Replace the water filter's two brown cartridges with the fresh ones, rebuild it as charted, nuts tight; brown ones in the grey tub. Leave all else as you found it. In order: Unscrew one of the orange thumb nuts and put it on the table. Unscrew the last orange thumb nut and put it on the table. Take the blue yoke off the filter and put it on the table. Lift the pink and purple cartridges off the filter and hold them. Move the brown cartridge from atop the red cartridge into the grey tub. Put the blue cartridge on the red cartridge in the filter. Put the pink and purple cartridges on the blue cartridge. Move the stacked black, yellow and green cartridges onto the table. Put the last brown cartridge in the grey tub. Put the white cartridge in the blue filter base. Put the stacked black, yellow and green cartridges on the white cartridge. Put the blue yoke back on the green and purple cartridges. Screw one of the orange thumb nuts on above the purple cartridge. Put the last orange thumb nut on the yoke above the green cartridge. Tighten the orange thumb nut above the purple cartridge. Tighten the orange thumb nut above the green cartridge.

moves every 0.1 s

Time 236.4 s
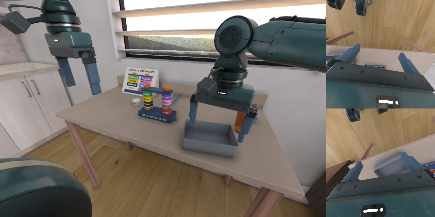C528 R530553318500600501415499553110e580510263 L442529332500600501415500553110e395492277 E532528

hold
E490504
E465515
E432530
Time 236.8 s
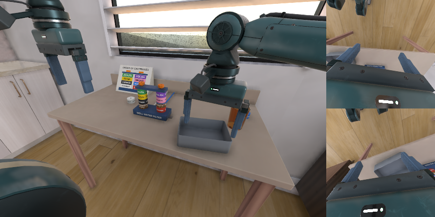C530 R523553320500600501412499547110e577510269 L435528329500600501411500546110e392491270 E528530

E405541
E395545
E407540
E437527
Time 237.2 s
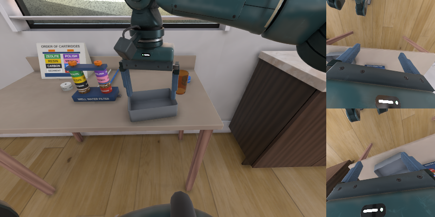C540 R484549325499600501400499508110e554506299 L399524297500600501400500507110e383487226 E504540

hold
hold
hold
hold
hold
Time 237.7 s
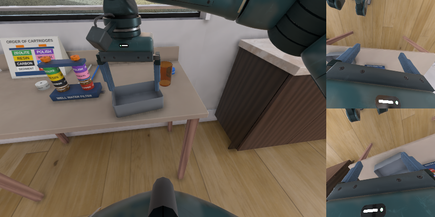C542 R477548324499600501400499500110e548505304 L394523290500600501400500500110e384487218 E500542

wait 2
L499500500
L498501499500500501500
L495502498501499502500
L492503497501498503500
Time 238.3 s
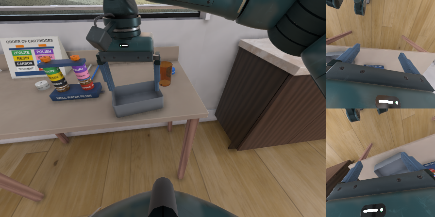C542 R477548324499600501400499500110e548505304 L393524289498600501400498499110e384487217 E500542

L489504497502498504500
L486506496502498505500
L483507495502498506500
L481508494503498506500
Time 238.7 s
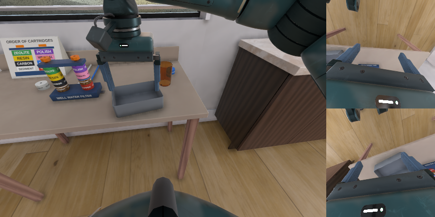C542 R477548324499600501400499500110e548505304 L388526288491600504400491496110e383489214 E500542

L479509493504497507500
L478510492504497508500
L476510491504497509500
L475511491504498510500e497514484
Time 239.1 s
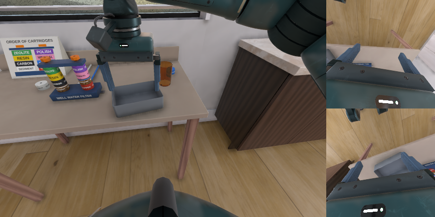C542 R477548324499600501400499500110e548505304 L377531284478597509403479490110e382494207 E500542

L474513491504498511500e496516484
L474514492505498511500e495518484
L475513492505499511500e495520483
L476514493506500512500e496522483
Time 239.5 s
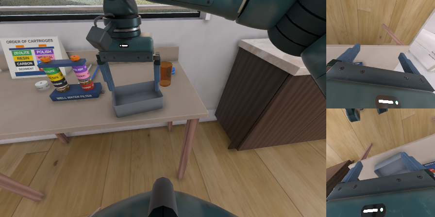C542 R477548324499600501400499500110e548505304 L366537280463592515407465486110e380501200 E500542

L478515495506501513500e496524484
L480514497507501513500e495526486
L483513500507502513500e494528487
L487512503508504513500e495530489
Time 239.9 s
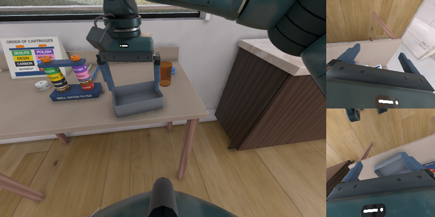C542 R477548324499600501400499500110e548505304 L358543280447581525415450484110e378512194 E500542

L492511508509506513500e495531491
L497507519511511514500e493533495
L508499543514522517500e487535507
L524485572516536521500e480532522
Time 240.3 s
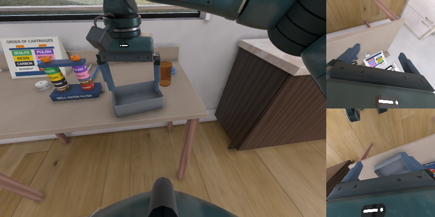C542 R477548324499600501400499500110e548505304 L358545289440565546424436489110e374526193 E500542

L541472587516545524500e477525535
L557462587516548527500e478517542
L570457577518548529500e482513544
L581455565520547531500e485511545
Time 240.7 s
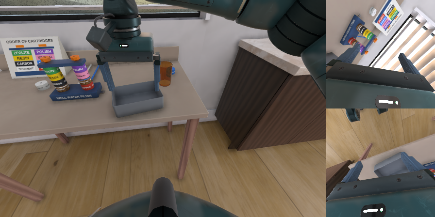C542 R477548324499600501400499500110e548505304 L383528327474525593461409514110e365534209 E500542

L590452551523546533500e488508546
L593452536526542535500e491505547
L587451523529538536500
L571449515533531536500
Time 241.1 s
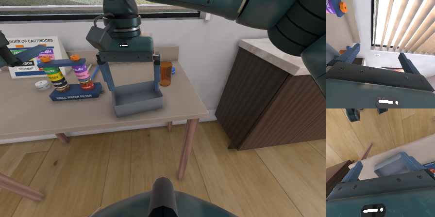C542 R477548324499600501400499500110e548505304 L420508341527489596514402485110e362537229 E500542

L545446512537522536500
L522446513541513535500
L504450514543506533500
L497459513542502532500e505507534
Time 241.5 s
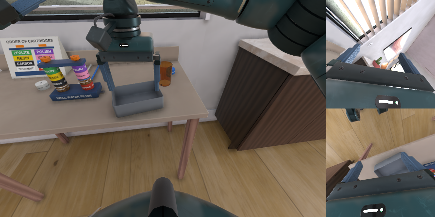C542 R477548324499600501400499500110e548505304 L429489345553464577546436438110e362538245 E500542

L498470511541500532500e506506533
L510484506541501533500e508505533
L528504501538504534500e510504533
L545520496535508537500e511500533
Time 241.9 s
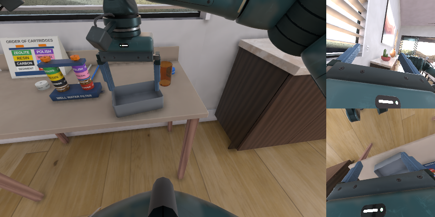C542 R477548324499600501400499500110e548505304 L434483348575458551559506419110e366540259 E500542

Re501500500 L555534491533512539500e513493533
L556545489531514541500e515488531
L551554489529516542500e516484529
L540557489527517542500e517480527
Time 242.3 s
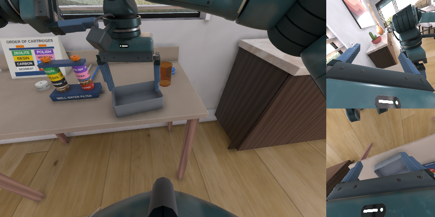C542 R477548324499600501400499500110e548505304 L456500344597493522521567429110e372536272 E500542

L529559491525518541500e518479525
L516557494522518540500e518478522
L505554497519518539500e518478519
L494548499517517538500e517477515
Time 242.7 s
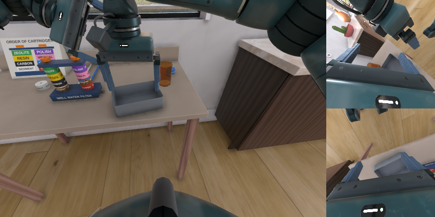C542 R477548324499600501400499500110e548505304 L464524342589545504461581456110e379527281 E500542

L486541501514516536500e517477513
L480533503512515534500e516477510
L475526504509513532500e516478509
L472518504507512530500e515480507
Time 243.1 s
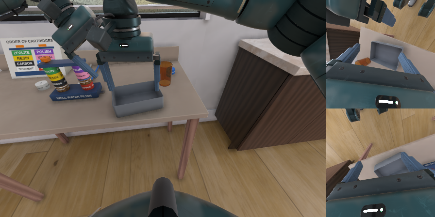C542 R477548324499600501400499500110e548505304 L455539343552586499415551485110e386518286 E500542

L472511504505510527500e514481505
L473506504504508525500e513483504
L474502504503506523500e512485503
L477499503502505519500e510487502
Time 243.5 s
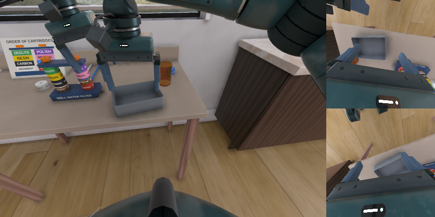C542 R477548324499600501400499500110e548505304 L444542345519598500402519497110e391511288 E500542

L479498502501504516500e508488501
L483497501501503513500
L487496501500502510500
L492497500500502507500
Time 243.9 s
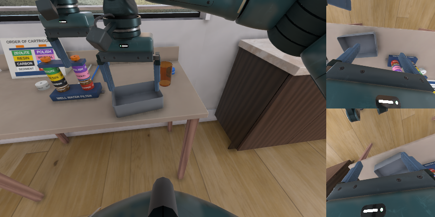C542 R477548324499600501400499500110e548505304 L438541345503600500400503500110e394507288 E500542

L496499500
hold
hold
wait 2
R499500501
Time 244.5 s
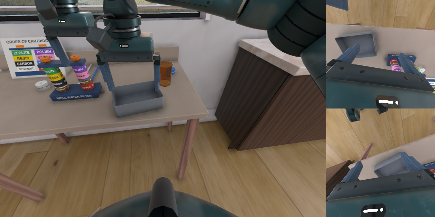C542 R477548324499600501400499500110e548505304 L437540345500600500400500502110e394507288 E500542

R498501503501499502500
R497502506503497504500
R496503509505496505500
R493503512506496507500
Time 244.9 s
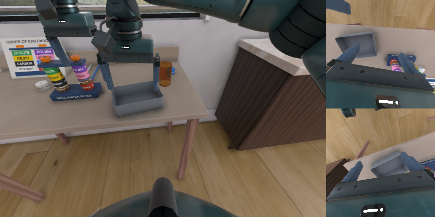C542 R475549327494600505400494495110e550506304 L437540345500600500400500502110e394507288 E500542

R492503515508494508500e509502501
R491502518509493510500e511502501
R489501520511491511500e512503501 L500499500
R488499522513490512500e514505502
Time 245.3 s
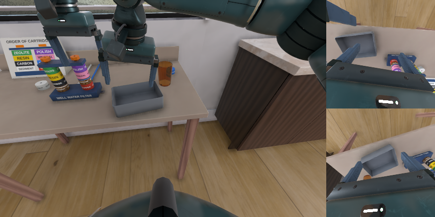C542 R471549334480597516403483485110e554507305 L437540345500600500400500502110e394507288 E500542

R486497522515488513500e515506502
R486494523517487514500e517507502
R486492522519485514500e519508502
R485487520522484515500e520509502
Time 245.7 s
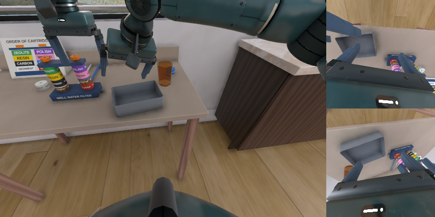C542 R465547344455583534414471458110e560510306 L437540345500600500400500502110e394507288 E500542

R485483517524482515500e521509501
R486479514525481515500e521510500
R487473511528481515500e522509499
R488467507530482516500e521508498
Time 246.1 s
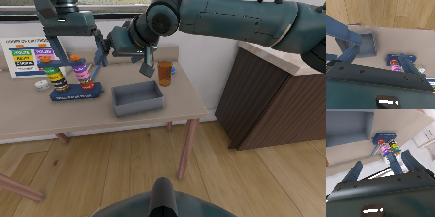C542 R459537349429555545436477427110e569514306 L437540345500600500400500502110e394507288 E500542

R488458503531483517500e519508498
R490449500531485519500e516505497
R491440496531485520500e513500496
R494437488530484520500e510498496
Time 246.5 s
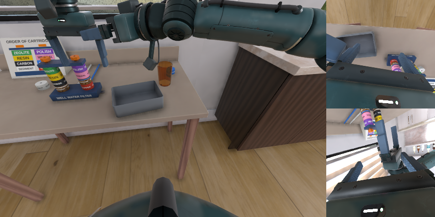C542 R455515348410513542458501409110e576515305 L437540345500600500400500502110e394507288 E500542

R496439480529482518500e508496496
R499449470528480513500
R501462462527478508500e505497497
R504476457526476503500e505498497
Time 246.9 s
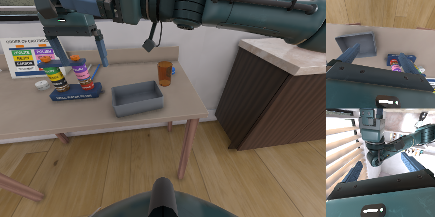C542 R455497337402487517480529406110e579513303 L437540345500600500400500502110e394507288 E500542

R507492455524475497500e505496497
R510507457523476491500e505494496
R515521462522477486500e505496496
R519534469520479481500e505497496
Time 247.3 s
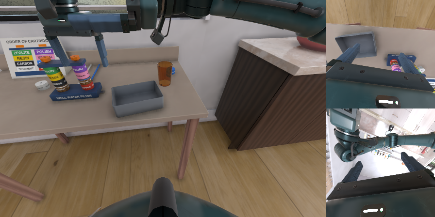C542 R460500318403503476521561423110e581511301 L437540345500600500400500502110e394506288 E500542

R524541477519482476500e505496496
R529546486517486473500e504494496
R535548496516489471500e504495496
R540547505514493469500e504495496
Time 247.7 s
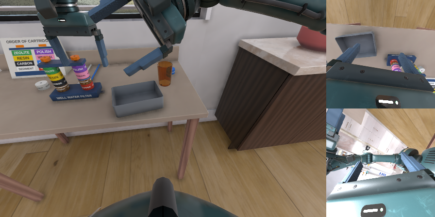C542 R473520314419546465558561446110e583510300 L437540345500600500400500502110e394506288 E500542

R543543512513496469500e503495496
R546539517512499469500e502495497
R548534521511502470500e503496497
R549527523510505471500e503496497
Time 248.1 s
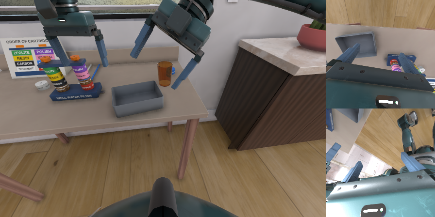C542 R493535321447581476580538453110e585508298 L437540345500600500400500502110e394507288 E500542

R548520523509507473500e502496497
R547514522508508474500e502496497
R544509520508508477500e501497498
R540505517507508480500e501497498
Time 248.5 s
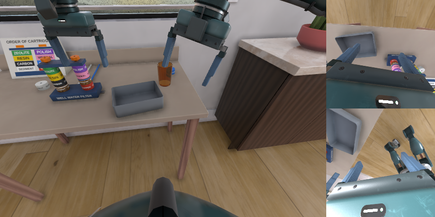C542 R512541330476597490583515447110e586507297 L437540345500600500400500502110e394506288 E500542

R536502514506508482500e501498498
R531500512505507485500e501498498
R525499510504506488500e500498499
R519499507503505491500e500498499
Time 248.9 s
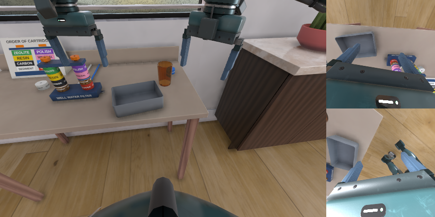C542 R524540335495600498579503439110e587506296 L437540345500600500400500502110e394507288 E500542

R513499504502504494500e500499500
R508499502501502496500
hold
hold
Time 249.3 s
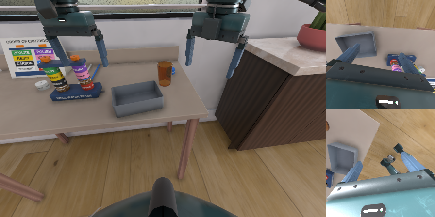C542 R527540336500600500577500437110e587506296 L437540345500600500400500502110e394507288 E500542

hold
B501501500
B504505501
B508510503
B513515505
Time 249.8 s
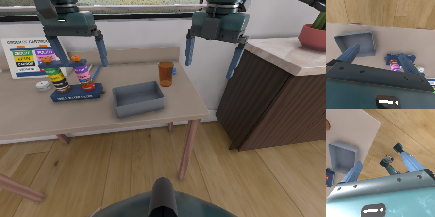C542 R527540336500600500577500437110e587506296 L437540345500600500400500502110e394507288 E500542

B517520507
B521525508
B524529509
B527532510
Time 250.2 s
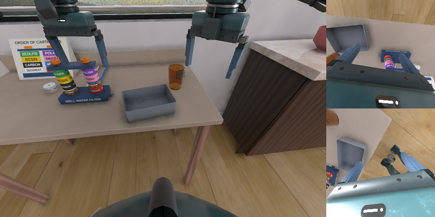C542 R527540336500600500577500437110e587506296 L437540345500600500400500502110e394507288 E500542

B529534510
B530537511
B531538512
B532539512
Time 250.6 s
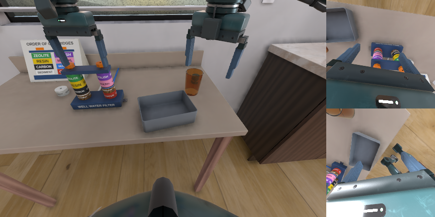C542 R527540336500600500577500437110e584506298 L437540345500600500400500502110e392507289 E500542

B532539512
B532538512
R500500500 L500500500 B530536511
B528533510
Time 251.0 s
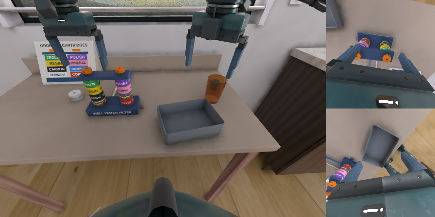C542 R527540336500600500577500437110e587506296 L437540345500600500400500502110e394507288 E500542

B525530509
B522527509
B519523508
B516518506
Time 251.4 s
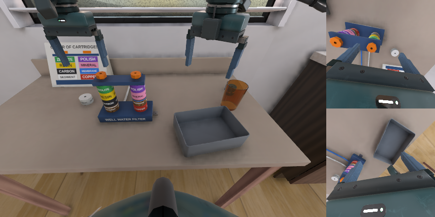C542 R527540336500600500577500437110e586506297 L437540345500600500400500502110e393507288 E500542

B511513504
B506508502
hold
hold
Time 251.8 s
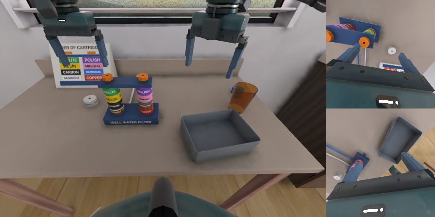C542 R527540336500600500577500437110e587506296 L437540345501600500400501502110e394507288 E500542

hold
hold
hold
L506502500500500500460
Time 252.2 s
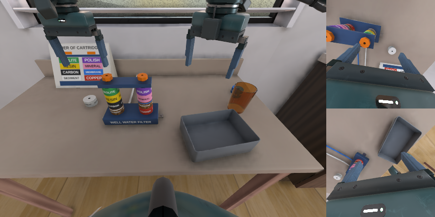C542 R527540336500600500577500437110e587506296 L437540345500600500400500502110e394507288 E500542

L513504500500500500460
L523507500500500500460
L529509500500500500462
L526508499
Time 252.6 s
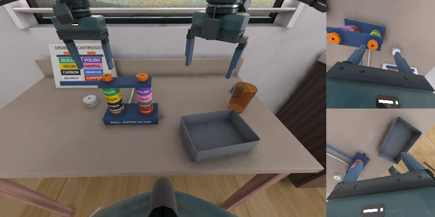C542 R527540336500600500577500437110e587506296 L444542345500600500400500502082e398507291 E500542

L517505499
L508502500
L503501500
hold
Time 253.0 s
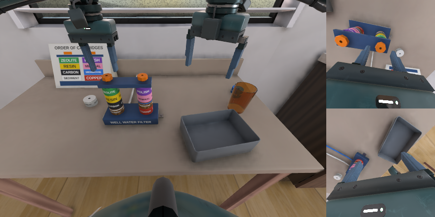C542 R527540336500600500577500437110e587506296 L450544345500600500400500502058e400507293 E500542

hold
L500503500500503500500
L500506500500507500500
L500509500500512499500
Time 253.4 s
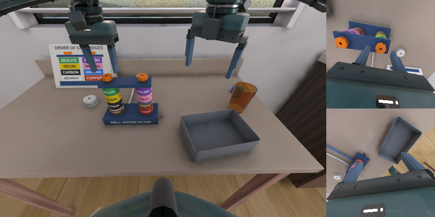C542 R527540336500600500577500437110e587506296 L450545345500600500400500506058e400507293 E500542

L499511500501514499500
L500512500501515500500
L500512500500515500500
L500510500500513500500e498503500
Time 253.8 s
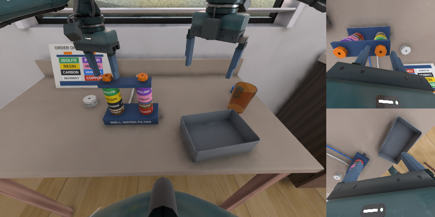C542 R527540336500600500577500437110e587506296 L450550345501600501404501527058e398511293 E500542

L500507500500509500500
L500504500500505500500
hold
hold
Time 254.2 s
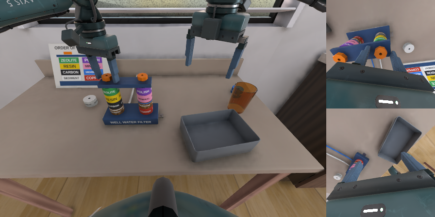C542 R527540336500600500577500437110e587506296 L450552345501600501406501535058e398511293 E500542

hold
L500500500500500500462
hold
hold
hold
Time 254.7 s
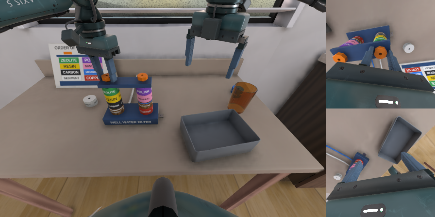C542 R527540336500600500577500437110e587506296 L450552345501600501406501535035e398511293 E500542

hold
hold
hold
hold
R500500500500505500500 L500500500500487500500
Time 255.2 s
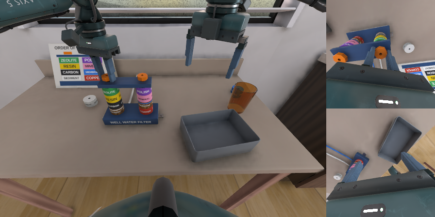C542 R527540336500600500577500437110e587506296 L450552345501600501407501536031e398511293 E500542

R500500500500514500500 L500500500500465500500
R500500500500516500500 L500500500500449501500
R500500500500510500500 L500500500500443501500e502491497
L500500500500443501500
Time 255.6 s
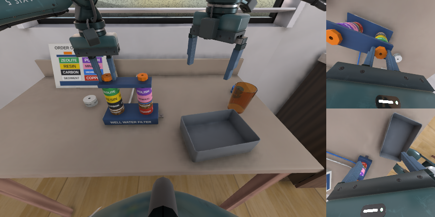C542 R527540336500600500565500424110e587505296 L450552345501600501403501474031e398509292 E500542

L500499500500442501500
L500499500500443501500e503491497
L500499500499442501500
L500499500499442501500e505489497
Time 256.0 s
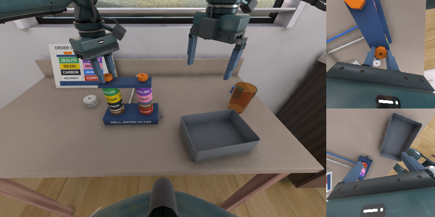C542 R527540336500600500565500424110e587505296 L450552345501600501454502411031e398506291 E500542

L500499500499442501500
L500499500499442501500
L501499501499443501500e506489497
L501499501499443501500
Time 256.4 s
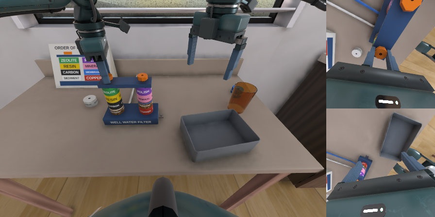C542 R527540336500600500565500424110e587505296 L450552345501600502525501403031e400502289 E500542

L501499501499442501500
L500499501499442501500e508489497
L500499501499442500500
L500499501499442500500
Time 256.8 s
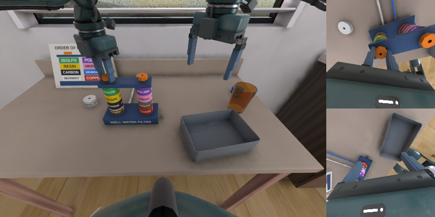C542 R527540336500600500565500424110e587505296 L450552345501600502588500452031e402497287 E500542

L500499501499441500500e510488497
L500499501499442500500e507493499
L500499501499442500500
L500499501499442500500e501501502
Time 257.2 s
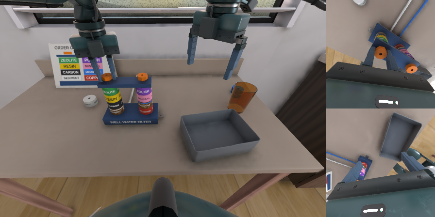C542 R527540336500600500565500424110e587505296 L450552345501600502590499543031e404494286 E500542

L500499501499442500500
L500499501499442500500e500502502
L500499501499442500500
L499499501499443500500e500502501
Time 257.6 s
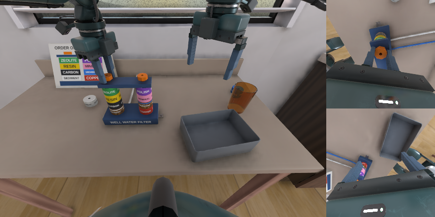C542 R527540336500600500565500424110e587505296 L451552345500600501529499596031e404494286 E500542

L499499501499442500500
L499499501500451500500
L499499500500468500500
L499499500500484500512
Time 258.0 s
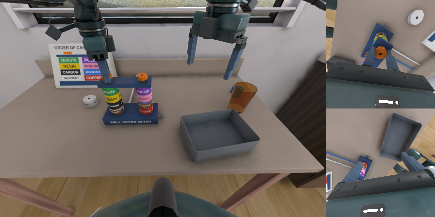C542 R527540336500600500565500424110e587505295 L450552345501600501464499593031e405492285 E500542

hold
L500500500
hold
L501500500499513500500
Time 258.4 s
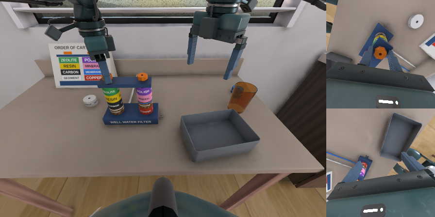C542 R527540336500600500565500424110e587505295 L450552345501600501459499591043e405492285 E500542

L500500500499534500500
L500500500500551499500
L500500500500557499500
L500500500500558500500
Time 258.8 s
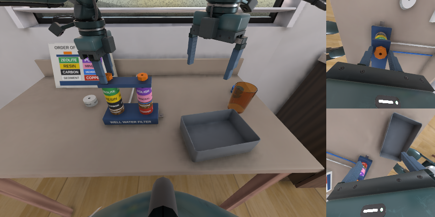C542 R527540336500600500565500424110e587505295 L450551345501600501509499600043e403496287 E500542

L500500501500558500500
L500500500500558499500
L499500500500558499500
L499500500500558500500e496507503
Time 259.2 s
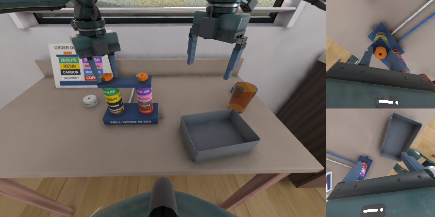C542 R527540336500600500565500424110e587505295 L450551345501600500586499551043e400501289 E500542

L500500500500557500500
L501500500500557499500
L500501500500558499500
L500500500500558500500
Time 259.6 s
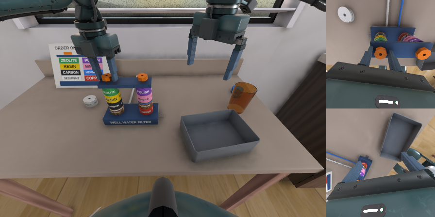C542 R527540336500600500565500424110e587505296 L450552345501600500598499482043e399505291 E500542

L500500500500558500500e499506502
L500500500500558500500
L500500500500558499500
L500500500500557499500
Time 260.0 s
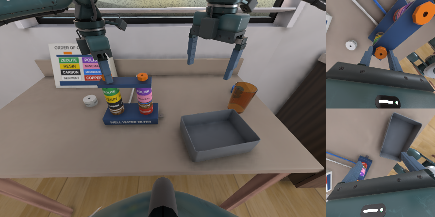C542 R527540336500600500565500424110e587505295 L450551345500600501552501415043e398508292 E500542

L500501500500557500500
L500500500500558500500e499505502
L500500500500558500500
L500500500500557500500
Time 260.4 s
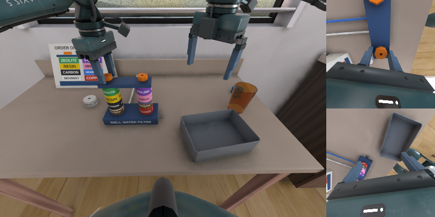C542 R527540336500600500565500424110e587505295 L450552345501600501463501407043e398511293 E500542

L500500500499558500500
L500500500499558499500e500505502
L500500500500558499500
L500500500500557499500
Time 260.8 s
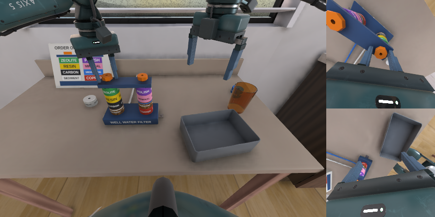C542 R527540336500600500565500424110e587505295 L450552345501600500411501455043e397514294 E500542

L500500500500558500500
L500500500500549500500
L500500500500532500500
L500500500500516500500
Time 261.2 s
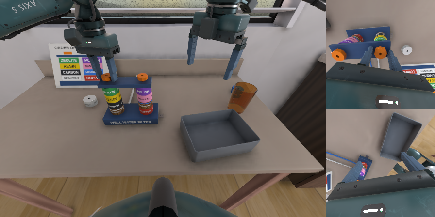C542 R527540336500600500565500424110e587505295 L450552345501600500405501530043e397517295 E500542

hold
hold
hold
L500500500500500500481
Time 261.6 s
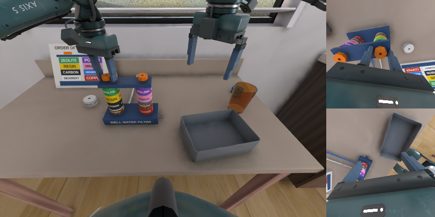C542 R527540336500600500565500424110e587505295 L450552345501600500406501535043e398517295 E500542

hold
hold
hold
hold
hold
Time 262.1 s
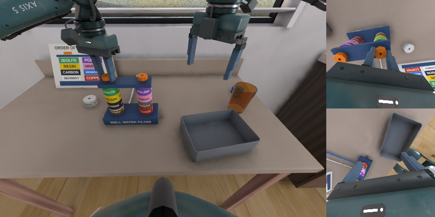C542 R527540336500600500565500424110e587505295 L450552345501600500406501535031e398517295 E500542

L500500500500487500504e500495498
L500500500500465500500
L500500500500449501500
L500500500500443501500
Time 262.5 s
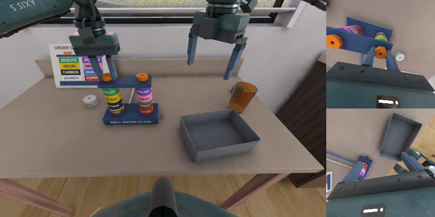C542 R527540336500600500565500424110e587505295 L450552345501600501400501494031e398515295 E500542

L500500500500442501500
L500500500500442501500e501491497
L500500500500442501500
L500500500499442501500
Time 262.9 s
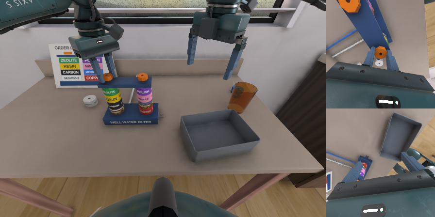C542 R527540336500600500565500424110e587505296 L450552345502600501437502422031e397512293 E500542

L500500500499442501500
L500500500499443501500e503491498
L500500500499442501500
L500500501499442501500
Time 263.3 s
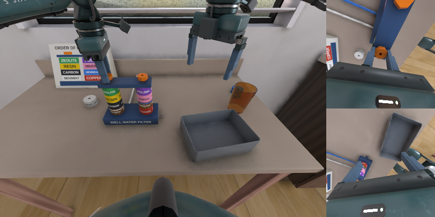C542 R527540336500600500565500424110e587505296 L450552345501600502515501401031e398509292 E500542

L500500501498442501500
L500500501498442501500e505490498
L500500501499441501500
L500500501499442501500
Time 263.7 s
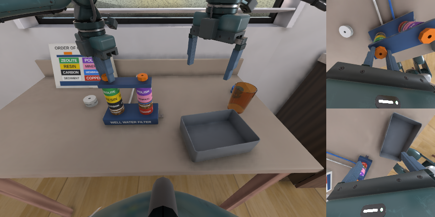C542 R527540336500600500565500424110e587505296 L450552345501600502588500453031e398506291 E500542

L500500501499442500500
L500500501499442500500e505490497
L500500501499442500500
L500500501499442500500
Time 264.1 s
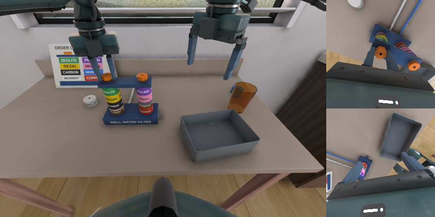C542 R527540336500600500565500424110e587505296 L450551345501600501594499533031e400502289 E500542

L500500501499442500500
L500500501499442500500
L500500501499442500500e507488496
L499500501499442500500
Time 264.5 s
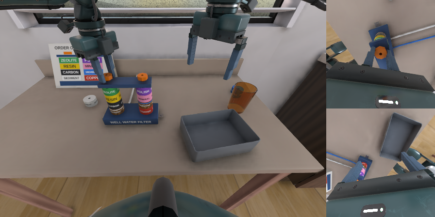C542 R527540336500600500565500424110e587505296 L450551345501600501539498592031e402498288 E500542

L499500501499442500500
L499500501499441500500
L499500501499452500500
L499500501499470500500
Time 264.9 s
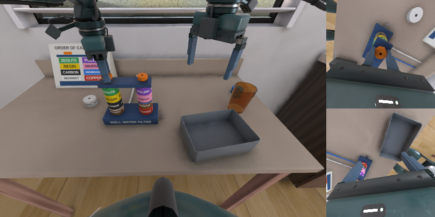C542 R527540336500600500565500424110e587505296 L450551345501600501467499594031e404494286 E500542

L499500500499487500512
hold
L500500500
hold
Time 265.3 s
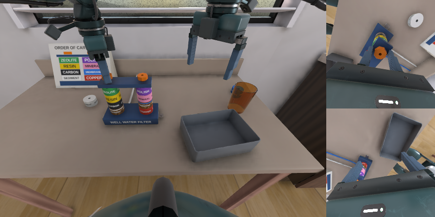C542 R527540336500600500565500424110e587505295 L450551345501600501461500592043e404493286 E500542

L500500500500512500500
L500500500500534500500
L500500500500551499500e495508504
L500500500500557499500
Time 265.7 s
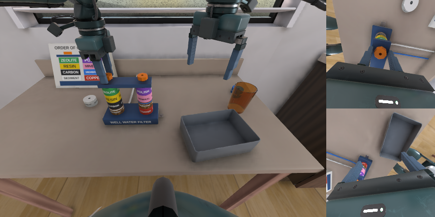C542 R527540336500600500565500424110e587505295 L450551345501600500512499599043e403496287 E500542

L500500500500558500500
L500500500500558500500
L500500500500558500500
L500500500500558499500
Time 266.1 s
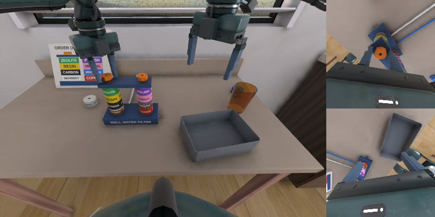C542 R527540336500600500565500424110e587505295 L450551345501600501575499567043e401500289 E500542

L500500500500558499500e497508503
L499500500500558500500
L500500500500558500500
L500501500500558499500
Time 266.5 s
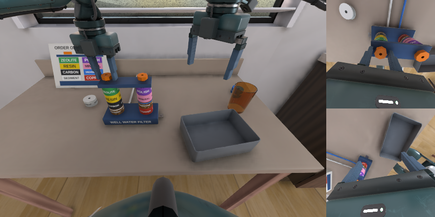C542 R527540336500600500565500424110e587505295 L450551345500600501599500489043e399504291 E500542

L500500500500557499500e498507503
L500500500500558500500
L500500500500558500500
L500501501500558500500
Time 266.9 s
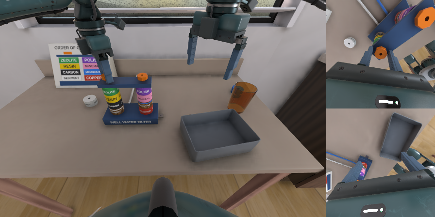C542 R527540336500600500565500424110e587505295 L450551345501600501551500414043e399508292 E500542

L500500500500558499500e499506503
L500500500500558499500
L500500500500558500500
L500500500500557500500
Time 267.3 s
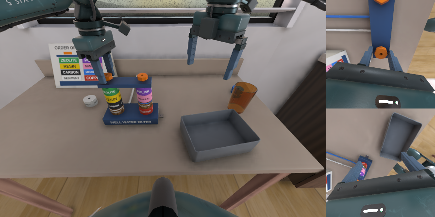C542 R527540336500600500565500424110e587505295 L450551345500600501471501404043e398511293 E500542

L500500500500558500500
L500500500500558499500e500504502
L500500500500558500500
L500500500500558500500
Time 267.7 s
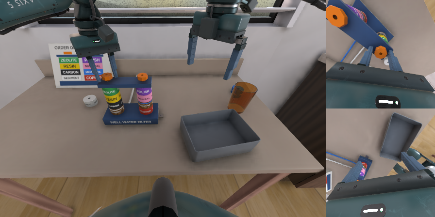C542 R527540336500600500565500424110e587505295 L450551345501600501414501448043e398513294 E500542

L500500500499558500500
L500500500500557500500
L500500500500548500500e500503501
L500500500500532500500
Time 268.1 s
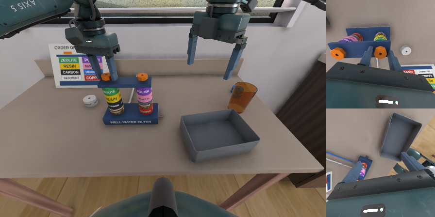C542 R527540336500600500565500424110e587505295 L450551345501600501403500524043e398516295 E500542

L500500500500516500500
hold
hold
hold
L500500500500500500481
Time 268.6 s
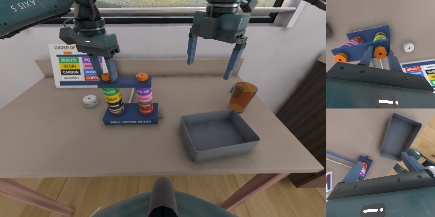C542 R527540336500600500565500424110e587505295 L450551345501600501407500537043e398516295 E500542

hold
hold
hold
hold
hold
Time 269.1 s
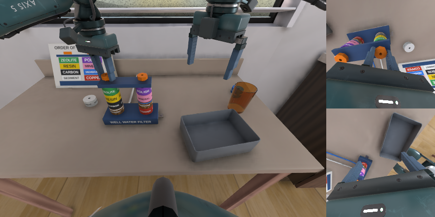C542 R527540336500600500565500424110e587505295 L450551345501600501407500538031e398516295 E500542

L500500500500488500500
L500500500500465500504
L500500500500449500500
L500500500500443500500e500492497
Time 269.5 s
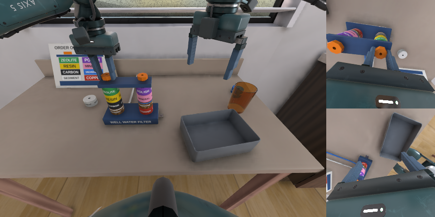C542 R527540336500600500565500424110e587505295 L450551345501600501400501497031e398515295 E500542

L500500500500442500500
L500500500500442500500
L500500500500443501500
L500500500500443501500
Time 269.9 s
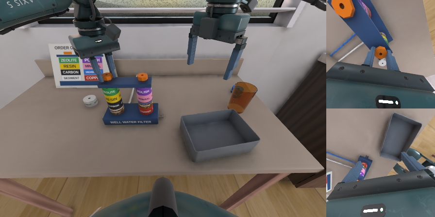C542 R527540336500600500565500424110e587505295 L450551345501600501435502424031e398513294 E500542

L500500501500442501500e502491497
L500500501500442501500
L500500501500442501500
L500500501500442501500
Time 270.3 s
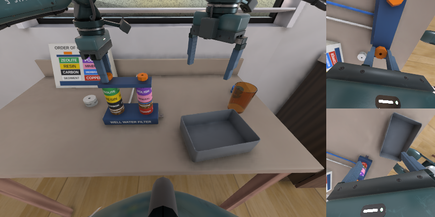C542 R527540336500600500565500424110e587505296 L450551345501600501512501401031e398510293 E500542

L500500501500442501500e503490497
L500500501499442501500
L500500501499442501500
L500500501499442501500
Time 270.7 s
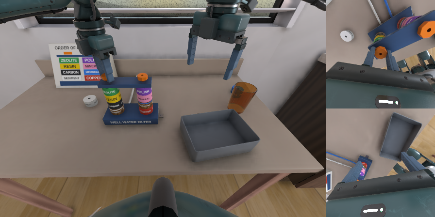C542 R527540336500600500565500424110e587505296 L450551345501600501582500442031e398507291 E500542

L500500501500443501500e504490497
L500500501500442501500
L500500501499442501500
L500500501499442501500
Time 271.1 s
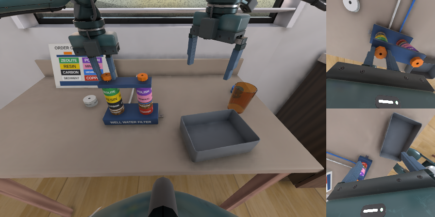C542 R527540336500600500565500424110e587505296 L450551345501600501598499521031e399503290 E500542

L500500501499442501500e506488496
L499500501499442501500
L499500501499442501500
L499500501499442501500
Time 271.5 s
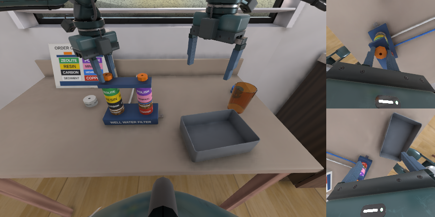C542 R527540336500600500565500424110e587505296 L450551345501600501559498581031e401499288 E500542

L499500501499442501500
L499500501499442501500e509487496
L499500501499451501500
L499500501499469500500
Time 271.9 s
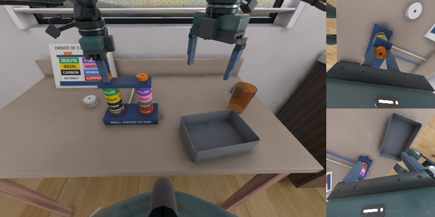C542 R527540336500600500565500424110e587505296 L450551345501600501481499598031e404494286 E500542

L499500500499484500511
hold
L500500500
hold
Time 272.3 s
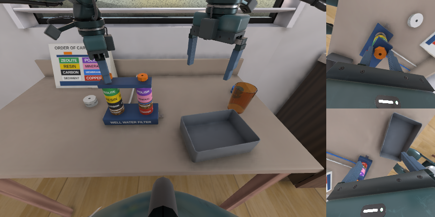C542 R527540336500600500565500424110e587505295 L450551345501600501461500592042e404494286 E500542

L500500500500513500500
L500500500500534500500
L500500500500551500500
L500500500500557500500
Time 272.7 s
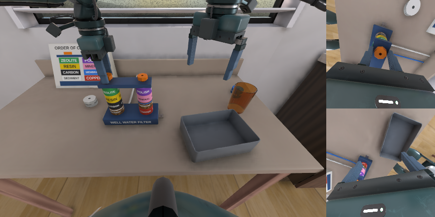C542 R527540336500600500565500424110e587505296 L450551345501600501491499600042e403496287 E500542

L500500500500558500500
L500500500500558500500e497509504
L500500500500558499500
L500500500500557499500
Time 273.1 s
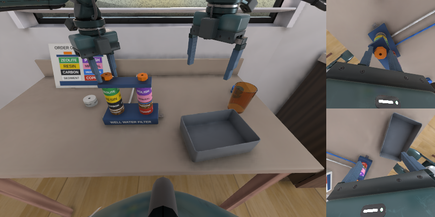C542 R527540336500600500565500424110e587505295 L450551345501600501575499566042e401500289 E500542

L500500500500557500500
L500500500500558500500e498507504
L500500500500558500500
L499500500500558500500
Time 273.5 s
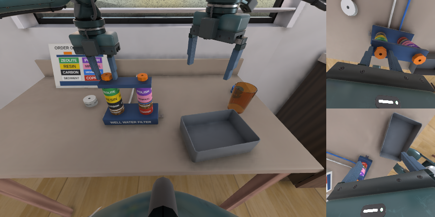C542 R527540336500600500565500424110e587505295 L450551345501600501599499490042e399504290 E500542

L500501500500558500500
L500500501500558500500
L500500500500558500500e499506503
L500500500499558499500
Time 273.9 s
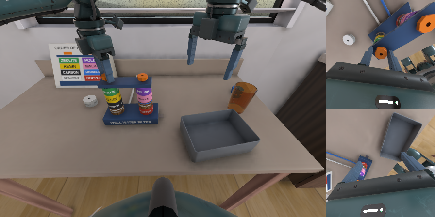C542 R527540336500600500565500424110e587505295 L450551345500600501567501426042e398508292 E500542

L500500500499558500500
L500500500500558500500
L500500500500558499500e499505502
L500500500500558499500
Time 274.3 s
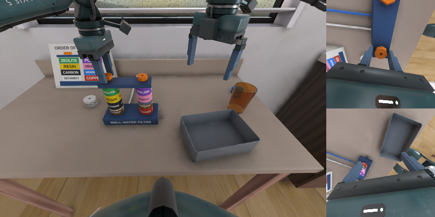C542 R527540336500600500565500424110e587505295 L450551345501600501480501402042e398511293 E500542

L500500500500557500500
L500501500500558500500
L500500500500558500500
L500500500500558500500e501503502
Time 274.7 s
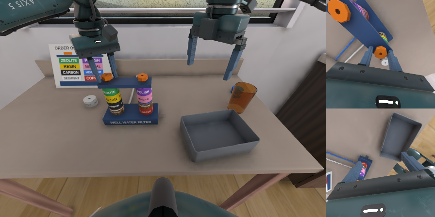C542 R527540336500600500565500424110e587505296 L450551345501600501420501440042e397514294 E500542

L500500500500558500500
L501500500499558500500
L500500500499549500500
L500500500500532499500
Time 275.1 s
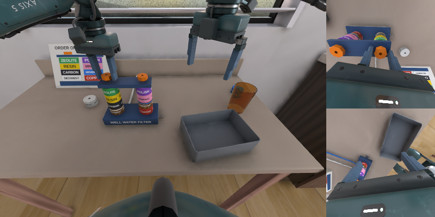C542 R527540336500600500565500424110e587505295 L450551345501600500403500524042e398516295 E500542

L500500500500516499500
hold
hold
hold
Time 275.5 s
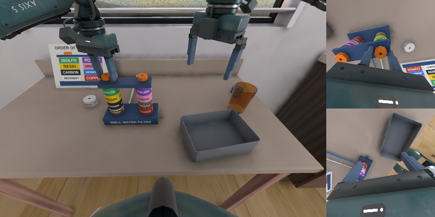C542 R527540336500600500565500424110e587505295 L450551345501600500407501538042e398517295 E500542

hold
L500500500500500501482
hold
hold
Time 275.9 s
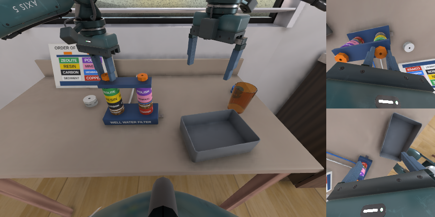C542 R527540336500600500565500424110e587505295 L450551345500600500407500538031e398517295 E500542

hold
L499500500500487500500
L499500500500465500500
L500500500500449500504e499492496
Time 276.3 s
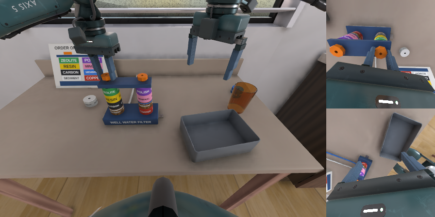C542 R527540336500600500565500424110e587505295 L450551345501600500400501507031e398516295 E500542

L500499500500443500500
L500499500500442501500
L500499500500442501500
L500499500500443501500
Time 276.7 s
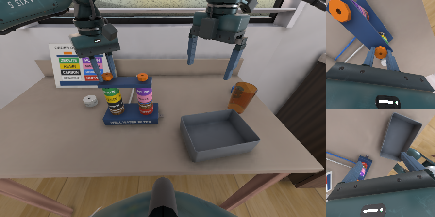C542 R527540336500600500565500424110e587505295 L450551345501600500421501439031e398513294 E500542

L500499500500442501500e502490497
L500499500500442501500
L500498500499442501500
L500498500499442501500
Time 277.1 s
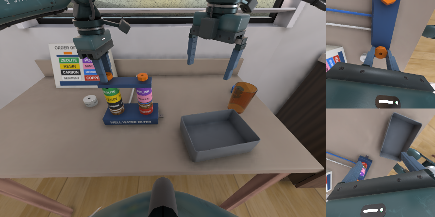C542 R527540336500600500565500424110e587505296 L450551345501600501502501400031e398510293 E500542

L500498501499442501500
L500498501499442501500e504490498
L500498501499442501500
L500498501499442501500
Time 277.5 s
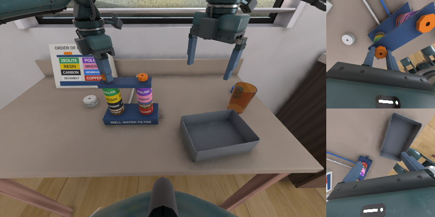C542 R527540336500600500565500424110e587505296 L450551345501600501575500434031e398507292 E500542

L500497501499442501500
L500497501499442501500e505489497
L500497502499442501500
L500497502500442501500
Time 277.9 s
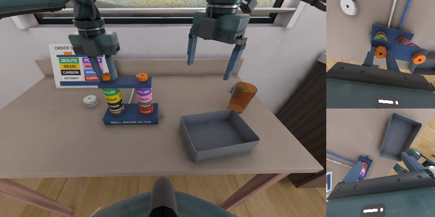C542 R527540336500600500565500424110e587505296 L450551345501600501599498511031e399504290 E500542

L500497502500442501500
L499497502499443501500e506488496
L499497501499443501500
L499496501499442501500
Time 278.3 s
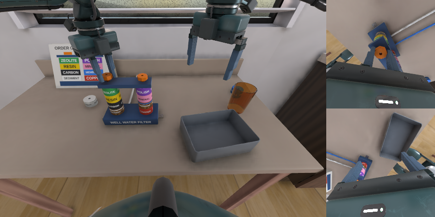C542 R527540336500600500565500424110e587505296 L450551345502600501567498574031e400500288 E500542

L499496501499442501500
L499496501499442501500e509487496
L499496501499442501500e510486495
L499496501499445501500e510487496
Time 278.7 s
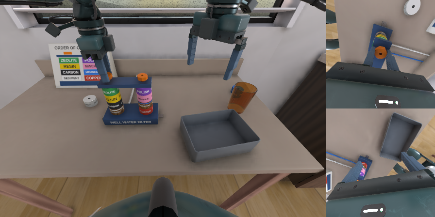C542 R527540336500600500565500424110e587505295 L451551345501600502491498600031e403495286 E500542

L499496501499450501500e509489496
L499496500499464500500
L499496500499482500500
hold
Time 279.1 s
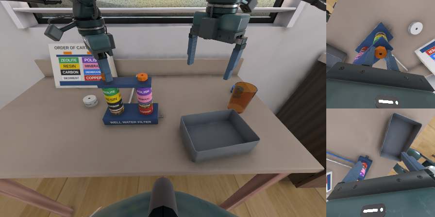C542 R527540336500600500565500424110e587505295 L450551345501600502442499582031e405492285 E500542

hold
L500500500500500500500
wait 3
L500500500500501500511
hold
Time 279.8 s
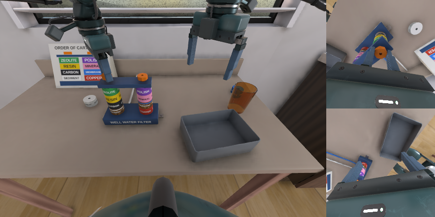C542 R527540336500600500565500424110e587505295 L451551345501600502442499582033e405492285 E500542

L500500500500500500500
hold
L500500499500501500500
L500498499499519500500
L499497500499541500500
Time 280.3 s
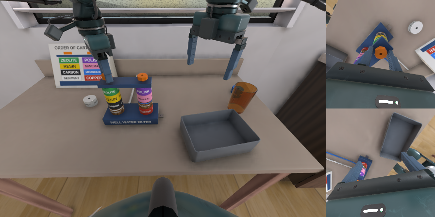C542 R527540336500600500565500424110e587505296 L451550345501600501450499587042e405493285 E500542

L499498501499555500500
L500499501500558500500
L500500500500558499500
L500500499500558499500e495509504
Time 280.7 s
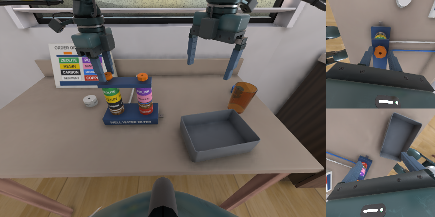C542 R527540336500600500565500424110e587505295 L450550345501600501518499598042e402498288 E500542

L500501500500558500500
L500500500500558500500
L500501500500558500500
L500500500500558499500
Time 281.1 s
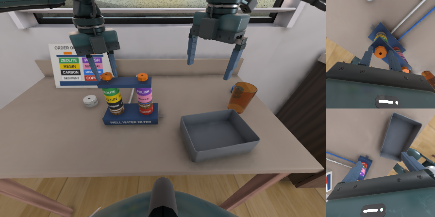C542 R527540336500600500565500424110e587505295 L450550345501600500585499553042e400502290 E500542

L500500500500558499500e498507503
L500500500500557499500
L500500500500557500500
L500501500500558500500
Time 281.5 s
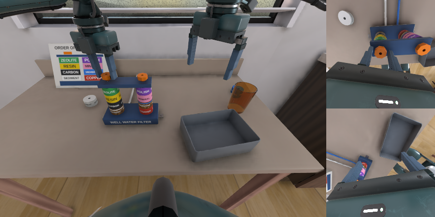C542 R527540336500600500565500424110e587505296 L450550345501600500593499464042e399505291 E500542

L500501500500558499500
L500501500500558499500e498507502
L500500500500558499500
L500500500500558500500
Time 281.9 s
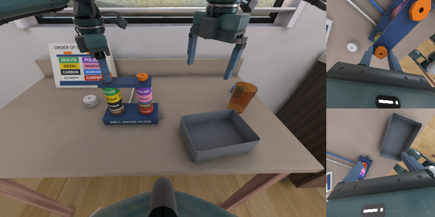C542 R527540336500600500565500424110e587505295 L450550345501600500536500407042e398509292 E500542

L500500500500558500500
L500501500500558499500e499505502
L500500500500558499500
L500501500500558500500
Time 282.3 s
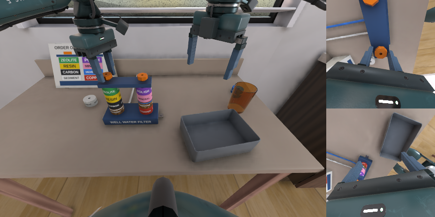C542 R527540336500600500565500424110e587505295 L450550345501600500465501406042e398511293 E500542

L500501500500557500500
L500500500500557499500
L500500500500558499500e499505502
L500500500500557500500
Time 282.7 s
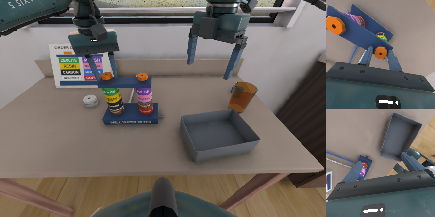C542 R527540336500600500565500424110e587505295 L450550345501600500407501463042e398515295 E500542

L500501500500544500500
L500501500500526500500
L500500500500512500500
hold
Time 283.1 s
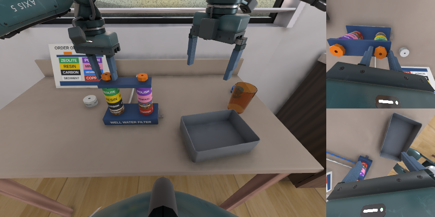C542 R527540336500600500565500424110e587505295 L450551345501600501401501517042e398516295 E500542

hold
L500500500500499500482
hold
hold
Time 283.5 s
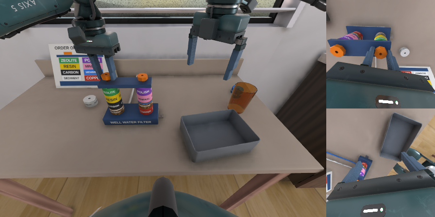C542 R527540336500600500565500424110e587505295 L450551345501600501401501517034e398516295 E500542

hold
L500500500500499500500
L500500500500482500500
L500500500500459500504
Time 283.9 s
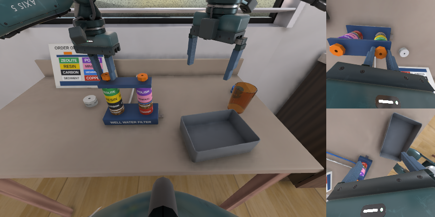C542 R527540336500600500565500424110e587505295 L450551345501600501400501508031e398516295 E500542

L500499500500445500500e501493498
L500499500500443501500
L500499500500443501500
L500499500500442501500e501491497
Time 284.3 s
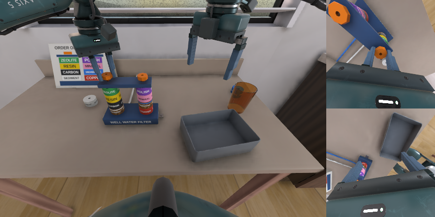C542 R527540336500600500565500424110e587505295 L450551345501600501419501442031e398514294 E500542

L500499500500442501500
L500499500499442501500
L500498500499442501500
L500498500499442501500e503490497
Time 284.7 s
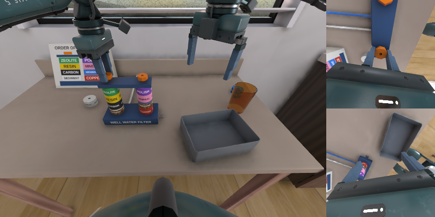C542 R527540336500600500565500424110e587505295 L450551345501600501498501400031e398511293 E500542

L500498500499442501500
L500498500499442501500
L500498501499442501500
L500498501499442501500e504490497
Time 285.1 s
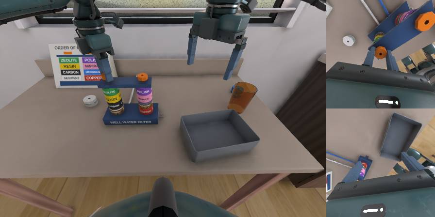C542 R527540336500600500565500424110e587505295 L450551345501600501572500431031e398508292 E500542

L500497501499442501500
L500497501499442501500
L500497501499442500500
L500497501499442500500e505488496
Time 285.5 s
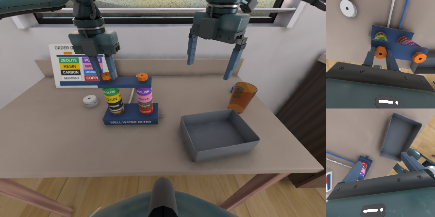C542 R527540336500600500565500424110e587505296 L450551345501600501600499507031e399504290 E500542

L500497501499442501500
L500497501499442501500
L500497501499442501500
L500496501499442501500
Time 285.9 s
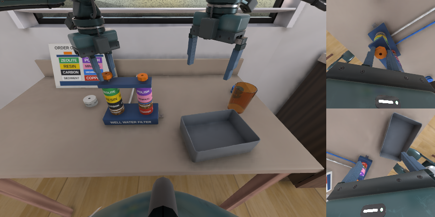C542 R527540336500600500565500424110e587505296 L450550345501600501562499578031e401500289 E500542

L500499500500442500500e506488495
L500500500500442500500
L500500500500442501500
L500500500500443501500
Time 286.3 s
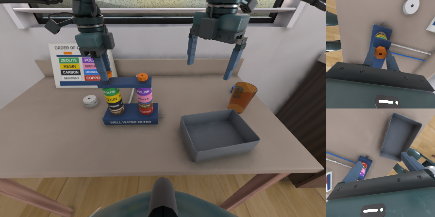C542 R527540336500600500565500424110e587505295 L450550345501600500484500599031e404495287 E500542

L500499500500456500500
L500499500500474500500
L500500500500489500500
hold
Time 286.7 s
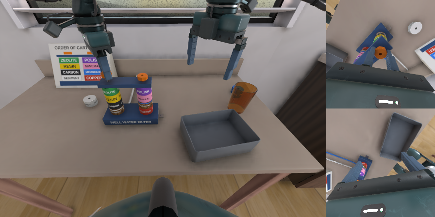C542 R527540336500600500565500424110e587505295 L450549345501600501444500583031e405493286 E500542

hold
R494501501500502500460 L500493500
R485501503500504500460 L500486499
R471503506500507500460 L497484498500502500500
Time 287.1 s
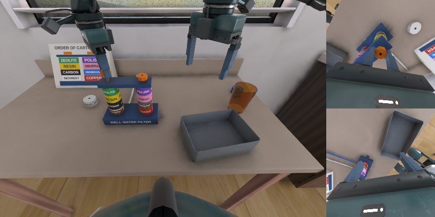C542 R526540336500600500564500423103e585505296 L450548345501600501443500582031e405492285 E500542

R460504508500510500460 L493487495500505500500
R452505510500512500465 L487498490500510500500
R448504510500513500500 L481509485500515500500
R446504511500514500500 L477518483500518500500
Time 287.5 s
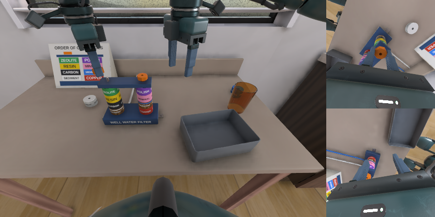C542 R506542340500600499550499413063e568504302 L445546341501600501455500589031e400492282 E500542

R447505511501514500500 L476521482499519500500e473510485
R450505510501513500500 L476522481499520500500
R455504509501512500500 L477522481500520500500
R466503507500509500500 L476523481500519500500e471524487
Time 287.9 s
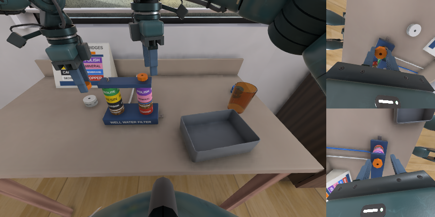C542 R487544344500600500534500406055e545505303 L437553334501600500478500598031e388498275 E500542

R479502505500505500500 L476523482500519500500e471527486
R491501503 L476523482499519500500
R497500501501501501500 L477522481500519500500
R500500500 L477522481500519500500e476529482
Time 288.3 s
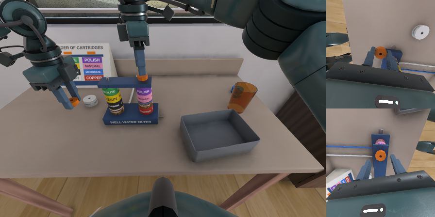C542 R479544346501600499528499404055e538506303 L427563327501600500506500600031e377508268 E500542

L476522482500519500500
L476522482499519500500
L476522481500519500500
L476523481500519500500
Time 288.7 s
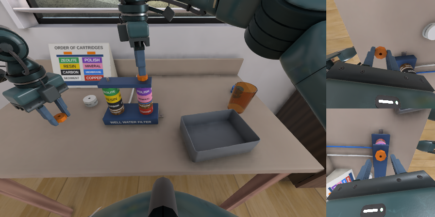C542 R479544346500600500527500404055e538506303 L416574318501600501537499593031e368520259 E500542

L477523482500519500500
L477522482500519500500
L476522481500519500500
L476523481500519501500
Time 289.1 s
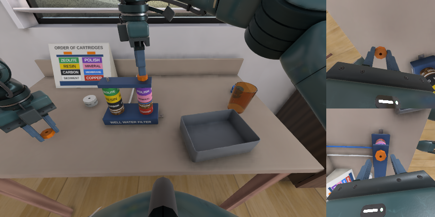C542 R479544345500600500527500404055e539506303 L407582311501600501558499582031e363530248 E500542

L477522483500519501500
L483519487500515500500
L489515491499509500500
L494513495499504500500
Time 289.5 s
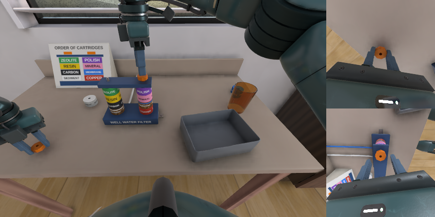C542 R479544346500600500527500404055e539506303 L398592305501600501576499565031e362538239 E500542

L498511498
L500507500
hold
hold
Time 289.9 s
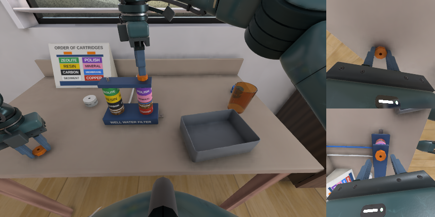C542 R479544346500600500527500404055e539506303 L398595304501600500577499564031e362539238 E500542

hold
R500503500500498500500 L500501500
R501508500500496500500 L500502500501501500525
R501515500500493500500
R501519500500492500500 L499502500500500500500
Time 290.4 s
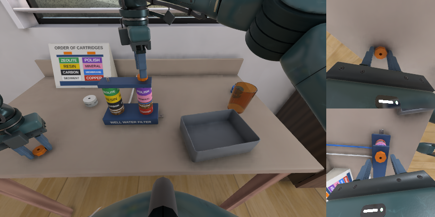C542 R479548346500600500533500405055e540507304 L398595304501600501577499564042e362539238 E500542

R501516500500493499500
R501510501500495500500
R500505500500497500500
L500499500
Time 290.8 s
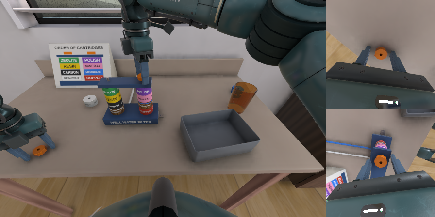C542 R480553346500600500540500408055e541509305 L398595304501600501577499564056e362539238 E500542

L500494500
L500487500
L501478500
L501472500
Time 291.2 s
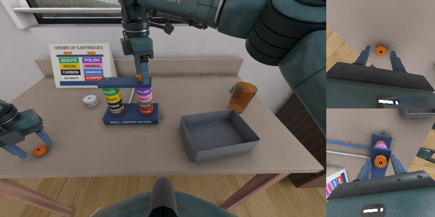C542 R480553346500600500540500408055e541509305 L398590304501600501577499564056e362539238 E500542

L500474500
L500482500
L500492500
hold
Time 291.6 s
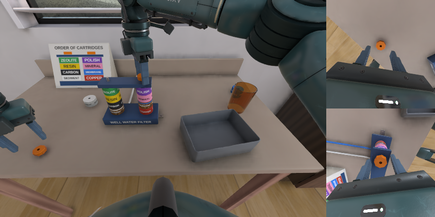C542 R479553346500600500540500408055e541509305 L398582304501600501577499564056e362538239 E500542

hold
R500500500500500500465 L500500500
hold
hold
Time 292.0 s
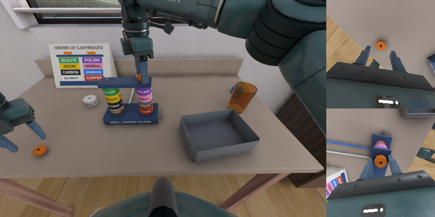C542 R479553346500600500540500408038e541509305 L398582304501600501577499564056e362538239 E500542

hold
hold
hold
R500500500500496500500 L500500500500501500514
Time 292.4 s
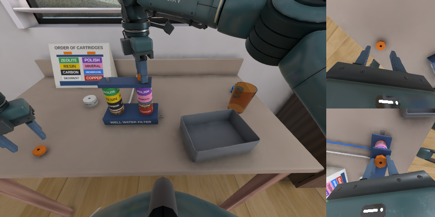C542 R479553346500600500540500408031e541509305 L398582304501600501577499564056e362538239 E500542

R500500500500477500500 L501497503500505500500
R500500500500456500500 L501493506500509500500
R500500500500445500500 L502489509500514500500
R500500500500442500500 L502487510500518500500
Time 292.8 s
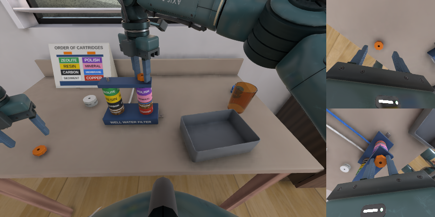C542 R480553346500600500586500448031e541511305 L398579307500600501586499551070e362536241 E500542

R500500500500442500500 L503486511500519500500
R500500500500442500500 L503486511500519500500
R500500500500442500500 L503486511500519500500
R500500500500442500500 L502486511500519500500
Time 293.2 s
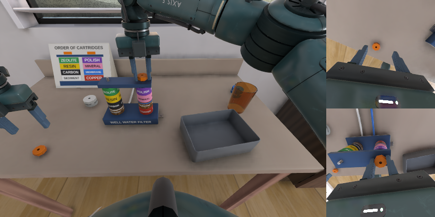C542 R480552346500600500598500519031e541513306 L399574311500600501596499529070e363531246 E500542

R500500500500442500500 L502486511500519500500
R500500500500442500500 L503486511500519500500
R500500500500442500500 L503486511500518499500
R500500500500443500500 L503486511500518500500
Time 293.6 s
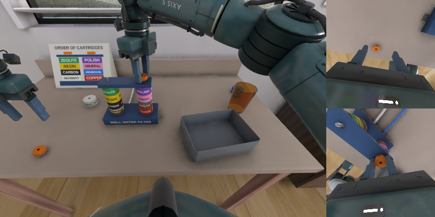C542 R480552346500600500543500590031e541514307 L401567316501600501600499499070e364527251 E500542

R500500500500442500500 L502487511500519500500
R500500500500442500500 L502487511500519500500
R500500500500442500500 L502486511500519500500
R500500500500443500500 L503486510500519500500
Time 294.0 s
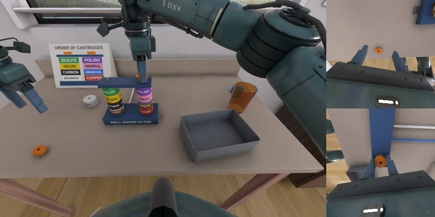C542 R480552346500600500463500593031e541516307 L401561320500600501596500471070e366524256 E500542

R500500500500442500500 L503486511500519500500
R500500500500442500500 L503486511500519500500e506488509
R500500500500442500500 L503486511500519500500
R500500500500442500500 L503486511500519499500
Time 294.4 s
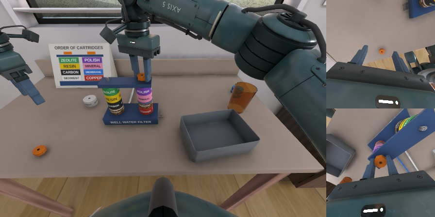C542 R480552346500600500410500544031e541517308 L403556324500600501586500449070e369519260 E500542

R500500500500442500500 L503486511500519499500
R500500500500442500500 L502486511500519500500
R500500500500443500500 L503486511500519500500
R500500500500447500512 L503487511500519500500
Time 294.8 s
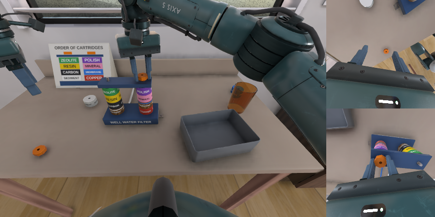C542 R480552346500600500410500456031e541518308 L404549329501600500566500425070e372516264 E500542

R500500500500466500500 L503486511500519500500
R500500500500486500500 L502486511500518500500
L502488509500516500500
L502491507501513500500
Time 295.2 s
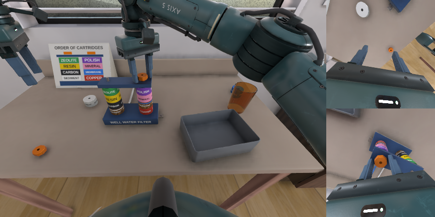C542 R480552346500600500422500438043e541518308 L405544333501600500547500412070e375514269 E500542

L501495504500507500500
R500500500500504500500 L500498502500502500500
R500500500500523500500 L500500500
R500500500500544500500
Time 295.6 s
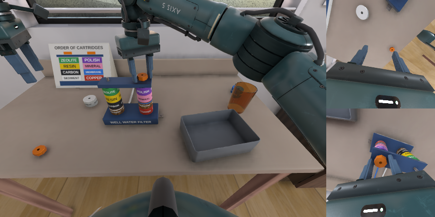C542 R480552346500600500415500448043e541518308 L405543334501600500542500409070e376513270 E500542

R500500500500556500500
R500500500500558500500
R500499500500558500500
R500499500500558500500
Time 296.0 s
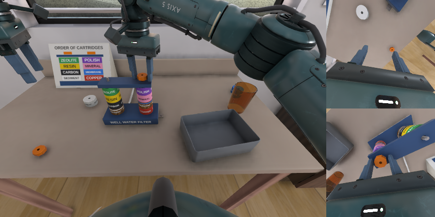C542 R480552346500600500407500536043e541517308 L405543334501600501542500409070e375513270 E500542

R500500500500558500500
R500501500500558500500
R500500500500557500500
R500500500500558500500
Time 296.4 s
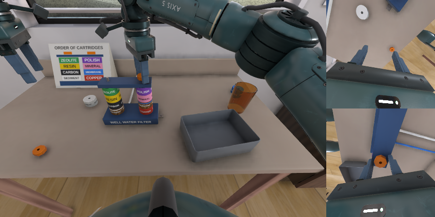C542 R480552346500600500464500593043e541516307 L405543334501600501542500409070e375513270 E500542

R500500500500558500500
R500500500500558500500
R500500500500558500500
R500500500500558500500e501493498
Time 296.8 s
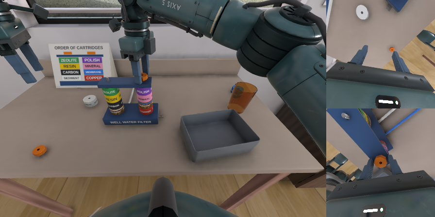C542 R479552346500600500545500589043e541515307 L405543334501600501542500409070e375513270 E500542

R500500500500558500500
R500500500500557500500
R500500500500557500500
R501500500500558500500
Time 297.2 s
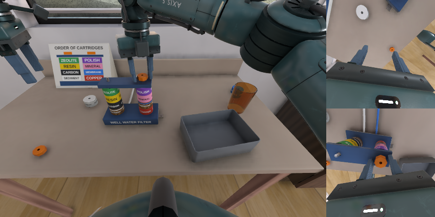C542 R479553346500600500593500538043e541513306 L405543334501600501542500409070e375513270 E500542

R501500500500558500500
R500500500500559500500
R500500500500558500500
R500500500500558500500
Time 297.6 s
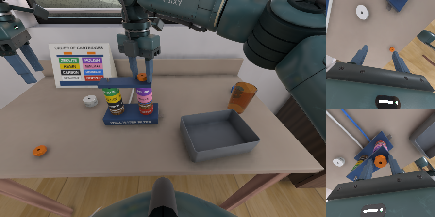C542 R480553346500600500585500447043e542511306 L405543334501600501542500409070e375513270 E500542

R500500500499558500500
R500500500499557500500
R500500500500557499500
R500500500500555499500
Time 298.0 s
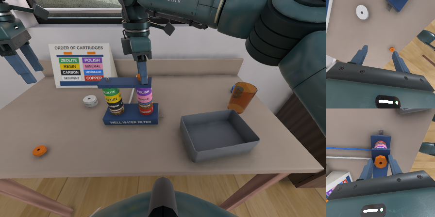C542 R480553346500600500529500404043e541509305 L405543334501600501542500409070e375513270 E500542

R500500500500540500500
R500500500500523500500
R500500500500510500500
hold
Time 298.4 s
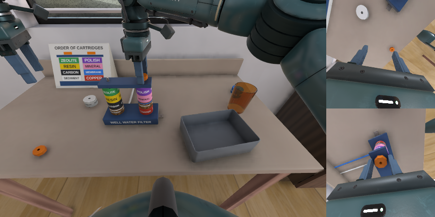C542 R480553346500600500488500401043e541508304 L405543334501600501542500409070e375513270 E500542

hold
hold
R500500500500500500481
hold
hold
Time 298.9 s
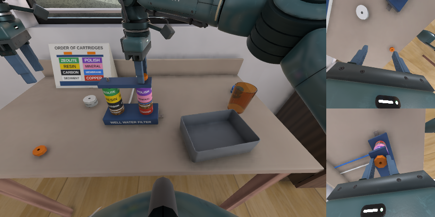C542 R480553346500600500488500401033e541508304 L405543334501600501542500409070e375513270 E500542

hold
hold
hold
R500500500500487500500
R500500500500465500500
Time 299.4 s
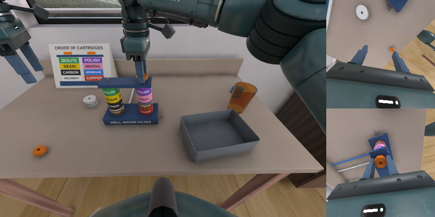C542 R480553346500600500501500400032e541508304 L405543334501600501542500409070e375513270 E500542

R500500500500449500500
R500500500500444500500
R500499500500442500500
R500499500500441500500
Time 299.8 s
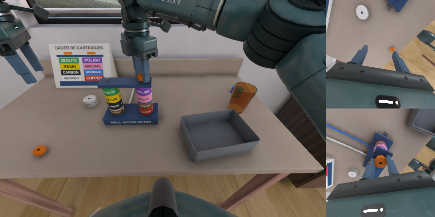C542 R480553346501600500573499431032e541510305 L405543334501600501542500409070e375513270 E500542

R500499500500442500500
R500499500500442500500
R500499500500442500500
R500499500500442500500
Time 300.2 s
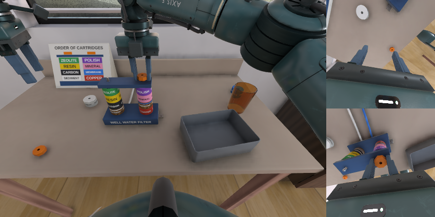C542 R480553346501600500600499508032e541512306 L405543334501600501542500409070e375513270 E500542

R500499500500442500500
R500499500500442500500
R500499500499442500500
R500499500499442500500
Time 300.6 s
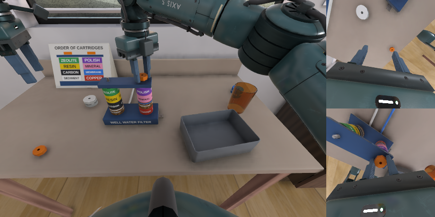C542 R479553346501600501562499579032e541514307 L405543334501600501542500409070e375513270 E500542

R500499500500442500500
R501499500499442500500
R501499500499442500500
R501499500500442500500
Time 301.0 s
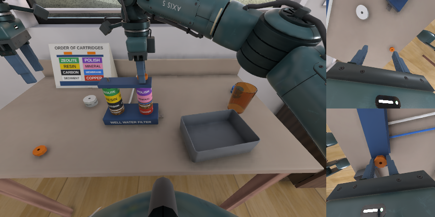C542 R480552346500600501483499599032e541516307 L405543334501600501542500409070e375513270 E500542

R500499500500442500500
R500499500500442500500 L500500500
R500499500500443500500
R500499500500443500500
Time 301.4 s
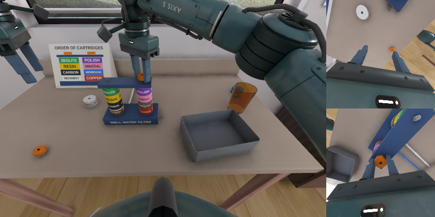C542 R480552345500600500416500554032e541517308 L405543334501600501542500409070e375513270 E500542

R500499500500442500500
R500499500500442500500
R500499501500442500500
R500499501500442500500
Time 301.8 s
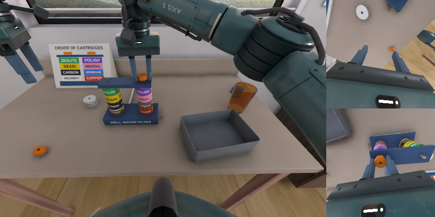C542 R480552346500600500403500474032e541518308 L405543334501600501542500409070e375513270 E500542

R500499501500451500500
R500499500500468500500
R500499500500483500511
hold
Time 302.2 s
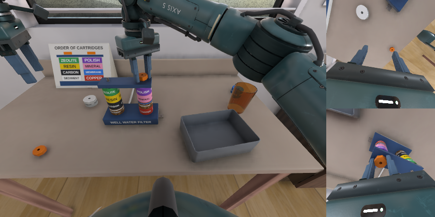C542 R480552345500600500421500438033e541519308 L405543334501600501542500409070e375513270 E500542

hold
hold
R500501500500512500500
R500501500500534500500
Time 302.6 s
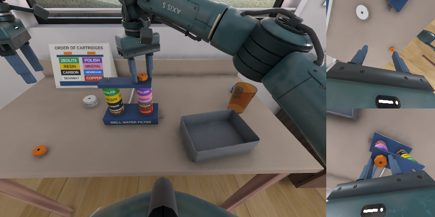C542 R480552346500600500415500448043e541519308 L405543334501600501542500409070e375513270 E500542

R500500500500551500500
R500499500500557500500
R500500500500558500500
R500500500500558500500
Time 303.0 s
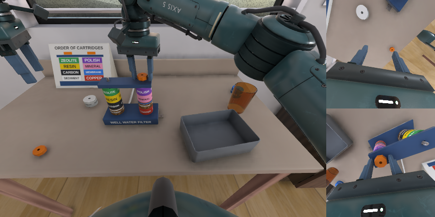C542 R480552346500600500403500525043e541518308 L405543334501600501542500409070e375513270 E500542

R500500500500558500500
R500500500500558500500
R500500500500558500500
R500500500500558500500
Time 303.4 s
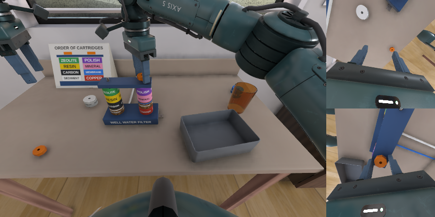C542 R480552346500600500454500589043e541517307 L405543334501600501542500409070e375513270 E500542

R500500500500558500500
R500500500500558500500
R500500500500558500500
R500500500500557500500
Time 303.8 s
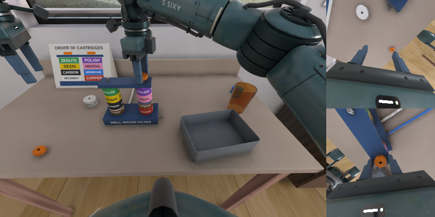C542 R480552346501600500534500594043e541515307 L405543334501600501542500409070e375513270 E500542

R500500500500558500500e500493497
R500500500500558500500 Le501497499
R500500500500558500500
R500500500500558500500
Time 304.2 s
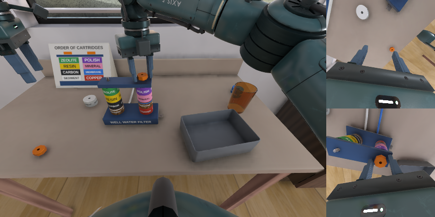C542 R480552346500600500592500538043e541513306 L405543334501600501542500409070e376512269 E500542

R500500500500558500500
R500500500500558500500
R500500500500558500500
R500500500500558500500
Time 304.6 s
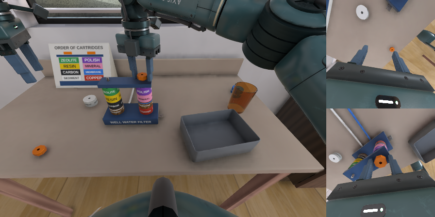C542 R480552346500600500594500467043e541511306 L405543334501600501542500409070e376512269 E500542

R500500500500557500500
R500500500500557500500
R500500500500558500500
R500500500500559500500
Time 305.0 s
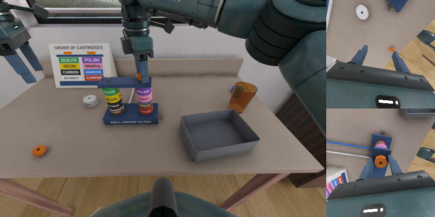C542 R480552346500600500539500408043e541509305 L405543334501600501542500409070e376512269 E500542

R500500500500549500500
R500500500500531500500
R500500500499516500500
hold
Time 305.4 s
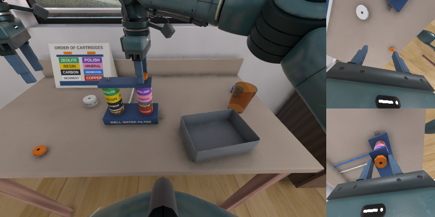C542 R480552346500600500489500401043e541508304 L405543334501600501542500409070e376512269 E500542

R500500500500501500500
hold
hold
R500499500500504500500
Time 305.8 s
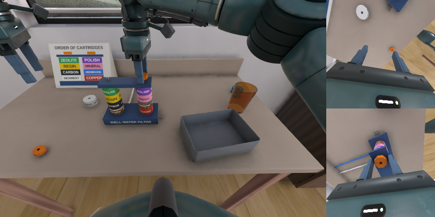C542 R480552346500600500488500401043e541508304 L405543334501600501542500409070e376512269 E500542

R500500500500507500481
R500500500500506500500
hold
hold
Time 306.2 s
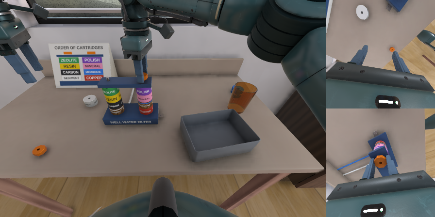C542 R480552346500600500482500402032e541508304 L405543334501600501542500409070e376512269 E500542

R500500500500496500500
R500500500500477500500
R500500500500456500500
R500500500500444500500
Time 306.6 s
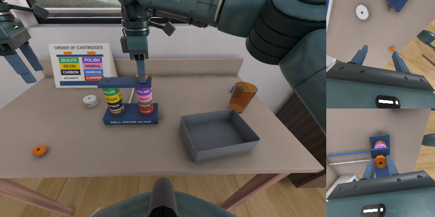C542 R480552346500600500523500403032e541509304 L405543334501600501542500409070e376512269 E500542

R500500500500442500500
R500500500500442500500
R500499500500443501500
R500499500500442501500
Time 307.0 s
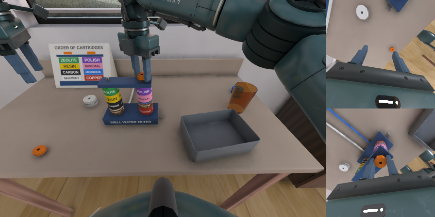C542 R480552346501600500582499443032e541511305 L405543334501600501542500409070e376512269 E500542

R500499500500442501500
R500499500500442501500
R500499500500442501500
R500499500500442501500
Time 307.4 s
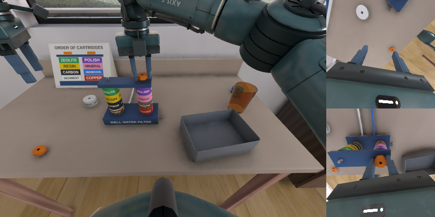C542 R480552346501600500595499532032e541513306 L405543334501600501542500409070e376512269 E500542

R500499500499442501500
R500499500499443501500
R500499500499442501500
R500499500499442501500
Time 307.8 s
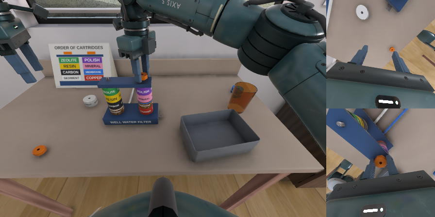C542 R479552346501600501540499592032e541514307 L405543334501600501542500409070e376512269 E500542

R500499500499442500500
R500499500499442500500
R501499500499442500500
R501499500499443500500
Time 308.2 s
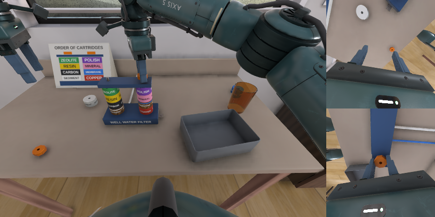C542 R480552346500600501459499591032e541516307 L405543334501600501542500409070e376512269 E500542

R501499500499443500500
R500499500499442500500
R500499500499442500500
R500499500500442500500
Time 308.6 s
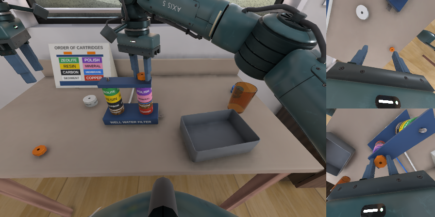C542 R479552346500600500405500532032e541517308 L405543334501600501542500409070e376512269 E500542

R500499500500443500500
R500499500500442500500
R500499500500444500500
R500499500500456500500
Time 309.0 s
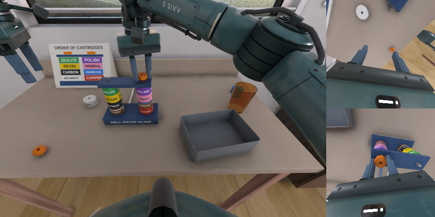C542 R480552345500600500411500455032e541518308 L405543334501600501542500409070e376512269 E500542

R500499500500470500511
R500499500500484500500
hold
hold
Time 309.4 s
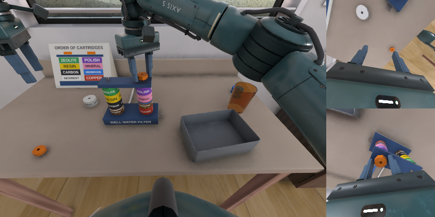C542 R480551346500600500422500438043e541518308 L405543334501600501542500409070e376512269 E500542

R500501500500504500500
R500501500500523500500
R500500500500544499500
R500500500500556499500
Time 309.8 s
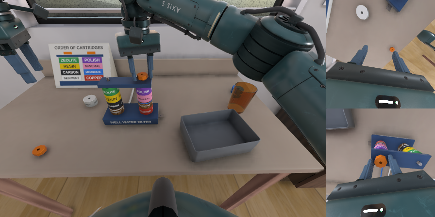C542 R480552346501600500403501474043e541518308 L405543334501600501542500409070e376512269 E500542

R500500500500558500500
R500500500500558500500
R500499500500558500500
R499500500500558500500
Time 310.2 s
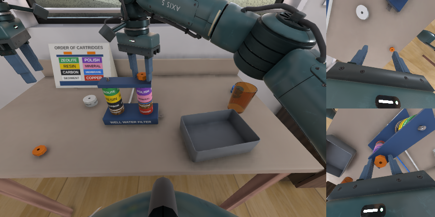C542 R480552345500600500416500555043e541517307 L405543334501600501542500409070e376512269 E500542

R500500500500558500500
R501500500500558500500
R500500500500557500500
R500500500500558500500
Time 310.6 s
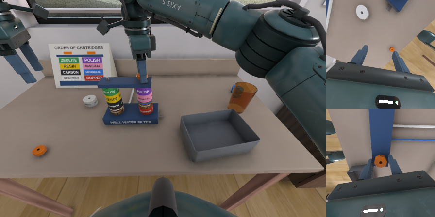C542 R480552346500600500474500596043e541516307 L405543334501600501542500409070e376512269 E500542

R500500500500558500500
R500500500500558500500
R500500500500558500500
R500500500500558500500e500493498
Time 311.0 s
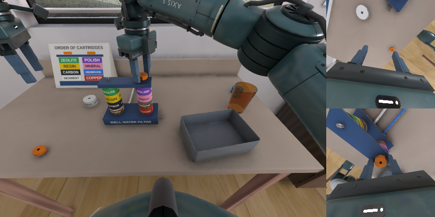C542 R480552346500600500562500579043e541515307 L405543334501600501542500409070e376512269 E500542

R500500500500558500500
R500500500500558500500
R500500500499558500500
R500500500499558499500
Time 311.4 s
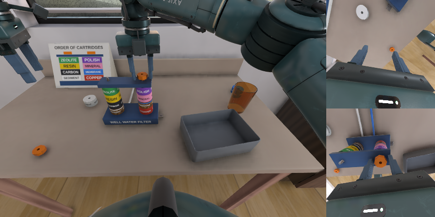C542 R480552346500600500600500507043e541512306 L405543334501600501542500409070e376512269 E500542

R500500500500557499500
R500500500500558500500
R500500500500558500500
R500500500500558500500
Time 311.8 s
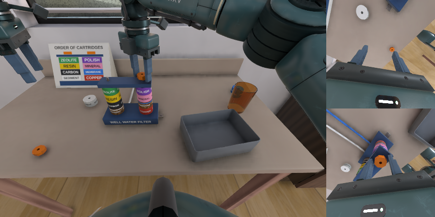C542 R480552346500600500579500439043e541511305 L405543334501600501542500409070e376512269 E500542

R500500500500558499500
R500500500500558500500
R500500500500555500500
R500500500500540500500
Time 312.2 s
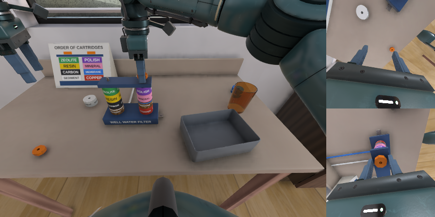C542 R480552346500600500502500400043e541508304 L405543334501600501542500409070e376512269 E500542

R500500500500523500500
R500500500500510500500
hold
hold
hold
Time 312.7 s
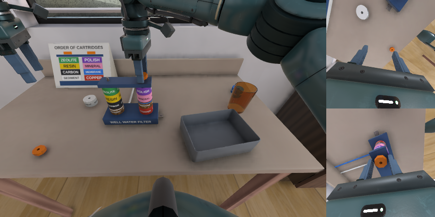C542 R480552346500600500488500401043e541508304 L405543334501600501542500409070e376512269 E500542

R500500500500503500500
R500500500500506500482
hold
R500500500500502500500
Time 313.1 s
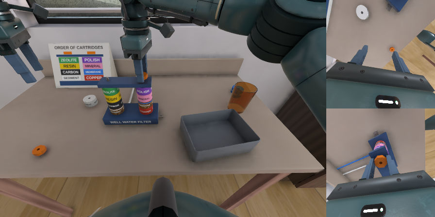C542 R480552346500600500483500401032e541508304 L405543334501600501542500409070e376512269 E500542

hold
hold
hold
R500500500500496500500
R500500500500477500500
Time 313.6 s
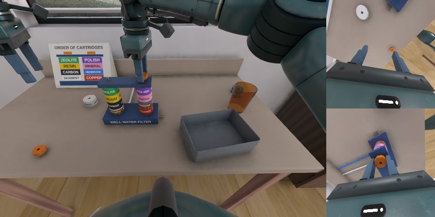C542 R480552346500600500484500401032e541508304 L405543334501600501542500409070e376512269 E500542

R500500500500456500500
R500500500500444500500
R500499500500442500500
R500499500500442500500
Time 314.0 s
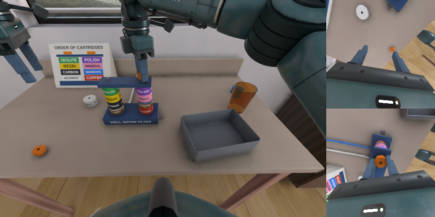C542 R480552346500600500552500415032e541510305 L405543334501600501542500409070e376512269 E500542

R500499500500442500500
R500499500500442500500
R500499500500442500500
R500499500500442500500
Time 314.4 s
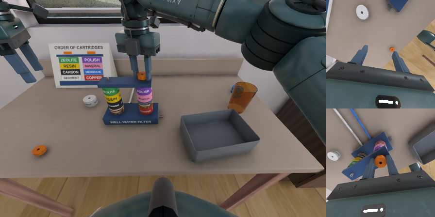C542 R480552346501600500598499481032e541512306 L405543334501600501542500409070e376512269 E500542

R500499500500442500500
R500499500500442500500
R500499500500442500500
R500499500500442501500
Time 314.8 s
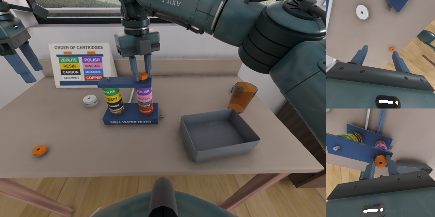C542 R480551346501600500580499560032e541514306 L405543334501600501542500409070e376512269 E500542

R500499500500443501500
R500499500500442500500
R500499500500442500500
R500499500500442500500
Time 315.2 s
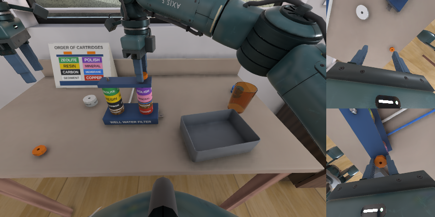C542 R479551346500600500520500598032e541515307 L405543334501600501542500409070e376512269 E500542

R500499500500442500500
R500499500500442500500
R500499500500442500500
R500499500500442500500
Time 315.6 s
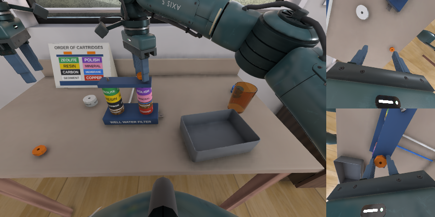C542 R479551346500600500433500574032e541516307 L405543334501600501542500409070e376512269 E500542

R500499500500442500500
R500499500500442500500
R500499500500442500500
R500499500500442500500
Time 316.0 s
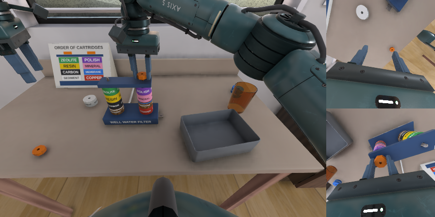C542 R480551345500600500400500501032e541517308 L405543334501600501542500409070e376512269 E500542

R500499500500444500500
R500499500500456500500
R500499500500471500511
R500499500500485500500
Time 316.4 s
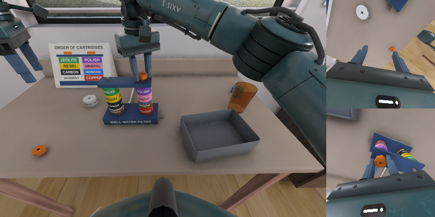C542 R480551345500600500417500444032e541518308 L405543334501600501542500409070e376512269 E500542

hold
hold
R500500500500504500500
R500500500500523500500
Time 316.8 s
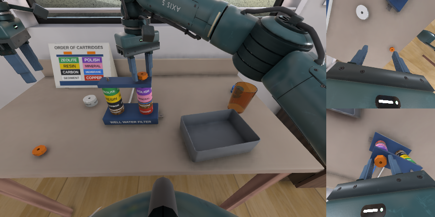C542 R480551346500600500421500439043e541518308 L405543334501600501542500409070e376512269 E500542

R500500500500544500500
R500500500500555500500
R500500500500558500500
R500500500500559500500
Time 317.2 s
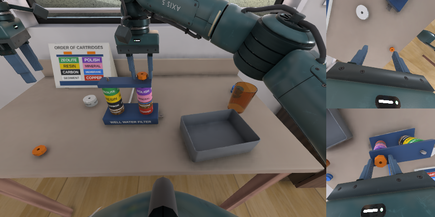C542 R480551345500600500400500505043e541517308 L405543334501600501542500409070e376512269 E500542

R500500500500558500500
R500500500500558500500
R500500501500558500500
R500500501500558500500
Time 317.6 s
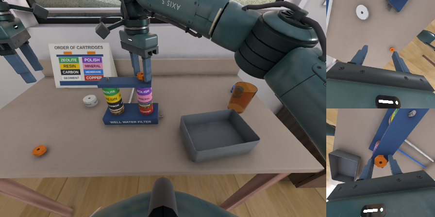C542 R480551346501600500437500577043e541516307 L405543334501600501542500409070e376512269 E500542

R500500500500558500500
R500500499500558500500
R500500500500558500500
R500500500500558500500
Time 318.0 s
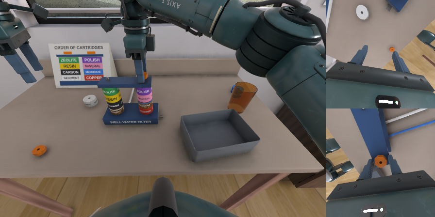C542 R480551346501600500505500600043e541515307 L405543334501600501542500409070e376512269 E500542

R500500500500558500500
R500500500500558500500e501493498
R500500500500558500500
R500500500500557500500
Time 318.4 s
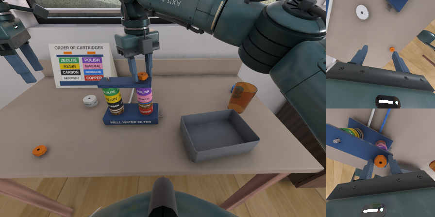C542 R480551346500600500583500556043e541513306 L405543334501600501542500409070e376512269 E500542

R500500500500557500500
R500500500500558500500
R500500500500559500500
R500500500500558500500
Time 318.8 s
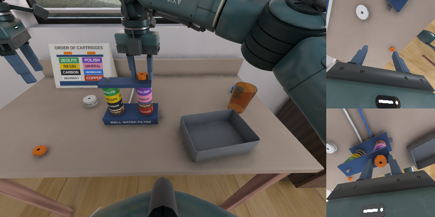C542 R480551346500600500599500487043e541512306 L405543334501600501542500409070e376512269 E500542

R500500500500558500500
R500500500500557500500
R500500500500557499500
R500500500499558500500
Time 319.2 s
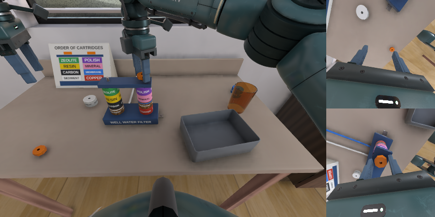C542 R480551346500600500558500418043e541510305 L405543334501600501542500409070e376512269 E500542

R500500500500556500500
R501500500500541500500
R500500500500523500500
R500500500500510500500
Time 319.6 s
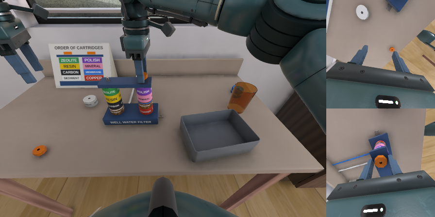C542 R480551346500600500491500400043e541508304 L405543334501600501542500409070e376512269 E500542

hold
hold
R500500500500503500500
R500500500500506500481
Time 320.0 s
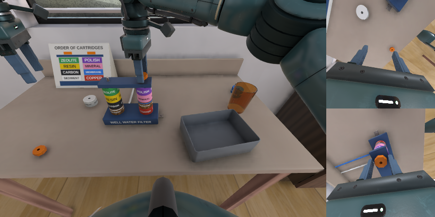C542 R480551346500600500488500401043e541508304 L405543334501600501542500409070e376512269 E500542

hold
hold
hold
hold
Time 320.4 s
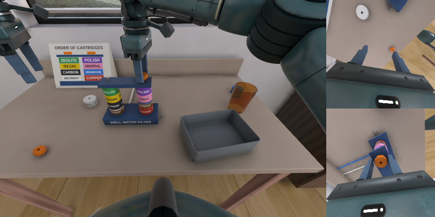C542 R480551346500600500483500401043e541508304 L405543334501600501542500409070e376512269 E500542

hold
hold
hold
R500500500500497500500
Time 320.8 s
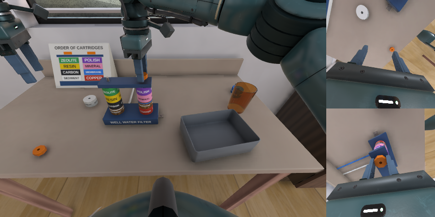C542 R480551346500600500483500401032e541508304 L405543334501600501542500409070e376512269 E500542

R500500500500478500500
R500500500500456500500
R500500500500444500500
R500499500500442500500
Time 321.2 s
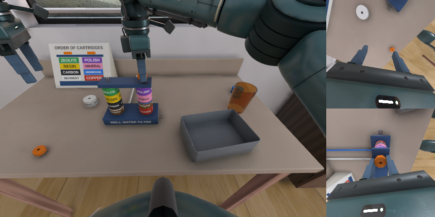C542 R480551346500600500534500406032e541509305 L405543334501600501542500409070e376512269 E500542

R500499500500442500500
R500499500500442500500
R500499500500442500500
R500499500500442500500
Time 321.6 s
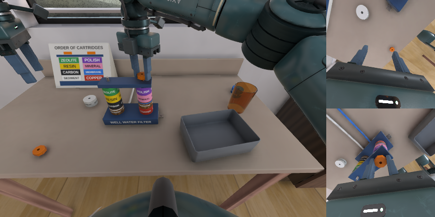C542 R480551346500600500592500462032e541511306 L405543334501600501542500409070e376512269 E500542

R500499500500442500500
R500499500500442500500
R500499500500442500500
R500498500500442500500
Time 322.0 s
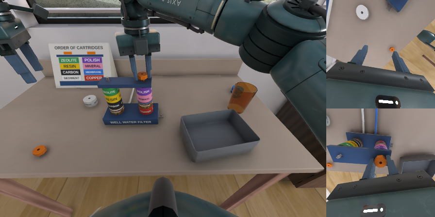C542 R480551346501600500591499543032e541513306 L405543334501600501542500409070e376512269 E500542

R500498500500443500500
R500498500500443500500
R500498500500442500500
R500498500500441500500
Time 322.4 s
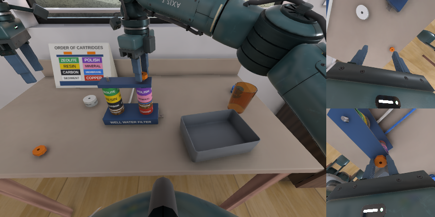C542 R479551346500600500530500595032e541515307 L405543334501600501542500409070e376512269 E500542

R501498500500442500500
R501498500500442500500
R500498500500442500500
R500498500500443500500
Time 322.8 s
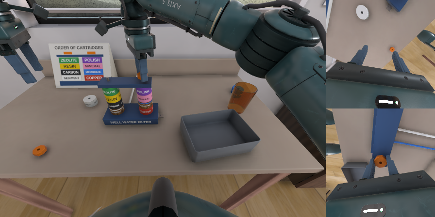C542 R480551345500600500450500586032e541516307 L405543334501600501542500409070e376512269 E500542

R500497500500442500500
R500497500500442500500
R500497500500442500500
R500497501500442500500
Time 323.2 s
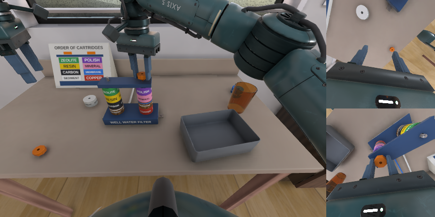C542 R480551345500600500405500531032e541517307 L405543334501600501542500409070e376512269 E500542

R500497501500442500500
R500497501500442500500
R500499500500445500500
R500500500500450500500
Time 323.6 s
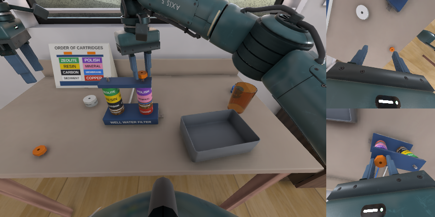C542 R480550346500600500418500443032e540518308 L405543334501600501542500409070e376512269 E500542

R500500500500469500500
R500500500500488500500
hold
hold
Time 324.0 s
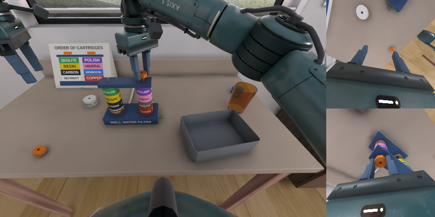C542 R480550346500600500437500423032e540518308 L405543334501600501542500409070e376512269 E500542

R500496500
R501491500500502500500
R506491501500507500500
R512496501500513500500
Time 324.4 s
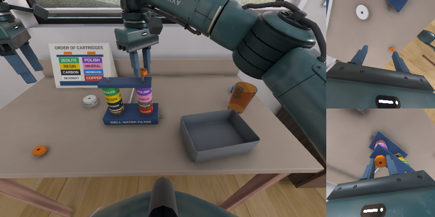C542 R480548346500600500433500425032e540516307 L405543334501600501542500409070e376512269 E500542

R516501502500517500500e517498502
R517504503500519500500e519494500
R517506503500519500500e519495500
R518506502499519500500 L501500500
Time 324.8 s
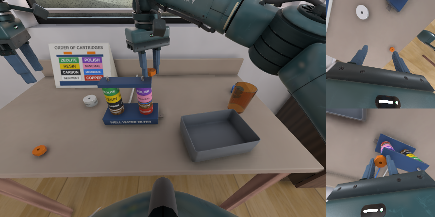C542 R486548347500600500418500442032e548515308 L405543334501600501542500409070e376512269 E500542

R518506502499520500500 L507500501500501500500
R518506503500520500500 L515501503500503500500
R517505503500519500500 L528502506500506500500
R517505503500519500500 L540502507500508500500
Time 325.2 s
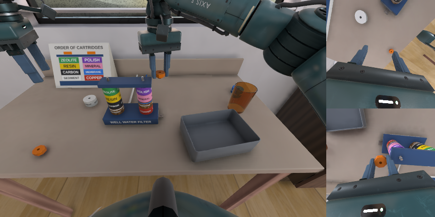C542 R495551348500600500404500471032e555516308 L411543335501600501538500407070e378511272 E500542

R518506502500520500500 L549502509500509500500
R518506502500520500500 L552503510500510500500e524489523
R517506502500519500500 L554503510500511500500e527488524
R517506503500519500500 L553503509500510500500e529490524
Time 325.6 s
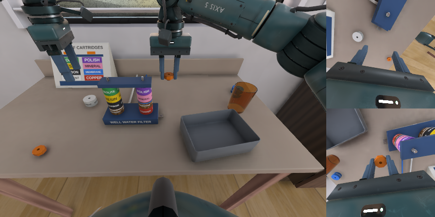C542 R502554349500600500400500499032e562517308 L432545339500600500524500403070e387507282 E500542

R518505503500519500500 L554503510500510499500e532493525
R518506503499519500500 L553503510500510499500e534495524
R517505502500519500500 L551502509500510499500e535496522
R517506502500520499500 L546502508500509500500e533497519
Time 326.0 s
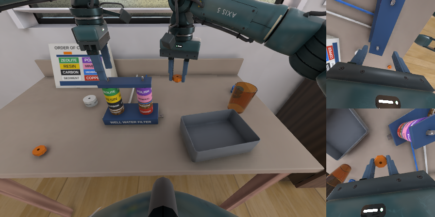C542 R509556350500600500404500527032e569518307 L454545344501600500510500400070e402504292 E500542

R517508502500520499500 L534502506501507500500e526498514
R516515503500518500500 L521502504501504500500
R514528502500515500500 L509501502500502499500
R510542501500512500500
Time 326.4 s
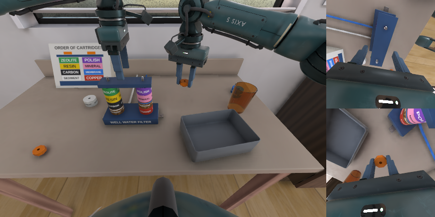C542 R516563351500600500414500551032e575521307 L465546345500600500503500400070e409504296 E500542

R506552501500507500500
R502554500 L500500500
R501553500
R500547500
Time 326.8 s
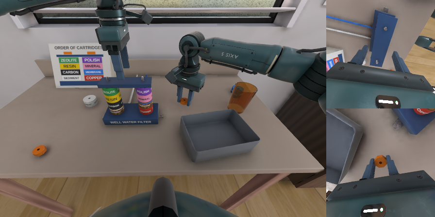C542 R517582351500600500417500556032e578532307 L465546345501600500503500400070e409504296 E500542

R500534500
R500520499
R500509499
hold
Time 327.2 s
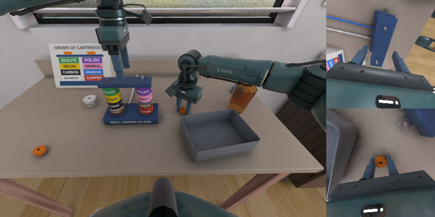C542 R518595351500600500417500556032e579537308 L465546345501600500503500400070e409504296 E500542

hold
R500501500500500500524
hold
hold
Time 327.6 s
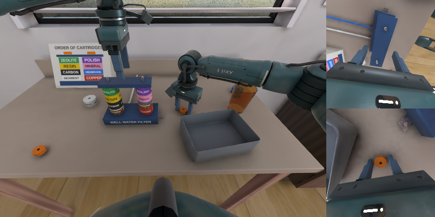C542 R518595351500600500417500556044e579537308 L465546345501600500503500400070e409504296 E500542

hold
hold
hold
R500499500
R500494500 L500504500
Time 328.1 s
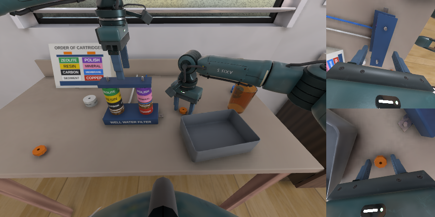C542 R518595351500600500417500556056e579537308 L465546345501600500503500400070e409504296 E500542

R500488500 L500509500
R500479500 L499516500
R500472500 L499520500
R500475500 L500518500
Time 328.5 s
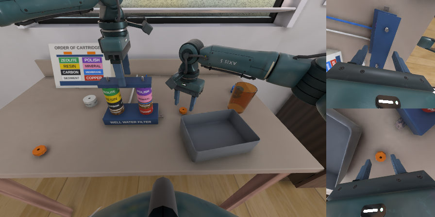C542 R518587351500600500417500556056e579533307 L464552346501600500503500400070e408507297 E500542

R500483500 L500512500
R500492499 L500507500
hold
L500500500
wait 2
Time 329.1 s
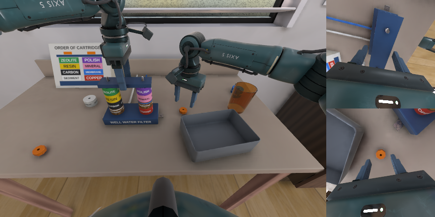C542 R518582351500600500417500556056e579531307 L464555346501600500503500400070e407508297 E500542

hold
L500500500500500500473
hold
hold
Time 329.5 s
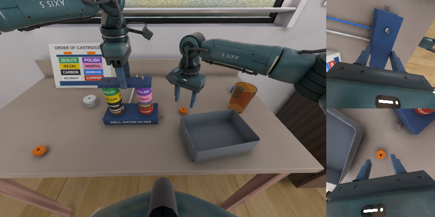C542 R518582351500600500417500556056e579531307 L464555346501600500503500400050e407508297 E500542

hold
hold
hold
R500498500500503501515 L500496500
R501495499500508504500e507496497 L500489500
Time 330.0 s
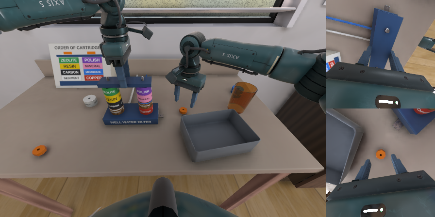C542 R518582351500600500418500557058e579531307 L464555346501600500503500400049e408508297 E500542

R501492499501513506500 L501479500
R502490498502516507500 L501472499
R502489498502518508500 L499475494
R502488498502518509500 L498487484
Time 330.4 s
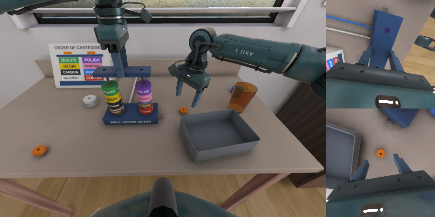C542 R518578350490599504433491573071e584529305 L464545345501600500503500400049e409504296 E500542

R502488498501518509500 L496503472e482495488
R502488498501518508500 L495515460
R502488499501518508500 L495525454500500500500
R502488499502518508500 L495532454
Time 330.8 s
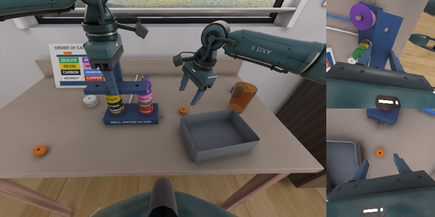C542 R519573349479597510459481589071e591529301 L463552327501600501503501400049e399504290 E500542

R502488499502518509500 L496540460
R502488499502518509500 L497547469e485514496
R503489499501518509500 L498553480
R503489499501517508500 L499555490
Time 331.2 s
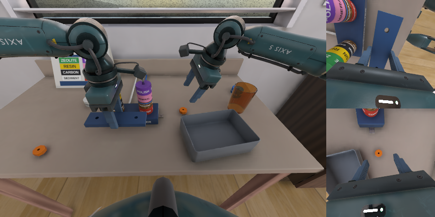C542 R520568349470593520486475596071e597529297 L462573316501600500503500400049e392510288 E500542

R503488499501517508500 L500555496
R503488499502518508500 L500552499
R503488499502518508500 L500542500e503515508
R503488499501518509500 L500528500
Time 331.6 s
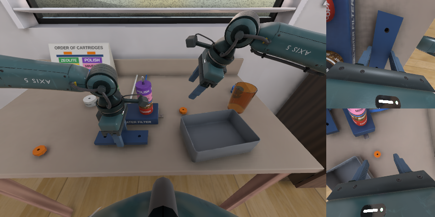C542 R522563348466589530514473595071e602528294 L462593316501600500503500400049e392519292 E500542

R503487500501518509500 L500514500
R504488499501518508500
R504488499502518508500
R504488499502518508500e508494491
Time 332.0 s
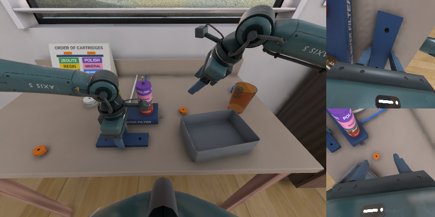C542 R523558348465584542542474587071e606528290 L462595316501600500503500400049e393521293 E500542

R504488499502518509500
R504488499501518508500
R504488500501518508500
R504488500501518508500
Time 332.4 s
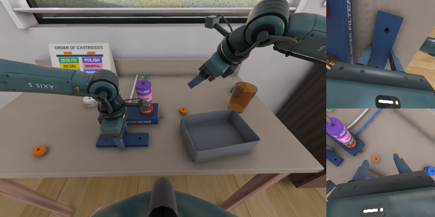C542 R525553348467579552566479572071e609525287 L462595316501600500503500400049e393521293 E500542

R505488499502518509500
R505488499502518509500 L500500500
R505488499501518508500
R505488499501518508500
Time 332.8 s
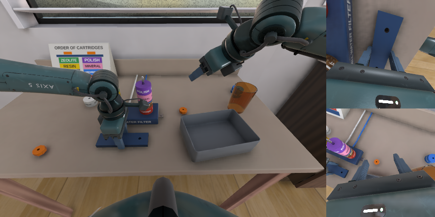C542 R527548348473574562584487552071e610524286 L462595316501600500503500400049e393521293 E500542

R505488499501518508500
R505488498502518508500
R505489498502517508500
R505491499501515507500e497492500
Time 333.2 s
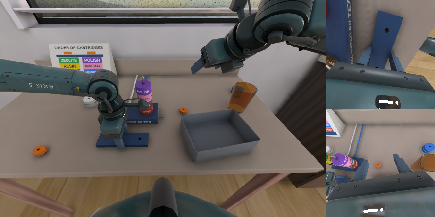C542 R529543347480569569595495532071e609522286 L462595316501600500503500400049e393521293 E500542

R503493500500511505500
R501497500
hold
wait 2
L500501500
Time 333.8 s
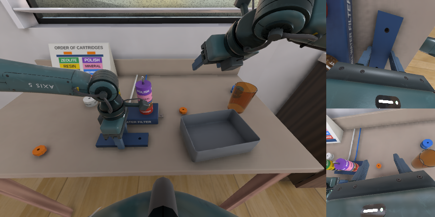C542 R530542347484569571597500522071e608520286 L462595316501600500503500400049e393521293 E500542

L500502500500500501521
hold
hold
hold
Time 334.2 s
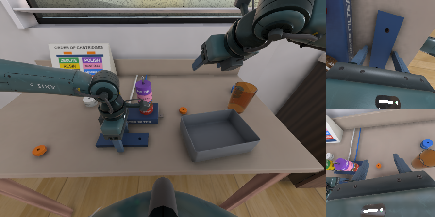C542 R530542347484569571597500522071e608520286 L462595316500600500503500400070e393521293 E500542

hold
hold
L500499500
L500493500
L500484500
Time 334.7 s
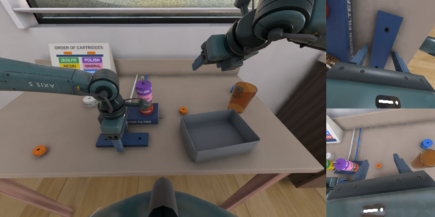C542 R530542347484569571597500522071e608520286 L462594316500600500503500400070e393520293 E500542

L500470501
L500458501500500499500
L502451503502497498500
L504452505503494497500e496479488
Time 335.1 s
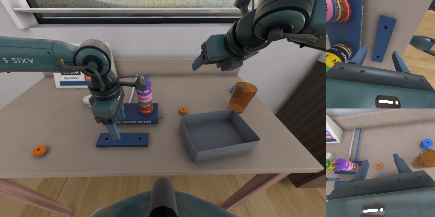C542 R530542347484569571597500522071e608520286 L462576316502600502505502400070e391514290 E500542

L506464508505490494500
L508476511507487492500
L508486513508485492500
L508489514508484492500
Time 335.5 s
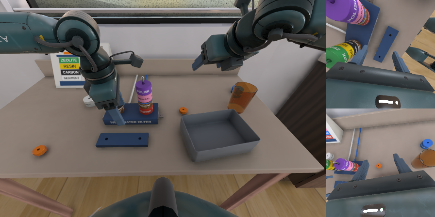C542 R530542347484569571597500522071e608520286 L465566321511598513525510404070e390510286 E500542

L509490514508484491500
L509490514508485491500
L508490513508485492500
L508489513508485492500
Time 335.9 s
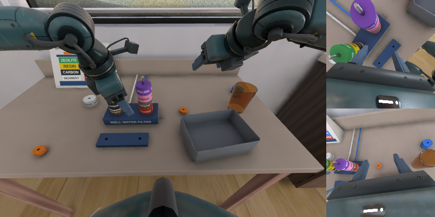C542 R530542347484569571597500522071e608520286 L469562327519594528547516413070e389509284 E500542

L508489513508485491500
L507489514509485491500e500493496
L507489514509484491500
L508489513508484492500
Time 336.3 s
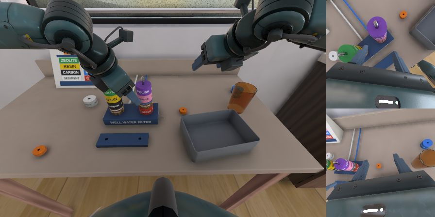C542 R530542347484569571597500522071e608520286 L472557332522587544567518428070e389507283 E500542

L507490513508485492500
L507489514508485492500
L506489514508485491500
L506488514509484491500
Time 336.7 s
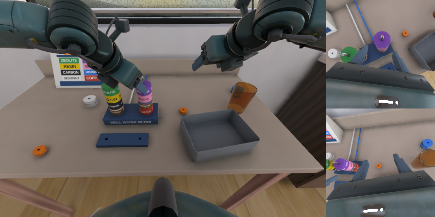C542 R530542347484569571597500522071e608521286 L474553337522580556581517444070e391505284 E500542

L506489513509484491500
L506489513508485491500
L506489513508485491500
L506488513508484492500e514492506
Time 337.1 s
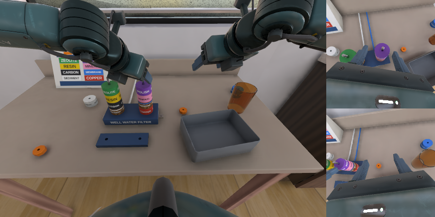C542 R530542347484569571597500522071e608520286 L476548343517570569593511466070e395503286 E500542

L506488513508484492500e516491506
L505488513508485492500e516493506
L504490511507487492500e513495506
L503492508506490494500
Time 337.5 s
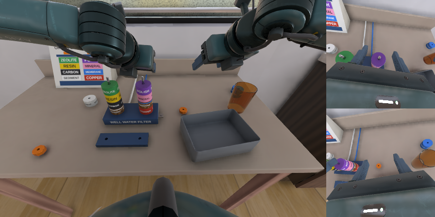C542 R530541347484569571597500522071e608520286 L479543348508559580599501489070e401500289 E500542

L502496504504494497500
hold
L500500500
hold
L500501500
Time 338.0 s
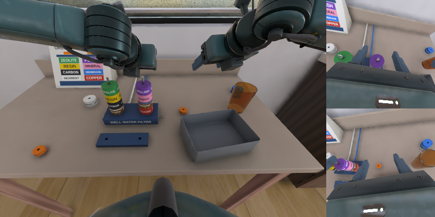C542 R530542347484569571597500522071e608520286 L479542349506557582600500492070e403499290 E500542

L500506500
L500514500
L500526500
L500537500
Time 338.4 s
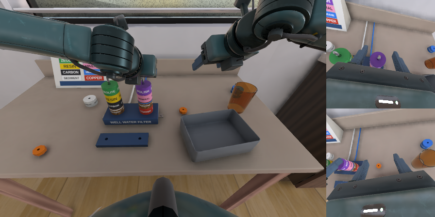C542 R530542347484569571597500522071e608520286 L479550349506557582600500492070e403502292 E500542

L500543499e504518513
L500542499e505519513
L500532499e503513509
L500521500
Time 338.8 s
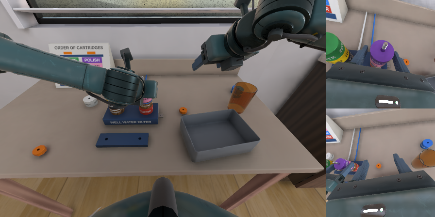C542 R530542347484569571597500522071e608520286 L479565349506557582600500492070e405509297 E500542

L500509500
L500503500
hold
hold
L500500500500500500478
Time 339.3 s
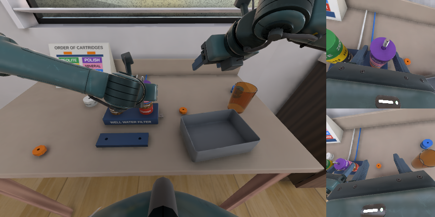C542 R530542347484569571597500522071e608520286 L479567349506557582600500492070e406510297 E500542

hold
hold
hold
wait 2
L500499500
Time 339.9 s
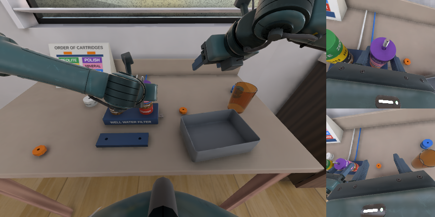C542 R530542347484569571597500522071e608520286 L479567349506557582600500492053e406510297 E500542

L500494500
L500486500
L500473500
L500461500e495482488
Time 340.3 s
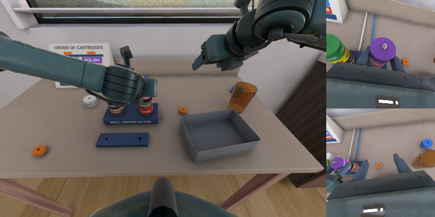C542 R530542347484569571597500522071e608520286 L479561349506557582600500492053e405508296 E500542

L500454500e495477485
R499500500 L500452500e496478484
R493500500 L499460500e496484487
R485500500 L496470500e494490489
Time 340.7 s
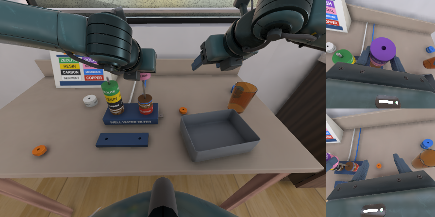C542 R529542347484569571597500522071e607520287 L479543349507557582600500492053e403500290 E500542

R470501501 L485480500e484497488
R458502501 L473487499500501499500e473503482
R448502501 L458493498500502499500e460512475
R445502502 L448498498500502500500e453520469
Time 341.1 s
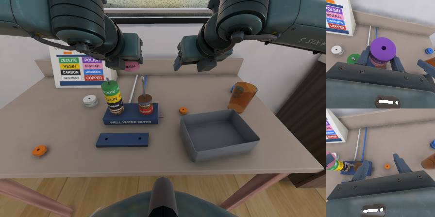C542 R513542347484569571597500522071e595516296 L469537348508557582600499491053e392501282 E500542

R444502502 L444501498500502500500e452525464
R445502501 L443502497500502500500e455529460
R448502501 L443502497500502500500e460532458
R452502501 L442502497500502500500e465534456
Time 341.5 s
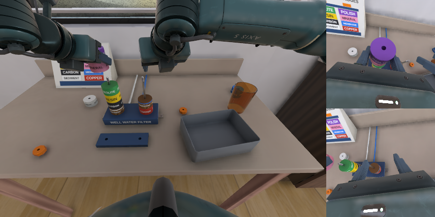C542 R493543348484569571598499522071e573513305 L448537347510557581599499488053e374513266 E500542

R465501501 L443502497500502500500e472534457
R477500500 L442502497500502501500
R489500500 L442502497500502501500
L443502497500502500500
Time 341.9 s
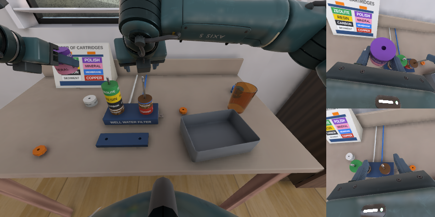C542 R479543348484569571598500522071e562512306 L421538345513557581599499484053e364527249 E500542

L449502497500502500500
L456501498
L469500499500501500500
L482500499500501500500
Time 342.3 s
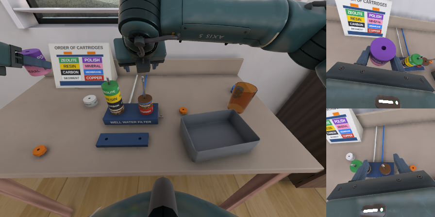C542 R479543348484569571597500522071e562512307 L402539344515557581598499482053e362536239 E500542

L492500500
L497500500
hold
hold
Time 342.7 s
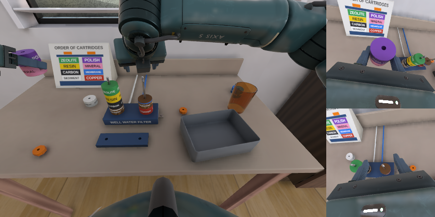C542 R479544348484569571597500522071e562512307 L400539344515557581598499482053e362537238 E500542

R500506500501500500500
R500513500
R500526500
R500535500
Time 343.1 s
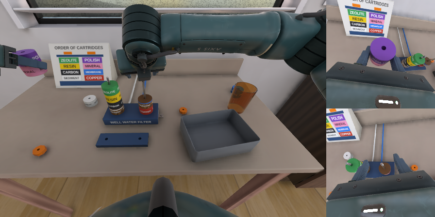C542 R479551348484568572597499522071e563515307 L400539344515557581598499482053e362537238 E500542

R500544500
R500547500
R500546500
R500542500
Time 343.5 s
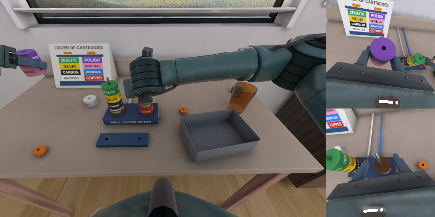C542 R479570349484568572597499522071e562525310 L400539344515557581598499482053e362537238 E500542

R500530500e498512502
R500519499e498506501
R500508500
hold
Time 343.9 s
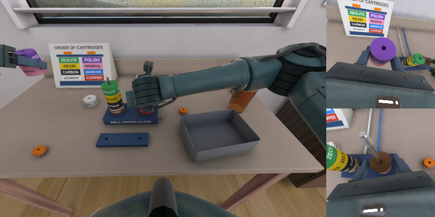C542 R479577349484568572597499522071e562529311 L400539344515557581598499482053e362537238 E500542

hold
hold
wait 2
R501499500500500500477
hold
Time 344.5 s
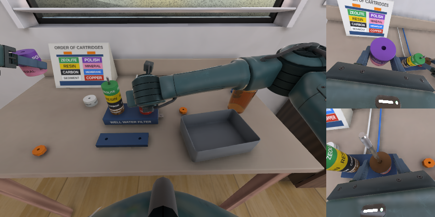C542 R479577349484568572597499522063e562529311 L400539344515557581598499482053e362537238 E500542

hold
hold
hold
hold
R499496500
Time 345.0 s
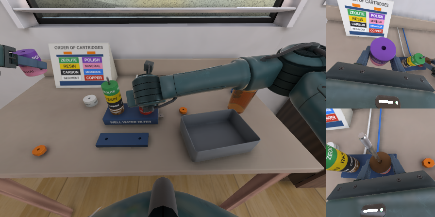C542 R479577349484568572597499522052e562529311 L400539344515557581598499482053e362537238 E500542

R499489500
R500476500
R501461500
R501450500
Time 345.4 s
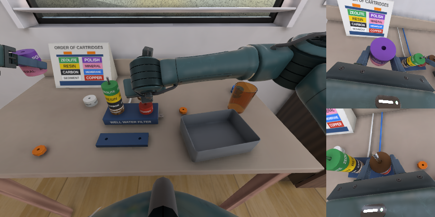C542 R479565348484568572597499522052e563524310 L400539344515557581598499482053e362537238 E500542

R500444500
R500447500
R500455500
R504470498500498499500e505483494
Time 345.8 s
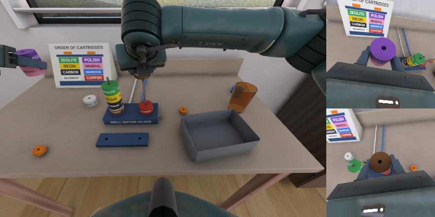C542 R479545348484568571597499523052e563514307 L400539344515557581598499482053e362537238 E500542

R511484494498495498500
R522500488496492497500
R533513483494488496500
R540523479492485495500
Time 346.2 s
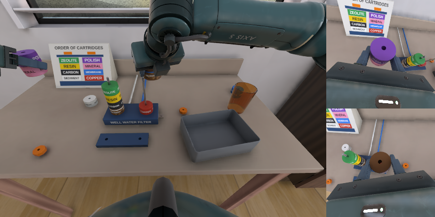C542 R490546343478573564593496536052e573514305 L400540344515557581598499482053e362537238 E500542

R543527477491483495500
R543528476491483495500
R544529476491483495500
R544529476491483494500
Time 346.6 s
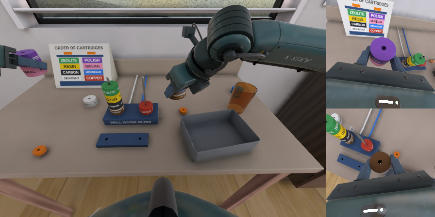C542 R505557334470581550583496556052e595523298 L400540344515557581598499482053e362537238 E500542

R544529476491483494500
R543527476492484494500e538516468
R541526477492485494500e533513468
R534521481493487495500e525512473
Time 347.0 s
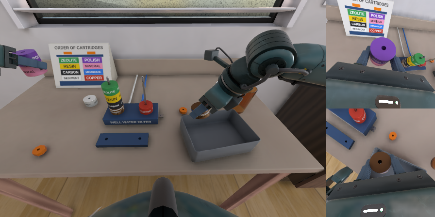C542 R525569323468590530565498576052e612530285 L400539344515557581598499482053e362537238 E500542

R524515487495490497500e517509480
R513508493497495498500e509503489
R505503498499498499500
hold
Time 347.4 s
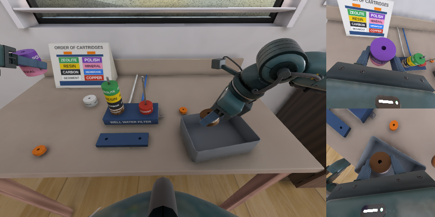C542 R530572321468591525560499580052e617532279 L400539344515557581598499482053e362537238 E500542

hold
R500500500
R499503499
R498508497
R497516497
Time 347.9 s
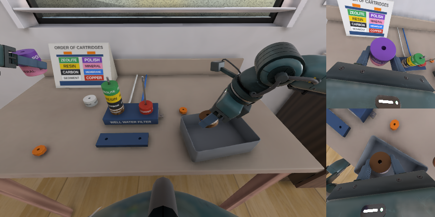C542 R530575320468591525560499580052e617533279 L400539344515557581598499482053e362537238 E500542

R497526497
R497532497
R499533498
R500527500
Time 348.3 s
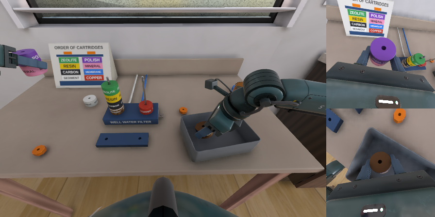C542 R529587319468591525560499580052e617538280 L400539344515557581598499482053e362537238 E500542

R500518500
R500509500
hold
hold
R500501500
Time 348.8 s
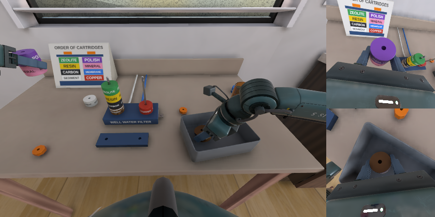C542 R529591320468591525560499580052e617540279 L400539344515557581598499482053e362537238 E500542

R500502500500500500510
R500503500
hold
hold
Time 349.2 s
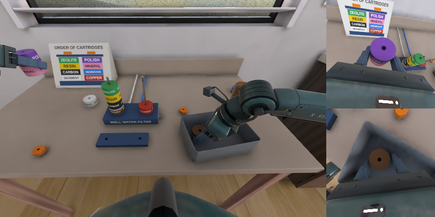C542 R529592320468591525560499580062e617541279 L400539344515557581598499482053e362537238 E500542

R500498500
R500492500
R500484500
R500470500
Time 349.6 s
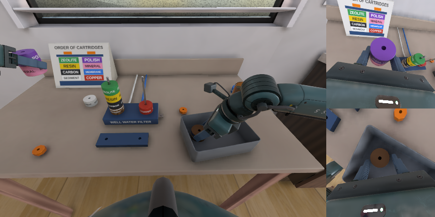C542 R529589320468591525560499580062e617540280 L400539344515557581598499482053e362537238 E500542

R501457500500500500515e499480500
R501451501e499477500
R503453504
R510462512501501502500
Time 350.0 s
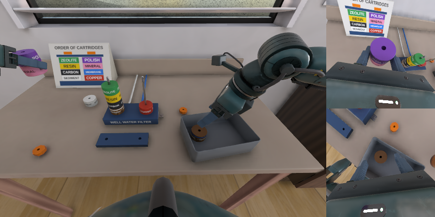C542 R529570320468591525560499580077e616532280 L400539344515557581598499482053e362537238 E500542

R518471522502501503500
R527482532503501504500
R533490539504501505500
R536496542504502505500
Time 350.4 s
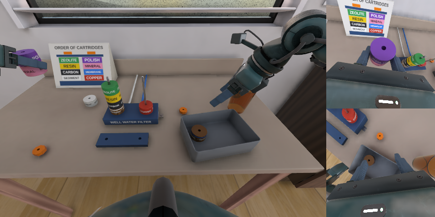C542 R541561334462588530561500579077e619532275 L400539344515557581598499482053e362537238 E500542

R537498543505502505500
R536498544505502505500
R537498544505502505500
R536498543505502505500e499503502
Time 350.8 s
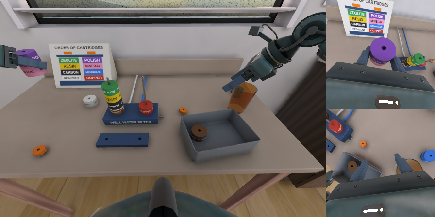C542 R557560353457582536563499577077e621535273 L400539344515557581598499482053e362537238 E500542

R537498543505503505500e497500505
R536497543504502505500
R537497543505502505500 L500499500
R537498543505502505500
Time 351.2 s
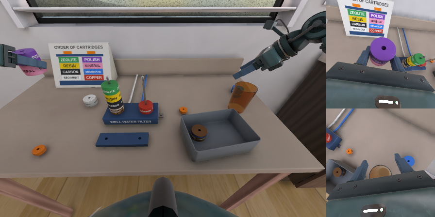C542 R572558370451576542565500576077e619535276 L400539344515557581598499482053e362537238 E500542

R536499542505502505500
R534503541504502505500
R531510537504502505500
R525522529503502503500
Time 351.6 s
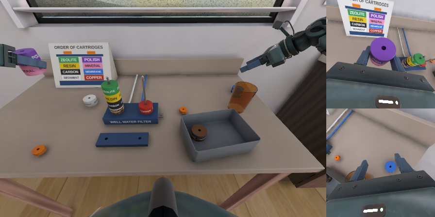C542 R586561386447570548567501574077e611537286 L400539344515557581598499482053e362537238 E500542

R517533521503502502500
R509543512
R504545504
R501536501500500500500
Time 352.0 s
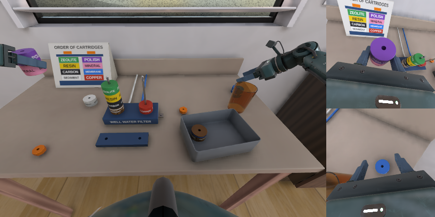C542 R589578391447569549568500573077e608544289 L400539344515557581598499482053e362537238 E500542

R500523500
R499511500
hold
hold
R500504499
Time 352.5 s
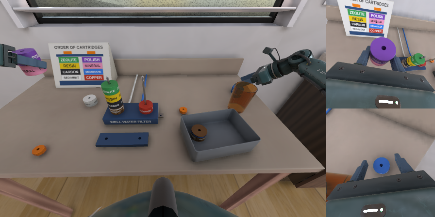C542 R589582391446568549568500574077e608547289 L400539344515557581598499482053e362537238 E500542

R500510499
R499519499
R498524499
R498521499
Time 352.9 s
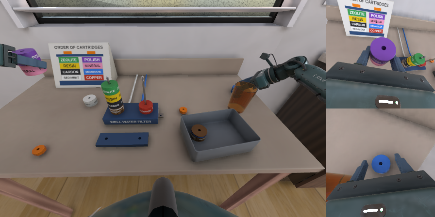C542 R589589391446569549568500574077e607550289 L400539344515557581598499482053e362537238 E500542

R499514499
R500506500
hold
R500500500
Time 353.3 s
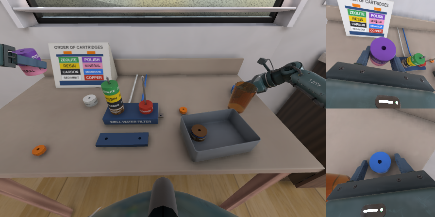C542 R588593390446569549568500573077e607552289 L400539344515557581598499482053e362537238 E500542

hold
R500500500500500500471
hold
hold
hold
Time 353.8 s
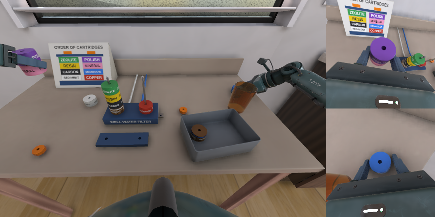C542 R588593390446569549568500574059e607552289 L400539344515557581598499482053e362537238 E500542

hold
hold
R500499500
R500493500
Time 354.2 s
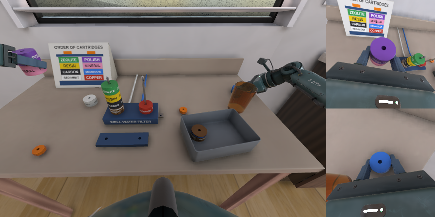C542 R588592390446569549568500574053e607552289 L400539344515557581598499482053e362537238 E500542

R500484500
R500469500
R499458499
R492455497500501500500
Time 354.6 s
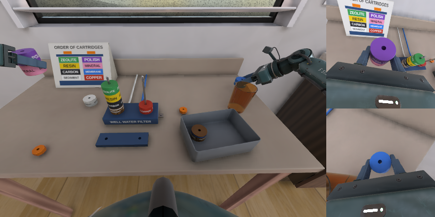C542 R588579390447569549568500573053e608547289 L400539344515557581598499482053e362537238 E500542

R482460493500503500500
R469468489500505500500e515484484
R459474484500506500500
R453479482500507501500
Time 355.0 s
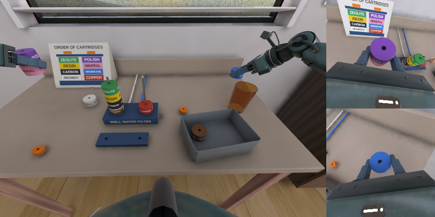C542 R577567386450569553573500569053e614540283 L400539344515557581598499482053e362537238 E500542

R451483481500507501500
R450485481500507501500
R450485481500507500500
R450485481500507500500
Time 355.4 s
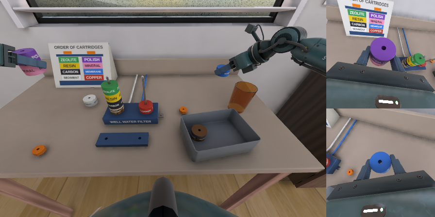C542 R556561378456569558580499561053e615536281 L400539344515557581598499482053e362537238 E500542

R450485481500508501500
R450486481499508501500
R450485481499508501500
R451485481500507500500
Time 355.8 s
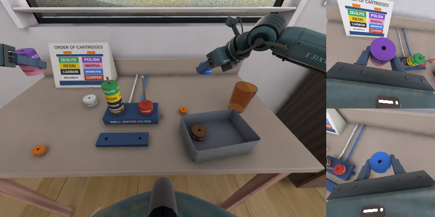C542 R533554369464568563587500550053e611531286 L400539344515557581598499482053e362537238 E500542

R451486480500507500500
R451486481500508500500e472481522
R450486481500508501500e467480523
R450485481500508501500e462480523
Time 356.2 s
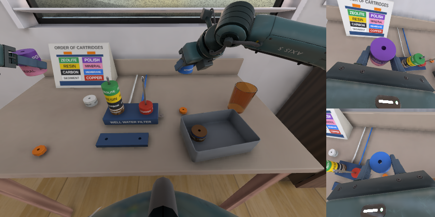C542 R515549362470568567591499541053e599525295 L400539344515557581598499482053e362537238 E500542

R451485481500508500500e459480521
R451485481500508500500e453479519
R452486481500508500500e451480516
R453487482500507500500e450481512
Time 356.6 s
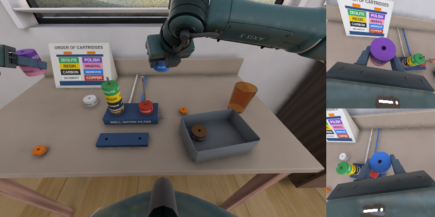C542 R495543354478568570595499530053e580516304 L400539344515557581598499482053e362537238 E500542

R456489483500507500500
R466497486500505500500
R478503491500503501500
R490509496
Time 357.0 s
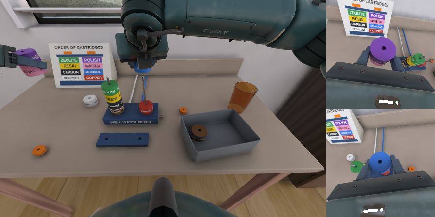C542 R479541349483568572597500523053e564511306 L400539344515557581598499482053e362537238 E500542

R497511499
R500509499500500500500
hold
hold
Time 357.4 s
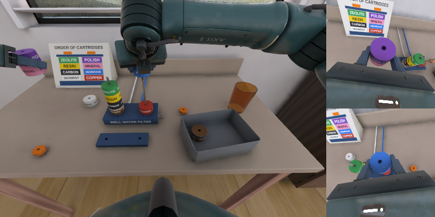C542 R479544348484568572597500522053e563513307 L400539344515557581598499482053e362537238 E500542

hold
R500504500
R499508500
R499510500
R500509500
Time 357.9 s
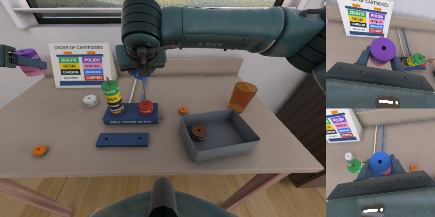C542 R479547348484568572597500522053e563514307 L400539344515557581598499482053e362537238 E500542

hold
hold
hold
R500506499
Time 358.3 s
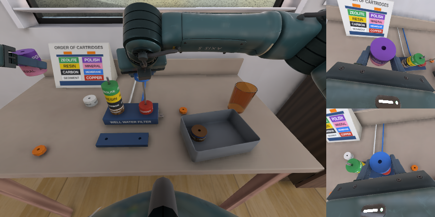C542 R479548348484568572597500523053e563515307 L400539344515557581598499482053e362537238 E500542

R500514499
R500525500
R500534500
R500540500
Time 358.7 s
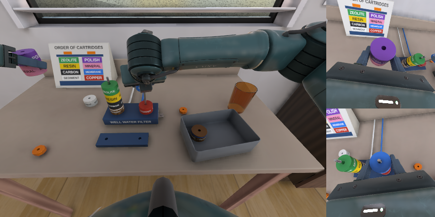C542 R479560348484568572597500522053e563520309 L400539344515557581598499482053e362537238 E500542

R500541499e498517504
R500537499
R500531500
R500521500
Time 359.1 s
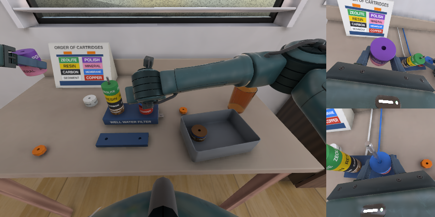C542 R479575349484568572597500522053e562527310 L400539344515557581598499482053e362537238 E500542

R500512500
R500505499
hold
hold
hold
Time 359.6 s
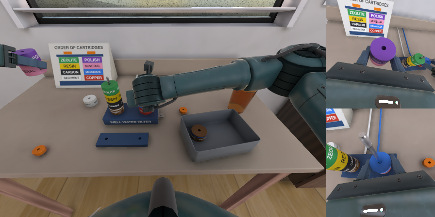C542 R479577348484568572597500523053e562529311 L400539344515557581598499482053e362537238 E500542

R500501500500500500518
hold
hold
hold
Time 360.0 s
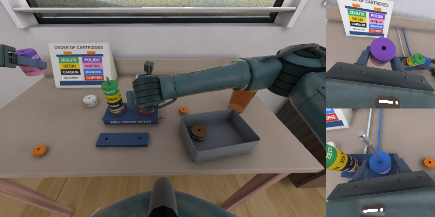C542 R479577348484568572597500522071e562529311 L400539344515557581598499482053e362537238 E500542

R500496500 L503499500
R500489500 L508499500
R500477500 L517499501
R500463500 L528498501500499500500
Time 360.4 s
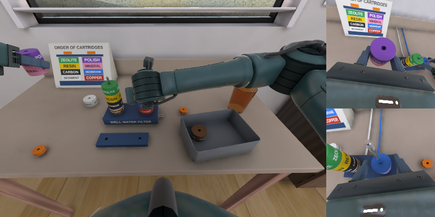C542 R479572348484568572597500523071e562527310 L403539345515557581598499482053e362536239 E500542

R501452501 L540498502500498500500
R501446500e501470493 L549497502e507474526
R505448500 L554497502501498500500
R512454500 L555496502501498500500
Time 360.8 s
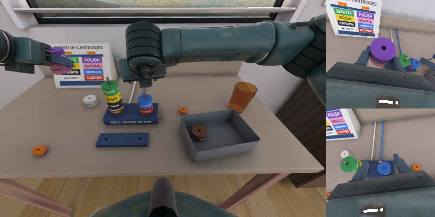C542 R480552348484568572597500523071e564516308 L422538346513557581599499485053e364526250 E500542

R524464500 L555498502500498500500
R536475500 L556498503500498500500e525465541
R545487499 L556497503500498500500e531464541
R552496498 L556497502500498500500e536466540
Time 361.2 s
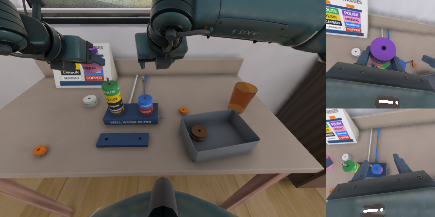C542 R491541348484568572597500523071e577512303 L443538347511557582599500487053e375512267 E500542

R555501498 L555497502500498500500e540470538
R555502499 L554497503501498499500e544474536
R554502499500501499500 L552498503501498500500e545477532
R552502498 L546501502e543483527
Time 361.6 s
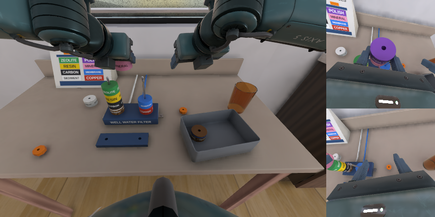C542 R516541347484568572597500522071e597517294 L468537348508557582600500491053e392501282 E500542

R542502498 L535504501500499500500e534490520
R529501499 L522507501
R516501500 L511510500
L503512500
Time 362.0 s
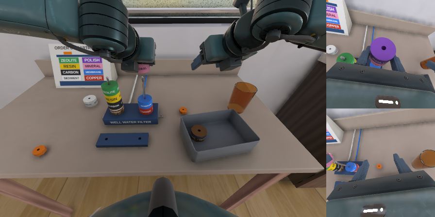C542 R529541347484568572598499522071e608521286 L479539349507557582600500492053e403498289 E500542

R501500500 L500509500
hold
hold
hold
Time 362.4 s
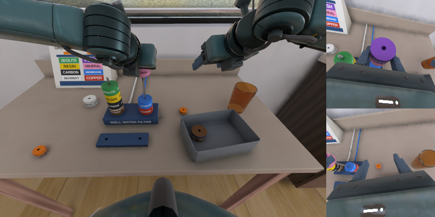C542 R530541347484568572598499522071e608521286 L479542349507557582600500492053e403499290 E500542

L500505499
L500509499
L499511500
L499508500
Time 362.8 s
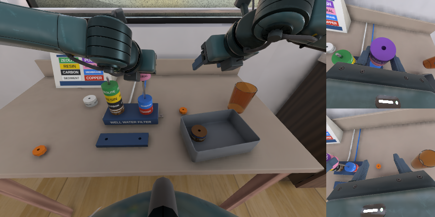C542 R530541347484568572598499522071e608521286 L479545349507557582600500491053e403501290 E500542

L500505500
hold
hold
hold
L500504500
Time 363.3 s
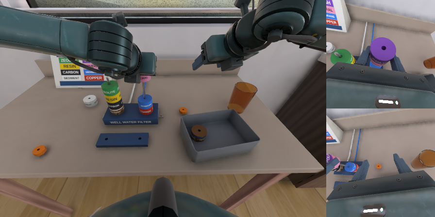C542 R530541347484568572598499522071e608521286 L479546349507557582600500492053e403501291 E500542

L500510500
L500516500e502504504
L500519499e503505505
L500525499e503510507
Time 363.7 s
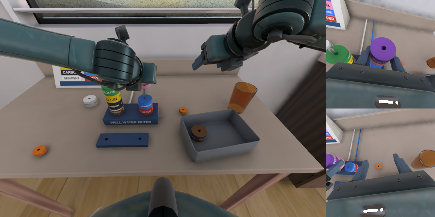C542 R530542347484568572598499522071e608521286 L479554349507557582600500492053e404503293 E500542

L500530500e503513509
L500530500
L500525500
L500518499
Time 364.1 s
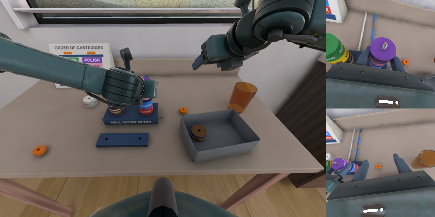C542 R530541347484568572598499522071e608521286 L479565349507557582600500492053e405509296 E500542

L500510500
L500504500
hold
hold
L500501500500499500517
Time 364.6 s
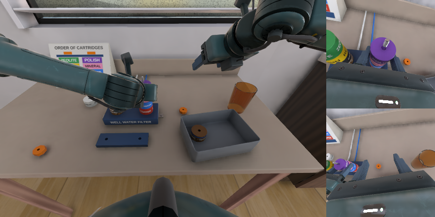C542 R530541347484568572598499522071e608521286 L479567349507557582600500492053e405511297 E500542

hold
L500500500500500500500
hold
hold
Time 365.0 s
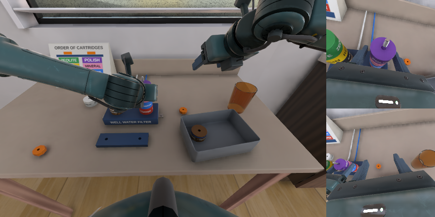C542 R530541347484568572598499522071e608521286 L479567349507557582600500492070e405511298 E500542

hold
L500497500
L500490500
L500478500e497487492
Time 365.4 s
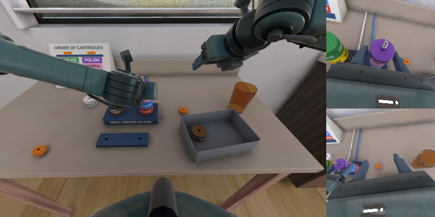C542 R530541347484568572598499522071e608521286 L479565349507557582600500492070e405510297 E500542

L500465500e496480488
L499454500e494478484
L497450500e493479483
L491455500500501500500e487484481
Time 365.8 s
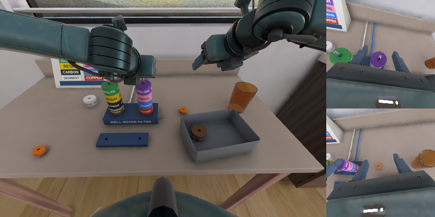C542 R530541347484568572598499522071e608521286 L479548349507557582600500492070e403501291 E500542

L484465500500502500500e480491480
L473480500500503500500e470503479
L462493500500504500500e461513475
L456504499500504500500e456521472
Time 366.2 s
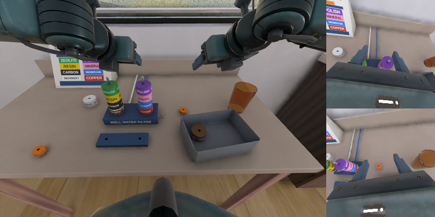C542 R530541347484568572598499522071e608521286 L466538348511557582599500487070e391502282 E500542

L454510499500504500500e457526470
L462510500500504500500e466525473
L473508500500503500500e477518479
L485505500
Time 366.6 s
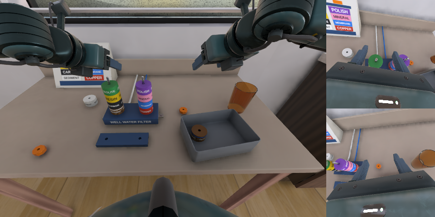C542 R530541347484568572598499522071e608521286 L452542348515556581598499482070e377511271 E500542

hold
hold
hold
L500505500
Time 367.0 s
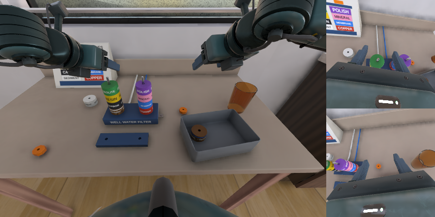C542 R530541347484568572598499522071e608521286 L451542348515556581598500482070e376512270 E500542

L500512500
L500525500
L500535500
L500542500e498515507
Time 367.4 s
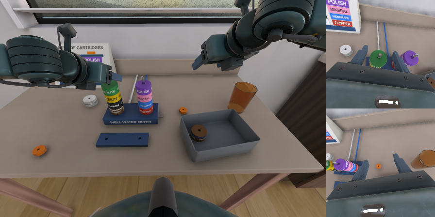C542 R530541347484568572598499522071e608521286 L451554348515556581598500482070e375516271 E500542

L500546500e499516508
L501544499e500517509
L501540499e500518509
L500528500e500513506
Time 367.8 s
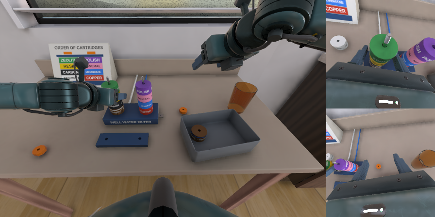C542 R530541347484568572598499522071e608521286 L451571348515557581598500482070e375523275 E500542

L500518500e500509504
L500508500e499502501
hold
L500500500
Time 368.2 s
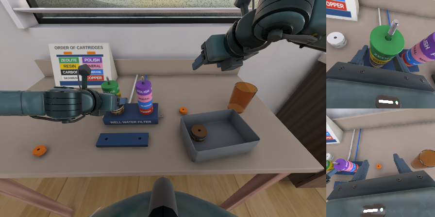C542 R530541347484568572598499522071e608521286 L451574348515557581598500482070e376525276 E500542

hold
L500500500500501500478
hold
hold
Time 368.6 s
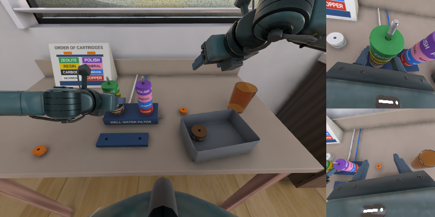C542 R530541347484568572598499522071e608521286 L451574348516557581598500481056e375525276 E500542

hold
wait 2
L500499500
L500494500
R499500500 L500487500
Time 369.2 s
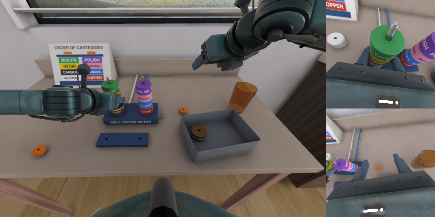C542 R530541347484568572598499522071e608521286 L451573348516557581598500481052e375525276 E500542

R494500500 L500475500
R486500500 L500464500
R473501500500501500500 L500453500e500479490
R462501500 L500447500e501476489
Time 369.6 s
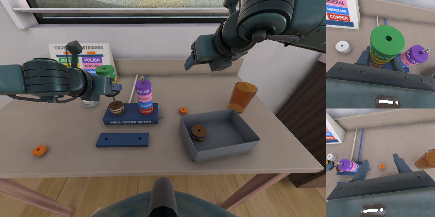C542 R522542347485568572598499521071e604519290 L451557348516557581598500481052e375519273 E500542

R453501500500502500500 L500448500e503478491
R450501501500502500500 L500456500e502484493
R448501501500502500500 L499468499e500489493
R448501500500502500500 L496480498500502500500
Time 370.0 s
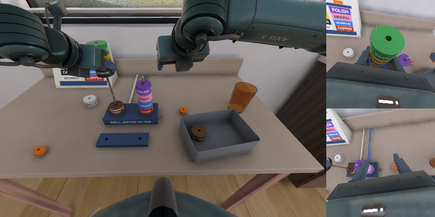C542 R504542347487568572598499519071e585514301 L451542348516557581598500481052e376512269 E500542

R448501500 L490493494500505500500
R448501500500501500500e448492511 L484505490500509499500
R448501501500502500500e447493508 L477517484500514499500
R448501500e447494504 L471526481500517500500
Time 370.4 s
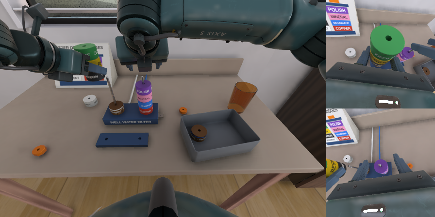C542 R479543348490569572599499515071e562511306 L443544343528557577594499466052e369520259 E500542

R448501500501502501500 L468531478500518500500
R448501501501502501500 L467534477500519500500
R451501501 L467535476500520500500
R457501500500501500500 L468536477500520500500
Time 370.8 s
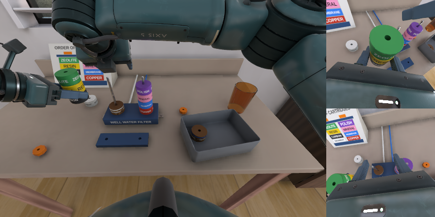C542 R460543348491568573599499513071e540511305 L431557334546556569584499445052e362538238 E500542

R468501500 L471538479501518501500
R480500500 L475541482501515501500e503521472
R491500500 L484544487500510501500
L492545493500506500500
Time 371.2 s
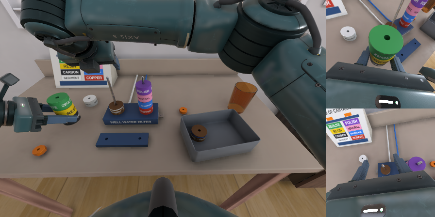C542 R450543348491568573599499513071e530512303 L420577327559556558570500429052e362547225 E500542

L497542497
L498535499e499491505
L500524500e499490507
R501500500500501500500 L500515500e499494505
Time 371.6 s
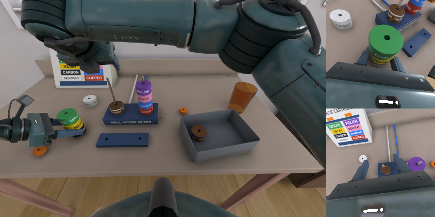C542 R451543348491568573599499513071e530512303 L420590327560556557569500428052e362545226 E500542

L500506500
hold
hold
hold
L500500500500500500500
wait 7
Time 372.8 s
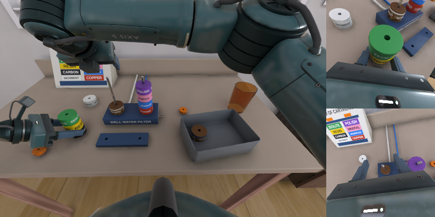C542 R451543348492568573599499512071e530511303 L420591327559556557569501428052e362544226 E500542

L500500500500500500525
hold
hold
hold
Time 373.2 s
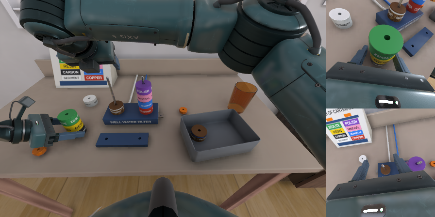C542 R451543348492568573599499512071e530511303 L420591327559556557569501428075e362544226 E500542

hold
hold
R500501500
R500508500
R500518501
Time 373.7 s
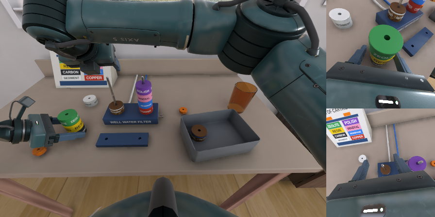C542 R451544348492568573599499512071e530512303 L420591327559556557569501428077e362544226 E500542

R500533501
R500545500
R500554500
R500556500
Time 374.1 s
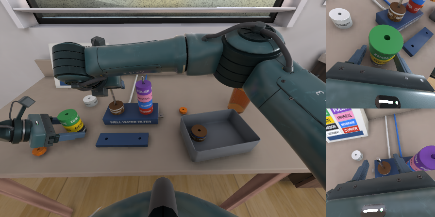C542 R451561348492568573599499512071e530520306 L420591327559556557569501428077e362544226 E500542

R500555500
R499550499
R499536499
R500523499 L500499500
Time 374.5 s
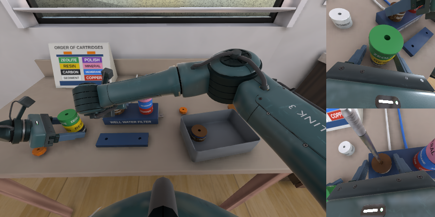C542 R450583348492568573599499512071e528530307 L420591327559556557569501428077e362544226 E500542

R501510500 L500494500
L501486500
L501472500
L500461500
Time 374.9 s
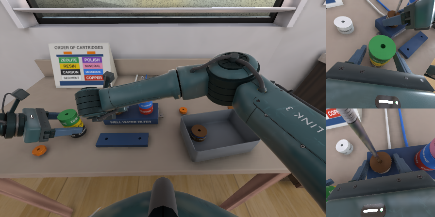C542 R451584348492568573599499512071e528532307 L420584327559556557569501428077e362544225 E500542

L500455500
L500456503499499500500
L499466509499497500500
L497479518499494501500
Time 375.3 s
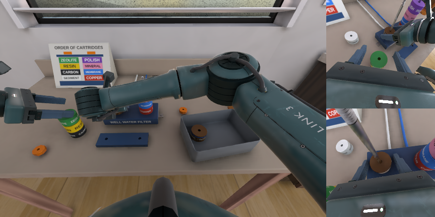C542 R451584348492568573599499512071e528531307 L419566329558557559571500430077e362543226 E500542

L495494529498490501500
L495506538497486501500
L494515544496484502500
L492520547496483503500
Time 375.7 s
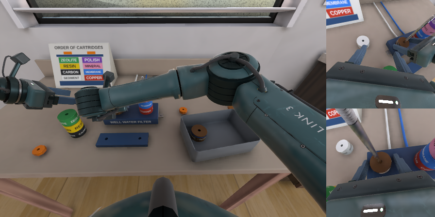C542 R451584348492568573599499512071e528531307 L417569345544561565584499445077e362539239 E500542

L492523548497482503500e507486542
L492523547497482502500e510485544
L492521544497483502500
L493519538497485502500
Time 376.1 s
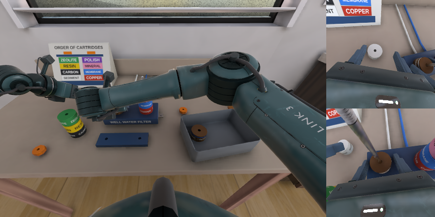C542 R451584348492568573599499512071e528531307 L414578364526566571594498467077e365533257 E500542

L495514527498489502500
L496509517499493502500
L498504508
hold
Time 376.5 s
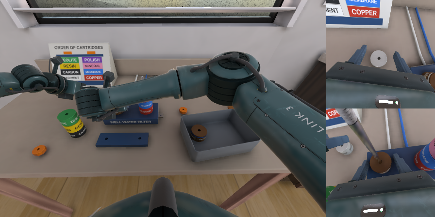C542 R451584348492568573599499512071e528531307 L413581371519567571597500475077e369532266 E500542

hold
L500501499
L499505499
L499511499
L500519498
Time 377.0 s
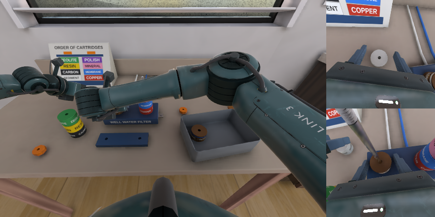C542 R451584348492568573599499512071e528531307 L412582370519567572597500475077e369532266 E500542

L501524497
L501522497
L500515498
L500507499
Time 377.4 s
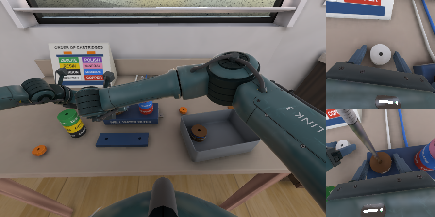C542 R451584348492568573599499512071e528531307 L413591369519567572597500475077e369535266 E500542

hold
hold
hold
R500500500500500500477 L500500500500500500471
hold
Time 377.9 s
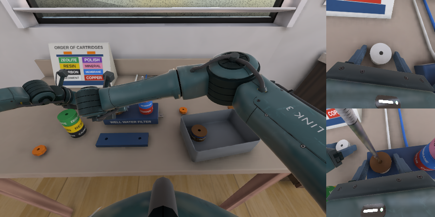C542 R451584348492568573599499512071e528531307 L413592369519567572597500475077e369535266 E500542

hold
hold
hold
hold
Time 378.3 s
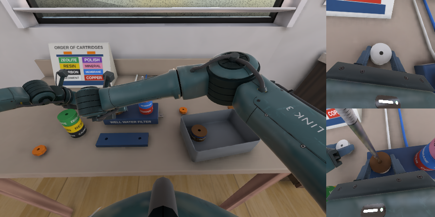C542 R451584348492568573599499512053e528531307 L413592369519567572597500475053e369535266 E500542

R500496500
R500490500
R500477500
R500462500
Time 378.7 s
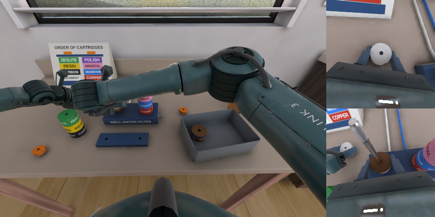C542 R451578348492568573599499512053e529529307 L413592369519567572597500475053e369535266 E500542

R500451500
R500446500
R500444500 L500496500
R500443500 L500489500
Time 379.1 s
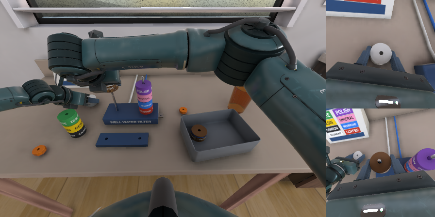C542 R451555348492568573599499512053e530519305 L413591369519567571597500475053e369535266 E500542

R500444500 L500475500
R500445500 L500460500e498486493
R503453499500499500500 L502450499
R509464498500497500500 L506445497
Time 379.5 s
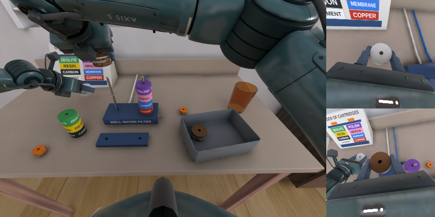C542 R452534347491568572599499513053e530509302 L413574369519567572597500475053e368531264 E500542

R520480496499495499500 L513448493500499500500
R531495493497492498500 L522452488
R540507490495490497500 L532458482500498500500
R546517489494488497500 L539465479500498500500
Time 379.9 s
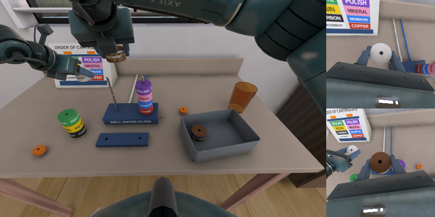C542 R463532345486571569597498523053e544507304 L421557364518567572597500476053e369526263 E500542

R549523488494488497500e560512507 L542470477500498500500e509481509
R549525488494488497500 L542473477500498500500e511478511
R549525487494487496500 L542474476500498500500e513478513
R549524488495487496500 L541476477499498500500e515478514
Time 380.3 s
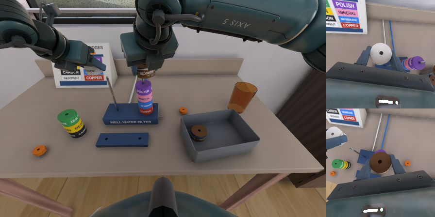C542 R483542340477577559591496541053e569513306 L439545354515567573598500479053e373518268 E500542

R550524488495487496500 L535482480499498500500e515480513
R550524487494488497500 L525491486e511486509
R549524487494488497500 L514502492500499499500
R549524488494487496500 L506509497
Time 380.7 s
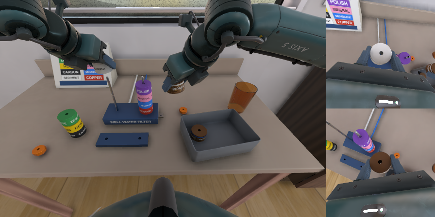C542 R506553334470583547581495559053e592523299 L451541347514568572598499482053e377511272 E500542

R549523488495487496500 L502510499
R550524487495487496500 L500506500
R550524487495488497500
R550523487494488497500
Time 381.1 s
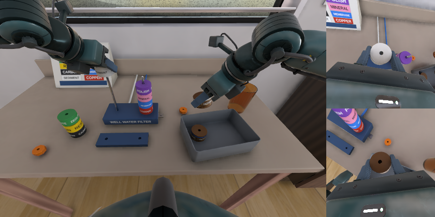C542 R525562329467587537570496571053e611532286 L451543348514568572598499482053e377512272 E500542

R548522488494488496500
R546521489495488496500e525507462
R538518491496490497500
R527512493497493498500
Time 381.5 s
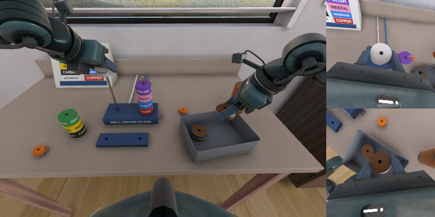C542 R545571324466591524556499583053e622536270 L451543348514568572598499482053e377512272 E500542

R515507496498496499500
hold
hold
L500500500
R500500500
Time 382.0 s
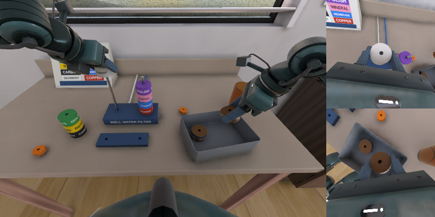C542 R547572324466591522554500584053e624537267 L451544348514568572598499482053e377512272 E500542

R499503499
R498508497
R496516496
R496525497
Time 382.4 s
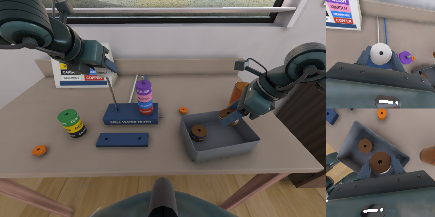C542 R546576323466591522554500584053e624538267 L451544348514568572598499482053e377512272 E500542

R497532497
R498533498
R499527499
R500518500
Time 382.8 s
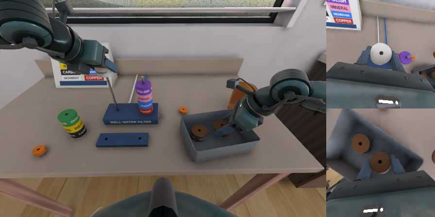C542 R545589322466592522554500584053e624542266 L451544348514568572598499482053e377512272 E500542

R500509500
hold
R500501500
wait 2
L500505500
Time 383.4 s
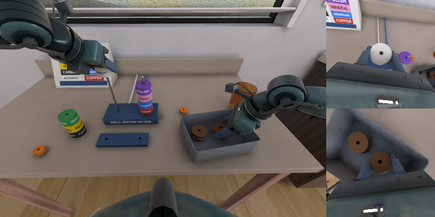C542 R545591322466591522554500584053e624543266 L451544348514568572598499482053e377512273 E500542

L500510500
L500511500
L500509500
hold
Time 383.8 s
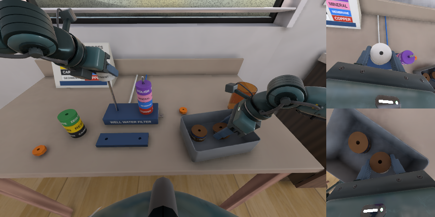C542 R545591322466591522554500584053e624543266 L451548348514568572598499482053e377514273 E500542

L500502500
hold
hold
R500501500500500499510
hold
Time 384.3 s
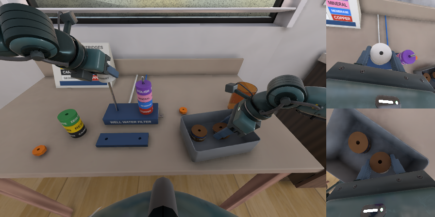C542 R545591322466591522554500584054e624543266 L451548348514568572598499482053e377514273 E500542

hold
hold
R500497500 L500502500
R500492500 L500508500
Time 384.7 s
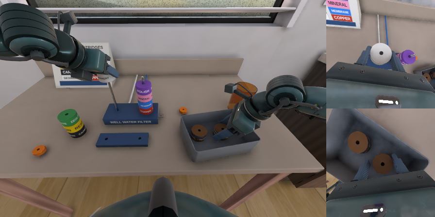C542 R545591322467592522554499584063e624543266 L451548348514568572598499482053e377514273 E500542

R500482500 L500518500
R500470500 L500530499
R500461500 L499537500e498513504
R500455501 L500540500e499513505
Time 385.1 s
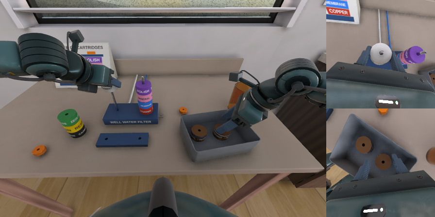C542 R545579322467592522554499584063e624540267 L451559348514568572598499482053e376519274 E500542

R500454501 L500540500e500514506
R500456500 L500542499e500516507
R500466500 L500539499e499516506
R500477500 L500534499e501514506
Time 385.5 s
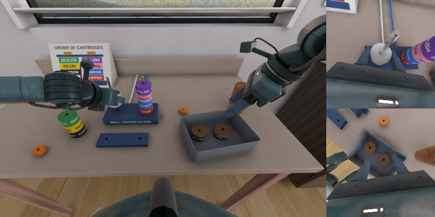C542 R545563322467592522554499584063e623535269 L451575348514568572598499482053e376525277 E500542

R500488500 L500525500
R500495500 L500515501
L500508500
R500500500
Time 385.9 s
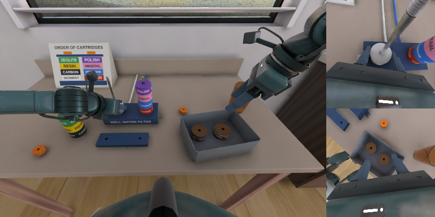C542 R545558322467592522554499584063e622533270 L451584348514567572598499482053e377528279 E500542

hold
hold
L500501500500500500517
hold
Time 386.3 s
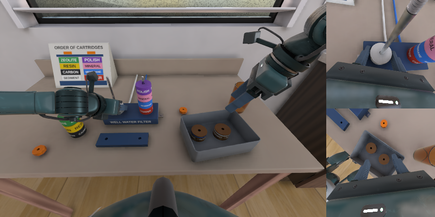C542 R545558322467592522554499584063e622533270 L451584348514567573598499482061e377528279 E500542

L500501500
hold
R500496500 L500496500
R500490500 L500488500
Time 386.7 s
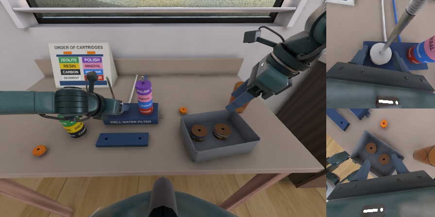C542 R545558322467592522554500584063e622533270 L451584348514567572598499482070e377528279 E500542

R499484501500499500497 L500475500
R497482503500497499500e495490507 L500460500e498481492
R493488506500493497500 L500449500500500500508e499476490
R489499511500488495500 L499444500e500476490
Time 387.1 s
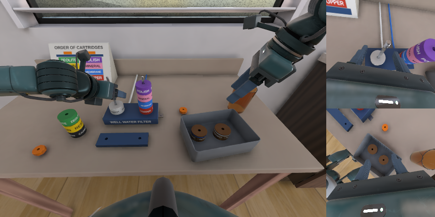C542 R543552324468593520548498588060e620530274 L451566348514567573598499482077e376521276 E500542

R485511515499485494500 L498445499500501500500e499479488
R484517517499483493500 L495448497500502500500
R484519516500483492500 L490460494501504500500
R483520516500482492500 L483476490502507499500
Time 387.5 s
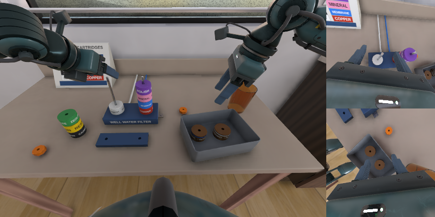C542 R538557330473595512529496596060e612530284 L448548346516567573598499479078e374515270 E500542

R483520517500482493500 L475496486503510499500
R483520518500482493500 L469514481504512498500
R484519517500483493500 L465526478504514498500
R484519517500483492500 L462531477504515498500
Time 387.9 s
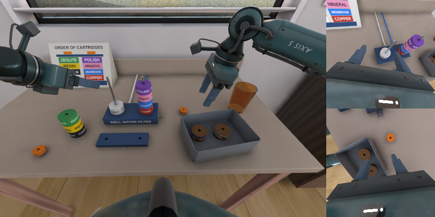C542 R530567338482598505499495600060e602532294 L434553338532562572592499460078e364529251 E500542

R484519517500483492500 L462531477505515498500
R484520518500483493500 L464530477505514499500
R484519518500483493500 L471525481504512499500
R485519518500482493500 L480518487502509500500
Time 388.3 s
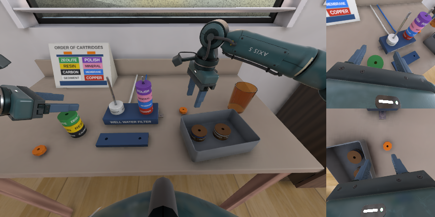C542 R524574345491600501477497597060e590533302 L422563330545557569584500446078e362544227 E500542

R485520517500483493500 L489510493501505500500e503511487
R486523516500484493500 L495504497
R490523512501488495500
R495519506
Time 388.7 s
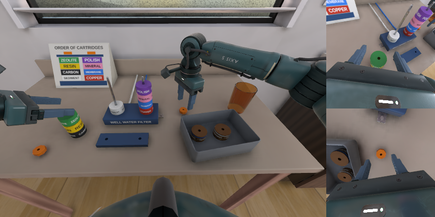C542 R518584351501600500455500589060e579535307 L419566328548556568582500442078e363548223 E500542

R499512502
R500506500500500500500
hold
hold
R500499500
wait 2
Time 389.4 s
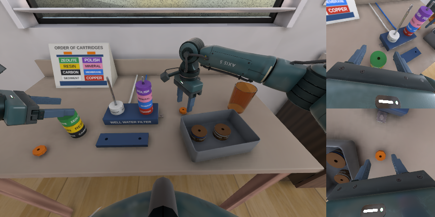C542 R518586351501600500454500589060e579537308 L419566328548556568582500442078e363547223 E500542

R500499500
hold
hold
hold
L500506500
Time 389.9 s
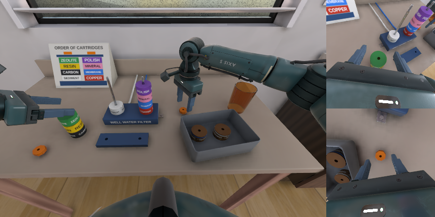C542 R518586351500600500454500589060e579537308 L419566328548556568582500442078e363547223 E500542

L500514500
L500527500
L500537500
L500543500
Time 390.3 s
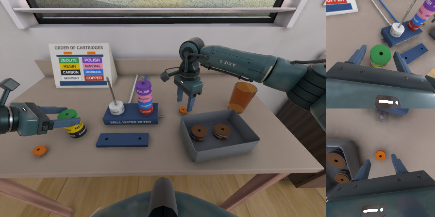C542 R518586351500600500454500589060e579537308 L419578328548556568582500442078e363547222 E500542

L500542499
L500532499
L500521500
L500509500
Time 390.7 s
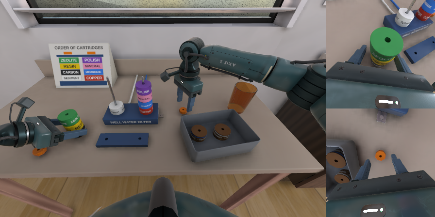C542 R518586351501600500454500589060e579537308 L419590328548556568582500442078e362546224 E500542

L499503500
hold
hold
L500500500500501500470
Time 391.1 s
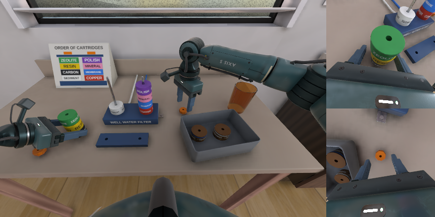C542 R518586351501600500454500589060e579537308 L419591328548556568582500442078e362546224 E500542

hold
L500500500500500500500
hold
hold
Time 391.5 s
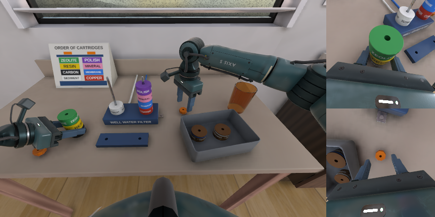C542 R518586351500600500454500589060e579537308 L419591328548556567581501442053e362546224 E500542

hold
L500499500
L500495500
L500488500
L500476501
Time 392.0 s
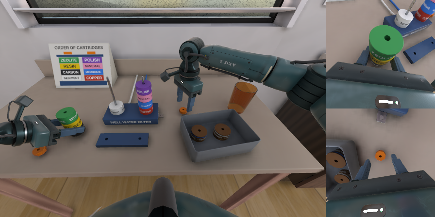C542 R518586351501600500454500589060e579537308 L419589328548556567581500442053e362546223 E500542

L501465500
L501455500
L502449501
L507448504500497500500
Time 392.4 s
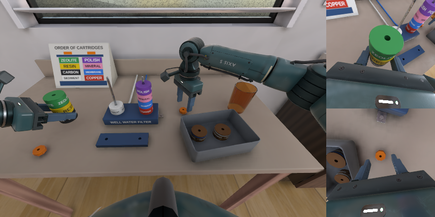C542 R518586351501600500454500589060e579537308 L419572328548556567581500442053e363546222 E500542

L513450509500495500500
L521456514501492500500
L528462519501489500500
L535468522500486500500
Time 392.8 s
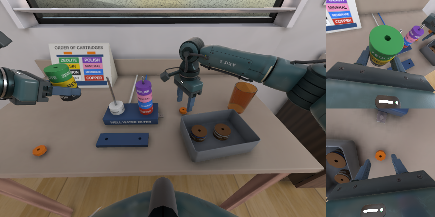C542 R518586351501600500454500589060e579537308 L429551334538557573588501453053e361539235 E500542

L538471524500485500500
L538472524501485499500e516461558
L536474523501485499500
L531480520500487499500
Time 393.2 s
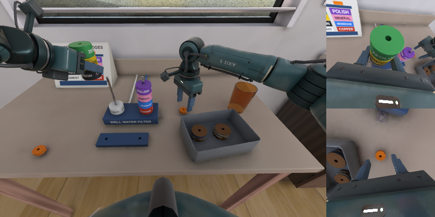C542 R518586351501600500454500589060e579537308 L445540344522556580596500473053e368523259 E500542

L525487516500490499500
L517495510501494499500
L510502505501496500500
L503508502
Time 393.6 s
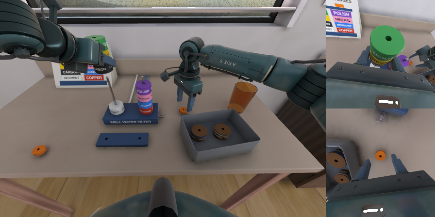C542 R518586351501600500454500589060e579537308 L451539348516556581598500481053e375516271 E500542

L501510500
L500507499
hold
L500500500
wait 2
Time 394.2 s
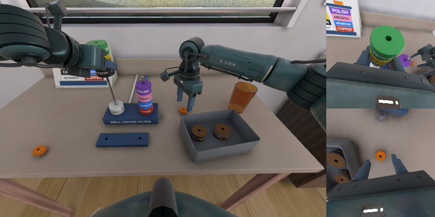C542 R518586351501600500454500589060e579537308 L451542348516556581598500481053e375517272 E500542

L500504500
L500508500
L499510500
L500508500
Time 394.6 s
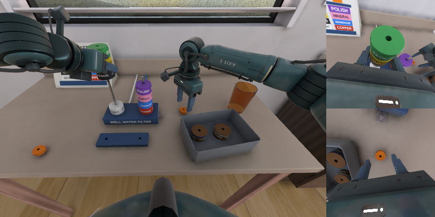C542 R518586351501600500454500589060e579537308 L451544348516556581598500481053e375519272 E500542

L500505500
hold
hold
hold
L500505499
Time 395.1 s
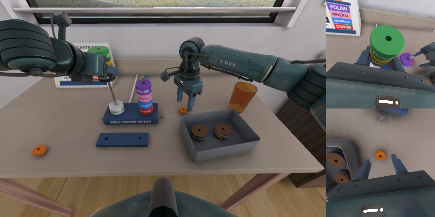C542 R518586351501600500454500589060e579537308 L451546348516556581598500481053e375519272 E500542

L500512499e500501500
L500518500
L500521500
L500524499
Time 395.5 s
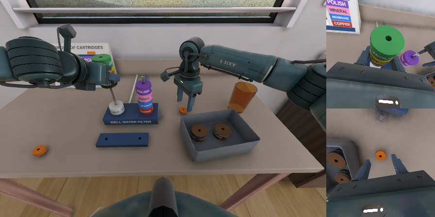C542 R518586351500600500454500589060e579537308 L451552348516556581598500481053e374521272 E500542

L500524499
L500526500
L500529500
L500531500e500511504
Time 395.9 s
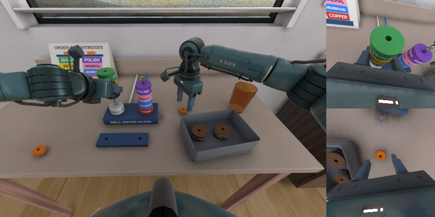C542 R518586351501600500454500589060e579537308 L451564348515556581598500481053e374527274 E500542

L500530499e501510504
L500522499
L500513499
L500505500
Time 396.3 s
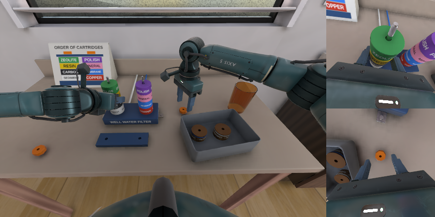C542 R518586351501600500454500589060e579537308 L451573348515556581598500481053e374530275 E500542

hold
hold
L500501500500500500517
hold
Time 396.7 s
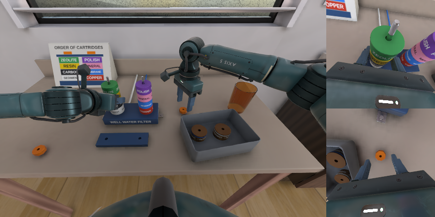C542 R518586351501600500454500589060e579537308 L451574348516556581598500481053e374530275 E500542

hold
hold
R500500500500499500500 L500499500
R500500500500494500500 L500493499
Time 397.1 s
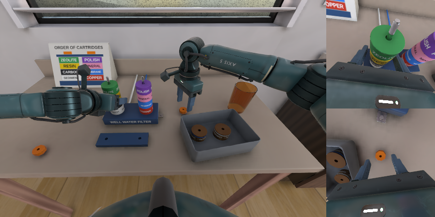C542 R518586351501600500454500589060e579537308 L451574348515556581598500481070e374530275 E500542

R500500500500488500500 L500484498
R500500500500484500500 L499469496
R500500500500482500500 L499456495e497480490
R500500500500481500500 L499448495e499476490
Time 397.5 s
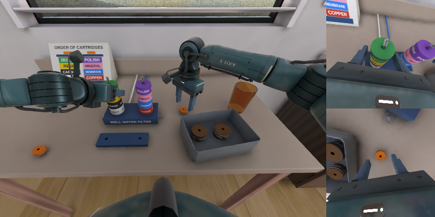C542 R518586351501600500436500577060e579537308 L450563347516556581598500481070e373526273 E500542

R500500500500480500500 L500447496499501500500e501477491
R500500500500480500500 L501454496498503502500
R500500500500481500500 L503463495497506504500
R500500500500481500500 L505478492495510506500
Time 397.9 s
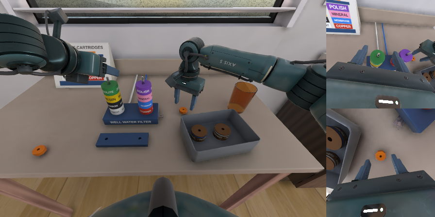C542 R518586351501600500419500559060e579537308 L451545345517558580598501478070e374518270 E500542

R500500501500481500500 L505492490493513508500
R500500501500483500500 L506502488492514509500
R500500500500486500500 L506505488492515510500
R500500500500491500500 L506506488492515510500
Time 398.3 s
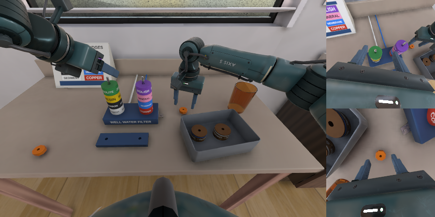C542 R518586351500600500407500536060e578537308 L453542340523567570591509461070e374516269 E500542

R500500500 L505506488492515510500
L506506487492515510500
L506506487492515509500
L505506487492515509500e506493505
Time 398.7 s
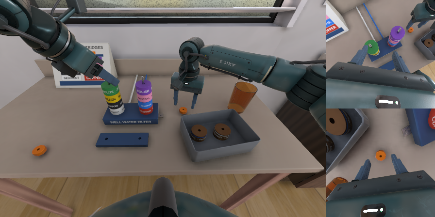C542 R518586351500600500405500531060e578537308 L456544335527579554577516438070e376514271 E500542

L504506487491515510500
L505506487492515510500
L505505488492515509500
L504505487492515509500
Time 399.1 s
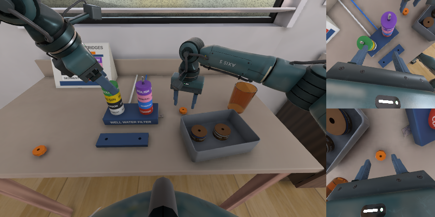C542 R518586351501600500405500531060e578537308 L458547329525589539559518421070e379512274 E500542

L504505487492515510500
L504506487492515510500
L504505488492515510500
L503505487492515509500
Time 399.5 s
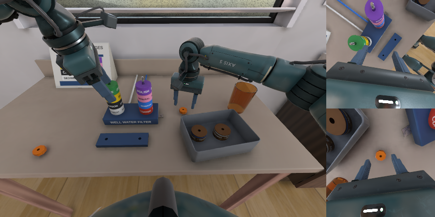C542 R518586351501600500405500531060e578537308 L460549324519595523538515409070e383510279 E500542

L503504487492514509500
L503505487492514510500
L504507488492515510500
L503517489492514509500e513498511
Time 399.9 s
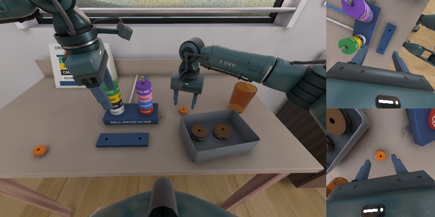C542 R518586351501600500405500531060e578537308 L461552319508599509516508402070e389508284 E500542

L502529490493512507500e510503511
L501542493496508505500
L501550496498505503500
L500554498
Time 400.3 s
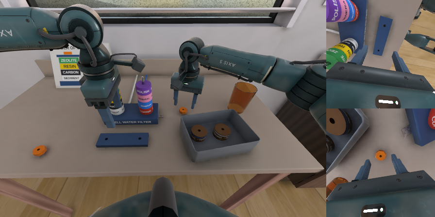C542 R518586351500600500405500531060e578537308 L462568316501600501503501400070e391512289 E500542

L500549500
L500537500500500500500
L500523500e501507503
L500511500
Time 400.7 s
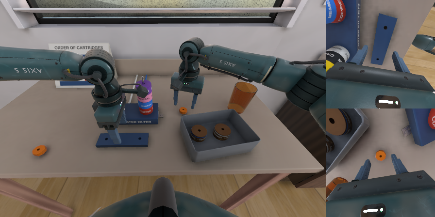C542 R518586351501600500405500531060e578537308 L462584316500600501502501400070e392519291 E500542

L500503500
hold
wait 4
R500501500
hold
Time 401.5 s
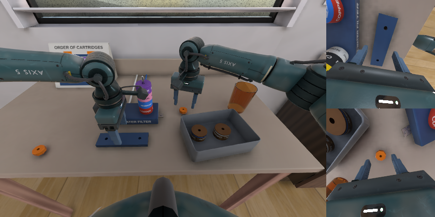C542 R518586351500600500405500531060e578537308 L462584316500600501502501400070e392518291 E500542

hold
hold
R500503499500496500500 L500504500
R500507499500491500500 L500509500
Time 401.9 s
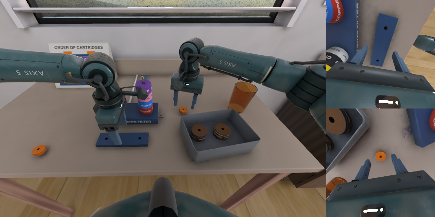C542 R518587351500600500404500528060e578537308 L462585316500600501502501400070e392519292 E500542

R500511500500486500500 L500517500
R500512500500483500500 L500522499
R500513499500482500500 L500519499
R499512499500483500500 L500513500
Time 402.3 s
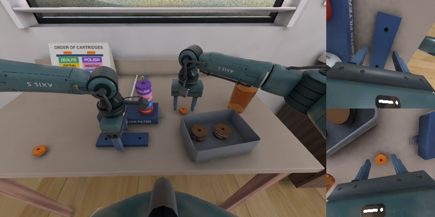C542 R518592351500600500400500504060e579540308 L462593316500600501502501400070e392522293 E500542

R499510500500486500500 L500506500
R499508500500489500500
R500505500500493500500
hold
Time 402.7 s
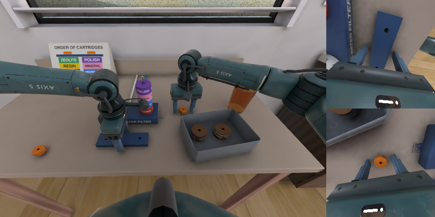C542 R518595351501600500400501490060e579541308 L462594316500600501502501400070e392523293 E500542

hold
R500500500500500500465 L500500500500500500473
hold
hold
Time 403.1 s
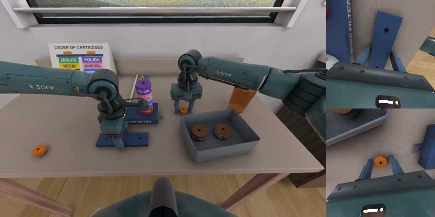C542 R518595351501600500401501490043e579541308 L462594316500600501502501400053e392523293 E500542

hold
hold
hold
R500499500 L500499500
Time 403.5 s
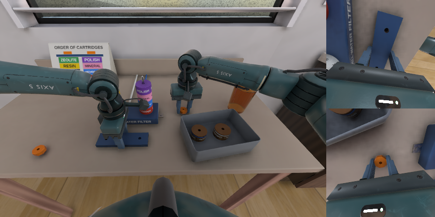C542 R518595351501600500401501490031e579541308 L462594316500600501502501400049e392523293 E500542

R500494500 L500493501
R501487499 L500485501
R502477496500499500500 L500471500
R504468493500497500500 L500458500e498480492
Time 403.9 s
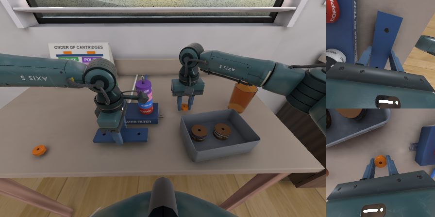C542 R518588350500600500401500489031e579539307 L462586316500600501502501400049e392520292 E500542

R505459490500494500500 L500450500e499476491
R507455487500493500500 L500448501e501477491
R508453486500493499500 L500447503e503478492
R508452485499492499500e507472493 L501447508
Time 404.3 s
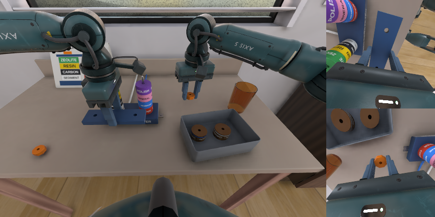C542 R521569345501600501402501479031e583531306 L462564316501600501502501400049e392511288 E500542

R508452485499492500500e507466491 L502449516
R508453485500492500500e507463488 L503454524
R508456486500493500500e506465487 L504463534500499500500
R507460488500494500500e504469487 L505472541
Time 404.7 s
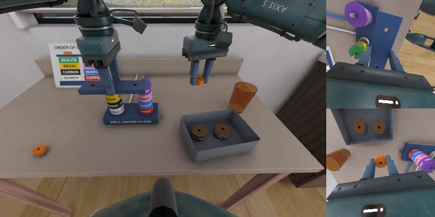C542 R524550339501600501405501469031e586516301 L463546328501600500503500400049e398504289 E500542

R505471492499496500500e502477490 L505482546
R503482495499497500500e500484493 L505489545
R501492497 L503497535
L502503523
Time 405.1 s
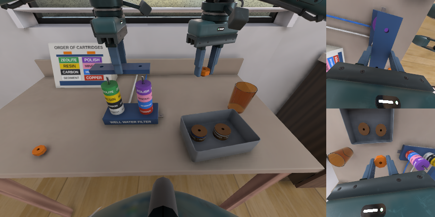C542 R526543336500600500406500465031e586509298 L464542344501600500503500400049e408503295 E500542

L501509511
L500512504
L500509500
hold
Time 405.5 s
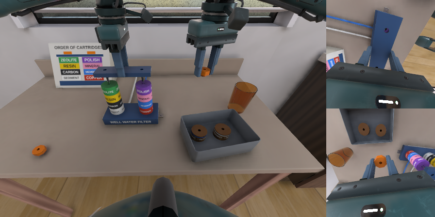C542 R526543336500600500406500465031e586509298 L465545345501600501503501400049e409505297 E500542

hold
hold
L500504500
L500508500
L500510500
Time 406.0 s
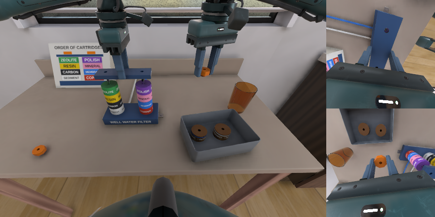C542 R526543336500600500406500465031e586509298 L465548345501600501503501400049e409506297 E500542

L500508500500501500500
L500505500
hold
hold
hold
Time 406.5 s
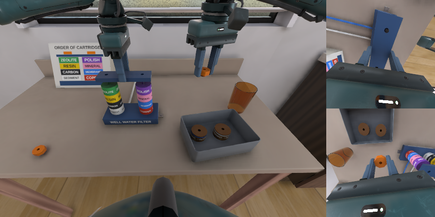C542 R526543336500600500406500465031e586509298 L465550346501600501502501400049e408507297 E500542

L500503499
L500507500
L500510500
L500511500
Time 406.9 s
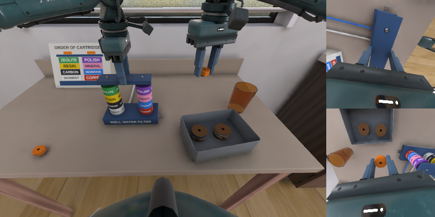C542 R526543336500600500406500465031e586509298 L465552346501600501502501400049e408508297 E500542

L500509500
L500506500
L500503500
hold
hold
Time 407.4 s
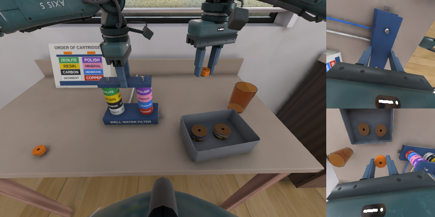C542 R526543336500600500406500465031e586509298 L465555346500600501502501400049e407509298 E500542

L500501500500500500513
hold
hold
hold
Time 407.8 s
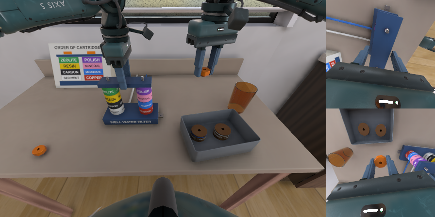C542 R526543336500600500406500465031e586509298 L465555346500600501502501400062e407509298 E500542

L500496500
L500489500
L500477500
L500466500500500500497
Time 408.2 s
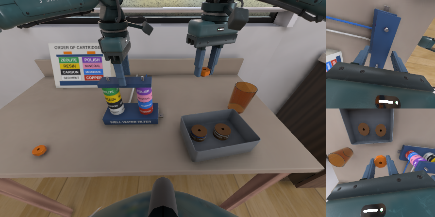C542 R526543336500600500406500465031e586509298 L465552345500600501502501400062e408508297 E500542

R497500501500499500500 L497465497500498500500
R490500502500498500500 L491474494500495500500
R478501505500496500500 L480488489500490500500
R464502508501494500500 L470502483500485500500e470498482
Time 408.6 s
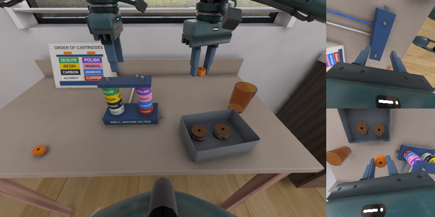C542 R521544337500600500407500462031e582509300 L461540343501600501509501400059e406504294 E500542

R453502509501493500500 L464511478500481500500e463501477
R447502510500492500500 L462516477500480500500
R446502511500491500500 L462518477500480500500
R445503512501491500500 L462518477500480500500
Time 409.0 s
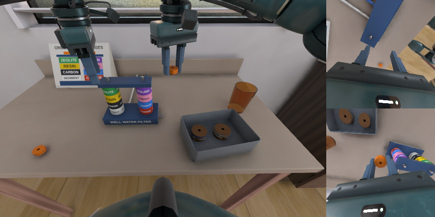C542 R503544341501600500411501454031e563508305 L447545335501600501533501406059e390506284 E500542

R448503510501491500500 L461518476500480500500
R455502509501492500500 L461518476499480500500
R467503507501495501500 L462518477499480500500
R481503504500497501500 L463517477500480500500
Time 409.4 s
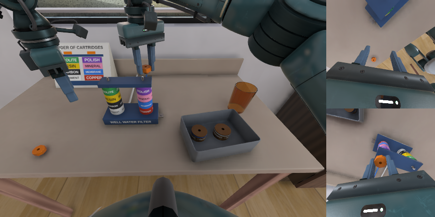C542 R482546345501600500418501443031e542510305 L429553324501600501562500422059e377513272 E500542

R493503502 L463517477500480501500
R498501501 L462517476499480500500
L462518477499480500500
R500500500 L462518477500481500500
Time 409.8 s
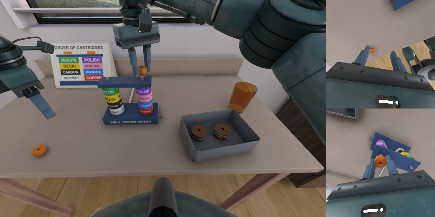C542 R480546346500600500419500442031e539510305 L416560315501600501580500440059e367523257 E500542

L464522478500481501500
L466528479500482501500
L473536484499486500500
L484542490500492500500
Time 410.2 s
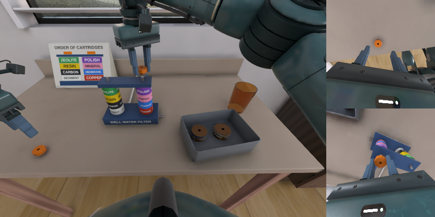C542 R480546346500600500419500442031e540510305 L400573306501600502594500465059e362535242 E500542

L493540495
L498529499
L500517500500500500500
hold
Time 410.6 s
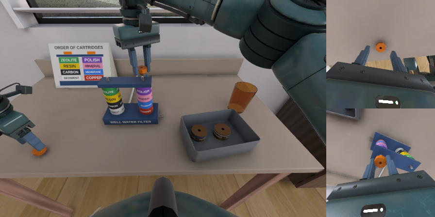C542 R480546346500600500419500442031e540510305 L398585304500600502595500468059e362538238 E500542

hold
L500500500
hold
R500502500
R500506500
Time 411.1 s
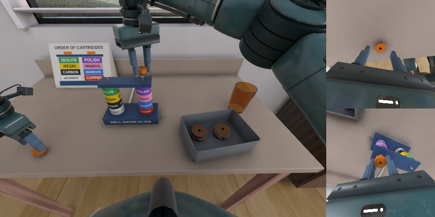C542 R480547346500600500419500442031e540510305 L398586304500600502595500468059e362538238 E500542

R500509500
R500509500
R500506500
R500503500
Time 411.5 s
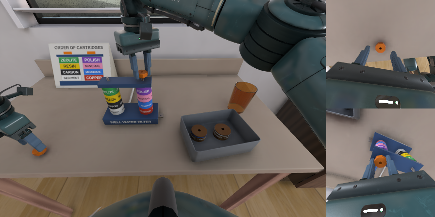C542 R480550346500600500419500442031e541512306 L398586304500600502595500468059e362538238 E500542

hold
hold
hold
R500501500 L500504500500497500500
R500503500 L500509500500494500500
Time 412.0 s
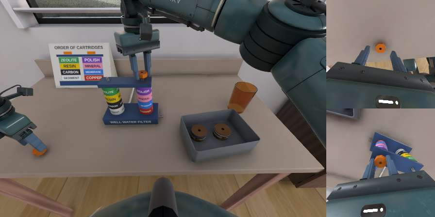C542 R480550346500600500419500442031e541512306 L398586304500600502595500469059e362539238 E500542

R499504500 L500515500500490500500
R499504500500504500500 L500519500500487500500
R500503500500523500500 L500517499500488500500
R500502500500544499500 L499512499500491500500
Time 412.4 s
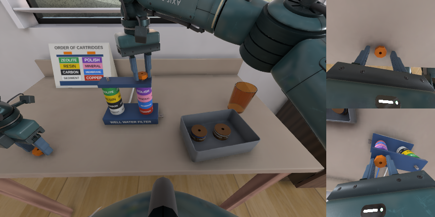C542 R480551346500600500408500460031e541513306 L398594304500600502599500486059e362539238 E500542

R500502500500555500500e500494498 L500506500
R500502500500558500500
R500502500500559499500 L500500501500500500500
R500502500500559499500
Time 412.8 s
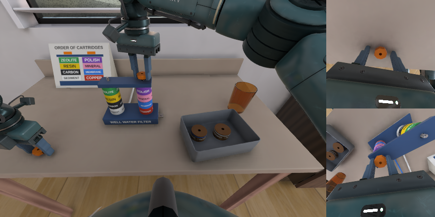C542 R479551346500600500408500540031e541510305 L398595304500600501599500489059e361539238 E500542

R500502500500558500500
R500502500500558500500
R500502500500559499500
R500501500500559499500e498492496 L500500500
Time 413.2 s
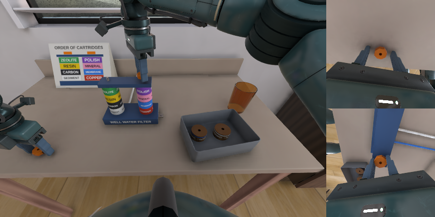C542 R480551346500600500458500591031e541509304 L398595304500600501599500489059e362539238 E500542

R500501500500559500500
R500501500500558500500
R500501500500558500500
R500501500500558500500
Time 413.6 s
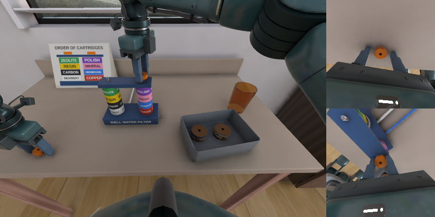C542 R480552346500600500549500587031e541506303 L398595304500600501599500489059e362539238 E500542

R500501500500558500500
R500501500500558500500
R500501500500558500500e496491495
R500501500500558500500
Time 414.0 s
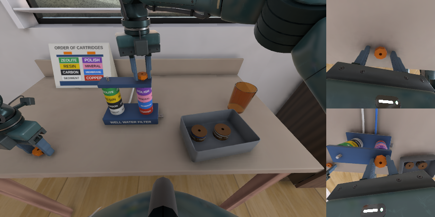C542 R479551346500600500597500523031e540503301 L398595304500600501599500489059e362539238 E500542

R500501500500558500500
R500501500500558500500
R500501500500558500500
R500501501500557500500
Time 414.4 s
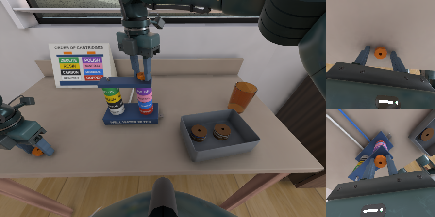C542 R479551346500600500582500443031e539500300 L398595304500600501599500489059e362539238 E500542

R500501501500558500500
R500500501500557500500e494491493
R500500500500558500500
R500500500500555500500
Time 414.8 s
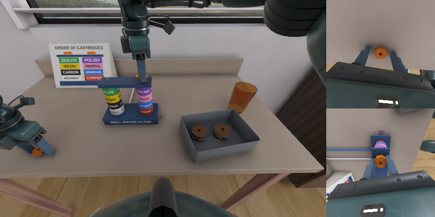C542 R479552346500600500515500401031e536497297 L398595304500600501599500489059e362539238 E500542

R500500500500539500500
R500500500500521500511
R500500500500508500500
hold
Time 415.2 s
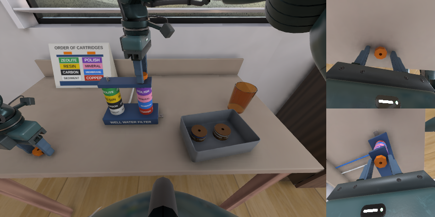C542 R479552346500600500486500401042e535495296 L398595304500600501599500489059e362539238 E500542

hold
R500500500500496500500
R500500500500477500500
R500500501500456500500
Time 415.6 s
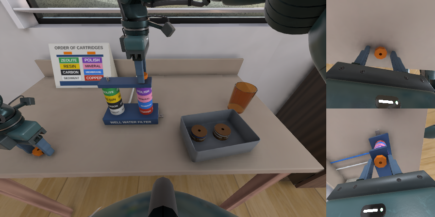C542 R479552345500600500498500400042e536496296 L398595304500600501599500489059e362539238 E500542

R500500501500445500500
R500501500500443500500
R500500500500442500500
R501500500500442500500
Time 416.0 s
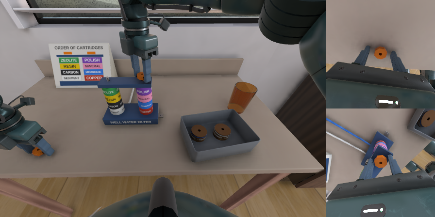C542 R479552346500600500578500438042e538499299 L398595304500600501599500489059e362539238 E500542

R500500500500442500500
R500501499500443500500e502505503
R499500500500442500500
R500499500500442500500
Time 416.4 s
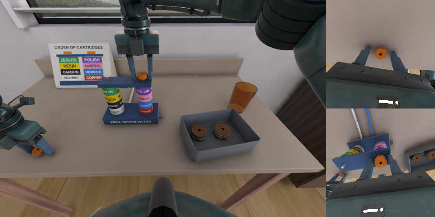C542 R479551346500600500599500516042e539502301 L398595304500600501599500489059e362539238 E500542

R500500500500442500500
R500500500500443500500
R500500500500442500500
R500500500500442500500
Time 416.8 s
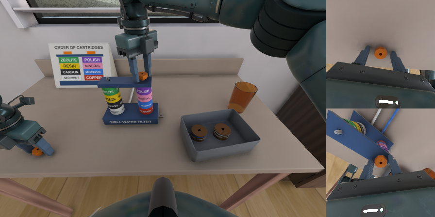C542 R479551346500600500555500584042e540505303 L398595304500600501599500489059e362539238 E500542

R500500500500442500500
R500500500499442500500
R500500500499442500500e500503501
R500500500500443500500
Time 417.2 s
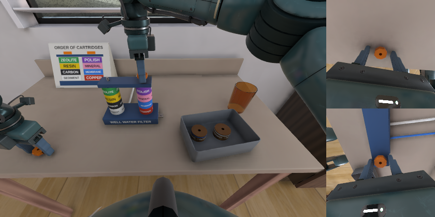C542 R479551346501600499485501599042e540508304 L398595304500600501599500489059e362539238 E500542

R500499500500442500500
R500500500500442500500
R500501500500442500500
R500500500500442500500
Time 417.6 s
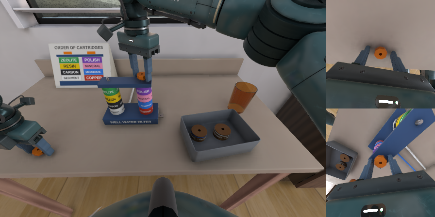C542 R480551346501600500417501556042e541510305 L398595304500600501599500489059e362539238 E500542

R500500500500443500500
R500500500500443500500
R500500500500442500500
R500500500500444500500
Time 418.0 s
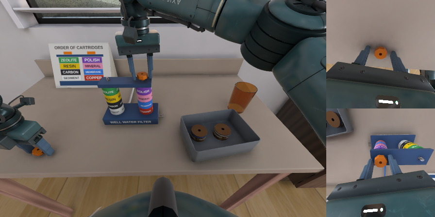C542 R479551346501600501406501467042e541512306 L398595304500600501599500489059e362539238 E500542

R500500500500459500500
R500500500500477500500
R500500500500490500500
hold
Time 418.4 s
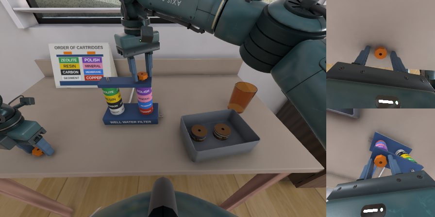C542 R480551346500600501420501439042e541513306 L398595304500600501599500489059e362539238 E500542

hold
R500500500500501500482 L500500500500500500466
hold
hold
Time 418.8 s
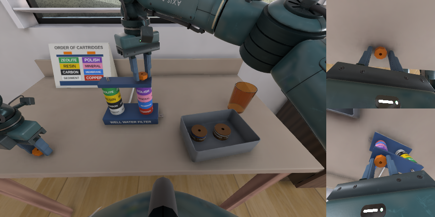C542 R480551346500600501420501440032e541513306 L398595304500600501599500489042e362539238 E500542

hold
hold
hold
R500500500500504500500 L500499500
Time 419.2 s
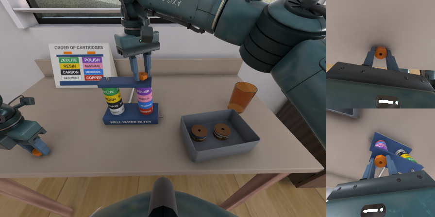C542 R480551346500600501420501440031e541513306 L398595304500600501599500489031e362539238 E500542

R500500500500523500500 L500494500
R500500500500544500500 L500487501500498500500
R500500500500555500500e499493497 L501481504500493500500
R500500500500558500500 L502478508500487500500
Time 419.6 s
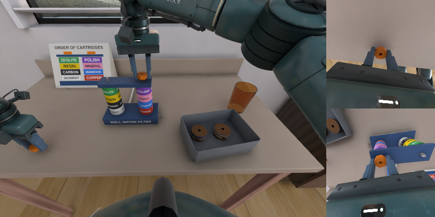C542 R480551346501600500401501488031e541511306 L398590305500600502600500493031e362539239 E500542

R500500500500558500500 L502479510500483500500
R500500500500558500500 L503480512500481500500
R500500500500558500500 L503482512500481500500e503488513
R500500500500558500500 L503482512500481500500e503487513
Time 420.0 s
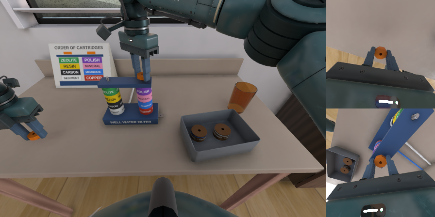C542 R480551346501600500424500565031e541509305 L399582309500600502598499519031e362535244 E500542

R500500500500558500500 L503483511500481500500e503488512
R500500500500558500500 L502483512500481500500
R500500500500558500500 L502482512500481500500
R499500500500557500500 L503482511500481500500
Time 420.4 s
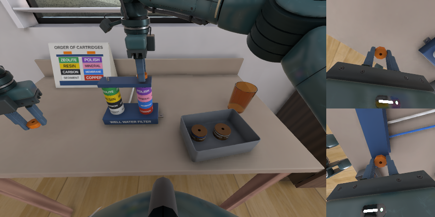C542 R480551346501600500507500600031e541507304 L400573315501600501588499548031e363530249 E500542

R499500500500558500500e499491495 L503482511500481500500
R500500500501558500500 L503482512500481500500
R500500500501558500500 L502483512500481500500
R500501501500557500500 L502483512500481500500
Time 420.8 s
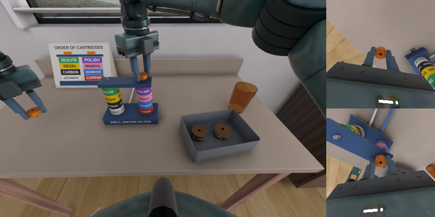C542 R480551345500600500579500562031e540504302 L401566320501600501571499571031e365526254 E500542

R500501501500558500500 L503482512500481500500
R500501501501558500500 L503483512500481500500
R500501501501558500500 L503483512500481500500
R500501501500558500500 L503482512501481500500
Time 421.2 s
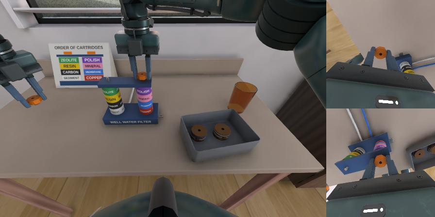C542 R479551346500600500599500484031e539502301 L403558324501600501549498587031e368522259 E500542

R500501501501558500500e495490494 L503482512501481500500
R500501501501558500500 L502483511500481500500
R500501501500558500500 L502483511499480500500e509485510
R500501501500558500500 L503482512500481500500
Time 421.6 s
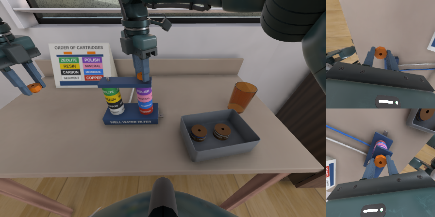C542 R479551346500600500563500422031e538498298 L403552328501600501526499597031e371517263 E500542

R500501501501558499500 L503482512500481500500
R500501501500555499500 L502483512500481500500
R500501501500540500500 L502486510500484500500
R501501501500522499511 L502489508500488500500
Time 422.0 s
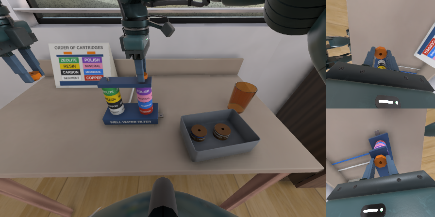C542 R479551346500600500491500400031e536496296 L405544333501600501498499600031e375512267 E500542

R501501501500510499500 L501494505500493500500
hold
hold
R500499499500495500500
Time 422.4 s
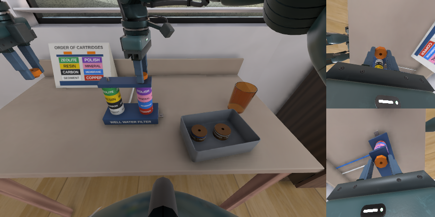C542 R480552346501600500486500401042e535496296 L405543334501600501493499600031e376511268 E500542

R500499499500476500500
R500500500500456500500
R499501500500445500500
R499501500500443500500
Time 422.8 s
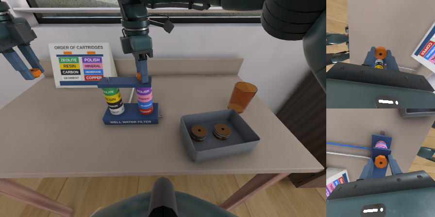C542 R479552346501600501537500407042e537498298 L405543334501600501494499600031e376511268 E500542

R500500500500442500500e504505504
R500500500500442500500
R500499500500442500500
R500500500500442500500
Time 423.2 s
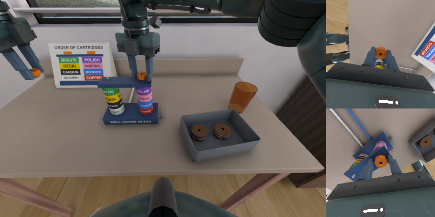C542 R479551346500600501594500465042e539500300 L405543334501600501494499600031e376511268 E500542

R500500500500442500500
R500500500500443500500
R500500500500443500500
R500500500500442500500
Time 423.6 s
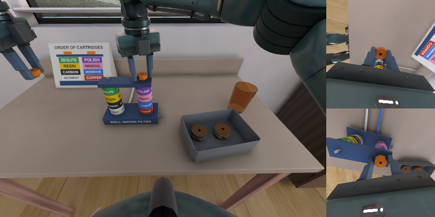C542 R479551346500600501589500545042e540504302 L405543334501600501494499600031e376511268 E500542

R500500500500442500500
R500500500500442499500e500504502
R500500500500442499500
R500500500500442500500
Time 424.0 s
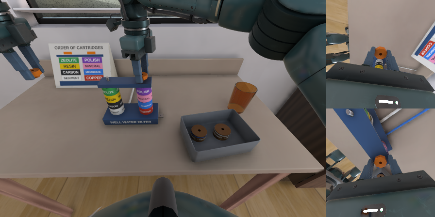C542 R479552346501600500516499599042e540506303 L405543334501600501494499600031e376511268 E500542

R500500500499442500500
R500501500500442500500
R499500500500442500500
R500500500500442500500
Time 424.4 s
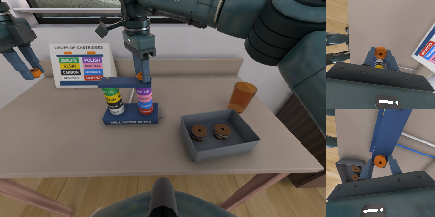C542 R480552346500600500438500578042e541509305 L405543334501600501494499600031e376511268 E500542

R500500500500442500500
R500500500500442500500
R500500499500442499500
R500500500500443499500e499502500
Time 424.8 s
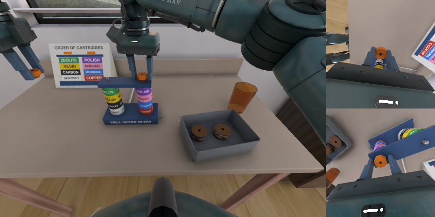C542 R480552346501600500402501517042e541512306 L405543334501600501494499600031e376511268 E500542

R500500500500442500500
R500500500500445500500
R500500500500459500500
R500500500500477500500
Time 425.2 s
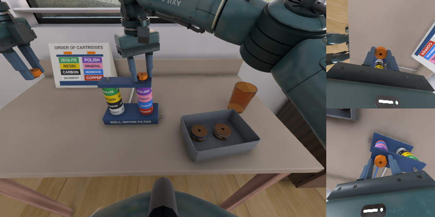C542 R479551346501600501417501444042e541513306 L405543334501600501494499600031e376511268 E500542

R500500500500490500500
hold
hold
R500500500500501500482
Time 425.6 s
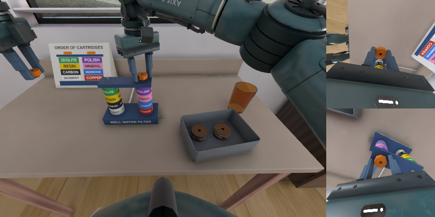C542 R480552346501600501420501439042e541513306 L405543334501600501494499600031e376511268 E500542

hold
hold
hold
R500500500500503500500
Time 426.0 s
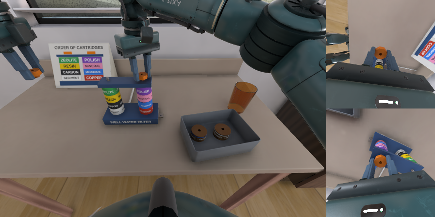C542 R480552346501600501420501440032e541513306 L405543334501600501494499600031e376511268 E500542

R500500500500523500500
R500500500500544500500
R500500500500556500500
R500500500500557500500
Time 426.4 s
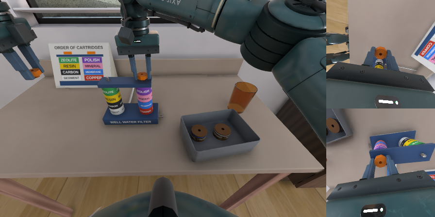C542 R480552346501600501400501498032e541512306 L405543334501600501494499600031e376511268 E500542

R500500500500558500500e500493497
R500500500500558501500
R500500500500558501500
R500500500500558500500
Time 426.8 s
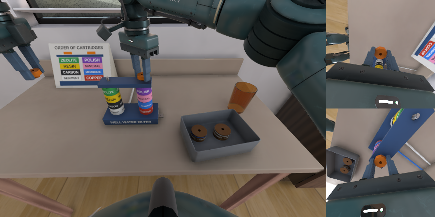C542 R480552346501600500431500572032e541510305 L405543334501600501494499600031e376511268 E500542

R499501500500558500500
R499501500501558501500
R499501500501557500500
R499501500501558500500e500491495
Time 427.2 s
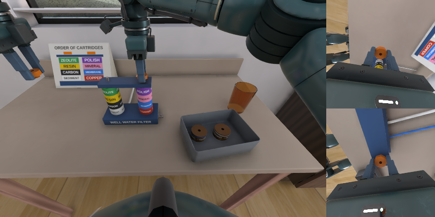C542 R480552346500600500507500600032e541508304 L405543334501600501494499600031e375511268 E500542

R499501500501558500500
R499501501501558500500
R499501501501557500500
R500501501501558500500
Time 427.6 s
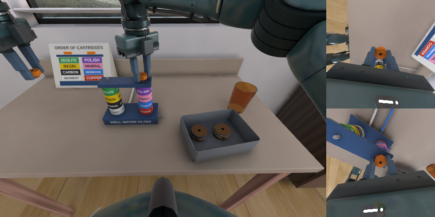C542 R479552346500600500578500563032e540505303 L405543334501600501494499600031e376511268 E500542

R500501501501558500500
R500501501501558500500
R500501501501557499500
R500501501501557499500e495491494
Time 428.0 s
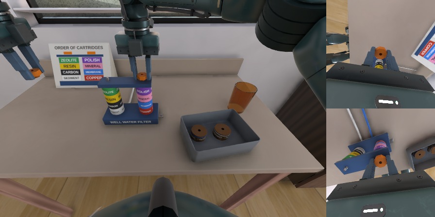C542 R479552346500600500600500495032e540502301 L405543334501600501494499600031e376511268 E500542

R500501501501558499500
R500501501500559499500
R500501501500558499500
R500501501500558499500
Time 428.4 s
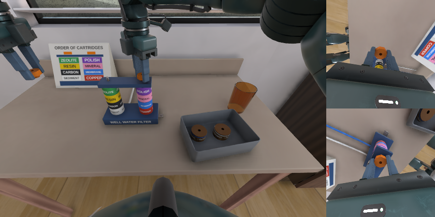C542 R479552346500600501555501417032e538499299 L405543334501600501494499600031e376511268 E500542

R501501501500558499500
R501501501500555500500e493492493
R501501501500541500500
R501501501500523500511
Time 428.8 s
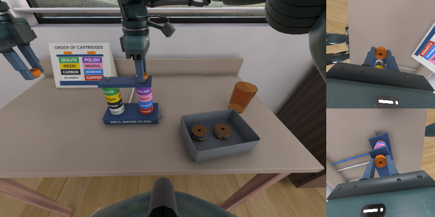C542 R479552346500600501492501400032e536496296 L405543334501600501494499600031e376511268 E500542

R501501500500510500500
hold
R500499500
R500499500500496500500
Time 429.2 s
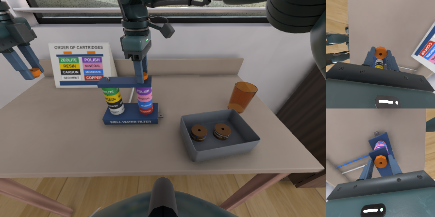C542 R480552346500600501486501401043e536495296 L405543334501600501494499600031e376511268 E500542

R499500500500477500500
R500500500500456499500
R500500500500444499500
R500500500500442500500
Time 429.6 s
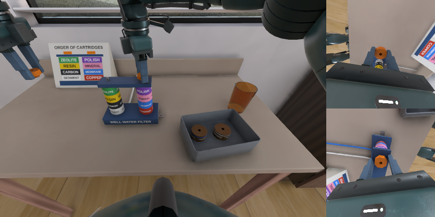C542 R480552346501600501537501407043e537498298 L405543334501600501494499600031e376511268 E500542

R500500500499442500500
R500500500499442500500
R499500500500442500500
R500501500500442500500
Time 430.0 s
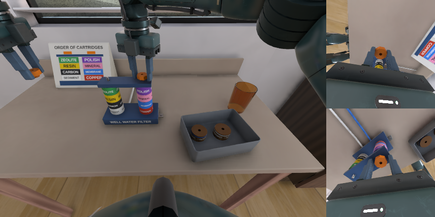C542 R479552346500600501594500465043e539501300 L405543334501600501494499600031e376511268 E500542

R500500500500442500500e502504503
R500500500500442500500
R500499500500442500500
R500501500500442500500
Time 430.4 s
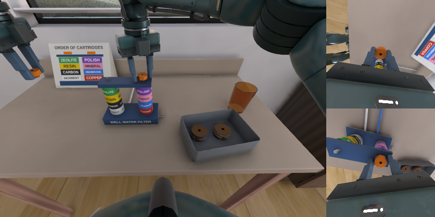C542 R479552346500600500584500555043e540504302 L405543334501600501494499600031e376511268 E500542

R500501500500442500500
R500500500500442500500
R500500500500442500500
R500500500500442500500
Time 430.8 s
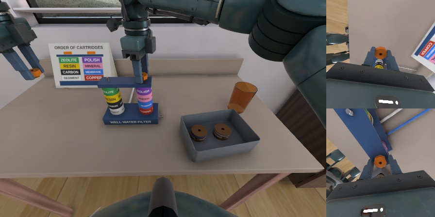C542 R480552346500600500516500599043e541507304 L405543334501600501494499600031e376511268 E500542

R500500499500442500500
R499500500500442500500
R500500500500443500500
R500500500500442499500e499502500
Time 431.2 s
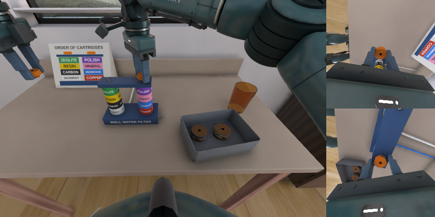C542 R480552346500600500438500578043e541510305 L405543334501600501494499600031e376511268 E500542

R500500500500442500500
R499500500500442500500
R500500500500442500500
R500500500500442499500
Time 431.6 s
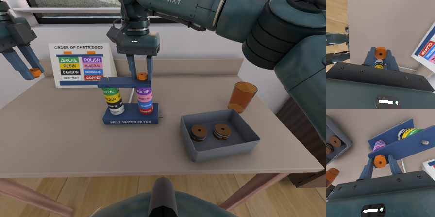C542 R479552346500600500400500507043e541511305 L405543334501600501494499600031e376511268 E500542

R500500500500442499500
R500500500500445500500
R500500500500460500500
R500500500500477500500
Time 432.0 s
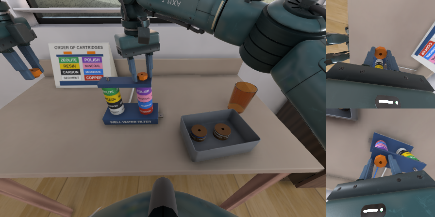C542 R479552346501600501417501444043e541513306 L405543334501600501494499600031e376511268 E500542

R500500500500490500500
hold
hold
hold
R500500500500501500481
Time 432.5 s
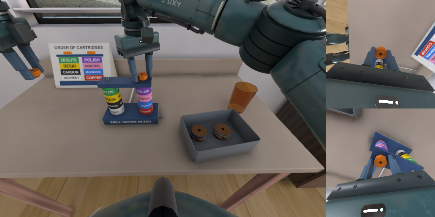C542 R480552346501600501421501439042e541513306 L405543334501600501494499600031e376511268 E500542

hold
R500500500500500500500
hold
R500500500500512500500
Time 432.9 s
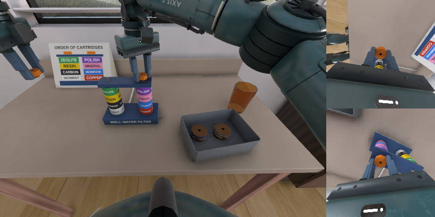C542 R480552346500600501420501440032e541513306 L405543334501600501494499600031e376511268 E500542

R500500500500534500500
R500500500500551500500
R500500500500558500500
R500500500500559500500e500493497
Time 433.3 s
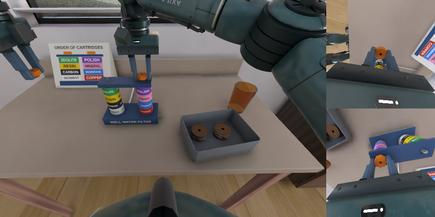C542 R480552346501600500400501508032e541512306 L405543334501600501494499600031e376511268 E500542

R500500500500558500500
R500500500500557500500
R500500500500558500500
R499501500500558500500
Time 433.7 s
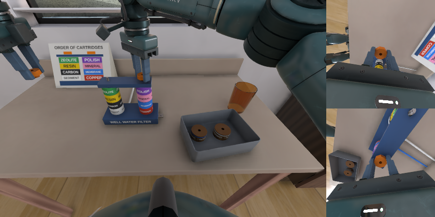C542 R480552346501600500438500579032e541510305 L405543334501600501494499600031e376511268 E500542

R499501500501558500500
R499501500501558500500
R499501500501558500500e500491496
R499501500501558500500
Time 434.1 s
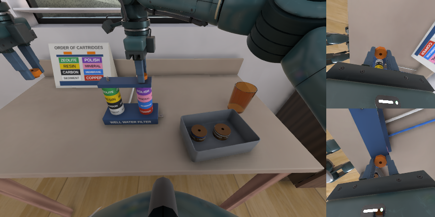C542 R480552346500600500517500599032e541508304 L405543334501600501494499600031e376511268 E500542

R499501501501558500500
R499501501501557500500
R499501501501558500500
R500501501501558500500
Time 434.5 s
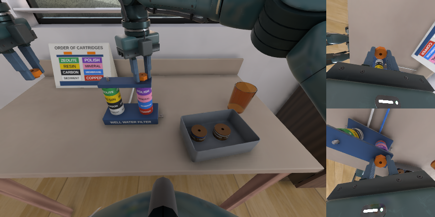C542 R479552346500600500578500562032e540505303 L405543334501600501494499600031e376511268 E500542

R500501501501558500500
R500501501501558500500
R500501501501558500500e496489493
R500501501501557499500
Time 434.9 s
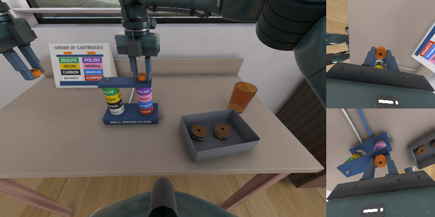C542 R479552346500600500597500475032e540502301 L405543334501600501494499600031e376511268 E500542

R500501501501558499500
R500501501501558499500
R500501501501558499500
R501501501501558499500
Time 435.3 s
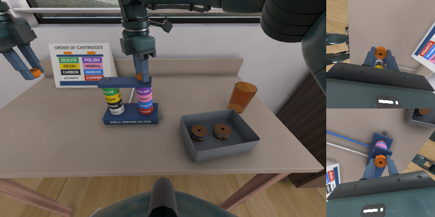C542 R479552346500600500555500417032e538499299 L405543334501600501494499600031e376511268 E500542

R501501501500558499500
R501501501500549499500
R501501501500532499500
R501501501500516499511
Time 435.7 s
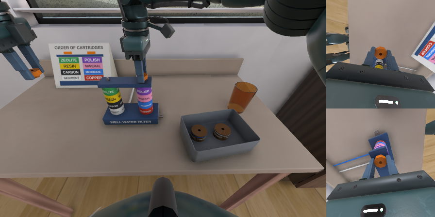C542 R479552346500600500491500400032e536496297 L405543334501600501494499600031e376511268 E500542

hold
hold
hold
R500500499500487500500
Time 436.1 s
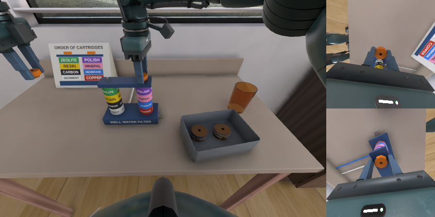C542 R480552346501600501488501401043e536497297 L405543334501600501494499600031e376511268 E500542

R500500499500465500500
R500500500500449500500
R499500500500443500500
R499500500500443500500
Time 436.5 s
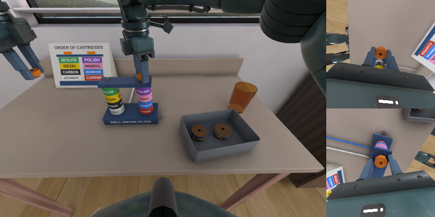C542 R479552346501600501547500412043e538499299 L405543334501600501494499600031e376511268 E500542

R500500500500443500500
R500500501500442500500e503505504
R500500500500442500500
R500499500500442499500
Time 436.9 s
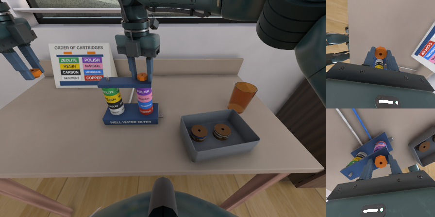C542 R479552346500600501599500485043e539501301 L405543334501600501494499600031e376511268 E500542

R500500500500442499500
R500500500500442500500
R500500500500442500500
R500500500500442500500
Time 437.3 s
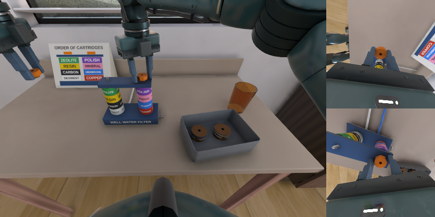C542 R479552346500600501578499563043e541505303 L405543334501600501494499600031e376511268 E500542

R500500500500442500500
R500500500499442500500
R500500500500442500500
R500501500500442499500e499503501
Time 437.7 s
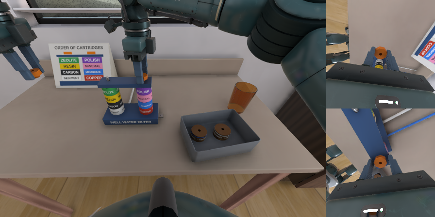C542 R479552346500600500516500599043e541508304 L405543334501600501494499600031e376511268 E500542

R500500500500442499500
R499499500500443500500
R500500500500443500500
R501501500500442500500
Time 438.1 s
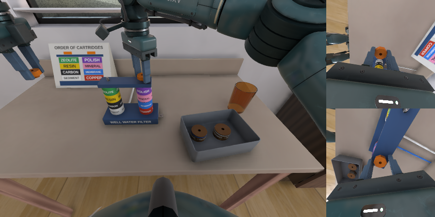C542 R480552346500600501430500572043e541510305 L405543334501600501494499600031e376511268 E500542

R500500500500442500500
R500500500500442500500
R500500500500442499500
R500500500500442499500
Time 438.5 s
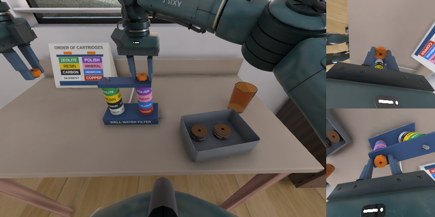C542 R480552346501600501400501496043e541512306 L405543334501600501494499600031e376511268 E500542

R499500500500442499500
R500500500500452500500
R500500500499469500500
R500500500500484500500
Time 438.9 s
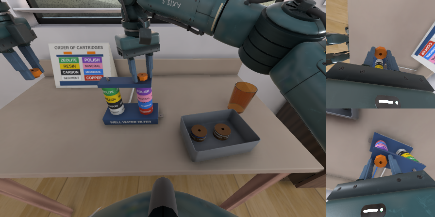C542 R480552346500600500417501444043e541514307 L405543334501600501494499600031e376511268 E500542

hold
hold
hold
R501500500500496500500
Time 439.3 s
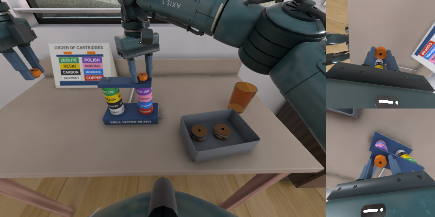C542 R479552346500600501421501439043e541514307 L405543334501600501494499600031e376511268 E500542

R501500500500493500477
R500500500500494500500
hold
hold
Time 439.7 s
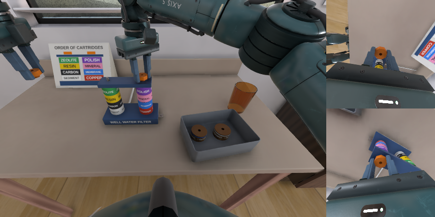C542 R479552346500600501425501434031e541514307 L405543334501600501494499600031e376511268 E500542

R500500500500504499500
R500500500500523500500
R500500500500543500500e499494498
R500500500500550500500
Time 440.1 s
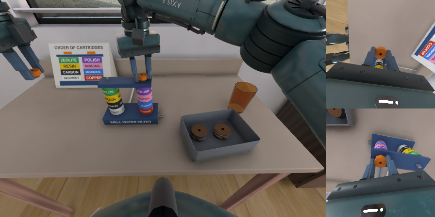C542 R479552346500600501405501468031e541513306 L405543334501600501494499600031e376511268 E500542

R500500500500547500500
R500500500500545500500
R500500500500544500500
R500500500500544500500
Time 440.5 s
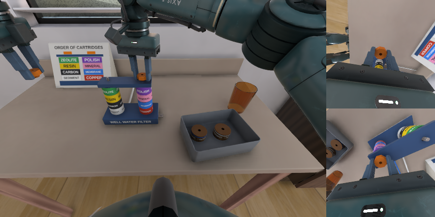C542 R480552346501600500405500532031e541511306 L405543334501600501494499600031e376511268 E500542

R500500500500543500500
R500500500500543500500
R500500500500544500500
R500500500500544501500
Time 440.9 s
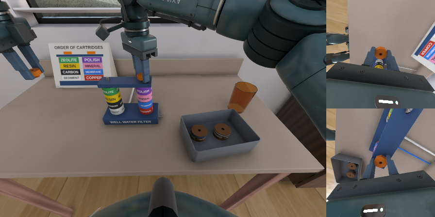C542 R480552346501600500442500581031e541510305 L405543334501600501494499600031e376511268 E500542

R500500500500544501500e500493498
R499500500500544501500
R499500500500543501500
R499500500500543501500
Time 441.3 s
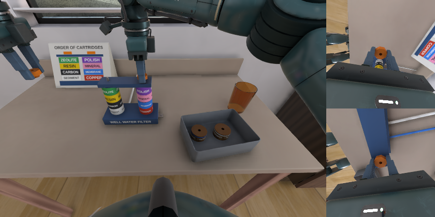C542 R480552346500600500501500600031e541508304 L405543334501600501494499600031e376511268 E500542

R500500501501543500500
R500500501501544500500
R500500501501544500500
R500500501501544500500
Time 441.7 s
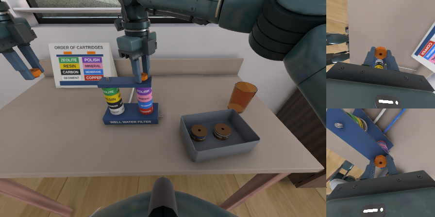C542 R480552346500600500560500580031e541506303 L405543334501600501494499600031e376511268 E500542

R500500501501544500500
R500500501501543500500
R500500501501543500500e498491495
R500500501501544500500
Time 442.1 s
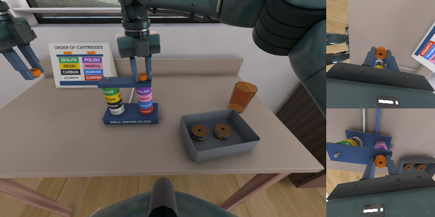C542 R479552346500600500595500530031e540504302 L405543334501600501494499600031e376511268 E500542

R500500501501544500500
R500499501501543500500
R500499501501543500500
R500499501501544499500
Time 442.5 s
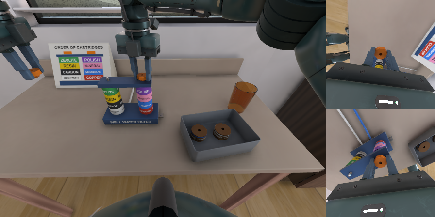C542 R479552346500600500595500469031e540502301 L405543334501600501494499600031e376511268 E500542

R500499501501544499500
R500499501501544499500
R500499501501544499500
R500499501501544499500
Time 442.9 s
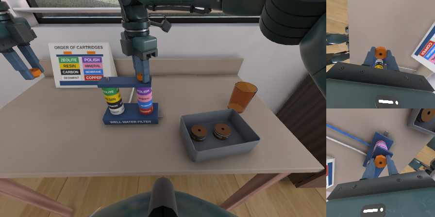C542 R479552346500600501559500419031e539500299 L405543334501600501494499600031e376511268 E500542

R500499501500544499500
R500499501500545499500
R500499501500546499500
R500499501500547500500e493492493
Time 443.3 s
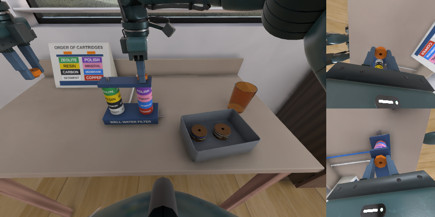C542 R479552346500600501510501400031e537498298 L405543334501600501494499600031e376511268 E500542

R500499501500544500500
R500499501500530500500
R500499501500515500511
hold
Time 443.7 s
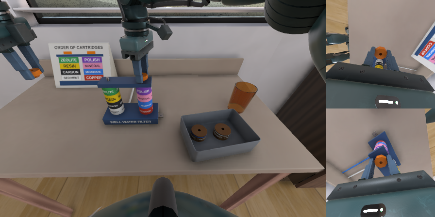C542 R479552346500600501470501405040e535496296 L405543334501600501494499600031e376511268 E500542

R500500500
hold
R500500499500497500500
R500500499500477500500
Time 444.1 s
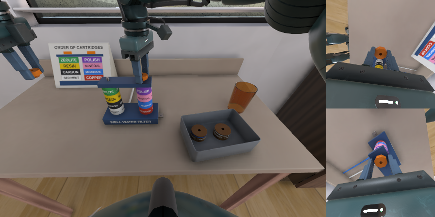C542 R479552346500600501473501404042e535496296 L405543334501600501494499600031e376511268 E500542

R500500500500456500500
R500501501500445499500
R500501500500443499500
R500500500500442500500
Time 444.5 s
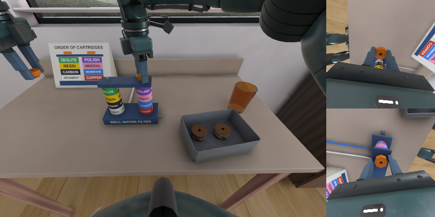C542 R479552346501600501548500413042e537498298 L405543334501600501494499600031e376511268 E500542

R501500500500443500500
R500500500500447500500
R499500500500455500500
R500500500500472500500
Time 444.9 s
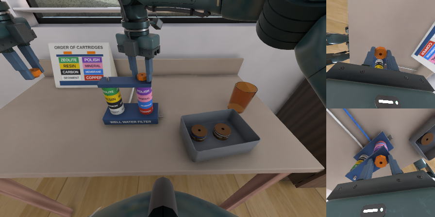C542 R479552346500600501594500465042e539501301 L405543334501600501494499600031e376511268 E500542

hold
hold
hold
R500500500500500500478
hold
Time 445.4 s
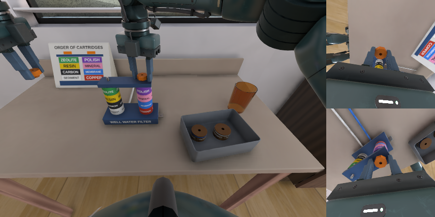C542 R480552346500600501595500468042e540502301 L405543334501600501494499600031e376511268 E500542

hold
hold
hold
hold
R500500500500507500500
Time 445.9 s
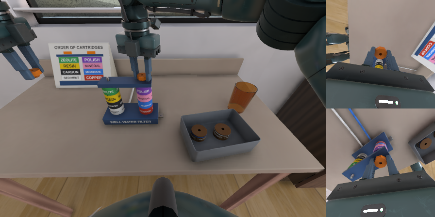C542 R480552346500600501595500468032e540502301 L405543334501600501494499600031e376511268 E500542

R500500500500519500500
R500500500500500500500
hold
hold
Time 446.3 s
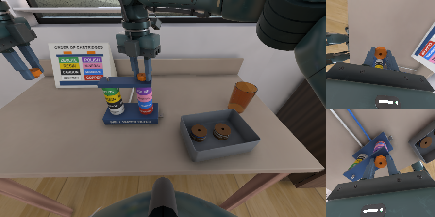C542 R480552346500600501594500466031e540502301 L405543334501600501494499600031e376511268 E500542

hold
hold
R500500500500500500500
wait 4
R500500500500500500525
hold
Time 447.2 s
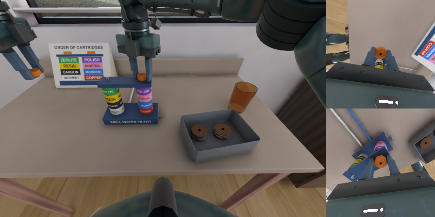C542 R480552346500600501594500466041e540502301 L405543334501600501494499600031e376511268 E500542

hold
hold
hold
hold
R500497500 L503500501
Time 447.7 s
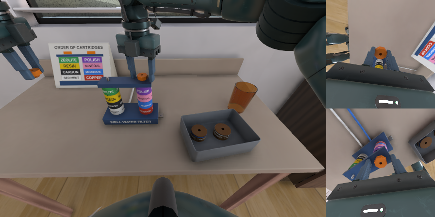C542 R480552346500600501594500466056e540502301 L405543334501600501494499600031e376511268 E500542

R500490500500499500500 L509500502500498500500
R500482499500498500540 L521501505500496500500
R502476499500499500540 L535501508500493500500
R510476498500498500540 L545502510500491500500
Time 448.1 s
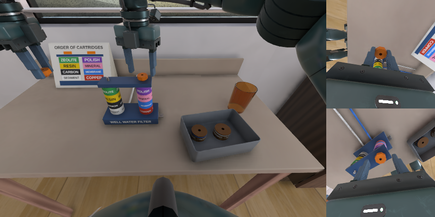C542 R480547346500600501595500468064e539500300 L411543336501600501490499599031e379509272 E500542

R524480495500496500540 L551502512500490500500
R538486492500494500533 L554502513500490500500
R548492491500492500500 L555502513500490500500e532486524
R554496489499491500500 L552503512500490499500
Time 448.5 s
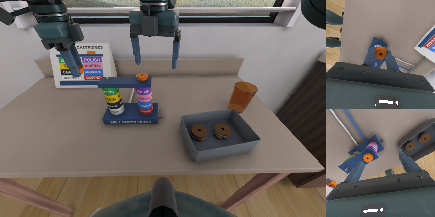C542 R494539343500600501597500476105e553495298 L435544341500600501474499597031e391504283 E500542

R556497489499491500500 L545502511501491499500
R554498489500491499500 L534503508501493500500
R551498489500492499500 L520504504
R543498491499493499500e538500486 L509503502500499499500
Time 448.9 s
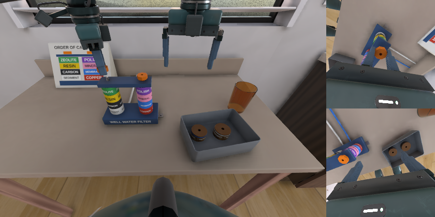C542 R516538338500600501599500488110e576494293 L450545345500600501464499593031e400501289 E500542

R531499494499495500500e526500489
R517500496
R508500498
hold
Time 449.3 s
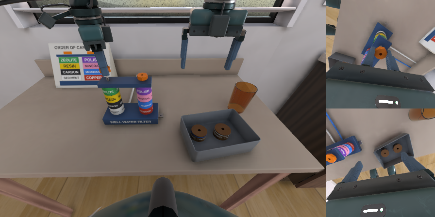C542 R525538336500600500600500493110e584494290 L450546345501600501464499593031e400501289 E500542

hold
hold
R499500500500499500500 L500505500
L500509500
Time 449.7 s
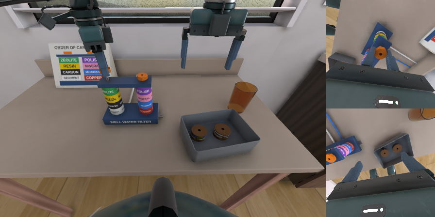C542 R525538336500600500600500493110e583494290 L450547345501600501464499593031e400502289 E500542

L499510500
L499508500
L500505500
hold
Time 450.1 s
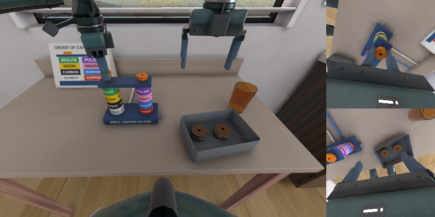C542 R525538336500600500600500494110e583494290 L450550345501600501464499593031e399503290 E500542

hold
hold
L500502500
L500503500
L500504500
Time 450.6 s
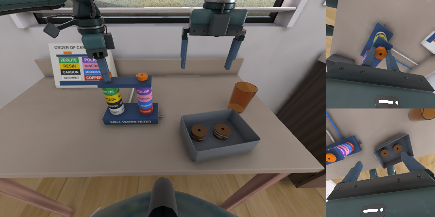C542 R525538336500600500600500494110e583494290 L450550345501600501464499593031e399503290 E500542

L500503500500503500500
L500503500500522500500
L500503500500544500500
L500503500500556500500
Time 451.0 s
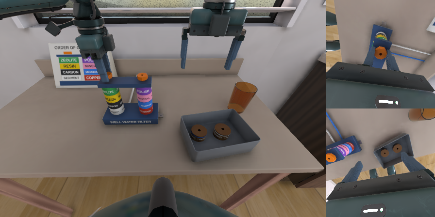C542 R525538336500600500600500494110e583494290 L450551345501600501504499600031e399505291 E500542

L500503500500559500500
L500503500500559500500e498507502
L500502500501559500500
R500500501 L500502500500559500500
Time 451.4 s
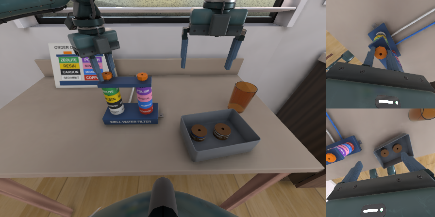C542 R525538336500600500600500493110e583494290 L450550345501600501576499565031e398508292 E500542

L500502500500559500500
L500502500501559500500
L500502500501558500500
L500502500500558500500e498507502
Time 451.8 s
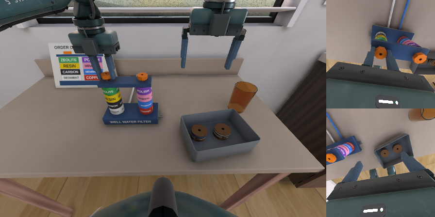C542 R525538336500600500600500493110e583494290 L450550345501600501599499487031e398511293 E500542

L500502501500559499500
L500502501500559499500
L500502500500558499500e498506501
L500502500500558499500
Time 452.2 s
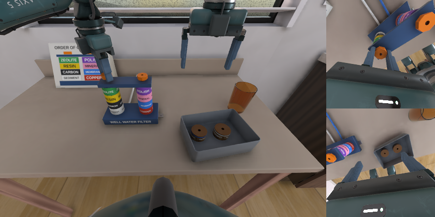C542 R525538336500600500600500493110e583494290 L450551345501600501558501418031e397514294 E500542

L500502500500559499500
R500500500 L500502500500559499500
L500502500500559499500
L500502500500559499500e499504501
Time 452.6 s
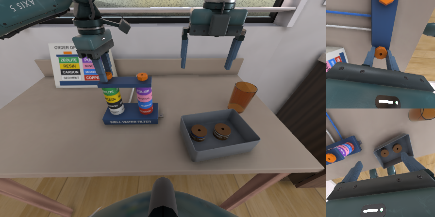C542 R525538336500600500600500493110e583494290 L450551345501600501478502402031e397517295 E500542

L501502500500559499500
L501502500500559500500
L500502500500558500500e500498499
L500502500500558500500
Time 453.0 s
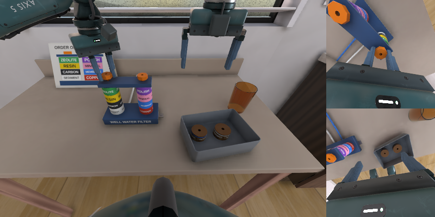C542 R525538336500600500600500493110e583494290 L450551345501600502413502450031e397517295 E500542

L500502500500559500500
L500502500500559500500e500504502
L500502500500557500500
L500502500500545500500
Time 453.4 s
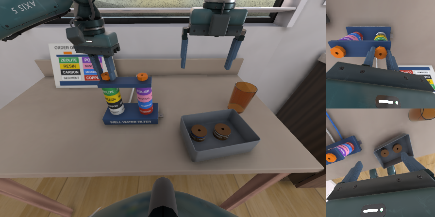C542 R525538336500600500600500494110e583494290 L450551345501600501404501528031e397518296 E500542

L500502500500532500511
L500502500500517500500
L500500500500507500500
hold
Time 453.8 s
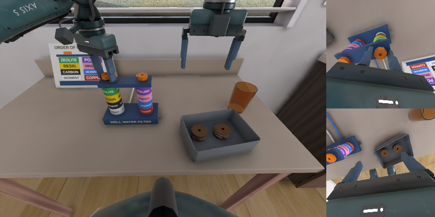C542 R525538336500600500600500493110e583494290 L450551345501600501412500548042e397519296 E500542

L501499500500496500500
L500500500500477500500
L500500500500456500500
L500500500500445500500e499494497
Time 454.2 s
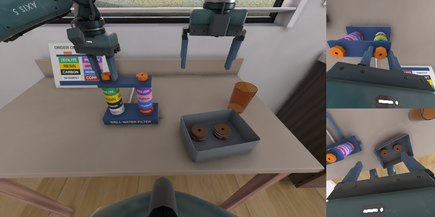C542 R525538336500600500600500493110e583494290 L450551345501600501400501509042e397519296 E500542

L500500500500442500500
L500500500500442500500
L500500500500442499500
L500500500500442499500e500492497
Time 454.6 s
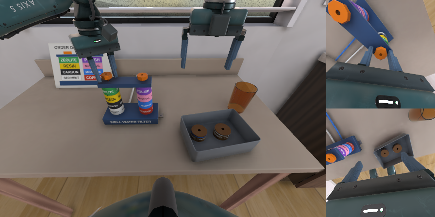C542 R525538336500600500600500493110e583494290 L450551345501600501427502432042e397516295 E500542

L500500500500442500500
L500500500499442500500
L500500500500443500500
L500500500500442500500
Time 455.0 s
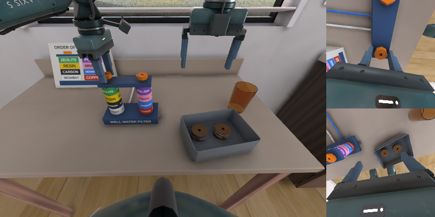C542 R525538336500600500600500494110e583494290 L450551345501600502500502400042e397513294 E500542

L500500500500442500500e500492497
L500500500500442500500
L500499500500443500500
L500500500500442500500
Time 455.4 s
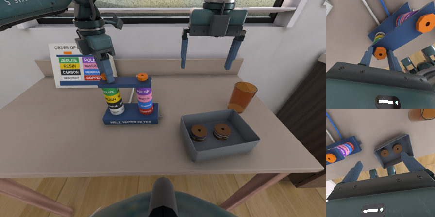C542 R525538336500600500600500493110e583494290 L450551345501600501574500433042e398511293 E500542

L500500500500442500500e501491496
L500500500500442500500
L500500500500442500500
L499500500500442500500
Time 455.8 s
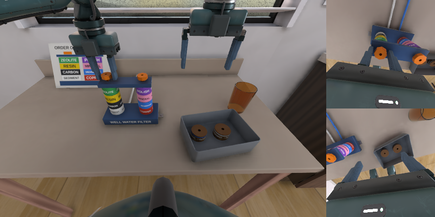C542 R525538336500600500600500493110e583494290 L450551345501600501600499509042e398508292 E500542

L500500500500442500500
L500499500500442500500e503490496
L500500500500442500500
L500500500500442500500
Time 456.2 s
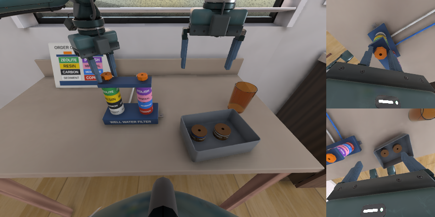C542 R525538336500600500600500493110e583494290 L450551345501600502560498580042e399504290 E500542

L500500500500442500500
L500499500500442500500e504489495
L500500500500444500500
L500500500500460500500
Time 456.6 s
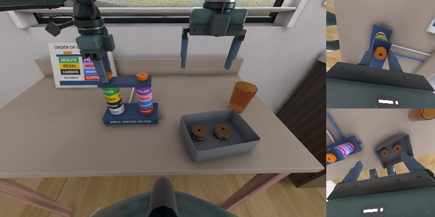C542 R525538336500600500600500493110e583494290 L450551345501600502485499599042e401500289 E500542

L500500500500477500500
L500500500500490500500
hold
hold
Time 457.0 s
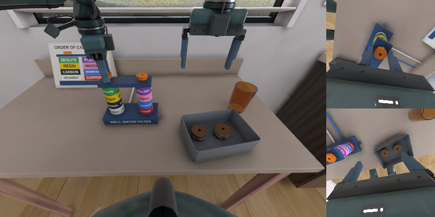C542 R525538336500600500600500494110e583494290 L450551345501600502471499596042e401499288 E500542

L500500500500500500482
hold
hold
hold
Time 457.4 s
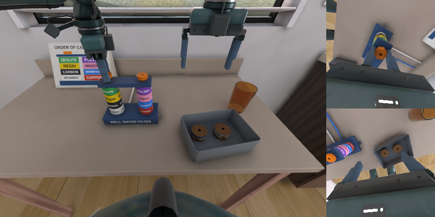C542 R525538336500600500600500494110e583494290 L450551345501600502471499596032e401499288 E500542

L500500500500504500500
L500500500500523500500
L500500500500545500500
L500500500500556500500
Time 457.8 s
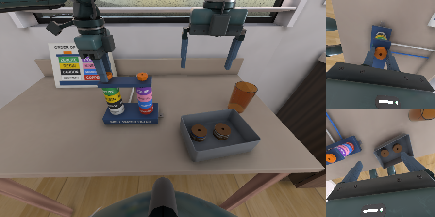C542 R525538336500600500600500494110e583494290 L450551345501600502514498599032e400501289 E500542

L500500500500558500500e497507503
L500500500500557500500
L500500500500558500500
L500500500500558500500
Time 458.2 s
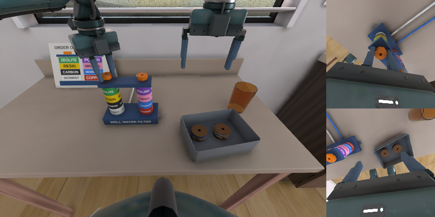C542 R525538336500600500600500493110e583494290 L450551345501600502576498565032e399505290 E500542

L500500500500558500500
L500500500500558500500
L500500500500558500500e499505502
L500500500500558500500
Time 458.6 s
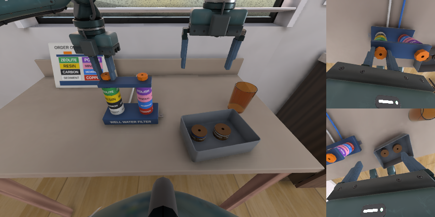C542 R525538336500600500600500493110e583494290 L450551345501600501597499478032e398508292 E500542

L500500500500558500500
L500500500500557500500
L500500500500557500500
L500500500501558500500e499505502
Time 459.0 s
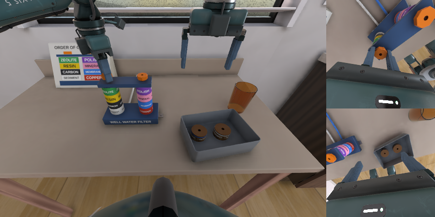C542 R525538336500600500600500493110e583494290 L450551345501600501558500419032e398512293 E500542

L500500500501558500500
L500500500500558500500
L500500500500558500500
L500500500501558500500
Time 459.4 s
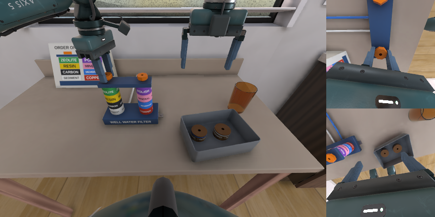C542 R525538336500600500600500494110e583494290 L450551345501600501469501405032e397514294 E500542

L500500500501558500500e499504501
L500500500501558500500
L500500500501558500500
L500500501500558500500
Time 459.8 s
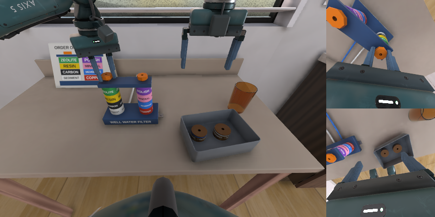C542 R525538336500600500600500493110e583494290 L450551345501600501409501459032e397516295 E500542

L500500501500558500500
L500500501500558500500e499503500
L500500500500555500500
L500500500500539500500
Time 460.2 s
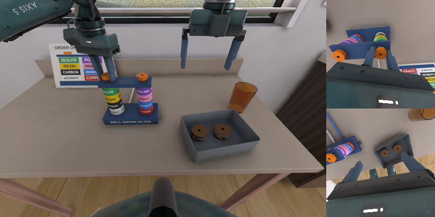C542 R525538336500600500600500493110e583494290 L450551345501600501406500535032e397518296 E500542

L500500500500521500511
L500500500500508500500
hold
hold
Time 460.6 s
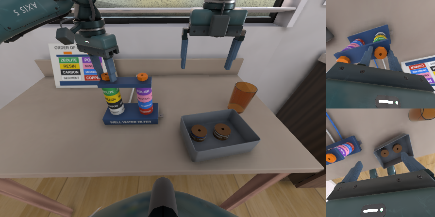C542 R525538336500600500600500493110e583494290 L450551345501600501411500546043e397519296 E500542

L500500500500496500500
L500500500500477500500
L500500500500456499500
L500500500500445499500e499494497
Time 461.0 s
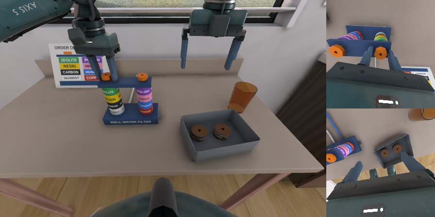C542 R525538336500600500600500493110e583494290 L450551345501600501401501516043e397519296 E500542

L500500500500442500500
L500500500500442500500
L500500500500442500500
L500500500500442500500
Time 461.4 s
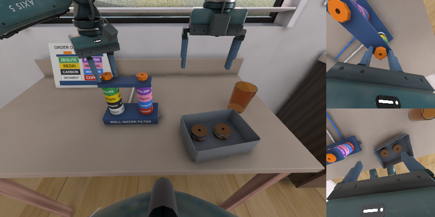C542 R525538336500600500600500493110e583494290 L450551345501600502421502438043e397516295 E500542

L500500500500442500500e501492498
L500500500500442500500
L500500500500442500500
L500500500500442500500
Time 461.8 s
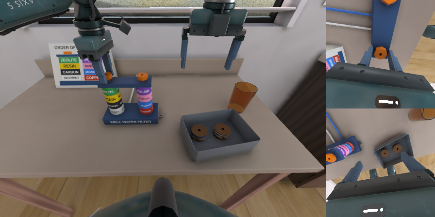C542 R525538336500600500600500494110e583494290 L450551345501600501503501400043e397514294 E500542

L500500500500442500500e501492497
L500500500500442500500
L500500500500442500500
L500500500500442500500
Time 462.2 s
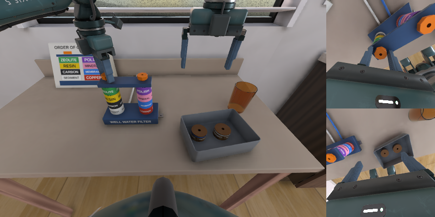C542 R525538336500600500600500493110e583494290 L450551345501600501576500435043e398511293 E500542

L500500500500442500500
L500500500501442500500e501490496
L500500500501442500500
L500499500500443500500
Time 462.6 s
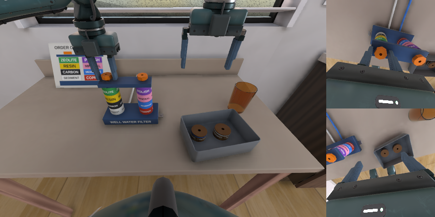C542 R525538336500600500600500494110e583494290 L450551345500600502599499512043e398507292 E500542

L500500500500443500500
L500500500500442500500
L500500500500442500500e503490496
L500500500500442500500
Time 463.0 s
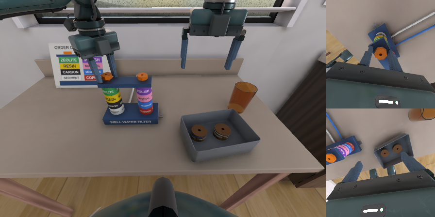C542 R525538336500600500600500493110e583494290 L450551345501600501558499581043e399504290 E500542

L500500500500442500500
L500500500500442500500
L500500500500445500500
L500500500500459500500e503491496
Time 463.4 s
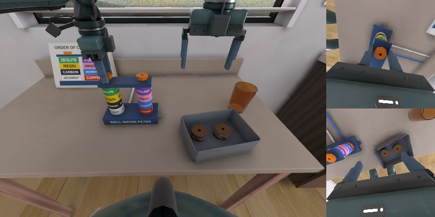C542 R525538336500600500600500493110e583494290 L450551345501600501482499598043e400501289 E500542

L500500500500477500500
L500500500500491500500
hold
hold
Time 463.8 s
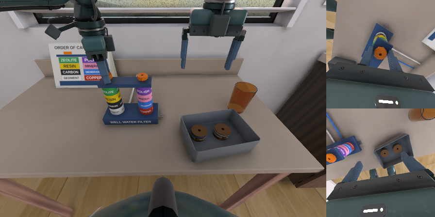C542 R525538336500600500600500493110e583494290 L450551345501600501470499595043e401499288 E500542

L500500500500493500500
L500500500500487500481
L500499500500490500500
L500500500
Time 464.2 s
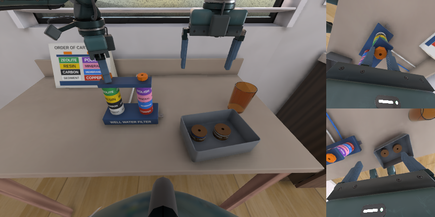C542 R525538336500600500600500493110e583494290 L450551345501600501458499591031e401499288 E500542

hold
hold
hold
L500500500500504500500
L500500500500523500504
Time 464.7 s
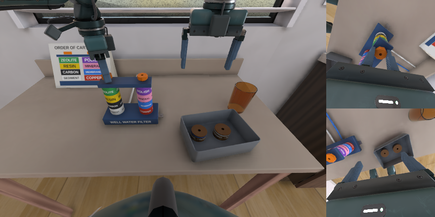C542 R525538336500600500600500493110e583494290 L450551345501600501460499592031e401499288 E500542

L500500500500544500500
L500500500500555500500
L500500500500558500500
L500500500500558500500
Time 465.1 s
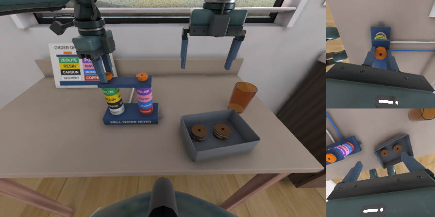C542 R525538336500600500600500493110e583494290 L450551345501600501529499596031e400503290 E500542

L500500500500558500500e498507502
L500500500500558500500
L500500500500558500500
L500500500500558500500
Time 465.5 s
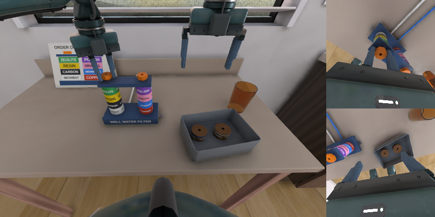C542 R525538336500600500600500493110e583494290 L450551345501600502590499543031e399506291 E500542

L500500500500558500500
L500500500499558500500e499506503
L499500500499558500500
L499500500500558500500
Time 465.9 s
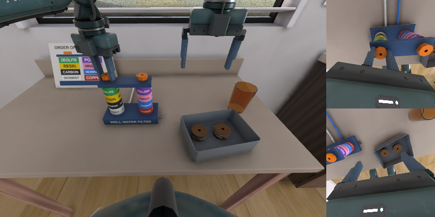C542 R525538336500600500600500494110e583494290 L450551345501600502593500462031e398509292 E500542

L499500500500558500500
L499500500500558500500
L499501500500558501500e500504502
L499501500500557501500
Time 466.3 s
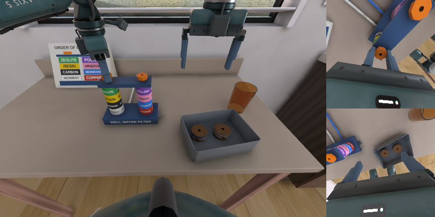C542 R525538336500600500600500493110e583494290 L450551345501600501534501406031e397513293 E500542

L499501500500557501500
L499501500500558501500
L499501500500558501500
L499501500500558501500e500504501
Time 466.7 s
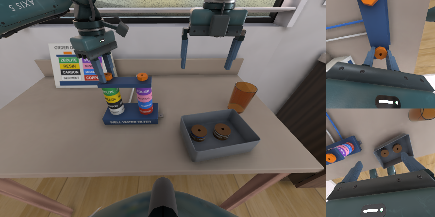C542 R525538336500600500600500493110e583494290 L450551345501600501454502411031e397516295 E500542

L499501500500558500500
L500501501500558500500
L500501501500558500500
L500501501501557500500
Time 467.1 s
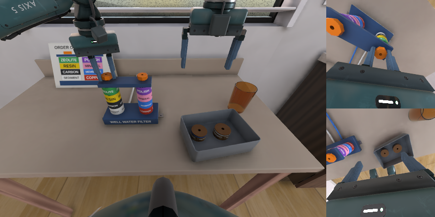C542 R525538336500600500600500493110e583494290 L450551345501600501407501464031e397518296 E500542

L500501501501556500500e499502500
L500501501500547500500
L500500501500535500511
L500500501501519500500
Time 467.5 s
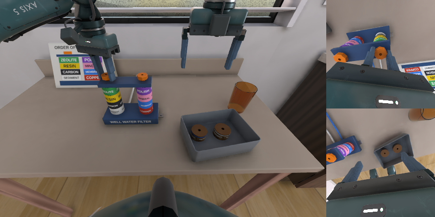C542 R525538336500600500600500494110e583494290 L450551345501600501408500540036e398519296 E500542

L500500500501507500500
hold
L500500500500496500500
L500500500500477500500
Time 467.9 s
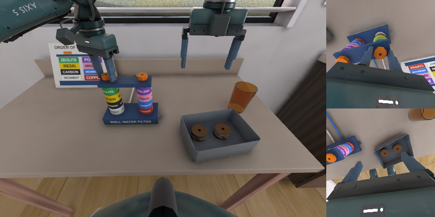C542 R525538336500600500600500493110e583494290 L450551345501600502410500544042e397519296 E500542

L501500500500456500500
L501500500500445500500
L500500500500443500500e500493498
L499500500500442499500
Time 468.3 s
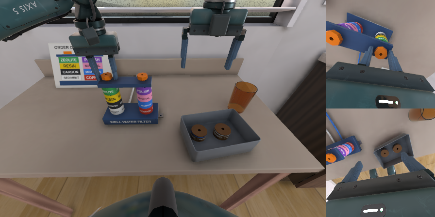C542 R525538336500600500600500494110e583494290 L450552345500600502403501475042e398517295 E500542

L500500499500442499500
L500500500500442500500
L500500500500442500500
L500500500500442500500e501492497
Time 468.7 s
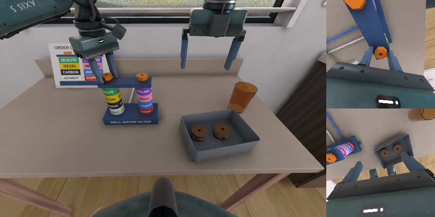C542 R525538336500600500600500493110e583494290 L450552345500600501445501417042e397516295 E500542

L500500500500443500500
L500500500500442500500
L500500500500442500500
L500500500500442500500
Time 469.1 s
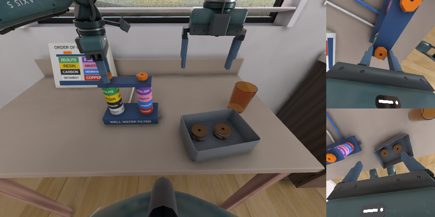C542 R525538336500600500600500493110e583494290 L450551345501600501534501406042e398513294 E500542

L500500500500443500500e501491497
L500500500500442500500
L500500500500442500500
L500500500500442500500
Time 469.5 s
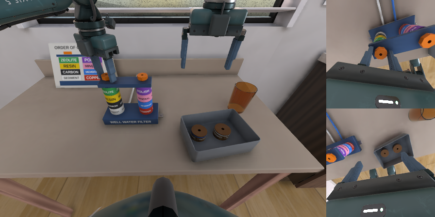C542 R525538336500600500600500494110e583494290 L450552345501600501592500462042e398510293 E500542

L500500500500443500500
L500500500500442500500e502490496
L500500500500442500500
L500499500500442500500
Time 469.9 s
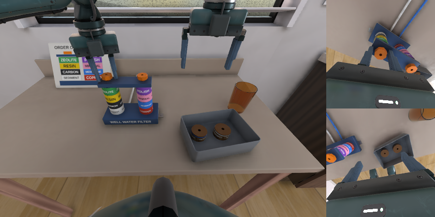C542 R525538336500600500600500493110e583494290 L450551345501600501591499542042e398506291 E500542

L500500500500442501500
L500500500500442500500
L500500500500442500500
L500500500500442500500e504489495
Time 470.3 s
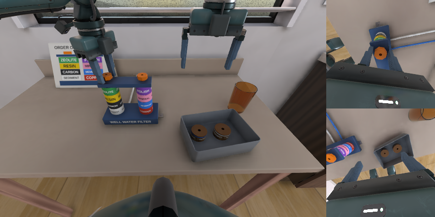C542 R525538336500600500600500493110e583494290 L450551345501600501540498592042e399503290 E500542

L500500500500445500500
L500499500500460500500
L500500500500477500500
L500500500500490500500
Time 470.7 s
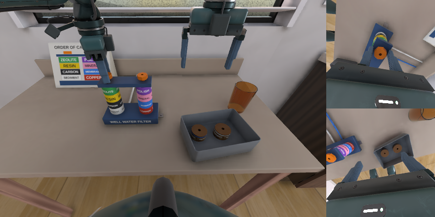C542 R525538336500600500600500493110e583494290 L450551345501600501472499596042e401500288 E500542

hold
hold
hold
L500500500500500500482
hold
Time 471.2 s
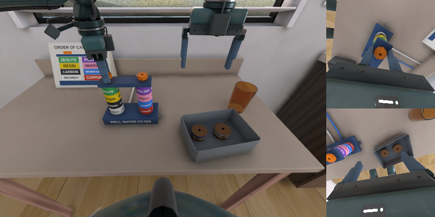C542 R525538336500600500600500494110e583494290 L450551345501600501469499595041e401500288 E500542

hold
hold
L500500500500513500500
L500500500500535500500
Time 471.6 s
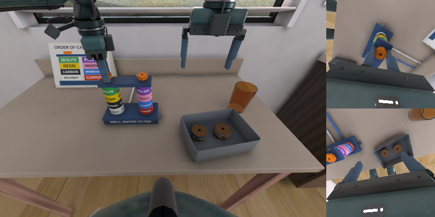C542 R525538336500600500600500494110e583494290 L450551345501600501470499595032e400500289 E500542

L500500500500551500500
L500501500500557500500
L500501500500558500500e497507503
L500501500500558500500
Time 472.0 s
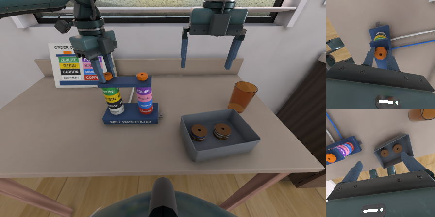C542 R525538336500600500600500494110e583494290 L450551345501600501550499587032e399504290 E500542

L500501500500558500500
L500501500500558500500
L500501500500558500500
L500501500500557500500e498506502
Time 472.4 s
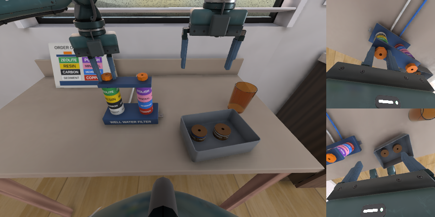C542 R525538336500600500600500493110e583494290 L450552345501600501595499531032e398508292 E500542

L500501500500557500500
L499501500500558500500
L499501500500558500500
L499501500500558500500
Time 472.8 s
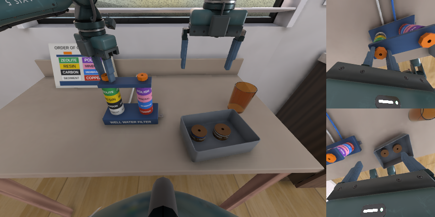C542 R525539336500600500600500493110e583494290 L450552345501600501587500451032e398511293 E500542

L499501500500558500500e499505501
L499501500500558500500
L499501500500558500500
L499501500500557500500
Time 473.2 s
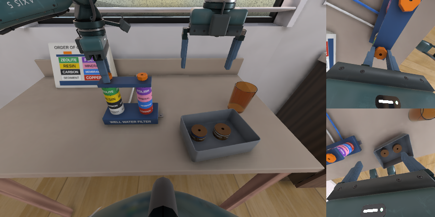C542 R525538336500600500600500493110e583494290 L450551345501600501513501401032e397513294 E500542

L499501500500558500500
L499501500500558500500
L499501500500557500500e499503501
L499501500500557500500
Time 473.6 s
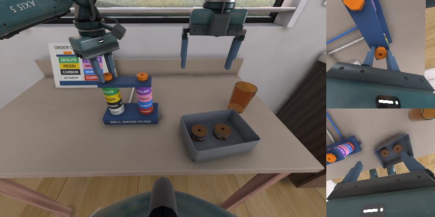C542 R525538336500600500600500494110e583494290 L450552345501600501444502417032e397516295 E500542

L499501500500558500500
L499501501500558500500
L500501501500558500500
L500501501500558500500
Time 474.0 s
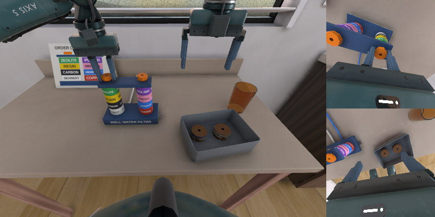C542 R525538336500600500600500493110e583494290 L450552345501600501400501496032e397519296 E500542

L500501501500548500500e501502501
L500501501500532500500
L500501501500517500511
hold
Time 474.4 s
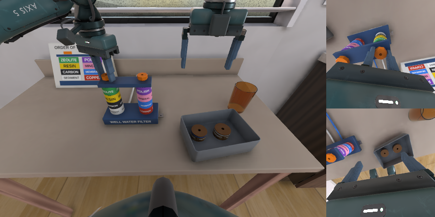C542 R525538336500600500600500493110e583494290 L450552345501600501410500544032e397519296 E500542

L500500500
hold
L500499500500487500500
L500500500500466500500
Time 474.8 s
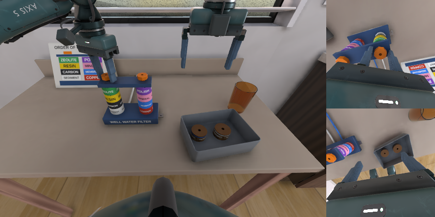C542 R525538336500600500600500493110e583494290 L450552345501600501409500541043e397519296 E500542

L500500500500449500500
L500500500500443500500
L500500500500442500500e500491497
L500500500500442500500
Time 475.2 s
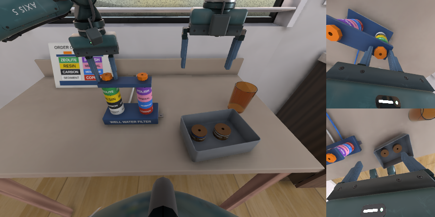C542 R525538336500600500600500494110e583494290 L450552345501600501406501466043e397517295 E500542

L500500500500442500500
L500501500500442500500
L500500500500442500500
L500499500500443499500
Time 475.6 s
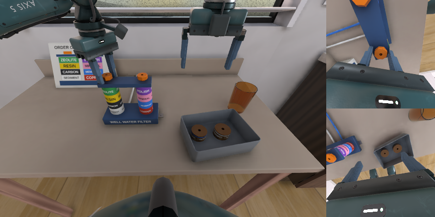C542 R525538336500600500600500494110e583494290 L450552345501600501453501412043e397515294 E500542

L500500500500442499500e500492497
L500500500500442500500
L500500500500442500500
L500500500500443500500
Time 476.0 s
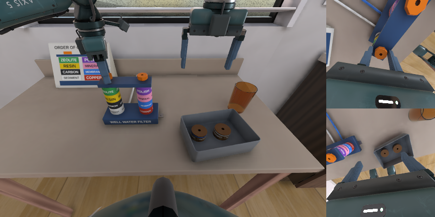C542 R525538336500600500600500493110e583494290 L450552345501600501533501406043e397512293 E500542

L500500500500443500500
L500500500500442500500
L500500500500442500500e501491496
L500500500500442500500
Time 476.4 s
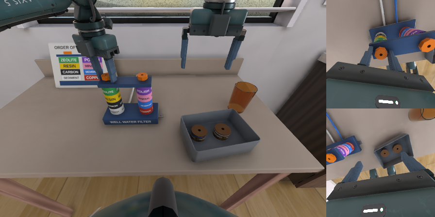C542 R525538336500600500600500493110e583494290 L450552345501600501592500461043e398510292 E500542

L500499500500442500500
L500500500500443500500
L500500500500442500500e502490496
L500500499500442500500
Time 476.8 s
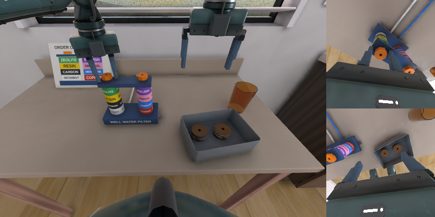C542 R525538336500600500600500493110e583494290 L450552345501600502586498550043e398506291 E500542

L500500500500442500500
L500500500500443500500
L500500500500442500500
L501500500500442500500e504489496
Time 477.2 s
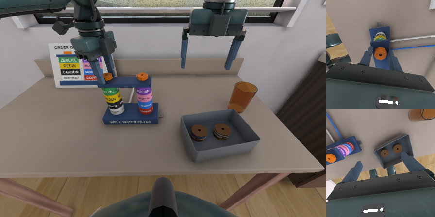C542 R525538336500600500600500494110e583494290 L450552345501600502531498595043e399503290 E500542

L500500500500451500500
L500500500500468500500
L500500500500484500500
hold
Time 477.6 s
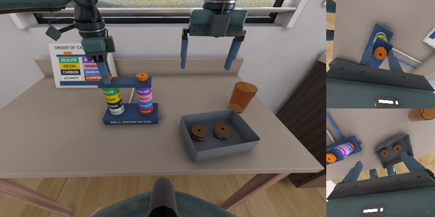C542 R525538336500600500600500493110e583494290 L450552345501600502471499596043e400500289 E500542

hold
hold
L500500500500494500500
L500500500500488500477
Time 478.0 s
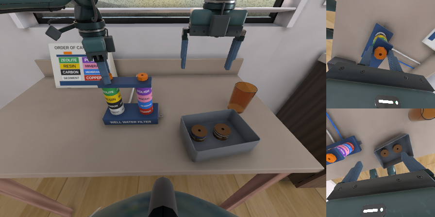C542 R525538336500600500600500493110e583494290 L450552345501600502469499595043e401500289 E500542

L500500500500490500500
hold
hold
hold
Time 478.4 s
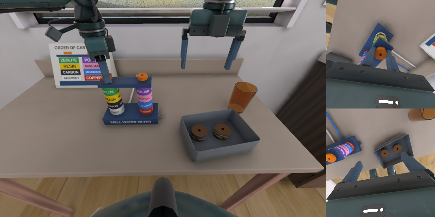C542 R525538336500600500600500493110e583494290 L450552345500600501459499591031e401500289 E500542

hold
L500500500500504500500
L500500500500523500500
L500500500500544500500
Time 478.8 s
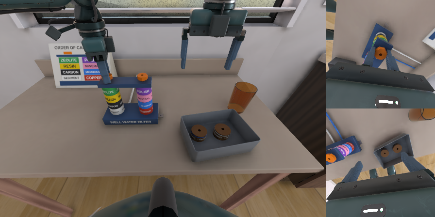C542 R525538336500600500600500493110e583494290 L450552345500600501479499598031e400501289 E500542

L500500500500555500500
L500500500500557500500
L500500500500557500500e498507503
L500500500500558500500
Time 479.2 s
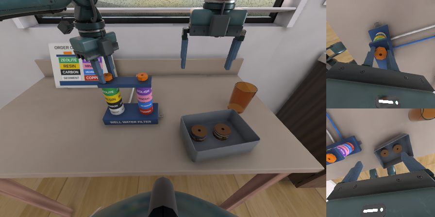C542 R525538336500600500600500493110e583494290 L450552345501600502557498582031e399504290 E500542

L500500500500558500500
L500500500500558500500
L499500500500558500500
L499500500500558500500e499506502
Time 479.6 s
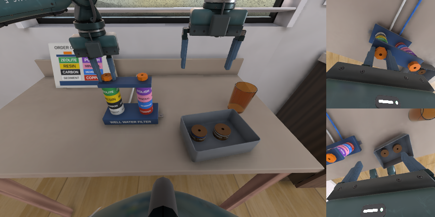C542 R525538336500600500600500493110e583494290 L450552345501600502597499523031e398508292 E500542

L499500500500558501500
L499500500500558501500
L499500500500558501500
L499500500500558501500
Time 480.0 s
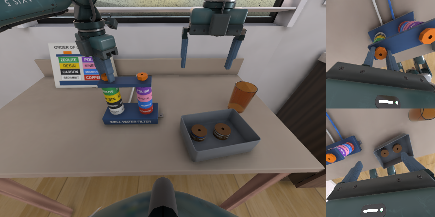C542 R525538336500600500600500494110e583494290 L450552345501600501576500435031e397511293 E500542

L499500500500558501500e500504502
L499500500500558501500
L499500500500558501500
L499500500501558501500
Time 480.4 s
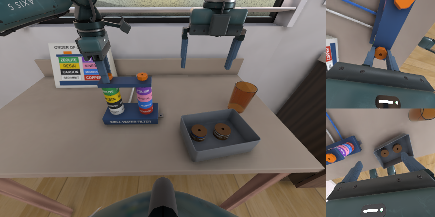C542 R525538336500600500600500494110e583494290 L450552345501600501504501400031e397514294 E500542

L499500500501558500500
L499500500501558500500e499503501
L499500501501558500500
L499500501501556500500
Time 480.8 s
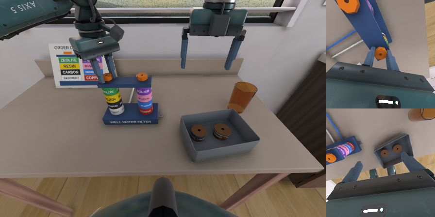C542 R525538336500600500600500493110e583494290 L450552345501600501429501430031e397516295 E500542

L499500501501548500500
L499500501501538500500
L499500501501534500500
L499500501501534500500
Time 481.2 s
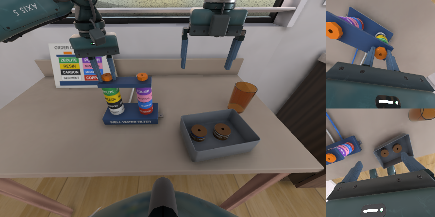C542 R525538336500600500600500493110e583494290 L450552345501600501403501475031e397518296 E500542

L499500501501534500500
L500500501501534500500e499500499
L500500501501535500500
L500500501501536500500
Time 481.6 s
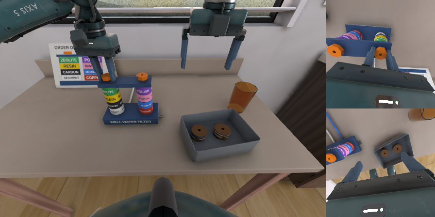C542 R525538336500600500600500493110e583494290 L450552345501600501402500519031e397519296 E500542

L500500501500536500500
L500500501500535500500
L500500501500531499500
L500500501500525499512
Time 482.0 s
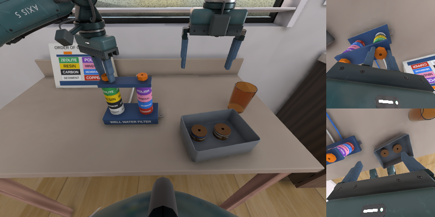C542 R525538336500600500600500493110e583494290 L450552345501600501416500554031e397520296 E500542

L500500501500517500500
hold
L501500499
L500500499500498499500
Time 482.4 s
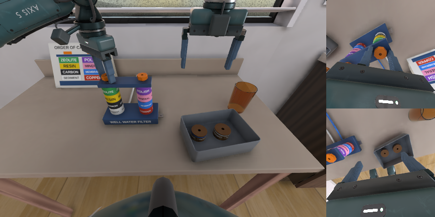C542 R525538336500600500600500493110e583494290 L450552345500600501422500562043e397520296 E500542

L500500500500478499500
L500500500500456500500e499493497
L501500500500444500500
L500500500500443500500
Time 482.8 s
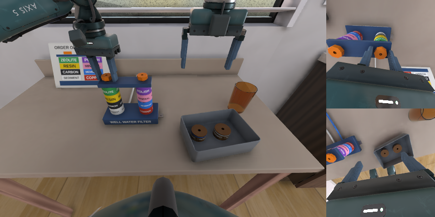C542 R525538336500600500600500494110e583494290 L450552345501600501400501505043e397518296 E500542

L500500500500442500500
L500500500500443500500
L500500500500447500500
L500500500500455500500
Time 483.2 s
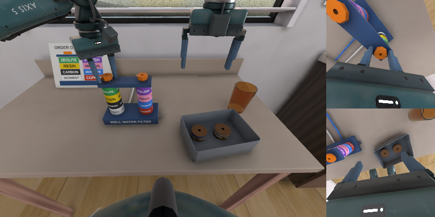C542 R525538336500600500600500493110e583494290 L450552345501600501425501434043e397517295 E500542

L500500500500472500500
hold
hold
hold
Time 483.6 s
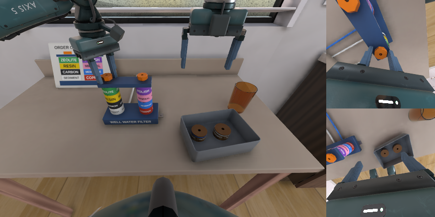C542 R525538336500600500600500493110e583494290 L450552345501600501437501422043e397517295 E500542

L500500500500493500500e499497498
L500500500500487500477
L500500500500490500500
hold
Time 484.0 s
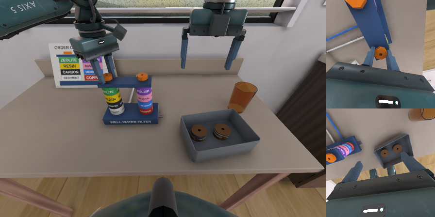C542 R525538336500600500600500493110e583494290 L450552345501600501447501415032e397516295 E500542

hold
L500500500500502500500
L500500500500512500500
L500500500500525500500
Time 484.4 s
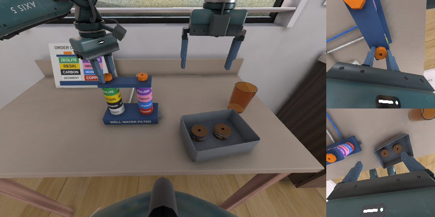C542 R525538336500600500600500493110e583494290 L450552345501600501445501416031e397516295 E500542

L500500500500535500500
L500500500500539500500
L500500500500539500500
L500500500500540500500
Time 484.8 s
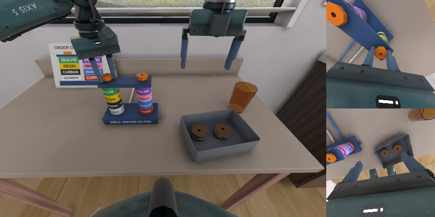C542 R525538336500600500600500493110e583494290 L450552345501600501413501451033e397518295 E500542

L501500499500540500500e500500500
L501500498500539500500
L500500499500538500500
L500500499500538500500
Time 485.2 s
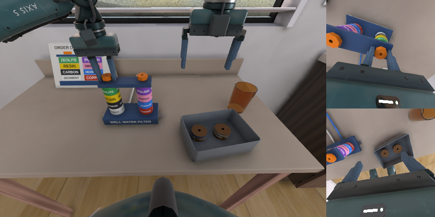C542 R525538336500600500600500493110e583494290 L450552345501600501400501490034e397518295 E500542

L500500499500537500500
L500500499500536500500
L500500500500534500500
L500500500500534500500
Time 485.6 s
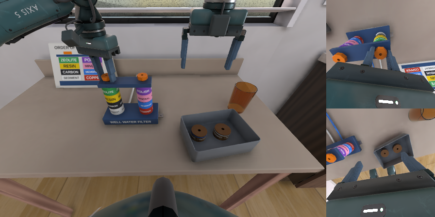C542 R525538336500600500600500493110e583494290 L450552345501600501408500540034e397520296 E500542

L500500500500527500500
L499500500500518500510
L499500500500511500509
hold
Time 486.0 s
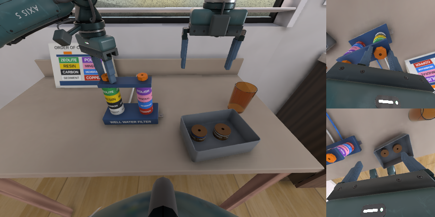C542 R525538336500600500600500493110e583494290 L450552345501600501418500557043e397520296 E500542

hold
L500500500500497500500
L500500500500477500500
L500500500500456500500e499493497
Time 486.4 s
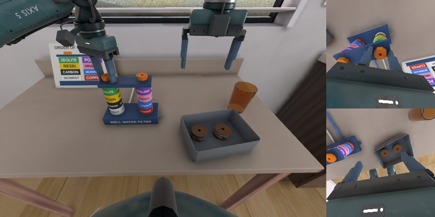C542 R525538336500600500600500493110e583494290 L450552345501600501408500539043e397520296 E500542

L500499500500445500500
L500499500500443500500
L500500500500442500500
L500501500500443500500
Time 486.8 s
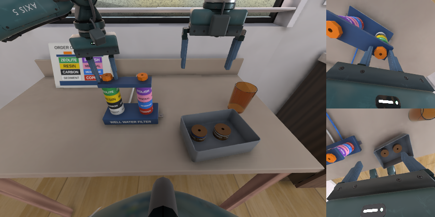C542 R525538336500600500600500493110e583494290 L450552345501600501405501469043e397518295 E500542

L500500500500447500500
L500500500501454500500e499494497
L500500500501472499500
L500500500
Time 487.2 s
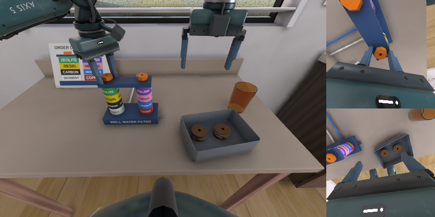C542 R525538336500600500600500493110e583494290 L450552345501600502441502419043e397516295 E500542

hold
hold
L500500500500518501500
L500500500500533501477
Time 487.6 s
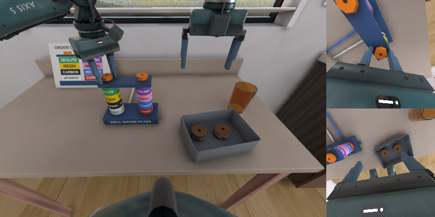C542 R525538336500600500600500493110e583494290 L450552345501600502429502429043e397516295 E500542

L500500500500527500500
hold
hold
L500500500500501500500
L500500500500505500500
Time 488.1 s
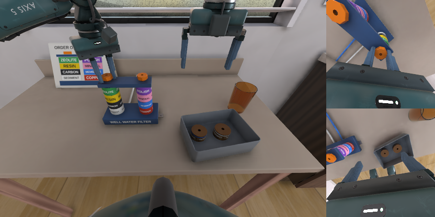C542 R525538336500600500600500494110e583494290 L450552345501600502419502441031e397517295 E500542

L500500500500509500500
L500500500500500500500
hold
hold
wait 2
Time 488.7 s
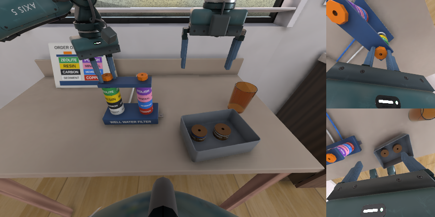C542 R525538336500600500600500493110e583494290 L450552345501600502418502442031e397517295 E500542

L500500500500499500525
hold
hold
hold
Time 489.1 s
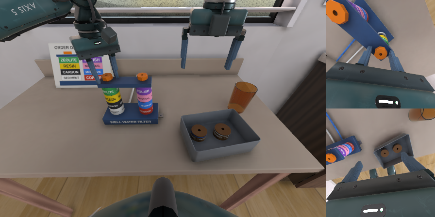C542 R525538336500600500600500493110e583494290 L450552345501600502419502442053e397517295 E500542

hold
hold
hold
L500495500
L500488500500500500540
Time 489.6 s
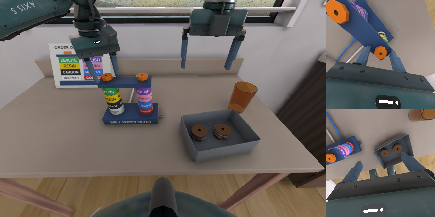C542 R525538336500600500600500493110e583494290 L450552345501600502419502442056e397517295 E500542

L495482497500499500540e499488495
L487479494500497500540e494483489
L473477489500494500540e484482480
L461477483500491500532e477483473
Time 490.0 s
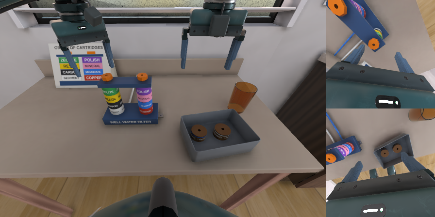C542 R525538336500600500600500493110e583494290 L445543343501600502421502438087e394511291 E500542

L454478480500490500500e473484466
L452479478499490500500e474486465
L453481479499490500500e477489466
L457483480499491501500e481490468
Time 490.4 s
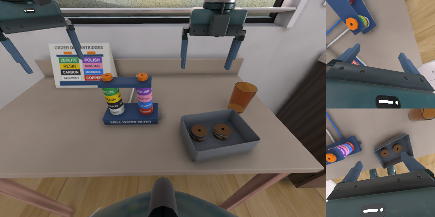C542 R525538336500600500600500493110e583494290 L423534333501600502433502426110e384506276 E500542

L467486485500493501500e487493475
L478490490500495500500e493495484
L489496496e497497492
L496498499
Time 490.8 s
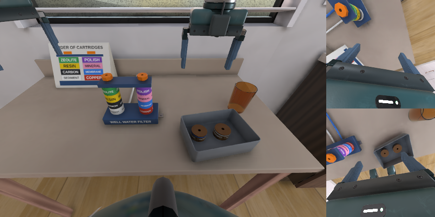C542 R525538336500600500600500493110e583494290 L415530329501600502437502422110e380503268 E500542

hold
L500500500
hold
hold
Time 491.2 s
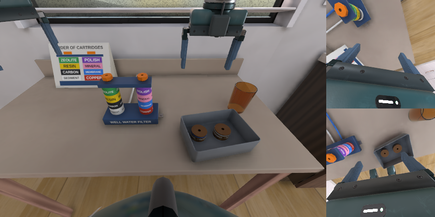C542 R525538336500600500600500493110e583494290 L415530329501600502437502422110e380503268 E500542

hold
hold
hold
hold
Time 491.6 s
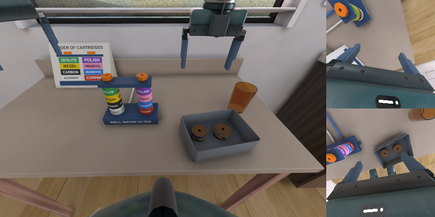C542 R525538336500600500600500493110e583494290 L415530329501600502437502422110e380503268 E500542

done
